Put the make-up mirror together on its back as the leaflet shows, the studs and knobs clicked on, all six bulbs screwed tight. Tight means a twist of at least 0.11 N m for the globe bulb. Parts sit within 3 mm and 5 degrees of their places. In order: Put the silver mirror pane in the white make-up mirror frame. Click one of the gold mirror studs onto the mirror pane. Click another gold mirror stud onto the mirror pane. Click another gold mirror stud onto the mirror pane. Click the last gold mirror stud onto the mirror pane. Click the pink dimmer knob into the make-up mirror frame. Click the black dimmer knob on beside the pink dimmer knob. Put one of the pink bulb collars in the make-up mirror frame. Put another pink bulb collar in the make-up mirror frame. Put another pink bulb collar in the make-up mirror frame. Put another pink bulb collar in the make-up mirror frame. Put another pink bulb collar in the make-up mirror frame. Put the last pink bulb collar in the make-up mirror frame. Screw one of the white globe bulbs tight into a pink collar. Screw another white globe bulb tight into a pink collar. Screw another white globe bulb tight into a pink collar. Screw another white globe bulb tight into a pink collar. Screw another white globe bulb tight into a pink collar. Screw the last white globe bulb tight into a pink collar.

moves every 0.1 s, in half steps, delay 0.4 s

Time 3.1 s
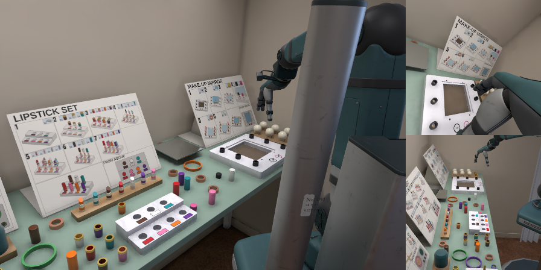C522 R556572489499600500492500600096t515488623i521606624m504606625e571501374

hold
R488504489500496500500
R469512469500492500500
R448520450500486500500
R432524434500482500500
R423528426500480500500
R418530423498478501500
R416530421498476501500
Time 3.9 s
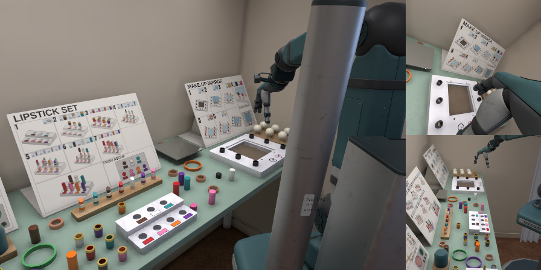C522 R552573485500600500488500599096t515488623i521606624m504606625e571501372

R415530423498474501500
R414530421500472500500
R414530421498470501500
R414530418498470501500
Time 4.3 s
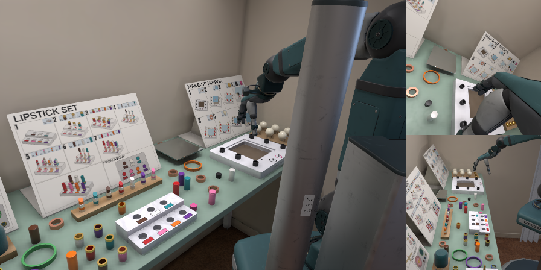C522 R537579469500600500473500596096t515488623i521606624m504606625e572501362

R414530418498470501500
R414530418498470501500
R412528420498470501500
R420526426498472501500
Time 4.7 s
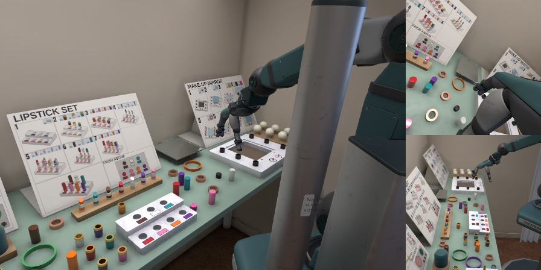C522 R520586453500600500453500588096t515488623i521606624m504606625e575501357

R432522437498476501500
R453514456498484501500
R475506476
hold
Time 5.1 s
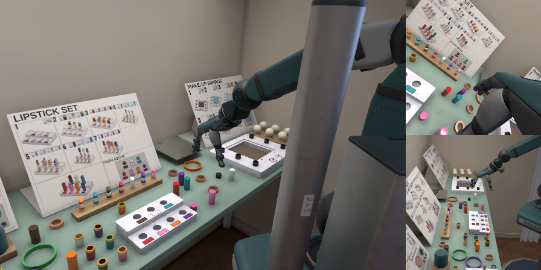C522 R504592437500600500435500576096t515488623i521606624m504606625e577501357

R496500495
hold
hold
B500500499
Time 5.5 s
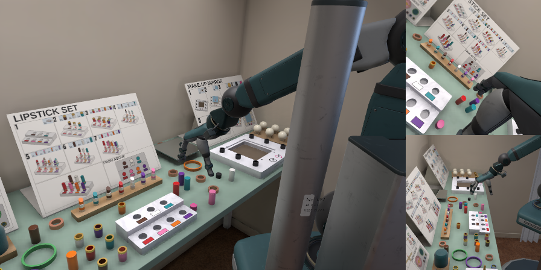C522 R497595430500600500428500570096t515488623i521606624m504606625e577501359

B501500494
B503500485
B506500474
B508500464
B510500455
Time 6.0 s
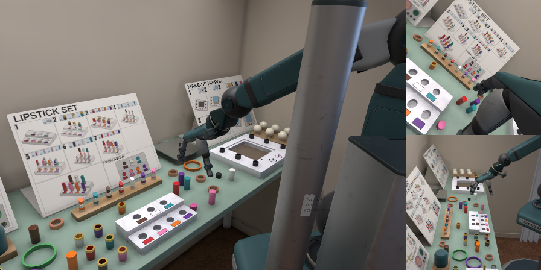C522 R497595430500600499428500570096t515488623i521606624m504606625e577501359

R501500502 B512499446
B514499438
B515499432
B516499428
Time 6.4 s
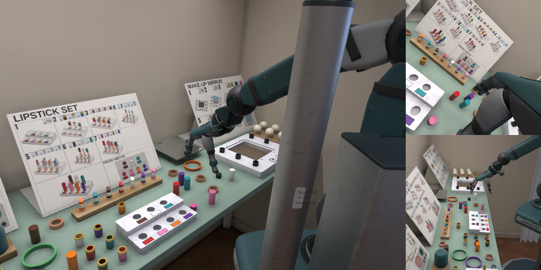C522 R502595437499600499433500574096t515488623i521606624m504606625e577501361

B517499423
B518499420
B518499418
B518499418
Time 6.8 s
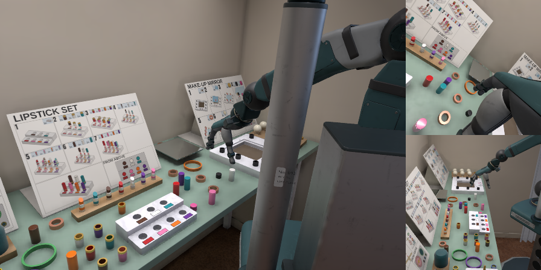C522 R519595454499600499447500585096t515488623i521606624m504606625e579501365

R502500499 B518498419
B517499422
B516499427
B515499432
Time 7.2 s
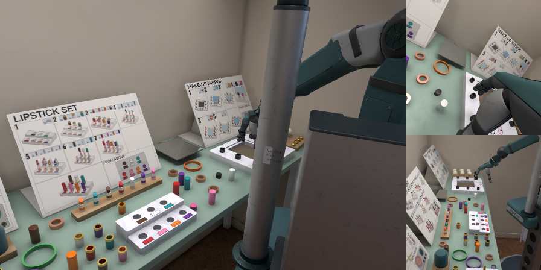C522 R545595471499600500469500595096t515488623i521606624m504606625e583501371

B514499438
B512499445
B510499453
B508499463
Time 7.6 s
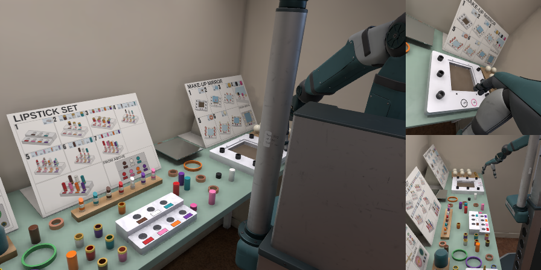C522 R574595481499600500491500600096t515488623i521606624m504606625e588501375

R500500500 B506499473
B504500483
R497500500 B503500493
B507500499
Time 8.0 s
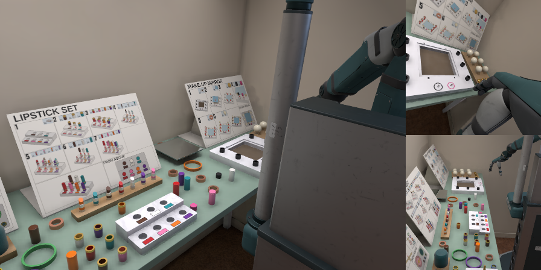C522 R597595484499600500508500600096t515488623i521606624m504606625e593501377

B517500501
B530500501
B542500501
B552500501
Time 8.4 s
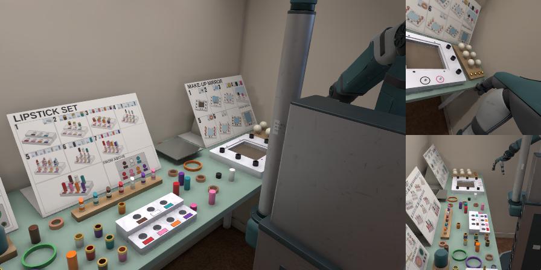C522 R604595485499600500514500599096t515488623i521606624m504606625e594501378

R501500502 B559500501
B564500501
B565500501
B565500501
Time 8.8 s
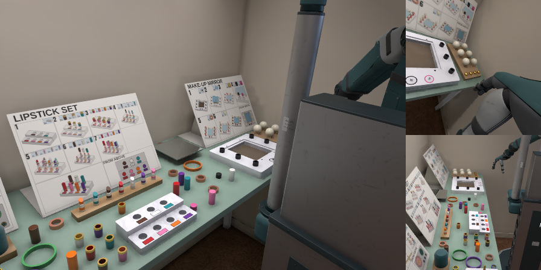C522 R613595492499600500514500599096t515488623i521606624m504606625e603501386

B560500501
B554500500
B545500500
B535500500
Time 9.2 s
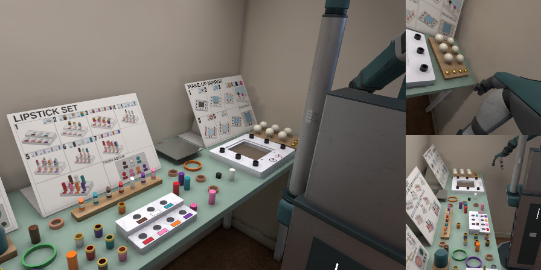C522 R633595510499600500514500599096t515488623i521606624m504606625e623501403

B522500500
B509500501
B503500507
B504500519
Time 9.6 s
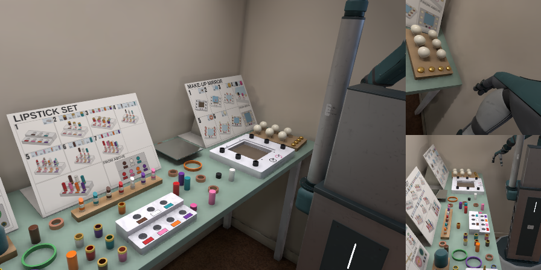C522 R650595525499600500514500599096t515488623i521606624m504606625e641501418

B507500535
B510500549
R497500500 B513501560
R498500501500498500500 B515501568
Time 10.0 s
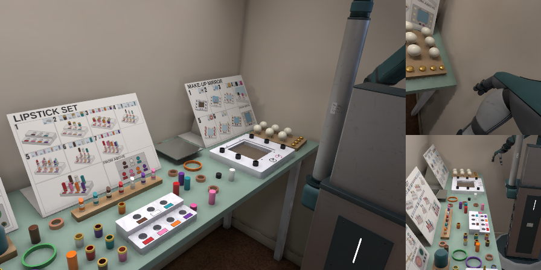C522 R654595529499600500513500599096t515488623i521606624m504606625e645501422

B516501573
B516501575
B516501573
B515501568
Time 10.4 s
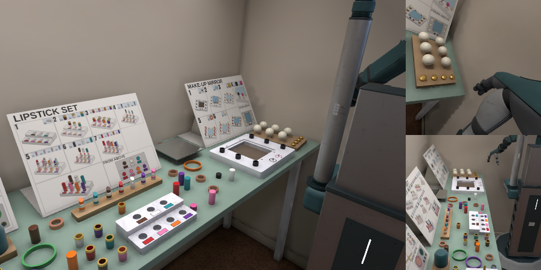C522 R642595533499600500500500600096t515488623i521606624m504606625e648501426

B513501560
B511500549
B508500535
B505500521
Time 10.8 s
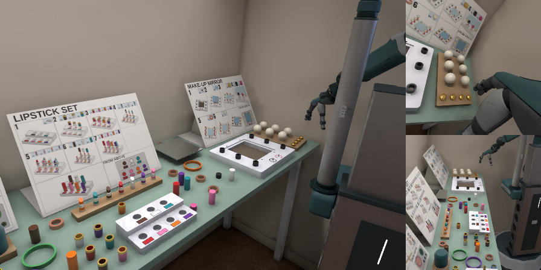C522 R622595537499600500477500597096t515488623i521606624m504606625e651501434

R502500499
hold
hold
hold
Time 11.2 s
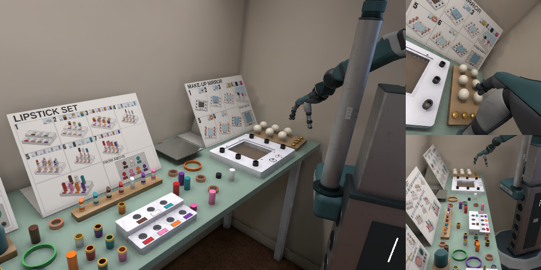C522 R608595537500600500463500593096t515488623i521606624m504606625e651501440

R500500500500500500500 B500500500
Rt511507502i500505498m500502500
Rt543533499i502515493m500510498
Rt559563483i504530481m500524494
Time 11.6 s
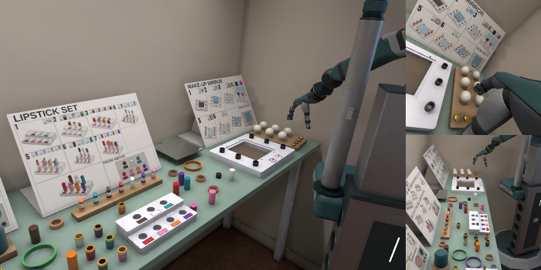C522 R606595537500600500462500592096t515488623i521606624m504606625e652501440

Rt546586463i505529479m500538482
Rt503588452i504525478m500535480
Rt485558465m500518488
Rt482527484i501504496m500508493
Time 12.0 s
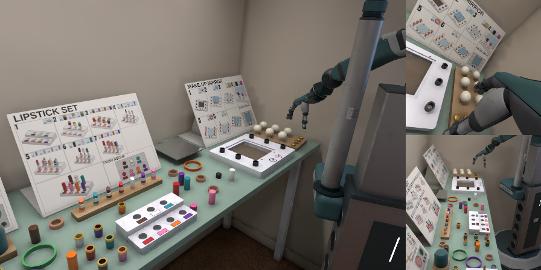C522 R606595537500600500462500592095t542504625i522615620m504612625e652501440

Rt489506499i498493507m500499501
Rt495492507i491465526m499474515
Rt489477512i491434529m500420513
Rt480463509i493424519m502400476
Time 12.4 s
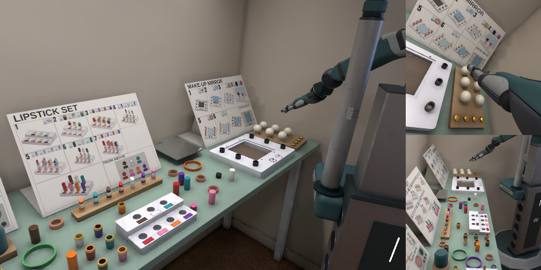C522 R606595537500600500462500592034t565597578i527643597m504649606e652501440

Rt469455498i498440505m503424455
Rt474465494m502469459
Ri500489498
Rt492493496i500496499m500499494
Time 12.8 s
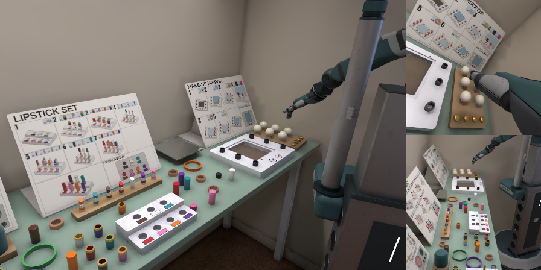C522 R606595537500600500462500592000t553587587i518598626m503597625e652501440

Rt496498497i500496499m500500496
Rt497498498
Ri500497499
Ri500497499
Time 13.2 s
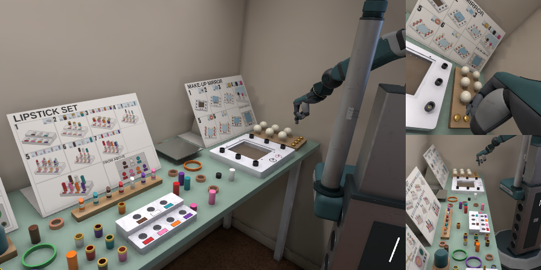C522 R606595537500600500462500592000t524546583i517553626m506544578e652501440

hold
Ri500499500
R484502493498498501500
R460508484498494504500
R434514474498490507500
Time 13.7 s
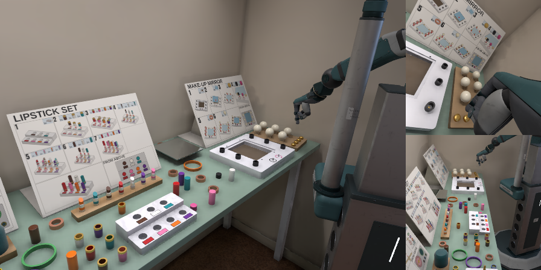C522 R606595537500600500462500592000t521544580i517548625m506544575e652501440

R417516465496488508500
R404518460495486509500
R399518459495486509500
R397520458492486509500
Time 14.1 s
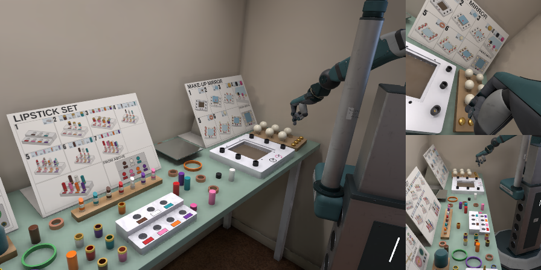C522 R601596535498600499459500591000t521544580i517547624m506544575e652501441

R396518456492488509500
R395518455492488509500
R398518455492488509500
R398520455492490509500
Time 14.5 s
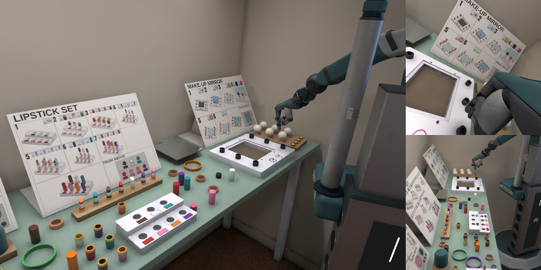C522 R582600527492600495450501587000t521544580i517547624m506544575e649501446

R396518456492492509500
R395518455492492509500
R398518455492492509500
R398518455491494508500
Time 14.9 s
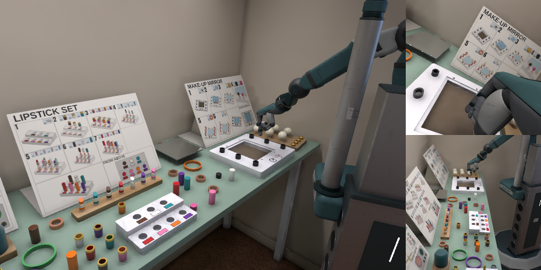C522 R561604519488599488443503582000t521544580i517547624m506544575e642501453

R399518457491496508500
R399520457491496508500
R400520455491498508500
R400518455489498506500
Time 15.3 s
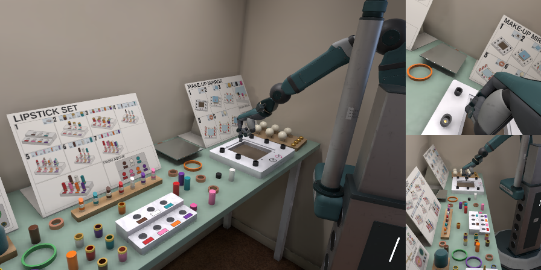C522 R540608510484597482438504579000t521544580i517547624m506544575e630504459

R399518457491498505500
R400518458491500505500
R404520460489502506500
R423524467
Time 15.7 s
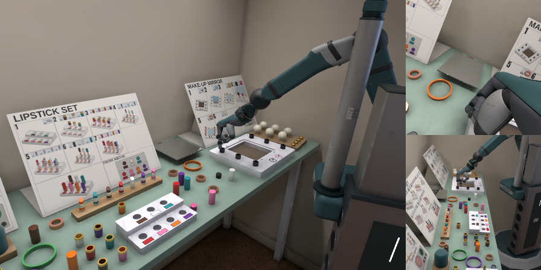C522 R519612501481595475436507577000t521544580i517547624m506544575e617509463

R451532478495500504500
R474524488
R491510495
hold
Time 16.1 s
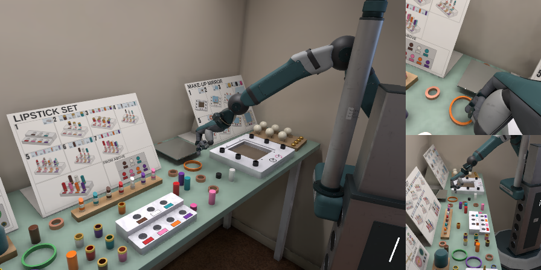C522 R499616492478592468436511576000t521544580i517547624m506544575e603516464

hold
R500520503
R500538503
R500540503
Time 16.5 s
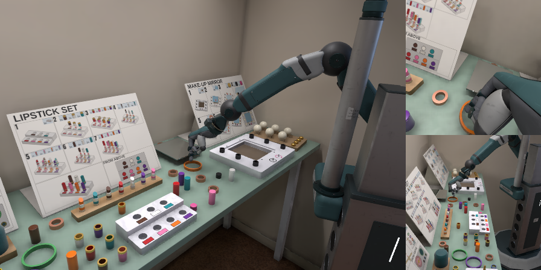C522 R494620490478592467436512576000t521544580i517547624m506544575e597521464

R501530502
R499518496
R494512489
R492506484500498500500
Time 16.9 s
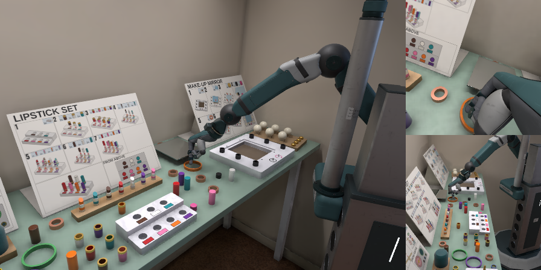C522 R494625491478592467436511576000t521544580i517547624m506544575e595522465

R490500482500496500500
R491500479500496500500
R489500478500496500500
R489500478500496500500
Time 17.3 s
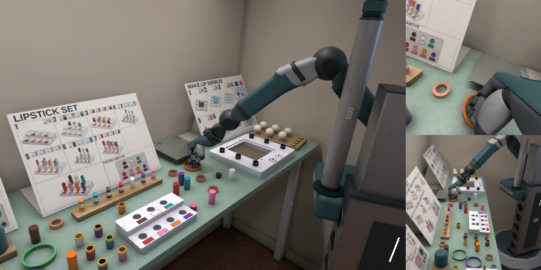C522 R493629489477592467435512575000t521544580i517547624m506544575e593525465

R491500479500496500500
R491500479500496500500
R489498481500496500500
R494488489
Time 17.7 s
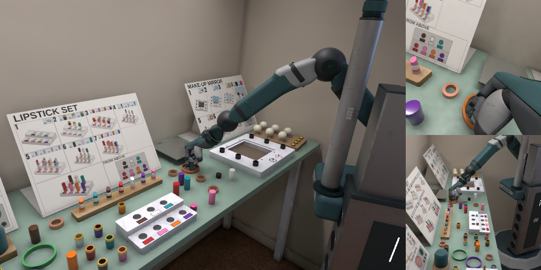C522 R491629485479592466433512573000t521544580i517547624m506544575e592525464

R500478500
R504466502
R501462502
R500474500
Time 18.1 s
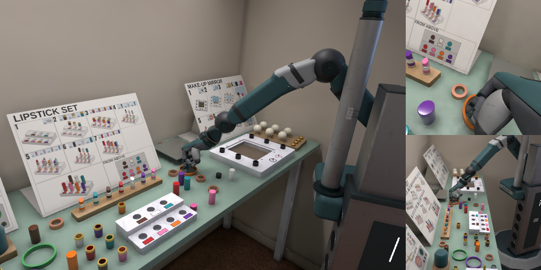C522 R489629481480592466431512571000t521544580i517547624m506544575e591526462

R500490500
hold
hold
Ri502509503m500497504
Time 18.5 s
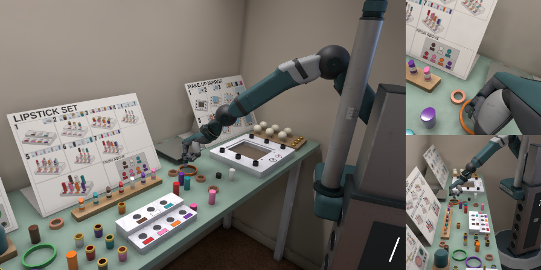C522 R489622481480592466431511572000t521544580i517547624m506544575e593523462

Rm500499507
Ri503509503m500499507
Ri503508502m500500507
Rm500499506
Rm500499506
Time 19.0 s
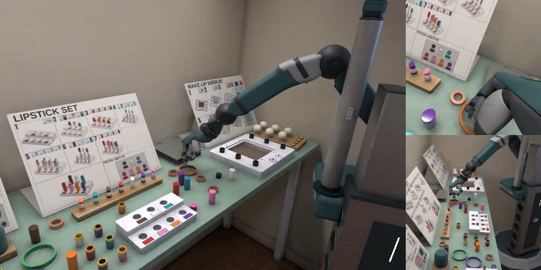C522 R489621481480592466431512572000t521544580i518551626m506542577e594523462

Rm500499506
Rm500499506
Rm500499506
Rm500499506
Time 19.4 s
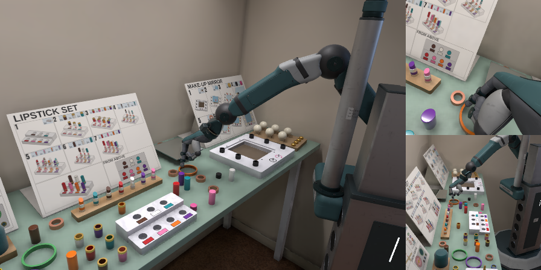C522 R489621481480592466431512572000t521544580i521560628m506541585e594523462

Rm500500506
Rm500500506
R500496500502498499500m500500506
R501486504509486495500m500501506
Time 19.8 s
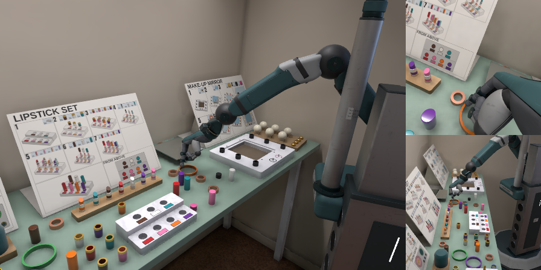C522 R489621481480592466431512572000t521544581i521561628m506540593e594523462

R499476508518472487500m499501506
R499478511527454480500m499501506
R500486516534440475500m500502506
R500492516535434473500m500502506
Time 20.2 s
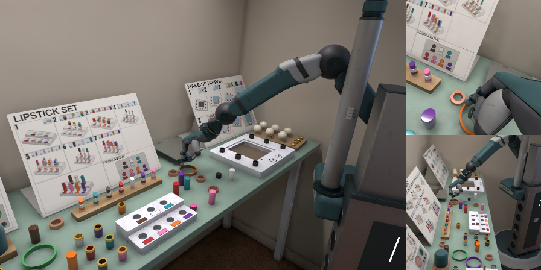C522 R489621481481592466430511570000t521544581i521561628m506540601e594523462

R502494514534432475500m500502506
R502494514532432476500m499502506
R503494516529430476500m500503506
R504494515526430475500
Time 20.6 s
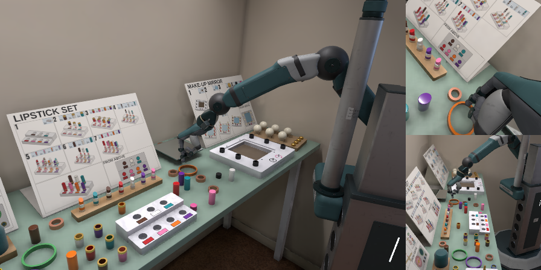C522 R490617485505599485411511544000t521544581i521561628m505542608e593524462

R506496513525428477500m500502503
R506496513523428478500
R507496515522426476500
R507496518521426478500
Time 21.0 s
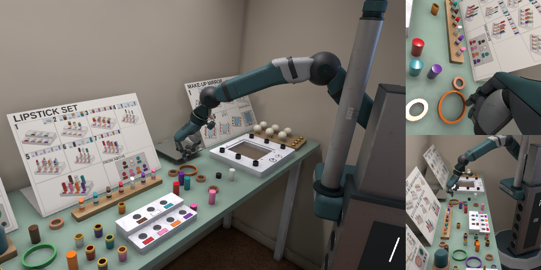C522 R491616490523596515403523499000t521544581i521561628m505545616e588528463

R510496518518426477500
R511494519516426479500
R511496519513424479500
R511494522512424480500
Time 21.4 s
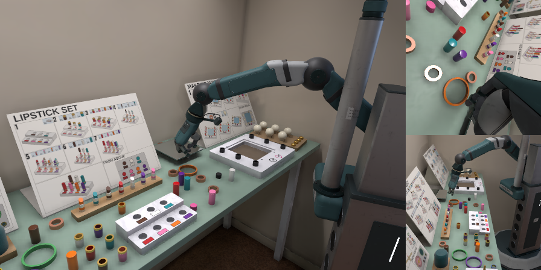C522 R492615494522587544421542455000t521544581i521561628m505546618e585532464

R511494522510424481500
R514494523507422481500
R512494524505424481500
R512494527502424480500
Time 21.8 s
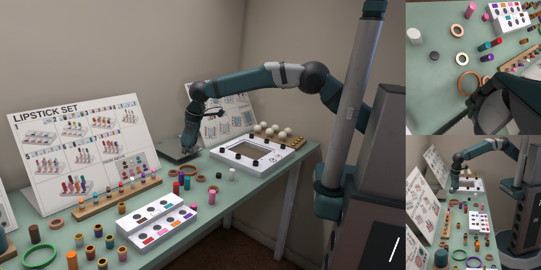C522 R494614498505579561463558428000t521544581i521561628m505546618e583535465

R512498527499426483500
R510520518498446488500
R505538509498470494500
R501530504
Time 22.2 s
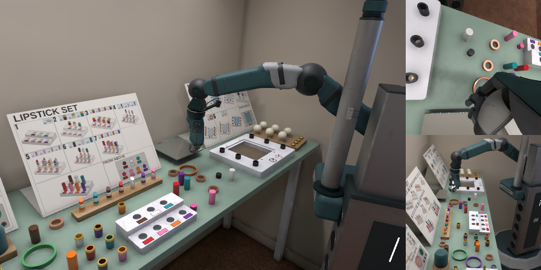C522 R495612503480577560515563424000t521544581i521561628m505546618e582537467

R500510503500498500500
hold
R502500499
hold
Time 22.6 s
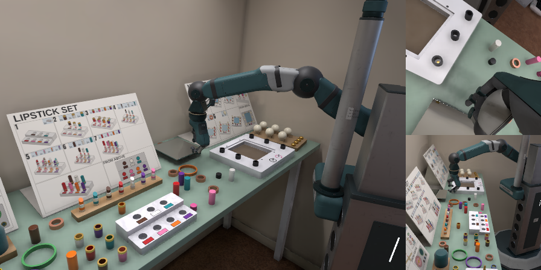C522 R496617506467580550544560433000t521544581i521561628m505546618e581540469

hold
R497498500
R494498499
hold
R499500498
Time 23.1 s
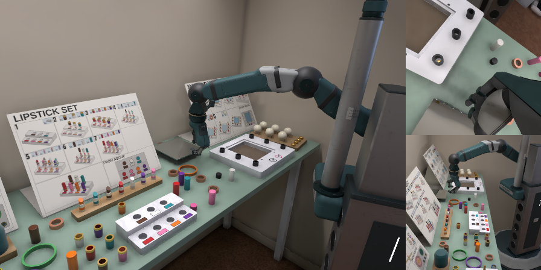C522 R496618506467580550544560433000t521544581i521561628m505546618e581540469

hold
hold
Ri500509501
Ri501500500
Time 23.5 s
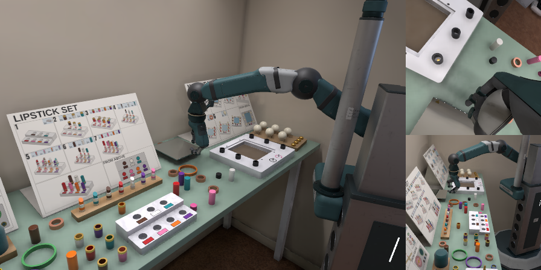C522 R496618506467580550544560433000t521544581i521561628m505546618e580541470

Ri500499500
Ri500498500
hold
Ri500501500
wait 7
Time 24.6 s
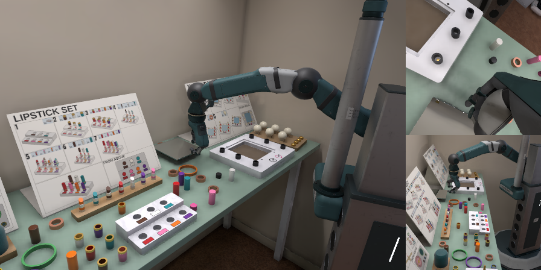C522 R496618506467580550544560433000t521544580i521558628m505546618e580541469

hold
Ri500504501
hold
Ri501503500
Ri500499500
Ri500497499
Ri499494498
Ri500497499
Ri500496498
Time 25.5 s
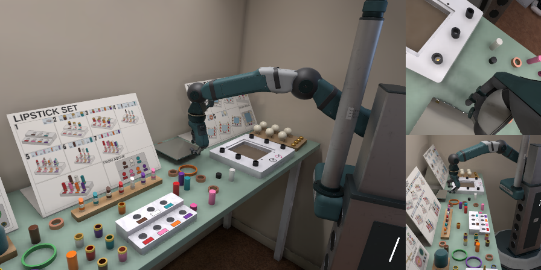C522 R496618506467580550544560433000t521544580i522561628m505546618e580541469

Ri500495498
hold
Ri499495497
hold
Ri500496497
Ri500496497
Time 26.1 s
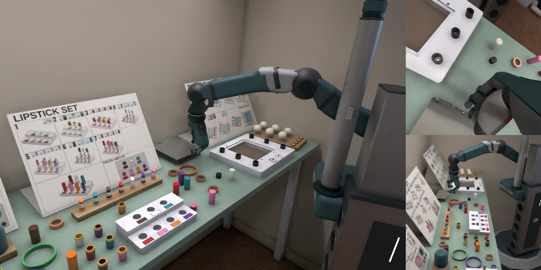C522 R496618506467580550544560433000t521544580i521553625m505546618e580541469

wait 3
R500520500
R500540500
R500546500
R498542501
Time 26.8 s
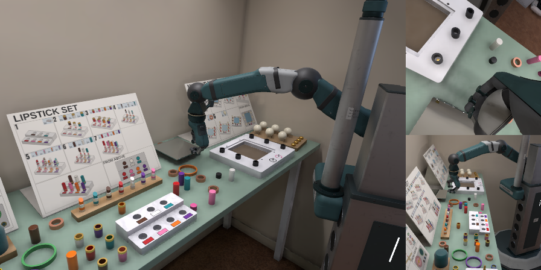C522 R496618506467580550544560433000t521544580i521546620m505546618e580541469

R498530504
R495518509
R492508515
R488502517500502500500
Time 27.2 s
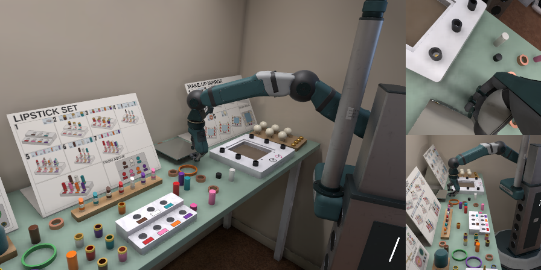C522 R495625506467580550544560433000t521544580i521546620m505546618e579543470

R488500517
R487500516500502500500
R486498517500502500500
R487500516500502500500
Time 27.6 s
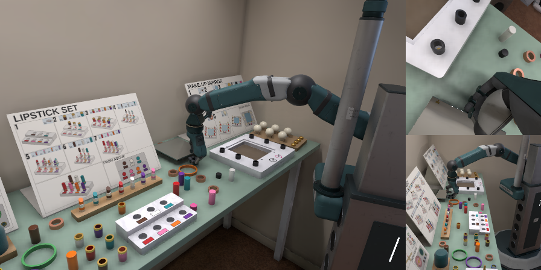C522 R494629508467580550544560433000t521544580i521546620m505546618e577547471

R493500511
hold
hold
R500500500
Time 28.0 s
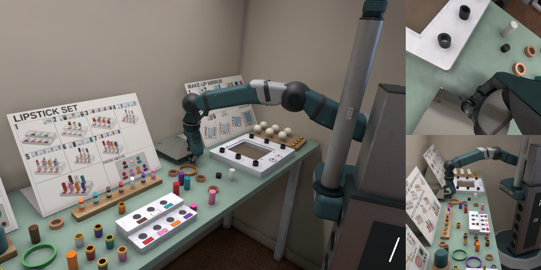C522 R491629512468580551543560432000t521544580i521546620m505546618e575553473

Ri500495495m500494492
Rm501492492
Ri499495495m500493492
Ri499495494m501493491
Ri499496494m501493490
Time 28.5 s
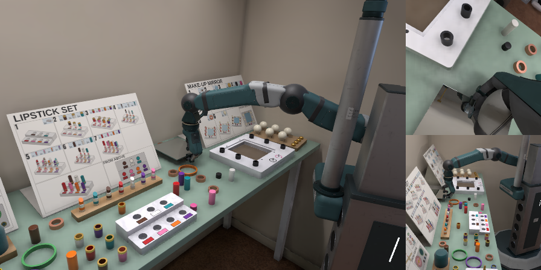C522 R490629513468580551543560432000t521544580i521545620m505546618e574555474

Ri500496495m501493490
Ri500497494m501493489
Ri500496494m501492489
Ri500495493m500492488
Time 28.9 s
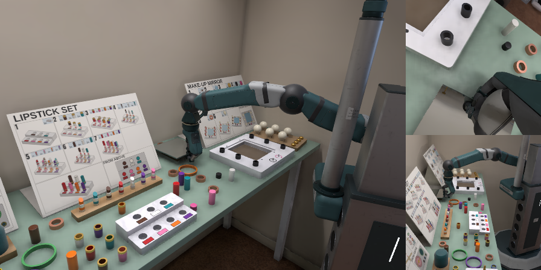C522 R490629513468580551543560432000t521544580i520538612m505539609e574555474

Ri499493491m499492488
Ri499492490
Ri498490488m499493488
hold
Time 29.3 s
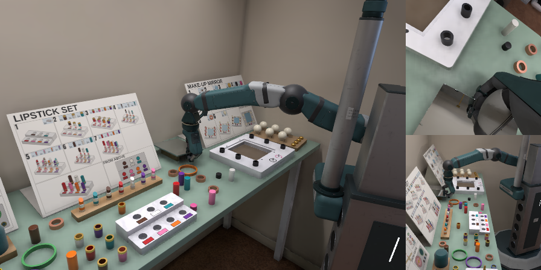C522 R490629513468580551543560432000t521544580i520537608m506537606e574555474

hold
hold
R500496500
R500494500
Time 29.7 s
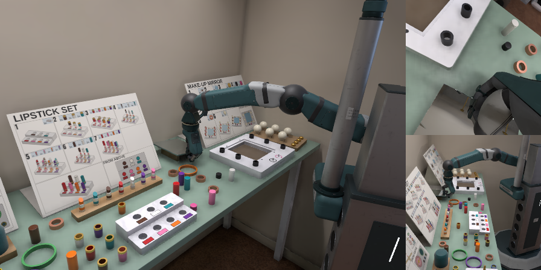C522 R490629513468580551543560432000t521544580i520537608m505537605e574555474

Ri500495493m501499498
Ri501493491m502499496
Ri501492490m502499495
Ri501489487m502496492
R502494499i500488486m502493489
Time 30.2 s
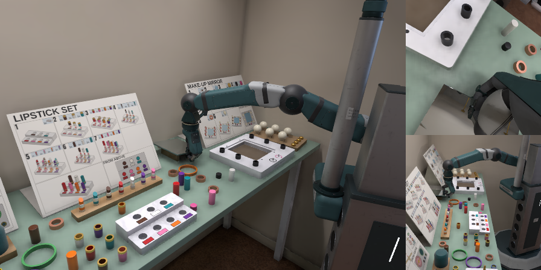C522 R490629513468580551543560432000t521543580i520537608m505537604e574555474

R502486499i499488486m500491487
R499476498
R500466500
R500458500
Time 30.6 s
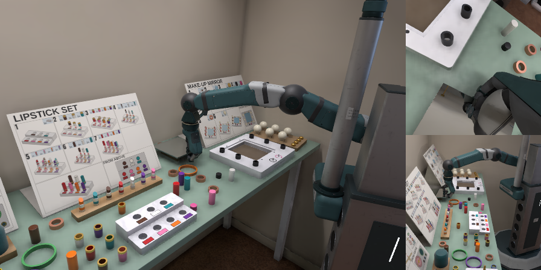C522 R490629513468580551543560432000t521544580i520537607m506540606e574555474

R502456499i499495494m500497498
R502464499i499493490m500496496
R500474500i498491489m500494494
R500484500i498488486m500492490
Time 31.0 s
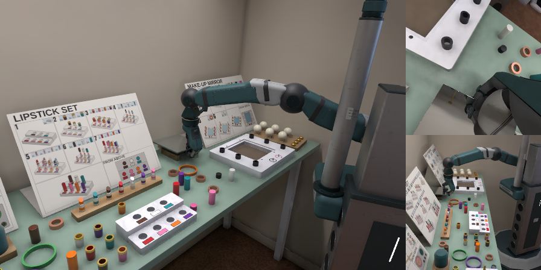C522 R490623513468580551543560432000t521544580i520537607m505539605e574554474

Rm500491488
Ri499488486m501490486
R500498500501500502500
hold
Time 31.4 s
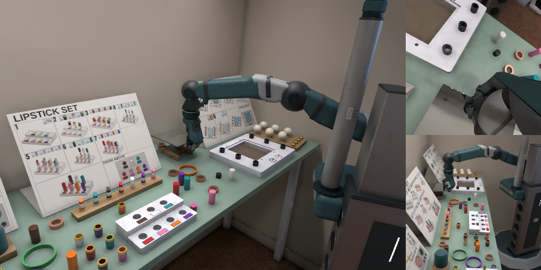C522 R490617513468580551543560432000t520544580i520537607m505539606e575552473

hold
hold
hold
R500500500
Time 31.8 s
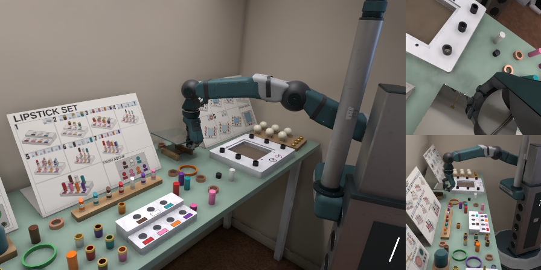C522 R490617513468580551543560432000t521543580i520536607m505537605e575552473

hold
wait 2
R500488500
R500476500
R502462499
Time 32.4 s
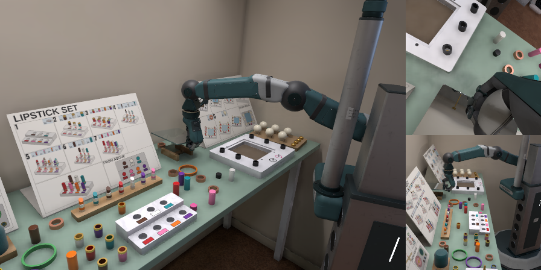C522 R490617513468580551543560432000t521543580i520536607m505537605e575552473

R504450499
R510436499
R517424502500500500500
R533416502500498497500
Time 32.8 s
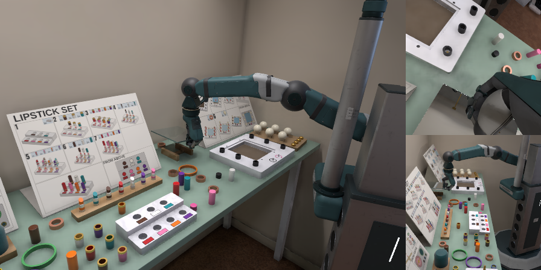C522 R490614513468580551543560432000t521543580i520536607m505537605e575552473

R551414502499498496500
R574422501498498494500
R592440501495496491500
R603462502494496489500
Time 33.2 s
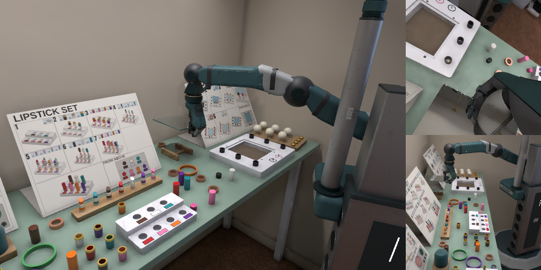C522 R493600513468580551543560432000t521543580i520536607m505537605e577548473

R609478503494496489500
R611488502494498489500
R612496500493498488500
R612502500493498488500
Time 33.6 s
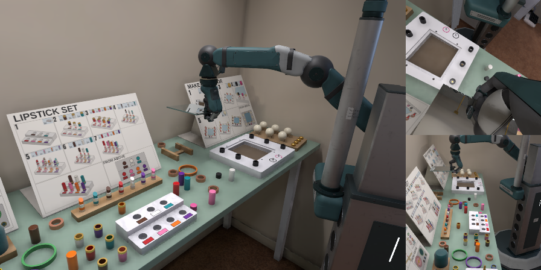C522 R510586514471583548548556432000t521543580i520536607m505537605e588532472

R611508502491500489500
R606520503491502489500
R603536502492502491500
R592554501491504492500
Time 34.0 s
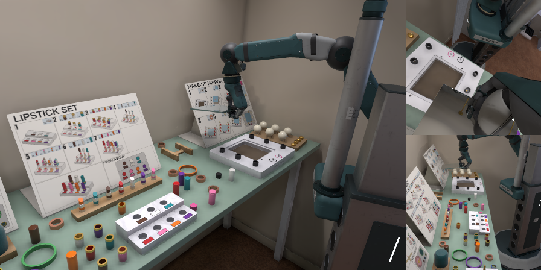C522 R533584514477587543554548431000t521543580i520536607m505537604e604517469

R582564499492504494500
R567566499493504495500
R551562499495504497500
R533556499
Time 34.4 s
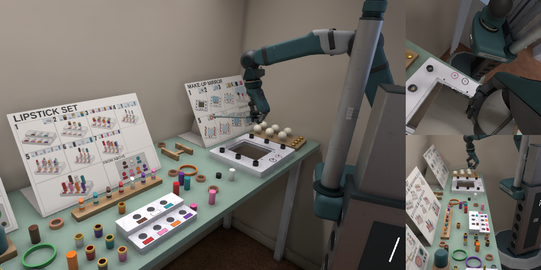C522 R556590515483591538556540428000t521543580i520536607m505537604e617510467

R519548497499502498500
R507536496
R503524497
R500510500
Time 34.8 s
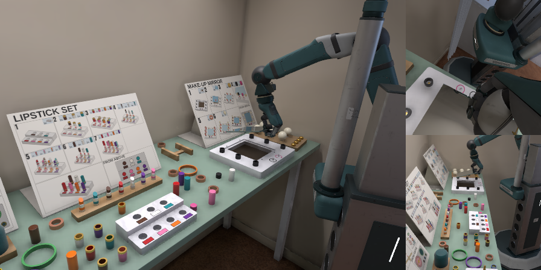C522 R569604516487593534556535425000t521543580i520536607m505537604e621508468

R500502500
hold
hold
R500504500
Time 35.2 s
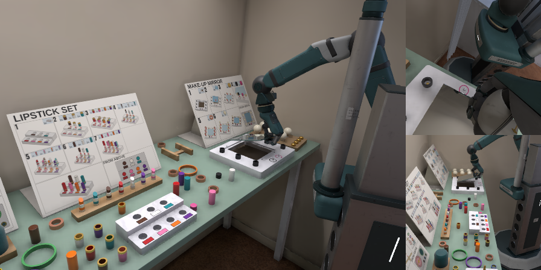C522 R571612515488594533556534424000t521543580i520536607m505537604e619510470

R498512501503498503500
R497520503
R497522503503500503500
R500520503
R501516502
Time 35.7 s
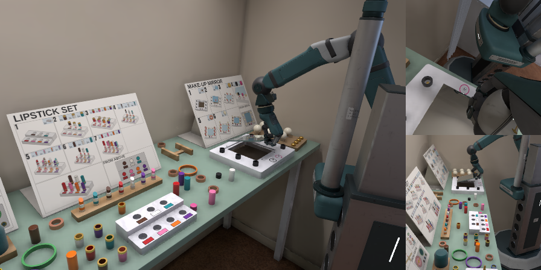C522 R571613515488593534556534424000t521543580i520536607m505537604e619510470

R502512499
R500512500
R500512500
R501512502i500495493m500499497
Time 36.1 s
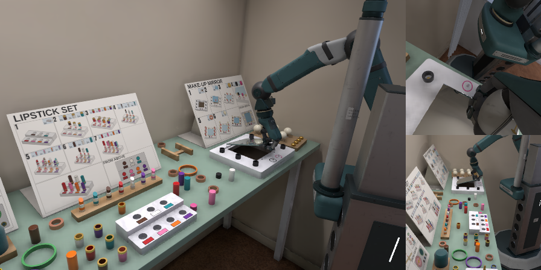C522 R570618516487593534555536425000t521543580i520536607m505537604e617511471

Ri500494491m500499495
Ri500493490m500498493
Ri499490488m500496492
Ri498488486m500494490
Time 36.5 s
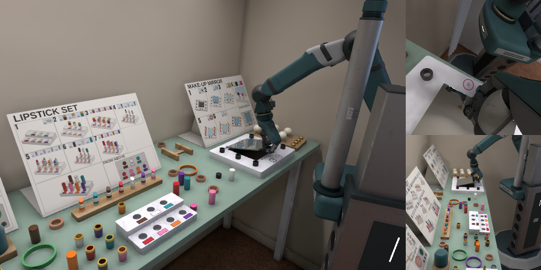C522 R570620516487593535555536425000t520543581i520536606m505537605e616512472

Rt500501500i500497502m500503507
Rt500501500i500501505m500510510
Ri500504506m499515512
Ri500510508m499514510
R500500500t500499500i499514509m499505506
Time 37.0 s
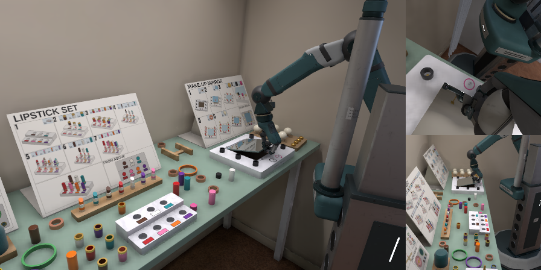C522 R570621516486593535555536425000t520543581i520536606m505539605e616512472

Ri502514508m500500504
Ri503511506m500499503
Ri503504503m500500503
Ri502495501
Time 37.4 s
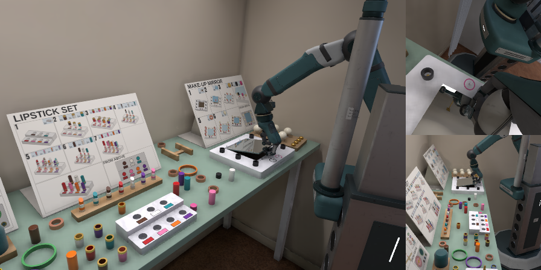C522 R570621516486593535555536425000t520543581i520542614m504553617e616512472

Ri500491499
Ri498491499
Ri496491498
Ri497495500
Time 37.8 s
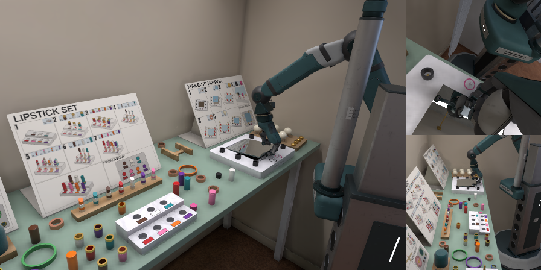C522 R570621516486593535555536425000t520542581i522557623m504554622e616512472

Ri497501501
Ri499502502
Ri501503501
Ri503502500
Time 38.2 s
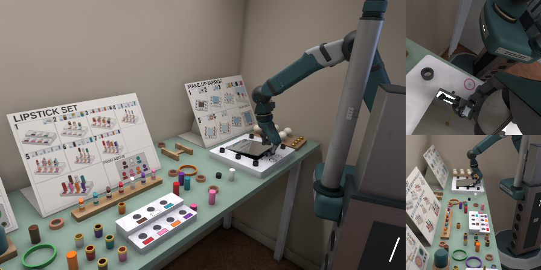C522 R570621516486593535555536425000t520542581i521550624m504554623e616512472

Ri505509502
Ri505509502
hold
hold
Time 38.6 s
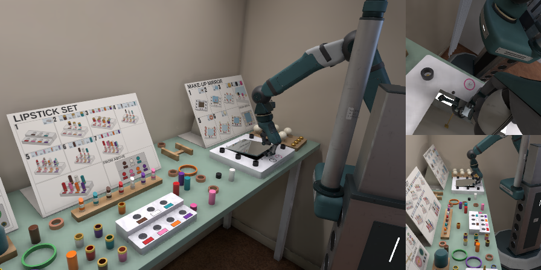C522 R570621516486593535555536425000t520542581i519555627m504554623e616512472

hold
hold
hold
Ri501509501
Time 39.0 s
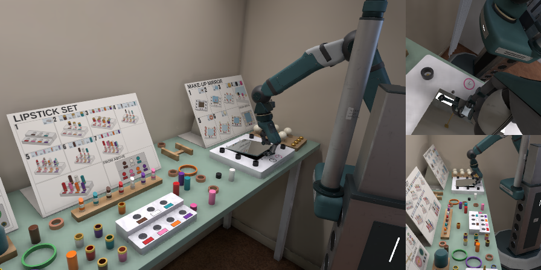C522 R570621516486593535555536425000t520542581i523556627m504554623e616512472

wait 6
R503502500
hold
hold
R501500502501500502500
R498498501503500503500
R498496501504500505500
R498496501504500505500i501508501
hold
Ri500507501
Ri501507501
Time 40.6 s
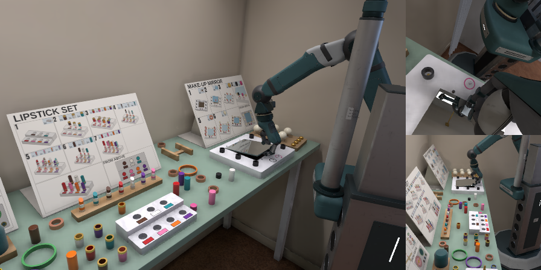C522 R569621516485592536555538425000t520542581i523558628m504554623e616511472

Ri501508501m501499500
Rm501499499
R503498497i500508501m501498499
R505496496m500498498
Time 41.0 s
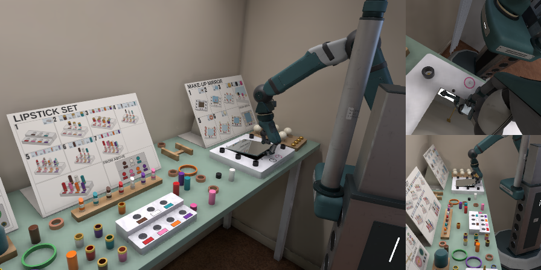C522 R569620516483591537554540426000t520542581i523560628m504554623e617511471

R505496496i501509501m500498498
Rm499498498
Ri501509501m499498499
Rm498499500
Ri500510501m499499501
Ri500509501m499499501
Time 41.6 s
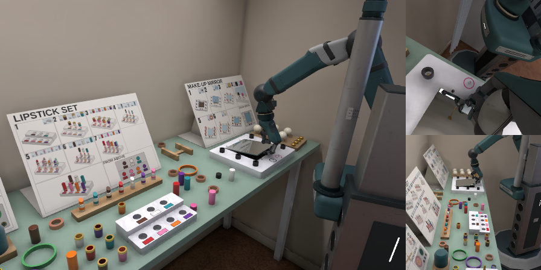C522 R569619516483591538554541426000t520542581i523561628m505553623e618510471

Ri499510501m501499501
Rm503498499
Rm503497498
Rm502496496
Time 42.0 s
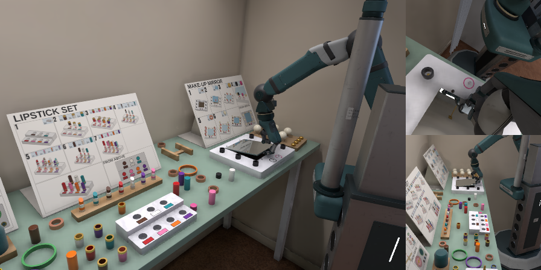C522 R569619516483591538554541426000t520542581i523561628m503554623e618510471

Rm501497495
Rm500498496
Rm498500498
Rm498501501
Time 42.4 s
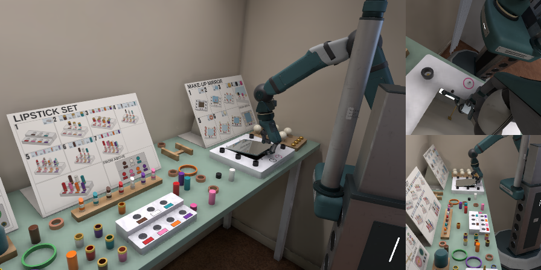C522 R569619516483591538554541426000t520542581i522562628m505554624e618510470

Rm497502504
Rm497501504
Rm498500503
Rm500497501
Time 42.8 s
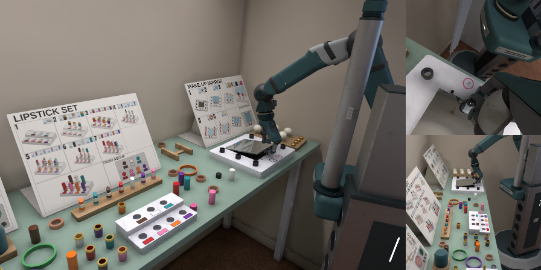C522 R569619516483591537554540426000t520542581i521562628m506552620e618510470

Rm503495498
R505502496m503492494
R508504494m503494495
R509504492m502497495
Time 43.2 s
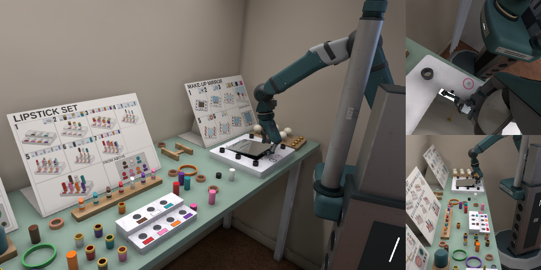C522 R569619516483591537554540426002t520542581i521562628m501556626e618510470

R511502494m502500496
R511502494i501510501m501503498
R509502495m499506501
R508502494m497507505
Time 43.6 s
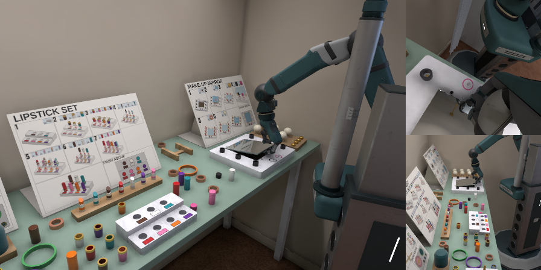C522 R570619515483591538554541426000t520542581i521561628m505551622e618510470

R508502494m497503504
R508492494m497497503
R509480492m500496500
R505458496
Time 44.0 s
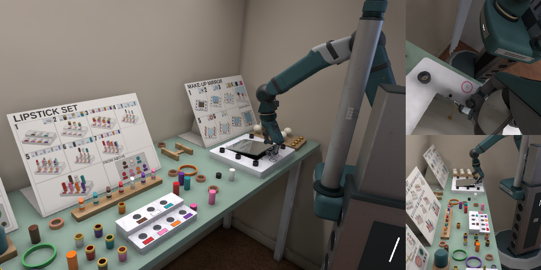C522 R571619514483591538554541426002t520542581i521562628m506556621e619509469

R500438500
R497436503m501499500
R495448504
R495470504m500500501
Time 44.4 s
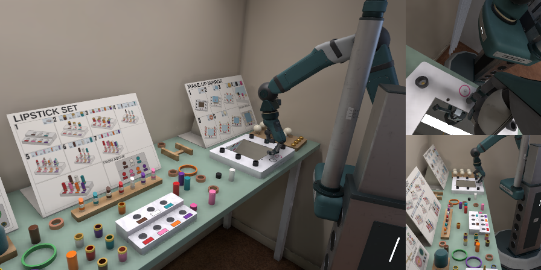C522 R573616513483591537554540426004t520542581i522567629m503555625e621508468

R498490501
R500498500
hold
hold
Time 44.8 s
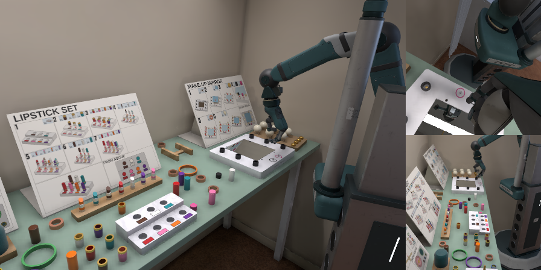C522 R572604513483591538554540426004t520542581i522568629m504554624e626506464

Rt500501506i500508500m500498498
Rt498494527i498519500m501489487
Rt496471542i496530497m502485468
Rt496453536i495532495m502490458
Rt497451517i495523494m501498466
Rt499469502
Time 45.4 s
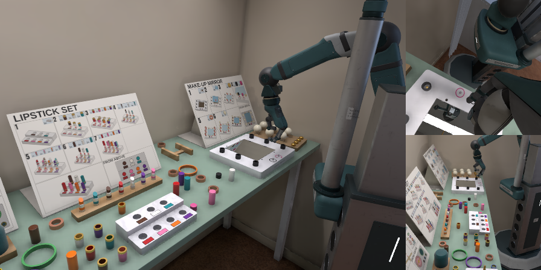C522 R572603513483591537554540426004t520543584i522570629m504553624e626506464

Rt500485498
Ri500504499m500502497
Rm500502497
R505502503504512502500t500515501i500489500
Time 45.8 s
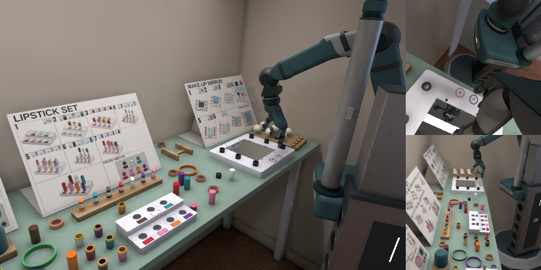C522 R572603513483591537554540426059t516497625i516602625m506541580e626506464

R513506510513536503500t500517500i500489501
R520508517518560506500t500515498i500486498
R526512522522576508500t500510493i500488488
R529512525522582511500t500511485i501486483
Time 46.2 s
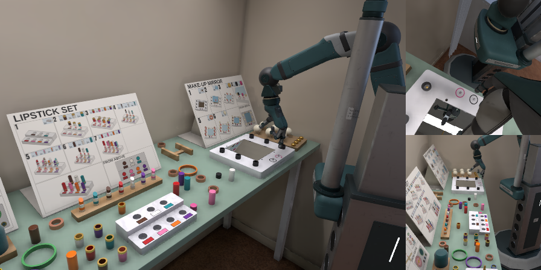C522 R572603514483591538553541426071t516488623i515605624m506543575e626506464

R527512527520586512500t500510485i501489485
R527512529517586514500t501511489i501490493
R527512529516586516500t501511495i501491498
R529512528514586517500i501495500
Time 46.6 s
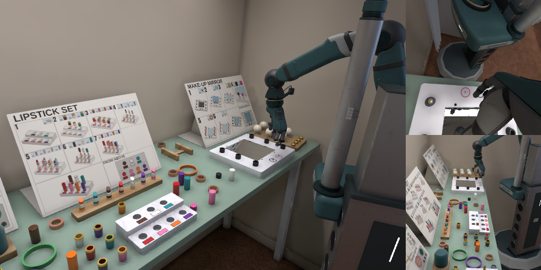C522 R577606518501584554514553416041t516508620i515583619m506544574e629505463

R527510529513586518500t500503500i500496500
R526508531511586519500i500498500
R527508532511586522500t500499500
R530510533509586524500t500501500
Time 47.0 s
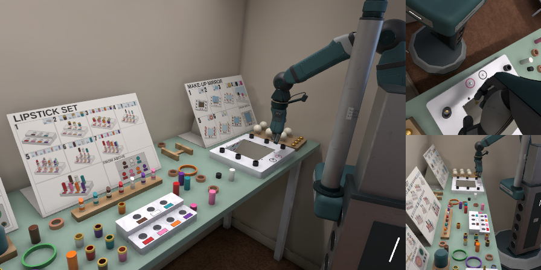C522 R584608525528579554457561433021t517522607i517571608m506544574e632504463

R531510531509584526500t500502499i500497499m500500499
R532508533507584528500i500499500m501500500
R534506532506584529500i500501500m500500501
R535508533506584532500i500501500m500500501
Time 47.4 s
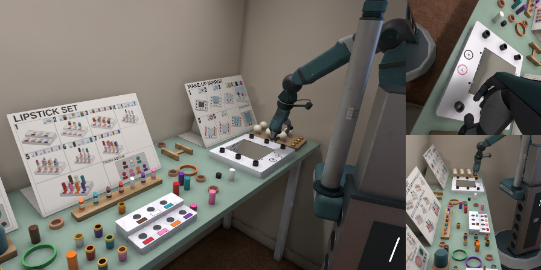C522 R590610531545582536419554479018t517523607i517568608m506544574e635503463

R537510532505582535500
R538508531507580536500
R541508531505580537500
R541510531505580540500
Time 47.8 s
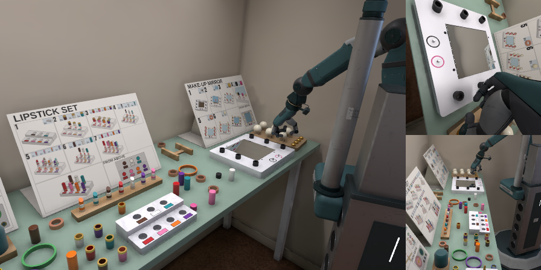C522 R597612536542590511414536536016t517525606i517568608m506544574e639503463

R543510529507578543500
R539516525506568539500
R530526517504548530500
R520528512503530519500
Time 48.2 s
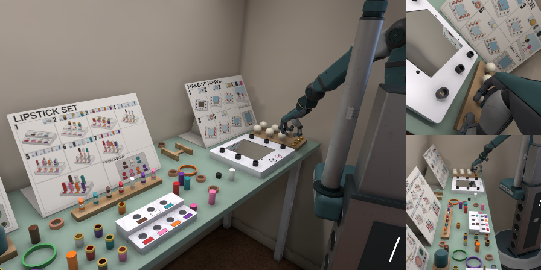C522 R604615542517598495443514581016t517525606i517568607m506544575e642502462

R511516507
R506504501501502502500
hold
hold
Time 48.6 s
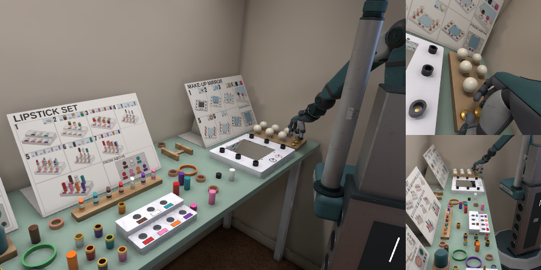C522 R609619547489599497482501598016t517525606i517568607m506544575e643503463

hold
R500516500
R500530500
R500534500
R500532500
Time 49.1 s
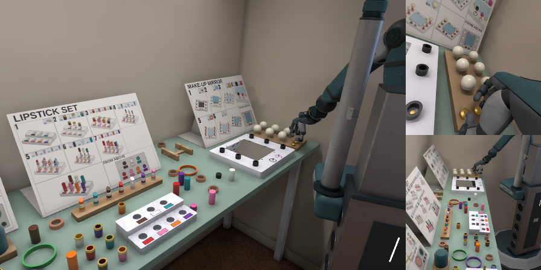C522 R610620547487599498485500599016t517525606i517568607m506544575e643503464

R500526500
R502520499
R502510499
hold
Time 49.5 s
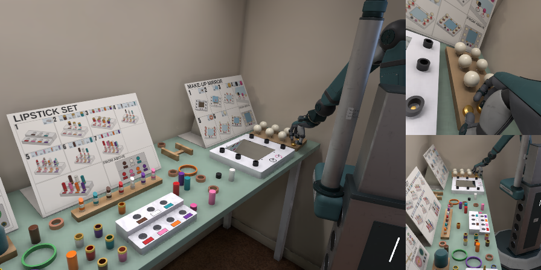C522 R610625547488599498485500599016t517525606i517568607m506544575e642504469

hold
Rt501504501i501496501
Ri500496501
Ri500495500
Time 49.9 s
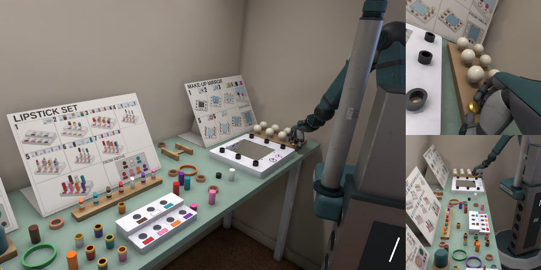C522 R610629547488599498485500599016t517525606i517568607m506544575e640505472

R500502500t500503500i500495500
Ri501495500
Rt499498500i500498500
Rt500501499i500498499m500500499
Rt501504498i501496497m500500497
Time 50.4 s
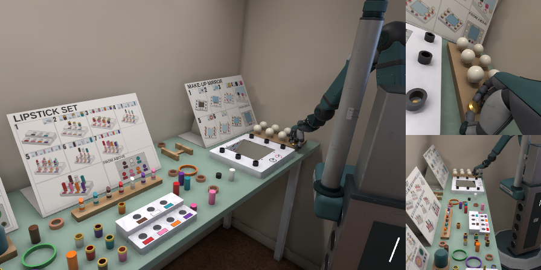C522 R610629547488599498485500599010t518528606i518564608m506543575e640505472

Rt501507497i501494497
Rm500500497
Rt500507498i501492497m500500497
Rt500506498m500500497
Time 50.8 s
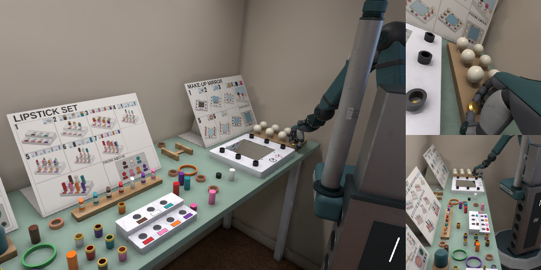C522 R610629548488599498485500599009t517528606i518562608m506543574e640505472

Rm500500497
Rt500506497m500500497
Rm500500497
R500496500m500500497
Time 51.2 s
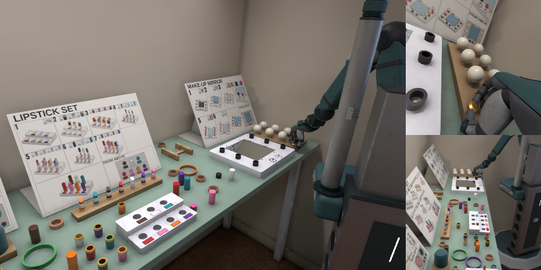C522 R610629547488599498485500599007t518530606i518562608m506544570e640505472

R500486500
R500466500t500505498i501492497m500500497
R497446500t500502499i501495498m500501498
R476442496500494500500
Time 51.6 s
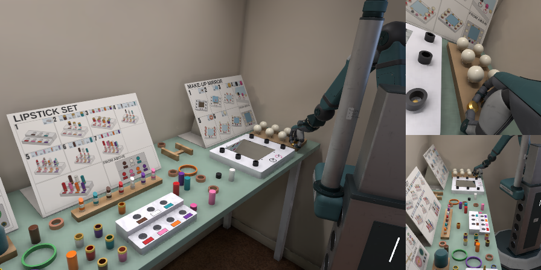C522 R610629547488599498485500599007t518531606i518562608m506544566e640505472

R441454489500484500500
R415474485500478500500m500500501
R399488482500474500500
R394498479500474500500t500503498i501494497m500501500
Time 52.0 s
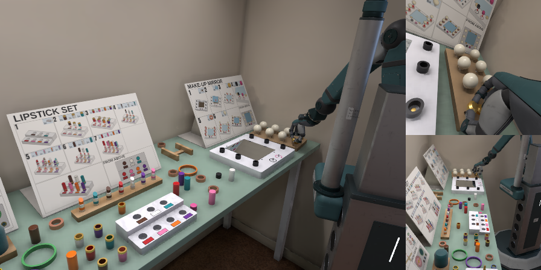C522 R609620547487599498484500599008t518531607i518562608m506544563e642503466

R391500479498476501500t499504498i501493497
R390500477498476501500t499505497i501492496
R389500476500476500500t500506497m500500499
R390500477501478502500i502491496
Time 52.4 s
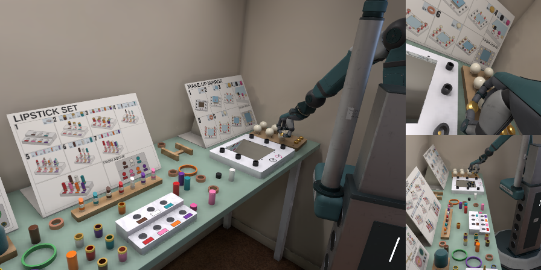C522 R592615544489599496468500595008t518531607i518562608m506544564e641503463

R389502476500478503500
R389502476500480503500
R390500477501480502500
R393500477500480500500
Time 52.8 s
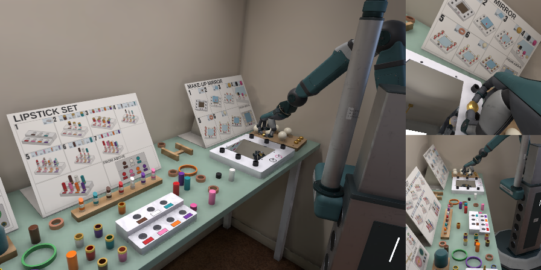C522 R570615540490599494452501588008t518531607i518562608m506545563e634505467

R394502476500482500500
R412514479500486503500
R443530485500492503500
R472532492
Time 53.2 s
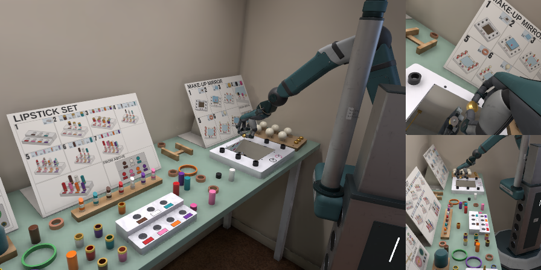C522 R547615536491599492439500579008t518531607i518562608m506545563e624508471

R489518496t500505497i501492496
Rt500502498i500495497
Rt500501499
Rm500500501
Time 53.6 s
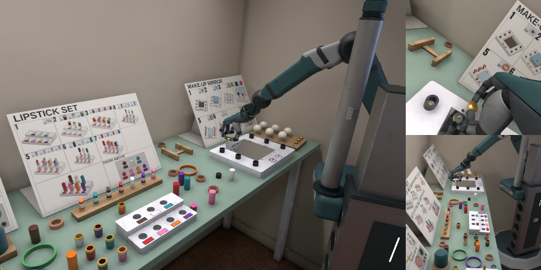C522 R532619532491599491433501574008t518531607i518562608m506545563e614513474

R500502500
R500506500
R501510502
R501512502
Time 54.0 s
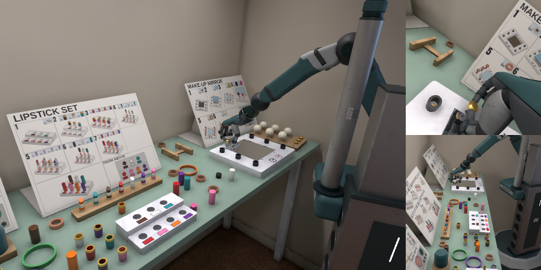C522 R531621532491599491433500574008t518531607i518562608m506545563e613514475

R500510500
R502510499
R502508499
R500508500
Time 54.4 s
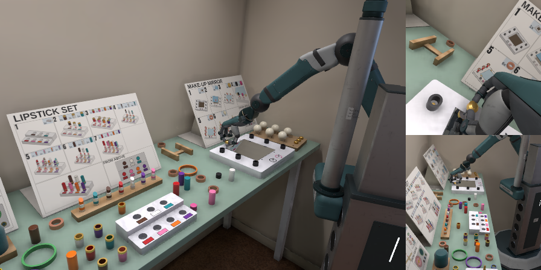C522 R531622532491599491433500574008t518530607i518562608m506545564e612515475

Rt499502499m500499501
R500504500
hold
hold
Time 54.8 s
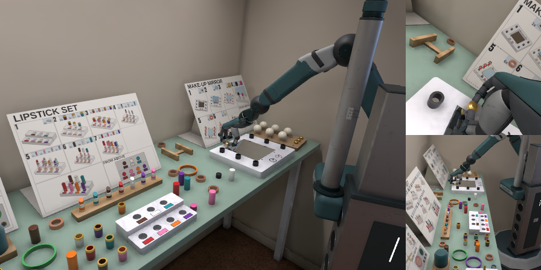C522 R531624532491599491433500574008t518530606i518562608m506545564e611515476

R500502500t500501499i501497499
Ri500499500
Rt500499500i500501500
R500496500t500496501i500503500
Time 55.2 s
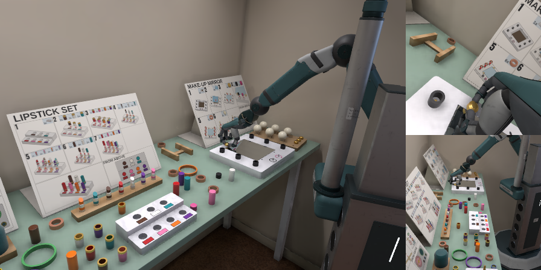C522 R531625532491599491433500574008t518530607i518562608m506544564e611516476

R500480500t499494500i499505499
R500464500t499493501i499507499m500499504
R495468507t499497500i499504500m500500506
R486484514i500502500m500499507
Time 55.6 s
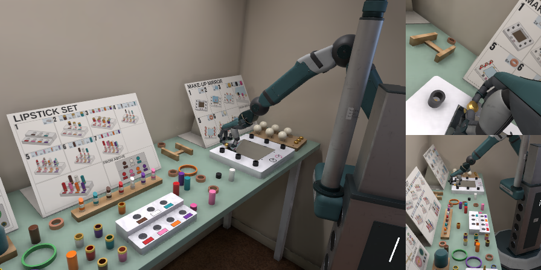C522 R531625532491599491433500574009t518530607i518563608m506544564e611516476

R483506520t500501499m500500506
R484520518
R491522510
R495518504m500500501
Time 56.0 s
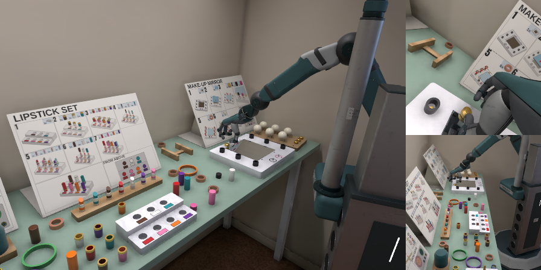C522 R530619533491599492433500574018t517523607i517569608m506544569e613514475

R500514500
R500520500500500500500
hold
hold
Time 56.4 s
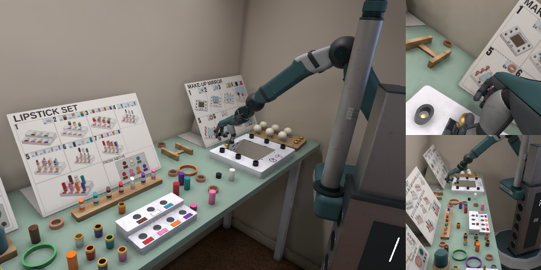C522 R528623536491599491433500574017t517524606i517569608m506543574e609517478

hold
R500490503t501500502
R505466503t501500503
R532446507503502500500t500500502
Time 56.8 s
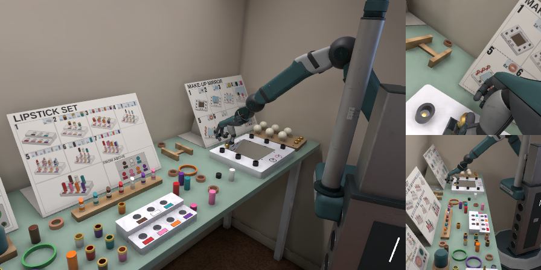C522 R528623536491599491433500574016t517525605i517569608m506543574e609518478

R563446510504504499500t499500500
R587468516503506497500
R599488522503508495500t500500499
R604498522503510495500
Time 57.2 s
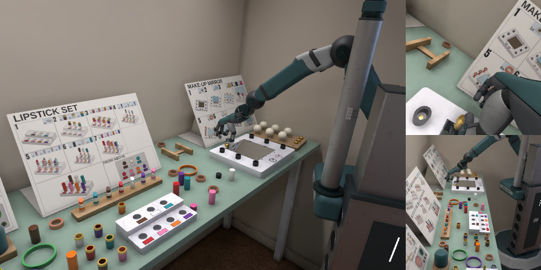C522 R529619536491599492433500574016t518525607i517569608m506543574e611516477

R607500523503510495500
R609500524505510493500
R609500524505512493500
R610500523502512493500
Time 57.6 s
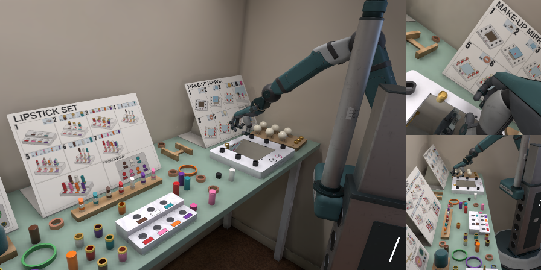C522 R547613540493600495437499578016t517525606i517569608m506543574e621510473

R611500524502514493500
R610500526504514492500
R610500526504514492500
R611502524502516493500
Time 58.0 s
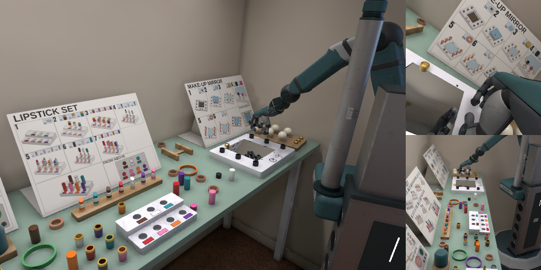C522 R569613545496600499444499583016t517525606i517569608m506543574e631506469

R611502524502516493500
R610506526502516493500
R603512524502516493500
R574528517501512494500
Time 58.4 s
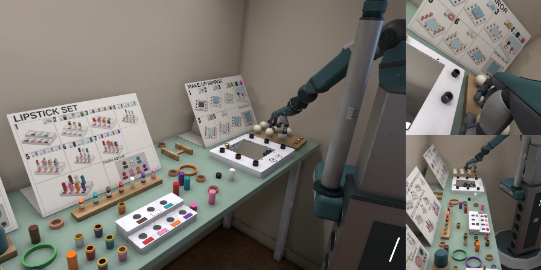C522 R591613549501600501453499588016t517525606i517569608m506543574e638504466

R542540510
R519532507
hold
hold
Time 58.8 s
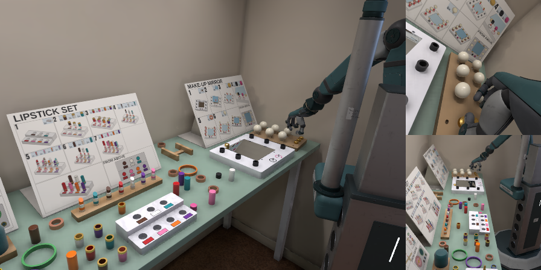C522 R612615554505600502463500593016t517525606i517569608m506543574e643503465

hold
hold
hold
R502516499
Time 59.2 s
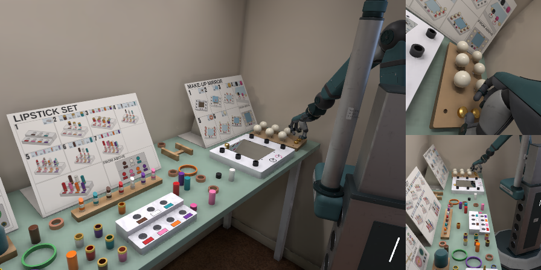C522 R615620555506600502465500594016t517525606i517569608m506543574e642504469

R502534499
R501536502
R500530500
R502522499
R502516499
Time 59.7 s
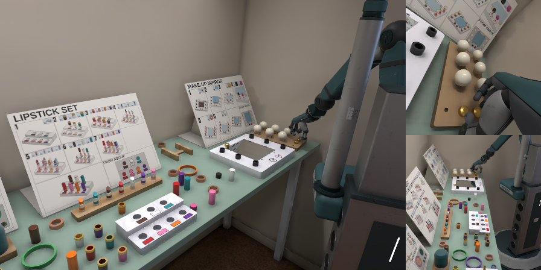C522 R615622555506600502465500594016t517525606i517569608m506543574e642504470

R502510499
R500504500
R500502500500500500500
hold
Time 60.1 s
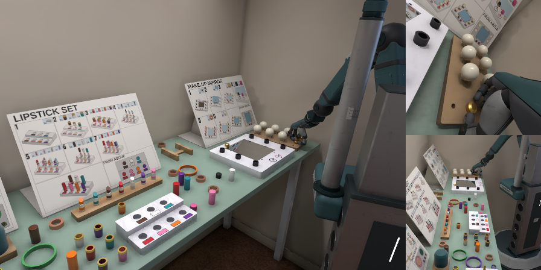C522 R616628555506600502465501594016t517525606i517569608m506543574e641506475

Rt500505500i500496501
hold
Ri500496501
Ri500495501
hold
Rt500496500i501495500
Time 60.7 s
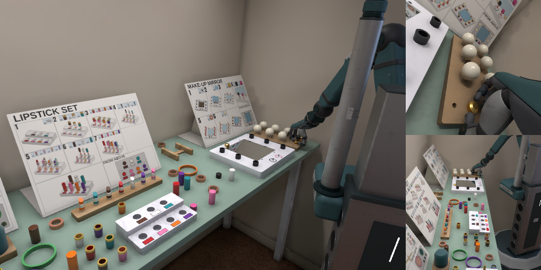C522 R616629555506600502465500594015t517526606i517568607m506543574e641506476

Rt500499499i500499499
Rt501503498i501497498m500500498
Rt501508497i501494497m500500497
Ri501493498m500500497
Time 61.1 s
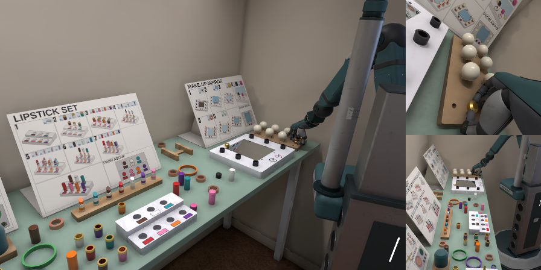C522 R615629555506600502465500594009t517529607i518563608m506543574e641506476

Rt500507498m500500497
Ri501492497m500500497
Rm500500497
Rm500500497
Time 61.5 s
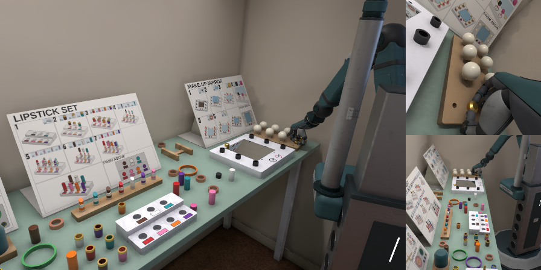C522 R616629555506600502465500594008t518530605i518562607m506543572e641506476

Rm500500497
R500500500
R502490499m500500497
R500476500
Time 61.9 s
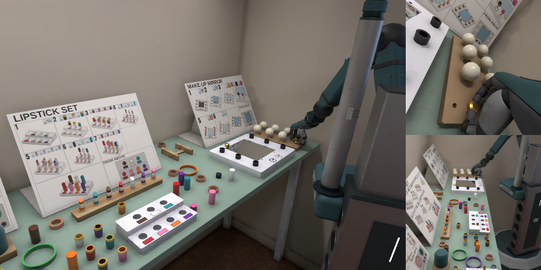C522 R615629555506600502465500594007t518531606i518562607m506543569e641506476

R500454500
R492440499500498500500m500501498
R463438499500492500500
R431446498500484500500
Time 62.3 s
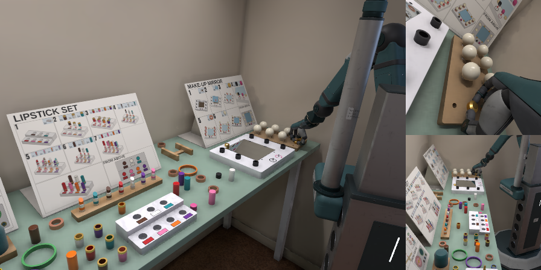C522 R616628555506600502465500594007t517531606i518562608m507543565e641506475

R408470496500478500500
R396490493500476500500
R390500493500476500500
R387500492498476501500
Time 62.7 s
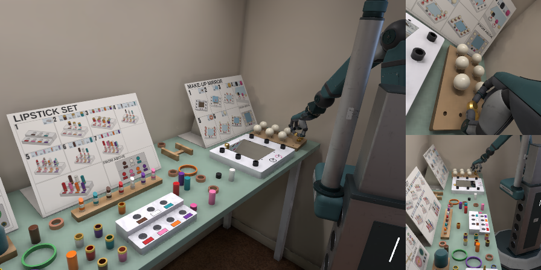C522 R612617555506600503462500593007t517531606i518562608m507544563e643503467

R386500491498478501500
R386502491501478502500
R386502491501480502500
R387502492501480502500
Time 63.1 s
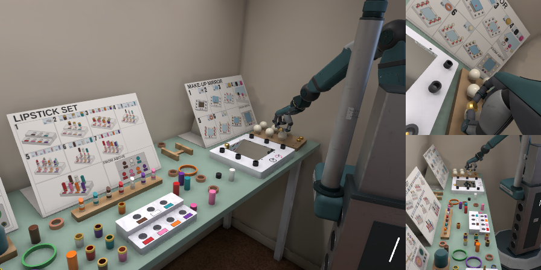C522 R592613554506600503447500585007t517531606i518562608m507544563e638504468

R391508491500482500500
R399518491500484503500
R431532492500490503500
R462542495
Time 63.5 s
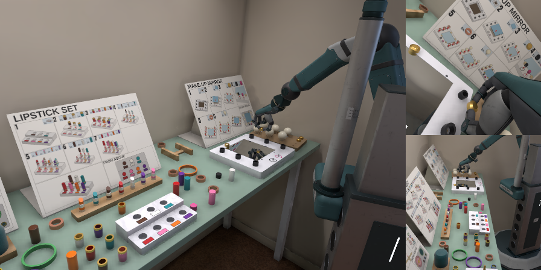C522 R569613553505600504435501576007t517531606i518562608m507544563e630507473

R485532497501498502500
hold
hold
hold
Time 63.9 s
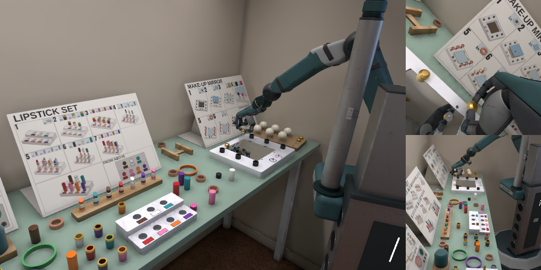C522 R550616551505600504427501568007t517531606i518562608m507544563e620512479

R500504500
R500510500
R502512499
R502512499
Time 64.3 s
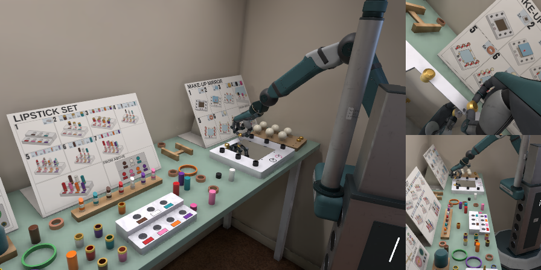C522 R548620551504600505426500567007t517531606i518562608m507544563e618514480

R500510500
R500510500
R500508500
R500506500
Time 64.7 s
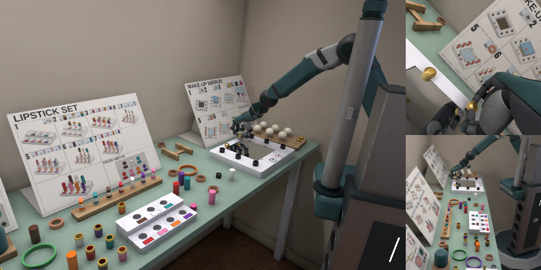C522 R548622551504600505426500567007t517531606i518562608m507544563e617515481

R500504500
hold
hold
hold
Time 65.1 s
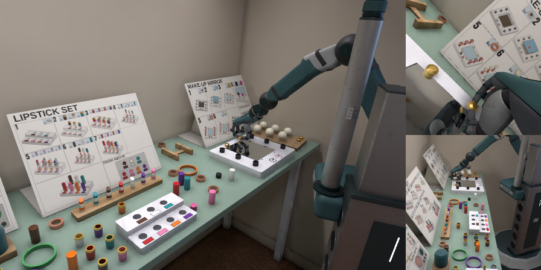C522 R548624551504600505426500567007t517531606i518562608m507544563e616515482

R500502500t500503499i501495498
Rt501500500i500499500
Rt500498500i500502500
R502496499t499495500i499504500
R502480499t499493501i499507499m500499503
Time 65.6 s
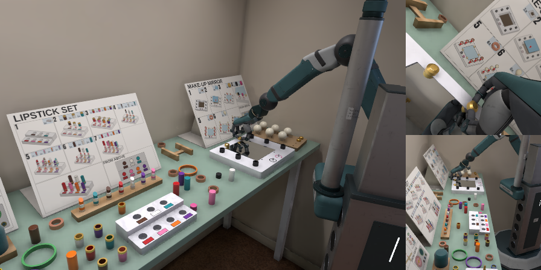C522 R548625551504600505426500567007t517531606i518562608m507544563e616516482

R498466501t499494500m500499506
R491470508t500498500i500503500m500500507
R485484513m500500506
R480506517m500500506
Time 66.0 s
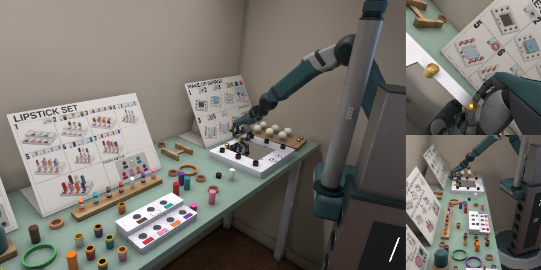C522 R548624551504600505426500567012t517528606i517565608m507544563e616516482

R482518515
R489522509500500500500
R495516504
R500514500m500500501
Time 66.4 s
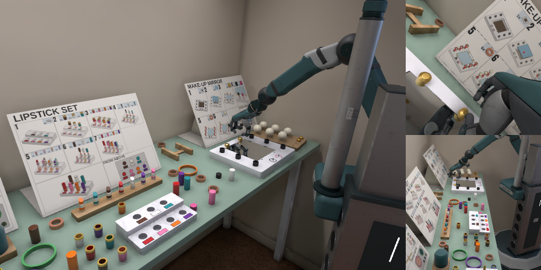C522 R546620553504600505426500567017t517524607i517569608m507544570e617515481

R500520500
hold
hold
hold
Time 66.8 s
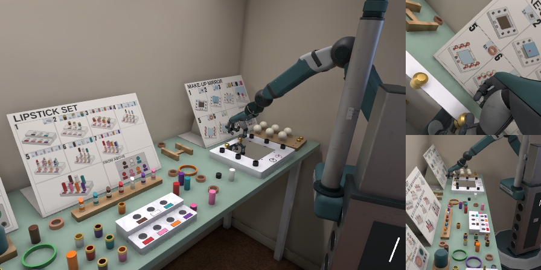C522 R544623555504600505426500567017t517524606i517569608m506543574e614517484

R500490503
R504466502t501500503
R531446503500506503500
R564444504500514503500t500501500
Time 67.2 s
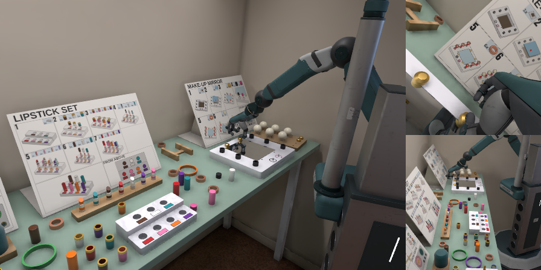C522 R544623554504600504426500567016t517525605i517569608m506543574e614518484

R587466508497520503500t500500499
R600490511497524503500
R607500510497526503500
R608500511497526503500
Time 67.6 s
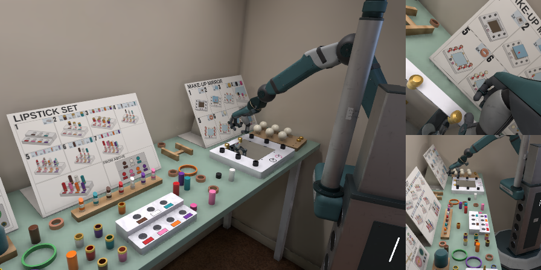C522 R549616555504600504428500570017t517525608i517569608m506543574e617515481

R608498511497528503500
R610500513497528503500
R612500513498528504500
R612500513498530504500
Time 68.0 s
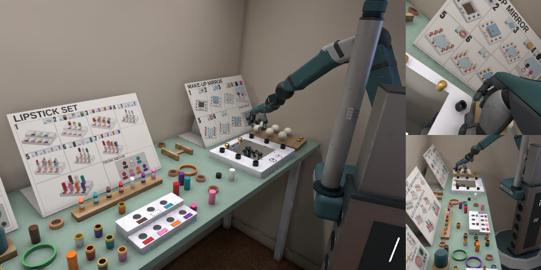C522 R569613557501600501441500581017t517525606i517569608m506543574e628509476

R614500512498530504500
R611502512497530503500
R610506510497530503500
R603514511500528503500
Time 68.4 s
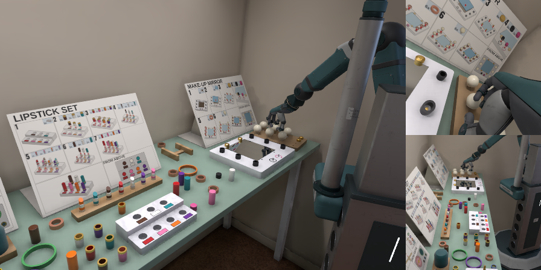C522 R591613559498600500460499591017t517525606i517569608m506543574e636506472

R575530508500520503500
R541540505500510500500
R518530503
R510512502
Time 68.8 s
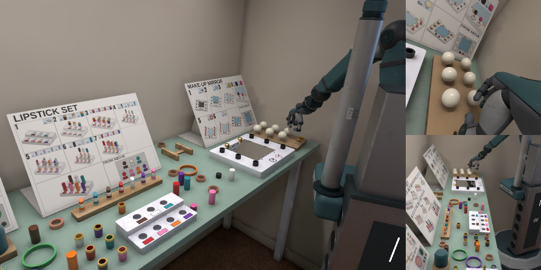C522 R613614561495600499481500598017t517525606i517569608m506543574e642504469

hold
R501500502
hold
hold
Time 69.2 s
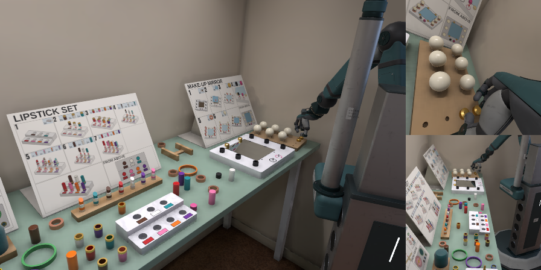C522 R620620562494600499488500599017t517525606i517569608m506543574e643505473

R500514500
R501530502
R501534502
R502532499
R502524499
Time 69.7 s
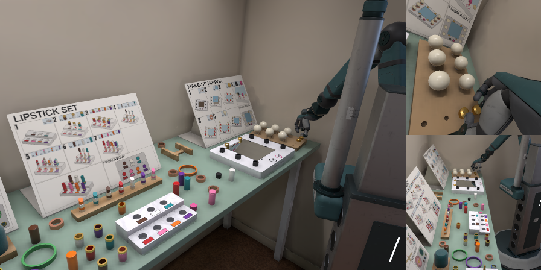C522 R620620562494600499488500599017t517525606i517569608m506543574e643505473

R500520500
R500510500
hold
hold
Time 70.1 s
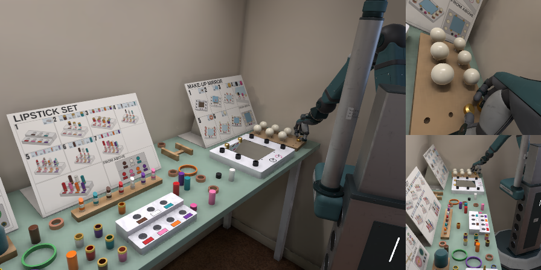C522 R621626562494600499488500599017t517525606i517569608m506543574e642507478

Rt500505500i500495500
hold
hold
Ri500502500
hold
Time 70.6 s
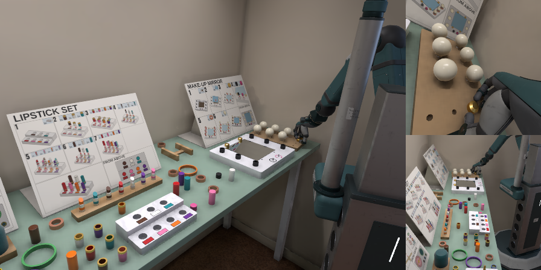C522 R621629562494600500488500599017t517525606i517569607m506543574e642508480

Rt500502500
Rt501503500
hold
Rt500499500i500499500
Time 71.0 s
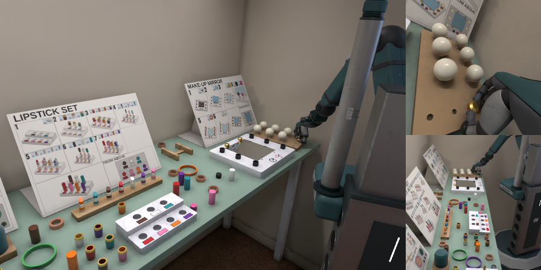C522 R621629562494600499488500599010t517529606i518566607m507543574e642508480

Rt500502499i500496499m500500498
Rt501505498i501493498m500500497
Rt501506497m500500497
Rt501507497i501494498m500500497
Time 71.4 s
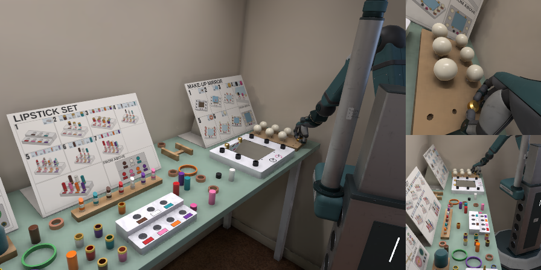C522 R621629562494600499488500599009t518531606i517567607m507543574e642508480

Rm500500497
Rm500500497
Rm500500497
Rm500500497
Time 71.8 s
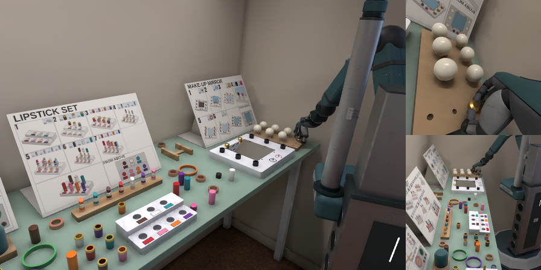C522 R621629562494600499488500599007t518532606i518564607m507543571e642508480

Rm500500497
hold
R500498500m500500497
R500488500
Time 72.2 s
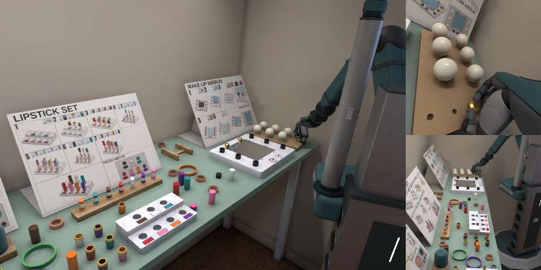C522 R621629562494600500488500599007t518532606i518564607m507543568e642508480

R500474500
R499454498t500508497i501493497m500501499
R492442494
R469448469498492501500
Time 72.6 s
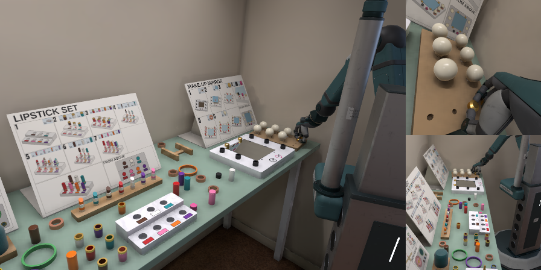C522 R621629562494600500488500599007t518532606i518564607m507543564e642508480

R446464444500484500500
R430482428500478500500
R425496425500476500500
R420500423497474500500
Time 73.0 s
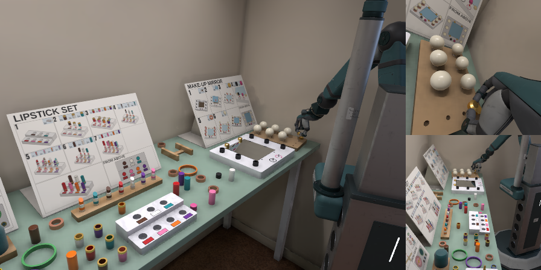C522 R619619561494600500487499599007t517532606i518564607m507544563e643505473

R418500420497472500500
R417500418498472501500
R418502420498472501500
R418502420498470501500
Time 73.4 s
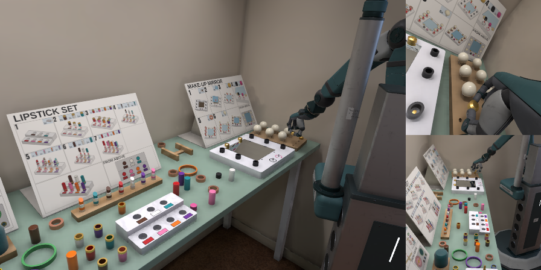C522 R606615546494600499471499596007t517532606i518564607m507544563e643502461

R417500418498470501500
R417500416498468501500
R417502416498468501500
R418502417500470503500
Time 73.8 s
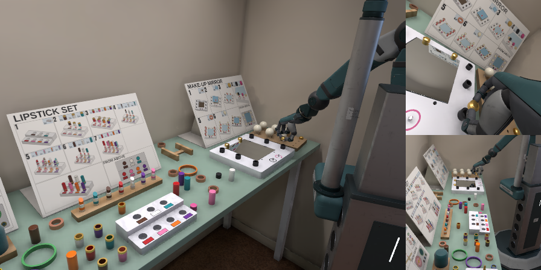C522 R590615530495600497452500588007t517532606i518564607m507544563e644501455

R422504422500472503500
R440520441498478501500
R464534463498488501500
R482528481
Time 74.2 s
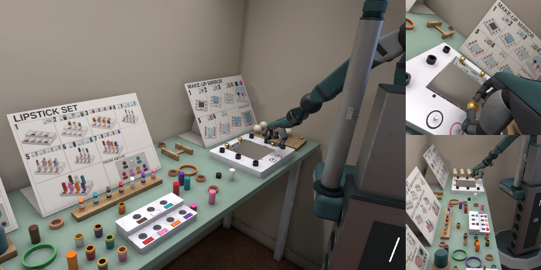C522 R574615513496600496434500575007t517532606i518564607m507544563e643501452

hold
hold
hold
hold
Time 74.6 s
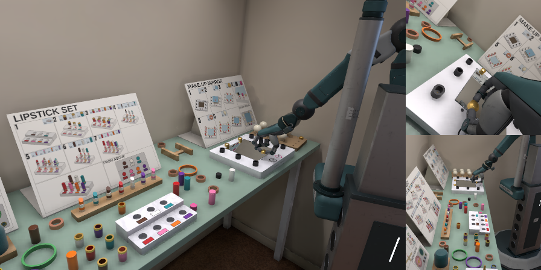C522 R565620504496600495425500566007t517532606i518564607m507544563e639502454

hold
R500504497
R500508497
R502512499
R500512500
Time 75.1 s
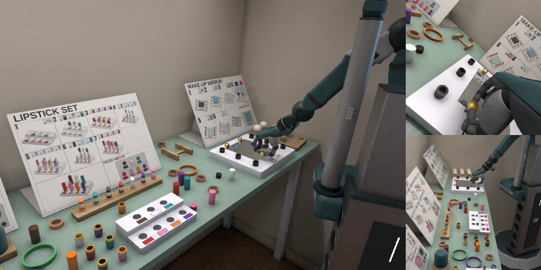C522 R564620503496600495425500566007t517532606i518564607m507544563e637502455

R500512500
R502510499
R502508499
R500506500
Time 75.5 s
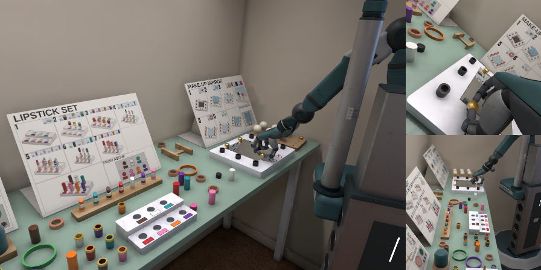C522 R564622503496600495425500566007t517532606i518564607m507544563e636502456

R500506500
hold
hold
hold
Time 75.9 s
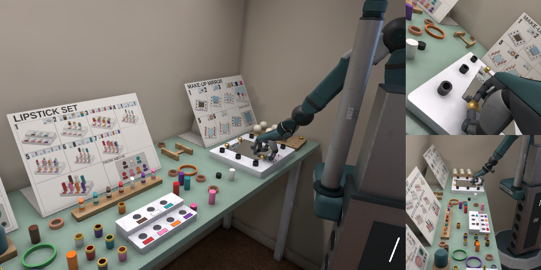C522 R564624503495600495425500566007t517532606i518564607m507544563e635503457

Rt501504499i501496499
R500502500t500500499i500499500
Rt500498500i500502500
R500498500t499495501i499504500
R502480499t499496500i499505499
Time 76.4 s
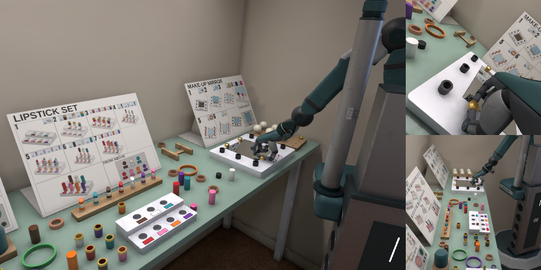C522 R564625503496600495425500566007t517532606i518564607m507544563e634503457

R500462500t500496500i500503500m500500501
R492466506t500497500i500501500m500499505
R483484514m500498507
R477506519t500498500m500499507
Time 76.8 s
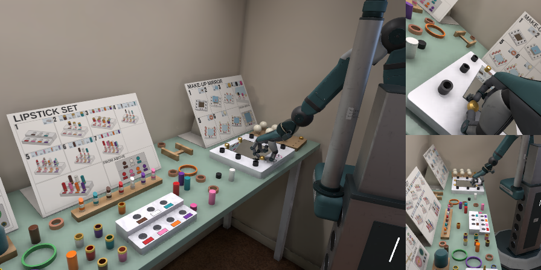C522 R564625503496600495425500566011t517529606i517567607m507544563e634503457

R478520518m500500506
R486522512m500501504
R497518505m500501503
R501514502
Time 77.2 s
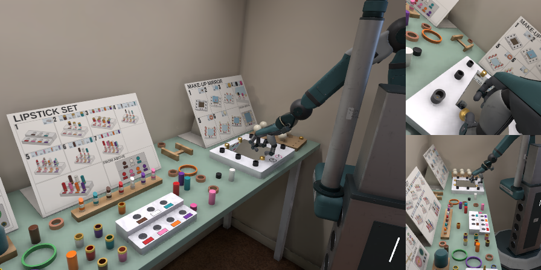C522 R562619504496600495425500566015t517526606i517569607m507543568e637502455

R502518499t500500501
R500516500
hold
R498514501
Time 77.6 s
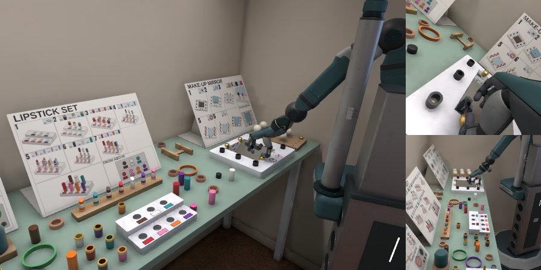C522 R559623506496600495425500566016t517525605i517569607m507544573e632503459

Rt500498503
R498510501
R498490501t500498504
R505470506500502500500
R533466527501510502500
R559478552503518500500t500500499
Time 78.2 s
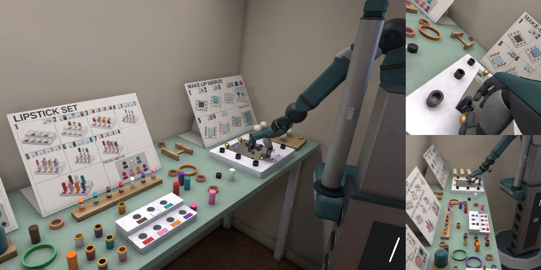C522 R560623506496600495425500566016t517526604i517569607m507544574e631504459

R572492565502522499500t500501499
R577496571502526499500t500501499
R581496573502526499500
R584498576502526496500
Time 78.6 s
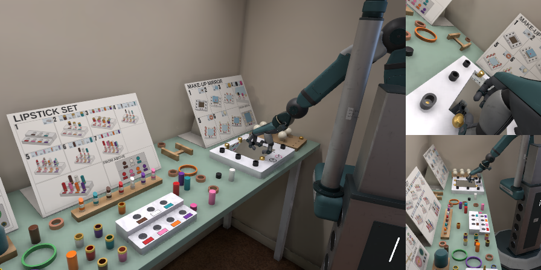C522 R562619509496600495427500568017t517524608i517569607m507544574e636502457

R582500577502526496500
R584500576503526497500
R584498576503524497500
R587496576502524496500
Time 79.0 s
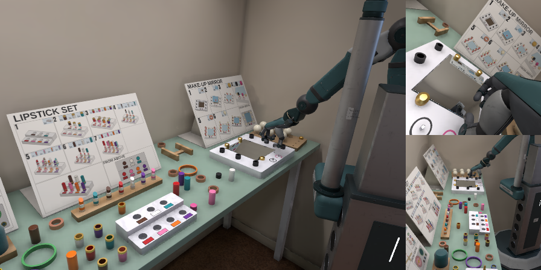C522 R577617523496600497440500580017t517525607i517569607m507544574e640502457

R585498575502524496500
R585498575502522496500
R585498575502522496500
R585498575502522496500
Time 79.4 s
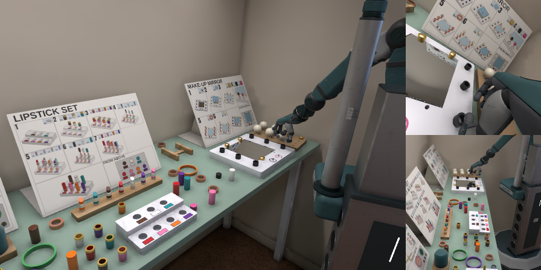C522 R593617538497600499456500590017t517525607i517569607m507544574e641502460

R584498573502520496500
R579500567502518496500
R561512551502514499500
R540524532502508499500
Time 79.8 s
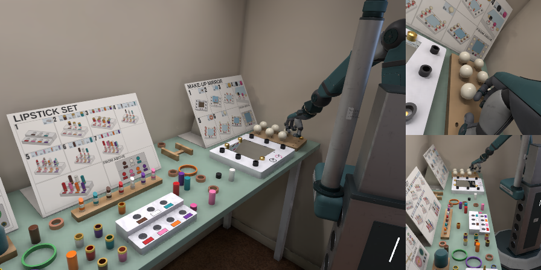C522 R609617553498600499471500596017t517525607i517569607m507544574e642503467

R523518515
hold
hold
hold
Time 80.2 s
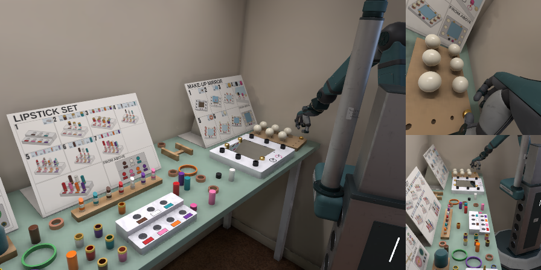C522 R623618567499600499483501599017t517525607i517569607m507544574e644506475

R501502502
hold
R500510500
R500526500
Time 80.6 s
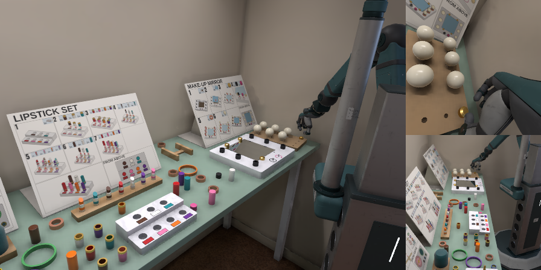C522 R626620569500600500484500599017t517525607i517569607m507544574e644507477

R501534502
R501532502
R500526500
R500518500
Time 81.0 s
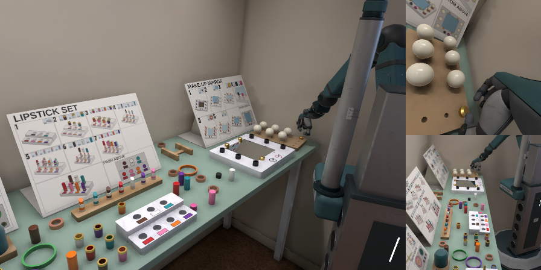C522 R626622569500600500484500599017t517525607i517569607m507544574e644507478

R500512500
hold
hold
Ri500501501
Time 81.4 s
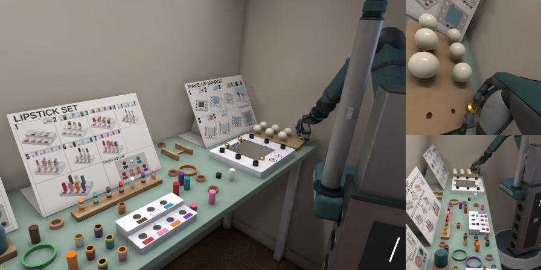C522 R626628569500600500484500599017t517525607i517569607m507544574e643509483

hold
Rt500505500i500496501
hold
Ri500495501
Ri500495500
Rt500501500i500495500
Rt500498500i500499500
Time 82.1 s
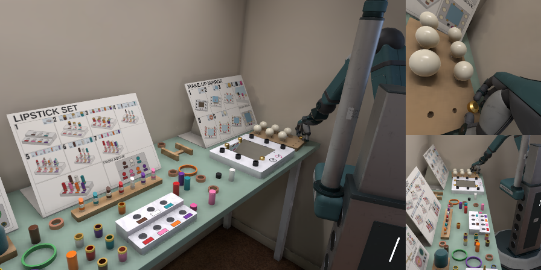C522 R626629569500600500485500599016t517526607i517568607m507544574e643510484

Rt500500499i500498499
Rt501504498i501496498m500500497
Rt501507497i501494497
Rm500500497
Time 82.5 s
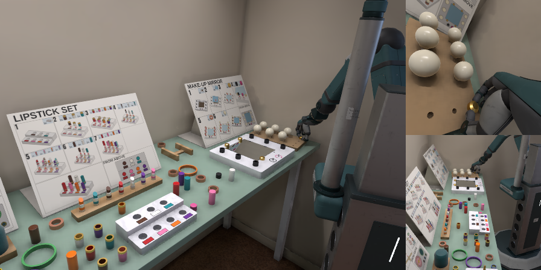C522 R626629569500600500485500599009t517530607i518563608m507544574e643510484

Rt500507498i501492498m500500497
Rm500500497
Rm500500497
Ri501492497m500500497
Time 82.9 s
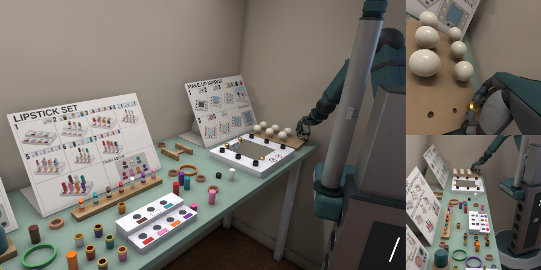C522 R626629569500600500485500599008t518530606i518562607m507544572e643510484

hold
R502496499m500500497
R502486499
R500468500m500500497
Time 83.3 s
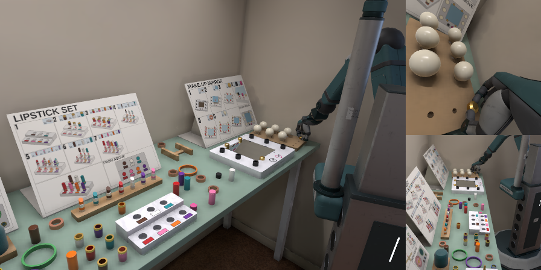C522 R626629569500600500484500599007t518530607i518562608m507544568e643510484

R500450500
R486444486500496500500
R462452461500490500500
R441470442500484500500
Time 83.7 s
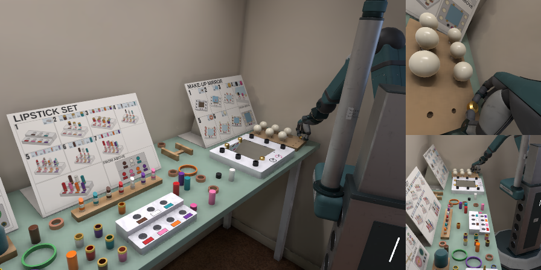C522 R626628569500600500485500599007t518531607i518562608m507544565e643509483

R432486431500480500500
R427496428498478501500
R423500426498478501500
R422502425498476501500
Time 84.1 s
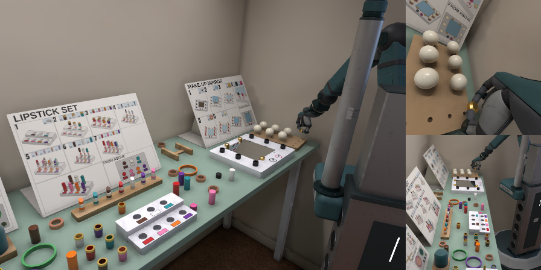C522 R623617565500600500481500598007t517531607i518562608m507544563e644505473

R422502425498474501500
R422500425498474501500
R420500423498474501500
R420502423498472501500
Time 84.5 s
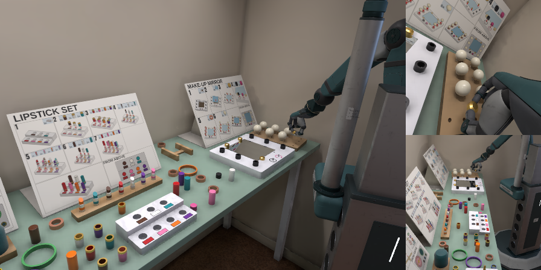C522 R609615550500600501466500594007t517531607i518562608m507544563e643503463

R422502425498472501500
R435512437498478501500
R457528458498486501500
R476532478498492501500
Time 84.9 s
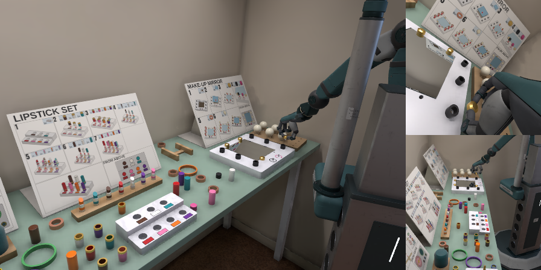C522 R594615535501600501449500586007t517531607i518562608m507544563e643502457

R487518490
hold
R497500497
hold
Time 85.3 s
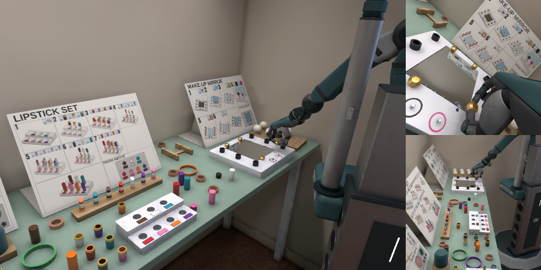C522 R582618523501600500436500577007t517531607i518562608m507544563e641502456

R500502500
R500506500
R500510500
R500512500
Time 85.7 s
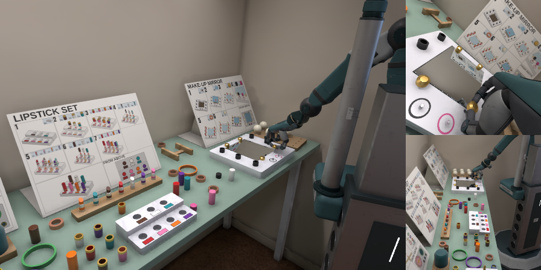C522 R581621522500600500435500576007t517531607i518562608m507544563e640502457

R500512500
R500510500
R500508500
R500508500
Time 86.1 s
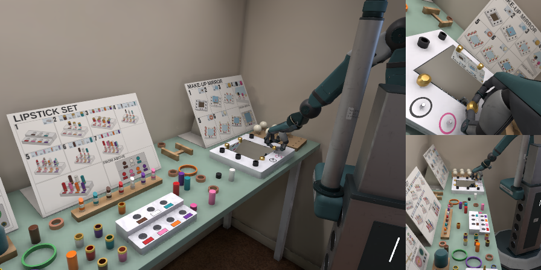C522 R580622522500600500435500576007t517531607i518562608m507544563e639502458

hold
hold
R500500500
hold
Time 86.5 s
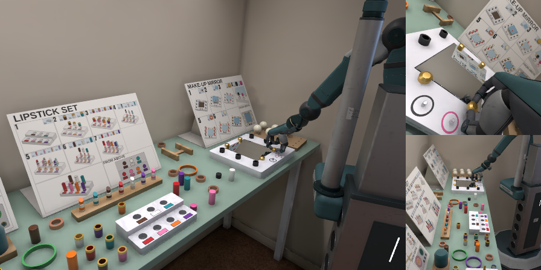C522 R580624522500600500435500576007t517531607i518562608m507544563e638503460

hold
R501502502t501503499i501496498m500501500
R501504502t500499500i500499500m500500501
Rt500498500i500502500m500499500
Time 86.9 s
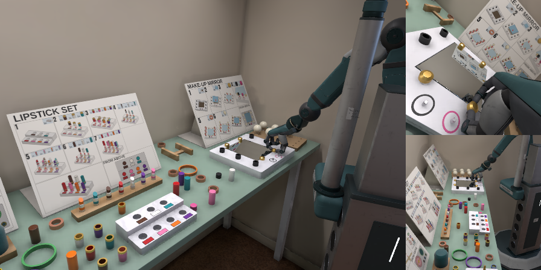C522 R580625522500600500435500576007t517531607i518562608m507544563e637503461

R500496500t499496500i499505500m500499500
R500480500t499494500i499508500m500500502
R498464501t499494499i499506499m500500506
R494468508t500498499
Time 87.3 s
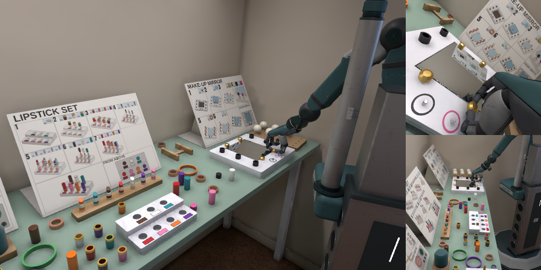C522 R580625522500600500435500576008t517530607i518562608m507544563e637503461

R489484515m500500506
R484508518m499500505
R484520518i500499500m499500505
R492522512
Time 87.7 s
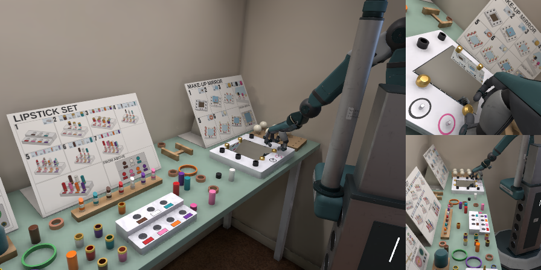C522 R580620522500600500435500576018t516524606i517569608m507543567e639502458

R498516504
R500514500
R500518500t500500501
hold
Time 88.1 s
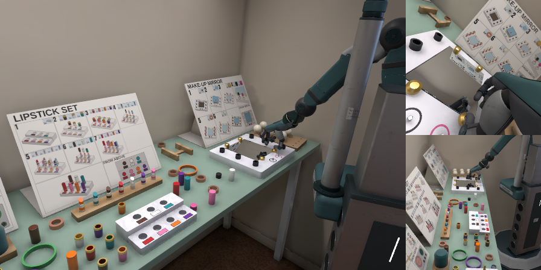C522 R577622526500600500435500576017t517524606i517569607m506543573e637503461

hold
R498514501t501499503
hold
R498512501
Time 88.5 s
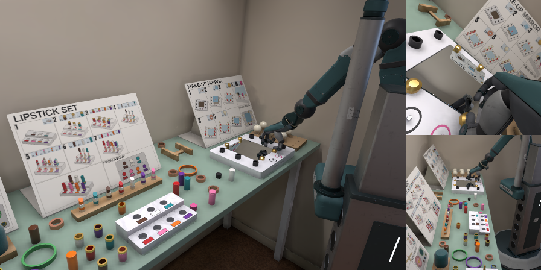C522 R577623526500600500435500576016t516525604i517569607m506543574e635503463

R498494501t501499504
R500472503
R504444505501502502500t500499502
R509424505501504502500t500500499
R508428506
R506444508500502500500
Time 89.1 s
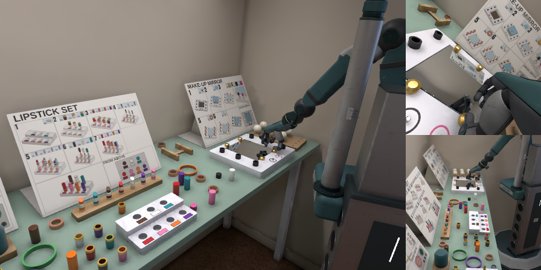C522 R577622526501600499435501576017t517525607i517569607m506543574e636503462

R505468503t499500499
hold
hold
hold
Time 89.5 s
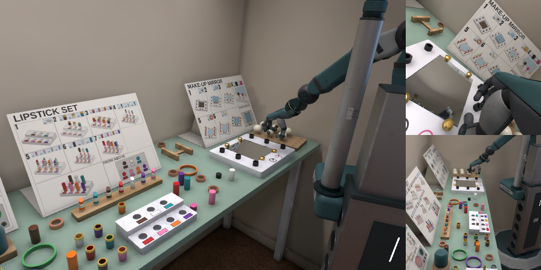C522 R578608527500600500437500578017t518524607i517569607m506543574e643501454

hold
B500500499
B500500490
B500500474
R501500502 B500500456
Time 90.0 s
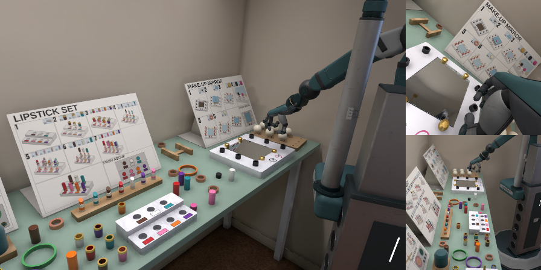C522 R579605527500600500437500578017t517525606i517569607m506543574e645501452

B500500443
R501500502 B500500436
B500500435
B500500440
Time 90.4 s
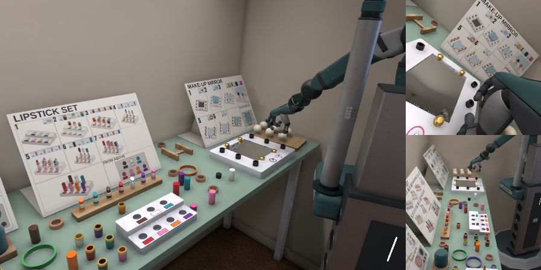C522 R584605531500600500441500581017t517525606i517569607m506543574e645501452

B500500451
B500500467
hold
R499500498 B494500498
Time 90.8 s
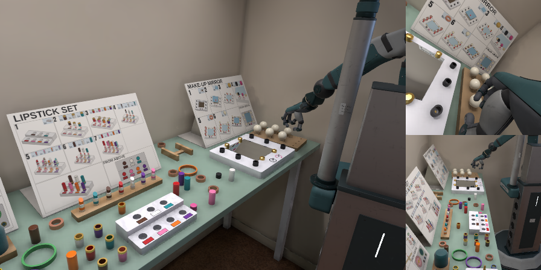C522 R603605540500600500457500590017t517525606i517569607m506543574e649501451

B483500502
B471500501
B460500500
B451500500
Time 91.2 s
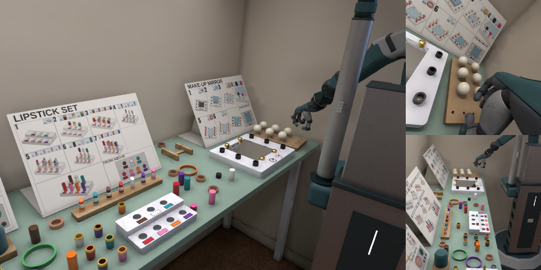C522 R612605543500600500465500594017t517525606i517569607m506543574e651501451

B443500500
B438500499
B434500499
B433500499
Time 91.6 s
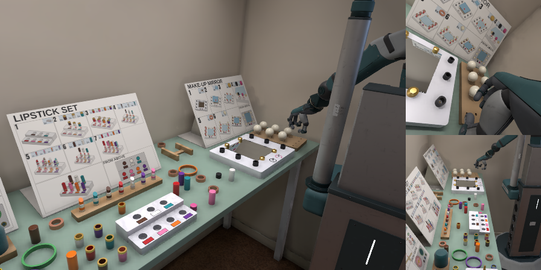C522 R603605532500600500464500593017t517525606i517569607m506543574e644501442

B435500499
B439500499
B444500500
B452500500
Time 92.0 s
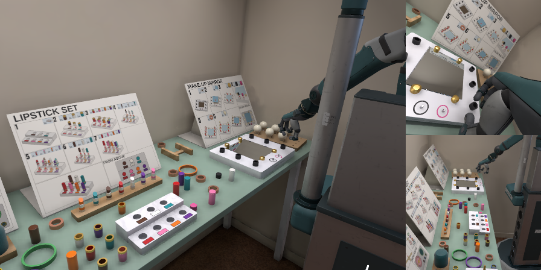C522 R587605511500600500465500593017t517525606i517569607m506543574e628501421

B463500500
B474500500
B486500500
B495500502
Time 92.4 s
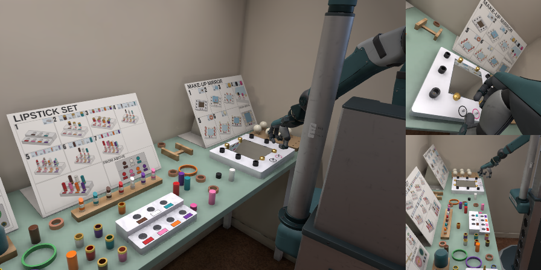C522 R572605491500600500465500594017t517525606i517569607m506543574e612501400

B500500510
B501500522
B500500535
B500500545
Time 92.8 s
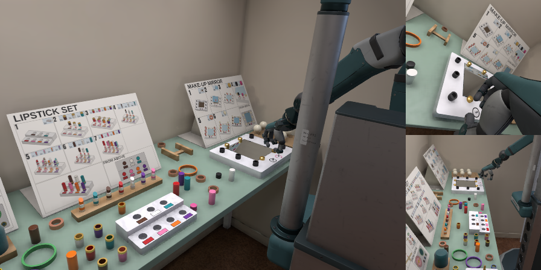C522 R566605483500600500465500594017t517525606i517569607m506543574e605501391

R499500498 B500500554
B500500563
B500500570
B500500575
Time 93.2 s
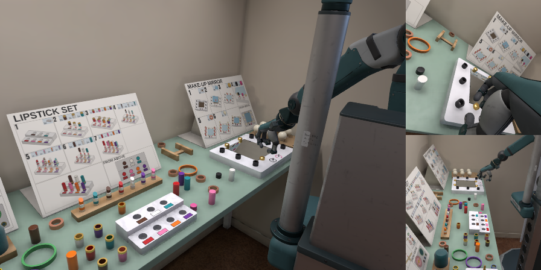C522 R558605481500600500458500591017t517525606i517569607m506543574e604501391

R498500501 B500500578
B500500579
B500500579
B500500578
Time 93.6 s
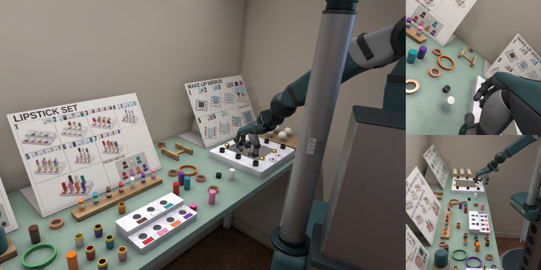C522 R538605471500600500441500581017t517525606i517569607m506543574e600501392

B500500574
B500500568
B500500560
B500500552
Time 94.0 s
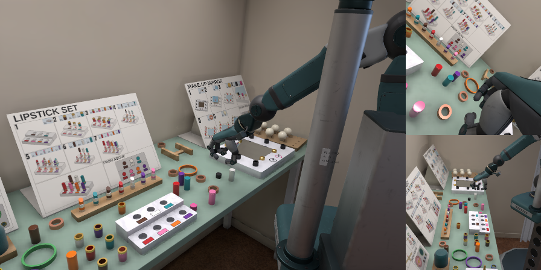C522 R516605454500600500424500565017t517525606i517569607m506543574e596501392

B500500542
R503498500 B500500531
B500500519
R501500502 B500500508
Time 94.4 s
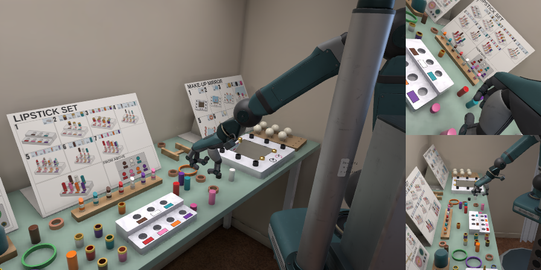C522 R502605437500600500413500549017t517525606i517569607m506543574e592501391

hold
hold
hold
B500500500
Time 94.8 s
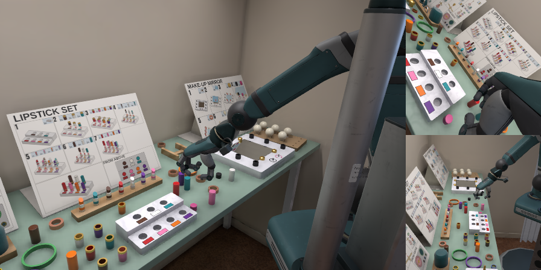C522 R498605429500600500409500542017t517525606i517569607m506543574e590501390

Rt501498504i499504506
Rt501489514i498515515
Rt501476517i498528516
Rt499471513i500531509
Rt500474504i501520502
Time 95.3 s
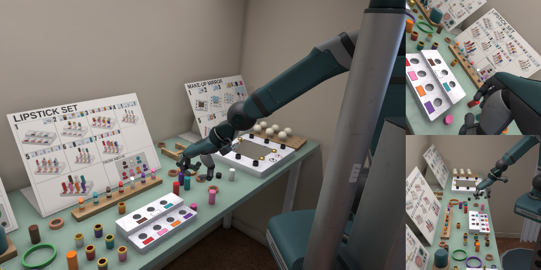C522 R497605429500600500409500542017t517524606i517569608m506543574e590501390

Rt498485500i501509499
Rt498493499
hold
R500504500498502501500t499509501i500495502
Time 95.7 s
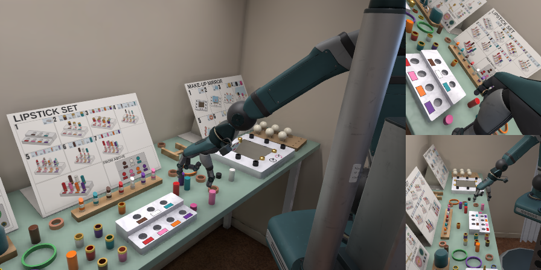C522 R497605429500600500409500542059t517499624i515601625m506543574e590501390

R501526502494510502500t500513501i500489502
R501550504489520506500t500515501i500489502
R501564504486524509500t500512500i500488500
R501560502486522509500t500512500i500490500
R501536502491514505500t500513500i500491500
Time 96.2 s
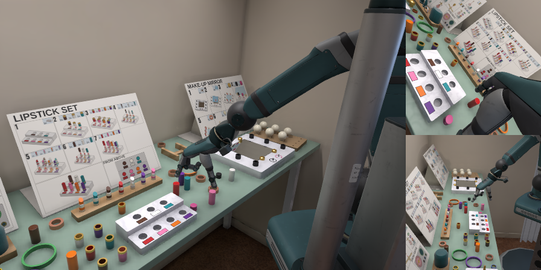C522 R497606429500600500409500542069t515490624i516605624m506543574e590501390

R501514502497506503500t500513500i500489500
Rt500511500i500490500
Rt500509500i500490500
Rt500503500i500492500
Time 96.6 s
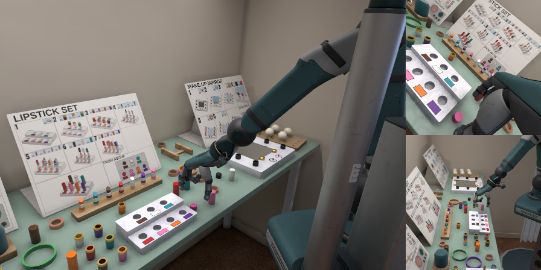C522 R497617429494599491417500556044t515507625i516589626m506543574e582502394

Rt500502499i500494499m500500499
Rt500502500i500494500m501500500
Rt500504499i500495499
Rt500509498i500491498m500500497
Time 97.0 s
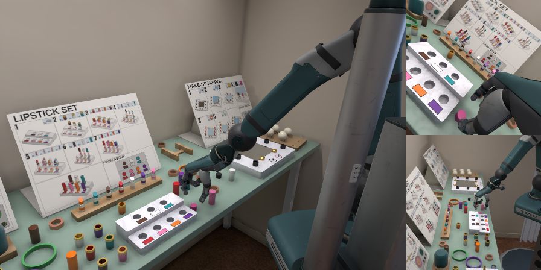C522 R497619429493599490418500558025t515521625i516577626m506543574e581503395

Rt500502499i500497499m499500500
Rt500505499i500494499m500500498
Rt500499501i500501501m500500502
R500504500t500504499i500496499m500500499
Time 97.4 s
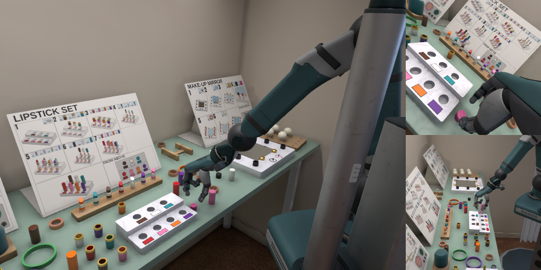C522 R497619429493599490418500558018t515524624i516570626m506543574e581503395

R500518500t499496501i499505501m500500502
R500532500t500496501
R500536500
R502528499
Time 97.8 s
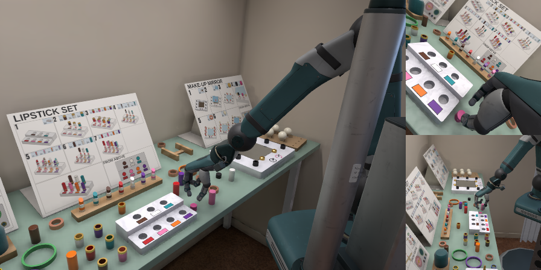C522 R497619429493599490418500558010t515529623i516565625m506543573e581503395

R502522499
R500516500
hold
R500502500
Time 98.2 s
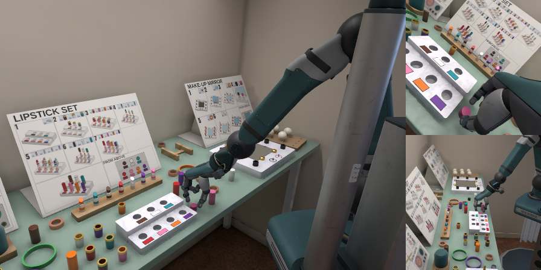C522 R497625429493599490418500558015t515526624i515569625m506543574e576504397

hold
hold
Rt500505500i500495500
hold
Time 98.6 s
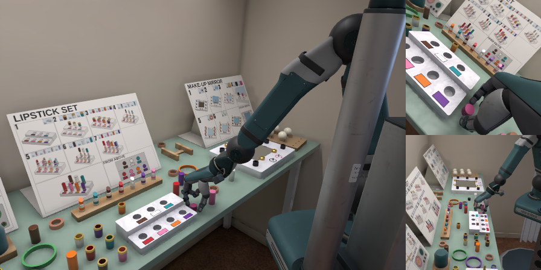C522 R497628429493599490418500558016t515525624i515569625m506543574e573505399

Rt500505500i500495500
Rt500504500i500495500
Rt500504500i501495500
Rt500501500i500498500
Rt500506498i501493498m500500498
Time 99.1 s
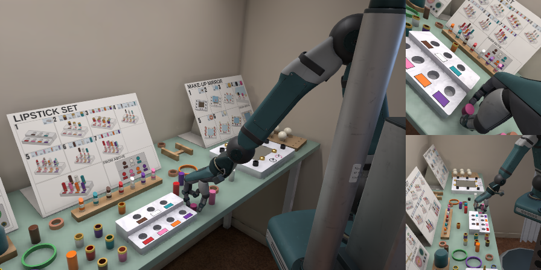C522 R497628429493599490418500558011t515528624i515566625m506543574e573505399

Rt501512496i502488496m500500497
Rt501515495i502485495m500500497
Rm500500497
Rt501516496i502485495m500500497
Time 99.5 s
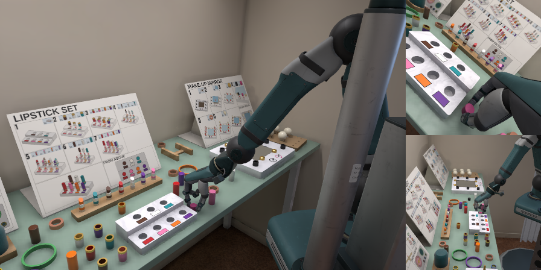C522 R497628429493599490418500558008t515530625i516563626m506543574e573505399

Rm500500497
Rm500500497
R500494500
R500480500t502515495m500500497
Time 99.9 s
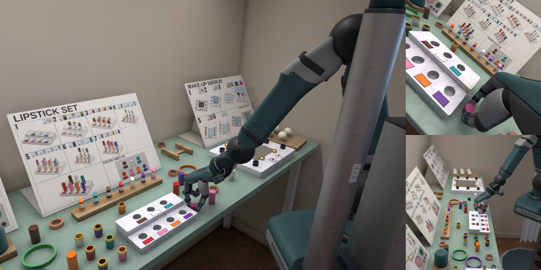C522 R497628429493599490418500558006t515532624i515562625m506543571e573505399

R505462503
R517440514500506500500m500500497
R534432532500512500500
R556450552500520500500
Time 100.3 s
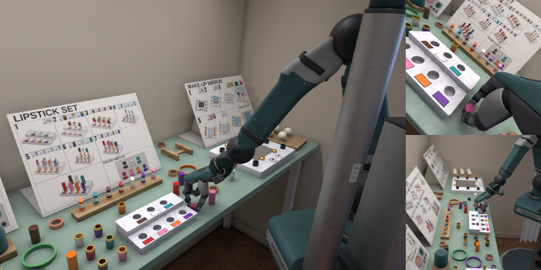C522 R497628429493599490418500558006t515532625i515562625m507544568e573505398

R573474569499526498500m500501498
R581490578499530498500
R586498582500532500500
R589502585502534499500
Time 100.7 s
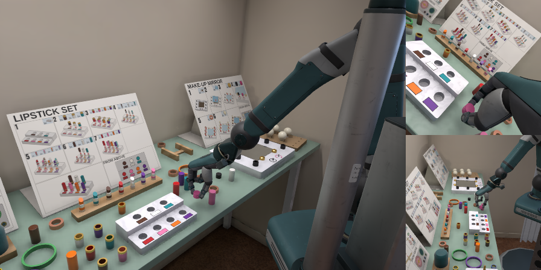C522 R501616432492599490421499561006t515532624i515562625m507544565e584502394

R590502584502534499500
R590500584502532499500
R592500585502532499500
R592502585500532497500
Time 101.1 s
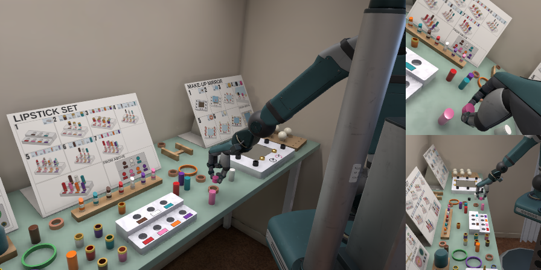C522 R516613447490599491436500577006t515532624i515562625m507545563e592501391

R592502585500532497500
R593500584502532499500
R593500584502532499500
R592502582502530499500
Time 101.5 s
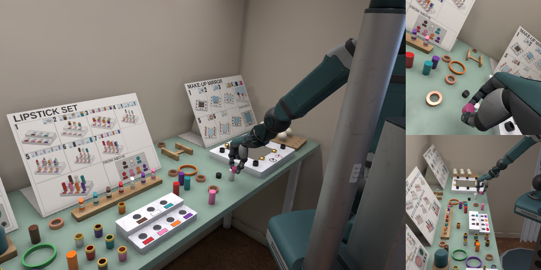C522 R533613464488599494456500590006t515532624i515562625m507545563e594501391

R592502582502528499500
R593500581502526499500
R595500583502526499500
R593502581502524499500
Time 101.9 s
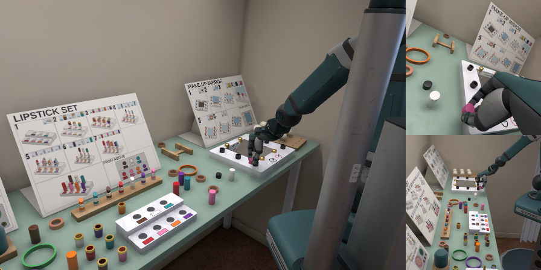C522 R550613481487599497478500597006t515532624i515562625m507545563e593501395

R588504575502522499500
R570510559502516499500
R549514540502510499500
R527512519
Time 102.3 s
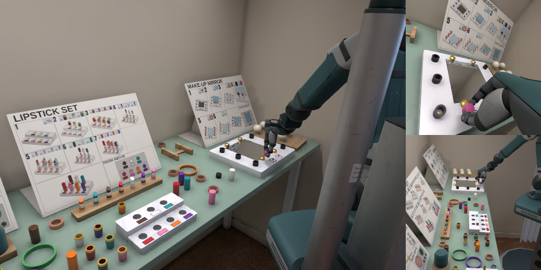C522 R568613498487599499497500600006t515532624i515562625m507545563e593503404

hold
R506500501
hold
R503500500
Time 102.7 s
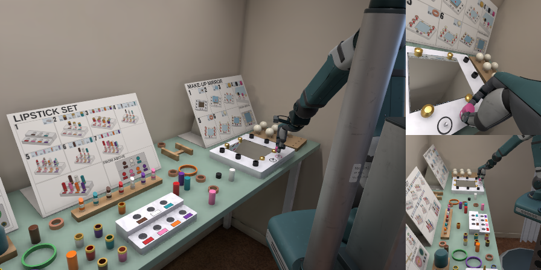C522 R581614510487599501509500600006t515532624i515562625m507545563e594505414

hold
hold
hold
R500506500
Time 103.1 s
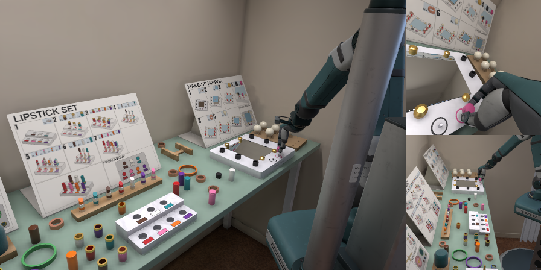C522 R583615511488599501510500600006t515532624i515562625m507545563e594505415

R502512499
R500514500
R500512500500500500500
R500510500
R500510500
R500508500
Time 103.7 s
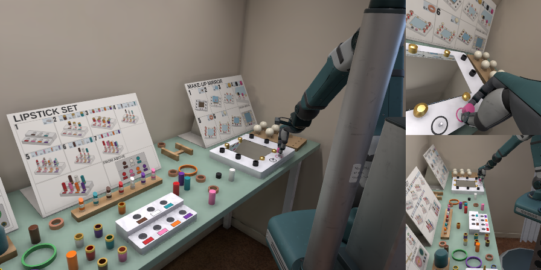C522 R583616511488599501510500600006t515532624i515562625m507545563e594505415

R500506500
R500504500
hold
hold
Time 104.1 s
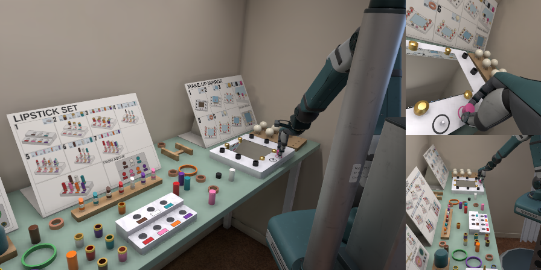C522 R583619511488599501510500600006t515532624i515562625m507545563e594506417

hold
R500502500t501508498i501492498
Rt500499500i500499500
Rt500498500i500502500
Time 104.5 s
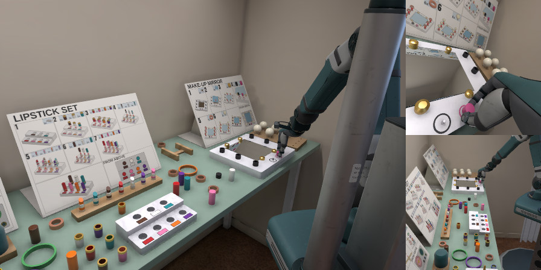C522 R583620511488599501510500600006t515532624i515562625m507545563e594506418

R501498502t500496500i500504500
R502484506t500494500i500507500m500500502
R503472516m500497504
R503480526500502500500t500497500i500503500m500499509
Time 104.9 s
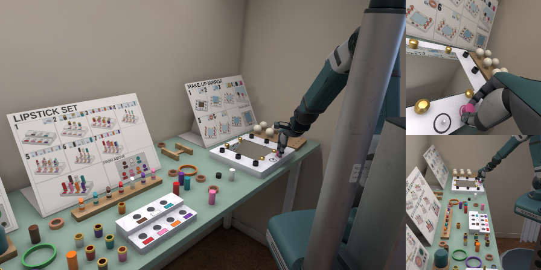C522 R583620511488599501510500600008t515531624i515562626m507545563e594506418

R506498532m500499507
R504508523m500501506
R502512509
R500516500
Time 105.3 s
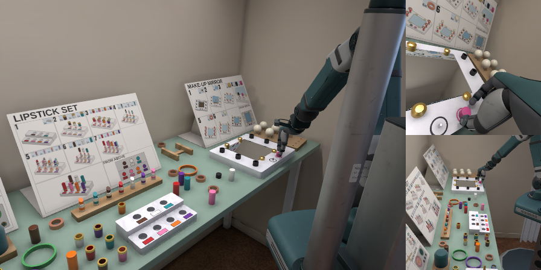C522 R583617512488599502510500599016t515525625i515568626m507544564e594506417

R500522500m499500502
Rt501502500
Rt501503500
Rt501503500
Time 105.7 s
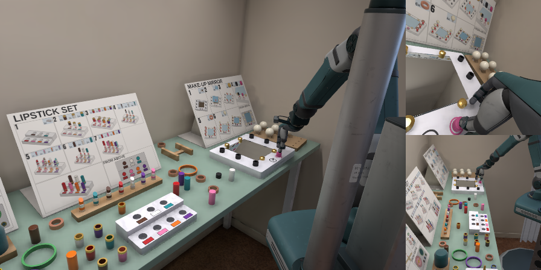C522 R584617517488599501511500599018t515523625i515569626m507543572e594507421

Rt501504500
R500516500
R497492497
R489470493503498500500t501504500
R455468475503488497500t500501500
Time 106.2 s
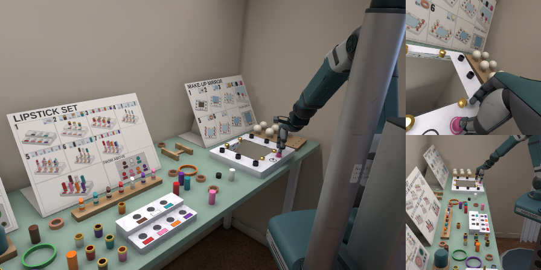C522 R584617517488599501511501599018t515523624i515569626m506543574e594508421

R422484453500478497500t500499500
R404498444500472497500t500498500
R400500443500470497500
R398500439500468497500
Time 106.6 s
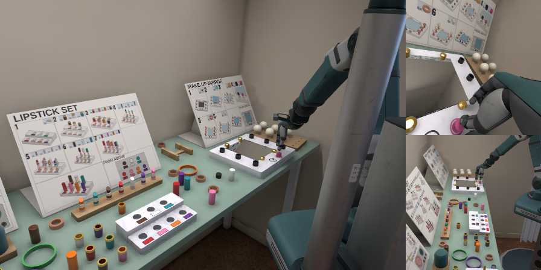C522 R582613516488599501509500600014t516527624i515569626m506543574e594507418

R396500441500468497500
R395502439500468497500
R394502438500468497500
R394502438500466497500
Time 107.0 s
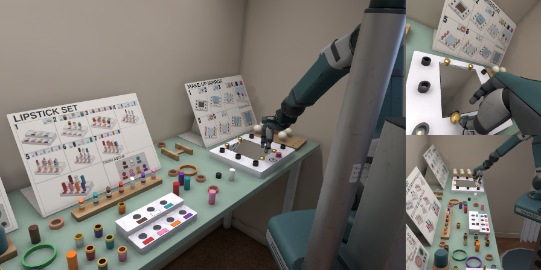C522 R563612504491600499489500599016t515525624i515569626m506543574e591504411

R392502439500466497500
R395502439500468497500
R402508441502470499500
R426524455500478500500
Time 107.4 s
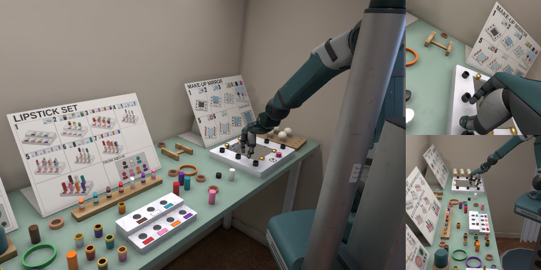C522 R543613491494600498466500594016t515525624i515569626m506543574e588503406

R457538473500488500500
R479530487
hold
hold
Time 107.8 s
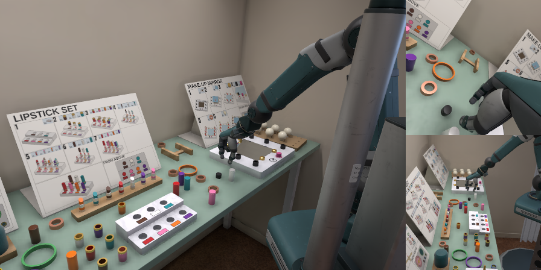C522 R523614480497600498445500584016t515525624i515569626m506543574e584504405

R499500498500500500500
hold
hold
R498500501
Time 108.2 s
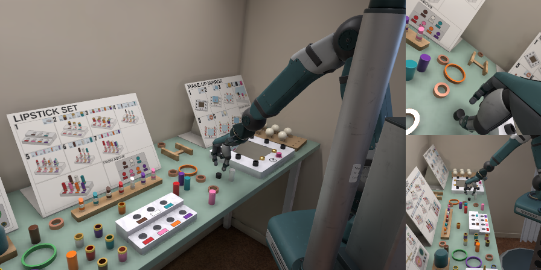C522 R520619478497600498443500582016t515525624i515569626m506543574e580505408

hold
R497500500
hold
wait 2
R502516499
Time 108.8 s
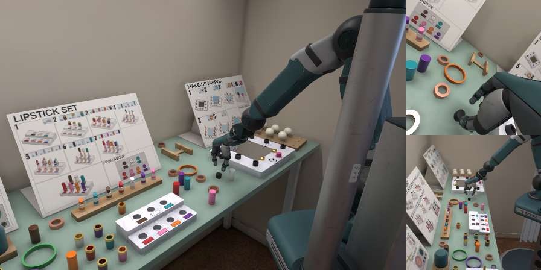C522 R519619478497600497443500582016t515525624i515569626m506543574e580505408

R502532499
R501536502
R501530502
R502522499
R502516499
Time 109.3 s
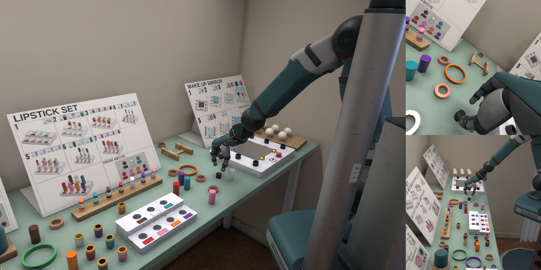C522 R519620477496600497443500582016t515525624i515569626m506543574e579505409

R500508500
hold
hold
Rt500505500i500494500
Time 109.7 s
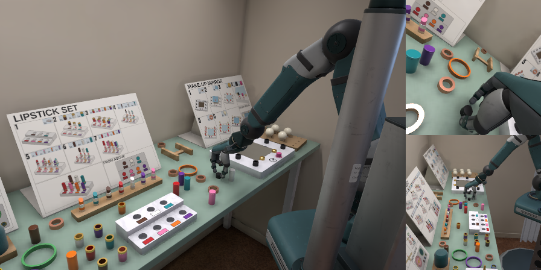C522 R519627477497600497443500582016t515525624i515569626m506543574e576507413

hold
Ri500494500
Rt499504500i500493500
Rt499504500i500494500
Rt500502500i500496499
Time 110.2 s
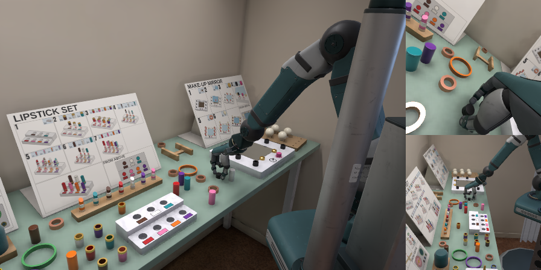C522 R519628478496600497443500582015t516526624i515568626m506543574e576507414

Rt501508498i501491497m500500498
Rt502514495i503486494m500500497
Rt502516494i503485494
Rt502518495i503484495m500500497
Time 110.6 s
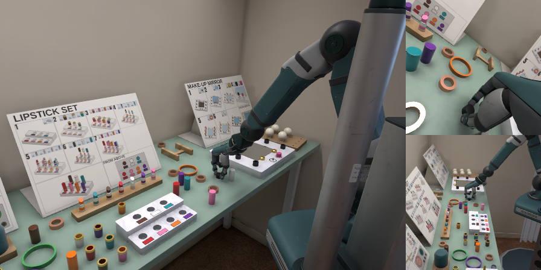C522 R519628478496600497443500582008t515530625i515562626m506543574e576507413

Rm500500497
Rm500500497
Rt501516495m500500497
R500498500
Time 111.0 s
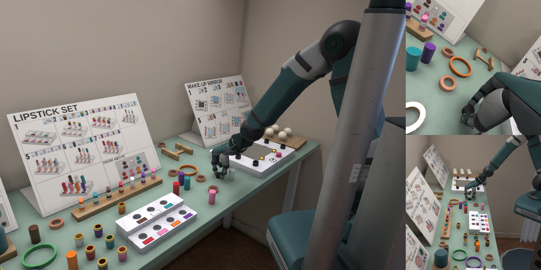C522 R519628477496600497443500582007t516530624i516560625m506543572e576507413

R500484500i502483494m500500497
R500468500
R503444500t502516495m500500497
R511426501500502500500
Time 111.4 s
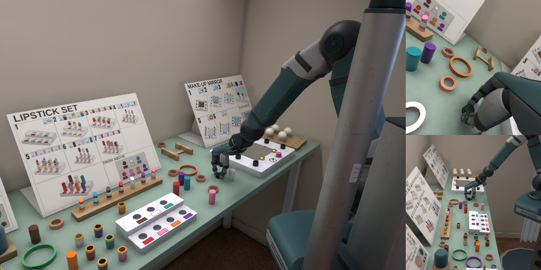C522 R519628477496600497443500582006t516531624i517561626m506543568e576507414

R534420503500506500500m500501498
R556426505500512500500
R579450507500518500500
R596476512499522498500
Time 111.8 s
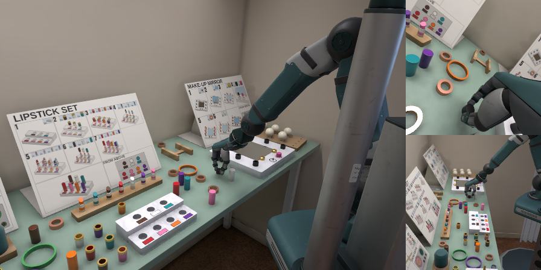C522 R519621478496600498443500582006t516531624i517561626m506544565e579505409

R602492519499524498500
R604498528499526498500
R604502538499528498500
R601502549502528499500
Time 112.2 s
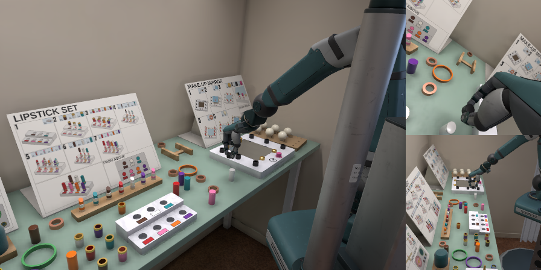C522 R530607478496600498450499586007t516531624i517561626m506544564e589502398

R594502560502526499500
R590504568502526499500
R583516569499524498500
R574530561499520498500
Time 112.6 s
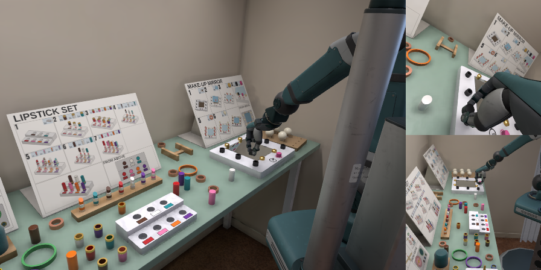C522 R550605484496600498467500594007t516531624i517561626m506545564e594501393

R552542540502512499500
R528546521
R514532507502502499500
hold
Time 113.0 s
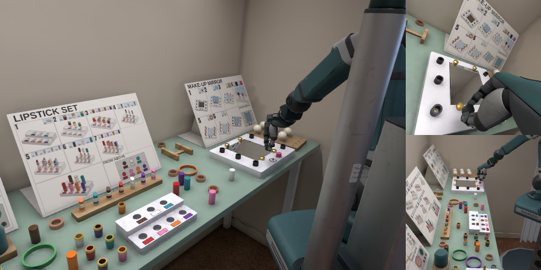C522 R567607496495600499485500599007t516531624i517561626m506545564e593502400

hold
hold
hold
R500500500
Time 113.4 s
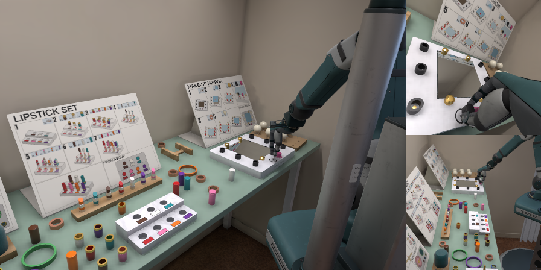C522 R574615502496600499490500600007t516531624i517561626m506545564e593504409

R500502500
R500508500
R500512500
R500512500
R500510500t503516495m500501499
R500510500
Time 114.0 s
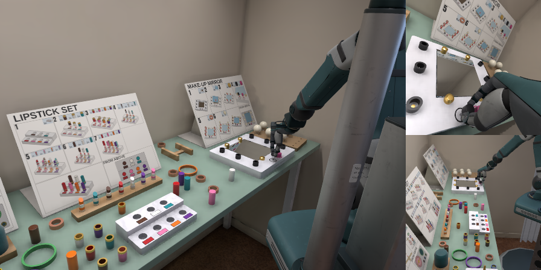C522 R574615502496600500490500600007t516531624i517561626m506545564e593504409

R500510500
R500508500
R500506500
hold
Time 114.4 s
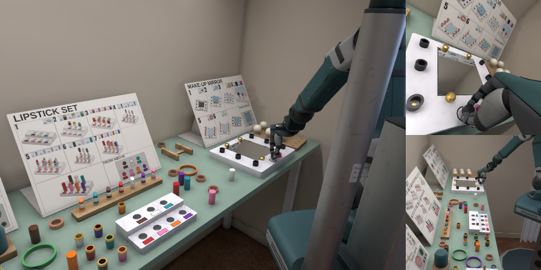C522 R574618502496600500490500600007t516531624i517561626m506545563e593504411

hold
hold
R500500500t501508498i501491498
R500502500t500499500i500499500
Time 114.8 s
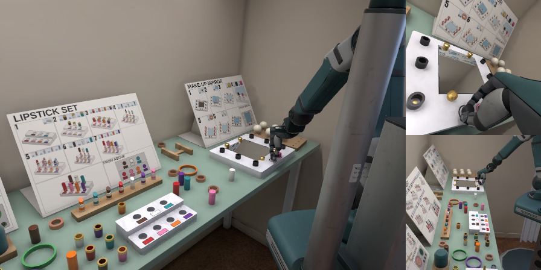C522 R574619502496600500490500600007t517531624i517561626m506546563e592505412

Rt500498500i500502500
R498498501t500496500i500504500
R498484507t500493500i500509499m500500502
R500472516t499494500i499507499m500498506
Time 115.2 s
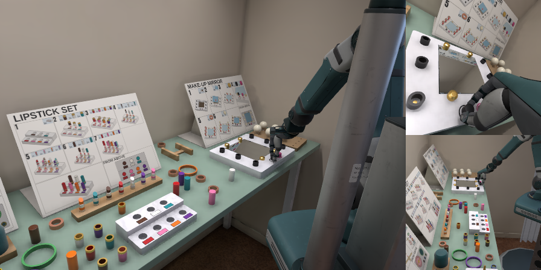C522 R574620502496600500490500600008t517531625i516561626m506546563e592505412

R500480526t499498500i499504499m500500506
R499496530t498500500i499500500m500500506
R499510521t499501500m500500502
R501514507m500500502
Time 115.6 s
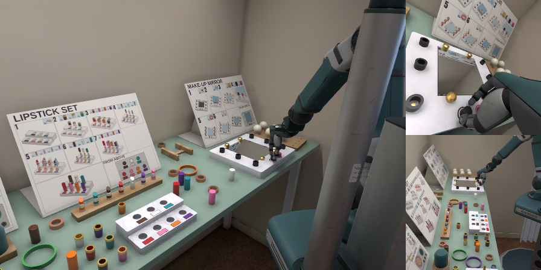C522 R574618503496600500490500600016t517525625i516567626m506545564e592504412

R500514500m500500502
R500520500t499501500
R501520502t499502500m500500502
Rm500500502
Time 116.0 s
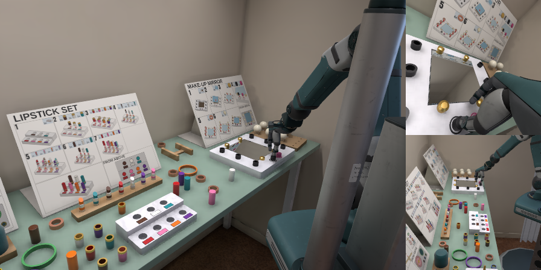C522 R574617508496600499491500600019t516523625i515570626m506544570e592505415

hold
Rt500504500
R502514499t500498500i500506500m500499501
R502494499t500495500i500507500
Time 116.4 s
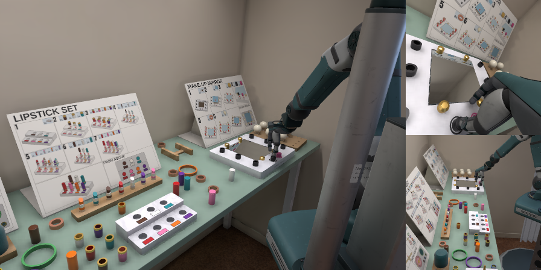C522 R574617508496600499491501600019t515523625i515569626m506544572e592506416

R495474494m500499501
R469470472503490500500t500495500
R441484448502482499500
R425498435502476499500
R420502432502474499500
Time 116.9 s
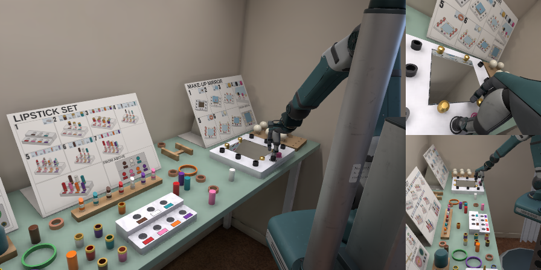C522 R574616508496600499491501600024t515521625i515575626m506544574e592505415

R416504430500474500500
R414506431500474500500
R413506429499472498500
R413504429499470498500
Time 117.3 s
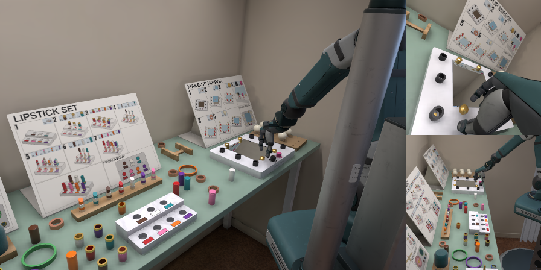C522 R562613497497600500477500597027t515517625i515576626m506543574e591503407

R411504428500470500500
R411506428500470500500
R412506425500470500500
R412504425500470500500
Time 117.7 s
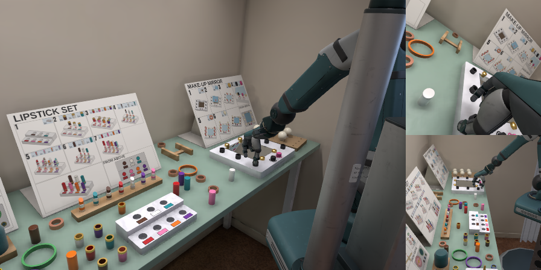C522 R545614482499600499458500591028t515517625i515576626m506543574e590502400

R413504427500470500500
R420506432500472500500
R437518446500478500500
R459526464500486500500
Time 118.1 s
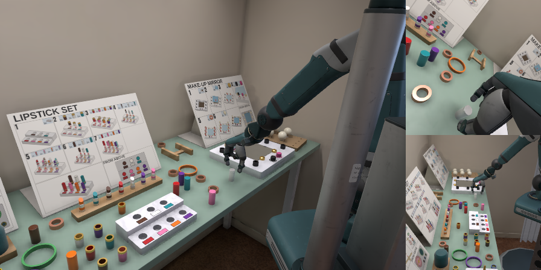C522 R529615468500600500439500579028t515517625i515576626m506543574e589502397

R478520479
hold
hold
hold
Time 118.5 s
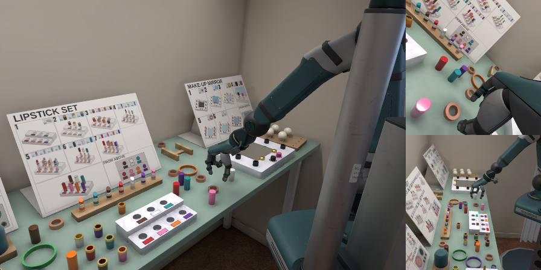C522 R515618456500600500426500567028t515517625i515576626m506543574e585502398

hold
R500500500500500500500
R498510501
R498526501
R500534500
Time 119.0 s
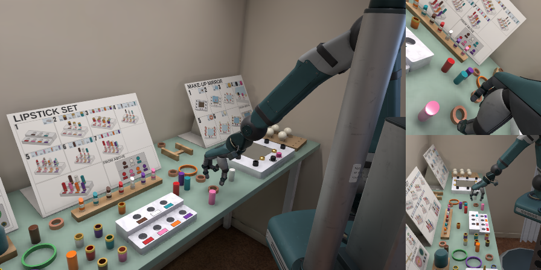C522 R513620455500600500425500566028t515517625i515576626m506543574e583503399

R500532500
R500526500
R500520500
R502512499
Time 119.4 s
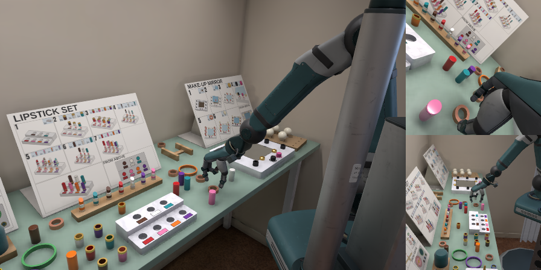C522 R513623455500600500425500566028t515517625i515576626m506543574e581503401

hold
R500502500
hold
hold
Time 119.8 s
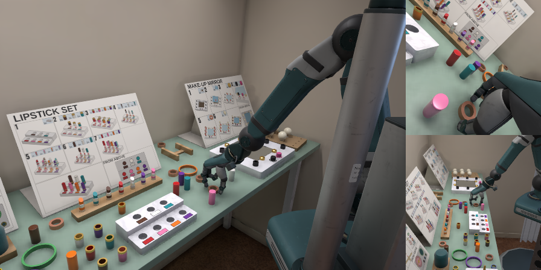C522 R513628455500600500425500566028t515517625i515576626m506543574e577505404

Rt500507500i500494500
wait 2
Rt500505500i500493500
Rt500505500i500494500
Ri500493500
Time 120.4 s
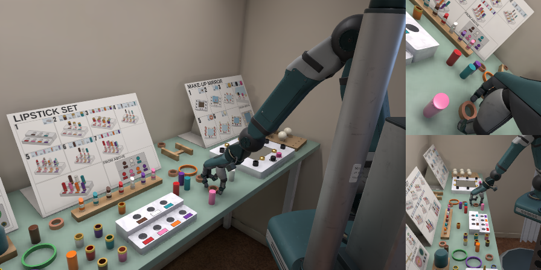C522 R513628455500600500425500566024t515520625i515575626m506543574e577505404

R502502499t500503499i500494498
Rt500507498i501490497m500500498
Rt501513497i502486496m500500497
Rt501514497m500500497
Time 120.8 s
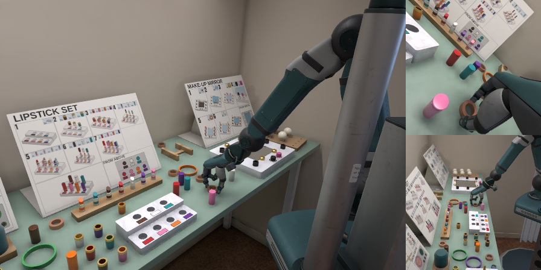C522 R513628455500600500425499566017t515525625i515571626m506543574e577505404

Ri502487497m500500497
Rm500500497
Rm500500497
hold
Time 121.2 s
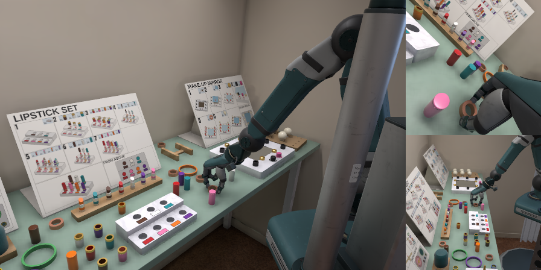C522 R513628455500600500425500566016t515525625i515568625m506543572e577505404

Rt501514496m500500497
R500492500
R500476500
R508454506500502500500m500500497
R520436517500506500500
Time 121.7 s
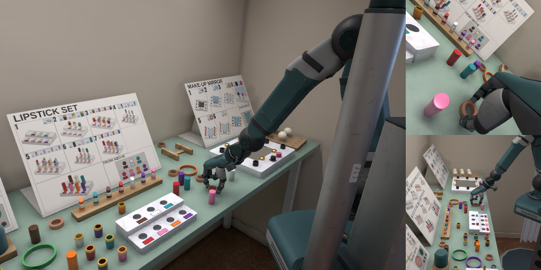C522 R513628455500600500425500566016t515525625i516568625m506543568e577505404

R538436533500514500500
R561456551500522500500t501513497m500501499
R577478564500526500500
R584490570500528500500
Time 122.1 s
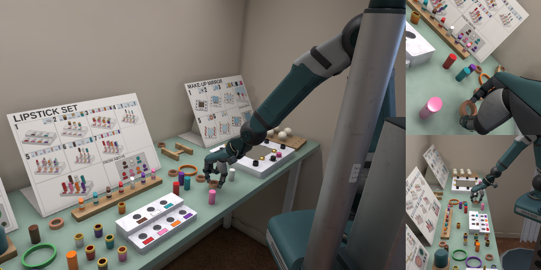C522 R514622455500600500425500567015t515526624i516569625m506543565e581503401

R590496574500530500500
R591498575500530497500
R590500574500528497500
R590500574502528499500
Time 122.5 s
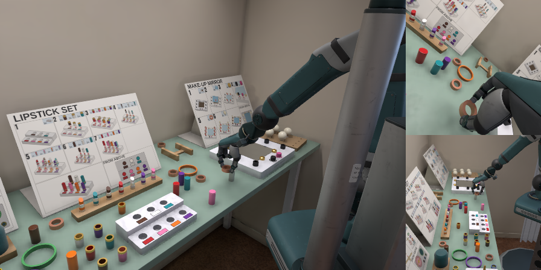C522 R527613466499600500437500578016t515526624i516569625m506544563e589501396

R579504564502524499500
R561512548502518499500
R540514529502510499500
hold
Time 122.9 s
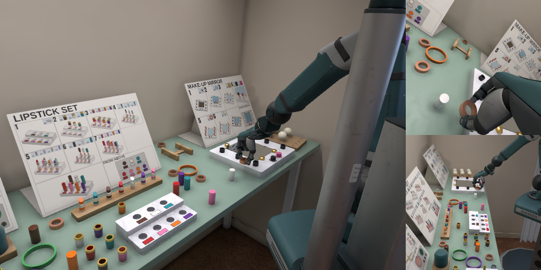C522 R544613481500600499455500589016t515526624i516569625m506544563e591502398

hold
hold
hold
hold
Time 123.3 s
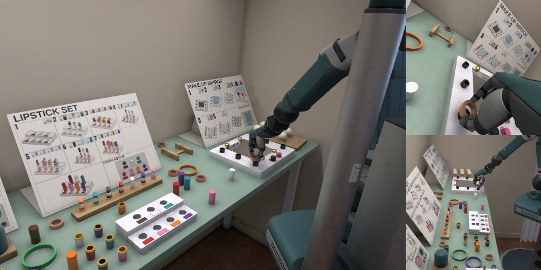C522 R554615489500600500465500594016t515526624i516569625m506544563e590502403

R501504502
R501508502
R500508500
R502506499
R500508500
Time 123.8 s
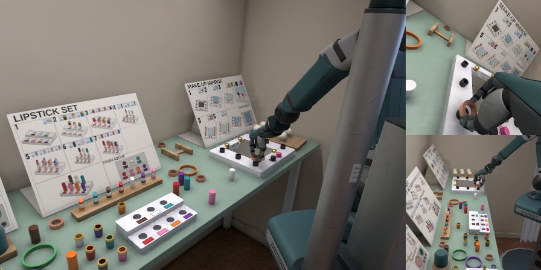C522 R554615490500600500465500594016t515526624i516569625m506544563e590502403

R500510500
R500508500
R500506500
R500504500
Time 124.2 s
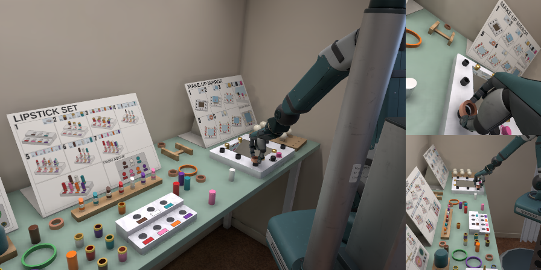C522 R555616490500600500465500594016t515526624i516569625m506544563e590503404

hold
hold
R502506499
R502514499
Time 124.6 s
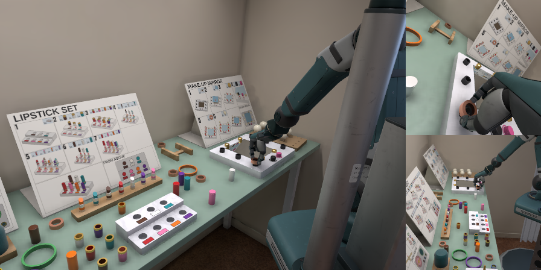C522 R554618490500600500465500594016t515526624i516569625m506544563e590503405

R500514500
R500510500
R500506500
hold
hold
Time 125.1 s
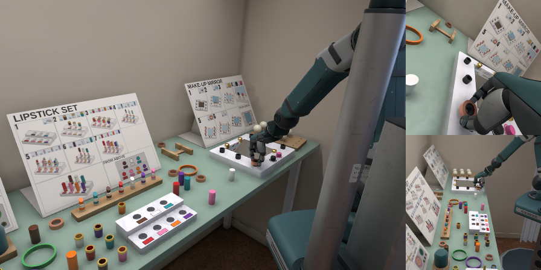C522 R555620489500600500465500594016t515526624i516569625m506544563e589503406

Rt501507499i501493499
Rt500501500i500500501
Rt500498500i500502500
Rt500496500i500505500
Rt500493499i500508499m500499503
Rt500493500i500509500m500500506
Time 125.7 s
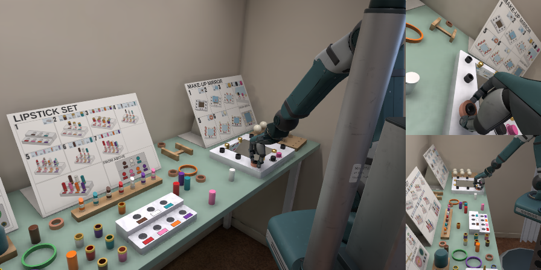C522 R555621490500600501465500594016t515525624i516569626m506544563e589504408

Rt500494500i499508500m500500506
Rt500498500m500500506
Rt500501500m500500505
Rt500501500m500500504
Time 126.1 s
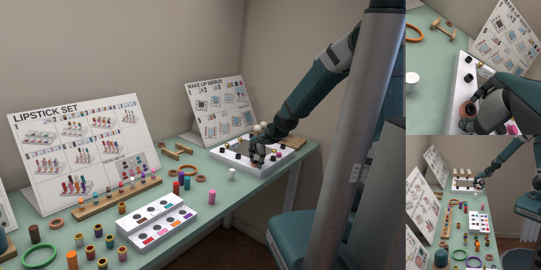C522 R554621490500600501465500594024t515520624i516574625m506544565e589504408

R500488500t500504500i500498500m500500503
R500468500t501508499i501492499m500500499
R483460498498498501500t501512498i501487498m500500497
R451470494498490501500t500498500i500499500m500500501
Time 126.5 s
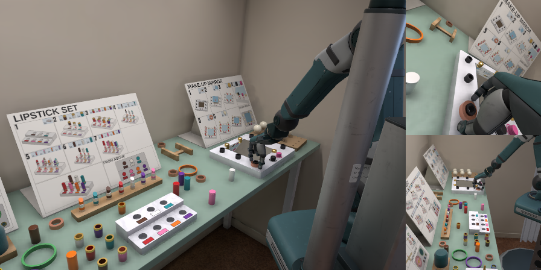C522 R554621490500600501465500594029t515517624i515579625m506544572e589504408

R423484491498482501500
R404496488498478501500t499492501m500500502
R398502486500478503500i500503500m500500501
R392504486500478503500i500501500
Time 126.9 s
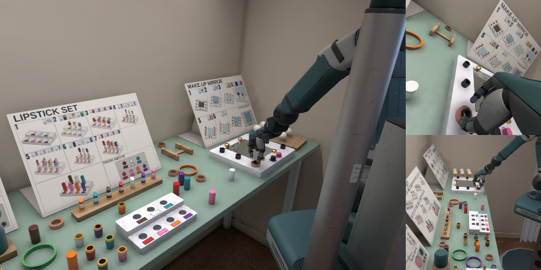C522 R552615489500600500464500593016t516526623i516570624m506544571e590503404

R391504484500480503500
R391504484500480503500
R392504483500482503500
R392504483500482503500
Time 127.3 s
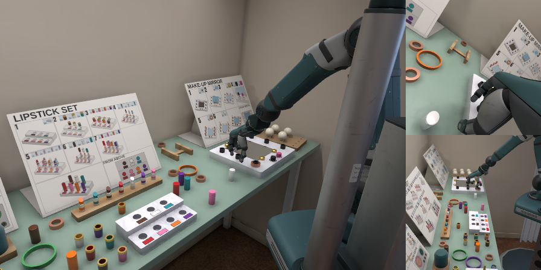C522 R533614487499600499450500587027t515518624i515576625m506544574e586504406

R392504483500484503500
R392504483498484501500
R393504485498486501500
R396504485500488503500
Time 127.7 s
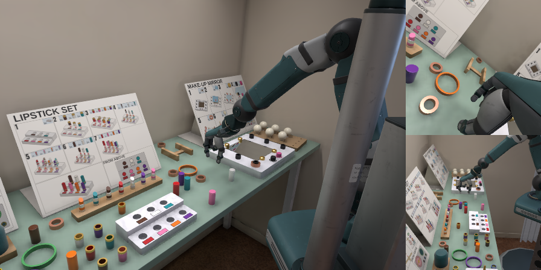C522 R511615484499600499438500579027t515518624i515576625m506543574e577506411

R413510486500490503500
R441522489500494503500
R466524494500496503500
hold
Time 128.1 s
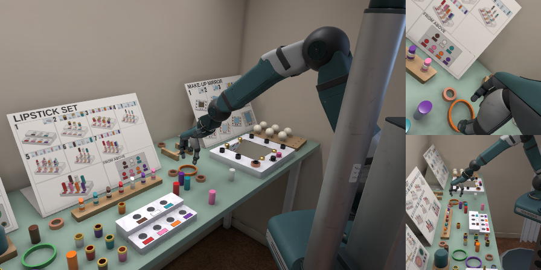C522 R489616481498600497430501571027t515518624i515576625m506543574e567511416

hold
hold
hold
R500518500
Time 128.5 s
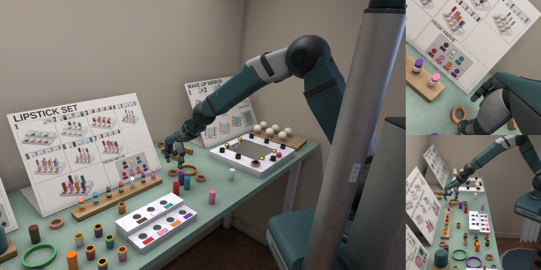C522 R478620480498600497426500568027t515518624i515576625m506543574e559516419

R500534500
R500536500
R500528500
R500520500
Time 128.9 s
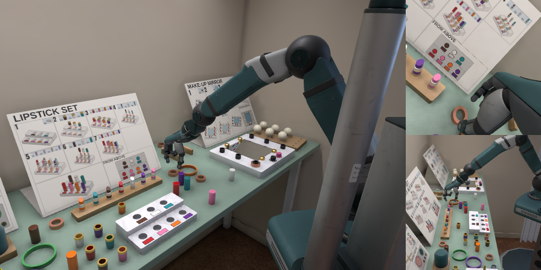C522 R478620480497600497426500568027t515518624i515576625m506543574e558516419

R500518500
hold
hold
hold
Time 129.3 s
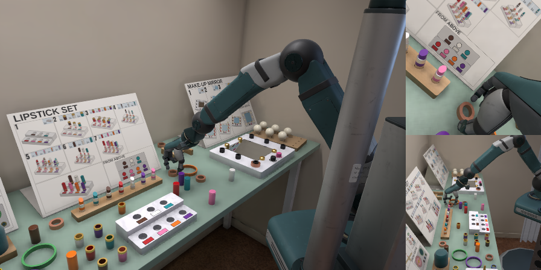C522 R478627480497600497426500568027t515518624i515576625m506543574e556519421

Rt500505500i500495500
hold
Rt500505500
Rt500504500i500495500
Rt500504500
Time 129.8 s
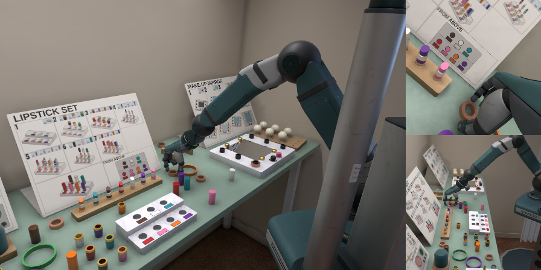C522 R477629479497600497426500568027t515518624i515576625m506543574e555519421

Ri500495500
Rt500499500i500499500
Rt501504499i501495499m500500499
Rt501509498i502490498m500500497
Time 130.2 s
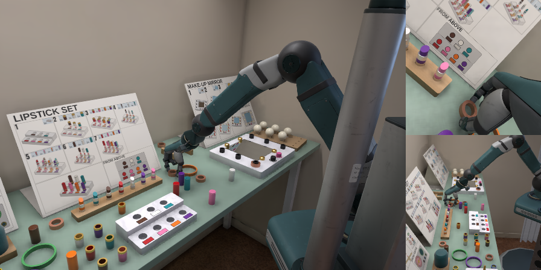C522 R477628480497600497426500568019t515524624i515571625m506543574e555519421

Rt501513497i502487497
Rm500500497
Rt501512497i501487497m500500497
Rm500500497
Rm500500497
Rm500500497
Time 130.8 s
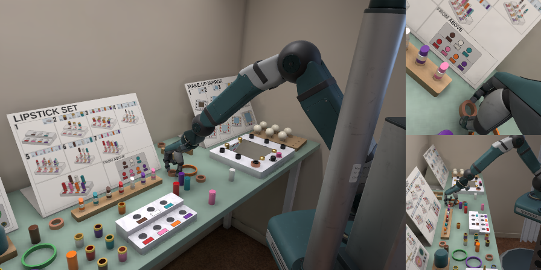C522 R477628480497600497426500568016t515525624i516569625m506544572e555519421

R500498500
R500486500m500500497
R501468502500500500500
R507446505500502500500m500500497
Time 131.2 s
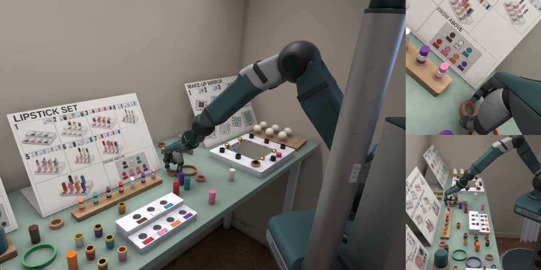C522 R477628479497600497426500568016t515526624i516569625m507544569e555519421

R516432513500504500500
R541442531500510500500
R564464548500514500500m500501499
R578484560500518500500
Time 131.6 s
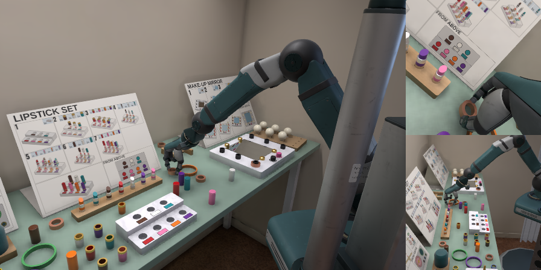C522 R478625480497600497426500568016t515526624i515569625m507544565e556518420

R582494564500520500500
R585498565499520498500
R586498566499520498500
R586498566500520500500
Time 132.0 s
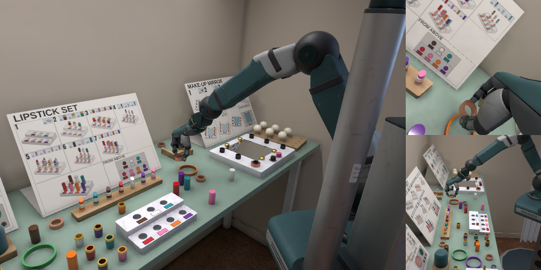C522 R485614485497600497431500572016t515526624i515569625m507544563e564513418

R586500566500520500500
R585500565502520499500
R582500562502518499500
R564506548500514500500
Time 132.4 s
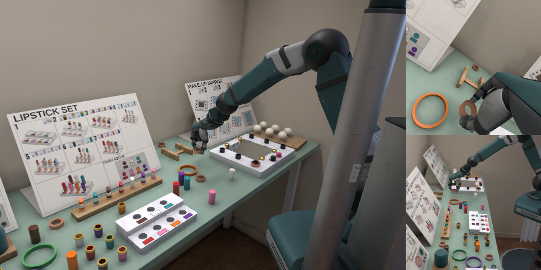C522 R502613499497600497443500582016t515526624i515569625m507545563e570512421

R542512532500510500500
R524510516
hold
R504500502
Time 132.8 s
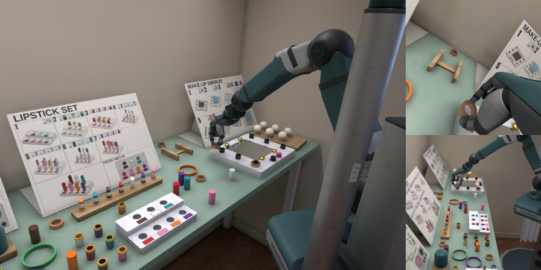C522 R519613512496600498455500589016t515526624i515569625m507545563e575512425

hold
hold
hold
R502504499500500500500
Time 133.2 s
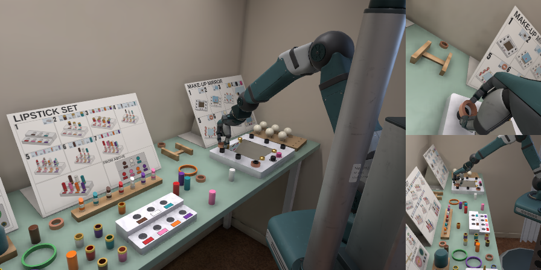C522 R525615516496600498459500591016t515526624i515569625m507545563e576513427

R502506499
R500506500
R500506500
R500508500
R500510500
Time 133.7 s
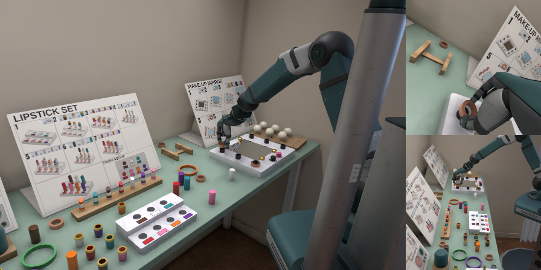C522 R525615516496600498459500591016t515526624i515569625m507545563e576513427

R500508500
R500506500
R500504500
hold
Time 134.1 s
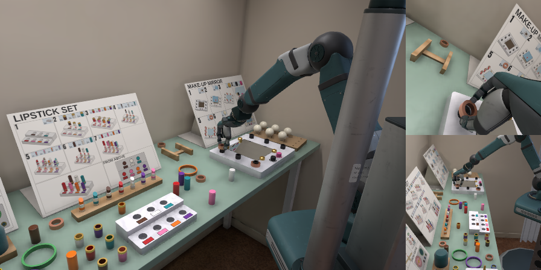C522 R525617516496600498459500591016t515526624i515569625m507545563e575514428

hold
hold
R500506500
R500512500
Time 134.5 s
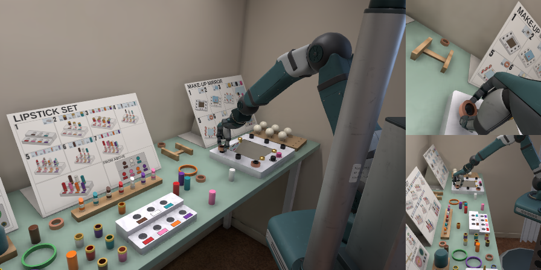C522 R525618516496600498459500591016t515526624i515569625m507545563e575514429

R500512500
R502510499
hold
R501502502
hold
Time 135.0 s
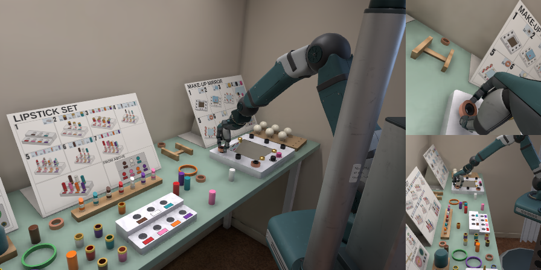C522 R525620516496600498459500591016t515526624i515569625m507545563e575515429

hold
Rt501509498i501491498
Rt500503499i500497499
Rt500499500i500501500
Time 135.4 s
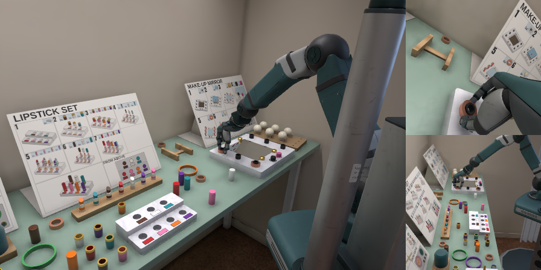C522 R525621516496600498459500591016t515526624i515569625m507545563e574515430

Rt500497500i500503500
Rt500495500i500505500
Rt500493500i500506500m500499505
Rt500495500m500498507
Rm500498508
Rm500500506
Rm500501505
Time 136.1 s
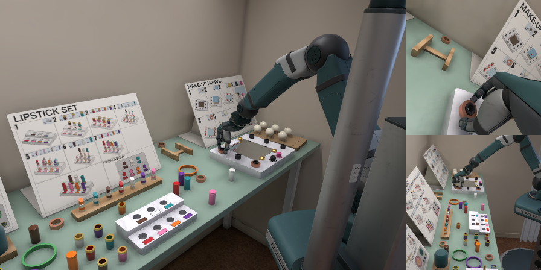C522 R525621516496600498459500591022t515522624i515573625m507545563e574515430

R500494500
R500476500
R498460494500498500500
R483464467503488497500
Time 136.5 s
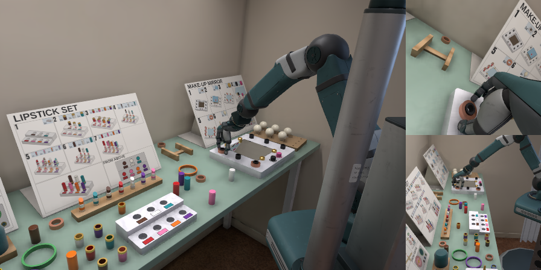C522 R525621516496600498459500591027t515518624i515576625m507543572e574515430

R469480440506476492500
R460494424507468489500
R458502418507466489500
R455506415507464489500
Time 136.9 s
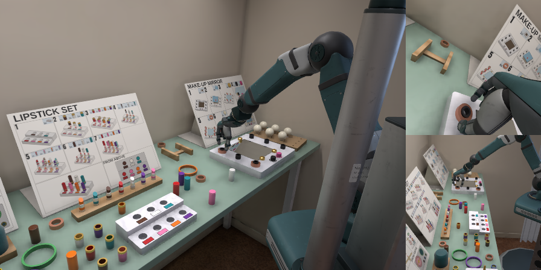C522 R525615515497600499458500591028t515518624i515576625m507544574e575514428

R455506418508464491500
R455506418508466491500
R455506418508466491500
R458506418508464491500
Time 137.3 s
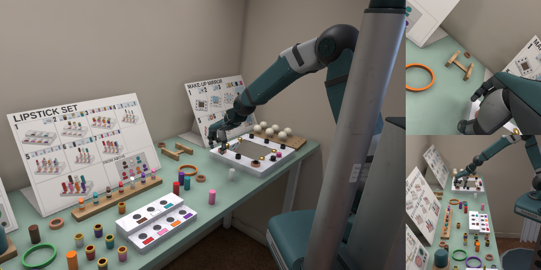C522 R517614499504600505438499578028t515518624i515576625m507544574e576510419

R459506422509466492500
R467516439506474495500
R477526457503482497500
R486522477
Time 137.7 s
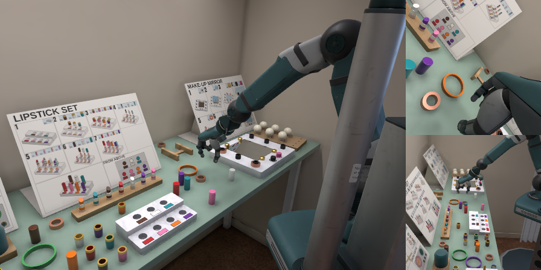C522 R509616483509599513420499559028t515518624i515576625m507544574e575507412

R492508491500498500500
hold
hold
R499514498
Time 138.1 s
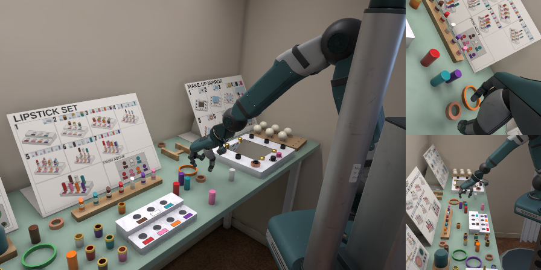C522 R503619472510598519410500545028t515518624i515576625m507544574e573507409

R502528499
R500534500
R500532500
R500526500
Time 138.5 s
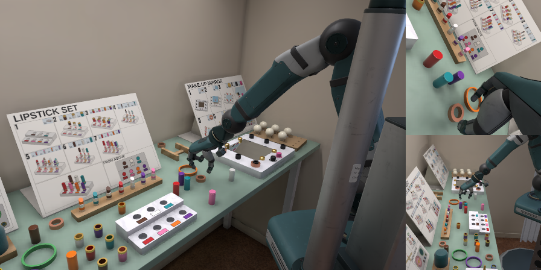C522 R503620472509598519410500544028t515518624i515576625m507544574e573507409

R502518499
R500508500
R500502500
hold
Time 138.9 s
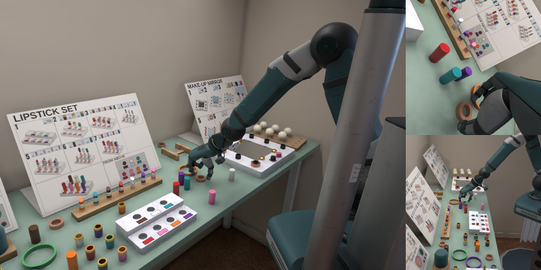C522 R503627471509598519410500545028t515518624i515576625m507544574e569509412

hold
Rt500505500i500495500
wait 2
Rt500503500i500495500
Rt500503500i500495500
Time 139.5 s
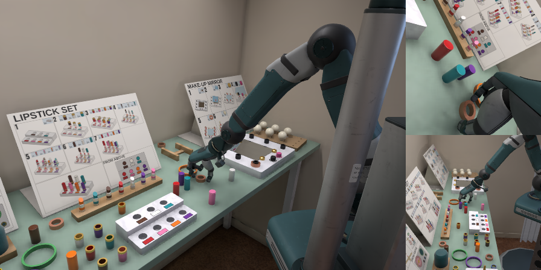C522 R503628471509598519410500545027t515518624i515576625m507544574e568510413

Ri500495500
Rt500499501i500499500
Rt500503500i501495499m500500499
Rt501509498i502490497m500500497
Rt501513497i502487497
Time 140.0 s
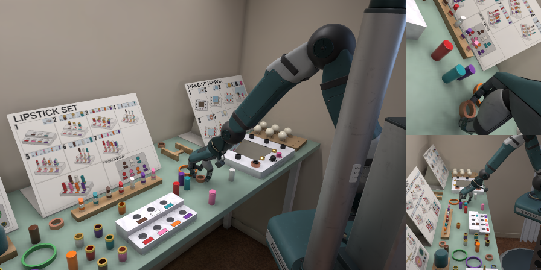C522 R503628471509598519410500545020t515523624i515571626m507544574e568510413

Rm500500497
Rt501513497m500500497
Rt501509498i500493498m500500497
Rt501505499i500496499m500500497
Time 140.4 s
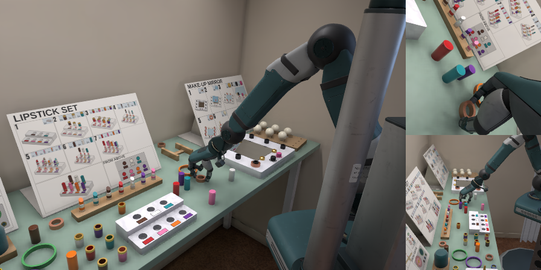C522 R503628471509598519410500545018t515523624i516569625m507544573e568510413

Rm500500497
R500494500m500500497
R500480500m500501498
R507460505
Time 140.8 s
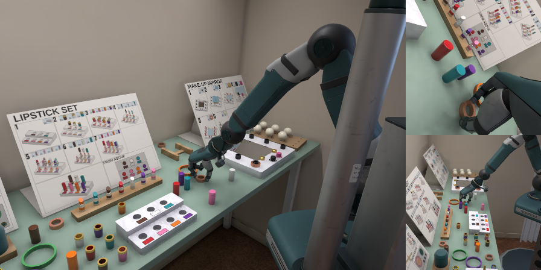C522 R503628471509598519410500545017t515524624i516568625m507544569e568510413

R516444513500504500500
R534444529500510500500
R555460548500516500500
R568476560500520500500
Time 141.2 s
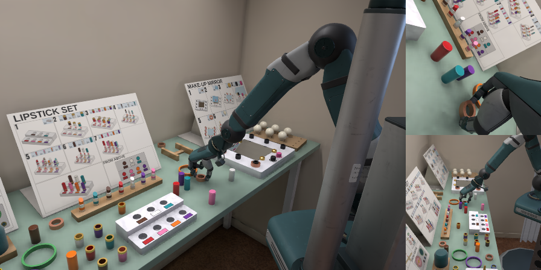C522 R503627471509598519410500545018t515524624i515569625m507544566e569509412

R575488565500522500500t501506499
R579492567500524500500t501508499i501493499m500500499
R580492568500524500500t501509499i501492499m500500498
R579492567502522499500t501510498i501490498
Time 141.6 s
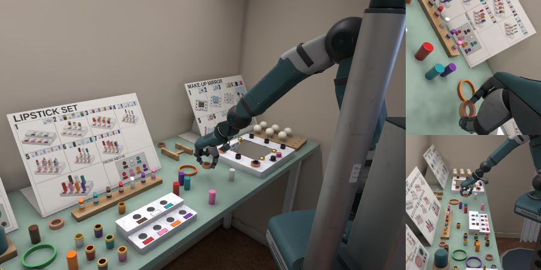C522 R509616477511598519414500551018t515524624i515569625m507545565e576506408

R578494565500520497500t501511497i501489497
R567498556500518497500t501512497i501488497
R549508540500514500500
R530510524m500501499
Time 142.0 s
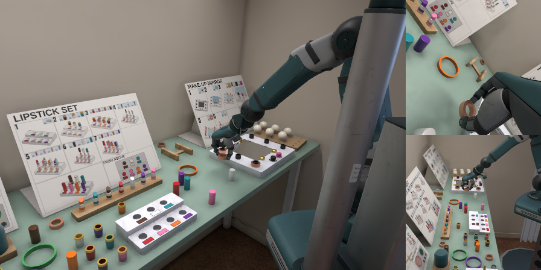C522 R525614490513598516424500565018t516524624i515569625m507545565e581505410

R516506513502502499500t501510498i501491498
Rt501506499i501495499
R503500500t501505499i501496499m500499501
hold
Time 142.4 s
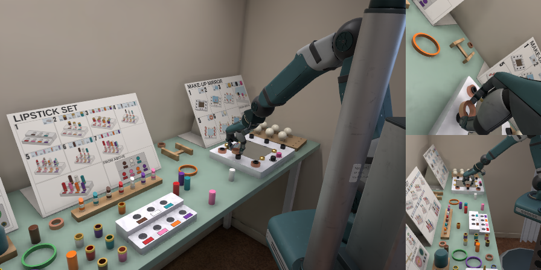C522 R537614501515598514433500574017t516524624i515568625m507545563e583506414

Rt500505499m500499502
hold
R500504500
R502506499
R502508499
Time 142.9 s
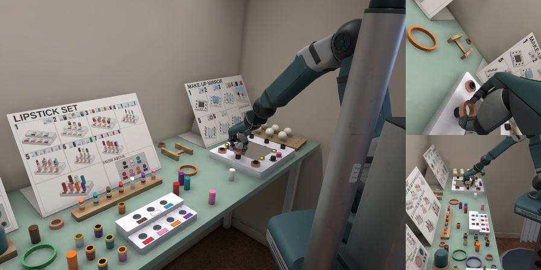C522 R539615503516598514433500574018t516524624i515569625m507544564e583506415

R500506500
R500508500
R500508500
R500508500
R500506500
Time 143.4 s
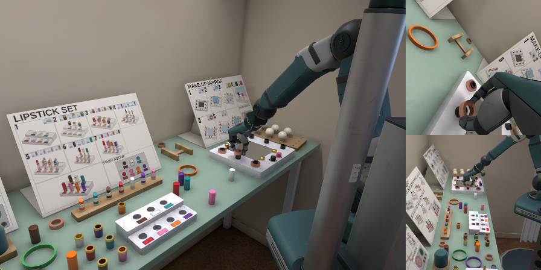C522 R540616503516598514433500574018t516524624i515569625m507544565e583507415

R500504500
hold
hold
R500506500
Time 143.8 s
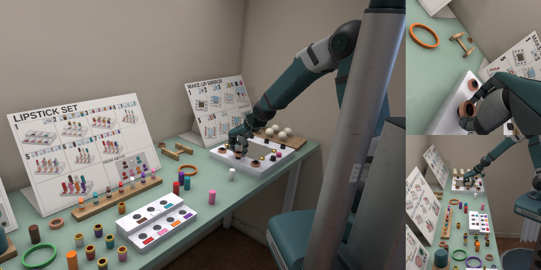C522 R540617503516598514433500574018t516524624i515569625m507544565e582507416

R500512500
R500514500
R500510500
hold
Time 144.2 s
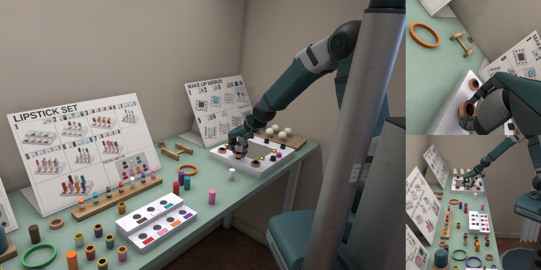C522 R539618503516598514433500574018t516524624i515569625m507544565e582507417

R500502500
hold
hold
Rt500504499i500496499
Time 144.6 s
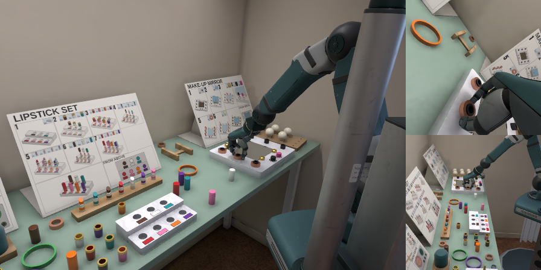C522 R539621503516598514433500574018t516524624i515569625m507544565e581508418

Rt500501500i500499500
Rt500499500i500501500
Rt500497500i500503500
Rt500495500i500505500
hold
Ri500503500m500499504
Rt500498500i500502500m500500506
Rm500500506
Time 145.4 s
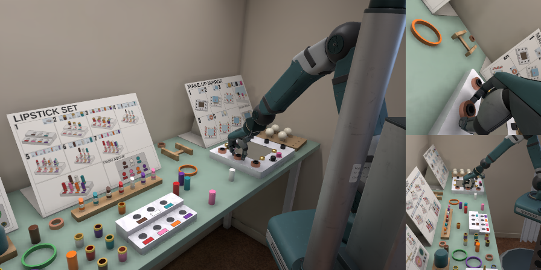C522 R539621503516598514433500574020t515522624i515571625m507544565e581508418

Rm500500505
R500494500m500500504
R500476500
R496456495
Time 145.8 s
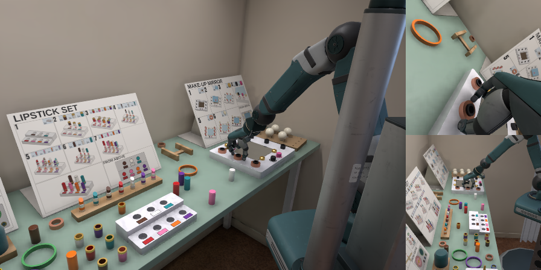C522 R539621503516598514433500574026t515518624i515575625m507544568e581508418

R472454479498494501500
R444464461498488501500
R424480446497484503500
R414494437497482503500
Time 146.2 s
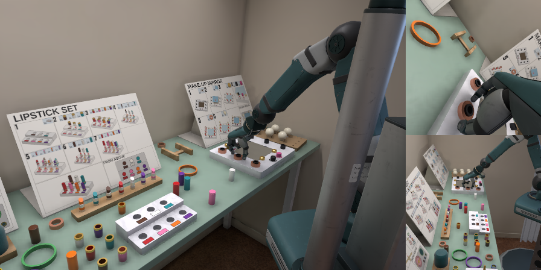C522 R539619503516598514433500574027t515518624i515576625m507544573e582507417

R407500435498482504500
R404500432497480505500
R404500432495480504500
R404500432495480504500
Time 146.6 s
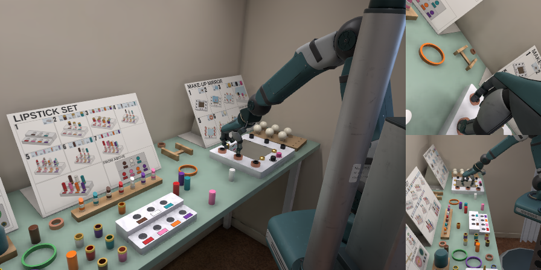C522 R530611495514598514428500569027t515518624i515576625m507544574e582505411

R403502430495482504500
R403500430495482504500
R403500430495482504500
R403500430495482504500
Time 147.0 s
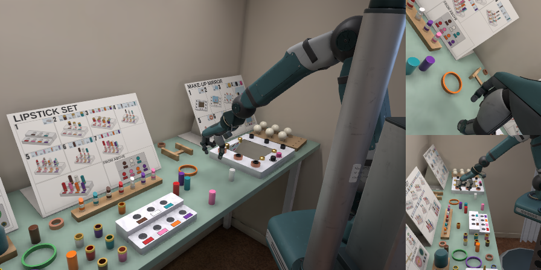C522 R511611482510598514419500558027t515518624i515576625m507544574e578505408

R404502429495482504500
R404502429497484503500
R406500430495484504500
R406500430494486502500
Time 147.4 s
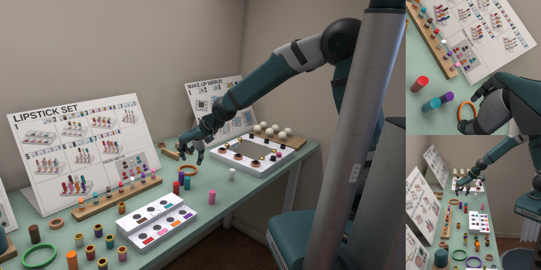C522 R491611468506599513412500547027t515518624i515576625m507544574e571507407

R406500430496486501500
R406500430497486503500
R406500430495488504500
R406500430495488504500
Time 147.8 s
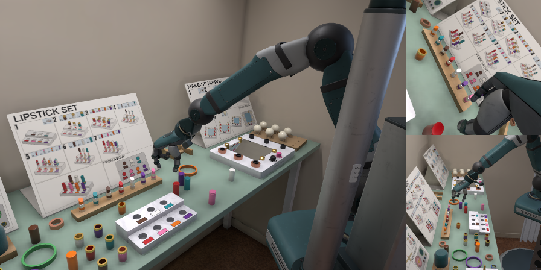C522 R472611454503599510407499536027t515518624i515576625m507544574e563510406

R406502430496490501500
R408500431496490501500
R410500432497490503500
R408500433497492503500
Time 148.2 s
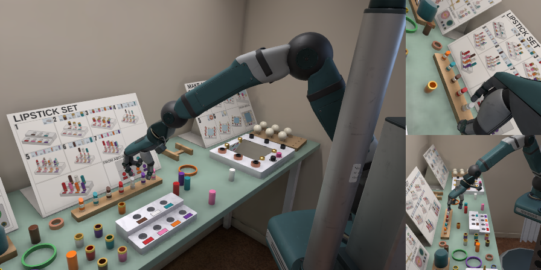C522 R452611440502600507404500526027t515518624i515576625m507544574e552515405

R407500432494492502500
R408502433496492501500
R412510435497494503500
R420520442497496503500
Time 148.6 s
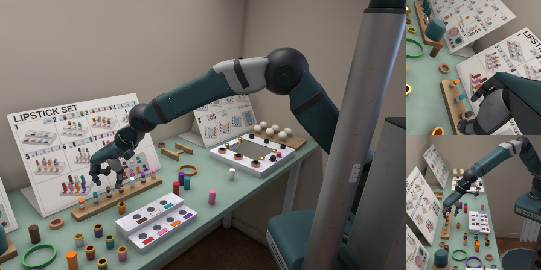C522 R433611426501600505402500519027t515518624i515576625m507544574e540523402

R445536459497496503500
R473546481
R492532494
hold
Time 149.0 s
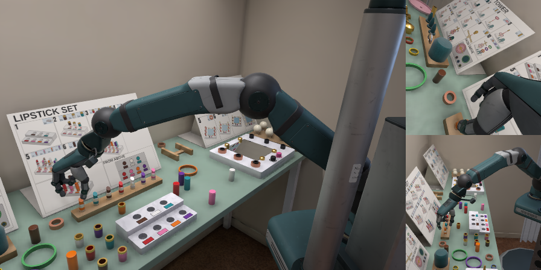C522 R413612412501600501401501513027t515518624i515576625m507544574e527537398

hold
hold
R500500500
hold
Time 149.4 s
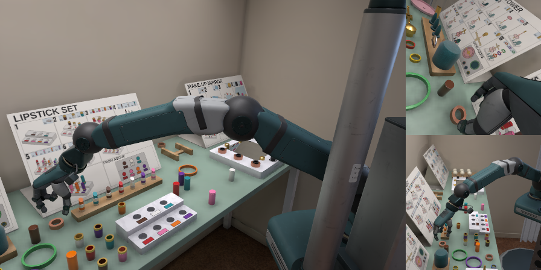C522 R406619406500600500401500512027t515518624i515576625m507544574e521548397

R500510500
R500526500
R501534502
R501532502
R502524499
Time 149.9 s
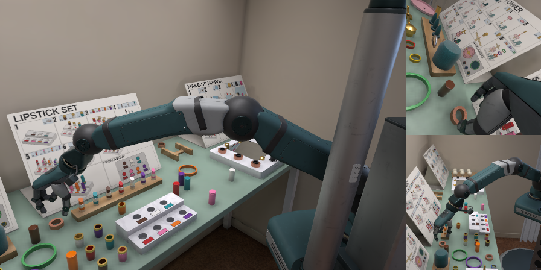C522 R406620406500600500401500512027t515518624i515576625m507544574e521547397

R500520500
R500512500
hold
hold
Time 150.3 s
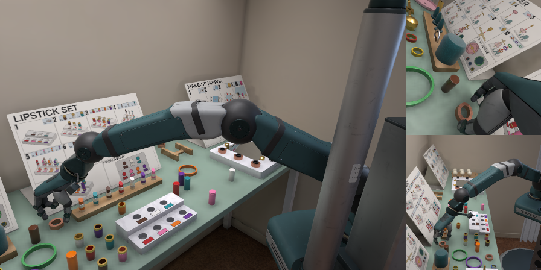C522 R406626406500600500401500512027t515518624i515576625m507544574e520550397

R500500500
hold
Rt500505500i500496500
hold
Ri500496500
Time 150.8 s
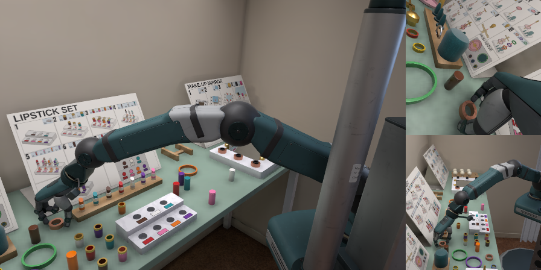C522 R406628406500600500401500512027t515518624i515576625m507544574e519551397

Rt500504500i500496500
Ri500496500
Rt500503500i500496500
Rt500504500i500495500
Rt500502500i501498500
Rt500506499i501493499m500500498
Rt501511497i502488497m500500497
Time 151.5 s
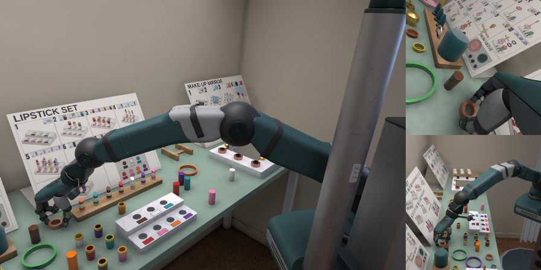C522 R406628406500600500401500512019t515524624i515570625m507544574e519551397

Rt501512497i502487497
Rt501514497i502486497m500500497
Rt501513497m500500497
Rm500500497
Rm500500497
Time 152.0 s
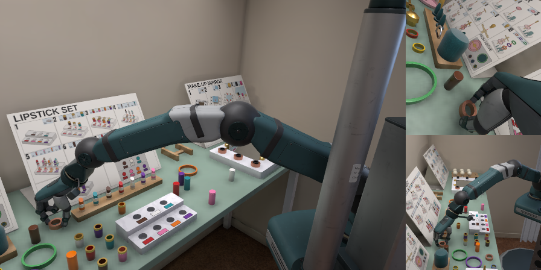C522 R406628406500600500401500512017t515525624i515569625m507544572e519551397

R502492499
R503476500m500500497
R507450505
R514426514500502500500m500500497
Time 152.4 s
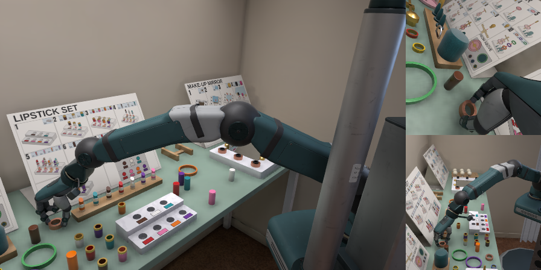C522 R406628406500600500401500512016t515525624i516569626m507544569e519551397

R530420530500506500500
R551432549500508500500
R569454565500512500500m500501499
R577478574499514498500
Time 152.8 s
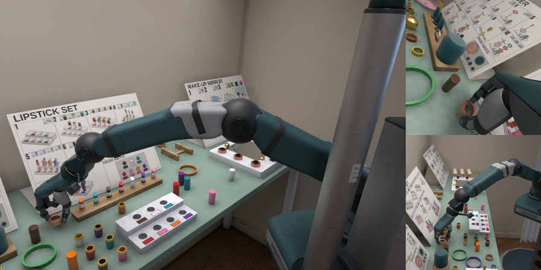C522 R406623407500600500401500512016t515525624i516568626m507544565e520548397

R580494577499514498500
R581500578500514497500
R582500580502516499500
R582500580500516500500
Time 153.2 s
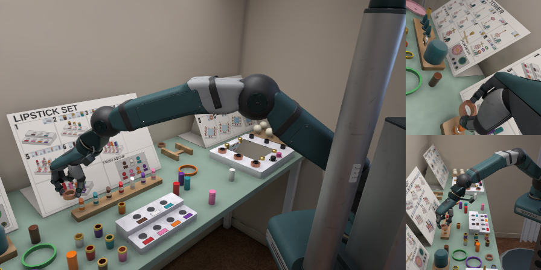C522 R416609416499600500402499518016t515525624i516568626m507544563e530534400

R583500582499518498500
R583500582500518497500
R582500583500518497500
R581500581500518500500
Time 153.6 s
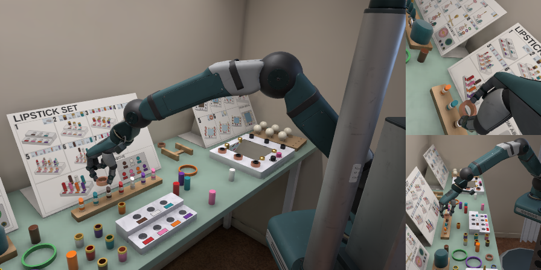C522 R433609432499600500404499529016t515525624i516568626m507545563e541523404

R583498582500520500500
R583498582500520500500
R583500582502520499500
R583500582500520497500t502513497i501487496
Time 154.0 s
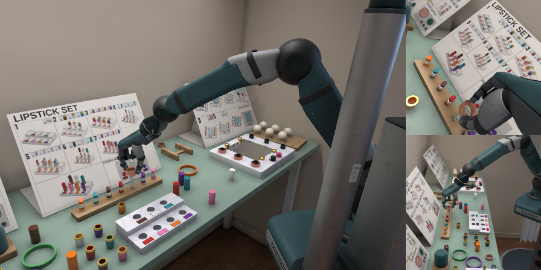C522 R450609449500600500409500541016t515525624i516568626m507545563e550517408

R583500582499520498500
R583500582500522500500
R585500583500522500500
R585498583502522499500
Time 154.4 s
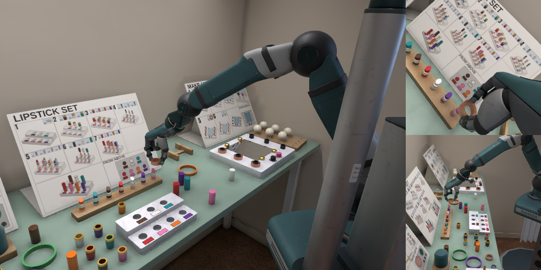C522 R467609465499600500416499554016t515525624i516568626m507545563e559513411

R585500583502522499500
R586500582502522499500
R586500582499522498500
R585500580499522498500
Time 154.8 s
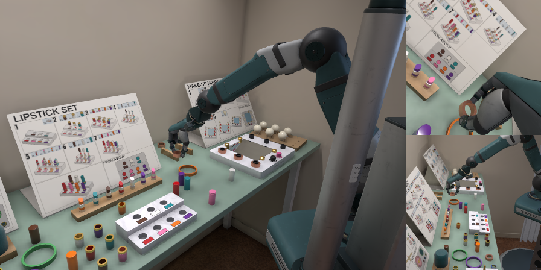C522 R484609482499600500426500567016t516525624i515568625m507545563e565512415

R585500580502522499500
R586500582503520500500
R586500582502520499500
R585500580500520500500
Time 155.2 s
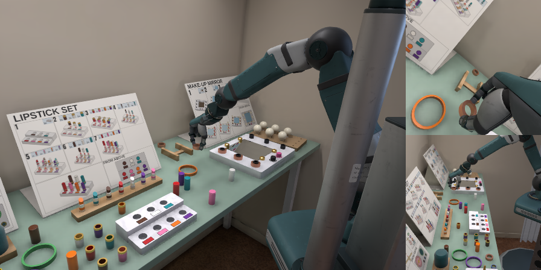C522 R501609499500600500437500578016t516525624i515568625m507545563e570511420

R586500579500520500500
R586498579500520500500
R586500579502520499500
R586500579502518499500
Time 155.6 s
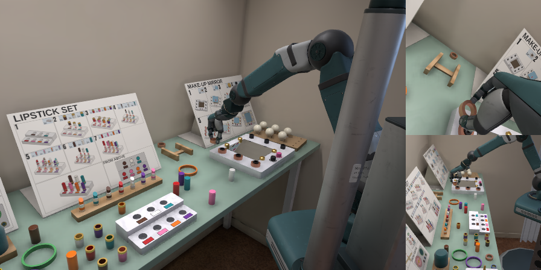C522 R518609516500600500450500587016t516525624i515568625m507545563e574513426

R585498580502518499500
R585500580500518500500
R585502577502518499500
R584504576503516500500
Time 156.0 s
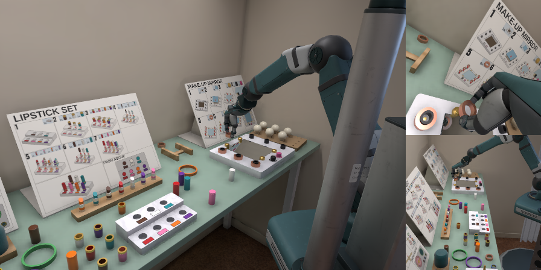C522 R535609532500600499464501593016t516525624i515568625m507545563e578516433

R570514562503512500500
R545534538500508500500
R523536518
hold
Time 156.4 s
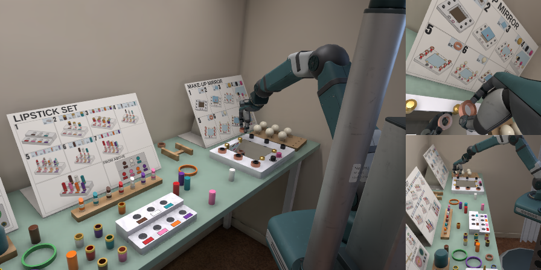C522 R552609549500600499476501597016t516525624i515568625m507545563e583522443

R504502502
hold
hold
R500500500
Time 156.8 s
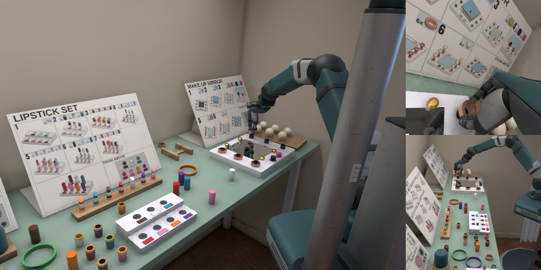C522 R562614558500600499483501599017t516525624i515568625m507545563e585529450

hold
R500504500
R500508500
R500508500
R500506500
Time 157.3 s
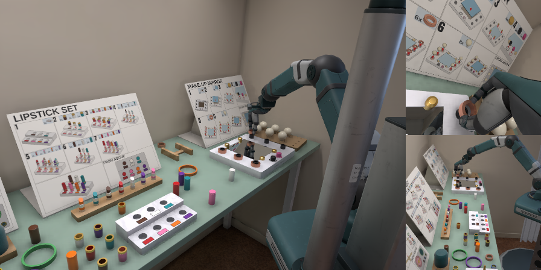C522 R563615558500600500483500599017t516525624i515568625m507545563e585529450

R500506500t500513497
R500508500
R500508500
R500508500
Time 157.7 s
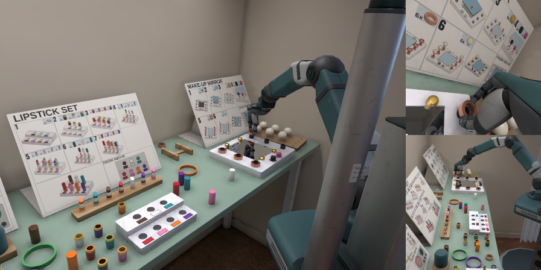C522 R563616558500600500483500599017t516525624i515568625m507545563e585529450

hold
hold
hold
R500506500
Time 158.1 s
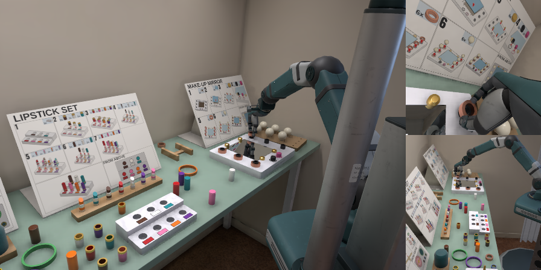C522 R563618559500600500483500599017t516525624i515568625m507545563e585530451

R500512500
R500514500
R500510500
R500506500
hold
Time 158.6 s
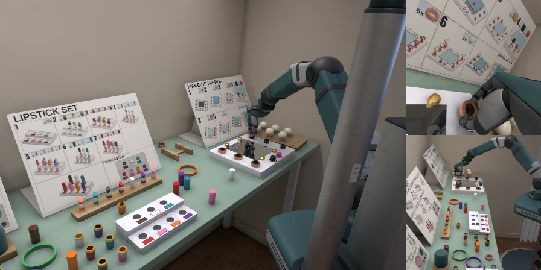C522 R563619559500600500483500599016t516525624i515568625m507545563e585530451

hold
Rt500510498i501490498
Rt500503499i500497499
Rt500499500i500501500
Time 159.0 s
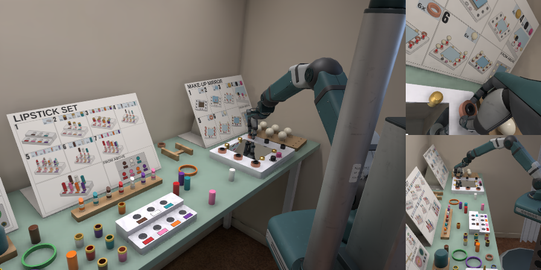C522 R563621559500600500483500598016t516525624i515568625m507545563e585531452

Rt500497500i500503500
Rt500495500i500505500
Rt500493500i500507500m500499505
Rt500495500m500499506
Ri500503500m500500506
Rm499500506
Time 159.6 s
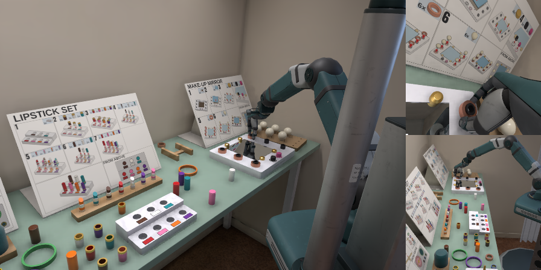C522 R563621559500600500483500598020t515523624i515570625m507545563e585531452

Rm499500505
R500494500m500499504
R500474500
R498456494m500500501
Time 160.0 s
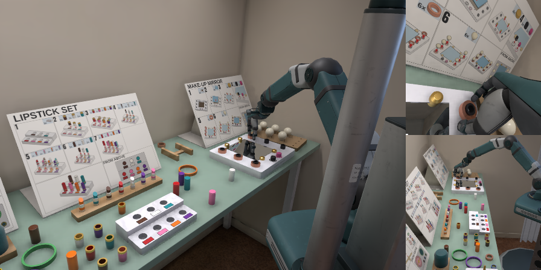C522 R563621559500600500483500598028t515517624i515577625m507544569e585531452

R479462465500496500500
R457480432500492500500
R443492412500488500500
R439498408500486500500
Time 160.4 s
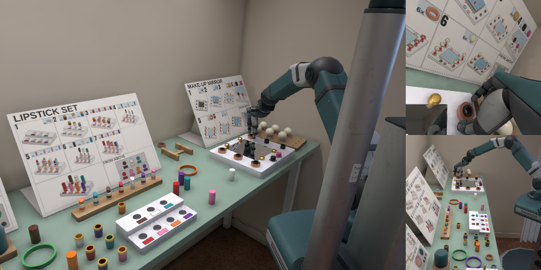C522 R563617559500600500483500598028t515517624i515577625m506543574e585530451

R438502406500486500500
R436502405498486501500
R436500405498484501500
R434500404497482500500
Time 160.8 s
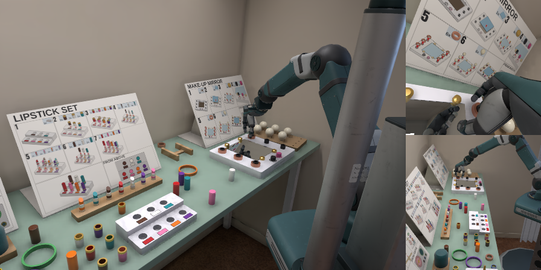C522 R554613544500600500476499597028t515517624i515577625m506544574e583522442

R434502404497482500500
R434502404498482501500
R434502402498482501500
R434502402498480501500
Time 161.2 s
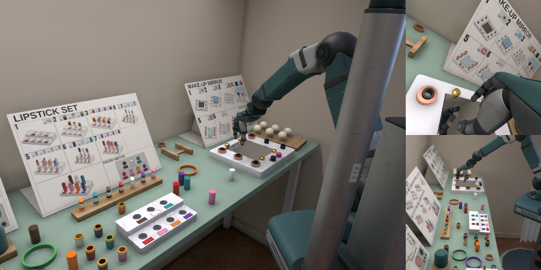C522 R541614524499600501465499594028t515517624i515577625m506544574e581514430

R434502404498478501500
R432500403497478500500
R432500403498478501500
R431502401498476501500
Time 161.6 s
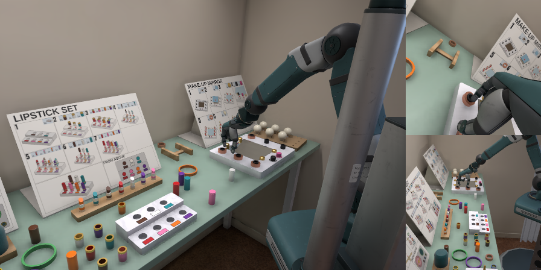C522 R528614504499600500453499588028t515517624i515577625m506544574e580509419

R431502401498476501500
R432500400498476501500
R432500400498474501500
R431502401497474500500
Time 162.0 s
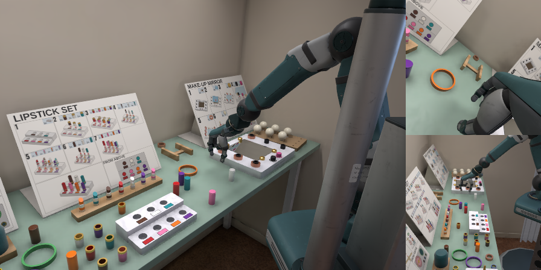C522 R515614484499600500439499579028t515517624i515577625m506544574e579506411

R432502400497474500500
R432500400498474501500
R431500399498474501500
R431502399498474501500
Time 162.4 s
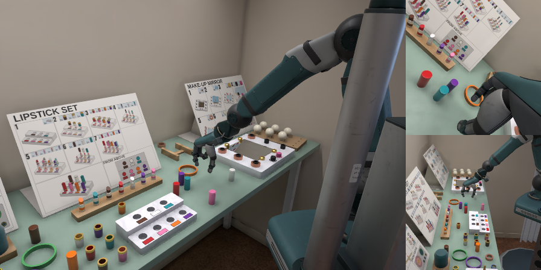C522 R503615463499600500425499567028t515517624i515577625m506544574e578504404

R431502399498474501500
R433500397498474501500
R433500397498476501500
R433500397498476501500
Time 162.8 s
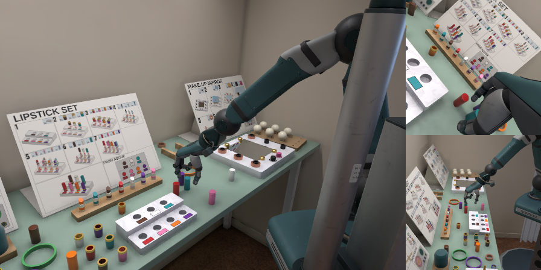C522 R490615443499600499414500551028t515517624i515577625m506544574e575504400

R433502397498476501500
R436502398498476501500
R436500398498478501500
R436500398498478501500
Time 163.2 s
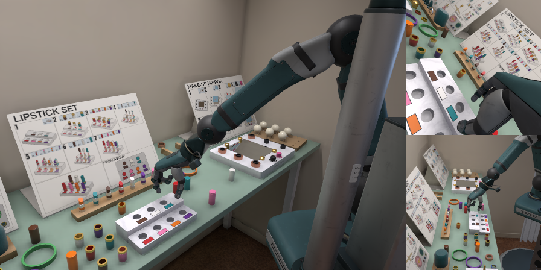C522 R476615423499600498406500534028t515517624i515577625m506544574e570505397

R434502399498480501500
R434502399498480501500
R436500398498482501500
R436500398498482501500
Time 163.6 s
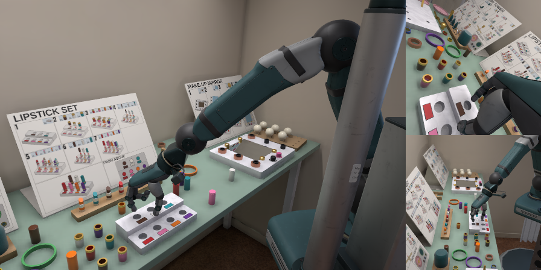C522 R463615403500600497402500518028t515517624i515577625m506544574e562508393

R437502399498482501500
R437502399498484501500
R437500399498486501500
R440502406498486501500
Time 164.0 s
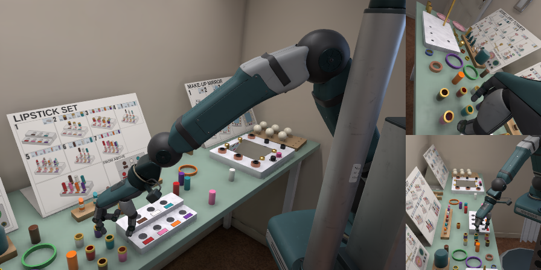C522 R450616382500600497400500504028t515517624i515577625m506544574e553512388

R454514429498490501500
R472524453498494501500
R488520476
hold
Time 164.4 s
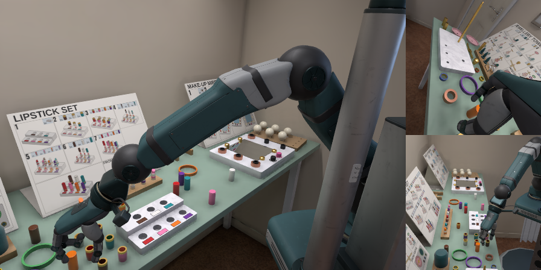C522 R437616362501600496400500492028t515517624i515577625m506544574e543519381

R499500498
hold
R499502498
R502516499
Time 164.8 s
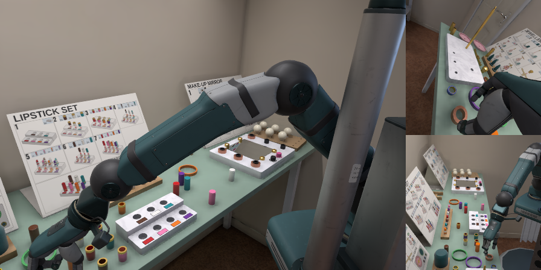C522 R432620353501600496401500488028t515517624i515577625m506544574e537526377

R500532500
R500536500
R500528500
R502520499
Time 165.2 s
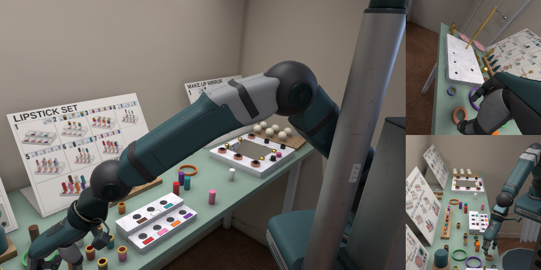C522 R432620353500600496401500488028t515517624i515577625m506544574e537526377

R500516500
hold
R501502502
hold
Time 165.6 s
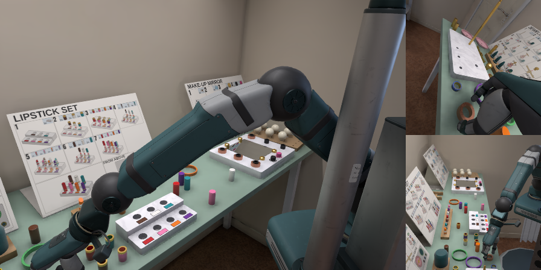C522 R432627353501600496401500488028t515517624i515577625m506544574e534528376

hold
R500500500
Ri501499500
Rt500505500i501495500
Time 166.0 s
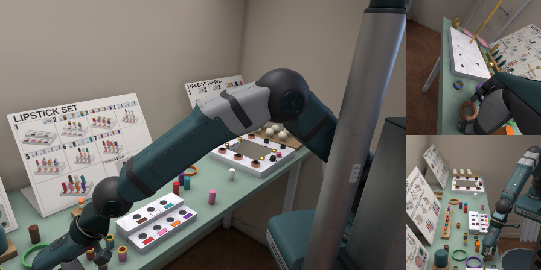C522 R432629353500600496401500488028t515517624i515577625m506544574e534529376

Ri500495500
Rt500505500
Rt500504500i500496500
Rt500504500i500496500
Rt500504500i500496500
Rt500504500i500496500
Rt500501500i500498500
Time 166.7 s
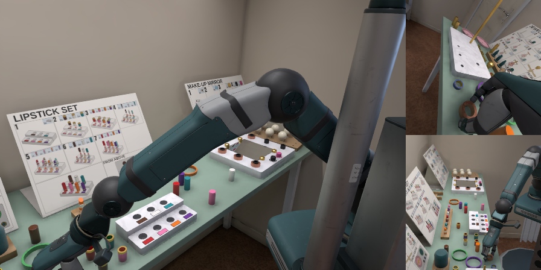C522 R432628353500600496401500488022t515522624i515572625m506544574e534529376

Rt500506499i501494499m500500499
Rt500511497i501489497m500500497
Rt501512497i502487497
Rt501513497i501486497m500500497
Rm500500497
Ri501487497m500500497
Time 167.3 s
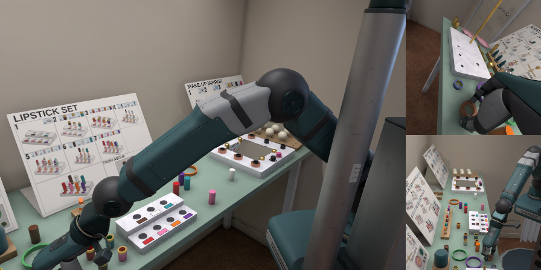C522 R432628353500600496401500488017t515525625i515570625m506544573e534529376

Rm500500497
R500492500
R501474502m500500497
R508450509
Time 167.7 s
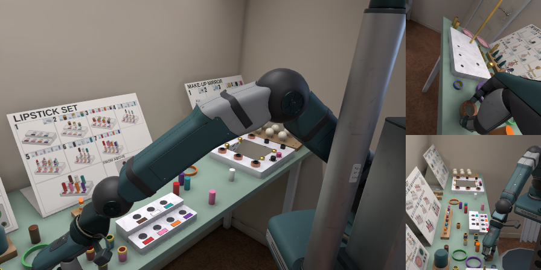C522 R432628353500600496401500488016t515525624i515568625m506544569e534529376

R521430522500502500500m500500497
R540436542500506500500
R559458565500510500500
R572482580500514500500m500501498
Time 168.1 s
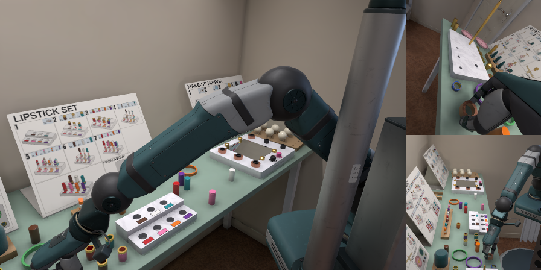C522 R432625353500600496401500488016t515525624i515568625m506544566e534528376

R576494585499514498500
R577498587500516497500
R576500588502516499500
R576500588502516499500
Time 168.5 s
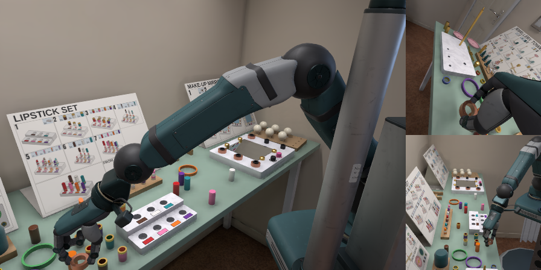C522 R442614364499600496400499493016t515525624i515568625m506544564e545518381

R576500588502518499500
R577500589500520497500
R580500590500522497500
R578500591502522499500
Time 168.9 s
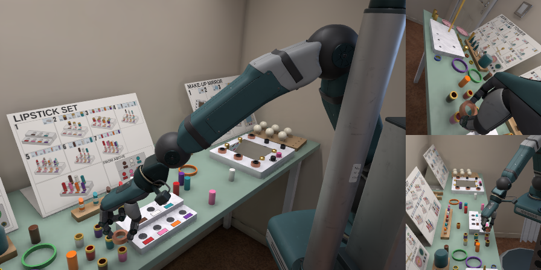C522 R458613382499600496400499505016t515525624i515568625m506545562e557510387

R578500591502524499500
R578500591502524499500
R578500591502526499500
R580500593502528499500
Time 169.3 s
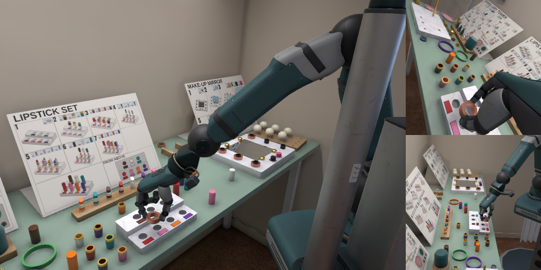C522 R474613399499600495402500519016t515525624i515568625m506545562e570505391

R580500593502528499500
R580500593502530499500
R580498593502532499500
R581498594502532499500
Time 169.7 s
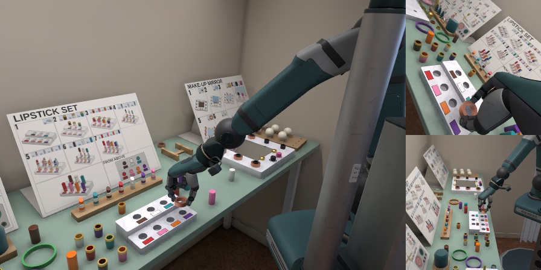C522 R490613417498600496407500537016t515525624i515568625m506545562e581502392

R581500594502532499500
R581500594502534499500
R584500594502534499500
R584500594502534499500
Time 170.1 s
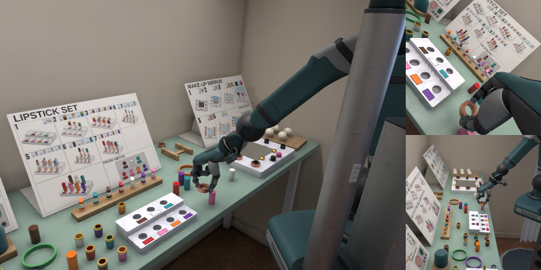C522 R506613435497600496417500556016t515525624i515568625m506545562e589501391

R584500594502534499500
R585500593502532499500
R587500592502532499500
R587498592502532499500
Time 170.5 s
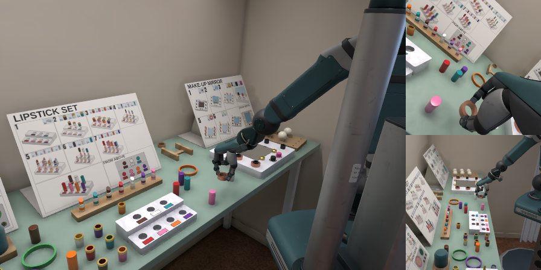C522 R522613453496600497433500574016t515525624i515568625m506545562e593501391

R585498593502532499500
R585500593502530499500
R587500592502528499500
R587500589500526497500
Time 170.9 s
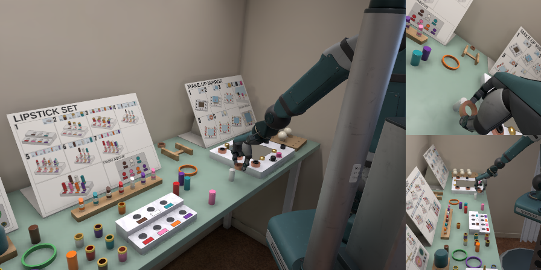C522 R538613471496600498452500588016t515525624i515568625m506545562e592501393

R587500589502526499500
R587500589502524499500
R587500589502524499500
R587500589502522499500
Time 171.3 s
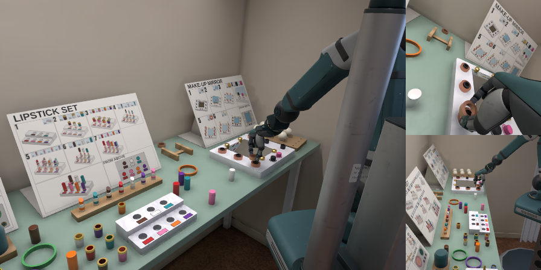C522 R554613489495600498472500596016t515525624i515568625m506545562e591502400

R586500587502520499500
R586500587502520499500
R584500586502518499500
R573504575502514499500
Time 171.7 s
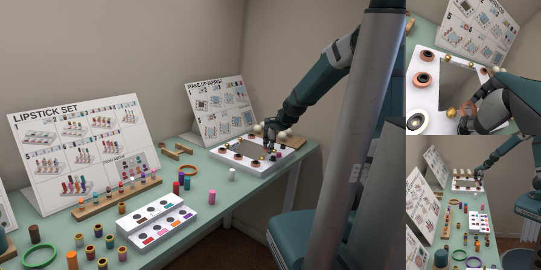C522 R570613508495600499489501599016t515525624i515568625m506545562e591504411

R556510555502510499500
R535512533502506499500
R517508514
hold
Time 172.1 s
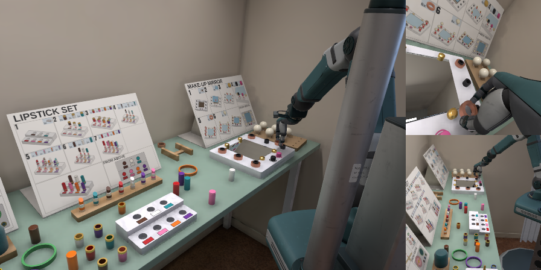C522 R586613525496600499502501600016t515525624i515568625m506545562e594509423

hold
hold
hold
R500502503
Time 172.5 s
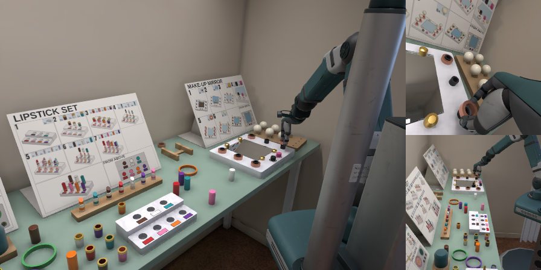C522 R592615531496600500506500600016t515525624i515568625m506545562e596512430

R500506503
R500508503
R500506500
R500506500
R500508500
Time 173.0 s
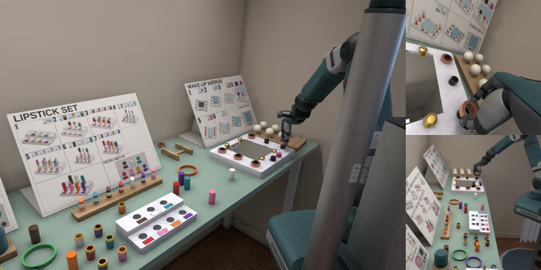C522 R592615532496600500506500600016t515525624i515568625m506545562e596512430

R500510500
R500508500
hold
hold
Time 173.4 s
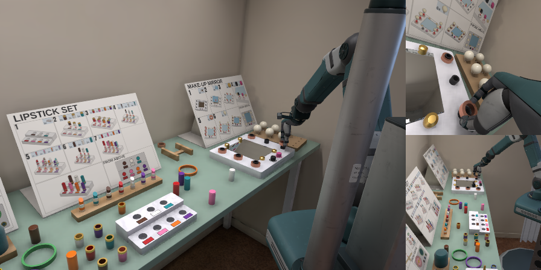C522 R592617532496600500506500600016t515525624i515568625m506545562e596513431

hold
R500506500
R500512500
R500514500
R500510500
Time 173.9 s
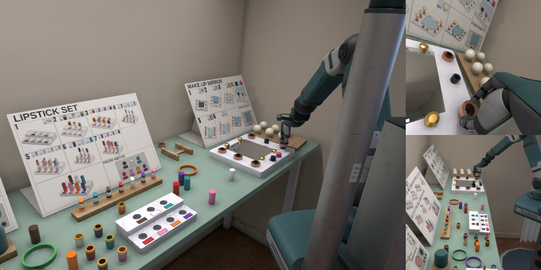C522 R592618532496600500506500600016t515525624i515568625m506545562e596513432

hold
hold
hold
Rt500506499i501493499
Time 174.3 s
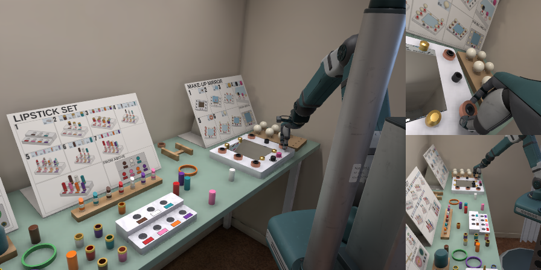C522 R592620532496600500506500600016t515525624i515568625m506545562e596514433

Rt500499500i500499500
Rt500498500i500502500
Rt500496500i500504500
Rt500493500i500507500m500499503
Ri500506500m500499507
Rt500496500m500498507
Ri500501500m500499507
Rm500500505
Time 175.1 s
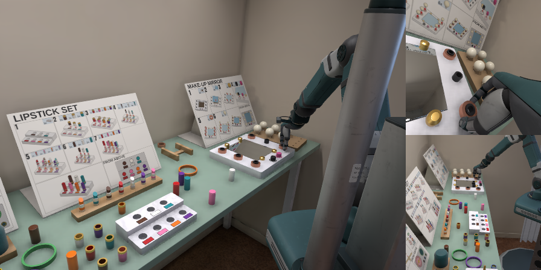C522 R592621532496600500506500600020t515523624i515571625m506545562e596514433

Rm500501504
hold
hold
R500488500m500500501
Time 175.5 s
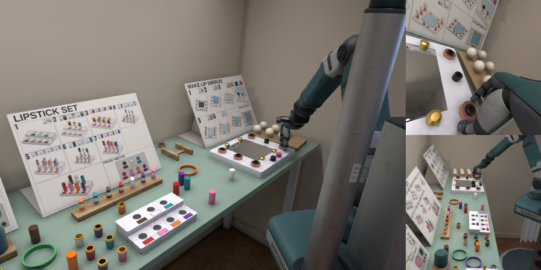C522 R592621532496600500506500600027t515517624i515576626m506543570e596514433

R500466500
R482458494501500502500
R449468485501496504500
R420484478501494507500
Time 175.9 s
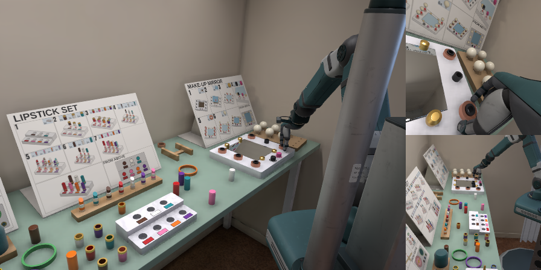C522 R592620532496600500506500600028t515517624i515576626m506544574e596514433

R405494473502492509500
R397498474502492509500
R394502476501490510500
R391502479501490510500
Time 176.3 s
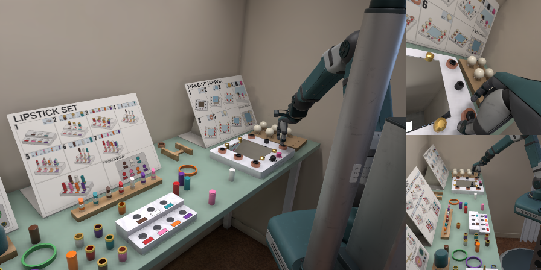C522 R585613530494600501504500600028t515517624i515576626m506543574e595511429

R391502481501490510500
R392500486501490510500
R390500490501490510500
R388500497501492510500
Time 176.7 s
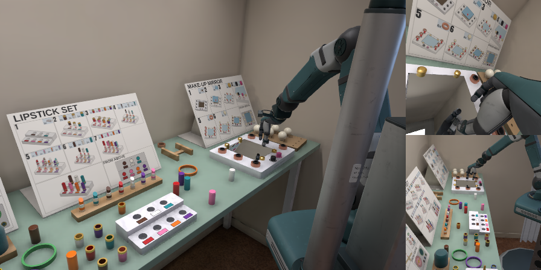C522 R564613525487599501497498600028t515517624i515576626m506543574e590510425

R389500501499492511500
R390502506498492510500
R391502510499492508500
R391500516499494508500
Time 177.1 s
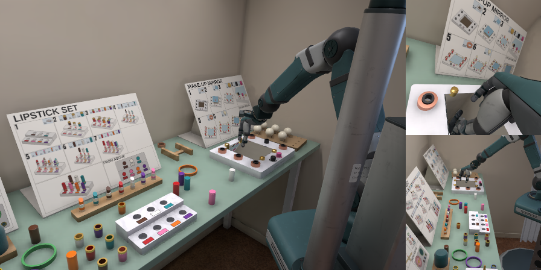C522 R542613522481598500490498599028t515517624i515576626m506543574e583511426

R393500519499496508500
R395500524499496508500
R397500529499496508500
R396500532499498508500
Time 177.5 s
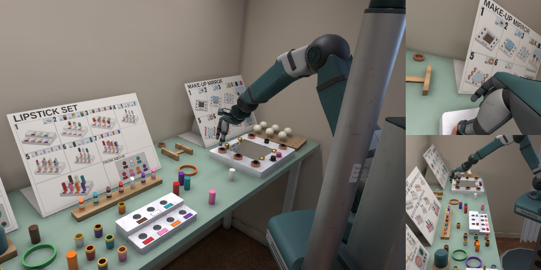C522 R519614524475597498484498599028t515517624i515576626m506543574e575515430

R399500532499498508500
R400500533499498508500
R399500535499500508500
R402502535499500508500
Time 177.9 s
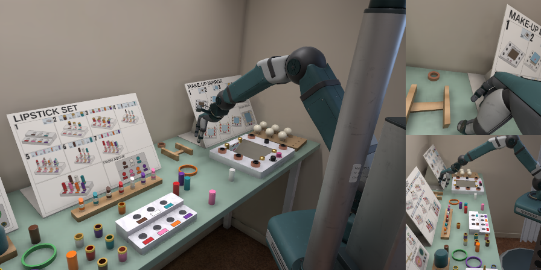C522 R496614529470595495481499598028t515517624i515576626m506543574e565524437

R404506535499500508500
R422516528
R453534518499500506500
R478534508
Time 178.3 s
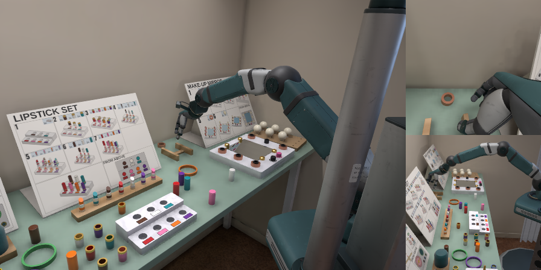C522 R475614536465593493480500598028t515517624i515576626m506543574e555537444

R493518504
hold
hold
hold
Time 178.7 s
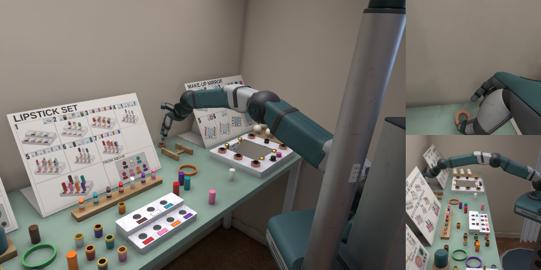C522 R461619540462592491480501598028t515517624i515576626m506543574e546556449

hold
hold
hold
R503498500500500500500
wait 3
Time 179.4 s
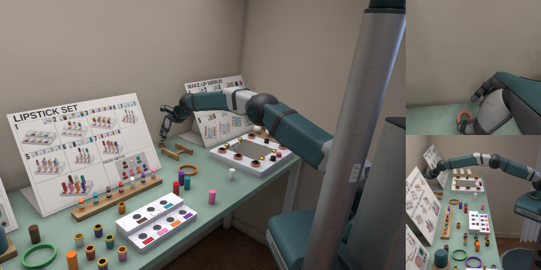C522 R460620541461592492480500598028t515517624i515576626m506543574e545558450

R499518498
R499534498
R500538500
R500528500
R500522500
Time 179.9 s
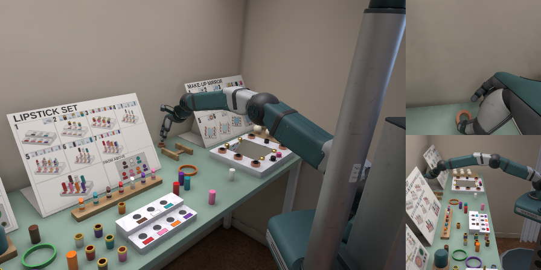C522 R460620541461592492480500598028t515517624i515576626m506543574e545557450

R500518500
hold
hold
hold
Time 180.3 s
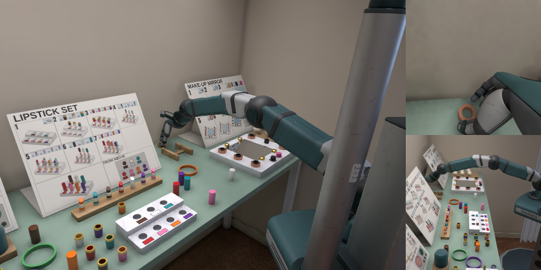C522 R460626541461592492480500598028t515517624i515576626m506543574e545560450

Rt500505500i500494500
hold
Rt500505500i500494500
Rt500505500i500494500
Ri500494500
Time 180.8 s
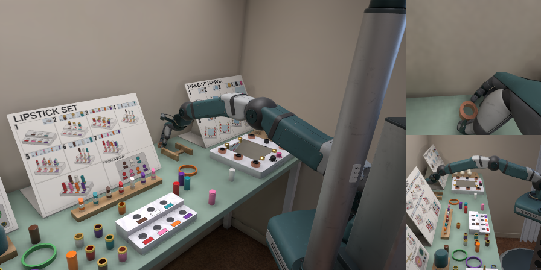C522 R460628541461592492480500598028t515517624i515576626m506543574e544561451

Rt499504500i500493500
Rt499502499i500496499
Rt500507499i501492498m500500499
Rt501512497i502488496m500500497
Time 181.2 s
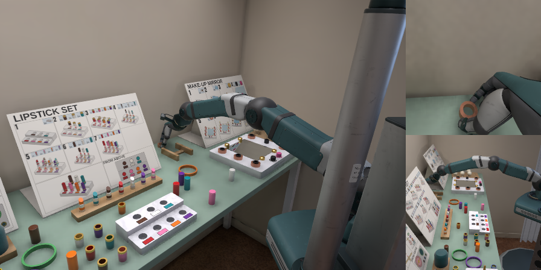C522 R460628541461592492480500598020t516522625i515571626m506543574e544561451

Rt501514497i502487496
Rt501515497i502487497m500500497
Rt501513497i501488497m500500497
Rt501514497i501487497m500500497
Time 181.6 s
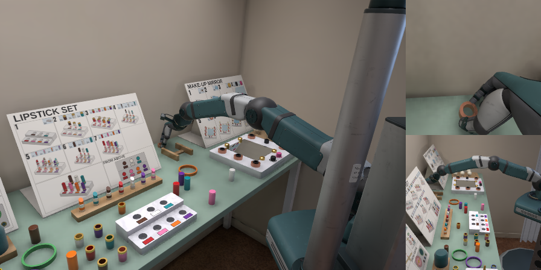C522 R460628541461592492480500598018t515523624i515568626m506543574e544561451

Rm500500497
Rt501512497i502489497m500500497
R501498502t501506499i501494499m500500497
R501486502t501507499i501493499m500500497
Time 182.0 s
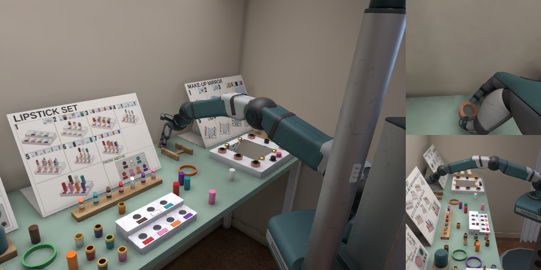C522 R460628540461592492480500598017t515524624i516567625m506544570e544561451

R503466500t501506499i501494499m500501498
R516442494
R535432489500502500500
R564444483500506500500t500507499i500492498
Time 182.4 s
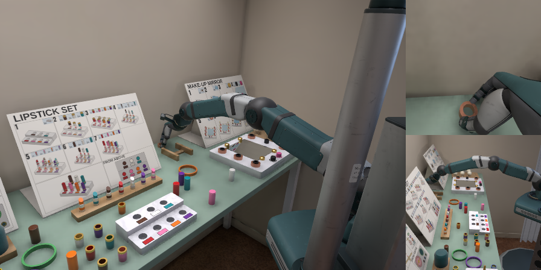C522 R460628541461592492480500598017t515524624i515567625m507544567e544561451

R587466477500508500500i500493498
R602484472500510500500
R603494471499510498500t501509498i501492498
R608500473499512498500t501511498i501490498m500500499
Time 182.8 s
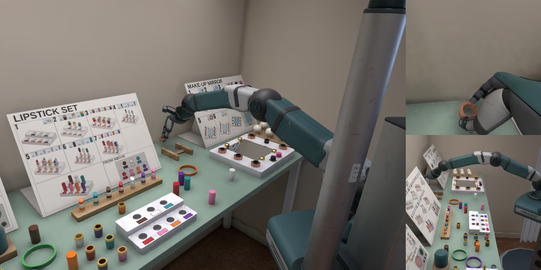C522 R464618540461592493481500598018t516523624i516568626m507544565e547552448

R606500471499512498500t501512497i502489497
R606500471499512498500t501513497i502488497
R607500476499512498500t501514497i502486497m500501499
R607500481499514498500i502486496
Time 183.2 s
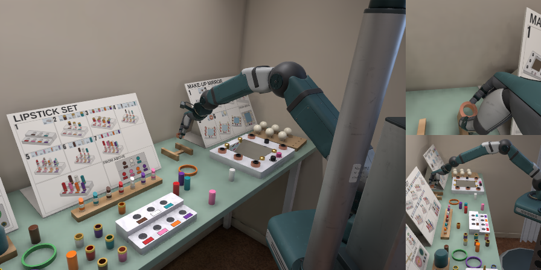C522 R484613534460591496488499599018t515523625i515567625m507545565e558532442

R608500486499516498500
R610500494499516498500
R610500504499518498500
R611500512499520498500
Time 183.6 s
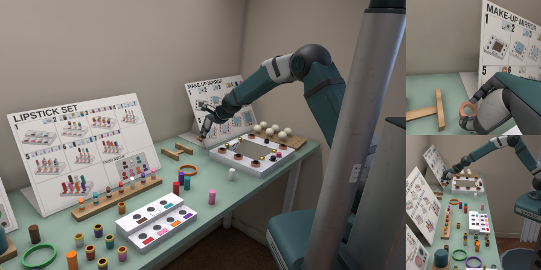C522 R506613529459591500497499600017t516524624i515567626m507545564e569521435

R609498519499520498500
R607498528499520498500
R606498537499520498500
R605500542500520500500
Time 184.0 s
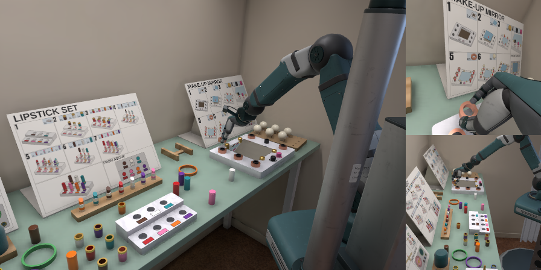C522 R529613527460591504509500600017t516524624i515567625m507545563e578515430

R604500544500520500500t501512497i502488497
R603498542502520499500t501514497i502487497
R599500540502518499500t501512497i502489497
R577508533500514500500t501511498i501490498
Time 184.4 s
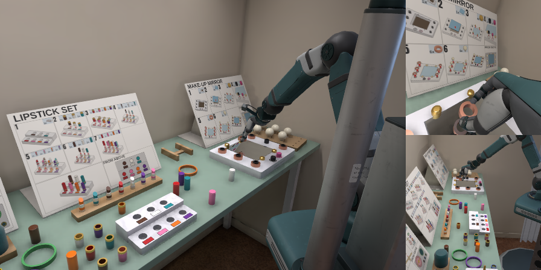C522 R551613533461592509524500597017t516524624i515567625m507545563e585513431

R552514522500510500500t501512497i501489497
R529510510t501510498i501490498
Rt501506499i501494499
Rm500499501
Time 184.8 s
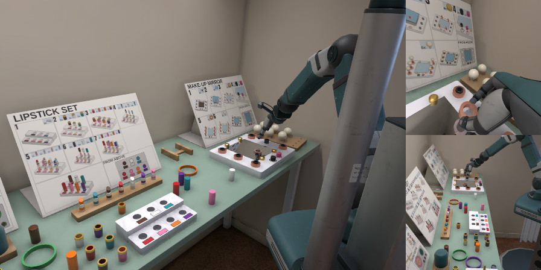C522 R571613542463592515537500593018t516524624i515567626m507545563e591515434

Ri501493498
R501500502t500506499m500499502
R501504502
R500508500
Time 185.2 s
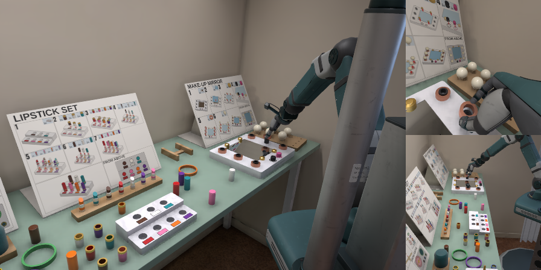C522 R578615545463592517542500591018t516524624i515568626m507545563e593517437

R500508500
R500506500
R500506500
R500508500
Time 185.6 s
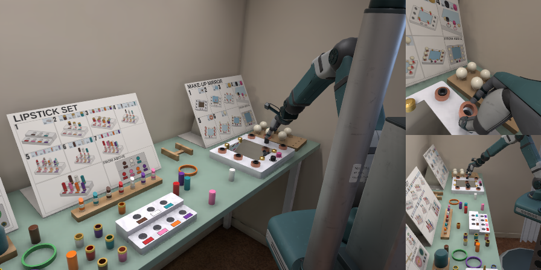C522 R578615545463592517542500591018t516523624i515567625m507544565e593517437

R500508500
R500508500
hold
hold
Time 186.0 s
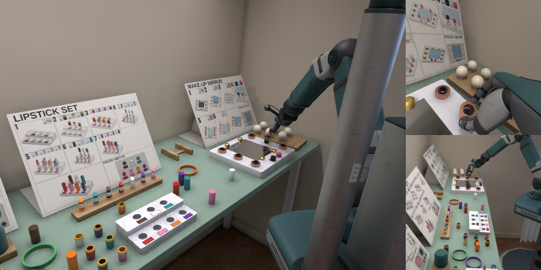C522 R578616545463592517542500591018t516523624i515567625m507544565e593517438

hold
R500506500
R500510500
R500512500
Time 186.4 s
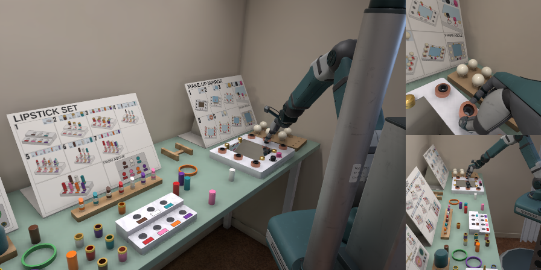C522 R578618545463592517541500591018t516523624i515567625m507544565e593518439

R500510500
hold
R500502500
hold
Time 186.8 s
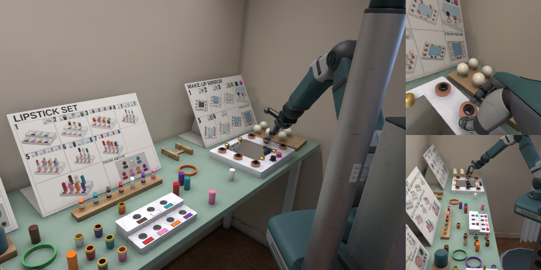C522 R578619545463592517541500591018t516523624i515567625m507544565e593518439

hold
Rt500503499i501497499
Rt501500500i500499500
Rt500498500i500502500
Rt500496500i500504500
Rt500493500i500508500m500500502
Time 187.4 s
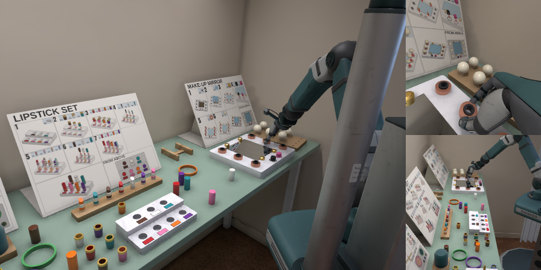C522 R578621545463592517541500591018t516523624i515567625m507544565e593519440

Rt499495500m500499505
Rt499498500m500499507
Rm500500506
Rt500501500m500500504
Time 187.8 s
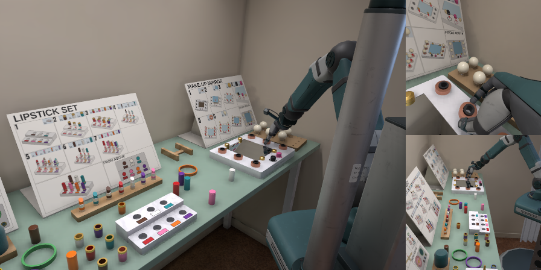C522 R578621545463592517541500591022t516520624i515570625m507544565e593519440

hold
R500488500m500500502
R502470499
R502456499
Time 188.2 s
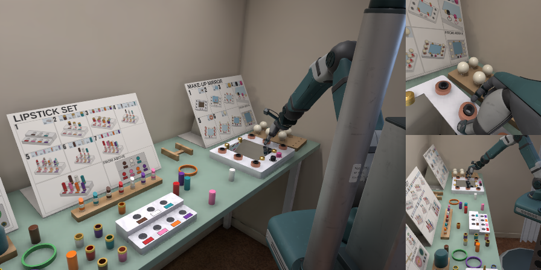C522 R578620545463592517541500591028t515517624i515576625m507543572e593519440

R500452500
R500464500
R500482500
hold
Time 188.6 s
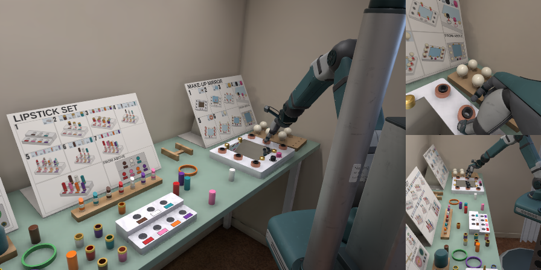C522 R578616545463592517542500591028t515517624i515576625m507543574e593518438

hold
hold
Rt500497501i501504501m499500504
Rt500488501i503514501m499505522
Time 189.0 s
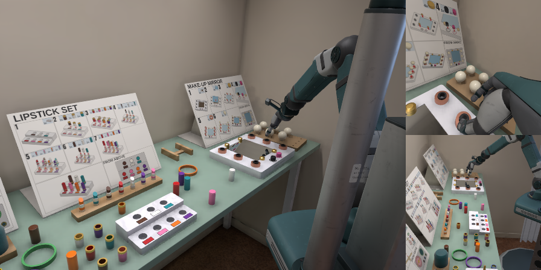C522 R578610545463592517542500591028t515517624i515576625m507544574e593515435

Rt500478500i506522500m498528543
Rt500475498i506521499m499552544
Rt500481497i506517497m500551528
Ri504509498m503536508
Rm502519501
Rt500498500
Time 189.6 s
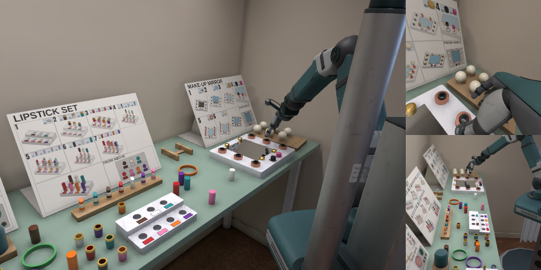C522 R578610545463592517542500591047t515507626i518589627m505548597e593515435

hold
R501498504497488490500t500518502i500485501m500488500
R505496509493470472500t500517502m500488500
R507494512489448455500i500487501m500489500
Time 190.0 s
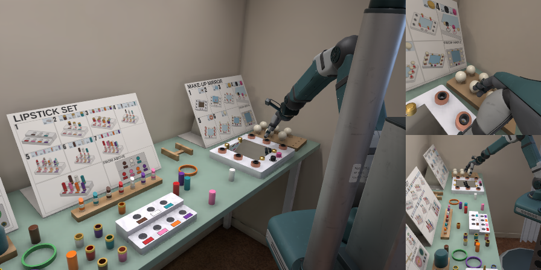C522 R578610545463592517541500591096t515489623i524606624m506601625e593515435

R510492515484430443500t500509500i500489500m500488500
R510492518483418439500t500510500i500488500m500488500
R511494519483412439500t500504500m500488500
R513494515481410443500t500503500i500496500m500495500
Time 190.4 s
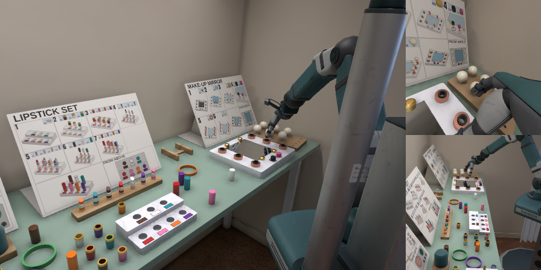C522 R579610546471595511532499595080t515500625i524594626m506596625e593516436

R513496513481408446500t500502500i500499500m500497500
R515496511482404450500t500502500
R516496510482404453500t500502500
R519496510483402457500t500500499i500498500m500498500
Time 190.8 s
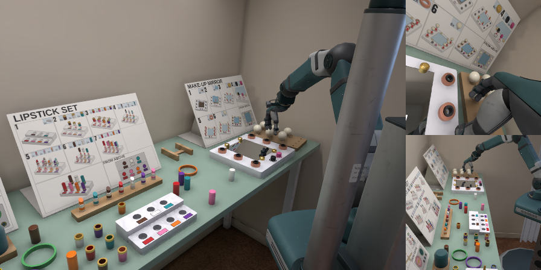C522 R583609549513599495476508597056t515511625i524581625m506583626e592521442

R519496510481400461500t500505499i500496500m500496499
R522496508479400465500t500502500i500499500m500499500
R525496508479398468500t500501500i500501500m500501500
R529494510480396473500t500499500
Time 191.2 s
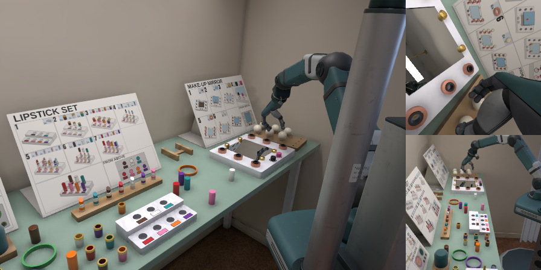C522 R587607552550586506428538558053t515512625i524580625m506580626e591527449

R530492511479396478500
R533492512477396482500
R533494514477398488500
R529502513481412493500
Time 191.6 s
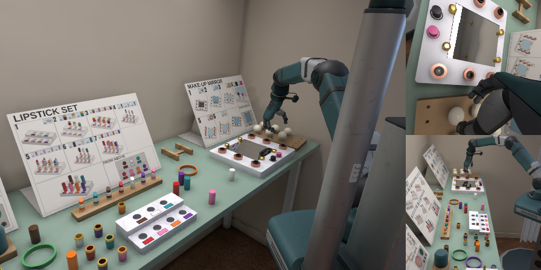C522 R592606555556575536422562492049t515515624i524578626m506579625e591533454

R520516509487440497500
R509518505492466499500
R503510503497486500500
hold
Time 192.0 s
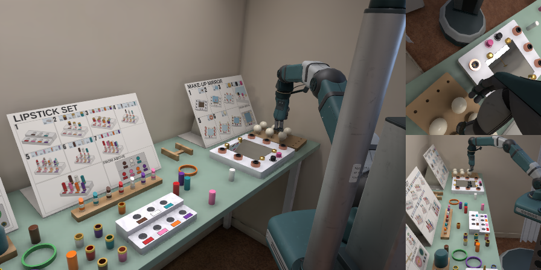C522 R597604558529576558462565434051t515514624i524579626m506580625e593541460

hold
hold
R500524500
R502544499
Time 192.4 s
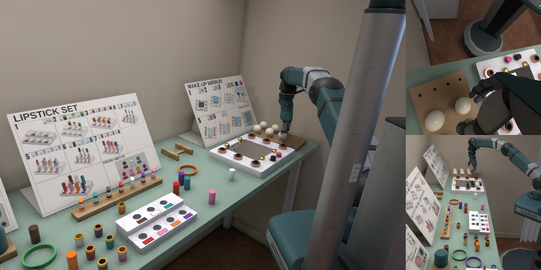C522 R599608559512580559485560421051t515514624i524579626m506580625e595546463

R500548500
R500536503
R501528504
R501524504
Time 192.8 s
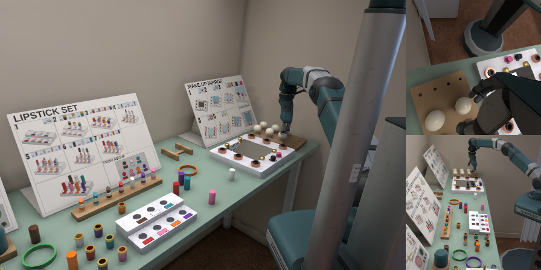C522 R599609559512580559485560422051t515514624i524579626m506580625e595546463

R501514502
hold
hold
hold
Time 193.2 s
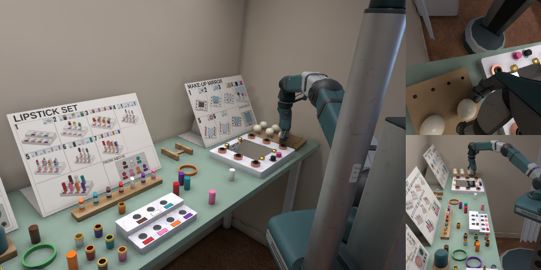C522 R599618560512580559484560422051t515514624i524579626m506580625e595548464

Rt500505500i500495500m500495500
hold
Rt500505500i500495500m500495500
Rt500504500i500494500m500495500
Rt500504500m500495500
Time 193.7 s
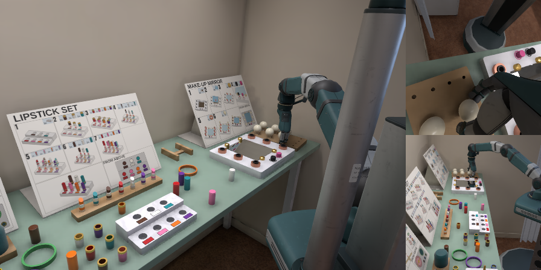C522 R599620560512580559484560422051t515514624i524579626m506580625e595549464

Rt500504500
Rt499500500m500499500
Rt500504499i500497499m500498499
Rt501509498i499495498m500496498
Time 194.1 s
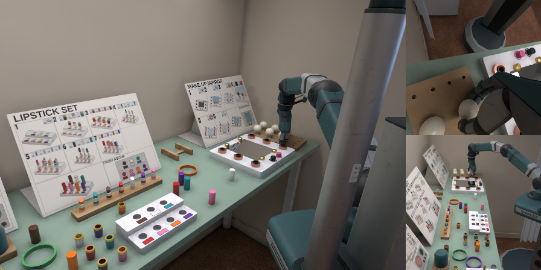C522 R599619560512580559484560422038t515520624i524572626m506573625e595549464

Rt501512498i499495499m500495498
hold
Rt501511498i500494499m500495499
hold
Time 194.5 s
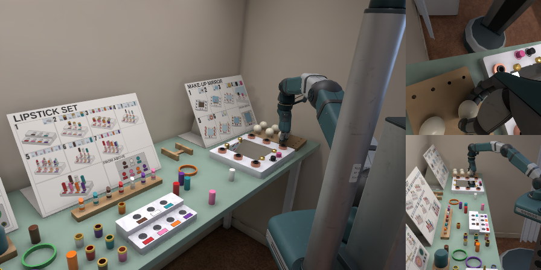C522 R599620560512580559484560422035t515520624i524570625m506571625e595549464

hold
R500482500
R500464500
R498446491
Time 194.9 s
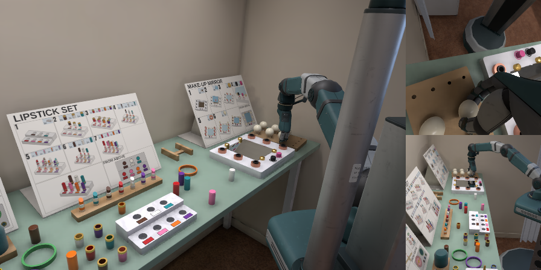C522 R599620560512580559484560422034t515522624i524570625m506571625e595549464

R494440477500498500500
R485450445500496500500
R478472411500492500500
R476486395500492500500
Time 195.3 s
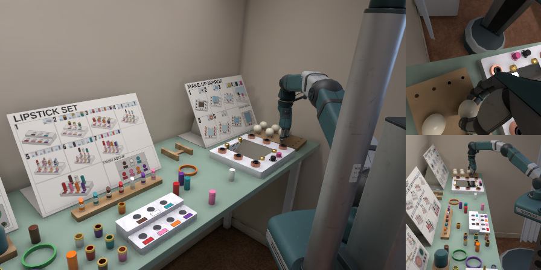C522 R599614560512580559484560422033t515522624i524570625m506571625e595548464

R475492398497492500500
R482504422497492500500
R488512445
R493510472497498500500
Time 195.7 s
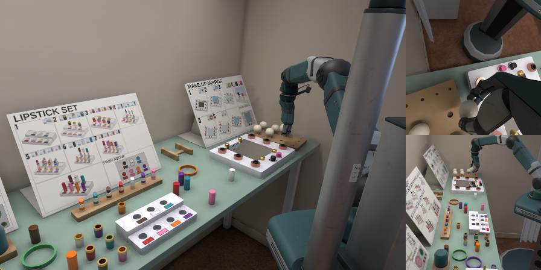C522 R596606546509579560488561422033t515522624i524570625m506571625e594532453

R498504491
hold
hold
R500510500
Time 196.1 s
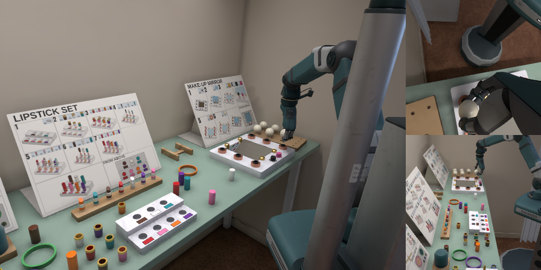C522 R592607531507579561491561421033t515522624i524570625m506571625e593518439

R500520500
R500522500
R500518500500502500500
R499510498500514500500
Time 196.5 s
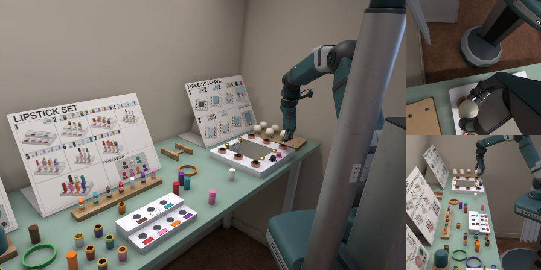C522 R592607531507580560491560421033t515522624i524570625m506571625e593518439

R496502501500532500500
R493502504500554500500
R491502505500574500500
R491502508500596500500
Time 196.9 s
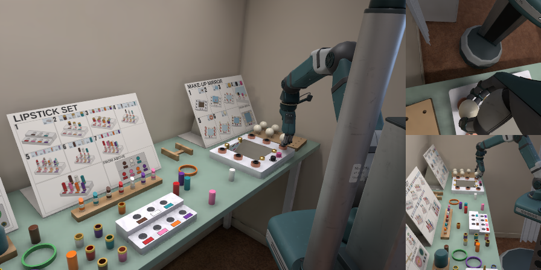C522 R592611531508580560490560421033t515522624i524570625m506571625e593519440

R491502510500610500500
R493502514500618500500
R494502515500620500500
R498502517500618500500
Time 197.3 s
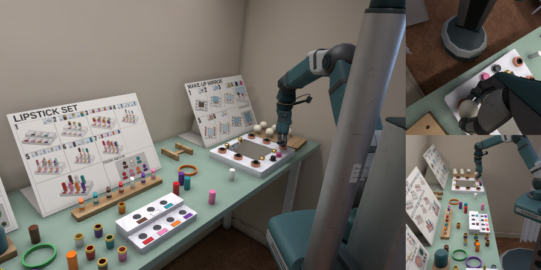C522 R592611531533580551457560433033t515522624i524570625m506571625e592521442

R503502516500618500500
R506502516500618500500
R509502514502620499500
R510500512502618499500
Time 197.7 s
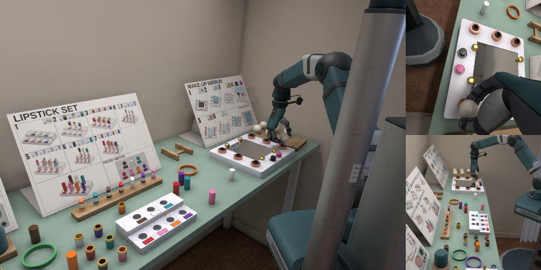C522 R591611531560580508421560489033t515522624i524569625m506571625e590527448

R513500510502618499500
R515500506502618499500
R515500503502618499500
R516500500500618500500
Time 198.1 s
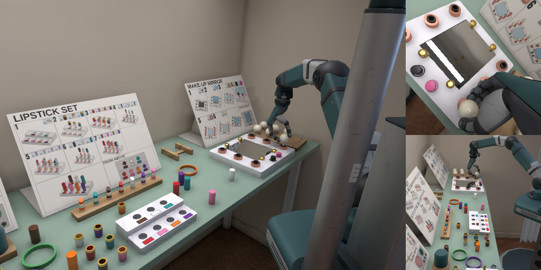C522 R591611533544580459441560554033t516522624i524570625m506571625e592533454

R516500497500620500500
R513500494502618499500
R514500491502618499500
R509500490500618500500t502511498i498494499
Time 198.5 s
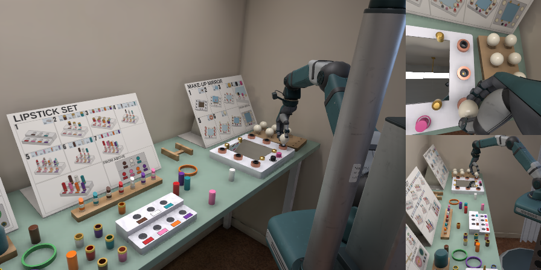C522 R592611533498580440503560580033t516522624i524570625m506571625e596534455

R507500486500618500500
R504500486500618500500
R501500486500618500500
R497500487499616498500
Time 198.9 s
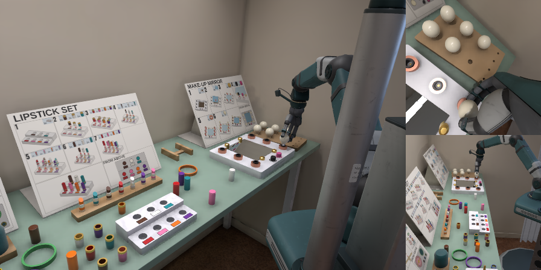C522 R593611533452580463563560549033t516522624i524569625m506570625e599528450

R494500487499616498500
R491500489499618498500
R490500491499616498500
R489500493500602500500
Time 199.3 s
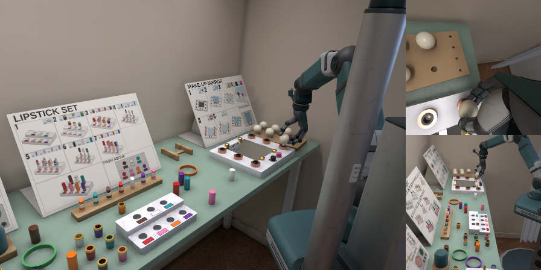C522 R594612532441580513578560483033t516522624i523570625m506570625e598522443

R490500498500582500500
R494500499499546498500
R498500501499516498500
hold
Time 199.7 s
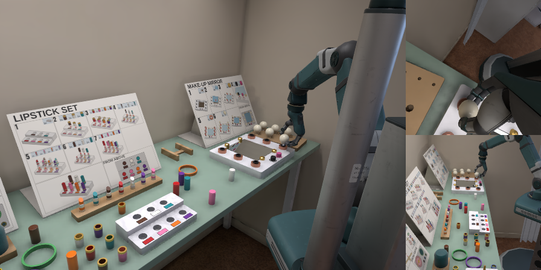C522 R593612531471580552539560430033t516522624i523570625m506571625e596519440

hold
R501500502500490500500t500508499i500495499m500496499
R503500503500476500500t500503500i500498500m500499500
R505500503500452500500t500499500i500501500m500501500
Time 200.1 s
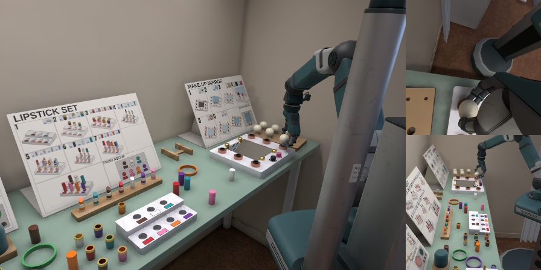C522 R593612531487580559517560422033t516522624i523570625m506571625e594519440

R508500506500428500500t500497500i500503500m500503500
R509500508500404500500t500496500i500504500m500504500
R509500511500388500500
R507500512501382502500t500499500
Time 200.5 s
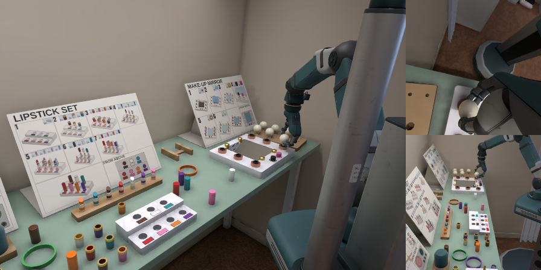C522 R593612531480580556527560424034t516522624i524571626m506571625e594519440

R503500513501380502500i500502500
R502500512500382500500t499500500
R499500514501382502500
R496500514501380502500
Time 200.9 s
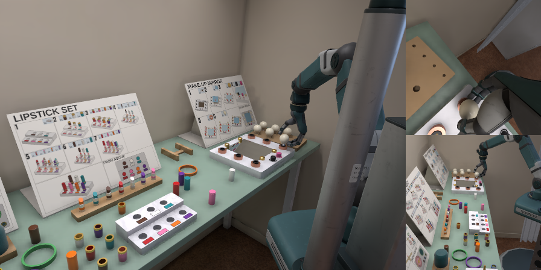C522 R593611532447580529570560461042t516518624i524574626m506575626e597520441

R493500511501380502500
R491500508501380502500
R488500507500382500500
R487500506500382500500
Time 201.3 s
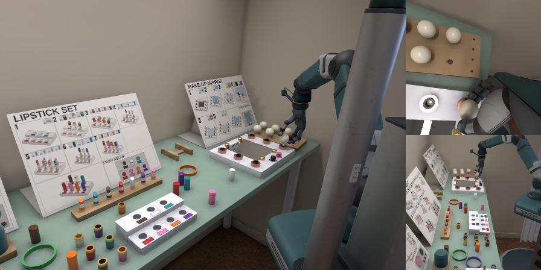C522 R593612532444580478574560529043t515518624i524576626m506576626e599525447

R488500502500382500500
R487500497500380500500
R486498496500380500500
R486500493500382500500
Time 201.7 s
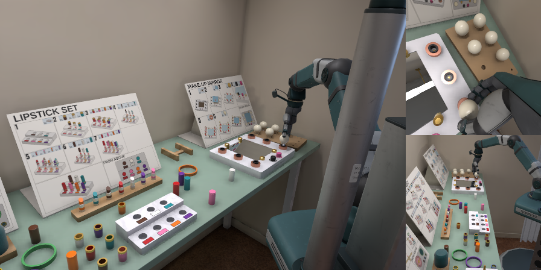C522 R593611533481580442525560576043t515518624i524576626m506576626e598531453

R490500491500382500500
R493500488500382500500
R495498488500382500500
R498498486500380500500
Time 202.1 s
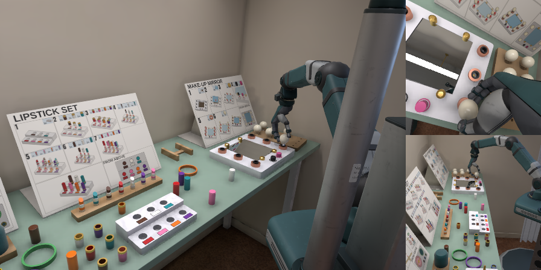C522 R592611533532580449457560567043t515518624i524576626m506576626e594534455

R501498486500382500500
R504500486500382500500
R507500489500382500500
R508500491499380498500
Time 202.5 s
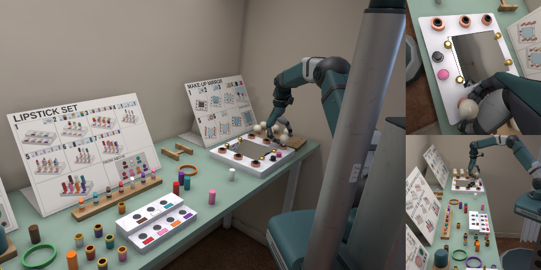C522 R591611532560580493421560510043t515518624i524576626m506576626e591530452

R511498491497384500500
R511498494500398500500
R509500498500418500500
R504500499500452500500
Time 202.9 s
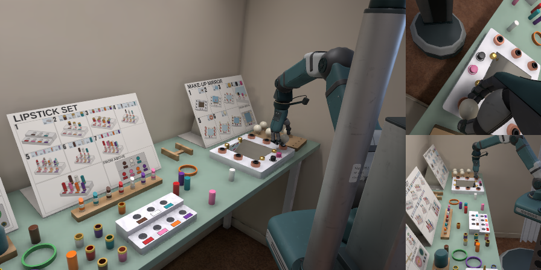C522 R592611531544580542442561446043t515518624i524576626m506576626e591523445

hold
R500500500
hold
hold
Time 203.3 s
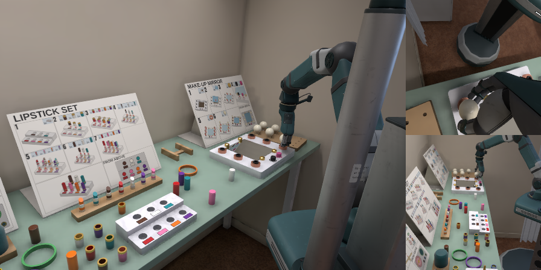C522 R592611531508580560489560421043t515518624i524576626m506576626e593519441

hold
R500500500500502500500t500505500i500494500m500495500
R500500500500506500500
R497500500500518500500t500505500m500495500
R496500501500532500500t500502499i500499499m500499499
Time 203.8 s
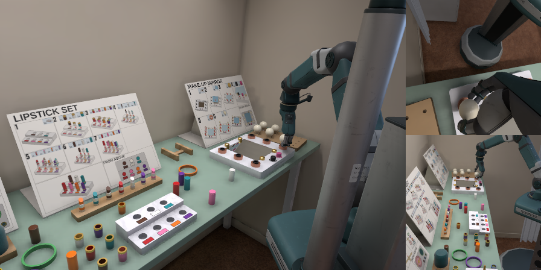C522 R592611531507580560491560421043t515518624i524576626m506576626e593519440

R494500502500554500500t500506499i499497499m500497498
R493500504500574500500t501511498i499495499m500495498
R491500508500596500500
R491500510500610500500t502511498i499493499m500493499
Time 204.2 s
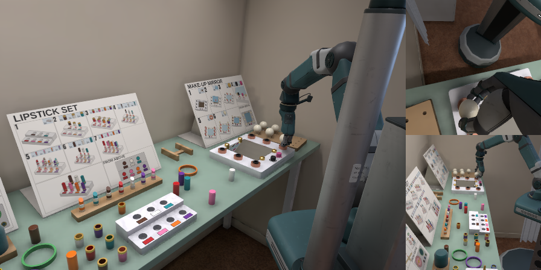C522 R592611531510580560486560421036t515522624i524572626m506573626e593519441

R492500512500616500500i499492498m500492498
R495500512500618500500t501511498
R499500514500618500500
R502500514500618500500
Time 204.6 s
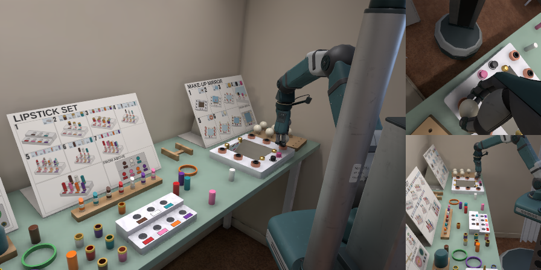C522 R592611531539580546449560439033t515524624i524572625m506572625e591522444

R504500515502618499500
R507500512502618499500
R509500511502618499500t500511498i499494499m500494499
R510500509502616499500
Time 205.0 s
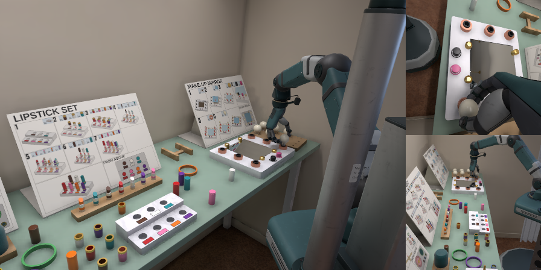C522 R591612532560580500420560499033t516524624i524571625m506571625e591529450

R514500507502618499500t500510498m500495499
R515500503502618499500i499495499
R516500500502618499500t501509498m500496498
R513500497500618500500t501508498i499496499
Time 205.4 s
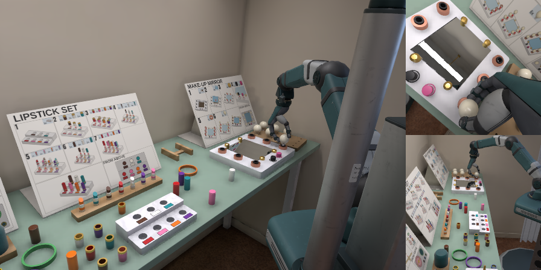C522 R592612533539580454448561560033t516523624i524571625m507571625e593534455

R513498494500618500500t500507499m500497499
R512500493500618500500t501509498m500496499
R509500490502618499500t501512498i499494499m499494499
R507498489500618500500t501513497
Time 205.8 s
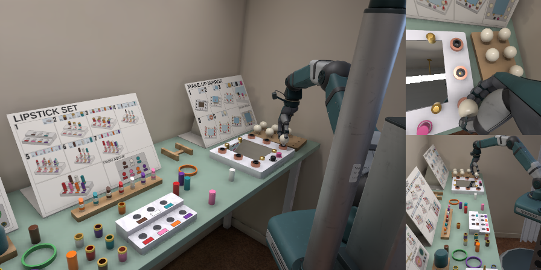C522 R593612533491580440512560579033t515523624i524571625m507571625e597533454

R504498486500618500500i499493499
R501500486500618500500m500494498
R498500486500616500500
R495500488500616500500t501510498i499494499m500495498
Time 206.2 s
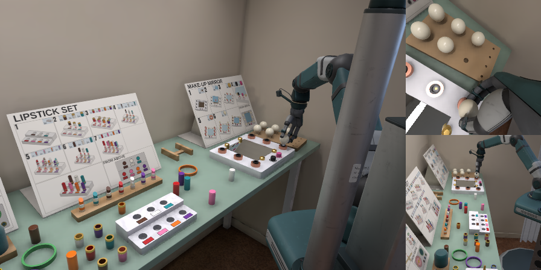C522 R593612532448580469568560541033t515523624i524571625m507571625e599527449

R493500488500618500500i499495499
R490500491498616501500t502509498
R489500493497602500500m500495499
R492500496498580501500
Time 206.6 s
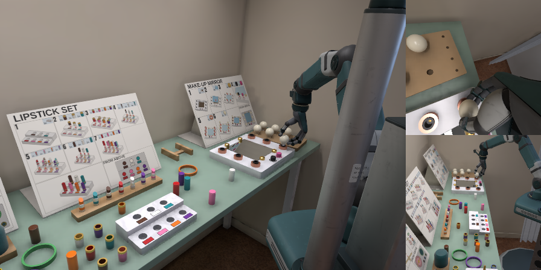C522 R593612531443580519576560475033t515523624i524571625m506571625e598521442

R496500498500548500500t501510498
Rt501511498i499494499
hold
hold
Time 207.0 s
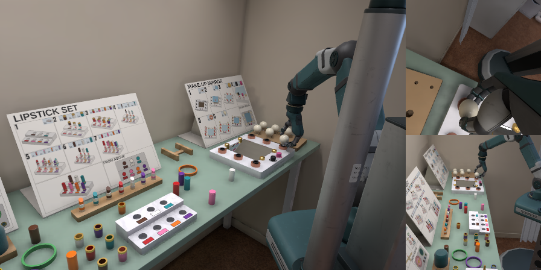C522 R593612531475580555533560427033t515523624i524571625m506571625e595518440

R501500502500490500500t501505499i500497499m500497499
R503500500500476500500t500500499i501500500m500499500
R505500503500452500500t500498500i500502500m500502500
R509500505500428500500t500496500i500504500m500505500
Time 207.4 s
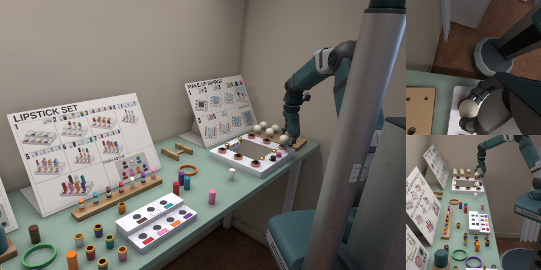C522 R593612531487580559517560422033t515523624i524571626m506571625e594519440

R509500508500404500500i499504500
R508500509500390500500
R506500511500382500500
R506498513500380500500
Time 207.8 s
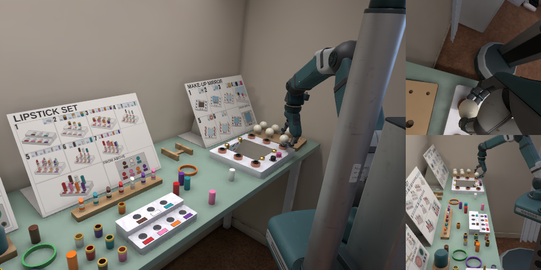C522 R593612531477580555531560426035t515522624i524572626m506572626e595519440

R503500513500382500500t500499500
R499500514501380502500
R495500512501380502500
R493500511501380502500
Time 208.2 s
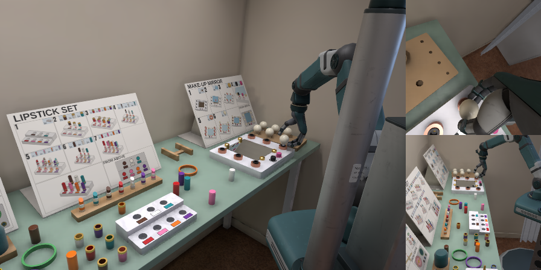C522 R593612532444580523574560469042t515519624i523576626m506576626e598521442

R489500509500382500500
R488500507500382500500
R488500505501382502500
R488498502501380502500
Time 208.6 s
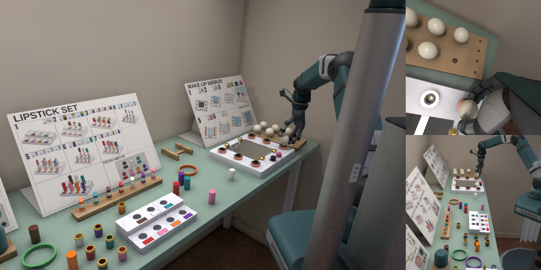C522 R593612532447580471571560537043t515518624i523576626m506576626e599526449

R486498499500380500500
R486500496500380500500
R488500492500382500500
R490500491500382500500
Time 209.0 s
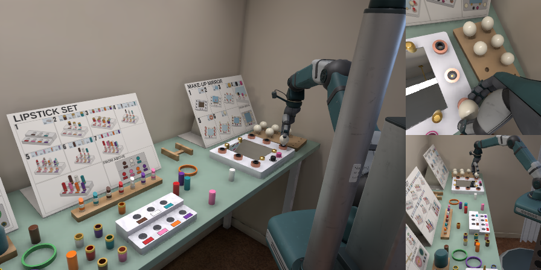C522 R593612533488580441516560578043t515518624i523576626m506576626e597532454

R493500488500380500500
R495498488500382500500
R497498487500382500500
R500500487500382500500
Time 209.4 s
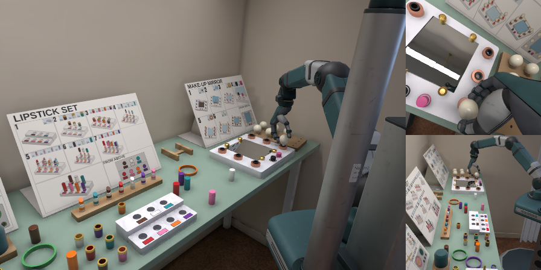C522 R592612533538580453450560563043t515518624i523576626m506576626e593533455

R504500486500382500500
R508498488499380498500
R509498490499380498500
R509500492499384498500
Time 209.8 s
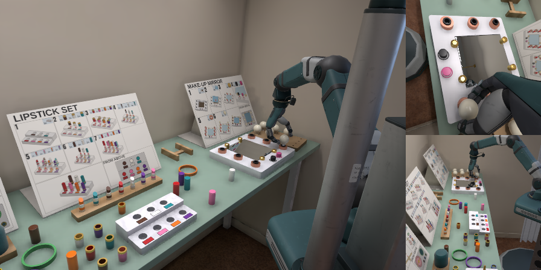C522 R591612532560580499420560502043t515518624i523576626m506576626e591528450

R509500495500398500500
R510500497500418500500
R506500498500454500500
R503500500500484500500
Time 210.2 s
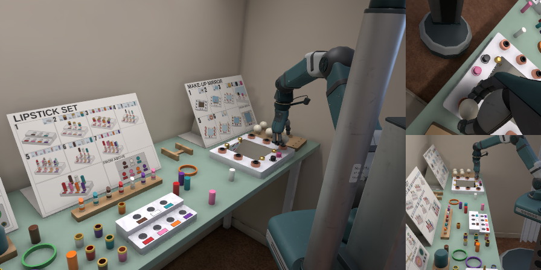C522 R592612531539580546448560440043t515518624i523576626m506576626e591522444

R498500501
hold
hold
hold
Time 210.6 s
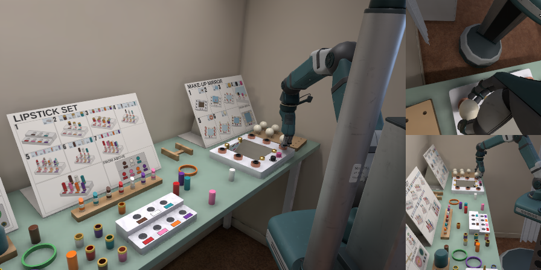C522 R593612531507579560490561421043t515518624i523576626m506576626e593519440

R502500499500502500500t500504501i500495500m501495500
R502502499500506500500
R499500498500518500500t500504500i500495500m500495500
R496500501500532500500t500501499i500499499m500499499
R493500504500554500500t500505499i500498500m500498499
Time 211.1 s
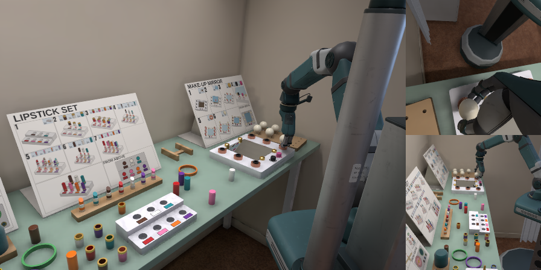C522 R592612531507580560491561421043t515518624i523576626m506576626e593519440

R491500505500574500500t501510498i500496499m500495498
R491500508500596500500i499495499
R491500510500610500500t501508499i499494499
R492500512500616500500m500494499
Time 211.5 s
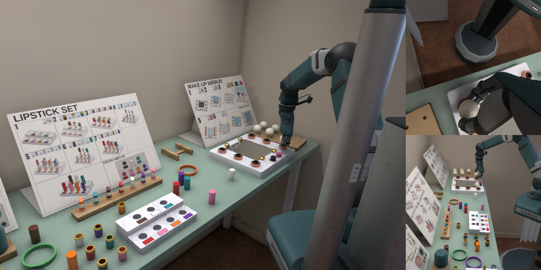C522 R592612531517580558477560424036t515521624i524572625m506573625e592520441

R495500512500618500500t500508499i499493499
R499500514500618500500t500510498m500493499
R502500514500618500500t500511497i499492498
R504500515502618499500
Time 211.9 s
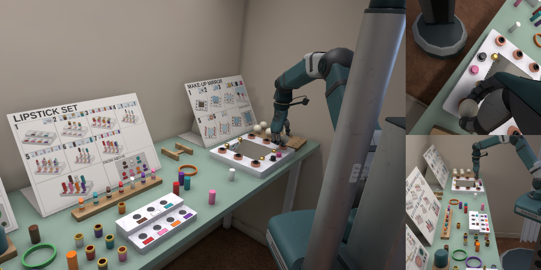C522 R592612531551580532432560458034t516523624i524572625m507572625e591524445

R509500514502618499500t500510498i499493499m499494498
R512500511502618499500i499494499
R512500508502618499500t500511498i499493499
R515500506502618499500
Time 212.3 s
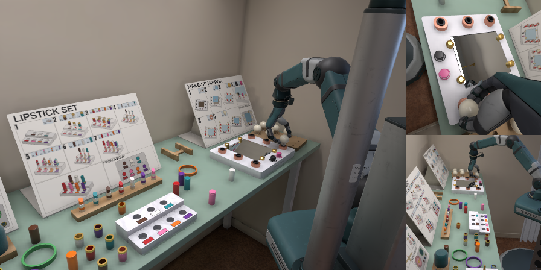C522 R591612532557580481424560524033t516523624i524571625m507571626e591530452

R515500503500618500500t500510498i499494499
R516500500500618500500
R516500497500618500500t500509498m500496498
R513500494502616499500m500496499
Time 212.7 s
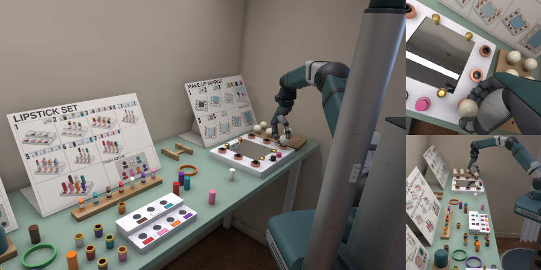C522 R592612533523580444470560574033t516523624i524571625m506571625e594534455

R512500490500618500500i499495499
R511500488500618500500t500511498
R507500486500618500500i499494499m500495499
R504500486500618500500
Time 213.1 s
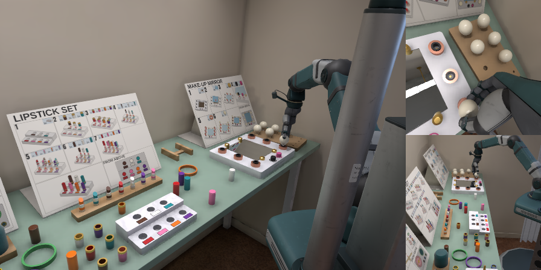C522 R593613533472580446537560570033t516523624i524571626m506571625e598532453

R501500486500618500500
R498500486500618500500
R494500487500616500500t501509499i499495499m500496499
R493500488498618501500i499496499m500497499
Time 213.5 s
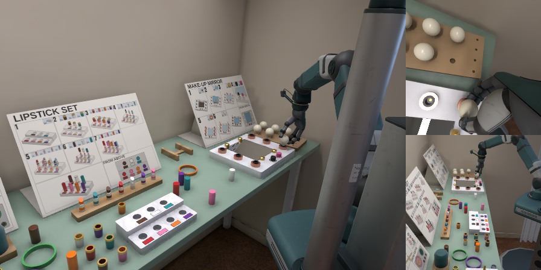C522 R594613532441580487578560517033t515523624i524571626m506571625e599525447

R490500491498616501500t501508499
R489500493498600501500t501507499m500498499
R492500496498580501500t501506499i499497499
R494500499498546501500t501505499
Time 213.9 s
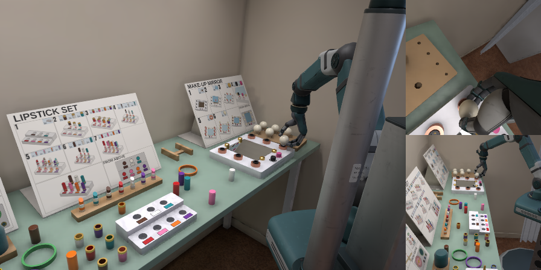C522 R593613531452580537563561452033t515522624i524570626m506571625e597520441

R497500500500516500500
R500500500t501507498i499495499m500496499
R500500500500500500500t501511498i499493499m500495499
Rt500509498i499495499m500496499
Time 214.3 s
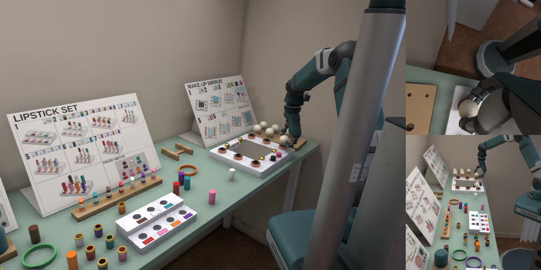C522 R593613531485580559519560423034t515523625i524571625m506572625e594519440

R503500500500492500500t500503500i500498500m500499500
R503500500500480500500t500498500i500501500m500501500
R504500502500460500500t500496500i500504500m500504500
R507500505500438500500t500496500i500504500m500504500
R509500505500418500500
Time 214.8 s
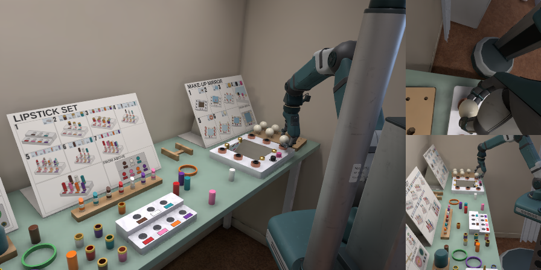C522 R593613531487580559517560422033t515523624i524571625m506571625e594519440

R508500506500404500500t500498500
R508500509500398500500
R506500511500398500500
R505498512500400500500
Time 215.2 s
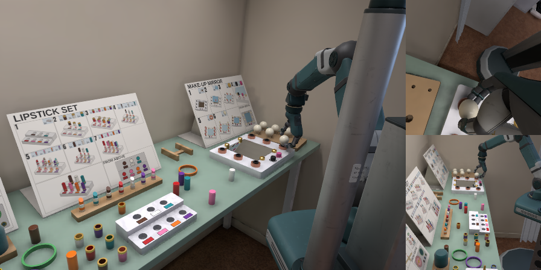C522 R593613531471580553538560430040t515520624i524574625m506575625e595519440

R502498512500398500500
R499500511500398500500
R496500511500398500500
R495500509500398500500
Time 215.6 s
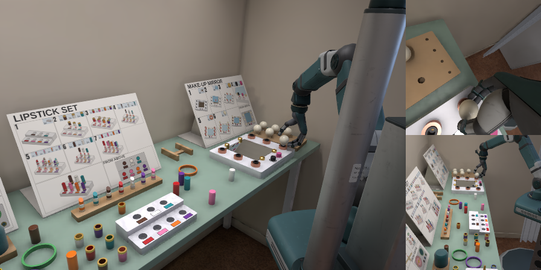C522 R594613532443580520575560473043t515518624i524575626m506576625e598521443

R492500509501402502500
R492500506501412502500
R494500505500430500500
R497500503500460500500
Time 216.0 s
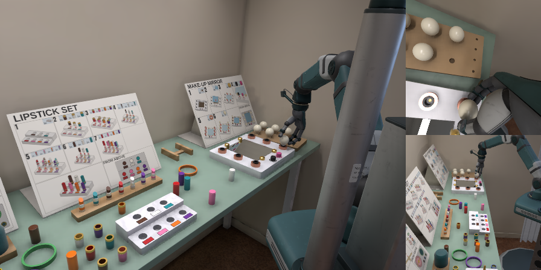C522 R594613532445580475573560532043t515518624i524575626m506576625e599526448

hold
hold
Rt500505500i500495500m500495500
R500500500500506500500
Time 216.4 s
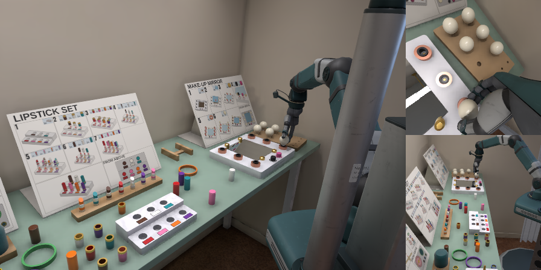C522 R593613533470580447540561569043t515518624i524575626m506576625e598531452

R502500499500518500500t500505500i500495500m500495500
R503500497500532500500t500501500i500499500
R506500495500552500500t501509498i500495499m500495498
R506500492500570500500t502519496i499491498m500491497
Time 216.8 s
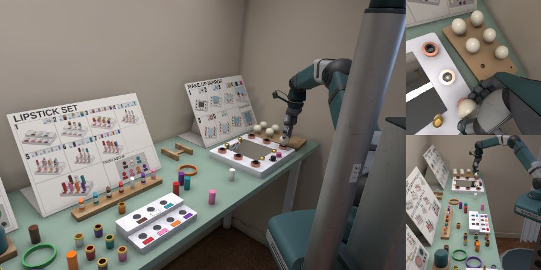C522 R593613533473580446536560571042t515518624i524575626m506575625e598531453

R505500491500590500500t503526493i498487497m500488496
R505500488500604500500
R504500486500612500500t503525493i498486497m500487496
R501500486500612500500i498486496
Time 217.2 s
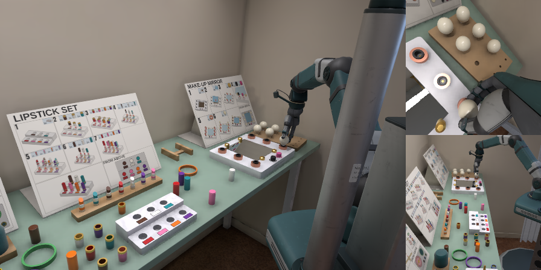C522 R593613533461580454551560561035t515522624i524571626m506571625e598529451

R498500488500612500500t503525492
R495500488500610500500
R494500489500602500500
R494500492498594501500
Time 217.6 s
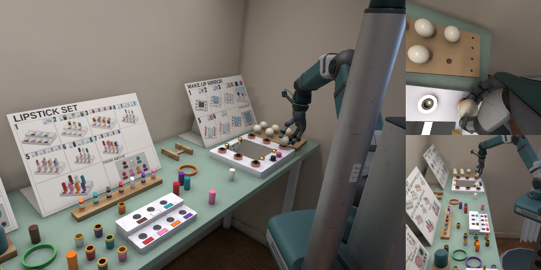C522 R594613532440580492579560511032t515524624i524570625m506570625e599524446

R492500494497582500500
R492500494498572501500
R493500495500564500500t508525493
R492500496500556500500t512525493
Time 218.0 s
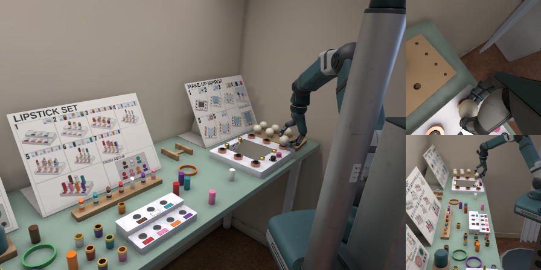C522 R593613531452580537563561452032t514524624i524570625m507570625e597519441

R494500499498534501500
Rt514525493
R501500502500504500500
Rt516525492m499487495
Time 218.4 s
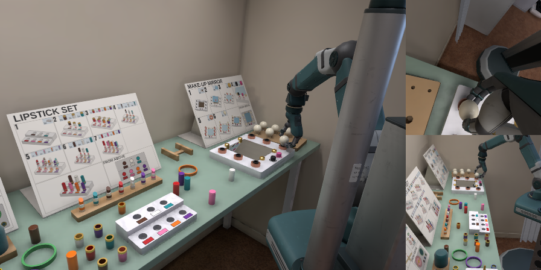C522 R593613531478580557529561426031t508524623i524569625m507571625e595518440

hold
Rt513519495i498490498m499490497
Rt504506499i499496499m500497499
Rt500499500i500501500m500501500
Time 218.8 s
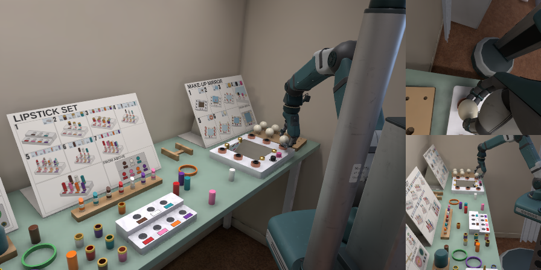C522 R593613530487580559518561422030t508525623i525569625m507570625e594519440

Rt500497500i500503500m500503500
Rt500495500i500505500m500505500
Rt504489501i499510500m500510500
Rt506490501i499508500m500509500
Rt506494501i499504500m500504500
Rt504499500
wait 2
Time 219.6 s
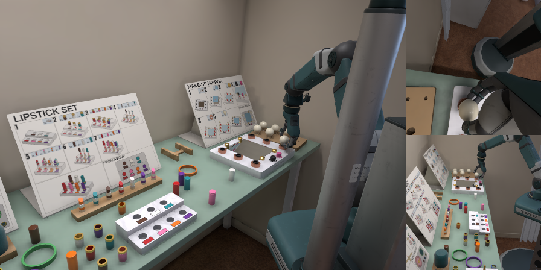C522 R593613531487580559517560422042t508519624i525576625m507576625e594519440

hold
R502496499
R502480496
R501462489
R494458468500498500500
R486468446500496500500
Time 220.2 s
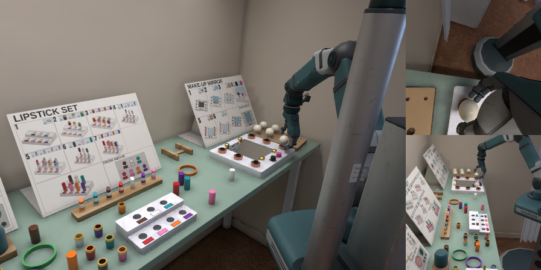C522 R593613531487580559517560422052t515514624i524580625m507580625e594519440

R477482423500494500500
R472494407497494500500
R471498399497492500500
R472500398500490500500
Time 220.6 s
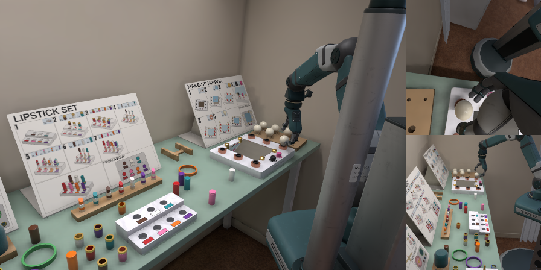C522 R593607527487580559517561422051t515514624i524580625m507580625e594515435

R471500397500490500500
R471502397497490500500
R472502398497488500500
R471500399497486500500
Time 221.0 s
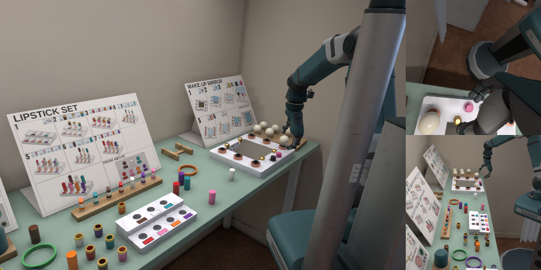C522 R587604509484580558521560423051t515514624i524580625m507580625e593507420

R462500401497482500500
R450502409497476500500
R433502428499470498500
R417500447500466500500
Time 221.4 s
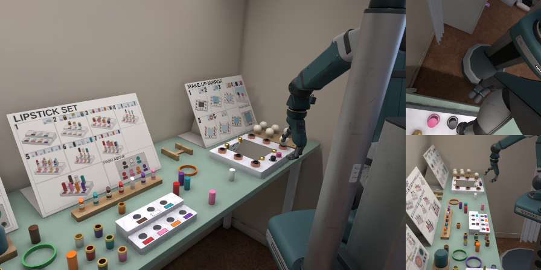C522 R581605487480579557527561425051t515514624i524580625m507580625e594502401

R405500473500466500500
R397502492499466498500
R393502506499468498500
R397502510500472500500
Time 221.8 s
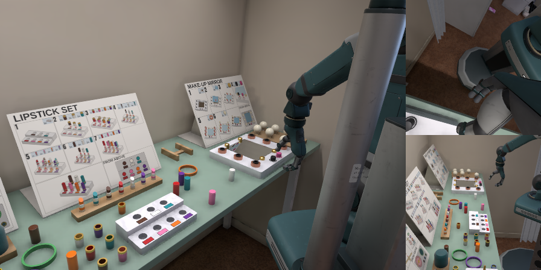C522 R570605467470580553539561431051t515514624i524580625m507580625e597501386

R411500512500478500500
R431500511500484500500
R460500508
R484498503501496502500
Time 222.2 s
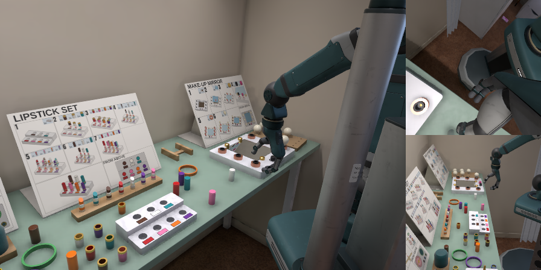C522 R549605464459580544555560441051t515514624i524580625m507580625e594501391

R498498501
hold
hold
hold
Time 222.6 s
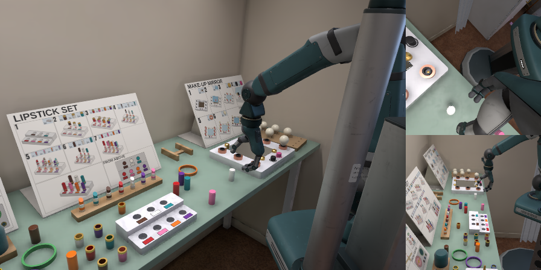C522 R534606465455580538561559448051t515514624i524580625m507580625e587502398

B500500497
B500500488
B500500475
B500500461
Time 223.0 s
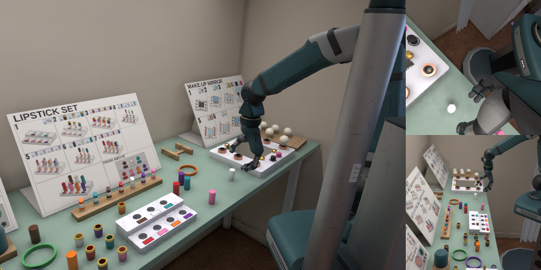C522 R534605465454580539561560449051t515514624i524580625m507580625e587502398

R501500502 B500500449
B500500439
B500500431
B500500426
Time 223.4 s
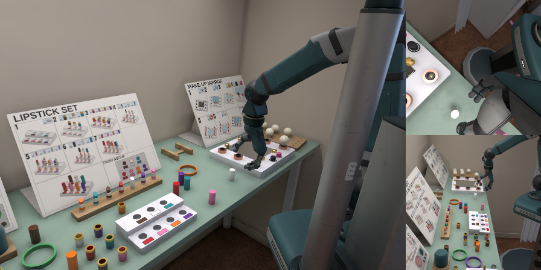C522 R538605468456580541559560446051t515514624i524580625m507580625e588502398

R503500500 B500500424
B500500423
B500500425
B500500429
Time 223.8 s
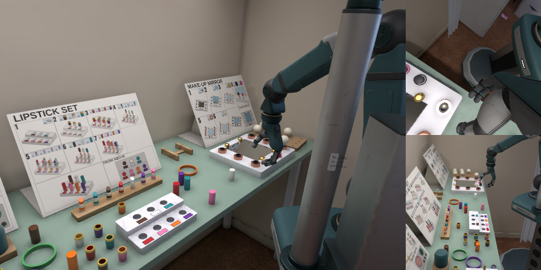C522 R557605478464580548548560436051t515514624i524580625m507580625e593502400

B500500437
B500500446
R497500500 B500500457
B500500470
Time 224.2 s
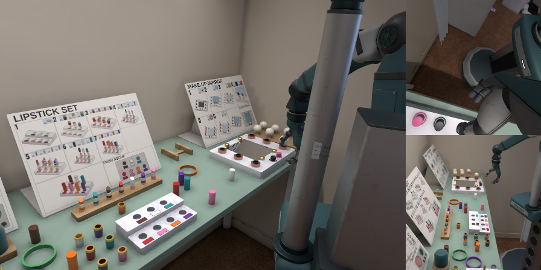C522 R582605484476580555532560427051t515514624i524580625m507580625e599502400

B500500483
B503500494
B511500500
R498500501 B524500501
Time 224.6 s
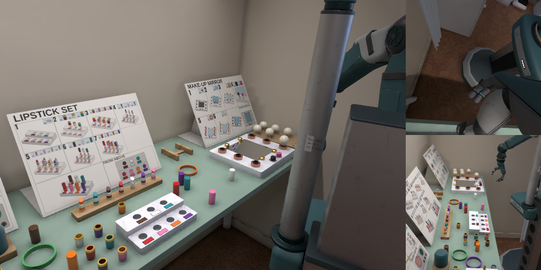C522 R599605485484580558521560423051t515514624i524580625m507580625e604502399

B538500501
B549500500
B557500500
B561500500
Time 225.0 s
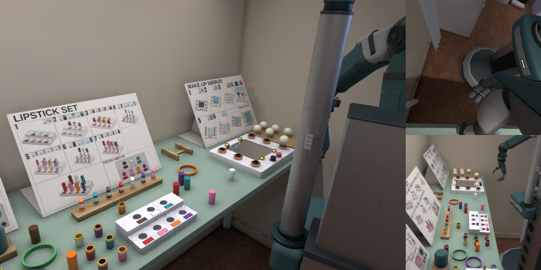C522 R602605487486580559519560423051t515514624i524580625m507580625e605502401

B563500500
B562500500
B558500500
B550500500
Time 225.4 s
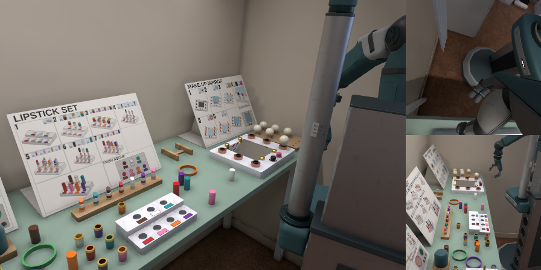C522 R612605506485580558519560423051t515514624i524580625m507580625e615502418

B540500500
B528500500
B514500500
hold
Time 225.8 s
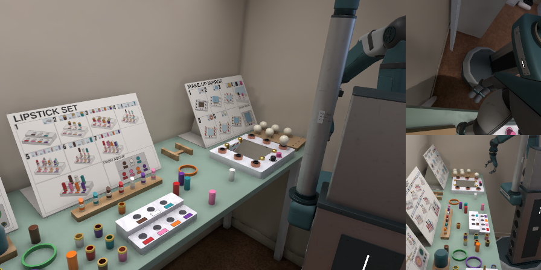C522 R625605529485580558519560422051t515514624i524580625m507580625e627502441

hold
hold
hold
R491498523500474500500
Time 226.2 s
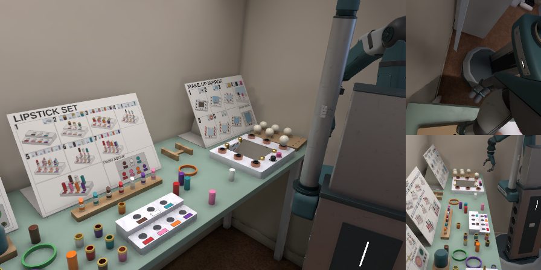C522 R630605538485580558519560422051t515514624i524580625m507580625e633502452

R481498549500446500500
R473500574500422500500
R468498589500408500500
R464496598500400500500
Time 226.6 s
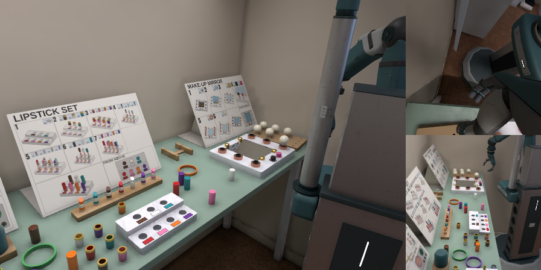C522 R629605538484580558521560423051t515514624i524580625m507580625e633502452

R461496600501398502500
R461496597503398500500
R462498592503404500500
R471512568503430500500
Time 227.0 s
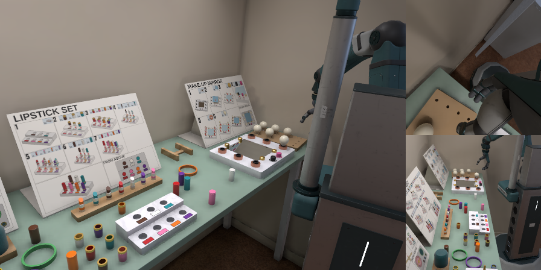C522 R622605554454580538561560447051t515514624i524580625m507580625e632505464

R482522541503458500500
R491516518503480500500
hold
R500500500
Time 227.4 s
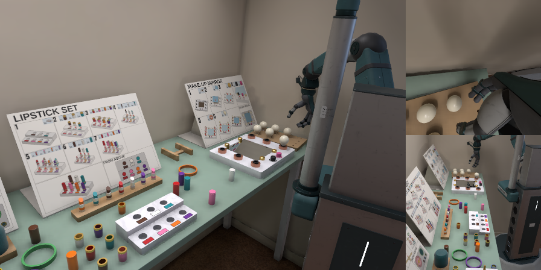C522 R613605572440580499580560500051t515514624i524580625m507580625e630514483

hold
R500504500
R501522502
R501542502
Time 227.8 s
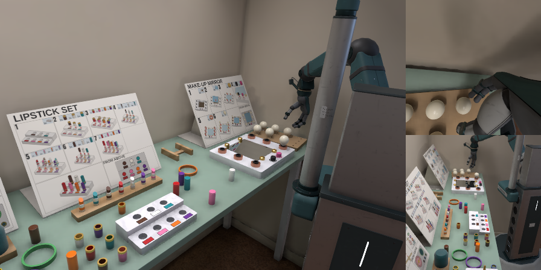C522 R612607575440580491579560511051t515514624i524580625m507580625e629518489

R500546500
R499538498
R496528498
R496522498500498500500
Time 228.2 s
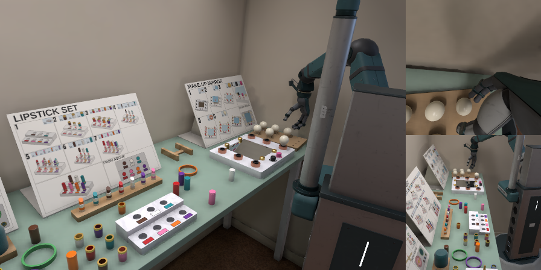C522 R612611575440580492579560511051t515514624i524580625m507580625e629518490

R497514500
hold
hold
hold
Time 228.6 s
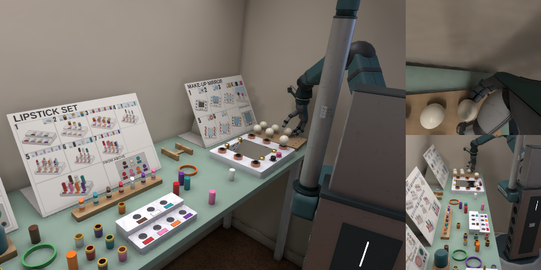C522 R611618575440580492579560511051t515514624i524580625m507580625e629521492

Rt500505500i500495500m500490500
hold
Ri500495500m500495500
Rt500504500i500495500m500497500
Rt500504500i500495500
hold
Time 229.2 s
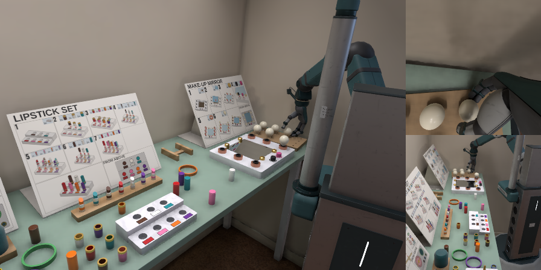C522 R611619575440580491579560512050t515514624i524579625m507579625e628521493

Rt500499500i499500500
Rt501503500i499499500m500497499
Rt501508499i499497500m500495499
Rt501507499i500497499m500497499
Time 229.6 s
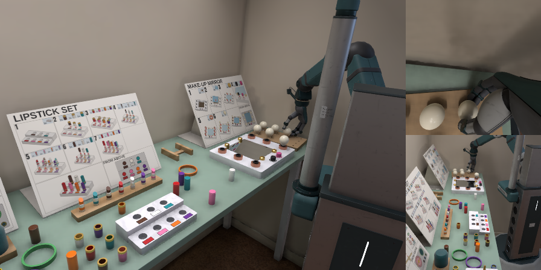C522 R611619575440580491579560512037t515520624i524572625m507571626e628521493

Rt500505499i500498499
Rt500505499m500497499
Rt500507499i500497500m500496499
hold
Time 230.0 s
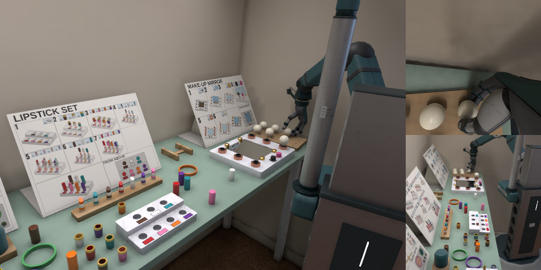C522 R611619575440580491579560512035t515520624i523571625m507570625e628521493

Rt500508499i500496500m500495499
R500490500t500509498i499495499m500494498
R500474500
R497456497500496500500
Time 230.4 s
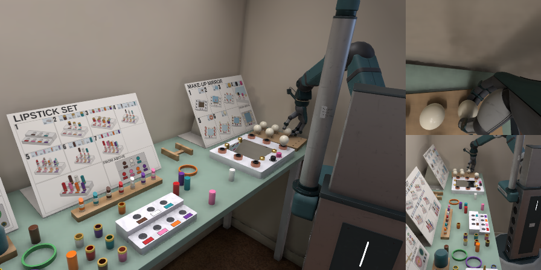C522 R611619575440580491579560512035t515521624i524570625m507570625e628521493

R493440495500488500500
R481444487500462500500
R463466471500426500500
R450486461500400500500
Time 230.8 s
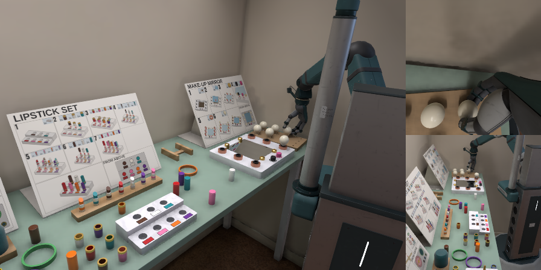C522 R611617575440580491579560512034t515521624i524570625m507570625e628520492

R445494459500392500500
R446498457500392500500
R446498457500392500500t500511499
R444498455500390500500t501511498i500495499m499494499
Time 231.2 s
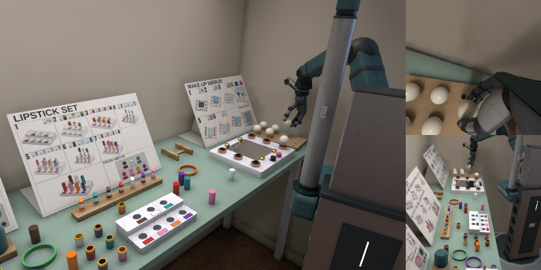C522 R607607571445580475572560534034t515521624i523569625m507570625e627517488

R446498454499392498500t501512498
R446498451499392498500
R448498447500392500500t501511498
R451500444500392500500t501509498i499496499
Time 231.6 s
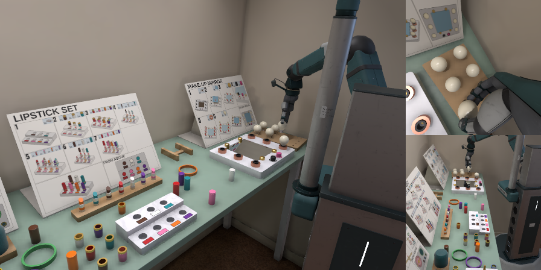C522 R596606561480580444526560576034t515521624i523569625m507570625e623516486

R453500440500392500500m500495498
R454498439500392500500t500508499
R459498435499392498500
R462498433499392498500t500511498i500495499m500494498
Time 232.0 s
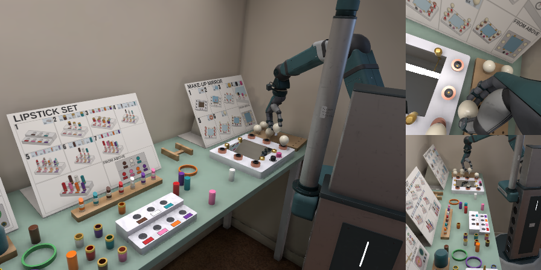C522 R587606550527580447464560571033t515522624i524569625m506570626e617515482

R464498431500392500500
R467498429500394500500
R471498428499392498500
R474500428499392498500t501510498i499496499
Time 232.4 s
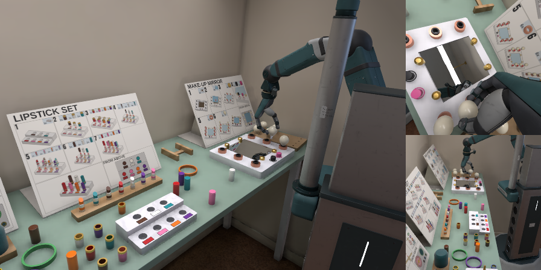C522 R578606538558580483423560523034t515521624i523569625m506569625e613512474

R475500427500392500500
R478498427500392500500m500495499
R478498427499392498500
R480500429499394498500
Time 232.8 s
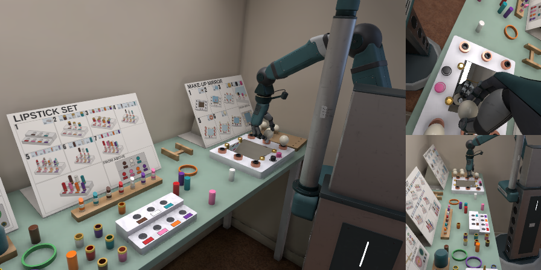C522 R571605525552580530430560461033t515521624i524569625m506569625e613507463

R479500431500392500500
R479498434500392500500
R478498435499394498500
R480502444499408498500
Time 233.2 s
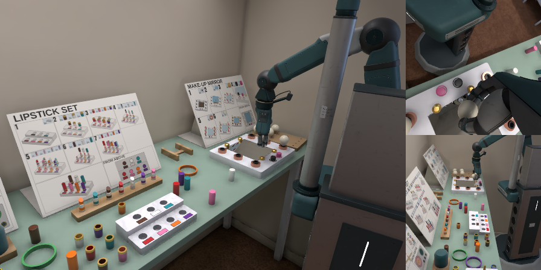C522 R565605510515580558480560423033t515521624i524569625m506570626e618504452

R487510459500434500500
R491512476500460500500
R495508491
R499502498500496500500
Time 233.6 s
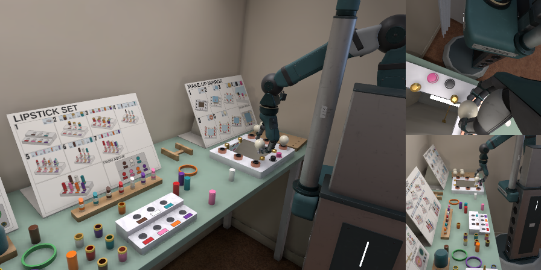C522 R558605496469580552541560431033t515521624i524570625m506570626e624502445

hold
hold
R502510499
R503520497
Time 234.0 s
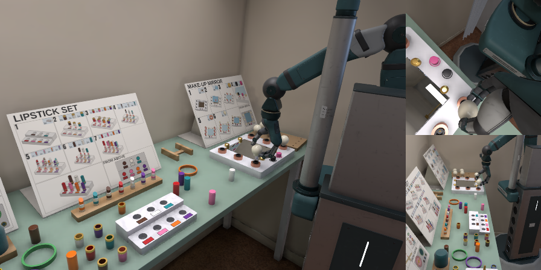C522 R555607489454580539561560449033t515521624i524570625m506570626e625501443

R502520499
R500516500500502500500
R499508498500514500500
R497502497500530500500
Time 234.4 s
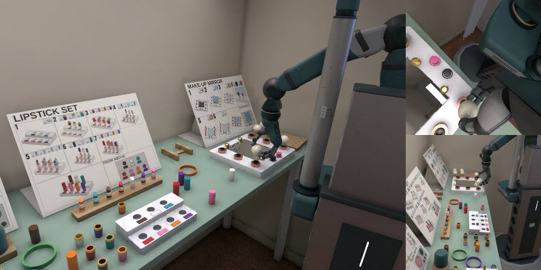C522 R555608489454580539561560449033t515521624i524570625m506570626e625501443

R493502495500554500500t500511498i499495499m500493498
R491502495500576500500
R488502495500596500500
R485502497500610500500m500494498
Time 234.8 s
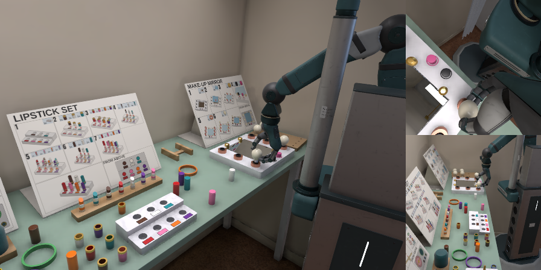C522 R556611489455580540559560447033t515521624i524570625m506570626e623502444

R484502500500616500500
R484502503500618500500
R485502507500620500500
R486500512500620500500
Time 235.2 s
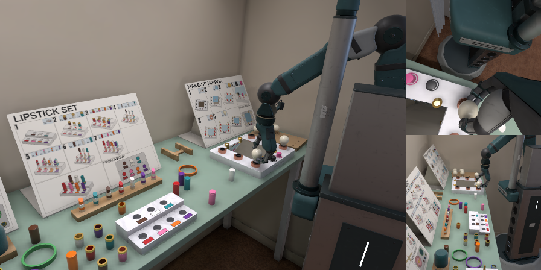C522 R555611488482580557524560424033t515521624i523569625m507569626e620502446

R490500513500618500500
R493502516500618500500
R496500517501618502500
R498500517501618502500
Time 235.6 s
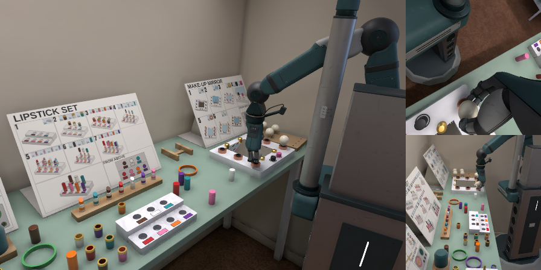C522 R554611488532580551458560432033t514521624i523569625m507569626e613504449

R503500516501618502500
R507500515500620500500
R512500514500618500500
R512500511500618500500
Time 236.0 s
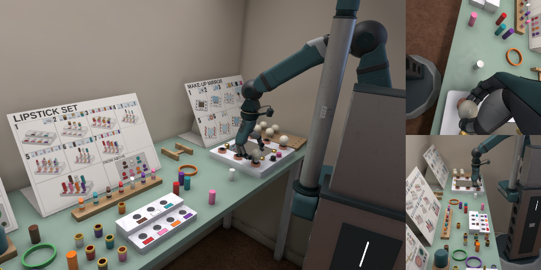C522 R553611489560580508421561489033t515521624i523569625m507569625e609506453

R515500508501618502500
R517500504501618502500
R517500502500618500500
R516500497500618500500
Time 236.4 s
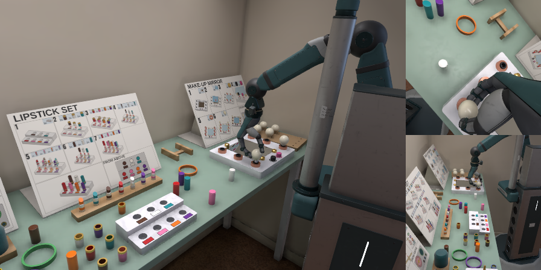C522 R554611491545580459441561553033t515521624i523569625m507570626e611506455

R516500494500618500500
R514500491500618500500
R511500488500618500500
R510500487500618500500
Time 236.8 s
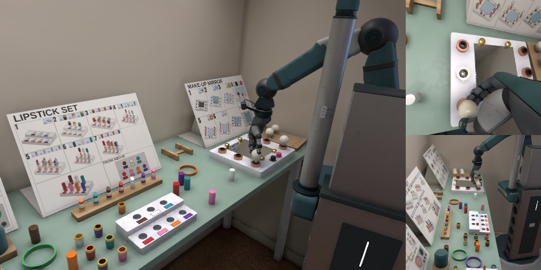C522 R555611491497580440504560580033t515521624i523569625m507569626e617504452

R506500485499618498500
R503500485499616498500
R500500487499602498500
R498500488500580500500
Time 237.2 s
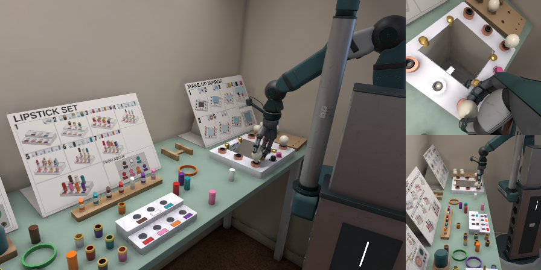C522 R556611491452580464563560549033t514521624i523569625m507570626e623502447

R498500494500546500500
hold
R500500500499502498500
hold
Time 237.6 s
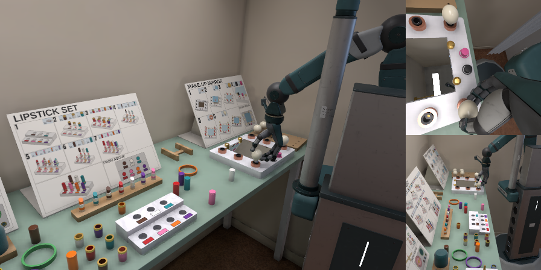C522 R556612489441580510579560487033t514521624i523569625m507570626e625502444

Rt502511498
Rt501508499i500496500m500495499
R498500501500492500500t500503500i500499500m500498500
R498500504500478500500t500499500i500501500m500501500
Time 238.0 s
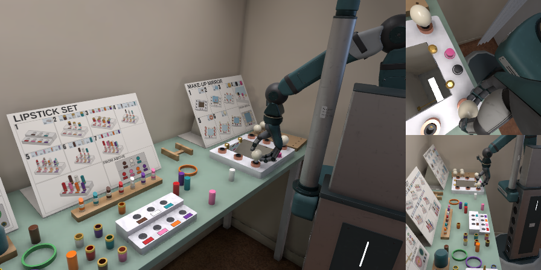C522 R556612489444580522574560471033t514521624i523569625m507570626e624502444

R498500507500452500500t499497500i500503500m500503500
R498500510500426500500t499496500i500504500m500504500
R499500511500404500500
R497500513500390500500t500499500
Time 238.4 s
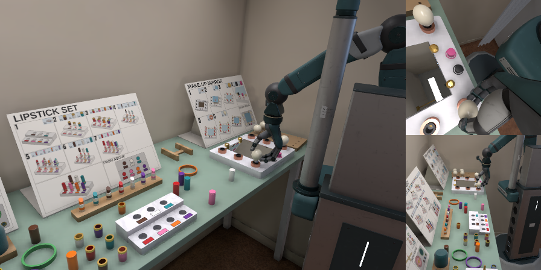C522 R556612489443580519576560474034t515521624i524570626m507570626e624502444

R495500512501382502500i500501500m500502500
R493500511501382502500i500501500m500502499
R489498509500380500500t501500500i500501500
R488500505500380500500
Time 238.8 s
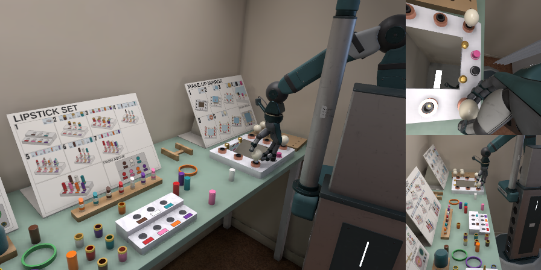C522 R556612490442580484577560520042t514517624i524574626m507574626e624502445

R487500503500382500500i500501500
R488498502500382500500
R487500497500380500500
R488500495501380502500
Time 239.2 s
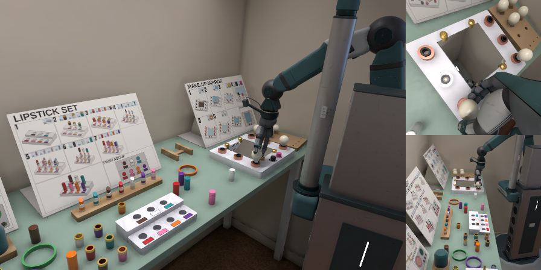C522 R555611491475580445534560572043t515518624i524575626m507576625e620503450

R490500491501382502500
R491500489500382500500
R493500488500382500500
R497498487500380500500
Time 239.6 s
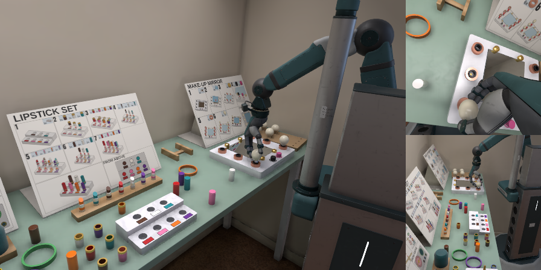C522 R554611491526580446466560572043t515518624i524576626m507576625e614505454

R501498486500380500500
R503500487500382500500
R505500488500382500500
R508500488500382500500
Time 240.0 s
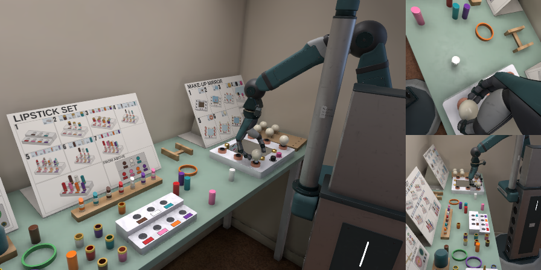C522 R553611490558580486422560519044t515518624i524576626m507576625e610506454

R511498491500380500500
R512500493499380498500
R512500495499380498500
R514500498500382500500
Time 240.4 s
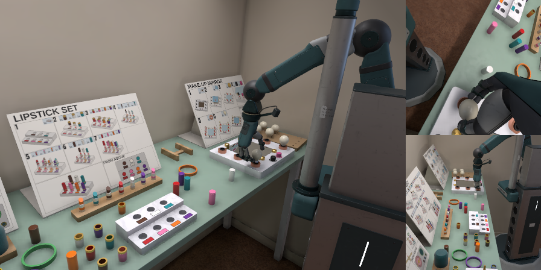C522 R554611489548580536435560453044t515518624i524576626m507576625e611505451

R515498503500382500500
R514498504500384500500
R509500505500398500500
R507500505499418498500
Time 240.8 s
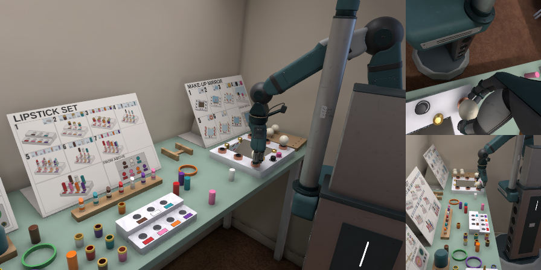C522 R554611489503580560496560420044t515518624i524576626m507576625e616503447

R504500505499452498500
R501500502500484500500
hold
hold
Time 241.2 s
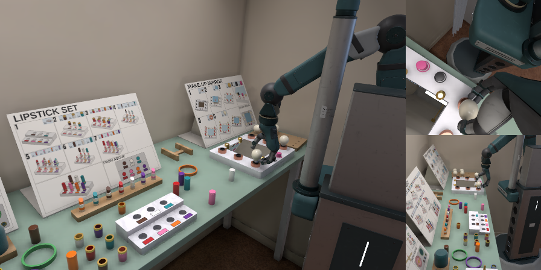C522 R555611489459580544554561441044t515518624i524576626m507576625e622502445

R499502498500502500500t500505500i500494500m500495500
R499502498500508500500
R499500498500518500500m500495500
R496500498500532500500t500501500i500499500m499500500
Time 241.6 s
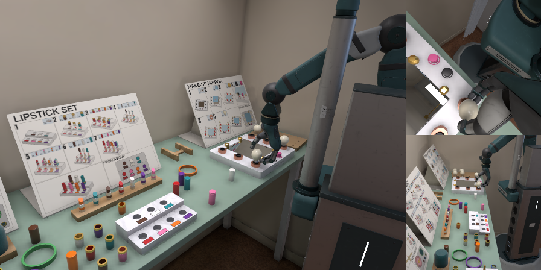C522 R556611489454580538562560449044t515518624i524576626m507576625e623502444

R495500497500554500500t501505499i499497499m499498499
R492500496500574500500t501510498i499494498m500495498
R489500496500596500500
R486500496500610500500t501507499i499495499m500497499
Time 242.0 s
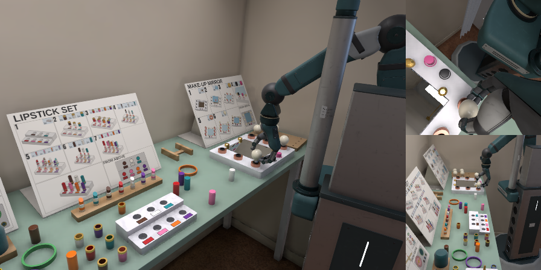C522 R555611489457580543556560444036t515521624i524572626m507573625e623502445

R486500499500616500500
R487500503500618500500t501508498i499495499m500497499
R487500506500618500500t500509498i499494499m500496499
R488500507501618502500t500510498
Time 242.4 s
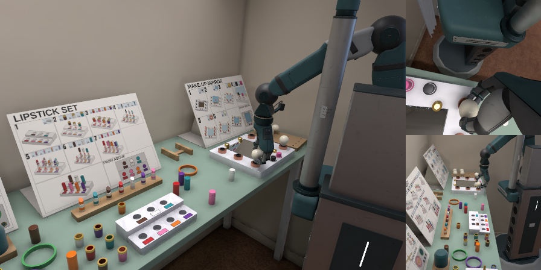C522 R555612489489580559515560421034t515523624i524571625m507572625e619503446

R491500510501618502500t500511498i499492499m500494499
R493500511500618500500
R496500514500618500500
R499500514501618502500
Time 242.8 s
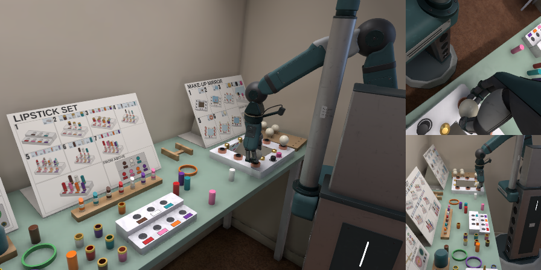C522 R554612489539580546450560438034t516523624i524571625m506572625e612505450

R503498513501618502500
R506500513500618500500
R507500512500618500500
R510500509500616500500t501510498i499494499m500496499
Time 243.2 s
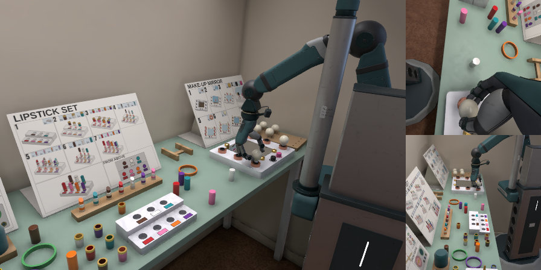C522 R553612490561580501420561499033t515523624i524571626m506571625e609506453

R514500507500618500500
R514500504500618500500t501509499m500497499
R514500501500618500500
R513500497500616500500t501508499i499495499
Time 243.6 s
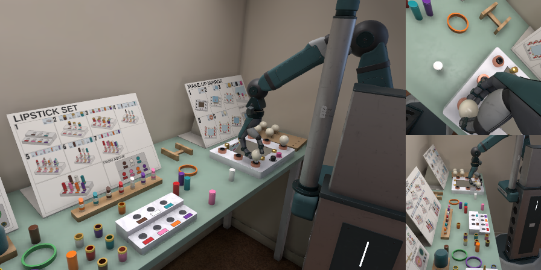C522 R554612490540580454448560560033t515523624i524570626m506571625e611506455

R513500494500616500500
R512500493500618500500t501506499i499496499
R509500490500618500500m500498500
R508500488500618500500t501505499
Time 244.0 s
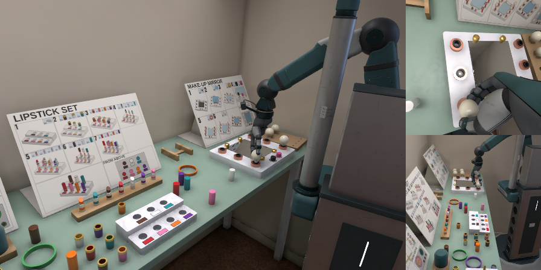C522 R555612491491580441513560579033t515523624i524571626m507571625e616504452

R504500486499618498500
R501500486499616498500t501506499m500497499
R500500487500602500500i499495499
R498500491500580500500t501508499i499494499m500496499
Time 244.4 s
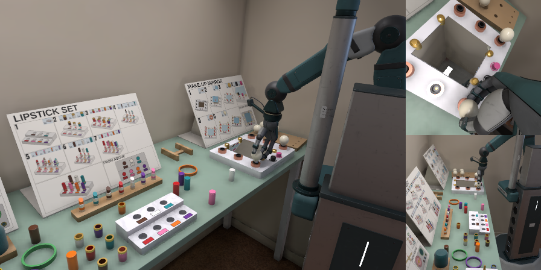C522 R555612490448580469568560542034t515523624i524571626m507572625e622502448

R499500496499546498500
R499500498499516498500t501508498
R500500500500504500500
Rt501507499m500497499
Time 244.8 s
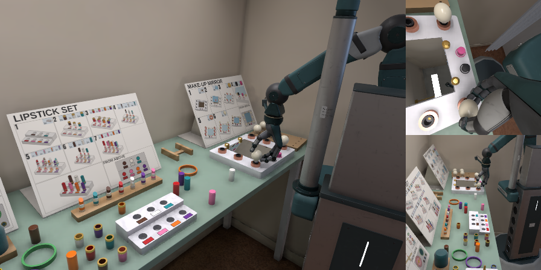C522 R556612489441580515577561481034t515523624i524571626m507572625e624502445

hold
R500500500500498500500i499495499
R500500500500490500500t500502500i500499500m500499500
R500500503500476500500t500499500i500501500m500501500
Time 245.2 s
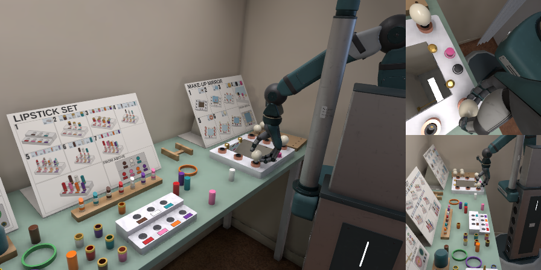C522 R556612489444580522574560470034t515523624i524571626m507571625e624502445

R502500506500452500500t500497500i500503500m500504500
R501500510500428500500t500496500i500504500m500504500
R499500511500404500500m500503500
R497500513500388500500t500498500i500503500
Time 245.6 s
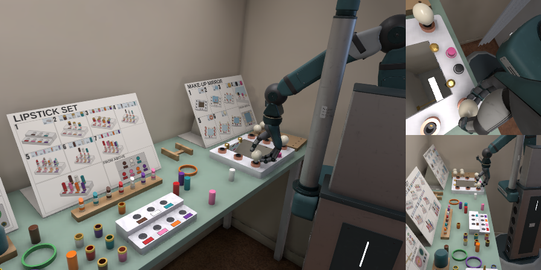C522 R556612489443580519576560474034t516522625i524571626m506572625e624502445

R495500512500382500500i500501500
R493500511500382500500
R489500509501382502500
R487500506501380502500
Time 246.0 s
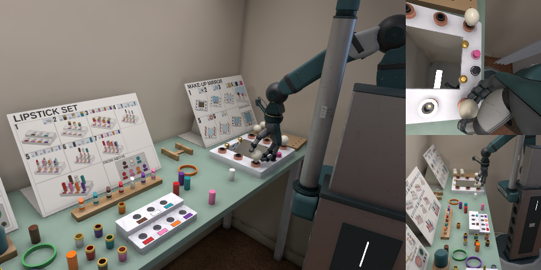C522 R555612490442580485577560520042t516519625i524575626m507576625e624502446

R487500503500380500500
R487498500500380500500
R487498497500380500500
R488500495500380500500
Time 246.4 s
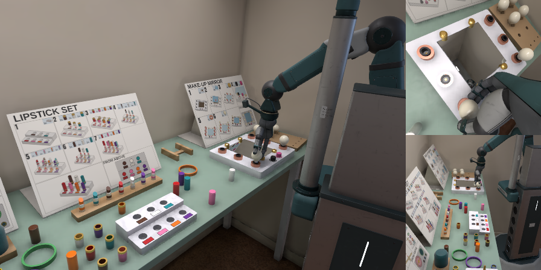C522 R555612491474580446534560572043t516518625i524576626m507576625e620503450

R488500492500380500500
R491500489500382500500
R495500488500382500500
R497498487500382500500
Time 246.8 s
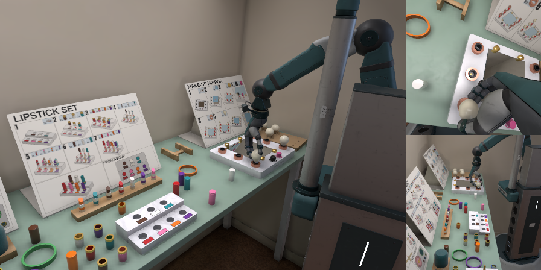C522 R554612491526580446465560572043t516518625i524576626m507576625e614505454

R500498487500380500500
R504500486500380500500
R505500488500382500500
R508500488500382500500
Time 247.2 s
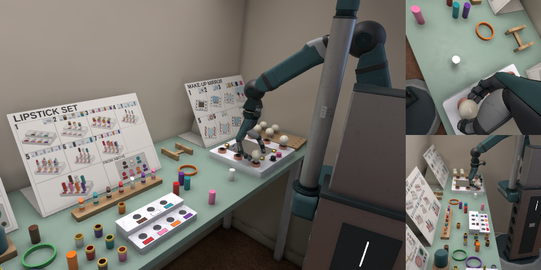C522 R553612490559580485423560519043t516518625i524576626m507576625e610506455

R509500490500380500500
R512498493500382500500
R513498497500380500500
R514500498499380498500
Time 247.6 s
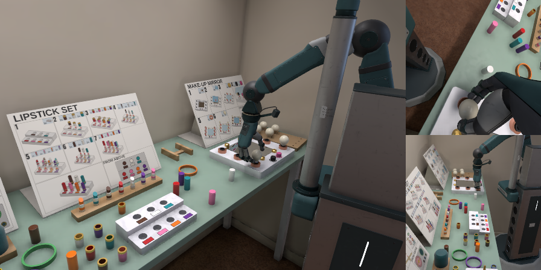C522 R554612489548580536436560453043t516518625i524576626m507576625e610505452

R514500501499382498500
R512500505500384500500
R511500507500398500500
R507500505500418500500
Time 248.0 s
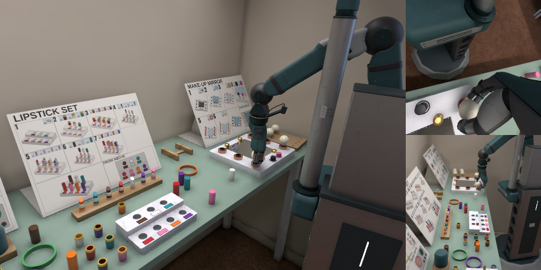C522 R555612489503580560496560420043t516518625i524576626m507576625e616503448

R503500503500452500500
hold
hold
hold
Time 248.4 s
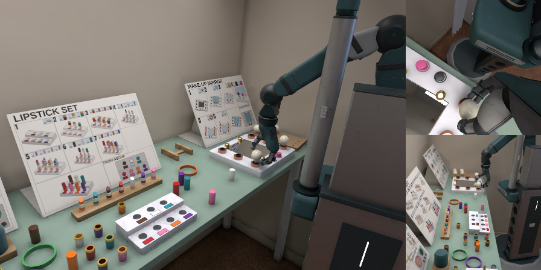C522 R555612489459580545554560441043t516518625i524576626m507576625e621502445

R502500499500502500500t500505500i500494500m500495500
R502500499500506500500
R499500498500518500500m500495500
R496500498500532500500t500504499i499498499m500499499
R495500497500554500500t500509498i499496499m500497499
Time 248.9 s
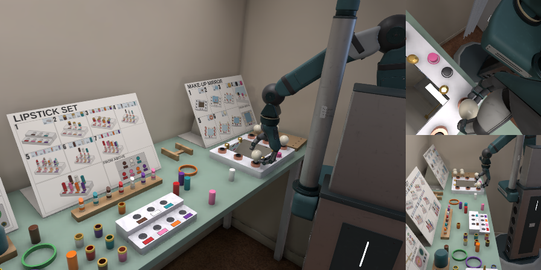C522 R555612489454580539561560449043t516518625i524576626m506576625e623502445

R493500495500576500500t501513497i499493498m500494498
R489500496500596500500
R486500496500610500500i499493498m500493498
R486500499500616500500t502512498i499493499
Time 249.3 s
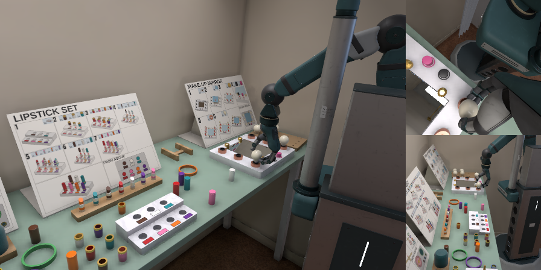C522 R555612489459580544554560442035t515522625i524572626m507572626e622502445

R487500503500618500500
R488500505500618500500
R488500507500618500500
R491500510501618502500t501511498i499494499m499495499
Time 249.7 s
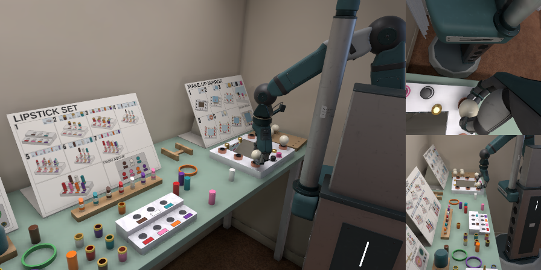C522 R555612489495580560506560420033t515524624i524571625m507572625e617503447

R495500512501618502500t501509498i499495499
R497500513501618502500t501508498m500496499
R499500514500618500500t501507499i499496499m500496499
R503500513500618500500t501506499m500497499
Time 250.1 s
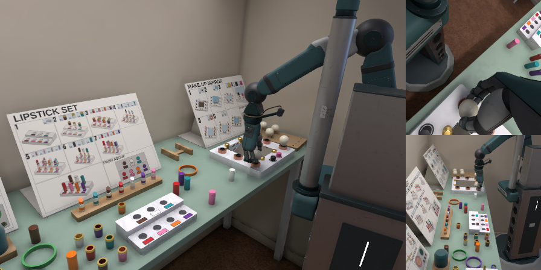C522 R554612489543580542444560444033t515523624i524571626m507571625e611505451

R506500513500618500500t501508499m500496499
R509500511501618502500t501509498i499495499
R510500509501618502500
R514500507500618500500
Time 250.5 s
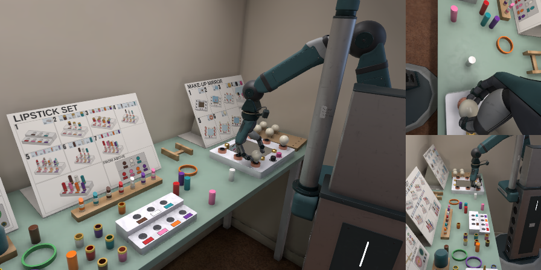C522 R553612490560580494421560507033t515523624i524571626m506572625e609506454

R514500504500618500500t501509498m500495499
R514500501500618500500t501510498i499494499
R514500498500618500500t501511498
R513500494500618500500m500495498
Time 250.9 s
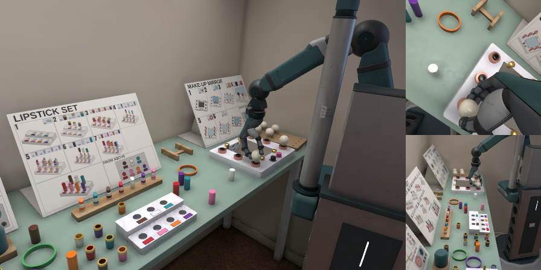C522 R554612490534580451454560566033t516523624i524571625m506572625e612505455

R512500493500618500500
R509500490500618500500
R508500488499618498500
R505500488499618498500t501509498
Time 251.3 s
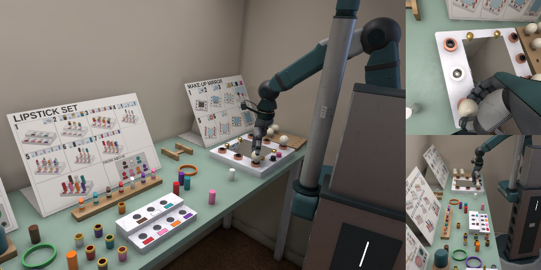C522 R555613491484580442521560577033t516523624i524571625m507571625e618503451

R501500486499614498500
R500500487500600500500
R499500490500582500500
R499500496500548500500
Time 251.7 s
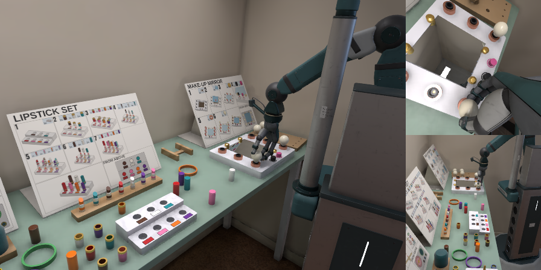C522 R556613490445580475572560534033t516523624i524571626m507572625e623502447

Rt501511498
R500498500
hold
Rt501508498i499495499m500496499
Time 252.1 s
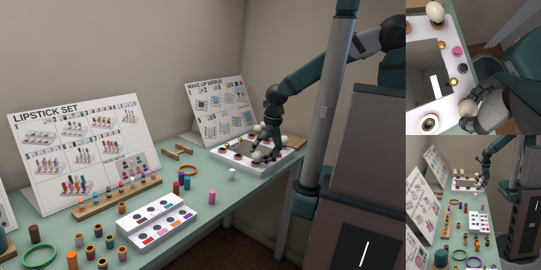C522 R556613489442580518576561476033t516523624i524571626m507571625e624502445

R500500500500490500500t500503500i500498500m500499500
R501500502500478500500t500499500i500501500m500501500
R502500506500452500500t500497500i500503500m500503500
R502500509500428500500t500496500i500504500m500504500
R499500511500406500500
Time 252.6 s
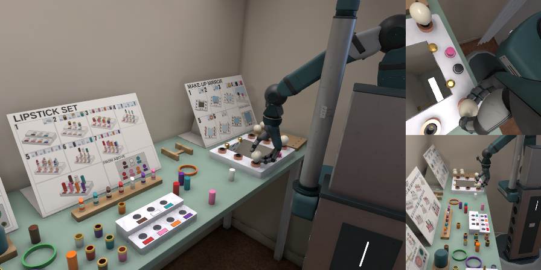C522 R555613489444580522574560471033t515523624i524571626m507572625e623502445

R497500513500390500500i500503500m500501500
R495500512500382500500i500501500
R493498511500380500500t499499500
R491498508500380500500
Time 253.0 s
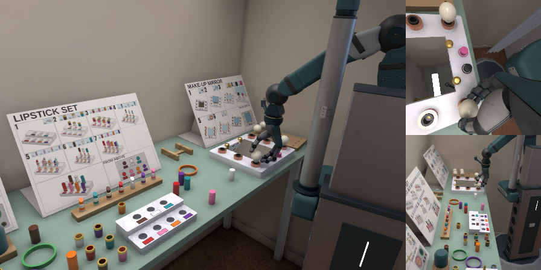C522 R556613490440580503580560497039t516520624i524574626m507574625e624502445

R487500506500382500500i499500500
R487500503501382502500
R488500502501384502500
R489498499500398500500
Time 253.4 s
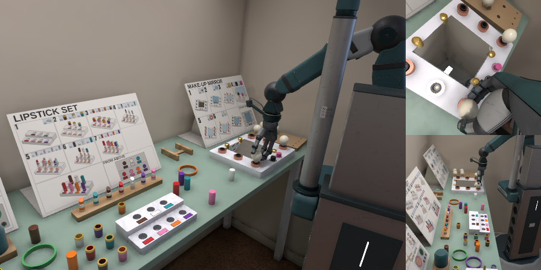C522 R555613490458580457556560557043t516519624i524576626m507576625e621503449

R490500498500418500500
R496500498500454500500
R502500499500484500500
hold
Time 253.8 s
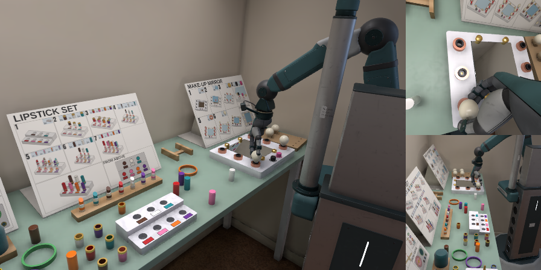C522 R554613491506580440492560580043t515518624i524576626m507576625e615504453

R500500500
Rt500505500i500494500m500495500
R500500500500502500500
R500500500500506500500t500505500i500494500m500495500
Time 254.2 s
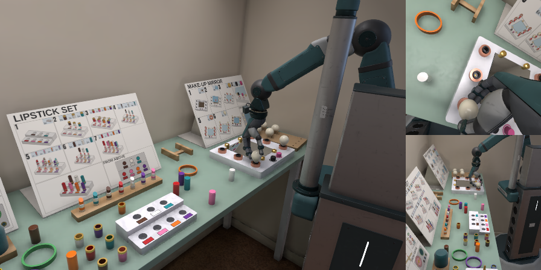C522 R554613491528580447463560571043t515518624i523576626m507576625e613505455

R503500500500516500500t500501500i500499500m499500500
R503500500500530500500t501509499i500494499m500496499
R506500501500550500500t502519495i499490497m500491497
R508500501500570500500t503526492i498486496m500487495
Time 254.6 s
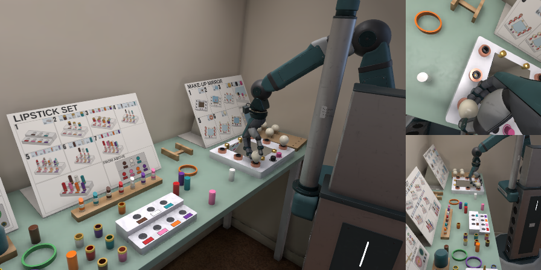C522 R554613491527580446464560571036t515521624i524572626m507572625e613505455

R513500500500590500500
R513498497500604500500t503526493i498486497m499486496
R512500495500610500500
R512500493500610500500t502522494i499487497m499487497
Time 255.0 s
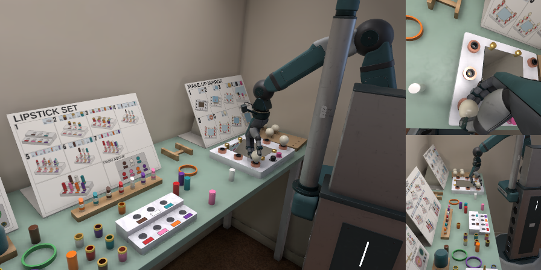C522 R554613491511580441485560578033t515523624i524570625m507572625e614505454

R511500491500610500500t503525492i498485496m500486495
R508500488500610500500
R505500488499602498500i498486496
R504500489499592498500
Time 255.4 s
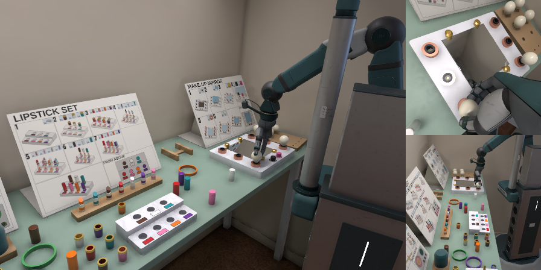C522 R555613491467580450543560567032t515524624i524570626m506571625e619503450

R501500489499580498500
R501500489499572498500t509525492
R499500490499564498500t513524493
R498500491500556500500
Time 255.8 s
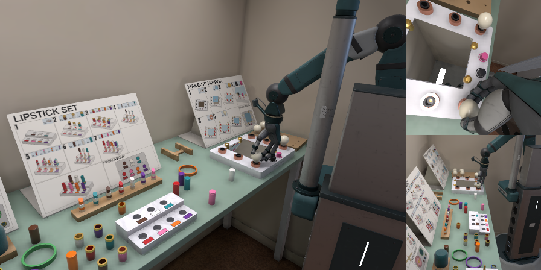C522 R555613490441580487578560518031t511524624i525569626m507571625e623502446

R497500497500534500500t515524493i496486496m498487496
Rt517524493i496485496
hold
Rt519524493
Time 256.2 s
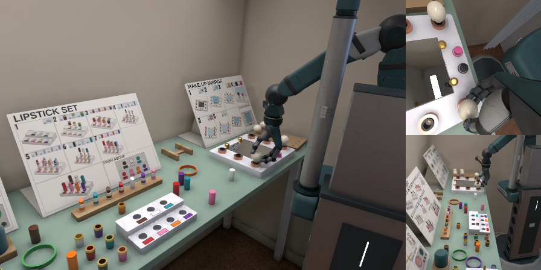C522 R556613489442580516577560478029t507526623i526569625m507570625e624502445

Rt514519495i497488497m500491497
Rt505506499i499496499m500497499
Rt500499500i500501500m500501500
Rt500497500i500503500m500503500
Rt501495500i500505500m500505500
Rt506488501i499510500m500511500
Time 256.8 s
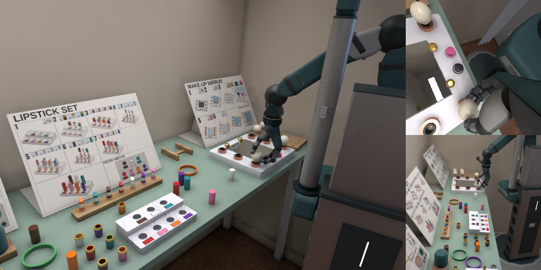C522 R556613489444580522574560471030t506525623i526570626m506570625e623502445

Rt508489501i498509499
Rt507493501i498505499m500504500
Rt504498501i499500500
hold
Rt501501500
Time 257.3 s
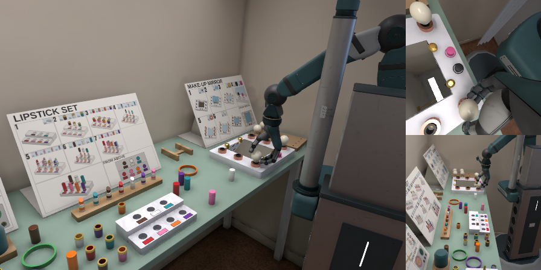C522 R555613489444580522574560471046t509518623i526578626m506579625e623502445

Rt501501500
R502496499
R504478499i499500500
R507460499
R512442511500496500500
R516434528500488500500
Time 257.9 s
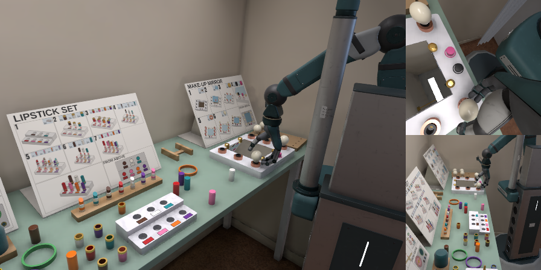C522 R555613489444580522574560471051t514514624i524580626m506580625e623502445

R526454559500476500500
R535482586500464500500
R542500600500458500500
R543502602500454500500
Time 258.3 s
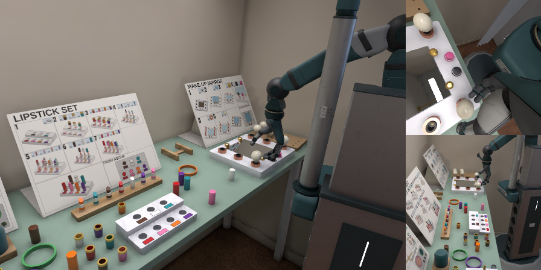C522 R557605490444580521575560472051t515514624i523580626m506580625e628501442

R542502603500452500500
R540502605500450500500
R542502603501448502500
R540502602501446502500
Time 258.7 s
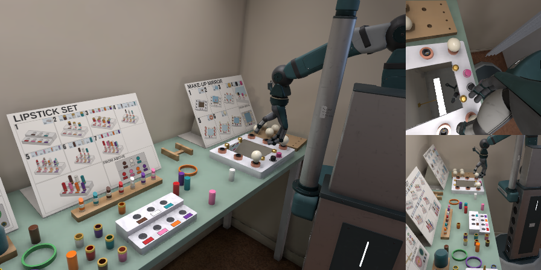C522 R563599505440580507579560490051t515514624i523580626m506580625e628501444

R539502603501444502500
R537502604501440502500
R539502603501438502500
R539502603501436502500
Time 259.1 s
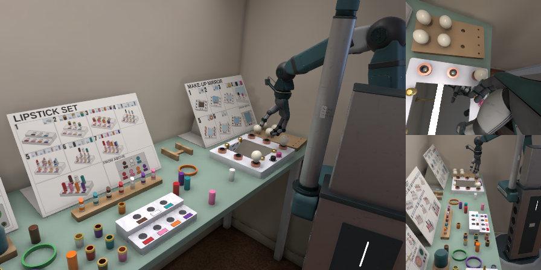C522 R572599526442580485578560519051t515514624i523580626m506580625e623503456

R536502603501434502500
R536504603501432502500
R536504603501430502500
R533504600501430502500
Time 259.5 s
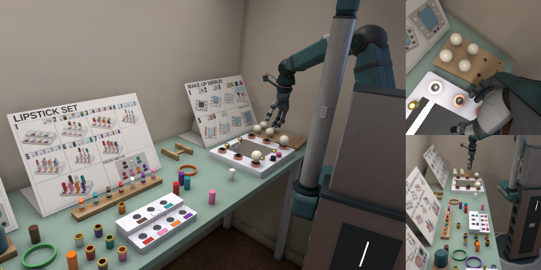C522 R581599547454580461562560550051t515514624i523580626m506580625e621509472

R532512595501430502500
R531522584501438502500
R519536554500458500500
R509546526500480500500
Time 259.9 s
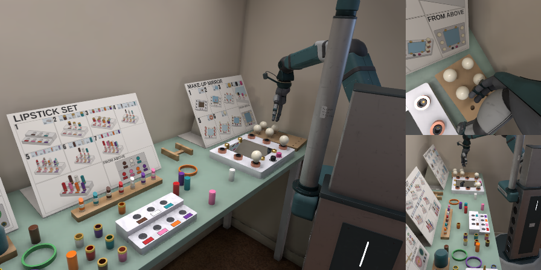C522 R589599568477580444530561574051t515514624i523580626m506580625e619521491

R502532506
hold
R500500500503500500500
hold
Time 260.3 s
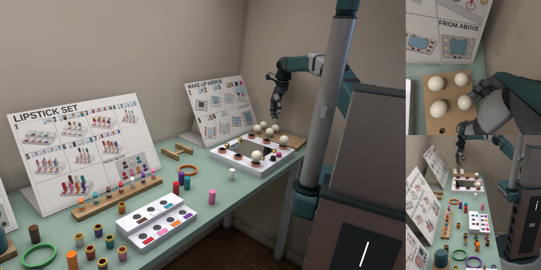C522 R596603585503579439496561579051t515514624i523580626m506580625e619539507

R500500500500500500500
hold
hold
R500524500
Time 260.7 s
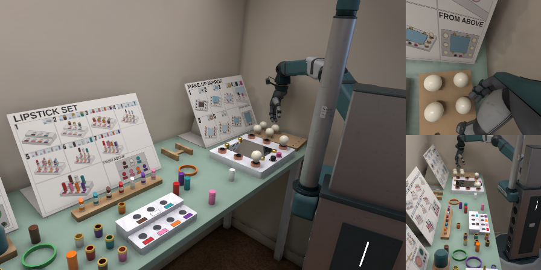C522 R597607586505580440494560580051t515514624i523580626m506580625e619540508

R500546500
R499548498
R500536497
R501528494
R502524496
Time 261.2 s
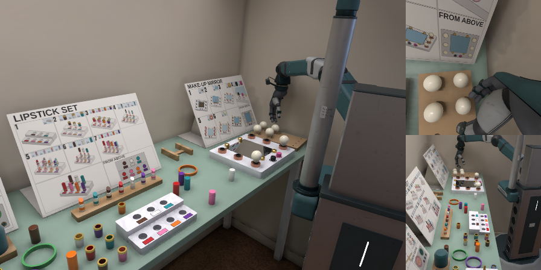C522 R597609586505580440494560580051t515514624i523580626m506580625e619540508

R500512497
hold
hold
R500500500
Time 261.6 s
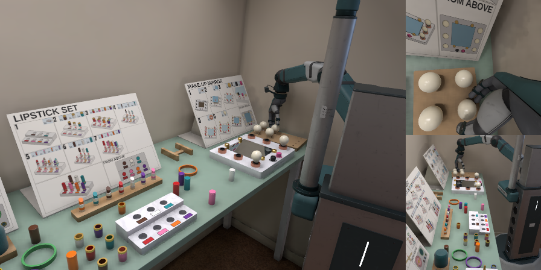C522 R597618586505580440494560579051t515514624i523580626m506580625e619542509

Rt500505500i500495500m500494500
Rm500490500
Ri500495500m500494500
Rt500504500i500495500m500496500
Rt500504500i500495500m500497500
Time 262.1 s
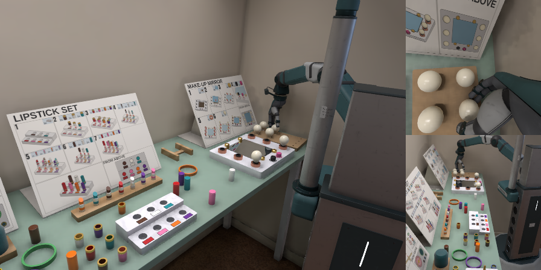C522 R597619585505580440494560580051t515514624i523580626m506580625e619541509

Rt500504500
Rt500501500i500499500m500499500
Rt501506499i500497499m500498499
Rt501510498i500495499m500496499
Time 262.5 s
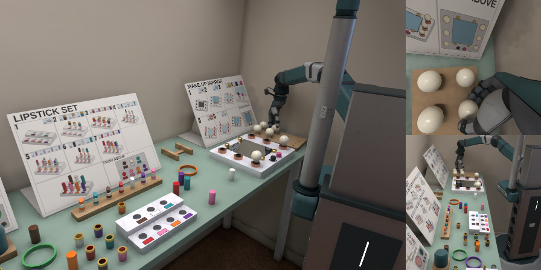C522 R597619585505580440494560580040t515519624i523574626m506573625e619541509

Rt501511498
Rt501512498i499493499m500494499
hold
Rm500493498
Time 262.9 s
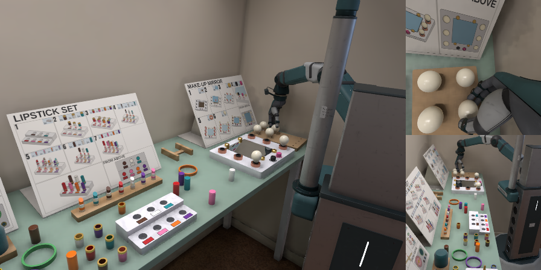C522 R597619585505580440494560580035t515521624i524571625m506571625e619541509

Rt500511498m500494498
R500498500t500509498i500495499m500495499
R500496500t500507499i500496499m500496499
R500484500m500497499
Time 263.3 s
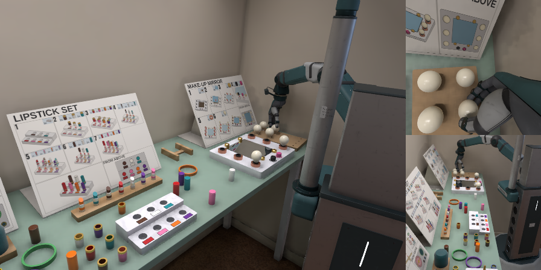C522 R597619585505580440494560580033t515522624i524570626m506570625e619541509

R500468500t500506499
R497448497500496500500i499497499
R492436491500490500500
R477436470500466500500t500508498
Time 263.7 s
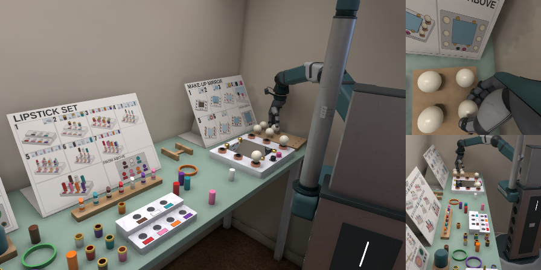C522 R597619585505580440494560580034t515522624i524570625m506570625e619541509

R457442445500440500500t501510498i500495499m500496499
R442462424500418500500t501511498m500495498
R436486413500406500500t501512498i499494499m500494498
R433498407499398498500
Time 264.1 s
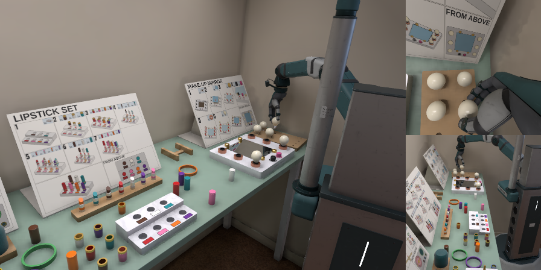C522 R596608584508580441489560579034t515521624i524570625m506570625e619539507

R432500406499396498500i499494499
R435500406499398498500
R438500406499398498500
R439500405500396500500
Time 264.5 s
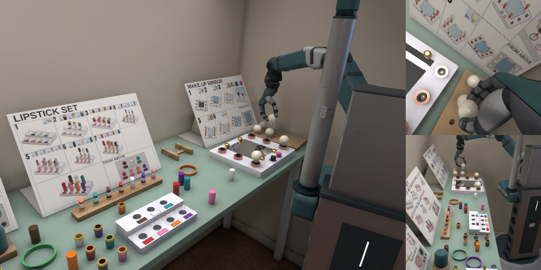C522 R585601568541580457445560558033t515522624i524570625m506570625e614527496

R441500404500396500500
R444500404499396498500t501510498
R446500407499398498500i499495499m500495499
R446500407499396498500
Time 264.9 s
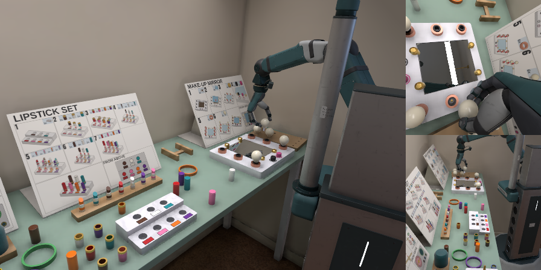C522 R572601550560580498420560504033t515522624i524570625m506570625e609518482

R449500407500396500500t500510498
R449500410500396500500
R450500412500398500500
R450502414499400498500t500509498
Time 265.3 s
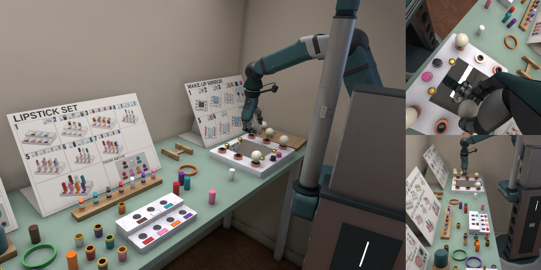C522 R559601531545580540440560447033t515522624i524570625m506570625e607511469

R453508422499406498500
R468524446500434500500
R484534472500464500500t501510498
R494526489500486500500t501511498i499494499m500494498
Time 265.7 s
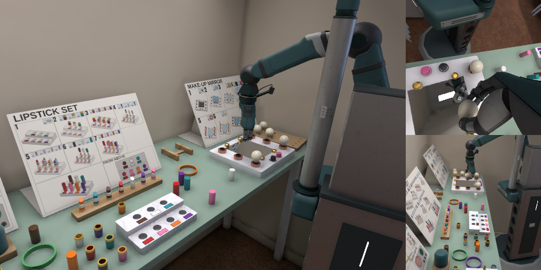C522 R547601512504580560494560421033t515522624i524570625m506570625e609507457

Rt501512498
hold
hold
R500510500t501511498
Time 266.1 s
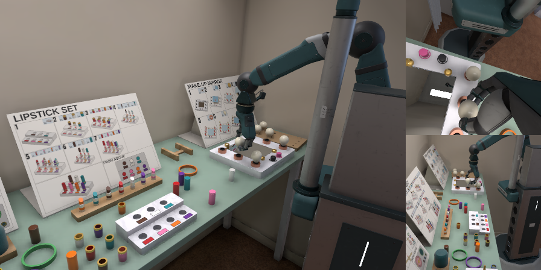C522 R540606502480580557527560425033t515522624i524570625m506570625e608506453

R500520500t501510498m500495498
R500522500i499495499
R500516500500502500500t501509498
R499508498500514500500
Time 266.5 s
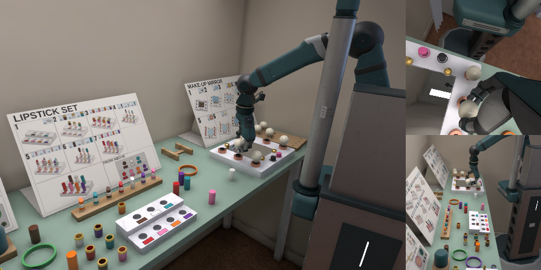C522 R540607502479580557527560425033t515522624i524570625m506570625e608507453

R497502500500528500500
R493502501500550500500t500511498i499493498m500494498
R490502501500570500500
R488502502500590500500i499494499
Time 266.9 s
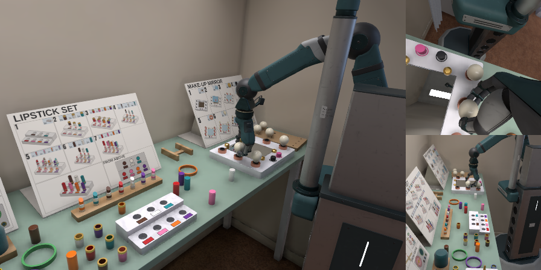C522 R540611502480580557526560424033t515522624i524571625m506570625e606507454

R485500504500604500500t501512498
R485500507500612500500
R488502510500612500500
R492500512501612502500
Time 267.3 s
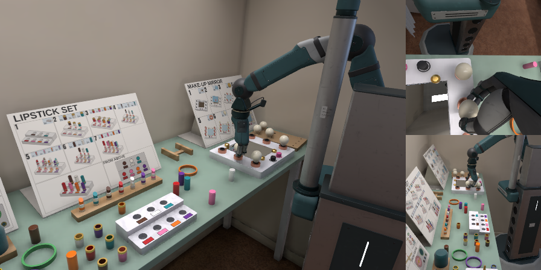C522 R540611502505580560493560420033t515522624i523570625m506570625e603509456

R493500514501612502500
R496502514500610500500
R499500514500612500500
R502500514501612502500
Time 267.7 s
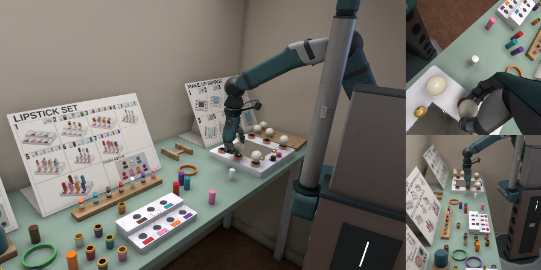C522 R539611502548580537438560450033t515522624i523570625m506570625e598512459

R504500515501612502500
R507500512501612502500
R509500511500612500500
R512500508500610500500
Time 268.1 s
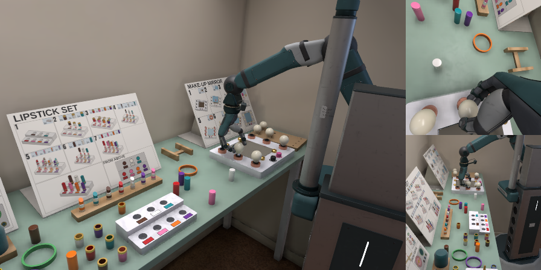C522 R538611503560579490422561512033t515522624i523570625m506570625e597514463

R514500507500610500500
R514500504501612502500
R514500501501612502500t501511498m500495499
R513500497500612500500
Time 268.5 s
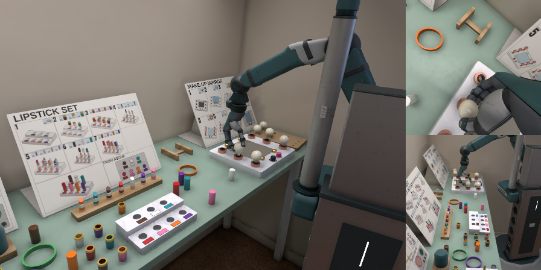C522 R539611504534580450456561566033t515522624i523570625m506570625e600513465

R513500494500612500500
R511500491500610500500
R509500490500612500500t502510499i500495499
R507500489499612498500t501509499
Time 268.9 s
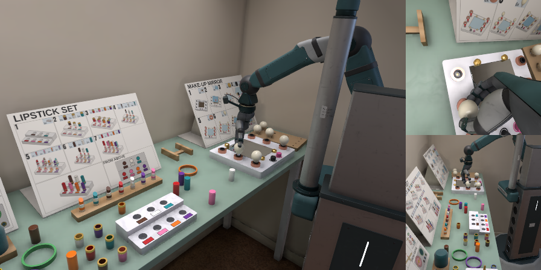C522 R540611504486580442518560578033t515522624i523570625m506570625e605510462

R504500486499610498500
R501500489500596500500t502508499i499496499m500496499
R499500490500576500500t502506499
R499500496499544498500t502505499i499497499m500497499
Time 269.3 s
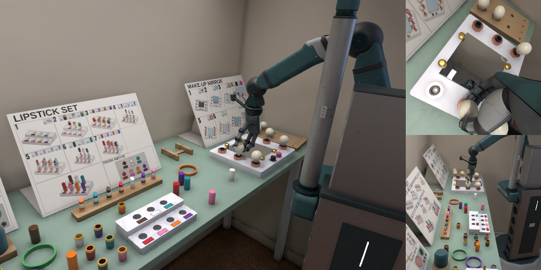C522 R541611504447580471569560539033t514522624i524570626m506570625e610507458

Rt501504499
R498500501500502500500t501505499
Rt502508499i499495500m500495499
Rt502511498i499494499m500494498
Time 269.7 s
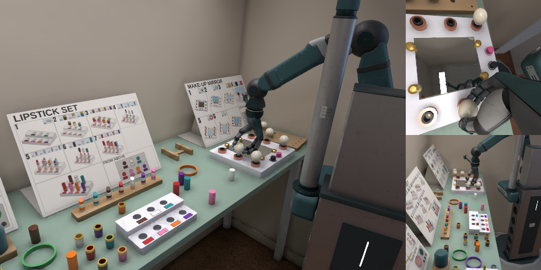C522 R541611503440580508579561490034t515522625i524570626m506570625e611506455

R500500500500498500500t502509499i499495499m500495499
R498500501500490500500t500502499i500498499m500498499
R498500504500478500500t500498500i500501500m500501500
R498500507500456500500t500496500i500503500m500504500
R498500510500432500500t500496500i500504500m500504500
R496500511500410500500
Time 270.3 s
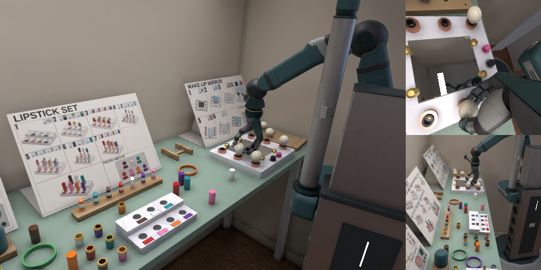C522 R541611503440580509579560488033t515522624i524570626m506570625e611506455

R496500511500394500500
R493500511500388500500i500501500m500501500
R492500509500388500500
R489498506500388500500
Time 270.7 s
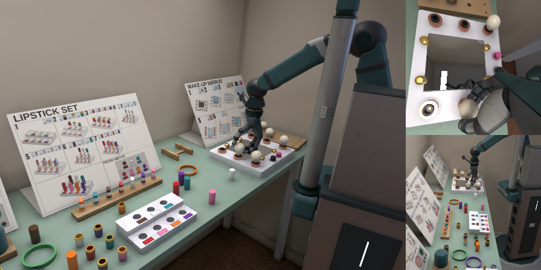C522 R540611504440580490579560513040t515519624i524573626m506574625e610506456

R490498503500388500500
R488500502501386502500
R486500499501388502500
R486500496500388500500
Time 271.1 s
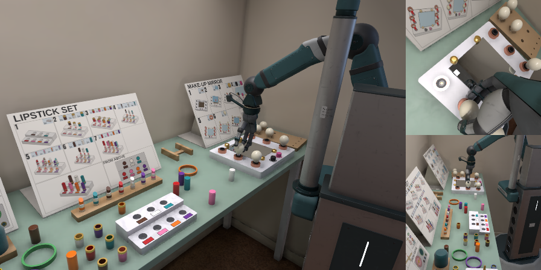C522 R540612504466580450546560565043t515518624i524575626m506575625e607508460

R489500493500388500500
R491500492500388500500
R494498489500388500500
R495498488500388500500
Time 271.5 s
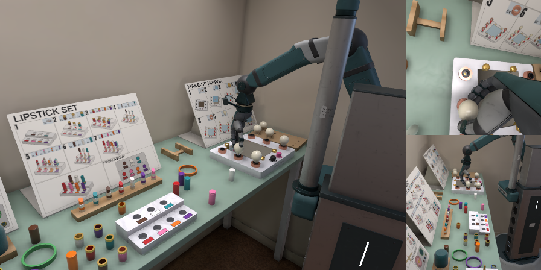C522 R539611504513580441482560578043t515518624i524575626m506576625e602511464

R497500487500386500500
R500500487500388500500
R503500487500388500500
R505498488500388500500
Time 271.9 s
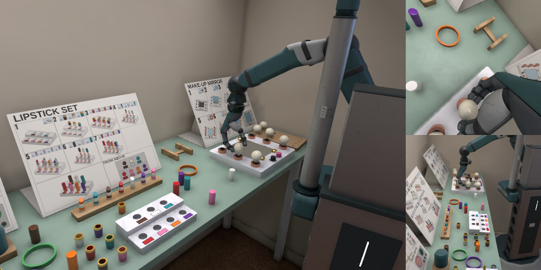C522 R539611504552580470431560540043t515518624i524575626m506576625e598513464

R507498489500388500500
R509500492500386500500
R511500494500388500500
R513500494499388498500
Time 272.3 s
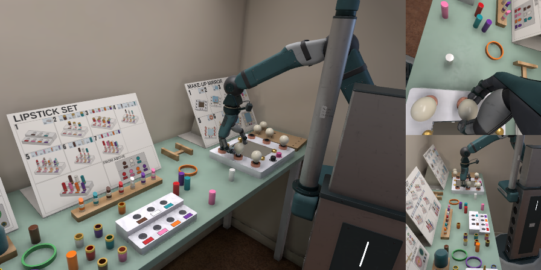C522 R539611503557580519424560475043t515518624i524575626m506576625e597513461

R513500497499390498500
R510500499500404500500
R508500501500424500500
R506498501500456500500
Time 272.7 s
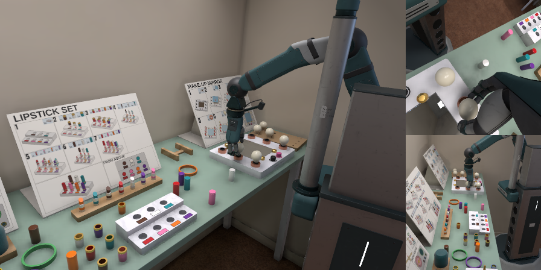C522 R539611502524580555467560427043t515518624i524575626m506576625e601510457

R503500500500484500500
hold
hold
R500498500500504500500t500505500i500495500m500495500
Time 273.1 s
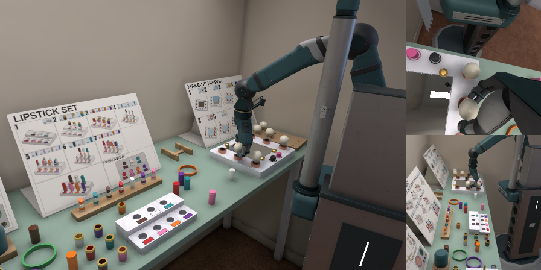C522 R540611502483580558522560423043t515518624i524575626m506576625e605508455

R500498500500506500500
R497500500500516500500i500495500m500495500
R497500500500530500500t500501500i500499500m500499500
R494500499500552500500t500504499i499497499m500498499
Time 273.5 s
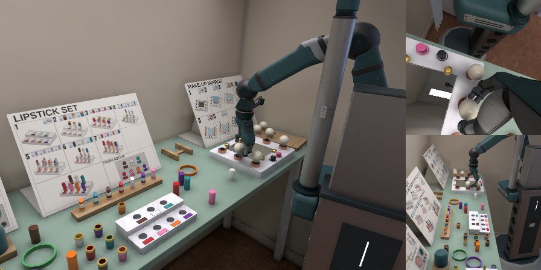C522 R540611502479580557527560425043t515518624i524575626m506576625e606507455

R490500501500572500500t501509498i499495498m500495498
R488500502500590500500t501511498i499494499m500494498
R488500505500602500500m500494498
R488500507500610500500t501510498i499493499m500493498
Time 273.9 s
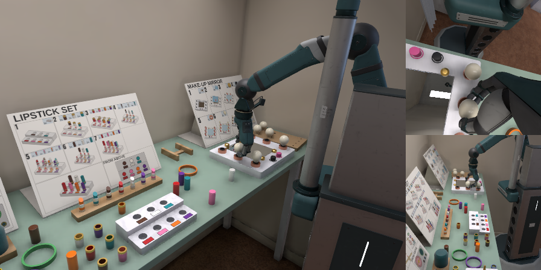C522 R540611502486580559518560422036t515522624i524573626m506573626e605508455

R489500509500610500500
R491500510501610502500t500510498
R495500512501612502500
R496500514500612500500
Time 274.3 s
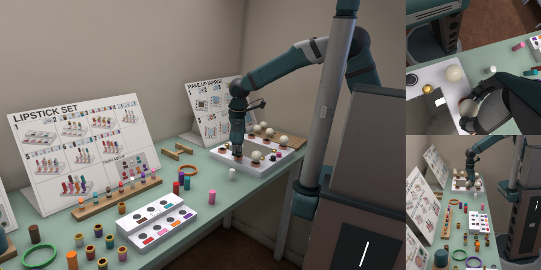C522 R539611502524580555469560427034t515524624i524572625m506572625e600510457

R499500514500610500500
R502500514501612502500
R504500515501612502500
R506500513500610500500
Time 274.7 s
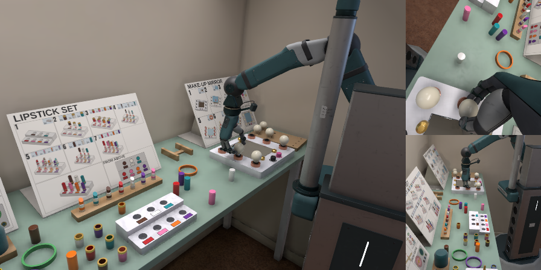C522 R539611503557580520425560473033t516523624i524572625m507572625e597513461

R509500511500610500500
R512500508501612502500
R512498505501612502500
R513498503500612500500
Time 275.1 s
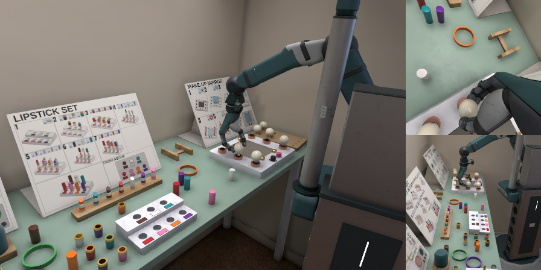C522 R539612504554580472429560537034t516523624i524571625m507572625e598514464

R514500501500610500500
R514500498500610500500
R513500494500612500500
R512500493500612500500
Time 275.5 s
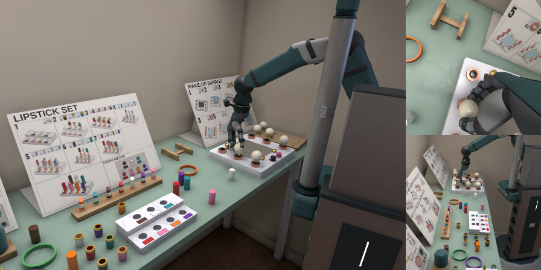C522 R539612504516580442479560577033t515523624i524571625m507571625e602511464

R511500491500612500500
R507500489499610498500
R505500488499608498500
R501500489500596500500
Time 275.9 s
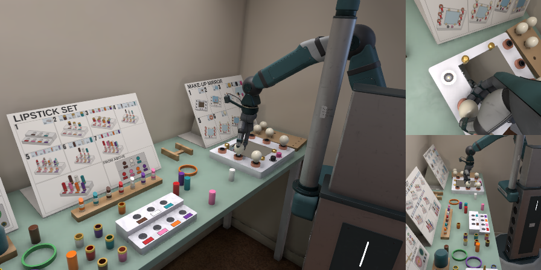C522 R540612504468580449542560568033t514523624i524571625m507571625e607508460

R499500490500576500500t502512498i500495499
R499498496499544498500
hold
R500500500
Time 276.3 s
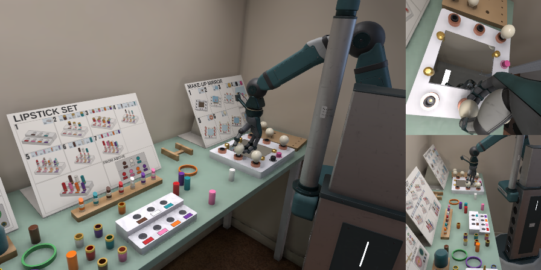C522 R541612504441580488578560516033t514523624i524571625m507571625e610506456

hold
R500500500500498500500t501508498i499496499m499495499
R501500502500490500500t500503500i500499500m500498500
R500500503500478500500t500499500i500501500m500501500
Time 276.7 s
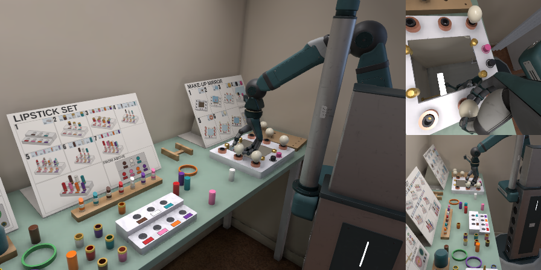C522 R541612503441580509579560487033t514523624i524571625m507572625e610506455

R499500506500456500500t500497500i500503500m500503500
R499500508500432500500t500497500i500504500m500504500
R498500510500410500500
R496500511500394500500t500498500m500501500
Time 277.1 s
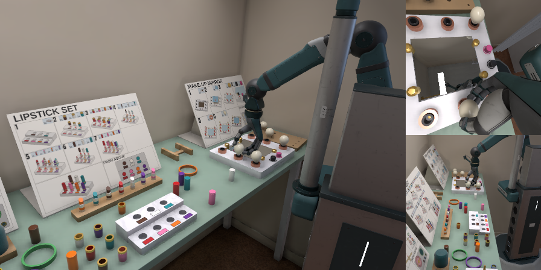C522 R541612503440580506580560492035t515522624i524571625m506572625e610506455

R492500512500390500500t500498500
R491500510500388500500
R489500506501388502500
R490500503501386502500
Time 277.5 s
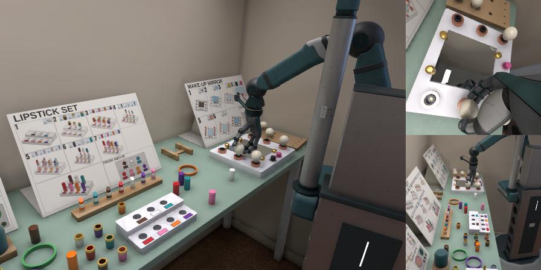C522 R540612504446580474572560534041t515520624i524575625m506576625e610507457

R488498502500388500500
R486498499500388500500
R488500495500388500500
R489500493501388502500
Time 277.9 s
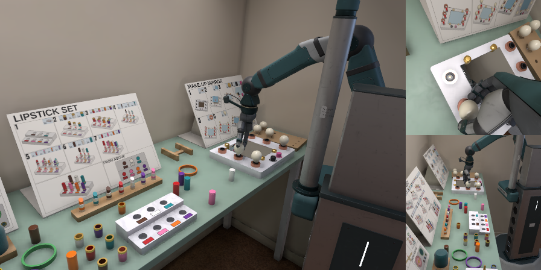C522 R540612504482580442523560576043t515518624i524576625m506576625e606509461

R491498492501388502500
R492500491500388500500
R494500489500388500500
R497500487500388500500
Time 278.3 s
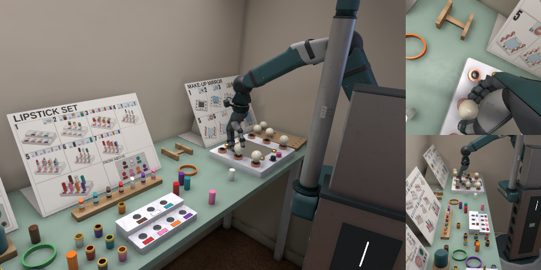C522 R539612504531580448459560569043t515518624i524576625m506576625e601512464

R501498486500388500500
R503498487500388500500
R505500488500388500500
R508500488499388498500
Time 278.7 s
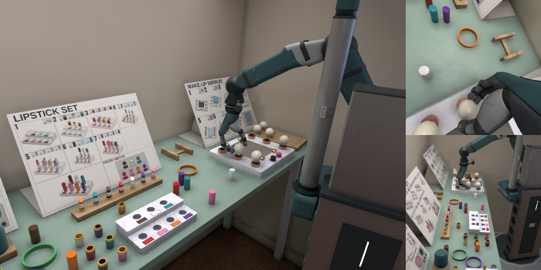C522 R538612504559580488422560516043t515518624i524576625m506576625e597514464

R511500491499388498500
R511498494500388500500
R512500495500388500500
R513500497500390500500
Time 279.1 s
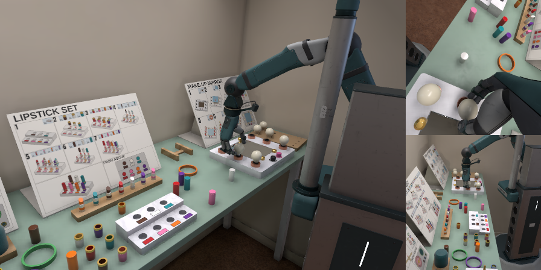C522 R539612503548580535435560453043t515518624i524576625m506576625e598512460

R510500499500404500500
R508500501499424498500
R504500502499456498500
R503500500500484500500
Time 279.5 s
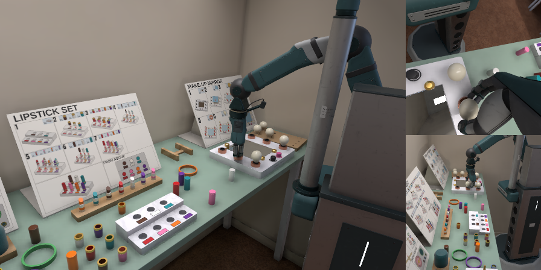C522 R540612502507580560491560421043t515518624i524576625m506576625e602509457

hold
hold
R498500501500502500500t501505500i500495500m500495500
R498500501500506500500
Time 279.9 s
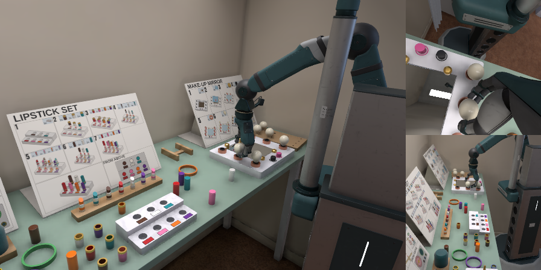C522 R540612502480580557527560425043t515518624i524576625m506576625e605508455

R499500498500518500500i500495500m500495500
R496500498500532500500t500501500i499499500m500499500
R493500501500550500500t500505499i499498499m500498499
R491500502500570500500t501510498i499495499m500496498
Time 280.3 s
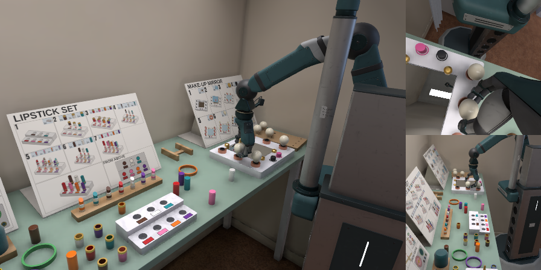C522 R540612502480580557527560425039t515520624i524574625m506574625e606508455

R488500502500590500500t501511498m500495498
R487500503500604500500t501511498i499492499m500493498
R488498505500610500500
R491500508500610500500
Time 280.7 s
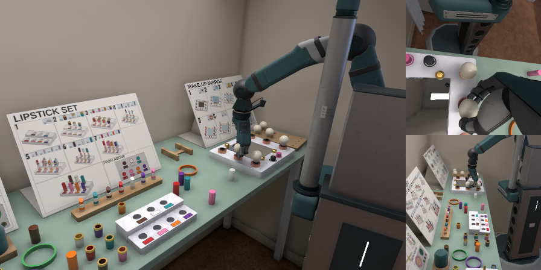C522 R540612502497580560504560420035t515523624i524573625m506573625e604508455

R491500510501612502500
R493498511501612502500
R496500514501610502500
R499500514500610500500
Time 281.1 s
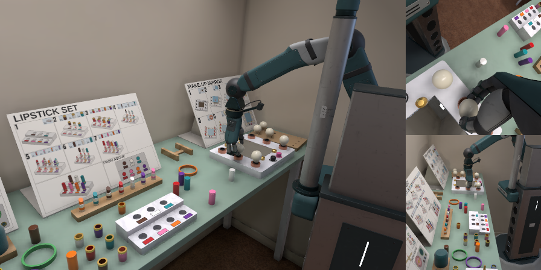C522 R539612502540580545448560439033t515524624i524572626m507572625e599511459

R500498513500610500500
R503498513501612502500
R506498511501612502500t500510498i499494499m500495499
R509498511500610500500m500496499
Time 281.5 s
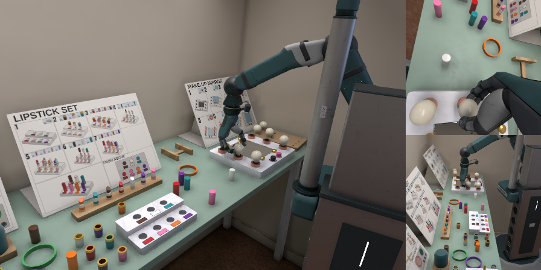C522 R539612503560580502420560497033t516523624i524571626m507571625e597514463

R509500508500612500500t501509498i499495499
R511500507501610502500
R514498504500610500500t501508498i499496499m500496499
R514498501500612500500m500497499
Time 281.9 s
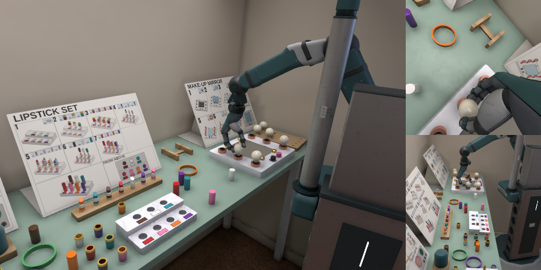C522 R539612504543580457444560557033t515523624i524571626m507571625e599513465

R512500498500612500500
R512500495500610500500t502511498i499495499m500495499
R511498494500610500500t503512498i499494499
R509498492500612500500t503513498
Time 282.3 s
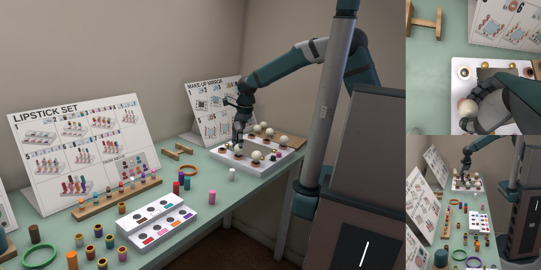C522 R540612504498580440503560580033t515523624i524571626m507571625e603511463

R507500489500612500500i499493498m499493498
R504500489499608498500t503512498m499494499
R502500490499594498500t503510498i499494499m500495499
R501500492500576500500t503509498i499495499
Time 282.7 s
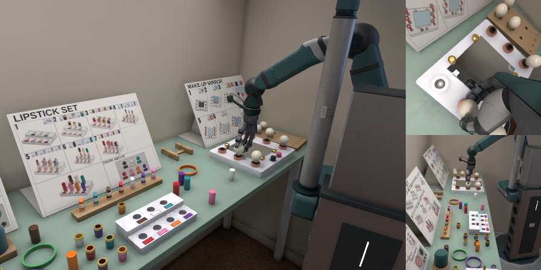C522 R540612504454580461560560553033t514523624i524571626m507572625e608508459

R501500494500544500500t503508498
Rm500496499
Rt502507499i500496499
R498498501500500500500t502509498i500495499
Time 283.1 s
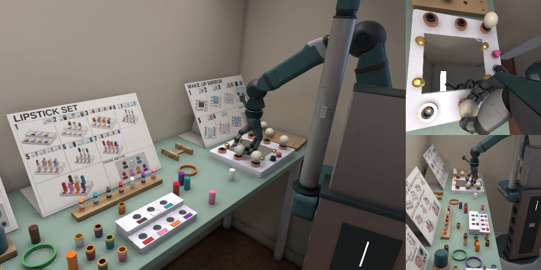C522 R541612503440580501580560498033t514523624i524571625m506571626e610506456

Rt503511498i499494499m500495498
Rt503512498
R500500500500498500500t502508499i499495499m500496499
R501500502500490500500t501503500i500498500m500498500
R500500503500478500500t500499500i500501500m500501500
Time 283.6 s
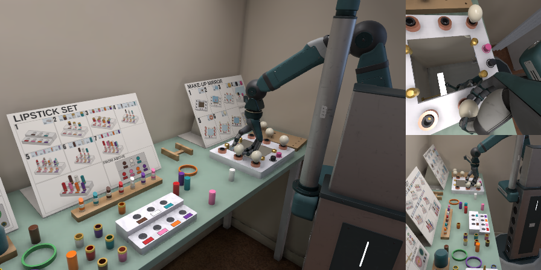C522 R541612503441580509579560488033t515523624i524571625m506571626e610506455

R499500506500452500500t500497500i500503500m500503500
R499500511500428500500t500496500i500504500m500504500
R497500513500406500500m500503500
R495500509500390500500m500502500
R492500509500384500500
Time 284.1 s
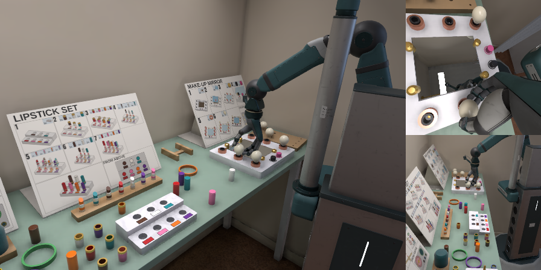C522 R541612503440580505580560494035t515522624i524572626m506572626e610506455

R489500509500382500500t500499500
R489500506500382500500
R490498503501382502500
R487498500501382502500
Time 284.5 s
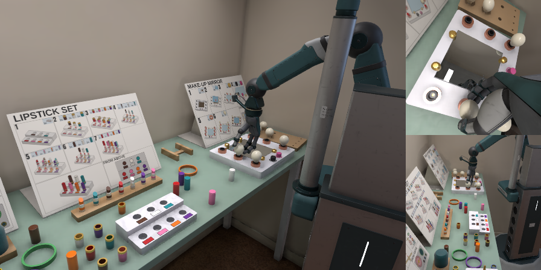C522 R540612504450580467567560544042t515519624i524575626m506576626e609507458

R486500499500382500500
R488500495500382500500
R491500492500382500500
R491498489500382500500
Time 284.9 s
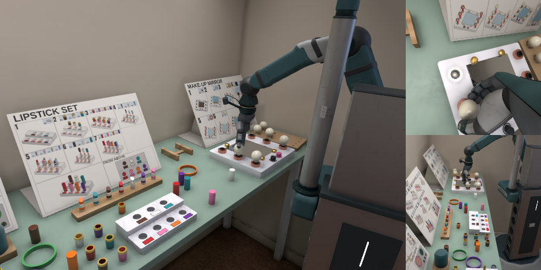C522 R540612504493580440510560579043t515518624i524576626m506576626e604510463

R494500489500382500500
R497500487500382500500
R500500487500382500500
R501498486500382500500
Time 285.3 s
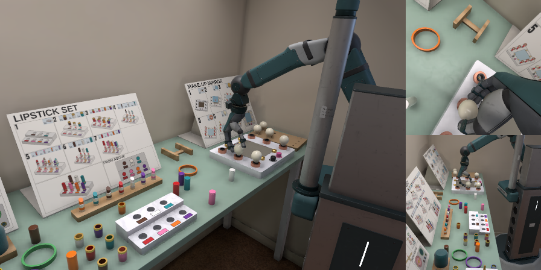C522 R539612504541580456445560558043t515518624i524576626m506576626e599513465

R504498486500384500500
R508498488500382500500
R511500491500382500500
R511500494500382500500
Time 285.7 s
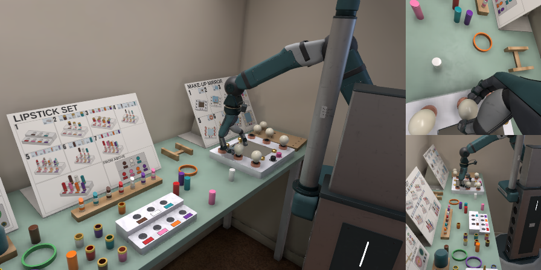C522 R539612503560580503420560496043t515518624i524576626m506576626e597514463

R512500495499386498500
R510500497499400498500
R510500499500420500500
R506500501500454500500
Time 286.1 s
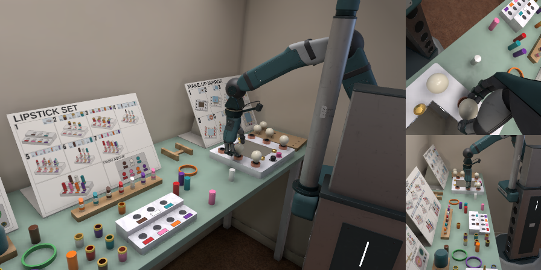C522 R539612502536580548452560436043t515518624i524576626m506576626e599511458

R503500500500482500500
hold
R500498500
R500498500500502500500t500505500i500494500m500494500
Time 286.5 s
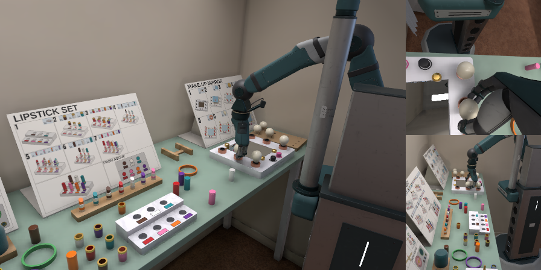C522 R540612502495580560507560421043t515518624i524576626m506576626e604508456

R499500498500504500500
R499500498500508500500t500505500i500494500
R497500500500518500500t500504500i499500499m500501499
R496500501500530500500t501505499i499496499m500496499
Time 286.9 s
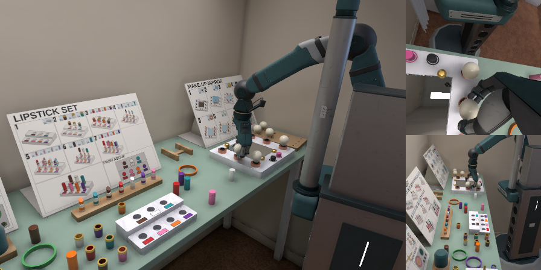C522 R540612502490580559513560421043t515518624i524576626m506576626e604508455

R493500501500552500500t502514497i499491498m500491497
R493500501500572500500t502523493i498485497m500486496
R490500503500592500500t503524492i498485496m500487495
R489500506500606500500t503525492i498485496m500487495
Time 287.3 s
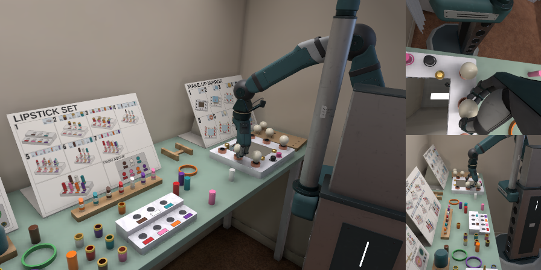C522 R540612502494580560508560421036t515522625i524572626m506573626e604508455

R491500508500612500500
R492498509500614500500m500487496
R495498512501614502500
R497500513501614502500
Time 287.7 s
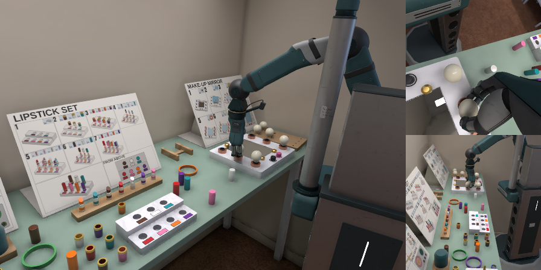C522 R539612502524580555468560427032t514524624i524571625m506571625e600510458

R500498513501614502500
R502498512500614500500
R505500512500614500500
R507500512500614500500
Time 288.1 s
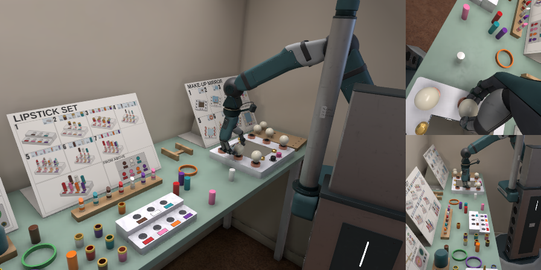C522 R539613503557580519425560474032t514524624i525571625m507571625e597513462

R509498511500612500500
R511498507500612500500
R512500505501614502500
R513500503500614500500
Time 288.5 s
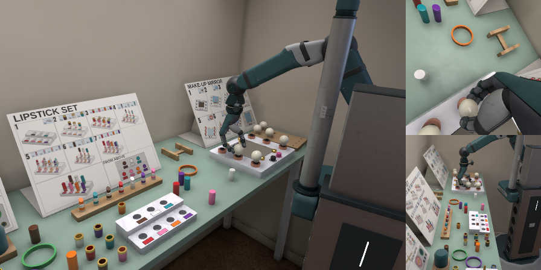C522 R539613504553580470431560539032t514524624i525570625m507571625e598514465

R513498500500614500500
R512498498500614500500
R512500495500614500500
R511500494500612500500t506525493m499487496
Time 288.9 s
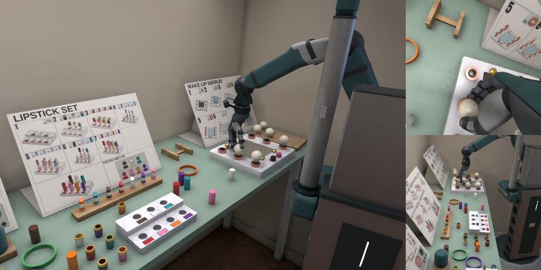C522 R540613504513580441483560578032t514524624i525570625m507571625e602511464

R509498490500606500500
R507498489499596498500t510525493i497487497
R504500489499584498500t514525493
R501500492499574498500
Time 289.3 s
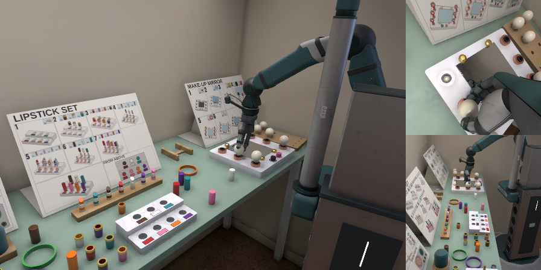C522 R540613504465580451546560565031t512524624i525570625m507571625e607508460

R501500494499566498500t517524493i496485496
R497500497500558500500
R496502501500536500500t519523493m499490496
Rt521522494m499491497
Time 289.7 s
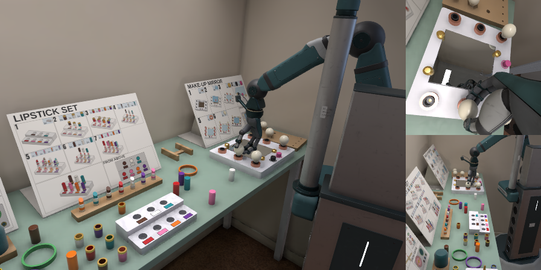C522 R541613503441580486577560520029t507526623i525570626m506570625e610506456

R497502505t521521494
Rt521520494m500493498
Rt514516496i498489497m500495498
Rt506505499i499496499m500498499
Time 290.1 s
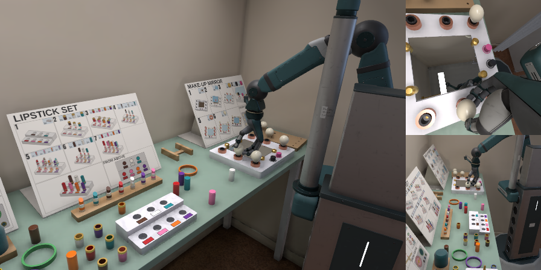C522 R541613502440580509579561489027t505527623i525570626m506568625e611506455

Rt500499500i500501500m500501500
Rt500497500i500503500m500503500
R497500505t501495500i500505500m500505500
Rt507487501i499511499m501512500
Rt511486502i499508500m501513501
Rt509492502i499504500m501508501
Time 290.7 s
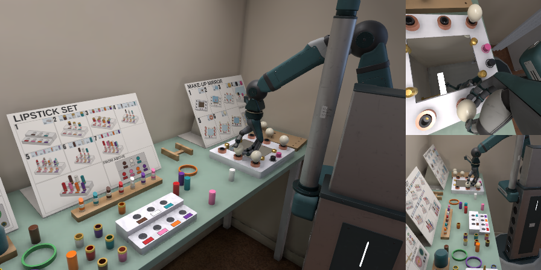C522 R541613502440580509579560488029t503526622i525571626m505569624e610506455

Rt505498501m501501500
Rm500498500
Rm500498500
Rt501501500
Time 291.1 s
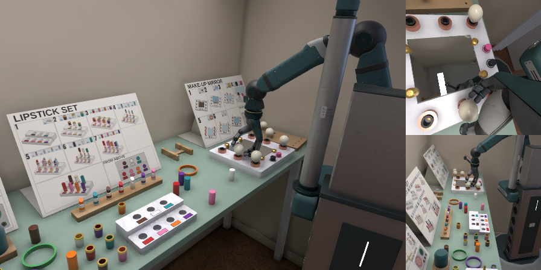C522 R541613503440580509579560488053t511513624i524581625m506581625e610506455

R502496499
R504480499
R510462499
R520450512500492500500
R533450527500482500500
R552468550500470500500
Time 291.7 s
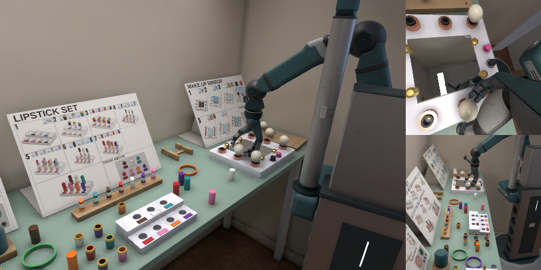C522 R541612503440580509579560488052t515514624i524580626m506580625e610506455

R569488567500458500500
R575500575500452500500
R572502578500450500500
R568500581500452500500
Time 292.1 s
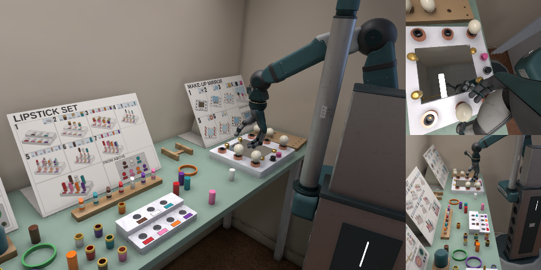C522 R545603506440580506579560493051t515514624i524580626m506580625e616504452

R564500587500452500500
R559502589500450500500
R554502593500448500500
R548502595500448500500
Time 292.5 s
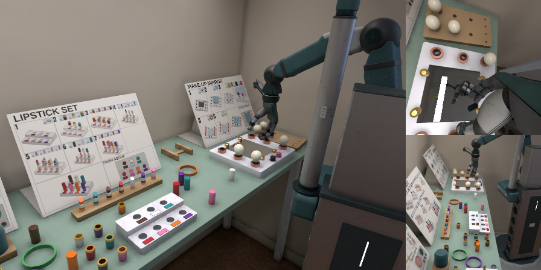C522 R560602520442580486577560519051t515514624i524580626m506580625e620504456

R542502598501448502500
R539502600501446502500
R536502600501446502500
R534504597501446502500
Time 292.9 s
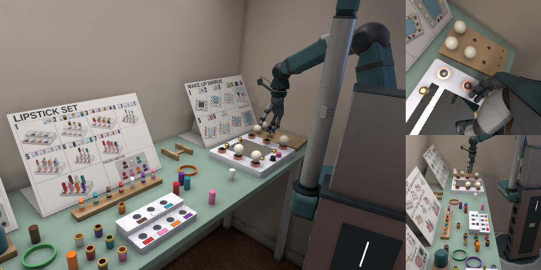C522 R573601538451580465565560546051t515514624i524580626m506580625e619507468

R530508589501450502500
R521524563500464500500
R511536535500480500500
R505528512503492500500
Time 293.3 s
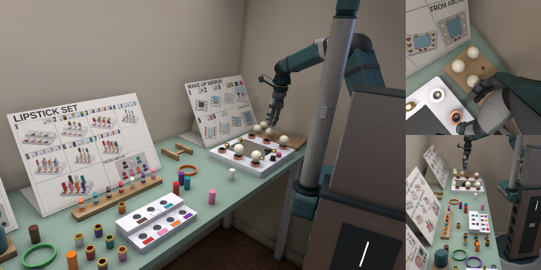C522 R582601559468580449543560567051t515514624i524580626m506580625e618516484

hold
hold
R500498500500500500500
hold
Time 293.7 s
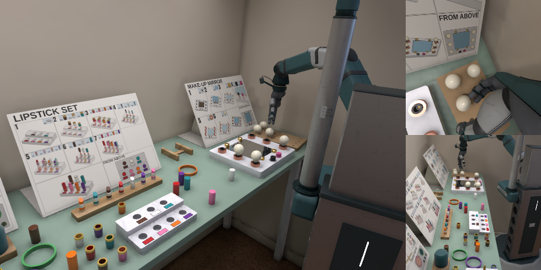C522 R587606572483579442523561576051t515514624i524580626m506580625e617526497

hold
R500524500
R498546501
R498548501
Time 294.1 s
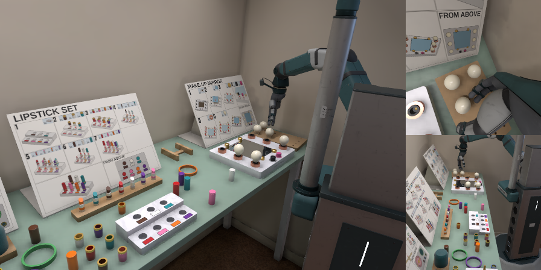C522 R587607573484580442522560577051t515514624i524580626m506580625e617526497

R499536496
R501528494
R499522496
R500514497
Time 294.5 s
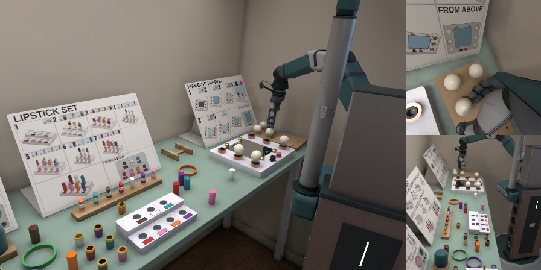C522 R587612573484580442522560577051t515514624i524580626m506580625e617528498

hold
R500500500
hold
Rt500506500i500495500m500495500
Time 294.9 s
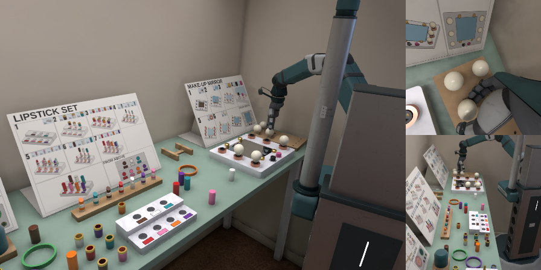C522 R587619572484580442522560577051t515514624i524580626m506580625e616529499

Rt500510500
Rt500505500i500495500m500495500
Rt500504500i500495500m500495500
Rt500503500i500495500m500495500
Rt500502500i500499500m500499500
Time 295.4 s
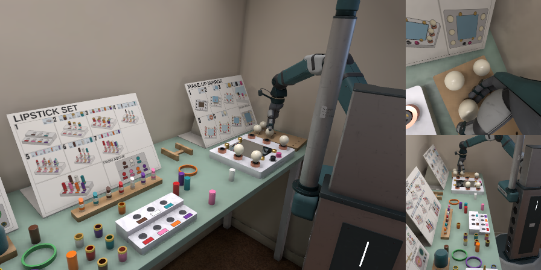C522 R587619572484580442522560577047t515516624i524578626m506578625e616529499

Rt500507499i500498499m500498499
Rt501511498i499496499m500496499
Ri499495499
Rt501511498i499494499m500493498
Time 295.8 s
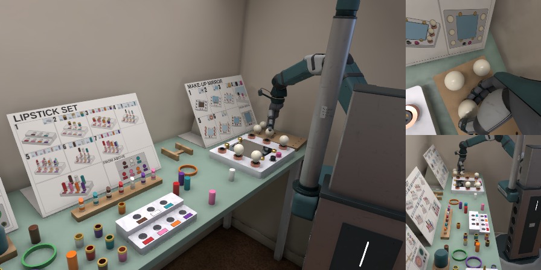C522 R587619572484580442522560577036t515521625i524572626m506572625e616529499

Ri500493499
hold
hold
R500482500
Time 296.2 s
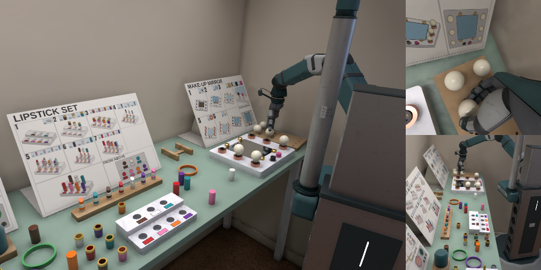C522 R587619572484580442522560577034t515523624i523572625m506572625e616529499

R500464500500498500500
R495446497500492500500
R485440489500480500500
R464454473500446500500
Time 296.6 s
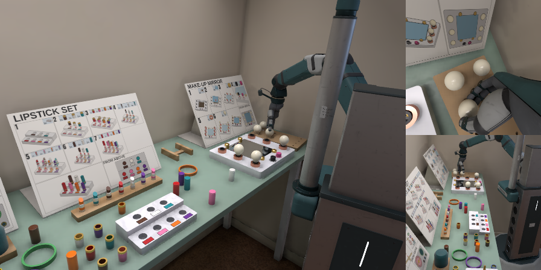C522 R587619572484580442522560577033t515523624i524571625m506572625e616529499

R442474455500412500500
R428492445499396498500
R429496442499394498500
R433496441500394500500
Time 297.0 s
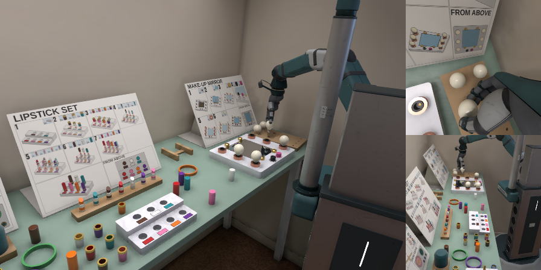C522 R585608570491580441512560579033t515523624i524571625m506572625e616526496

R435498440500394500500
R435500440500394500500
R436498439500394500500
R439498436500394500500
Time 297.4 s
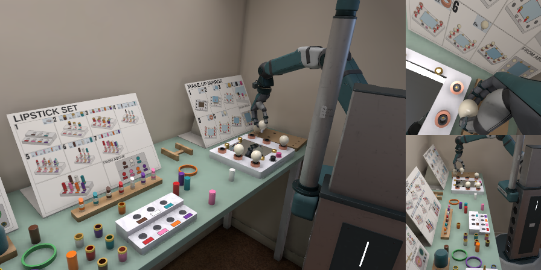C522 R572606559534580450455560566033t515523624i524571625m506572625e609524492

R442498436499394498500
R443498438499394498500
R444498440500394500500
R446498438500396500500
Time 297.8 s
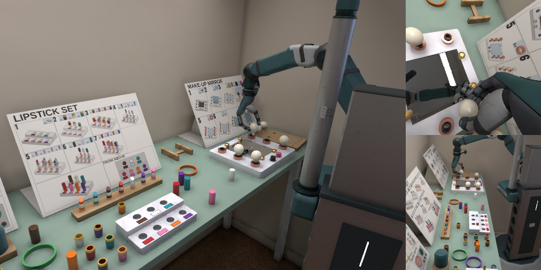C522 R559606547559580490421560514033t515523624i524571625m506572625e603522484

R446498438500394500500
R447498440500394500500
R449498441500394500500
R448498444499396498500
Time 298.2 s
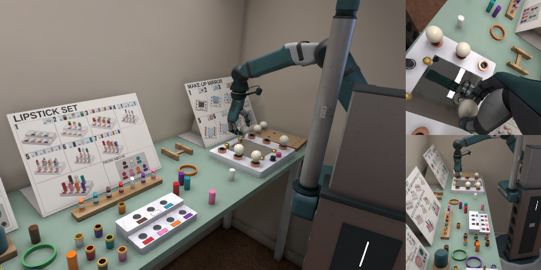C522 R547605536549580535434560454033t515523624i524571625m506571625e598518475

R451500447499402498500
R461508460500422500500
R474512475500448500500
R487510487500474500500
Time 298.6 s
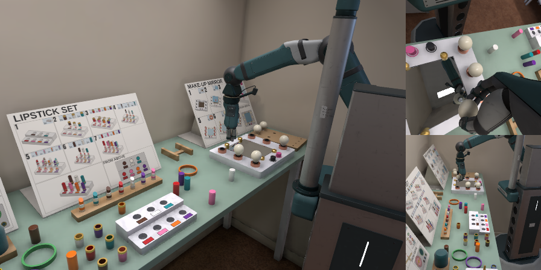C522 R534605524510580560486560421033t515523624i524571625m506571625e596515467

hold
Ri499495499m500495499
R501498502500500500500
hold
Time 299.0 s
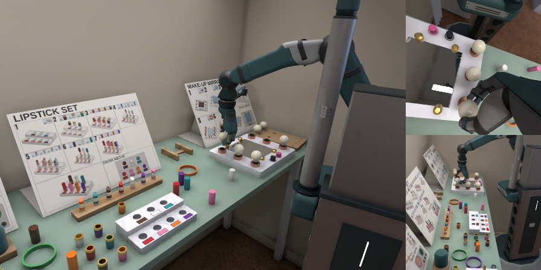C522 R525607516480580557526560424033t515523624i524571625m506571625e595515463

R500502500
R500510500
R500520500t502510498
R500520500
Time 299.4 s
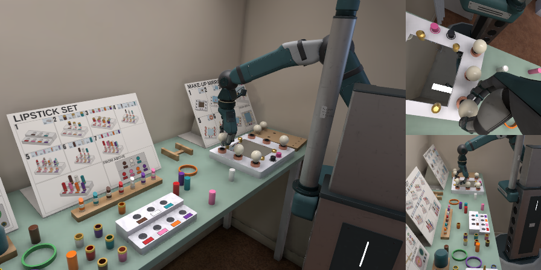C522 R525607516479580556527560425033t515523624i524571625m506572625e595515463

R500516500500502500500
R499508498500514500500
R497504500500528500500
R493502501500550500500
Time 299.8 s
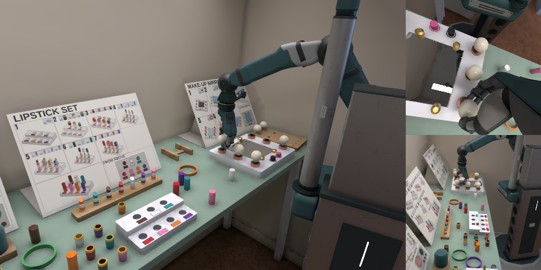C522 R525610516480580556527560425033t516523624i524571625m506572625e594515463

R490502501500570500500t501512497
R488502502500590500500
R488502505500604500500
R488502507500612500500
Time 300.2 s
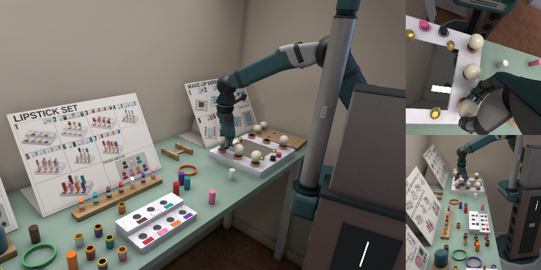C522 R525611516488580559516560422033t516523624i524571625m506571625e593516464

R489502509500612500500
R492502512501612502500
R493502514501612502500
R496502514500614500500
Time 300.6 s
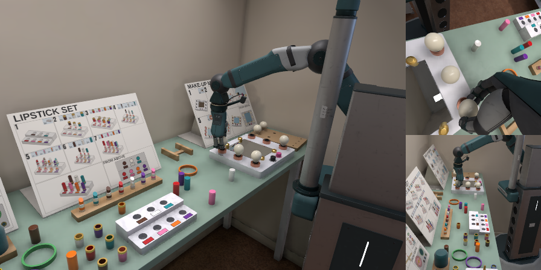C522 R524611516528580553463560429033t516523624i524571625m506571625e588520466

R499502514500612500500
R502502514501612502500
R506500513501612502500
R507500512500612500500
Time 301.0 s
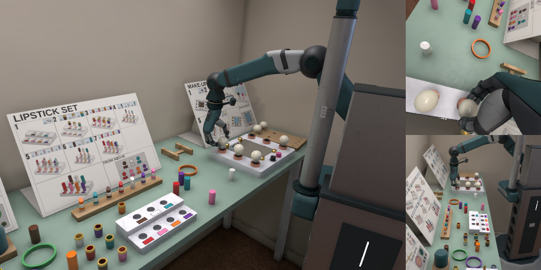C522 R524611517558580516423560479033t516523624i524571625m506571625e585525471

R509500511500610500500
R512500508500610500500
R512500505500612500500
R513500503500612500500
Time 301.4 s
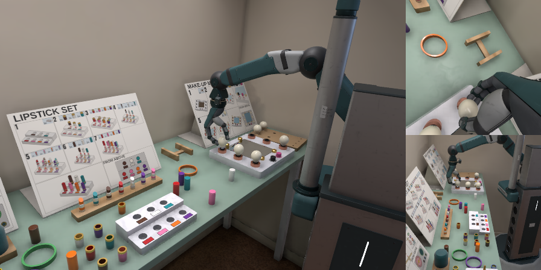C522 R524611517551580468433560543033t516523624i524571625m506571625e586526474

R513500500500612500500
R513500497500610500500
R513500494500612500500
R511500491500610500500
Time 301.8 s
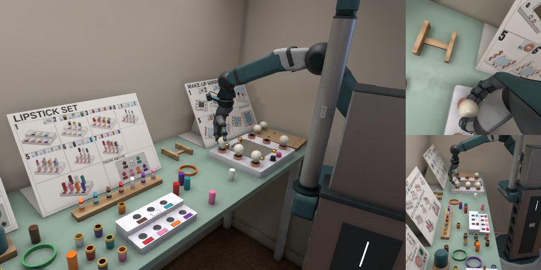C522 R525611518511580441486560578033t515523624i524571625m506571625e590522474

R508500491500610500500
R507500489500610500500
R504500489499608498500
R501500489499596498500
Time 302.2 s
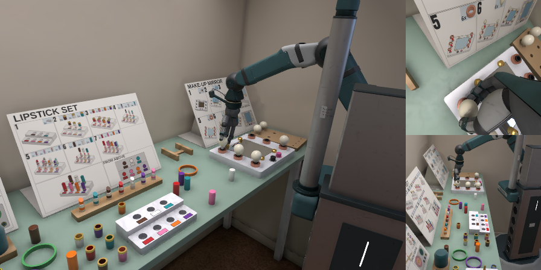C522 R525611518464580452548560564033t515523624i524571625m506571625e596517470

R499500490500578500500
R499500496500544500500
R499500498500516500500
hold
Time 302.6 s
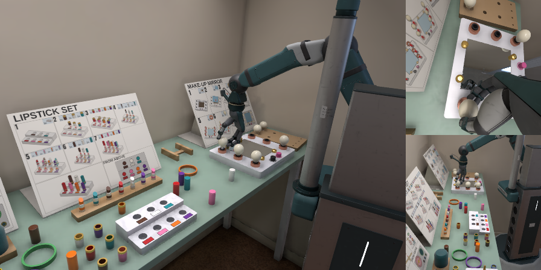C522 R526611517440580492579560511033t515523624i524571625m506571625e598514466

hold
R500500503500490500500t501509499i499496500m500496499
R500500503500478500500t500503500i500499500m500498500
R499500506500456500500t500499500i500501500m500501500
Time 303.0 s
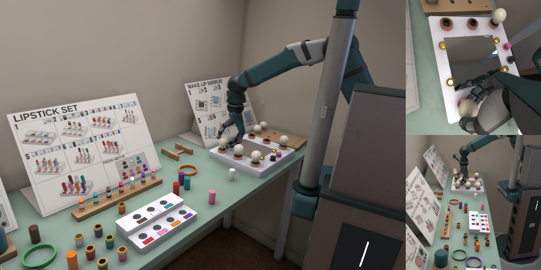C522 R526611517440580509579560489033t515523624i524571625m506572625e598513464

R498502510500432500500t500497500i500503500m500503500
R497502513500410500500t500496500i500503500m500504500
R495500512500396500500t500497500
R493498511500388500500m500501500
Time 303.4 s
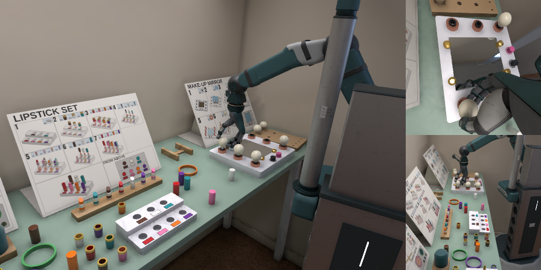C522 R526611517440580502580560498034t515523624i524572626m506572625e598513465

R491500508500388500500i500501500
R489500506501388502500t500499500
R490500503501388502500
R488500502500386500500
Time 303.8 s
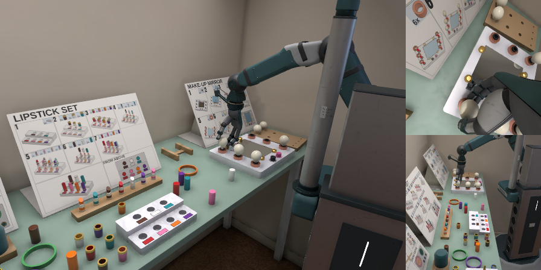C522 R525611518453580463563560549041t515519624i524575626m506576626e597515468

R486500499500388500500
R488500495500388500500
R489498493500388500500
R491498492500388500500
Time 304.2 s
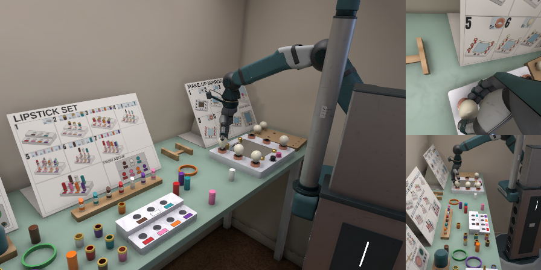C522 R525611518495580440506560580042t515518624i524575626m506576626e593519472

R492500491500388500500
R495500488500388500500
R498500486500388500500
R500500487500388500500
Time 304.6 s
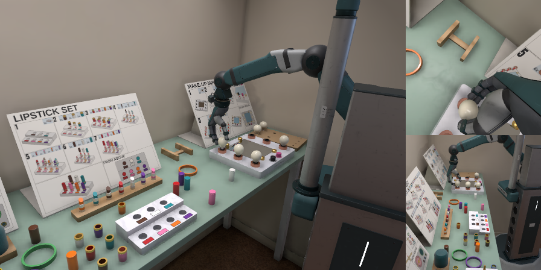C522 R524611518541580456446560559042t515518624i524576626m506576626e588524474

R503498487500388500500
R505500488500388500500
R508498488500388500500
R511500491500388500500
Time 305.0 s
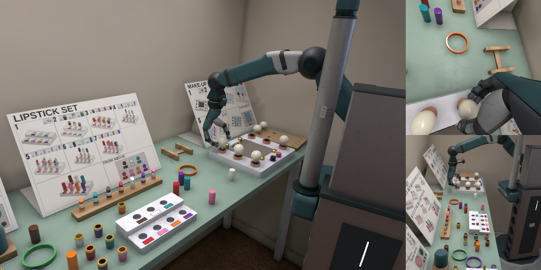C522 R523611517560580501420560499042t515518624i524576626m506576626e585526473

R511498494500388500500
R512500495499388498500
R513500497499392498500
R511498501500404500500
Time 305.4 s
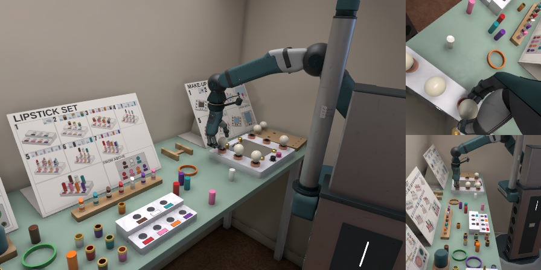C522 R524611516540580545446560441042t515518624i524576626m506576626e586522468

R508498501500424500500
R506500501500456500500
R501500502500484500500
hold
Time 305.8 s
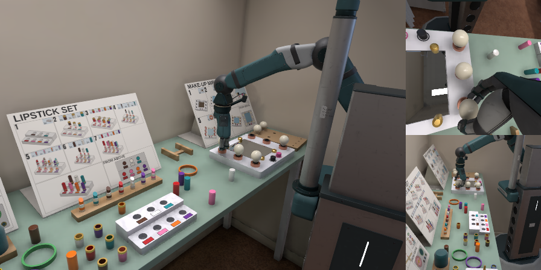C522 R525611516496580560506560420042t515518624i524576626m506576626e591518465

hold
R502500499500504500500t500505500i500494500m500495500
R502500499500508500500
R499500498500516500500m500495500
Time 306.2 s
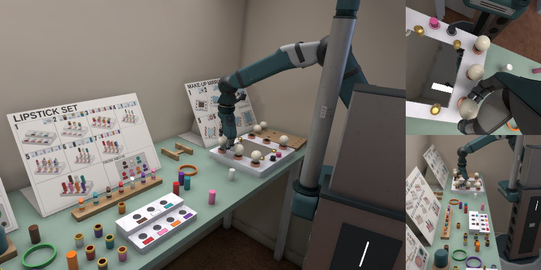C522 R525611516479580557527560425042t515518624i524576626m506576625e593516464

R496500498500530500500t500501500i499499499m500499499
R494500499500550500500t501506499i499497499m500497499
R490500501500570500500t501511498i499495499m500495498
R488500502500590500500t501511498
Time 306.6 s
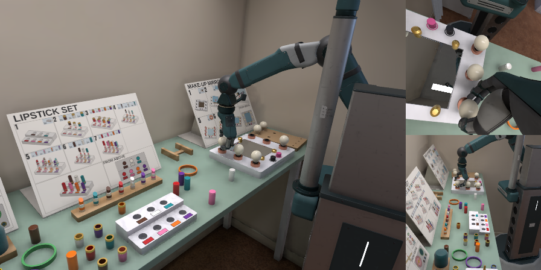C522 R525611516482580557524560424036t515522624i524572626m506573626e593516464

R488500505500604500500t501512498i499493499m500493498
R489500506500610500500i499492498m499492498
R491500508500610500500
R491500510501610502500
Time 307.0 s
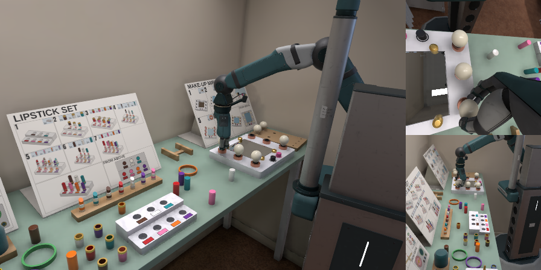C522 R525611516507580560491560421034t515523624i524572625m507572625e591518465

R495500512501610502500i499493499m500493498
R496500514501612502500
R499500514500612500500
R503500513500610500500
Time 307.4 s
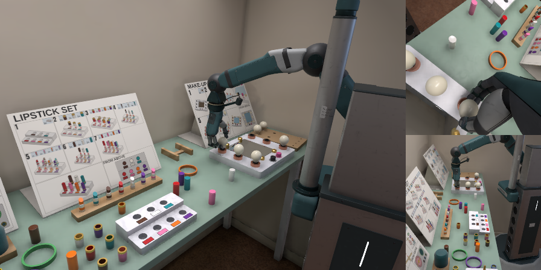C522 R524611516548580536437560451033t515523624i524571625m506572625e586523468

R506500513500610500500t500510498i499494499m500495499
R507500512501612502500t500509498i499495499
R510500509501612502500
R512500508500610500500t500508498i500496499m500496499
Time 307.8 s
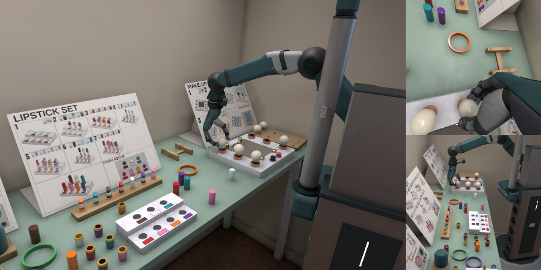C522 R524612517560580490421561513033t516523624i524571625m506571625e585526473

R512500505500610500500
R514500504500610500500t500509498
R516500500500612500500t501511498i499495499m499494498
R513500497500612500500t501513497i499494499
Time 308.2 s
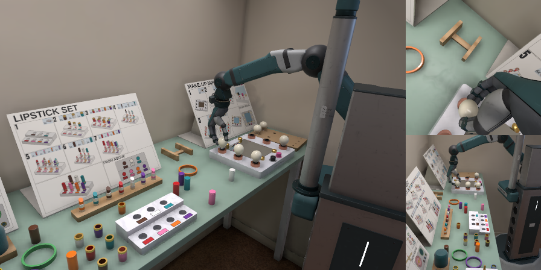C522 R524612518533580450456560567034t515523624i524571625m507572625e588524474

R513500494500610500500
R512500493500610500500
R509500490500612500500
R508500488499612498500
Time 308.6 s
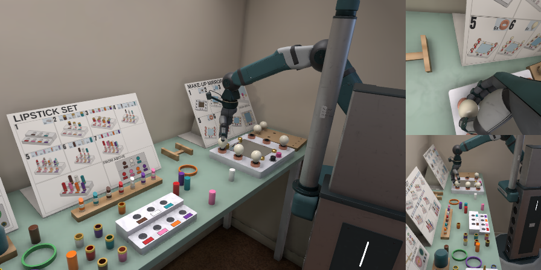C522 R525612518486580442518560578034t515522624i524571625m507571625e593520473

R505500488499608498500
R503500487500594500500
R501500492500576500500
R501500494499544498500
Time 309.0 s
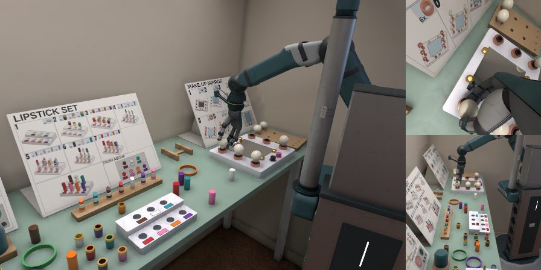C522 R526612517447580470569560540033t515523624i524570625m506571625e597515468

R500500497499516498500
hold
hold
R501500502500490500500t501510498i499496499m500495499
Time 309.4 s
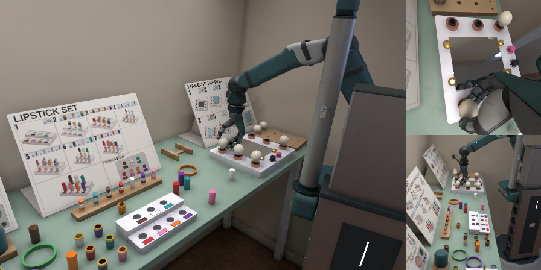C522 R526612517440580507579560491033t515523624i524570625m506571625e598514465

R500500503500478500500t500503500i500499500m500498500
R499500506500454500500t500499500i500501500m500501500
R499500508500430500500t499497500i500503500m500503500
R496500511501410502500t499496500i500504500m500504500
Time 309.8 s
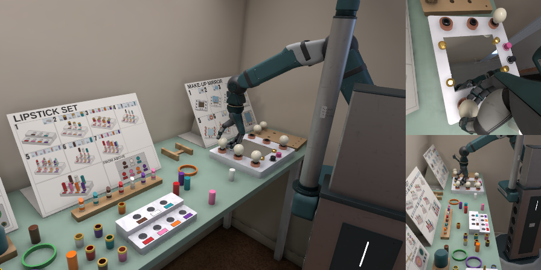C522 R526612517441580508579560489033t515523624i524570625m506571625e598514465

R495500512501396502500
R493500511500390500500
R492500509500388500500i500501500
R489500506500388500500
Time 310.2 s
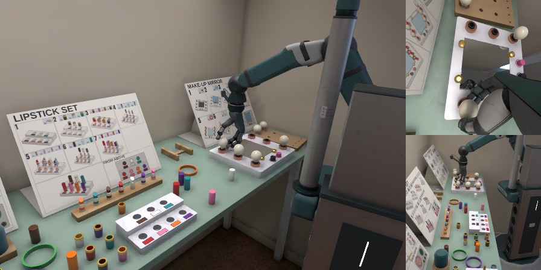C522 R526612517442580484577560521038t515520624i524573625m506573625e598514466

R488498502500388500500
R487498500500386500500
R487500500501388502500
R489500496501388502500
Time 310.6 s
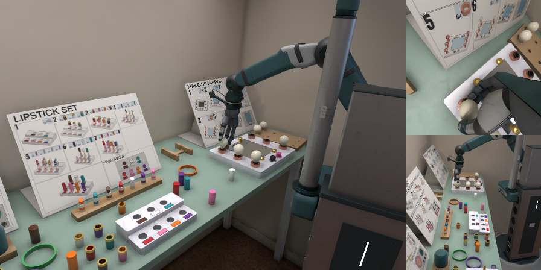C522 R525612518471580447538560570043t515518624i524575625m506576625e596517470

R489500493500388500500
R491498492500388500500
R492500491500388500500
R495498488500388500500
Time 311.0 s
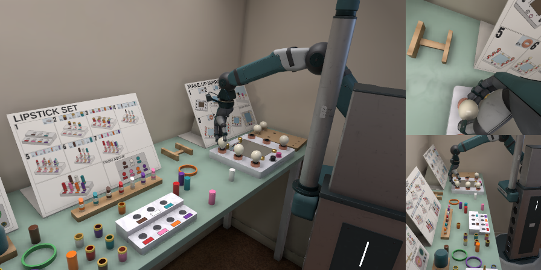C522 R524612518520580443474560575043t515518624i524575625m506576625e591522474

R497500487500388500500
R498500486500388500500
R503500487500388500500
R505500488500388500500
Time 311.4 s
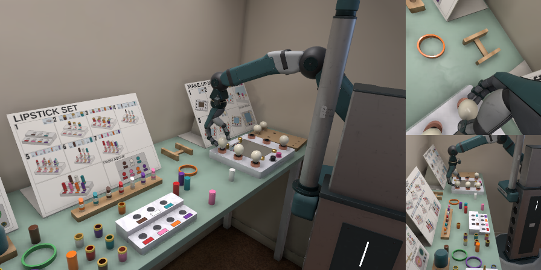C522 R524612517555580476427560532043t515518624i524576625m506576625e586525474

R509498490500388500500
R509498490500388500500
R511498494500388500500
R512500495499388498500
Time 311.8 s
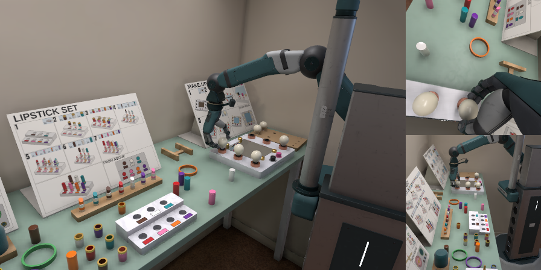C522 R524612516555580525427560467043t515518624i524576625m506576625e585525471

R513500497499390498500
R512498498500404500500
R510500502500424500500
R504500502500456500500
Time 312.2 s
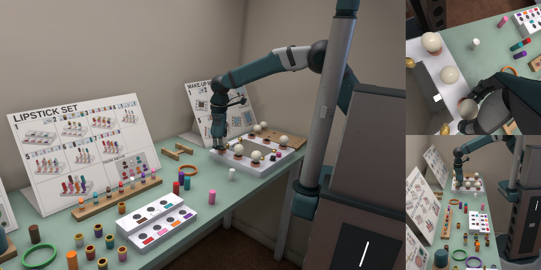C522 R524612516518580557475560424043t515518624i524576625m506576625e588520466

hold
hold
hold
R501500502500502500500t501505500i499495500m500495500
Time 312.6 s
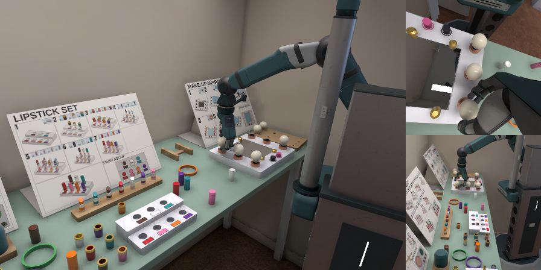C522 R525612516481580557525560424043t515518624i524576625m506576625e593516464

R503502500500506500500
R500502500500518500500t500505500i500495500m500495500
R496500498500530500500t500502500i500499500m500499500
R494500499500550500500t501506499i500498499m500498499
R492500499500570500500t501511498i499495499m500495498
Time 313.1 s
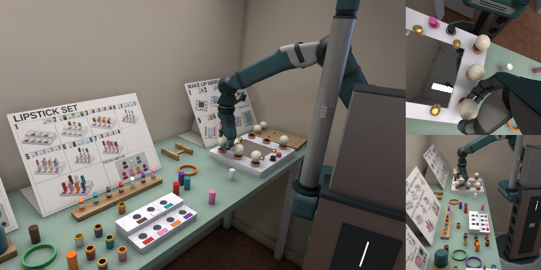C522 R525612516480580557526560425039t515520624i524574626m506574626e593516464

R488500502500590500500
R488500505500602500500t501512498i499493499m500492498
R489500506500610500500i499492499
R489500509500612500500
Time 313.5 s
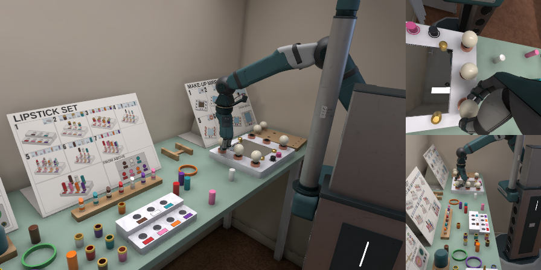C522 R525612516497580560504560420035t515522624i524572625m506572626e592517464

R491500510500610500500
R495500512501610502500t501510498i499494499m500494499
R496500514501610502500t501508499i499495499m500495499
R499500514501612502500t500506499i499496499m500496499
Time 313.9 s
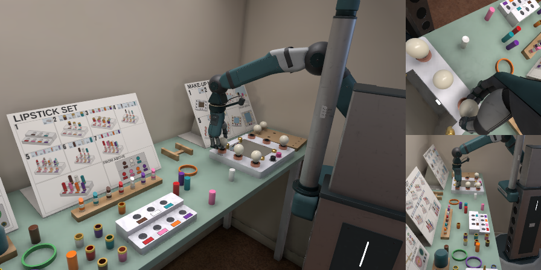C522 R524612516540580545448560439033t515523624i524571626m506572625e587522467

R502500514500612500500t500505499i499497499m500497499
R506500513500612500500t500504499m500498499
R507500512501610502500t500503499i499498499
R510500509501610502500t500506499i499497499m500497499
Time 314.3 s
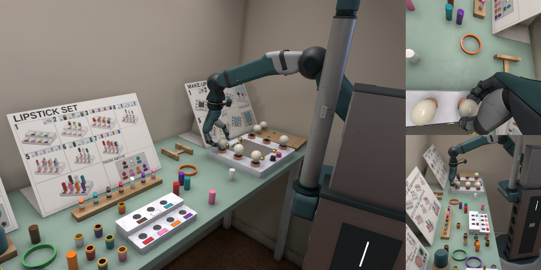C522 R524612517560580503420560496034t516523625i524571626m506571626e585525472

R512500508500612500500t500510498i499495499m500495499
R514498507500612500500t500513497i499493499m500494498
R514498504500610500500t500513497
R514500501500610500500t500513497m500494498
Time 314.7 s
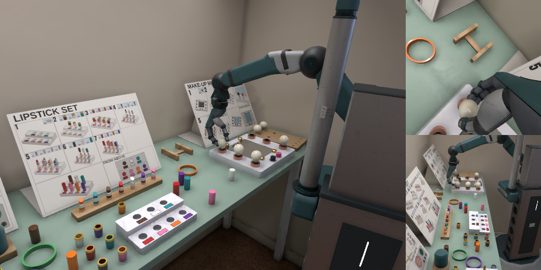C522 R524612517543580458443560556035t516522624i524571625m506571625e587525474

R514500498500610500500
R513500494500610500500
R512498493500610500500
R511498491500610500500
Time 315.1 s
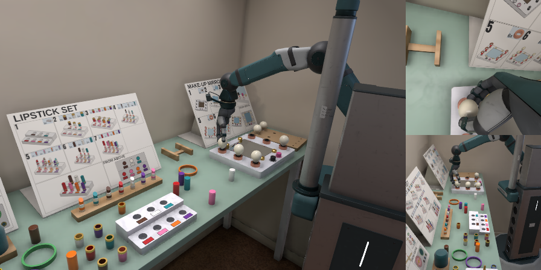C522 R525612518498580440502560580033t516523624i524571625m507571625e592521474

R507500489500610500500
R505500488500608500500
R504498489499596498500t501512498i499494499m500495499
R501500492499576498500
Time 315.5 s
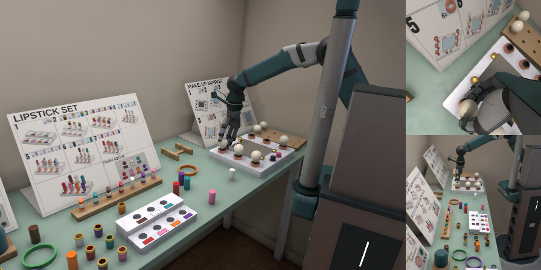C522 R526613518455580460560560553033t515523624i524570625m507571625e596516469

R502500496500544500500
R502498499500516500500t502511498i499495499
Rt502509498
Rt502508499i499496499m500496499
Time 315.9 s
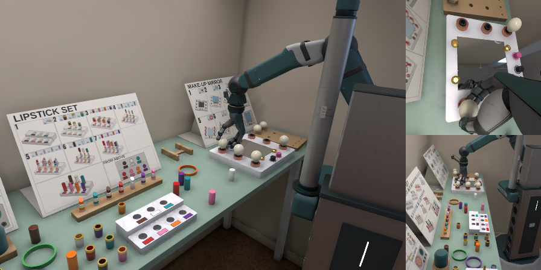C522 R526613517440580501580560499033t515523624i524571625m507571625e598514465

R500500500500498500500t501506499i500497499m500497499
R501500502500490500500t500502500i500499500m500499500
R500500503500478500500t500499500i500501500m500501500
R499500506500454500500t500497500i500503500m500503500
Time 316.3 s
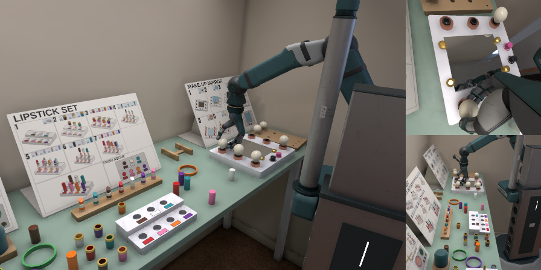C522 R526613517440580509579560489033t515522624i524571625m507571626e598514465

R499500508500428500500t500496500i500505500m500505500
R499500511500406500500
R495500512500390500500
R492500512500382500500
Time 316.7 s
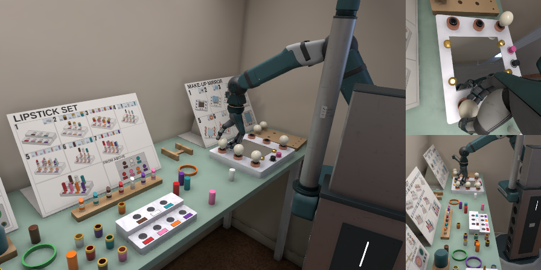C522 R526613517440580501580560498036t515521625i524572626m507572626e598514465

R491500508500382500500
R489498506500382500500
R487498503501384502500
R487500500501384502500
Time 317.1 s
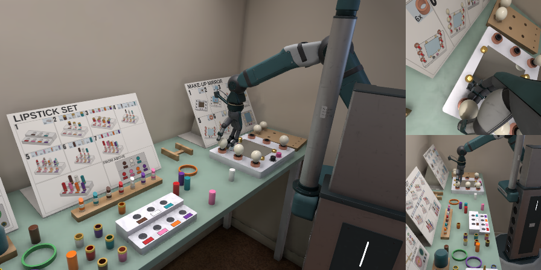C522 R525613518454580461561560551044t515518625i524576626m507576626e597516468

R487500497500382500500
R488500495500380500500
R488500492500382500500
R493498488500384500500
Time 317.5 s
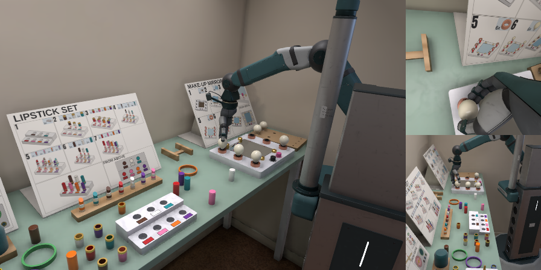C522 R525612518499580440501560580044t515518625i524576626m507577626e593520473

R495498488500382500500
R497500487500382500500
R498500486500382500500
R503500487500382500500
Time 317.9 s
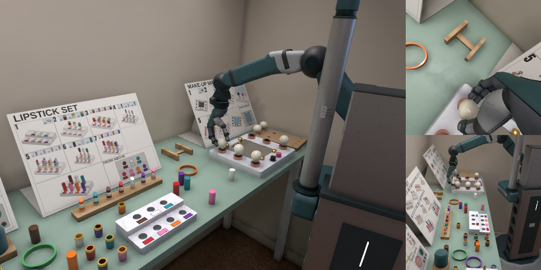C522 R524613517546580461439560552044t515518625i524576626m507577626e587525475

R505500488500382500500
R507498489500382500500
R509498490500384500500
R512498493500384500500
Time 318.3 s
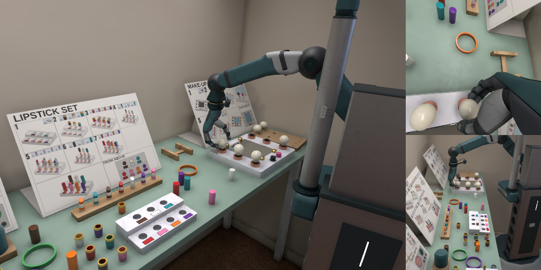C522 R524612517559580510421560487044t515518625i524576626m507577626e585525472

R513500494499386498500
R512500498499400498500
R510500499500420500500
R506500501500454500500
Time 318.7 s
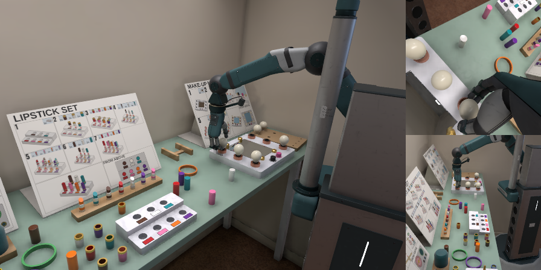C522 R524612516530580552459560431044t515518625i524576626m507577626e587521467

hold
hold
R500500500500500500500
hold
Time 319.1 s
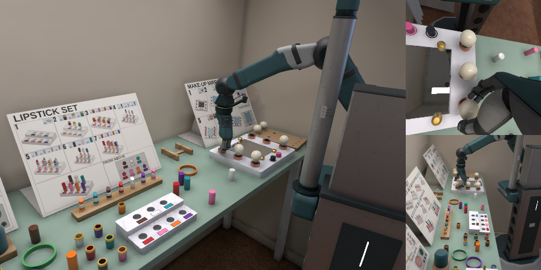C522 R525612516492580560510560421044t515518625i524576626m507577626e591517464

Rt500507500i500494500m500494500
R500500500500502500500
R499500498500506500500i500494500m500494500
R497498500500518500500t500501500i500499500m500498499
R496500501500532500500t501510498i499495499m500494498
R493500501500552500500t502520495i498490498m499489496
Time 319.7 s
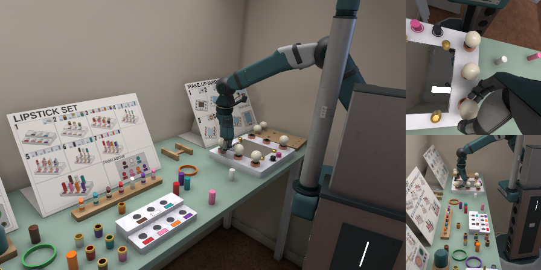C522 R525612516490580559513560421042t515519625i524575626m507576626e592517464

R490498501500572500500t503527491i498486496m499486495
R490500503500592500500t503525492
R488500505500606500500t502526492i498486496m500486495
R488500507501612502500t502525492
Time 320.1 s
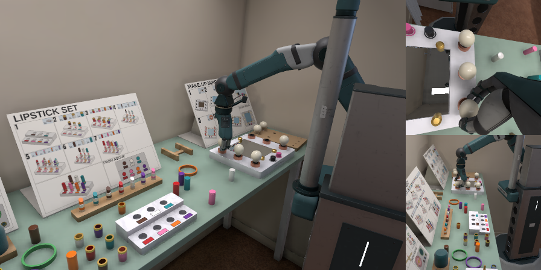C522 R525613516498580560503560420035t515523625i524572626m507573626e591518465

R491498510501614502500
R495498512501614502500
R496500514500614500500
R499498514500612500500
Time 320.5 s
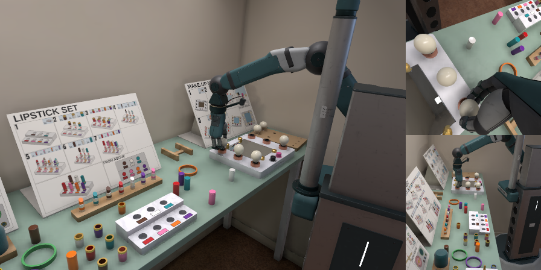C522 R524613516535580549455560434032t515524624i524571625m506572625e587522468

R502498514501612502500
R504498515501614502500
R507498512500614500500
R509500511500614500500
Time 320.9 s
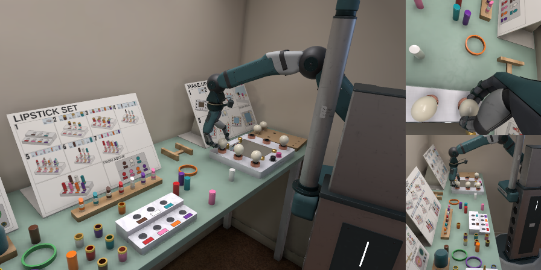C522 R524613517560580507421561490032t515524624i524571625m507572625e585526472

R513498510501614502500
R514498507501614502500
R514500504500614500500
R516498500500614500500
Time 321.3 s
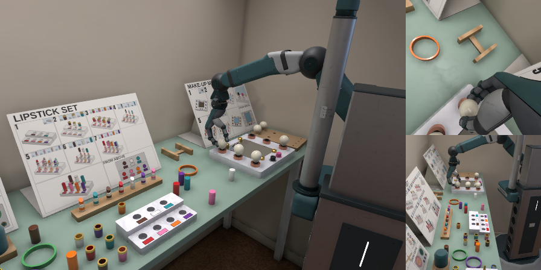C522 R524613517546580460440561552032t515524624i524570625m507572625e587525474

R514498498500614500500
R515498496500614500500
R514500491500612500500
R512498490499604498500
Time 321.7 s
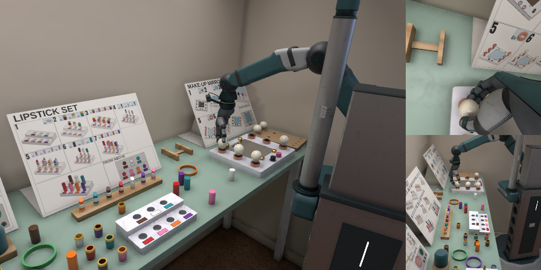C522 R525613518501580440499560580032t515524624i524570625m507571625e592521473

R509498490499594498500
R508500488499584498500t508526492
R507500486499574498500t513526493
R502500490499566498500
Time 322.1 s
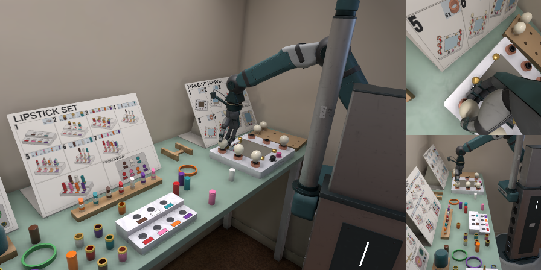C522 R525613518455580459558560555031t512524624i524570625m507572625e597516469

R501500494499556498500t516526492
R502500496499536498500
R500500500t520525492i497487496
hold
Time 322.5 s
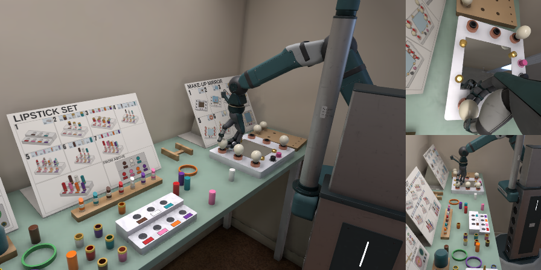C522 R526613517440580493579560510030t506525623i525569625m507571625e598514466

Rt521525492i497486496
Rt514519495i498489497m499491497
Rt505506499i499496499m500497499
Rt499499500i500501500m500502500
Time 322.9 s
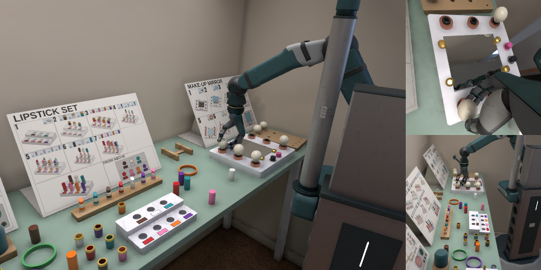C522 R526613516440580508579560489028t505527623i525570625m507570625e598514465

Rt499497500i500503500m501504500
Rt500495500i500505500m500506500
Rt507488501i500511500m500511500
R500500500t511487501i499507500m500508500
Rt509492501m500504500
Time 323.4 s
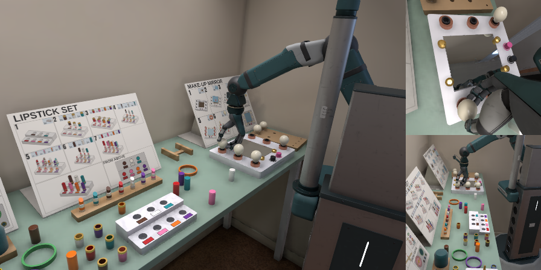C522 R526613516441580508579560489031t504525623i525571625m506571625e598514465

Rt505498500
Rt502501500
hold
hold
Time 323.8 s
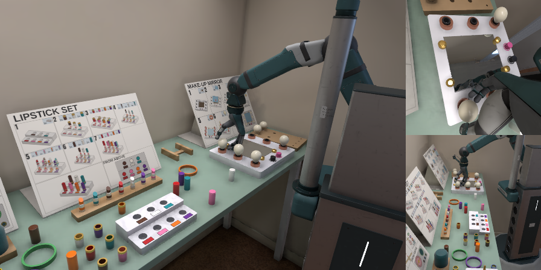C522 R526613517441580508579560488052t512513624i524580625m507581625e598514465

R500496500
R504480499
R513462500500498500500
R533458502501478502500
R555466506500454500500
R580480512500430500500
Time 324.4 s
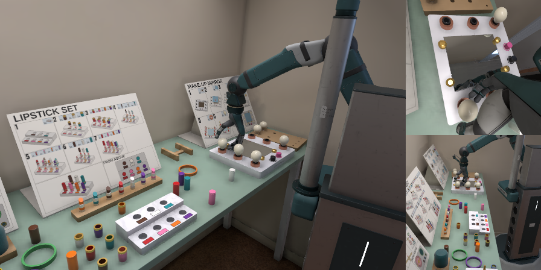C522 R526612517441580508579560489052t515513624i524580625m507580625e598514465

R597494513500412500500
R602500514500404500500
R601500518500400500500
R590498530499396498500
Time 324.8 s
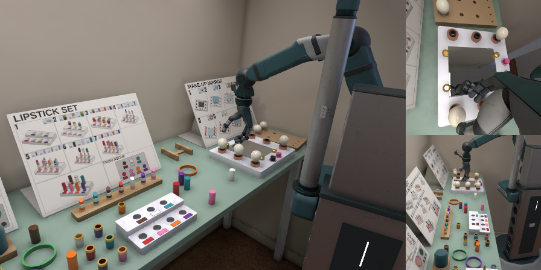C522 R535605517440580495580560507052t515513624i524580625m507580625e604510462

R577498545499394498500
R561500564500394500500
R544500578500394500500
R527500589500396500500
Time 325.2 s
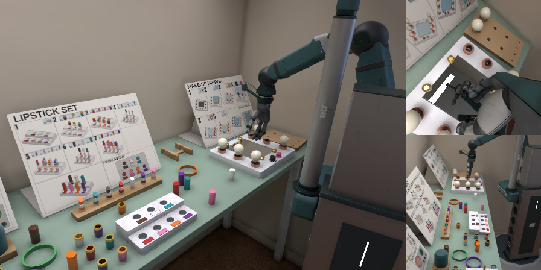C522 R557604520458580457555560558052t515513624i524580625m507580625e615506461

R515500599500400500500
R505500603500406500500
R498500601501410502500
R495502600501412502500
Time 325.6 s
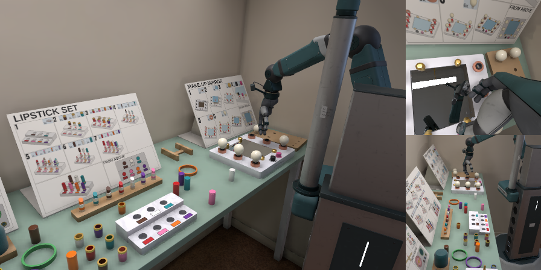C522 R570604533501580440499560580052t515513624i524580625m507580625e615509469

R495500600500412500500
R497500599500414500500
R499502592501420502500
R499514568501440502500
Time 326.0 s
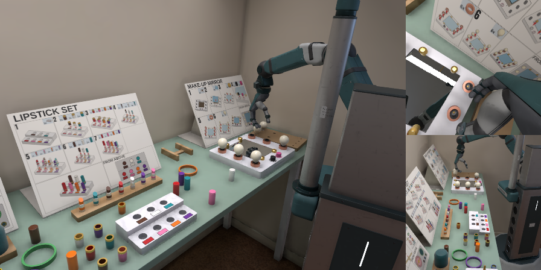C522 R572604556539580454448560561052t515513624i524580625m507580625e609520486

R500524541500462500500
R500518518500482500500
hold
hold
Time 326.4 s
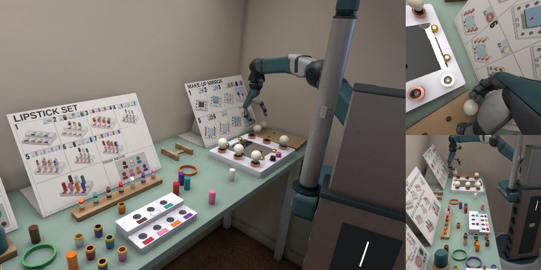C522 R572604577558580484423560521052t515513624i524580625m507580625e604538501

hold
R499522498
R499544498
R500548500
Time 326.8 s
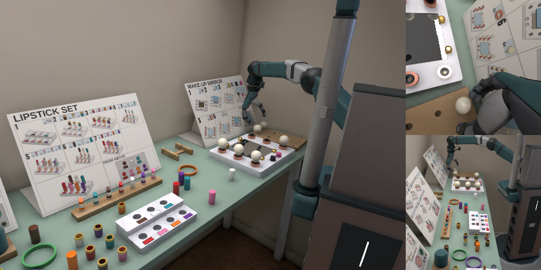C522 R572607581560580491421560512052t515513624i524580625m507580625e602545506

R503536500
R504528499
R504522499
R503514500
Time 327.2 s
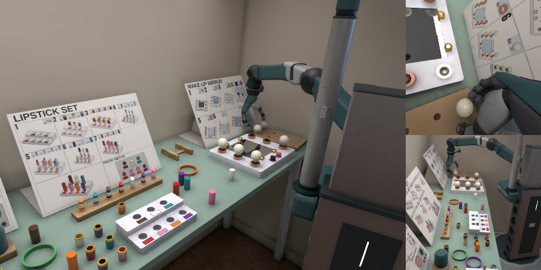C522 R572613581560580491421560512052t515513624i524580625m507580625e602546506

hold
hold
hold
Rt500506500i500494500m500495500
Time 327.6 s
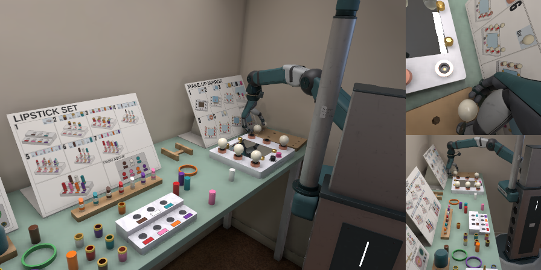C522 R573619581560580491421560512052t515513624i524580625m507580625e602546506

Rt500502500i500499500m500500501
R500498500t500506500i500498500m500498500
Ri500495500m500495500
Ri500496500m500495500
Rt500503500i500495500m500495500
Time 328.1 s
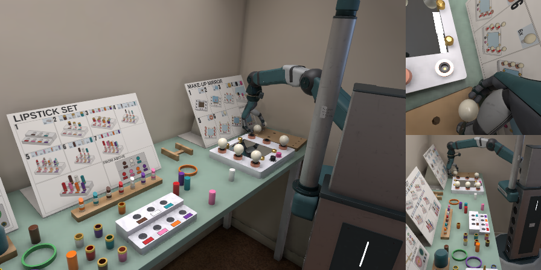C522 R573620581560580491421560512047t515516624i524578625m507578625e602546506

Rt500503500i500496500m500495500
hold
Rt500499500i500501500m499500500
Rt500504500i500499500m500499500
Rt501508499i500497499m500497499
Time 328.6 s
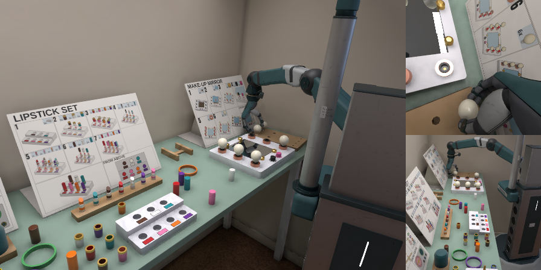C522 R573619581560580491421560512039t515520624i524573625m507574625e602546506

Rt501511498i499495499m500495498
Ri499495499m500495498
Rt501511498i499494499m500493498
hold
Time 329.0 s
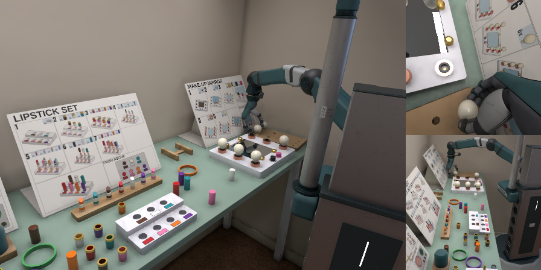C522 R573619581560580491421560512037t515520624i524572625m506572625e602546506

Rt500510498
hold
R502496499
R502484499
R500468500
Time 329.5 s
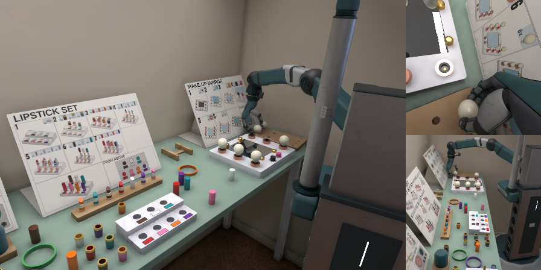C522 R573619581560580491421560512034t515522624i524571625m507571625e602546506

R500450497500496500500
R501440489500484500500
R505452465500452500500
R507470442500418500500
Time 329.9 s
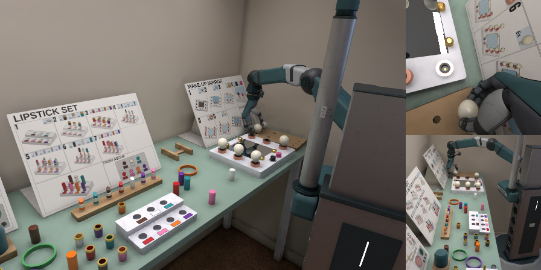C522 R573617581560580491421560512034t515522624i524571625m507571625e602546506

R509486430500400500500
R511494429500396500500
R513496432499398498500
R515496430499398498500
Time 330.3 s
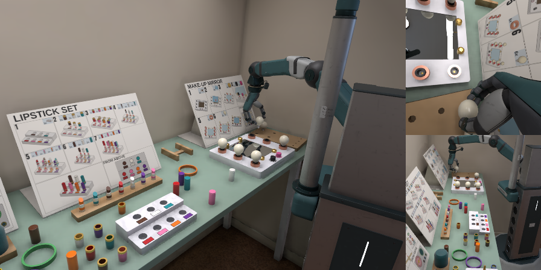C522 R573607577560580506420560492034t515522624i524571625m507571625e603539502

R516496432499396498500
R517496433499396498500
R517498436499400498500
R517500439499406498500
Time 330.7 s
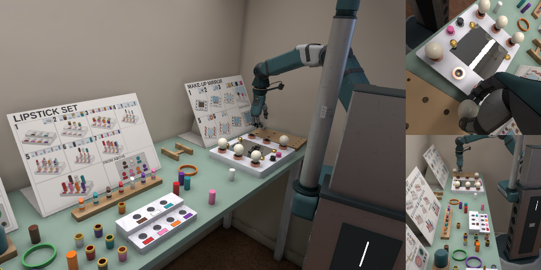C522 R575606563539580546447560440034t515522624i524571625m507571625e607521487

R513506453499426498500
R508510470499450498500
R503510487499474498500
hold
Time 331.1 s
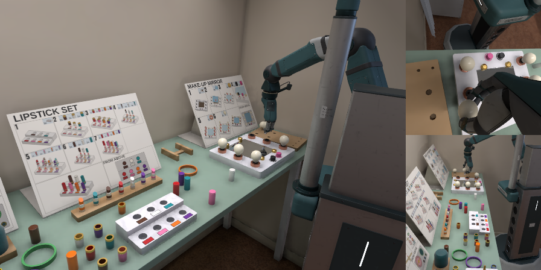C522 R577605550498580561503561420034t515522624i524571625m507571625e614511473

R500500500
hold
R500502500
R502510499500500500500
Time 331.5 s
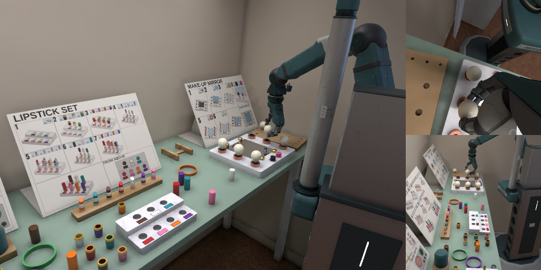C522 R578607544479580556528560425034t515522624i524571625m507571625e618507467

R502518499
R500520500
R499516498500502500500
R499508498500514500500
R497502500500530500500
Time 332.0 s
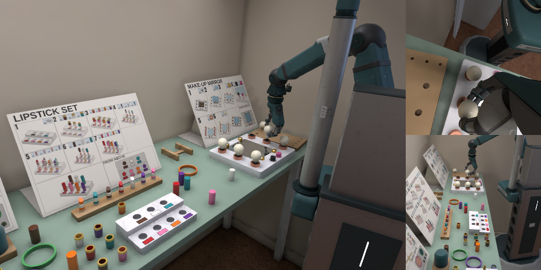C522 R578608544479580556528560425034t515522624i524571625m507571625e617508467

R493502501500550500500t501511498i500495499m499495499
R490502501500570500500
R487502503500590500500
R487502506500604500500
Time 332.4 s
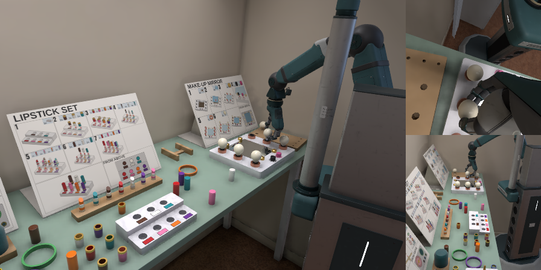C522 R578611544481580557525560424034t515522624i524570625m507570625e616508468

R488502507500612500500
R491502510500612500500
R492502512500614500500
R494502515500612500500
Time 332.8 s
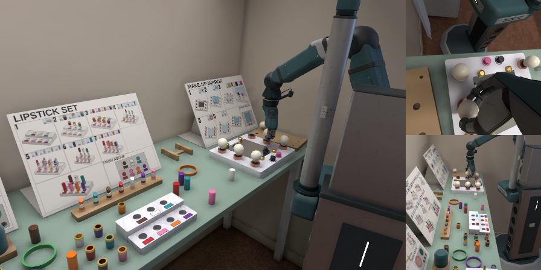C522 R577611544511580559486560421034t515522624i524570625m506571625e614510470

R497502515501612502500
R500502516501612502500
R504500515500612500500
R507502515500612500500
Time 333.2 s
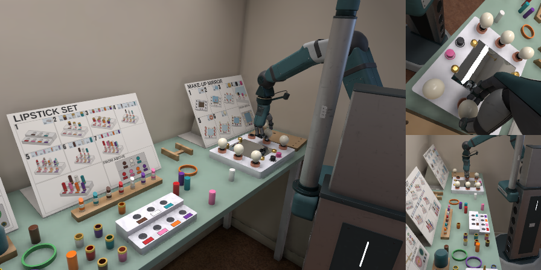C522 R576611544551580532433560457034t515522624i524570625m506570625e610513476

R509502514500612500500
R512500511501610502500
R514500507501612502500
R515500506500612500500
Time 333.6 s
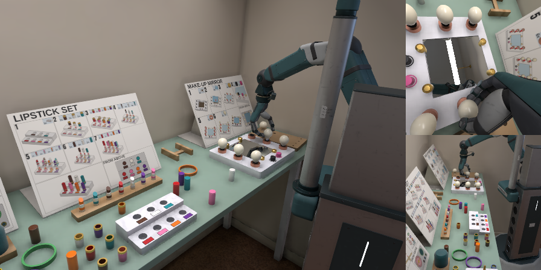C522 R576611546558580484423561520034t515522624i524570625m506571625e610517481

R515500503500610500500
R514500498500612500500
R515500496500612500500
R513500494500612500500
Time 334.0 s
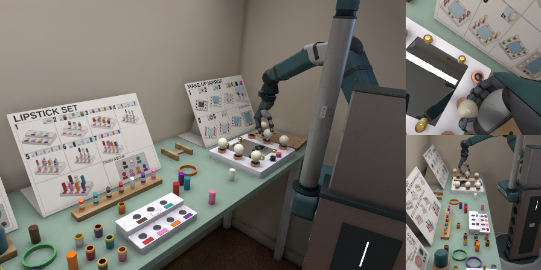C522 R577611546528580447463560571033t515522624i524570625m506570625e613517482

R511500491500612500500
R509500490500612500500
R507500486500610500500
R504500486500608500500
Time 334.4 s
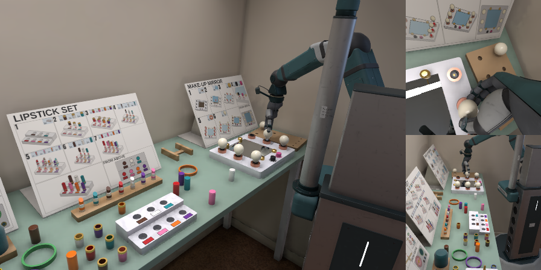C522 R578611546480580443527560575034t515522624i524570625m506570625e616514480

R503500487500594500500
R499500490499576498500
R501500494499544498500
R499500498
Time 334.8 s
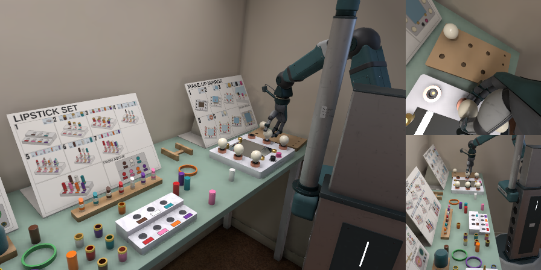C522 R579611546445580476573560532033t515522624i524570625m506571625e619510473

R500500500500502500500
R500500500
Rt502508499i499496500m500496499
R498500501500492500500t501503500i500499500m500499500
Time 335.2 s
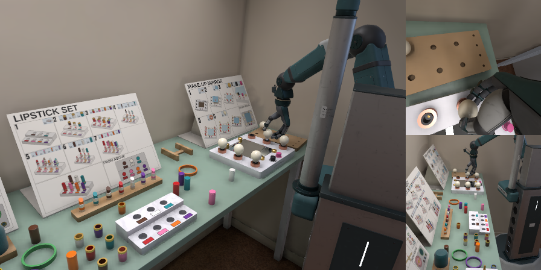C522 R579611545440580508579560489034t515522624i524570625m506571625e619508470

R498500504500478500500t500499500i500501500m500501500
R498500507500454500500t499497500i500503500m500503500
R498500510500432500500t499496500i500503500m500503500
R497500513500410500500t500497500
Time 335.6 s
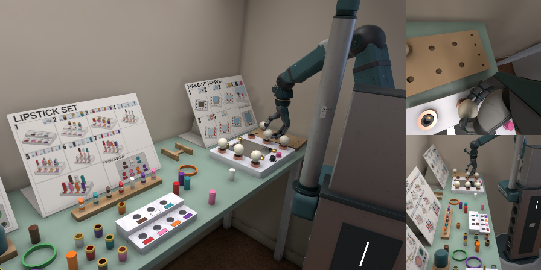C522 R579611545440580509579560488034t515522624i524571625m506571625e619508470

R496500511500396500500t500499500
R495500509500388500500i500501500m500502500
R491500508501388502500
R489500506501388502500
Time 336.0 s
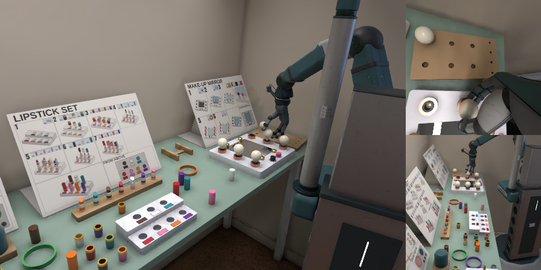C522 R579611545442580485578560519040t515519624i524574625m506574626e619509472

R488500505500386500500t500499500i499501500
R488500502500386500500
R487500497500388500500
R488500495500388500500
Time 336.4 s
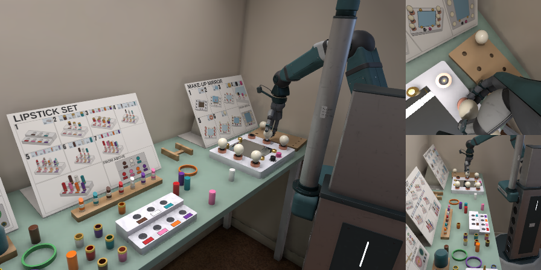C522 R578611546471580447539560570042t515518624i524575625m506576626e617513478

R488500495500388500500
R491500492500388500500
R494498489500388500500
R495498488500388500500
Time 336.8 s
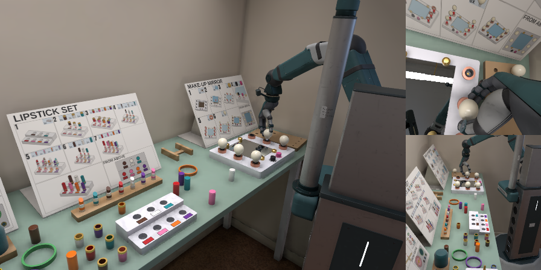C522 R577611546519580443474560576043t515518624i524576625m506576626e614516482

R495500488500388500500
R500500487500388500500
R504500486500388500500
R505498488500386500500
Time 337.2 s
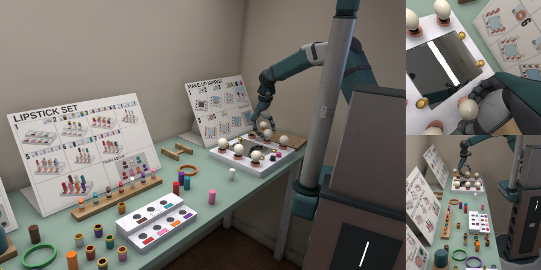C522 R577611546555580476427560532043t515518624i523576625m506576626e611517482

R507498489500386500500
R508500491499388498500
R512500493499388498500
R513500497500388500500
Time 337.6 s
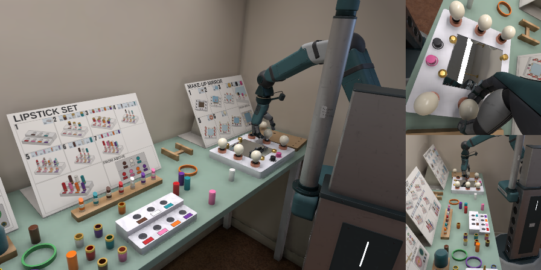C522 R577611545555580525427560468043t515518624i523576625m506576626e610514477

R514498498500390500500
R510498499500404500500
R508500501500422500500
R506502501499456498500
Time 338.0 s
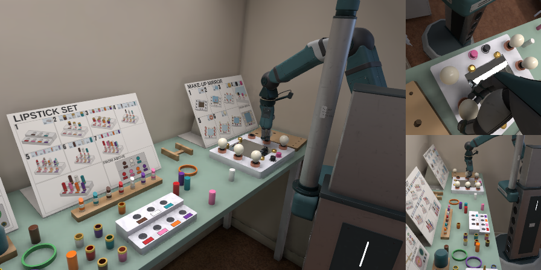C522 R577611544519580557475560424043t515518624i523576625m506576626e613511472

R501500502500486500500
R500498500500498500500
hold
R500500500t500505500i500495500m500494499
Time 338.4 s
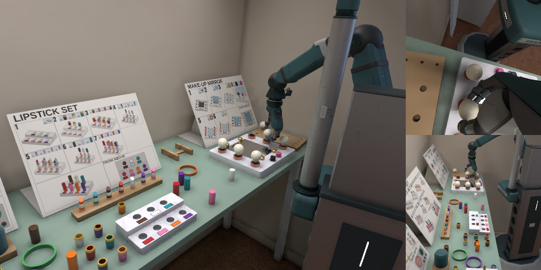C522 R578611544480580557526560425043t515518624i523576625m506576626e616508468

R497502500500502500500
R499500498500506500500i500495500
R499500498500518500500t500501500i500499500m501500500
R497500500500530500500t501505499i500498499m500498499
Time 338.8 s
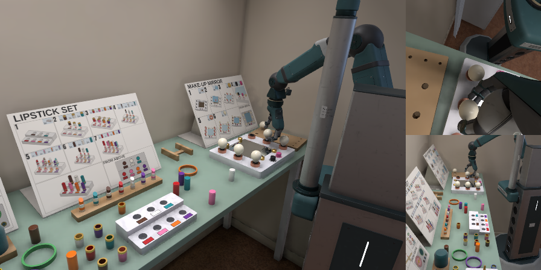C522 R578611544479580556528560425043t515518624i523576625m506576626e617508468

R494500499500550500500t501510498i500496498m500495498
R492500499500570500500t501511498i499494499m500494498
R488500502500590500500t501511498i499493499m500493499
R487500503500604500500
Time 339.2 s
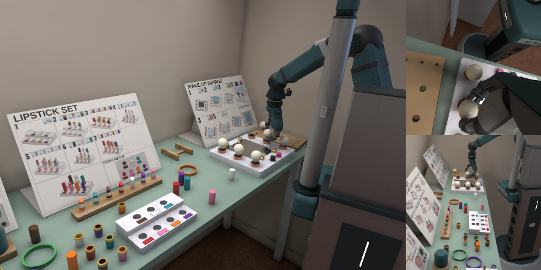C522 R578611544484580558521560423036t515521624i524572626m506573625e616508468

R488500505500612500500
R491500508500612500500
R493500511500612500500t501511498
R495500512500612500500
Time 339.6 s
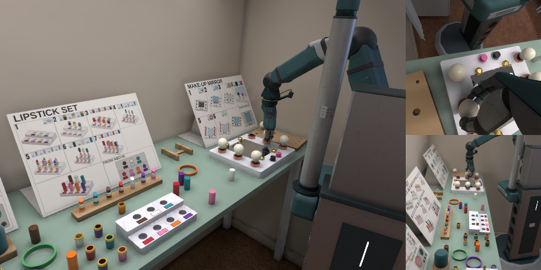C522 R577611544518580557477560423033t515523624i524571625m506572625e614510471

R497500513501612502500
R500500513503610500500
R503500513500610500500
R506500513500612500500
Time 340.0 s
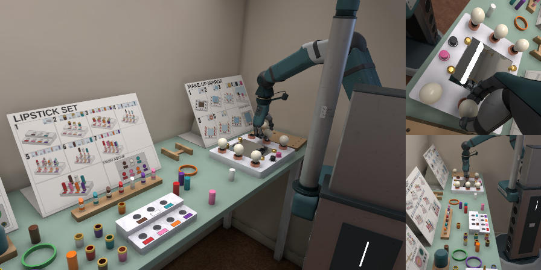C522 R577611545555580526428560465033t515523624i524571625m506571625e610514476

R507500512501612502500
R510500509501612502500
R511500507500610500500
R512500505500610500500
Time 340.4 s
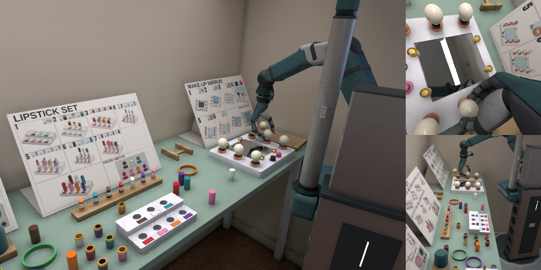C522 R577612546556580478426561529033t515523624i524571625m506571625e610517481

R514500501500610500500
R514500498500612500500t501510498i499495499
R513500497500612500500m500495498
R513500494500612500500
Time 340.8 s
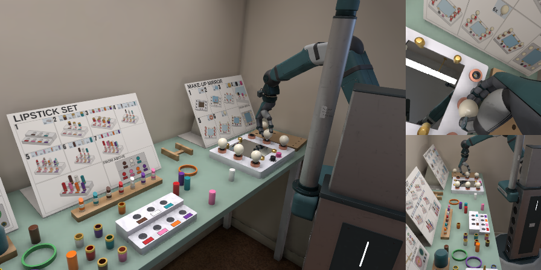C522 R577612546522580444470560574033t515523624i524571625m506571625e612517482

R511500491500612500500
R509500490500610500500
R508500488500610500500
R505500488500608500500t501511498i499494499m500494499
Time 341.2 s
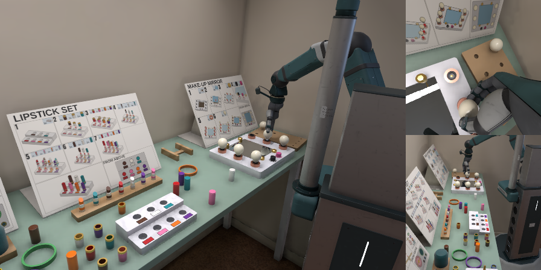C522 R578612546474580446534560572033t515523624i524571625m506571625e616514480

R501500489500596500500
R499500490499576498500
R501500494499544498500m499494498
R500500497500516500500
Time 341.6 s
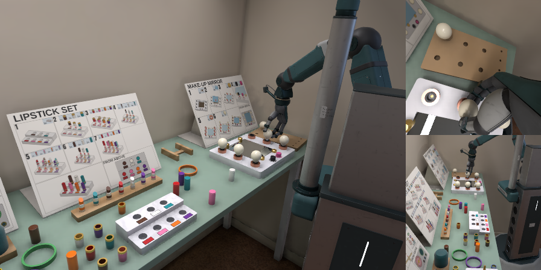C522 R579612545443580482576560525033t515523624i524571625m507571625e619510474

Rt501510498i499495499
Rm500495498
Rt501507499i500496499m500497499
R498500501499490498500t500502500i500499500m500499500
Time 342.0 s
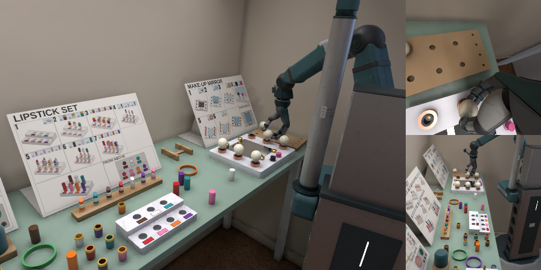C522 R579612545440580509579560488033t515523624i524571625m506571625e619508470

R500500503499478498500t500499500i500501500m500501500
R499500506500456500500t499497500i500503500m500503500
R499500508500432500500t499496500i500504500m500504500
R497500513500408500500
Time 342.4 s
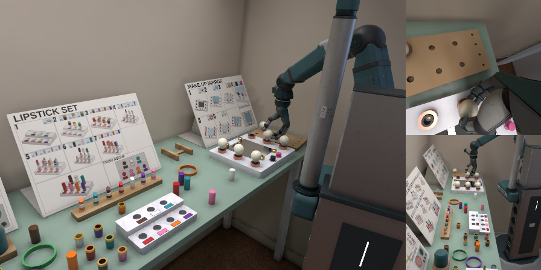C522 R579612545440580509579560489033t516523624i524571625m506571625e619508470

R495500512500396500500t500498500
R493500511501388502500
R491498508501386502500
R489500506500388500500
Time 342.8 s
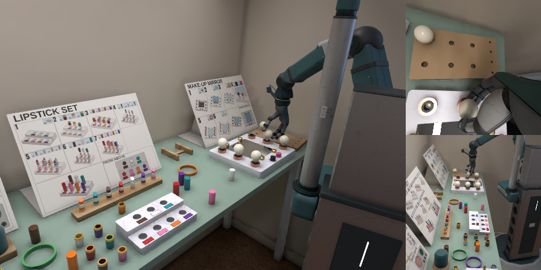C522 R579612545442580485578560519040t515519624i524574625m506575625e619509472

R488500505500388500500
R488500502500388500500m501500500
R487500497500388500500
R488500495500388500500
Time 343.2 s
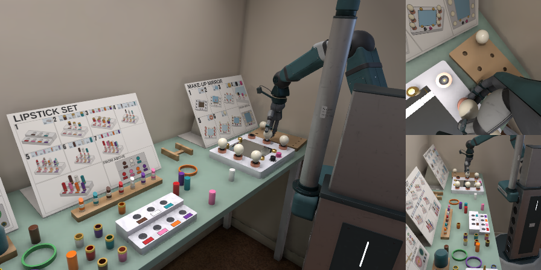C522 R578612546471580447538560570042t515518624i524575625m506575625e617513478

R489498493500386500500
R491498492500386500500
R492500491500388500500
R495500488500388500500
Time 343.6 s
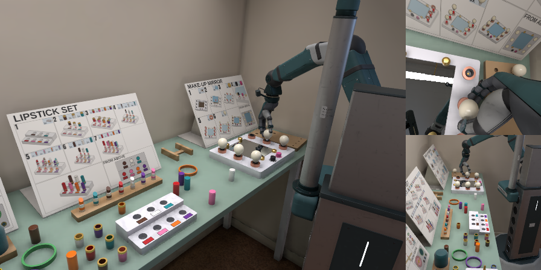C522 R577612546519580443474560575042t515518624i524575625m507575625e614516482

R497500487500388500500
R500498487500388500500
R503500487500388500500
R505500488500388500500
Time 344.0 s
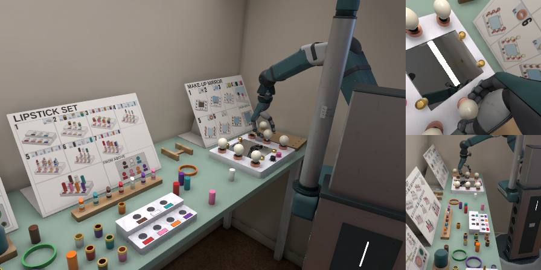C522 R577612546555580476427560532042t515518624i524575625m507575625e610517482

R507498489500388500500
R509498490499388498500
R512500493499388498500
R513500497500386500500
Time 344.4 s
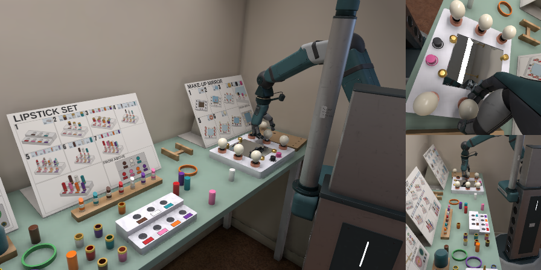C522 R577612545555580525427560467042t515518624i524575625m507575625e610514477

R514500498500390500500
R510498499500404500500
R508498501500422500500
R506500501500456500500
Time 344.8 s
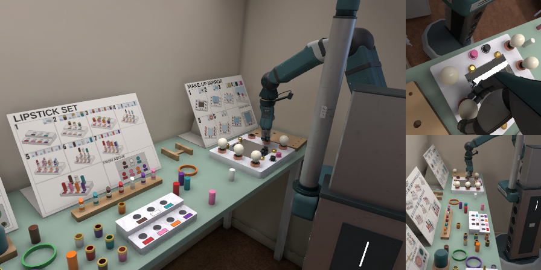C522 R577612544519580557475560424042t515518624i524575625m507575625e613511472

R503500500500484500500
hold
hold
R500500500500504500500t500505500i500495500m500495500
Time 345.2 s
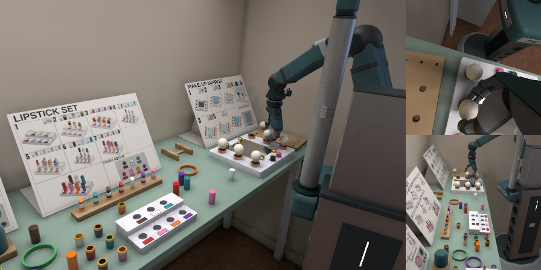C522 R578612544480580557526560425042t515518624i524575625m507575625e616508468

R497500500500508500500
R497500500500518500500t500505500i500495500
R497500500500530500500i500500499m500499499
R494500499500550500500t501506499i499497499m499497499
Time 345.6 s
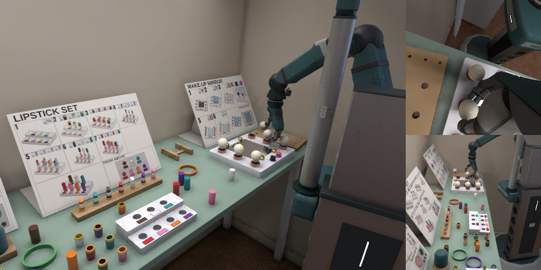C522 R578612544479580557528560425042t515518624i524575625m507575625e617508468

R490500501500570500500t501511497i499495499m499495498
R488500502500590500500
R487500503500604500500t501512498i499492499m500493498
R488500505500610500500t501511498
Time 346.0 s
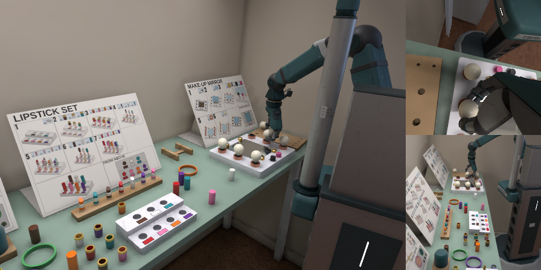C522 R578612544489580559514560422036t515522625i524572625m507573625e616509469

R489500509500610500500
R491500510500612500500
R495500512500612500500
R497500513501612502500
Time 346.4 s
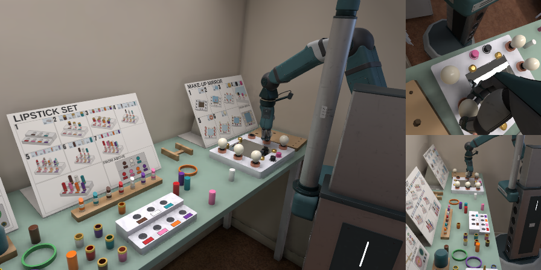C522 R577612544529580553462560430033t515524624i524572625m506572625e613511472

R499500514503610500500
R503500513500610500500
R505500512500612500500
R507500512501612502500
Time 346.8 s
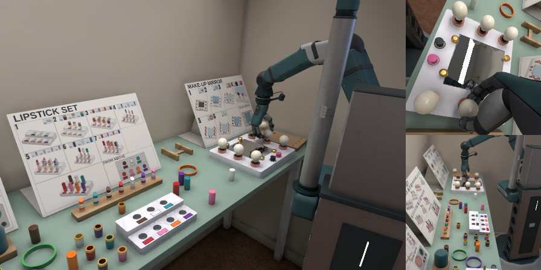C522 R577612545559580514423560480033t515524624i524571625m506572625e610515478

R510500509503612500500
R511500507500612500500
R512500505500612500500
R513500503500610500500
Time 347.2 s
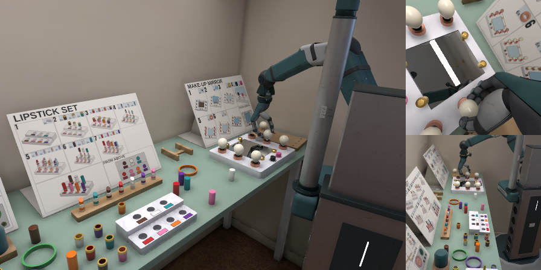C522 R577612546551580467433561543033t515524624i524571625m506572625e610517482

R514500498500610500500
R513500497500610500500t501510498i499494499m500495499
R513500494500612500500
R512500493500612500500
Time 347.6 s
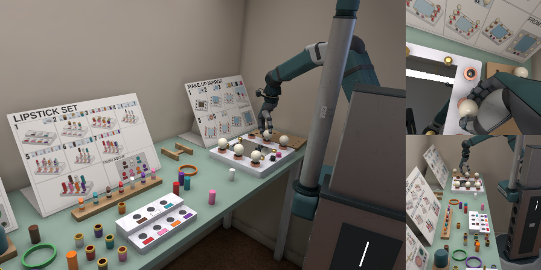C522 R577612546510580441487560579033t515523624i524571625m506571625e613516482

R509500490500610500500t500510498
R507500489500610500500
R505500488500608500500t500509498i499495499
R501500489500596500500m500496499
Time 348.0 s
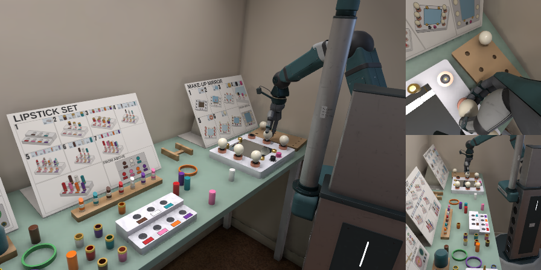C522 R578612546463580452549560563033t515523624i524571625m506571625e617513478

R499500490499576498500t501509498
R501500494499544498500
hold
R500500500500502500500
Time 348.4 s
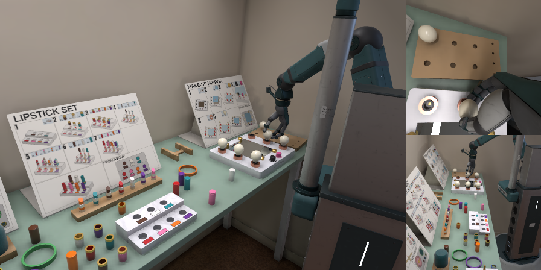C522 R579612545440580493579560510033t515523624i524571625m506571625e619510472

Rt501511498i499494499m500495499
R500500500500498500500t501508498i499496499m500496499
R500500500500490500500t500503500i500499500m500499500
R500500503500478500500t500499500i500501500m500501500
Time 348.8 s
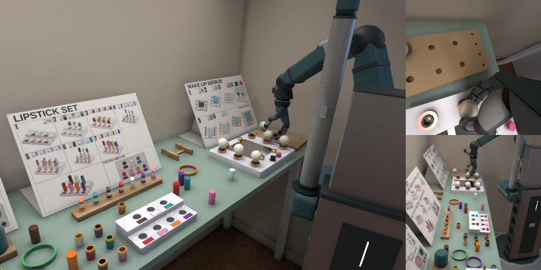C522 R579612545441580509579560488033t515523624i524571625m506572625e619509470

R499500506500452500500t500497500i500503500m500503500
R499500508500428500500t500496500i500504500m500504500
R496500511500406500500
R495500512500390500500t500498500
R492500512500382500500t500499500
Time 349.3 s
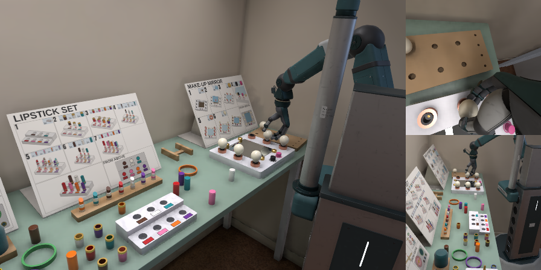C522 R579612545440580505580560494035t515522624i524572626m506572625e619509471

R489500509500380500500t500499500
R489500506501382502500
R488500502501382502500
R487498500500382500500
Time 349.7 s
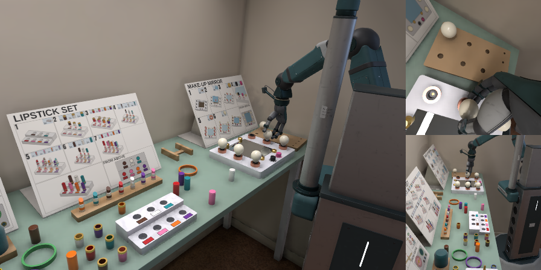C522 R578612546450580467567560543042t515519624i524576626m506576625e618511476

R487498497500382500500
R488500495500382500500
R491500492500382500500
R491500489500382500500
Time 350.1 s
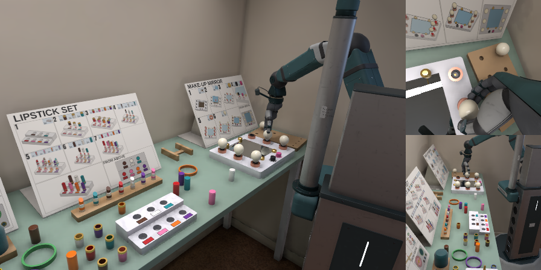C522 R578612546493580440509560579043t515518624i524576626m506576625e615515481

R493500488500382500500
R497500487500382500500
R500498487500384500500
R501498486500382500500
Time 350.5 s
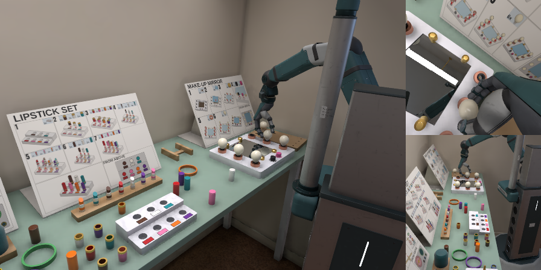C522 R577612546542580456445560558043t515518624i524576626m506576625e611517482

R504500486500382500500
R508500488500382500500
R511500491499382498500
R511498494499382498500
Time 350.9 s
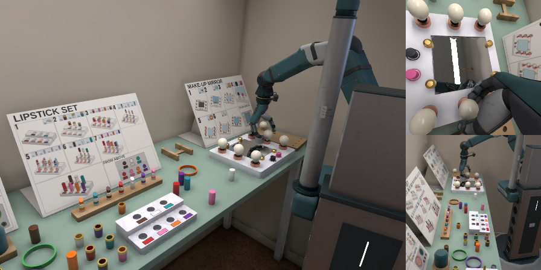C522 R577612545560580504420560495043t515518624i524576626m506576625e610515479

R512498495500384500500
R512500498500400500500
R510500499500420500500
R506500501499454498500
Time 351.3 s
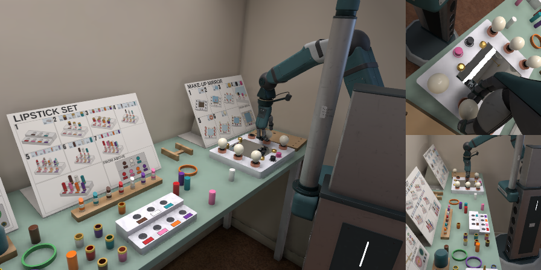C522 R577612544536580549452560436043t515518624i524576626m506576625e612512473

R502500499500484500500
R500500500500498500500
hold
Rt500505500i500494500m500495500
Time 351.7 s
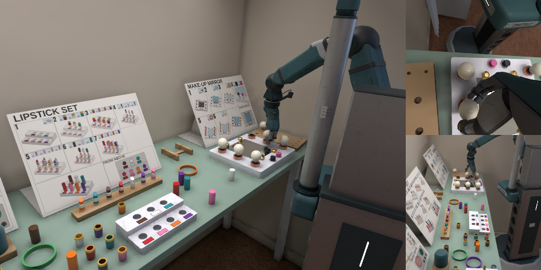C522 R578612544494580560508560421043t515518624i524576626m506576625e615509469

R500500500500502500500
R498500501500506500500t500505500i500494500m500495500
R498500501500518500500t500504500i500499500m500500499
R496500501500532500500t500504499i499496499m500497499
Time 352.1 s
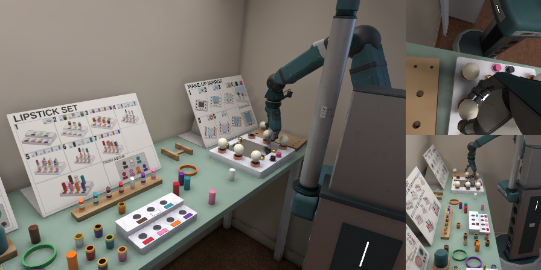C522 R578612544489580559514560421043t515518624i524576626m506576625e616509469

R493500501500552500500t501513497i498491498m500492497
R491500502500572500500t502522494i498486497m499486496
R488500505500592500500t503524493i498486497m499486496
R487500506500606500500t503524493i498485496m499486496
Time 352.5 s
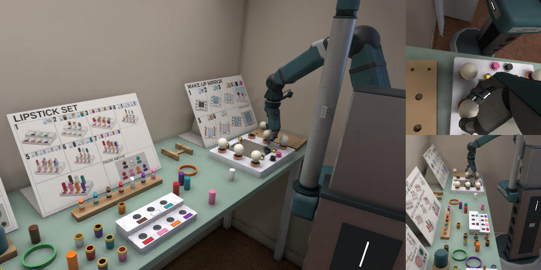C522 R578612544495580560507560420035t515522624i525572626m507573625e615509469

R489500509500614500500
R492500512501616502500
R493500514503614500500
R497498515501614502500
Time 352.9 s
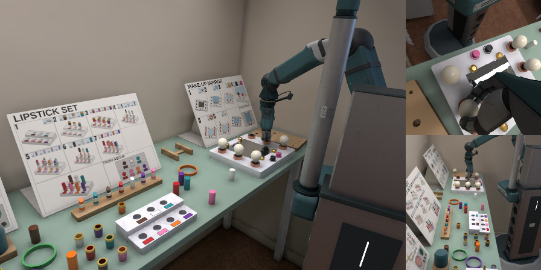C522 R577612544529580553463560429032t515524624i524570626m506571625e613511472

R500498516500614500500
R503500516500616500500
R506498513501614502500
R509498514503614500500
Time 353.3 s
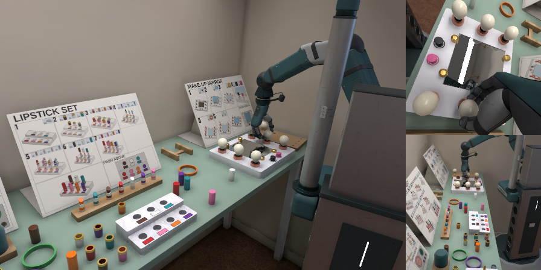C522 R577613545559580514423560481032t515524624i524570625m506571625e610515478

R512498511500614500500
R512500508500616500500
R515500506500616500500
R515498503500614500500
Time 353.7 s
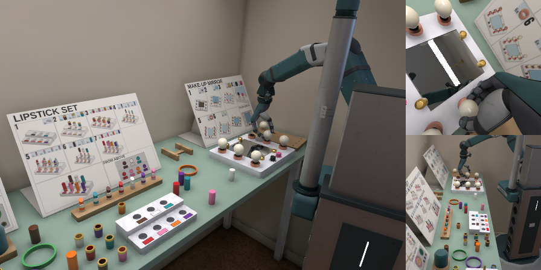C522 R577613546550580466434560545032t516524624i524570625m506571625e610517482

R514498498500612500500t501525492m500488496
R515498496500614500500
R515500493500616500500
R514500491500614500500
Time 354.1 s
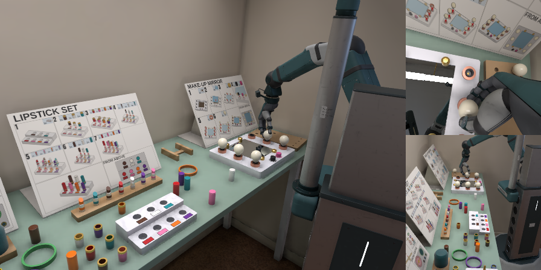C522 R577613546507580440491561579032t516523624i524570625m506570625e613516483

R511500488500606500500t509524493
R508500488500596500500
R504500489499582498500t515524494
R502500490497574500500t518523494
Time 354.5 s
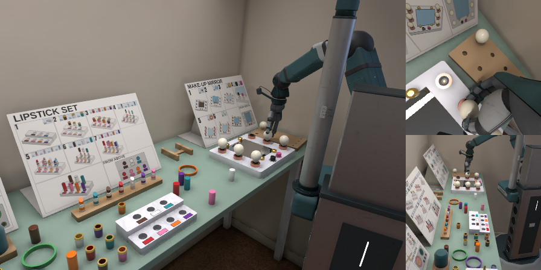C522 R578613546460580455553560560031t508524623i525569625m506571625e617513478

R498500494499566498500t519523494i497486496
R496500498500558500500t520522494
R496502501500536500500t522522494i496485496
hold
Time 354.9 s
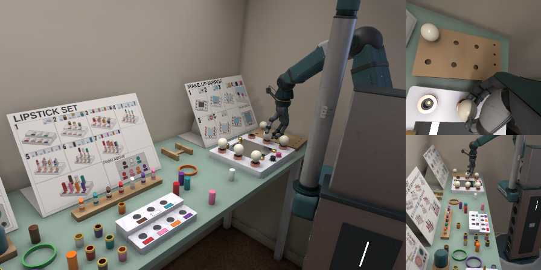C522 R579613545441580489578560515027t504527622i525569625m506569625e619510473

Rt522522493
hold
Rt514517496i498488497m500495498
Rt506505499i499496499m500498499
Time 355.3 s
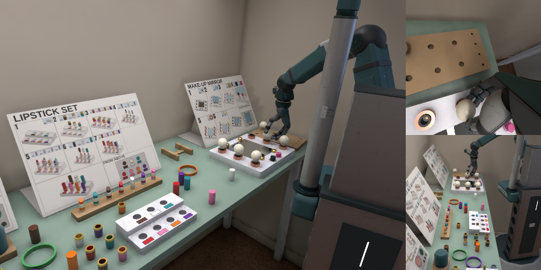C522 R579613544440580509579560489025t505528622i524569625m506567624e619508470

Rt500499500i500501500m500501500
R495502509500502500500t500496500i500503500m500503500
Rt501495500i500505500m500505500
Rt507487502i500511500m501512501
R498500501t511487502i500508500m501512501
Rt510491502i500505500m501509501
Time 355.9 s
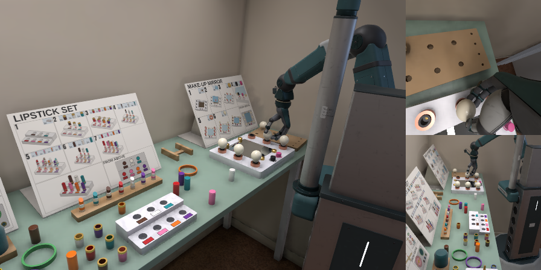C522 R579613544440580509579560488027t504527622i524570625m505567624e619508470

Rt505498501m500502500
Ri500499500m500498500
hold
Rt501501500
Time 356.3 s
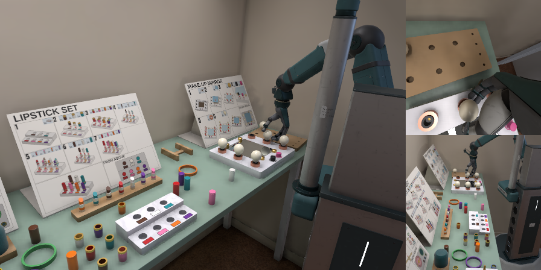C522 R579613545440580510579560488049t509516624i524580626m506579625e619509471

R502496499
R504478499
R508462501500496500500
R510460509500474500500
R509468524500444500500
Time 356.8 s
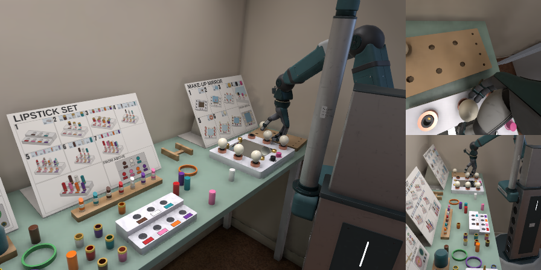C522 R579613545440580510579560488051t514514625i524580626m506580625e619509471

R509482536499416498500
R509494542500398500500
R507500543500392500500
R505500540500390500500
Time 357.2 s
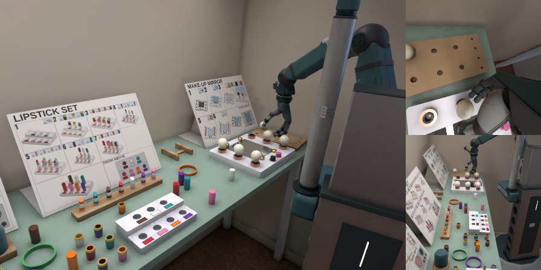C522 R580606546440580505580560494051t515514625i524580626m506580625e621508468

R504500539500390500500
R502500540501390502500
R499500543501390502500
R496498545500390500500
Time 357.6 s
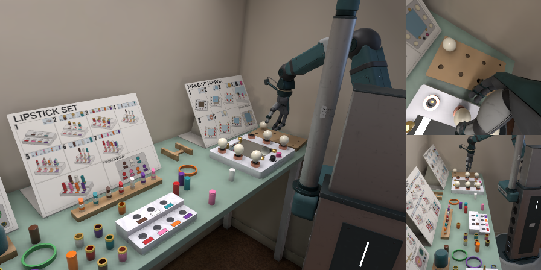C522 R582604552451580465565560546051t515514625i524580626m506580625e620512477

R493498550500388500500
R489500556501390502500
R488502557501390502500
R490500557500390500500
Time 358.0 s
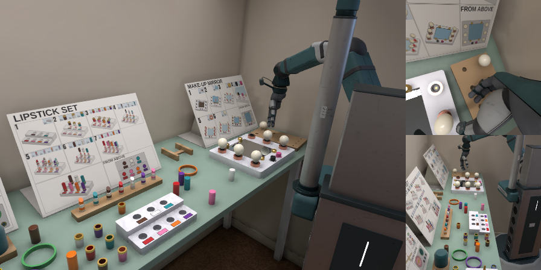C522 R584604560492580440511560579051t515514625i524580626m506580625e617519488

R492500559500390500500
R493500558500390500500
R495500556500392500500
R495502554500396500500
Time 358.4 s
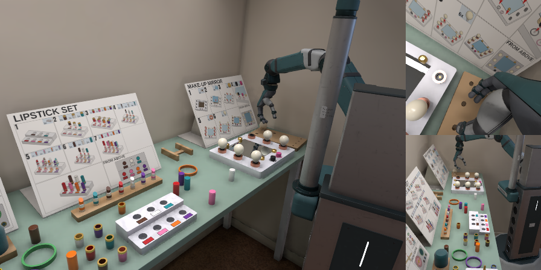C522 R584604572538580453450560562051t515514625i524580626m506580625e612531499

R498514541500420500500
R499524527500450500500
R500518513500476500500
hold
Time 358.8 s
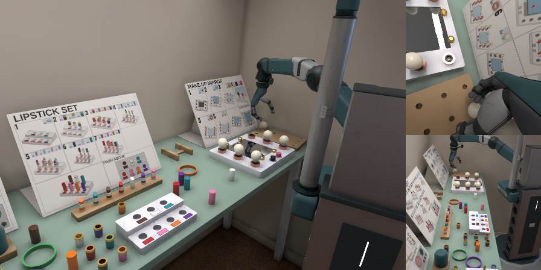C522 R583604586560580495420560507051t515514625i524580626m506580625e607545508

hold
hold
R500522500
R500544500
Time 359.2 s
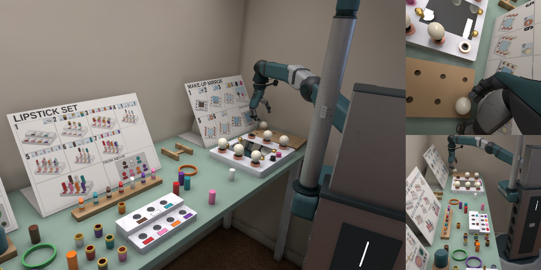C522 R582607594557580520425560474051t515514625i524580626m506580625e605554512

R503546500
R503536500
R504528502
R504524502
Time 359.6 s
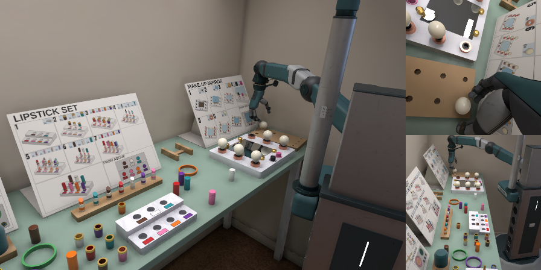C522 R582609594557580520425560473051t515514625i524580626m506580625e605554512

R503514500
hold
hold
hold
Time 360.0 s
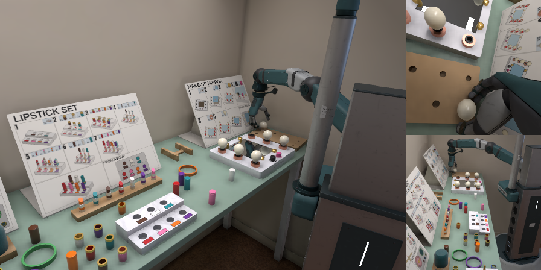C522 R583617594557580520425560473051t515514625i524580626m506580625e606554512

Rt500505500i500495500m500490500
hold
Ri500495500m500495500
Rt500504500i500494500m500497500
Rt500504500
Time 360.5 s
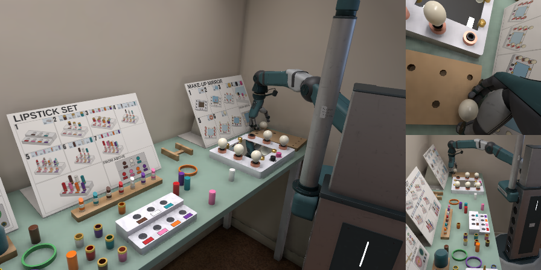C522 R583619594557580520425560473051t515514625i524580626m506580625e606554512

Rt500504500
Rt500502500
Rt500506499i499497499m500497499
Rt500511498i499495499m500495498
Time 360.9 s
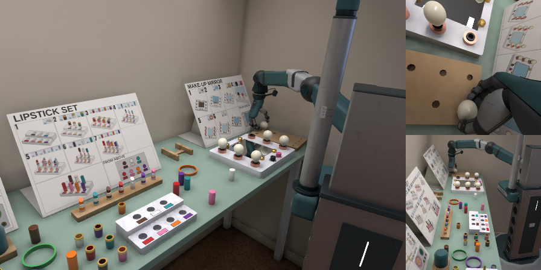C522 R583619594557580520425560473039t515519625i524574626m506572625e606554512

Ri499495499m500494498
Rt501512497i499493498m500493498
Ri499493499
hold
Rt501512498
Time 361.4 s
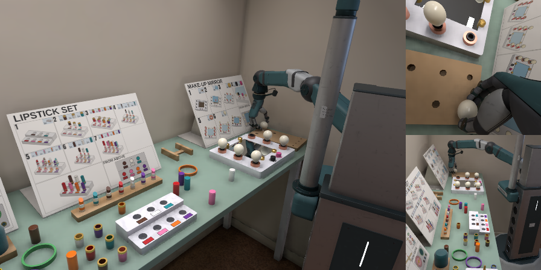C522 R583619594557580520425560473035t515521625i524570625m506570625e606554512

hold
R500492500
R500476500
R499460498t501511498i500495499m500495499
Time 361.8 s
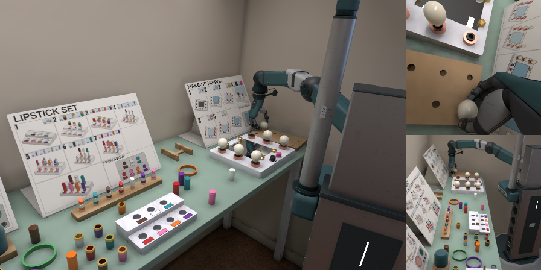C522 R583619594557580520425560473034t515521624i524570625m506570625e606554512

R499446496500496500500t501510498
R491446476500474500500
R476460447500440500500t500509499
R466474424500414500500t500508499i499496499m500496499
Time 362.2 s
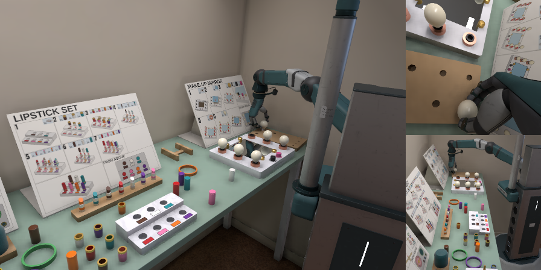C522 R583617594557580520425560473034t515521624i524570626m506570625e606554512

R465486417500404500500
R465494417500402500500t501507499i499497499
R465496417499400498500
R465498420499400498500m500497499
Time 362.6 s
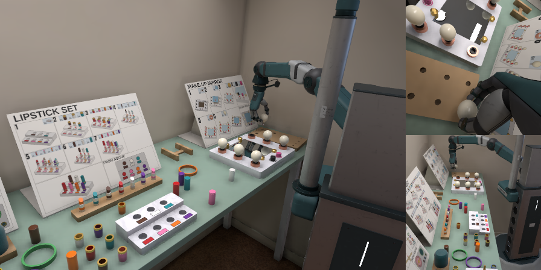C522 R580607589551580532432560458034t515521624i524570626m507570625e606543506

R466498424499404498500t500508499m500496499
R472502435499418498500t500509499
R480508454499442498500t500509498i500496499
R490512475499466498500
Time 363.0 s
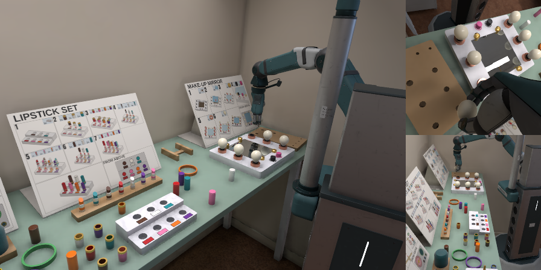C522 R571605573517580558477561424034t515521624i524570625m507570625e607524489

R495506491500486500500
hold
Rt501511498i499494499m499494498
Rt501512498
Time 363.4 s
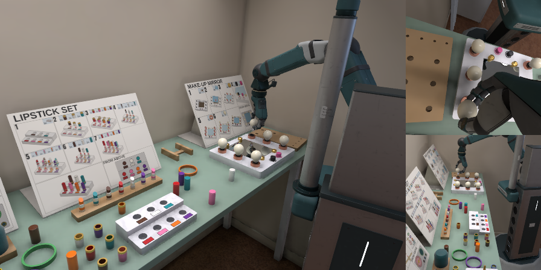C522 R564606559482580558524560424034t515521625i524570625m507570625e608516479

R500506500
R500516497m500494498
R500520497
R499518498500498500500
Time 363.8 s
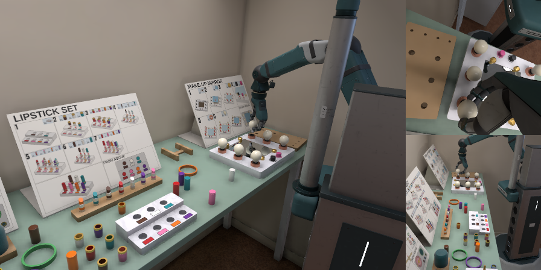C522 R563607558478580556528560426034t515521624i524570625m507570625e608516479

R499512498500506500500
R499506498500520500500
R494502499500540500500t500510498
R490502501499562498500
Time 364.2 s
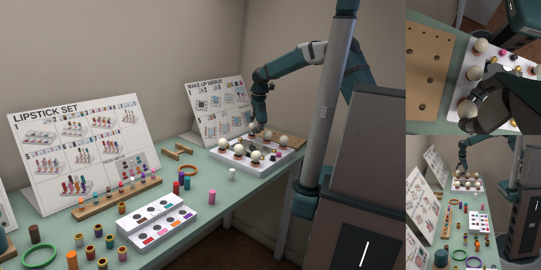C522 R563609558479580556528560425034t516521624i524570625m506569625e608516479

R488502502500582500500
R488502505500598500500
R486502509500610500500
R488502510500612500500t502511498
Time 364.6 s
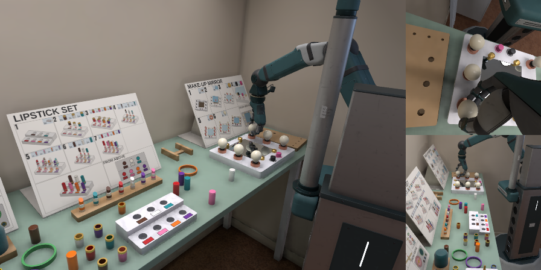C522 R563611557487580559517561422033t515522624i524570625m506570625e607517480

R489502512500614500500
R493502514500614500500
R496502517500612500500
R500500516500612500500
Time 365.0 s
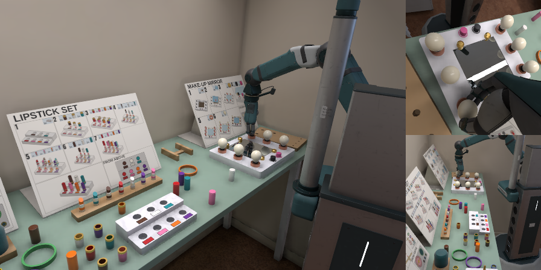C522 R562611558527580554464560429033t515521624i524570625m506570625e603521483

R503500516501614502500
R506500516501612502500
R509500514500612500500
R510500512500612500500
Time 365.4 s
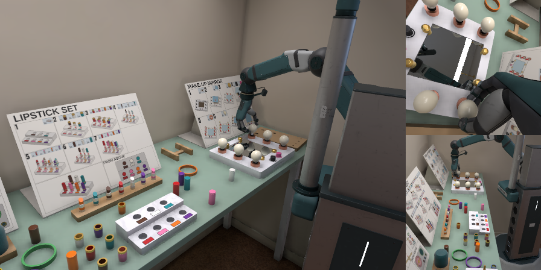C522 R561611559558580516423560479033t515521624i524570625m506569625e600527489

R513500510501612502500
R515500506503612500500
R515500503500612500500
R516500500500612500500
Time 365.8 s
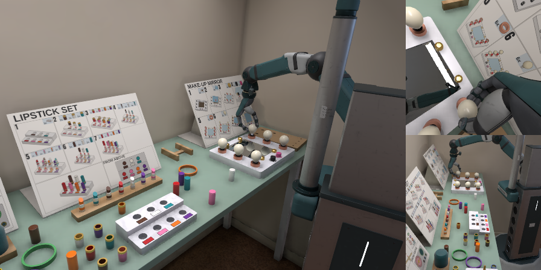C522 R562611560551580467433561542033t516521624i524570625m506569625e601531494

R516500497500612500500
R513500494500612500500
R512500493500612500500
R509500490500612500500
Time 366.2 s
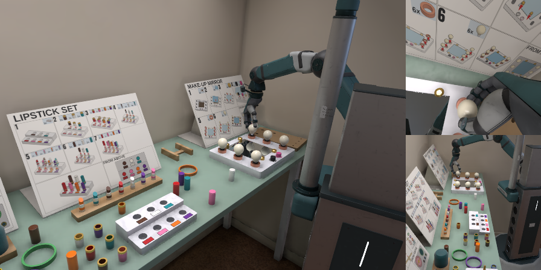C522 R563611560511580440486560578033t516521624i524570625m506569625e605528494

R508500488502612499500
R506500485502612499500
R501500486500602500500
R501500489499588498500
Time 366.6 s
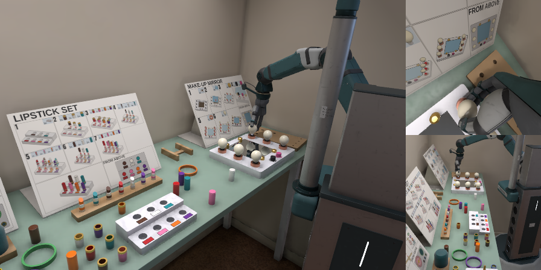C522 R564611560464580452549560563033t515521624i524570625m506569625e609523489

R499500493499562498500
R499500496500530500500
hold
hold
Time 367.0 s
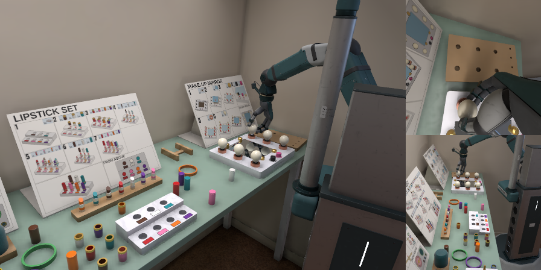C522 R564611559440580493579560510033t515521624i524570625m506569625e611517483

R498500504499490498500t500508499i500496499m500496499
R498500507500476500500t500503500i500499500m500498500
R498500510500454500500t500499500i500501500m500501500
R498500510500430500500t501496500i500503500m500503500
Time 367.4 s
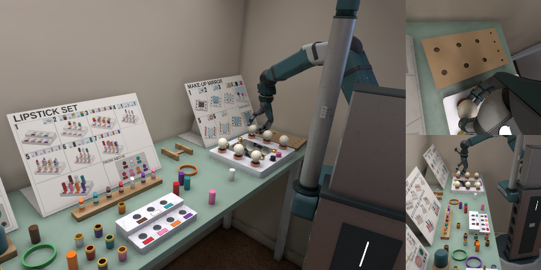C522 R564611558441580511579560487033t515521624i524570625m506569625e611516481

R495500512500408500500t501495500i500504500m500503500
R495500512500394500500t500497500
R493500511500390500500t500499500
R492500509500388500500m500501499
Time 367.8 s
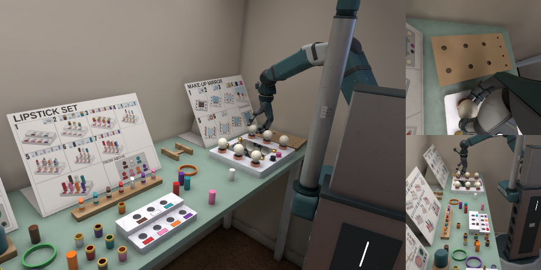C522 R564611559440580499580560501035t515521624i524571626m506571626e611517483

R489500506501386502500i500501500m500502500
R488500505501386502500m500502500
R487500500500388500500
R487500497500388500500
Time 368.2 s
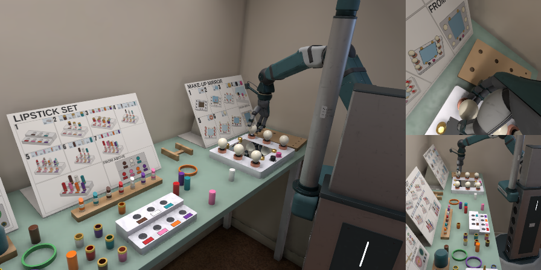C522 R563611560456580459559560554042t515517624i524575626m506574626e609522488

R487500497500388500500
R489500493500386500500
R491498492500388500500
R494498489500388500500
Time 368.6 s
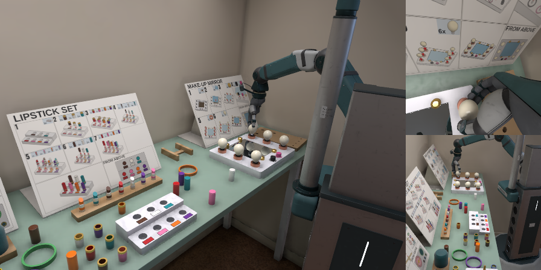C522 R563611560501580440499560580043t515517624i524576626m506575626e606527493

R495500488500386500500
R497500487500386500500
R500500487500388500500
R503498487500388500500
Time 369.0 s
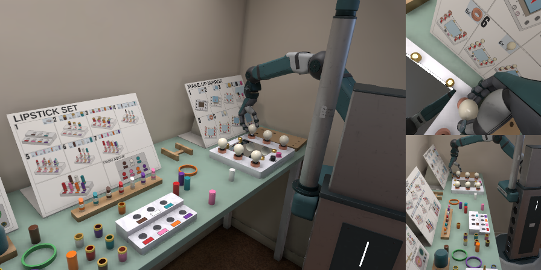C522 R562611559545580460440560553044t515517624i524576626m506576626e602530493

R505498488500386500500
R508498488500386500500
R509500490499386498500
R512500493499388498500
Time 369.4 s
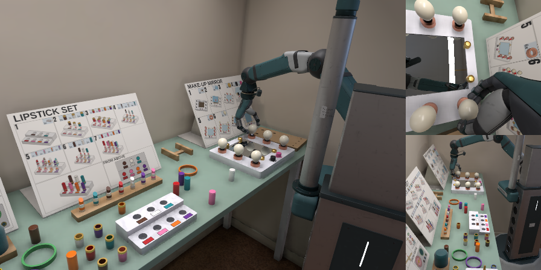C522 R562611559560580507421560491044t515517624i524576626m506576626e600528490

R512500495500388500500
R514498498500390500500
R511498501500402500500
R508500501499424498500
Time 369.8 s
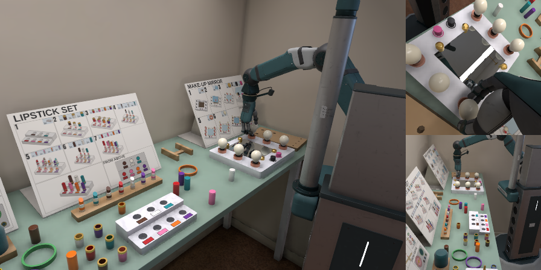C522 R562611558535580549454560435044t515517624i524576626m506576626e602522484

R503500500499456498500
R501500502500484500500
hold
hold
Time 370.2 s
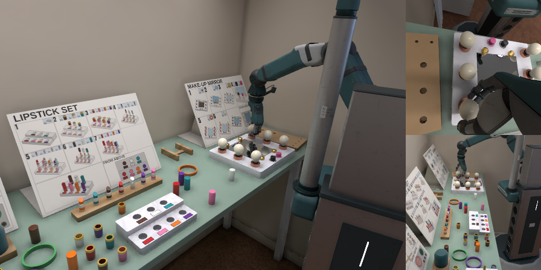C522 R563611558490580560513561421044t515517624i524576626m506576626e606518480

R500500497500504500500t500505500i500494500m500494500
R500500497500506500500
R499500498500516500500
R497500500500530500500t499500500i499499499m500499499
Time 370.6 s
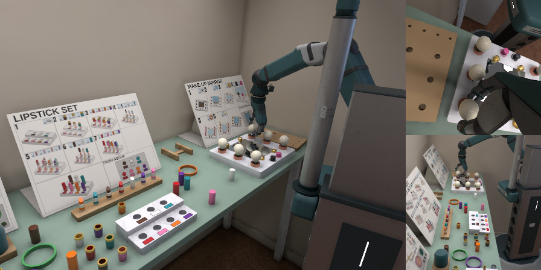C522 R563611558478580556529560426044t515517624i524576626m506576626e607517480

R493500501500552500500t500504499i499497499m500497498
R490500501500572500500t501510498i499495499m500494498
R488500502500590500500i499494499
R487500503500604500500t501510499i499493499
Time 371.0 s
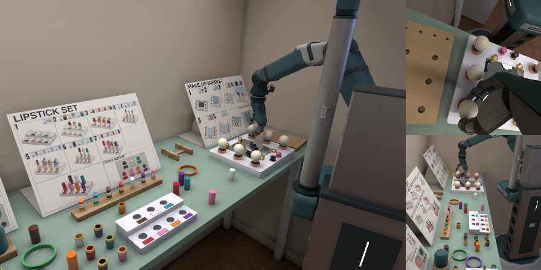C522 R563611558482580557524560424036t515521624i524571626m506572626e607517480

R487500506500610500500t500508499i499494499
R489500509500610500500t500509498m500494498
R492500512501612502500t500510498i499494499
R495500512501612502500
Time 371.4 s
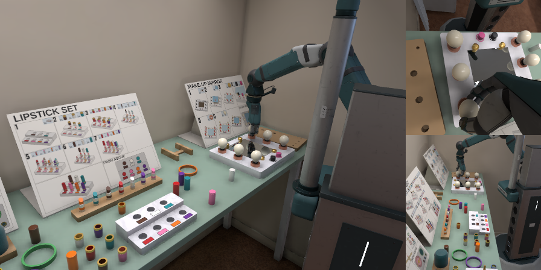C522 R563611558512580559485560421034t515523624i524571625m506572625e604520482

R497500513501612502500
R500500516500612500500
R502500514500612500500
R506500513500612500500
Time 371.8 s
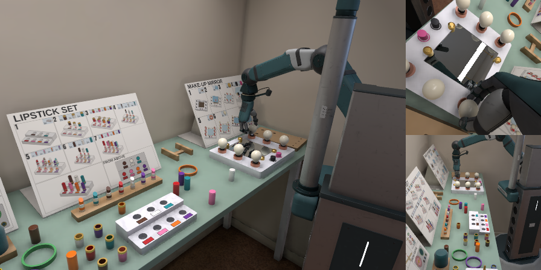C522 R562612558551580532433560457033t515523624i524571625m506571625e601525487

R509500511501612502500
R510500509501612502500
R512500508500612500500
R515500506500612500500
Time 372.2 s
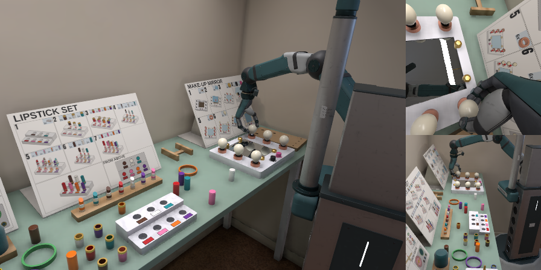C522 R562612559558580484423561521033t515523624i524571625m506571625e600530492

R515500503500612500500
R514500498500610500500
R515500496500610500500
R513500494500612500500
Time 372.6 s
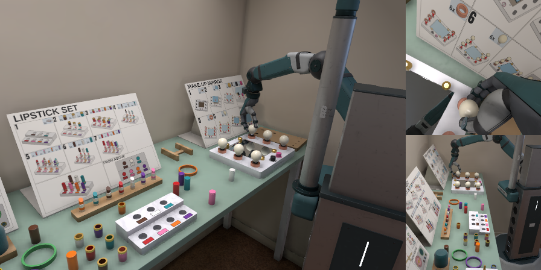C522 R562612560528580446464560571033t515523624i524571625m506571625e603529494

R512500493500612500500
R511500488500612500500
R507500486500612500500
R504500486500608500500
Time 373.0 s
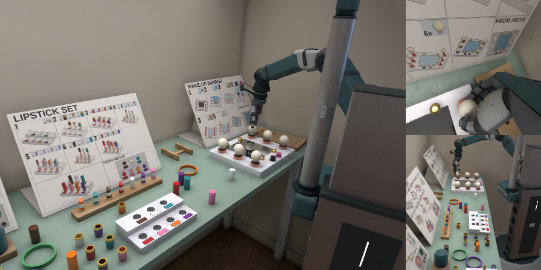C522 R563612560480580443527560575033t515523624i524570625m506571625e608525491

R503500487500594500500
R499500490499576498500
R501500494499544498500
R500500497499516498500t500505499i499496499m500497499
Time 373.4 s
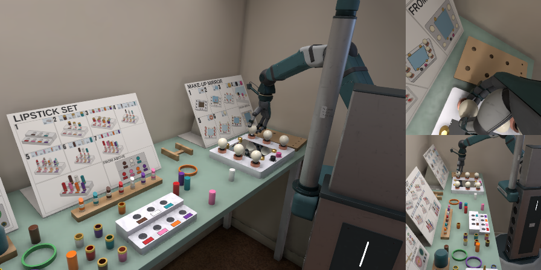C522 R564612559444580477574560531033t515523624i524570625m506571625e610519485

hold
hold
R500498500500490500500i500497499
R500500503500478500500t500502500i500499500m500499500
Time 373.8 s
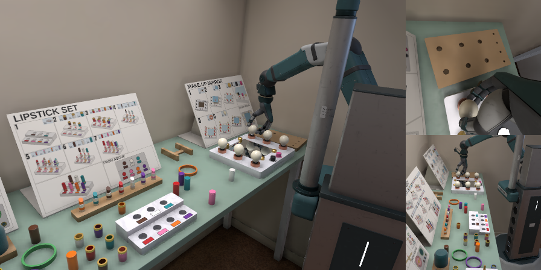C522 R564612559440580509579560488033t515522624i524570625m506571625e611517482

R499500506500454500500t500499500i500501500m500501500
R499500508500430500500t500497500i500503500m500503500
R496500511500408500500t500496500i500504500m500504500
R496498511500394500500
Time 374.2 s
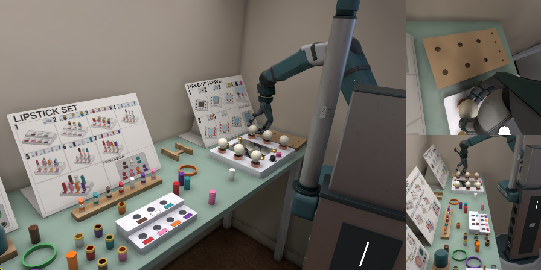C522 R564612559441580508579560489034t515522624i524570625m506571625e611517482

R493498511501390502500i500503500
R492500509501388502500
R489500506500388500500
R488500505500386500500
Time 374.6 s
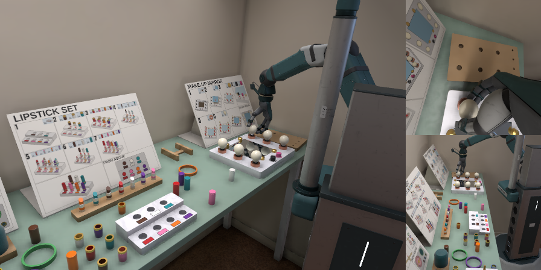C522 R564612559443580480575560526039t515519624i524573625m506574625e610519485

R486500502500386500500
R487500497500386500500
R489500496501386502500
R489498493500386500500
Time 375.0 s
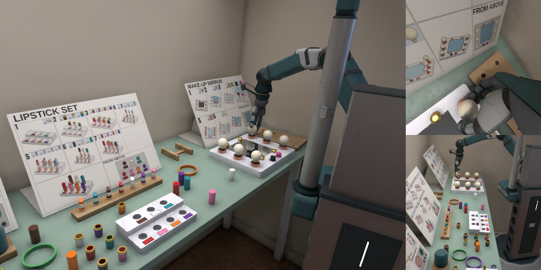C522 R563612560476580445532560573043t515518624i524576625m506575625e608524491

R490498491500388500500
R492500491500388500500
R495500488500386500500
R497500487500388500500
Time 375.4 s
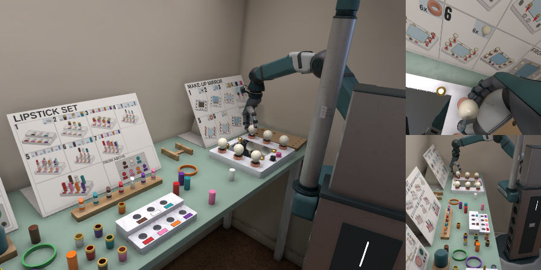C522 R562612560525580445467560573043t515518624i524576625m506575625e604529494

R500500487500388500500
R503498487500386500500
R505498488500386500500
R508498488499388498500
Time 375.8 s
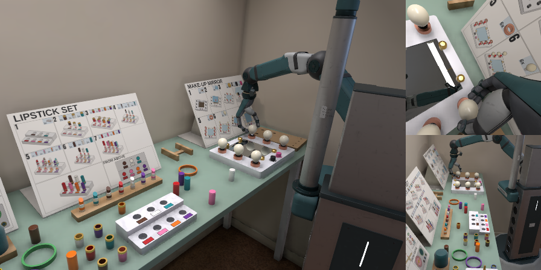C522 R562612559557580482424560524043t515518624i524576625m506575625e601529492

R511500491499388498500
R512500493500386500500
R512498495500386500500
R513498497500390500500
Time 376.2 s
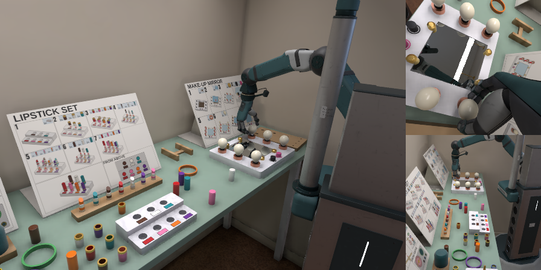C522 R562612558552580531431560460043t515518624i524576625m506575625e601525487

R511500501500404500500
R508500501499424498500
R504500502499456498500
R503500500500484500500
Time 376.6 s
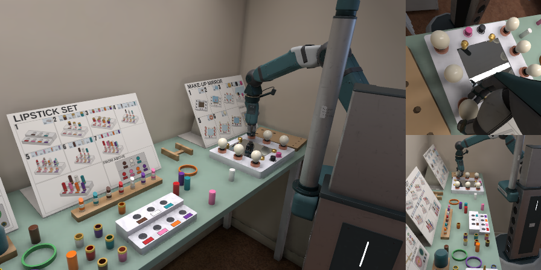C522 R563612558512580559484560422043t515518624i524576625m506575625e604519482

hold
hold
R500500500500502500500t500505500i500495500m500495500
R497502500500506500500
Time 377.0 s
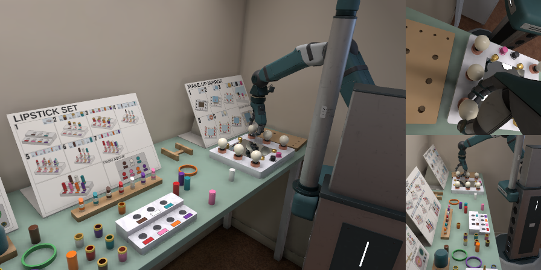C522 R563612558479580556528560425043t515518624i524576625m506575625e607517480

R497500500500518500500t500505500i500495500
R496500498500530500500t500501500i499500500m500500499
R494500499500550500500t500506499i499498499m500498499
R490500501500572500500t501510498i499496499m500495498
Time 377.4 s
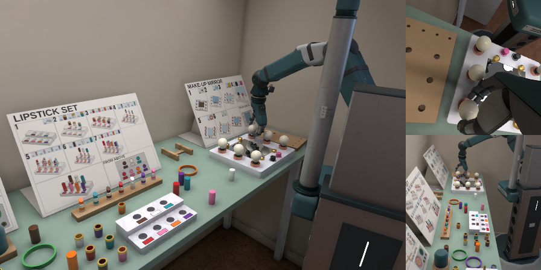C522 R563612558479580556528560425042t515518624i524575625m506575625e607517480

R488500502500590500500t501511498i500495499
R487500503500604500500t501511498i499494499m500492498
R488500505500610500500i499494499
R491500508500612500500t501511498
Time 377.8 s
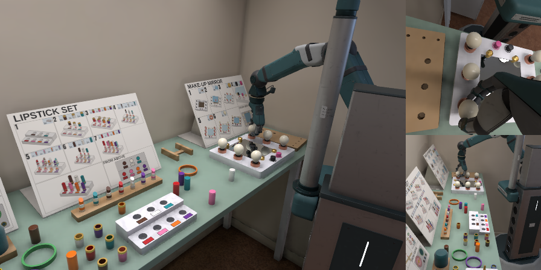C522 R563612558492580560511560421036t515522624i524572625m507573625e606518481

R492500509500612500500
R495500512500612500500
R497500513501612502500
R500500513503610500500
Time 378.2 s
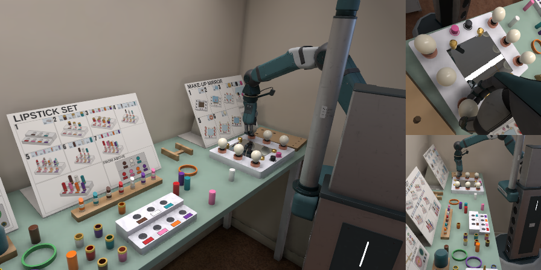C522 R562612558534580549455560434033t515523624i524571625m507572625e602522485

R503500513501612502500
R505500512500612500500
R506500511500612500500
R509500511500612500500
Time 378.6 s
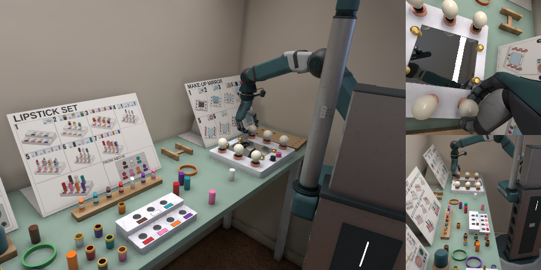C522 R562612559560580508421560488033t515523624i524571625m507572625e600528490

R512500508501612502500
R512500505501610502500
R513500503500612500500
R513500500500612500500
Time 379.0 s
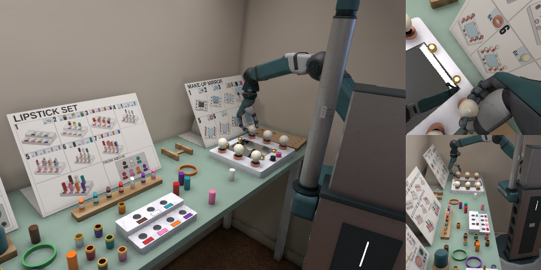C522 R562612559547580462438561550033t515523624i524571625m507571625e601530494

R513500497500612500500
R513500494500612500500
R511500491500610500500
R509500490500612500500
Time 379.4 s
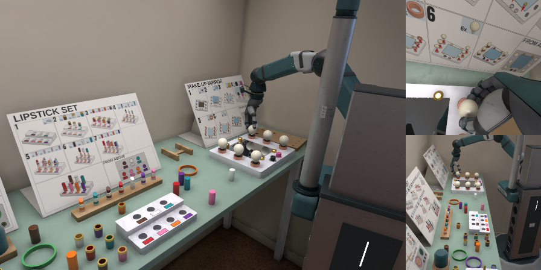C522 R563612560504580440495560580033t515523624i524571625m507571625e606528493

R507500489500612500500
R504500489500608500500
R501500489500596500500
R499500490499576498500
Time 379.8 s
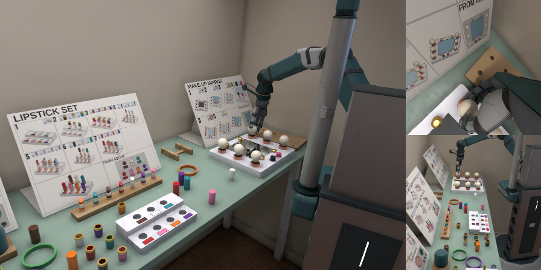C522 R564612559458580457555560558033t515523624i524571625m507571625e609522488

R501500494499544498500
R499500498500516500500
R500500500
hold
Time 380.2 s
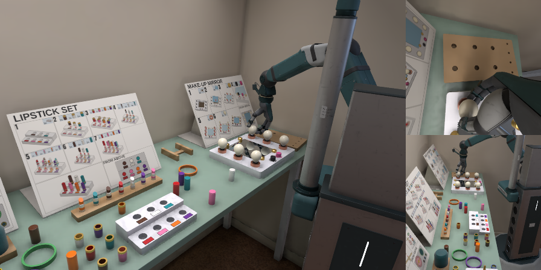C522 R564613559440580498580560503033t515523624i524571625m507571625e611518483

R500500500499498498500t501509498i500496499m499495499
R500500500499490498500t500503500i500499500m500498500
R500500503500478500500t500499500i500501500m500501500
R499500506500454500500t500497500i500503500m501503500
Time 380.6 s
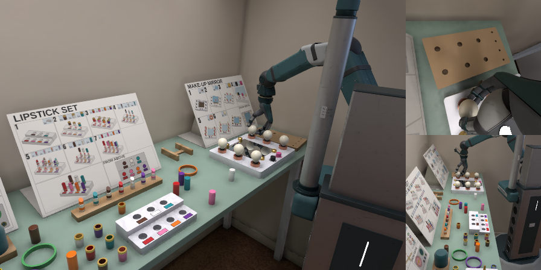C522 R564613559440580511579560487033t515523624i524571625m507571625e610517482

R499500508500430500500t500497500i500504500m500504500
R497500513500408500500
R496500511500392500500t500498500i500501500m500501500
R493500511501386502500
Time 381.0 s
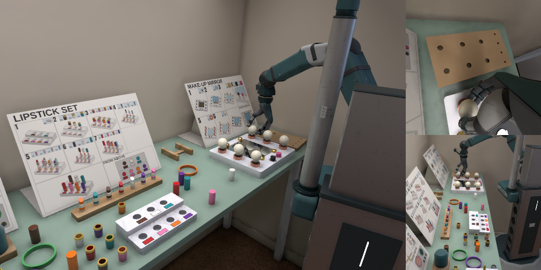C522 R564612559440580505580560493035t516522624i524572625m506572625e610517483

R489500509501384502500
R489498506500384500500t500499500i500501500
R488500505500384500500
R487500500500384500500m500501500
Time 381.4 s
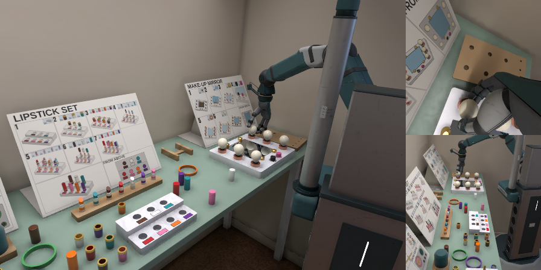C522 R564612559449580468568560541041t516519624i524575625m507576625e610521487

R487500497500384500500
R489498496500384500500
R489500493500384500500
R490500491500386500500
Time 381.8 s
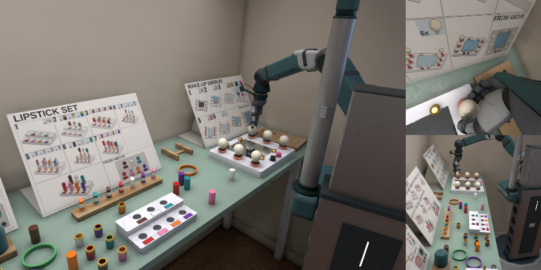C522 R563612560490580440513560579042t515518624i524576625m507575625e607526492

R493500488500384500500
R495498488500384500500
R500498487500386500500
R501500486500384500500
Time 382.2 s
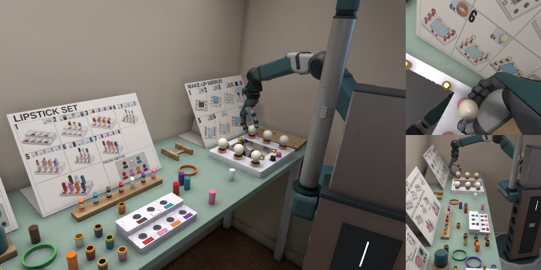C522 R562612559538580453449560562043t515518624i524576625m507576625e602530494

R504500486500384500500
R505500488500384500500
R508498491500384500500
R511498491499386498500
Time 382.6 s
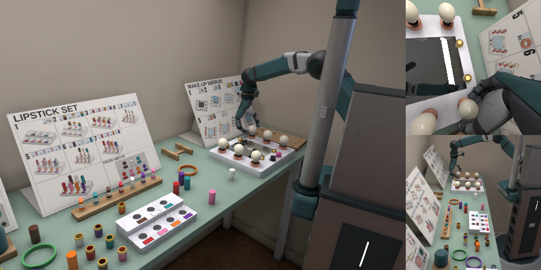C522 R562612559560580498420560502043t515518624i524576625m507576625e600529491

R512500493499388498500
R510500497500402500500
R510498499500422500500
R506498501500454500500
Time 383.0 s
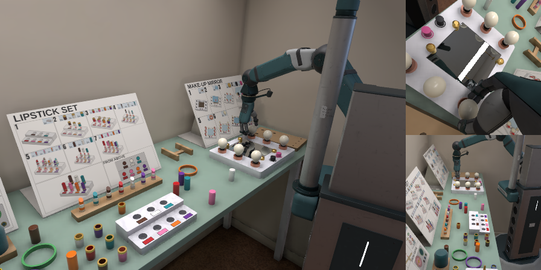C522 R562612558540580545446560441043t515518624i524576625m507576625e602523485

hold
hold
hold
R502502499500502500500t500505500i500494500m500494500
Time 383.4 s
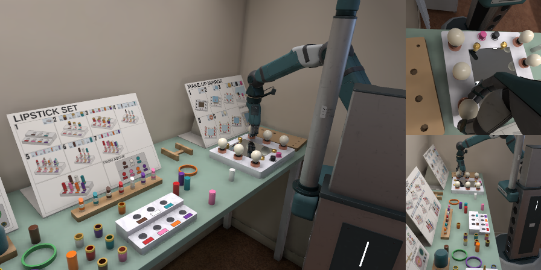C522 R563612558501580560498560420043t515518624i524576625m507576625e605519481

R499502498500506500500i500490500m500490500
R497500500500518500500i500496500m500495500
R496500501500530500500t499500500m499499500
R494500502500550500500t500510498i499497499m499496498
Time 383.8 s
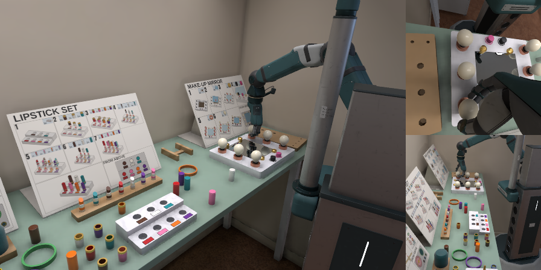C522 R563612558497580560504560420043t515518624i524576625m507576625e605518481

R493500504500572500500t501519495i498491498m499491496
R491500505500590500500t503526492i498487497m500487495
R489500506500604500500t503524493
R491500508500610500500t503524493i498486497m500487496
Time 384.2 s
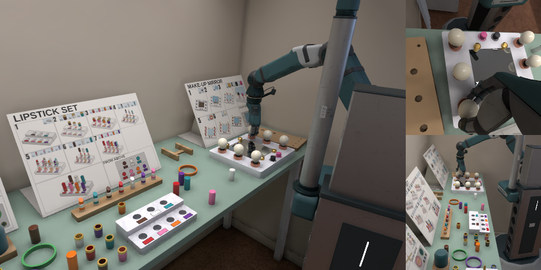C522 R563613558507580560490560421036t515521625i524572625m507572626e605519482

R492500509500612500500i498487497
R496500511500612500500
R497500513501612502500t504525493
R500500513503612500500
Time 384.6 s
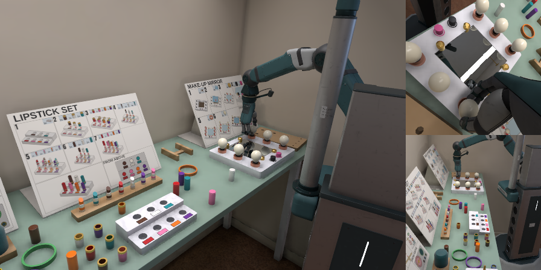C522 R562613558544580541442560445032t515524624i524570625m507571625e601523485

R503498513501612502500
R506500511500612500500
R508500509500612500500
R510500509500610500500
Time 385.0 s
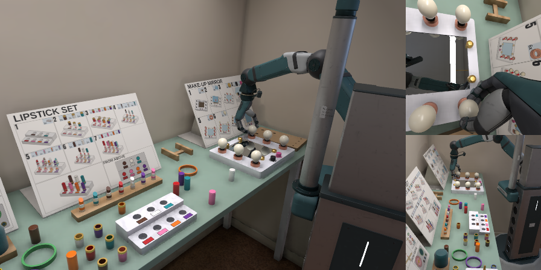C522 R562613559560580496420560505032t514523624i524570625m507570625e600529491

R512500505500610500500
R513500503500612500500
R514500501500612500500
R514500498501612502500
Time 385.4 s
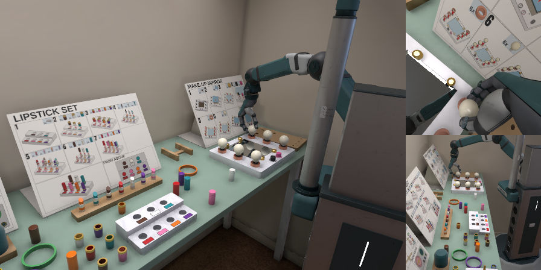C522 R562613560538580453450561562032t515524624i524570625m507570625e602530494

R513500494500612500500
R512500493500612500500
R509500492500610500500
R507500489500602500500
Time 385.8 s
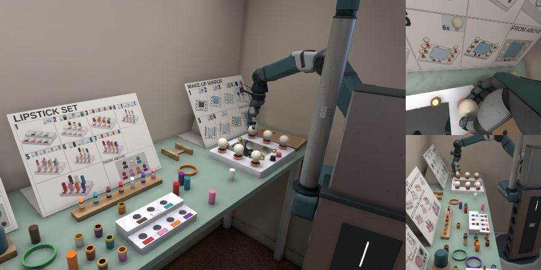C522 R563613560492580440511560579032t515524624i524570625m507570625e606527493

R507500489499592498500
R504500489499582498500t507525493
R504500489499574498500t511525493
R501500492500564500500
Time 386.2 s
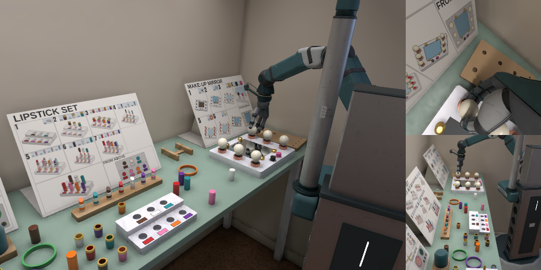C522 R564613559451580466565560546032t513524624i524570625m507571625e610521488

R499500496500554500500t514525492i497487496
R497500497499534498500
R498500501499514498500t517524492
Rt518524493i498486496
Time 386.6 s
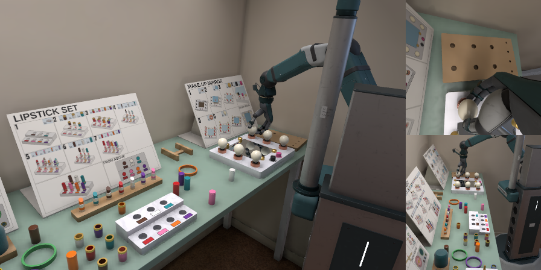C522 R564613558440580498580560503030t508525623i525570625m507570625e611518483

hold
Rt514518496i498490498m499492498
Rt505506499i499497499m500497499
Rt499499500i499501500m500501500
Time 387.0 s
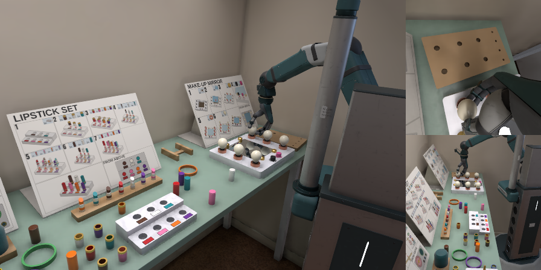C522 R564613558440580510579560487029t507526623i524570625m507569625e611517482

Rt500497500i500503500m500503500
R498500504t501495500i500505500m500505500
Rt506482501i500518500m500518500
R498500501500500500500t508468500i500527500m500529500
Rt507468499i499528499m500531500
Rt504480499m500520500
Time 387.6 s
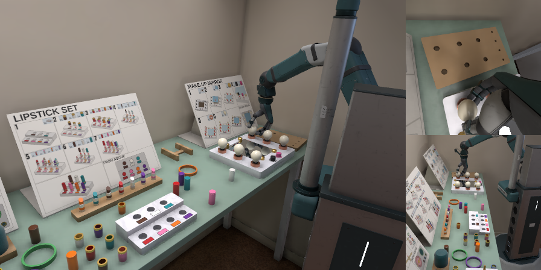C522 R564613558441580510579560487034t506523623i524572625m507571625e611517482

Rt502492499i500508499
hold
hold
Rm499504499
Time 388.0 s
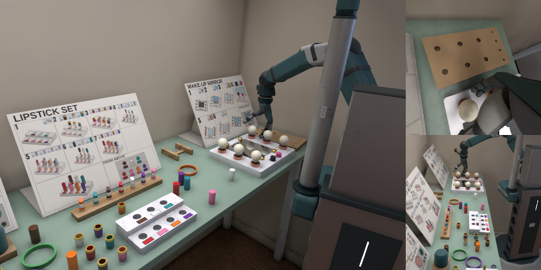C522 R564613559441580510579560487096t514491623i524602625m507602626e610517482

hold
R502498499m499505499
R504482499m499505499
R507464499m500505499
R504442499m501500500
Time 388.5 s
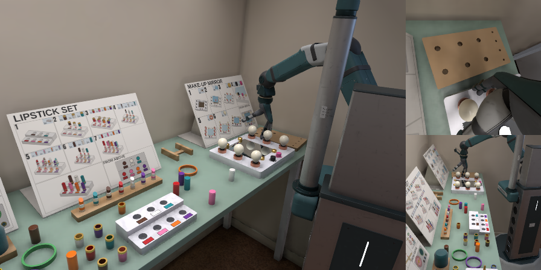C522 R564613559441580510579560487096t515488623i524604625m507604626e610517482

R500428497m501498500
R504420486m500497501
R511418473
R521426456
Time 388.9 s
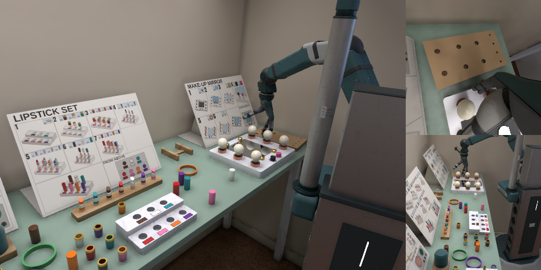C522 R565608558441580510579560487096t515488623i524604625m506609625e611516481

R527438449
R527454454
R520468468
R510484484
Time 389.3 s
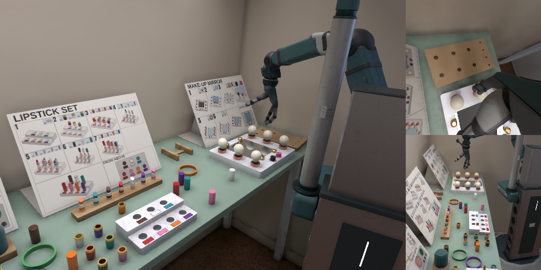C522 R566591554440580510579560487096t515488623i524604625m506606625e615511474

R503494495
hold
hold
hold
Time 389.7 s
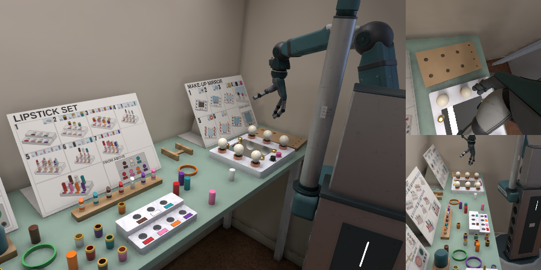C522 R571582546440580511579561487096t515488623i524604625m506606625e620506464

hold
hold
hold
hold
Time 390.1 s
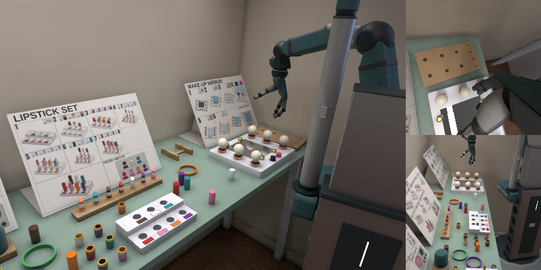C522 R571582546441580510579560487096t515488623i524604625m506606625e621506463

hold
hold
hold
hold
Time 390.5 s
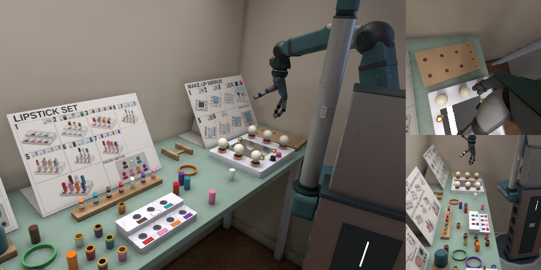C522 R571582546441580510579560487096t515488623i524604625m506606625e621506463

done
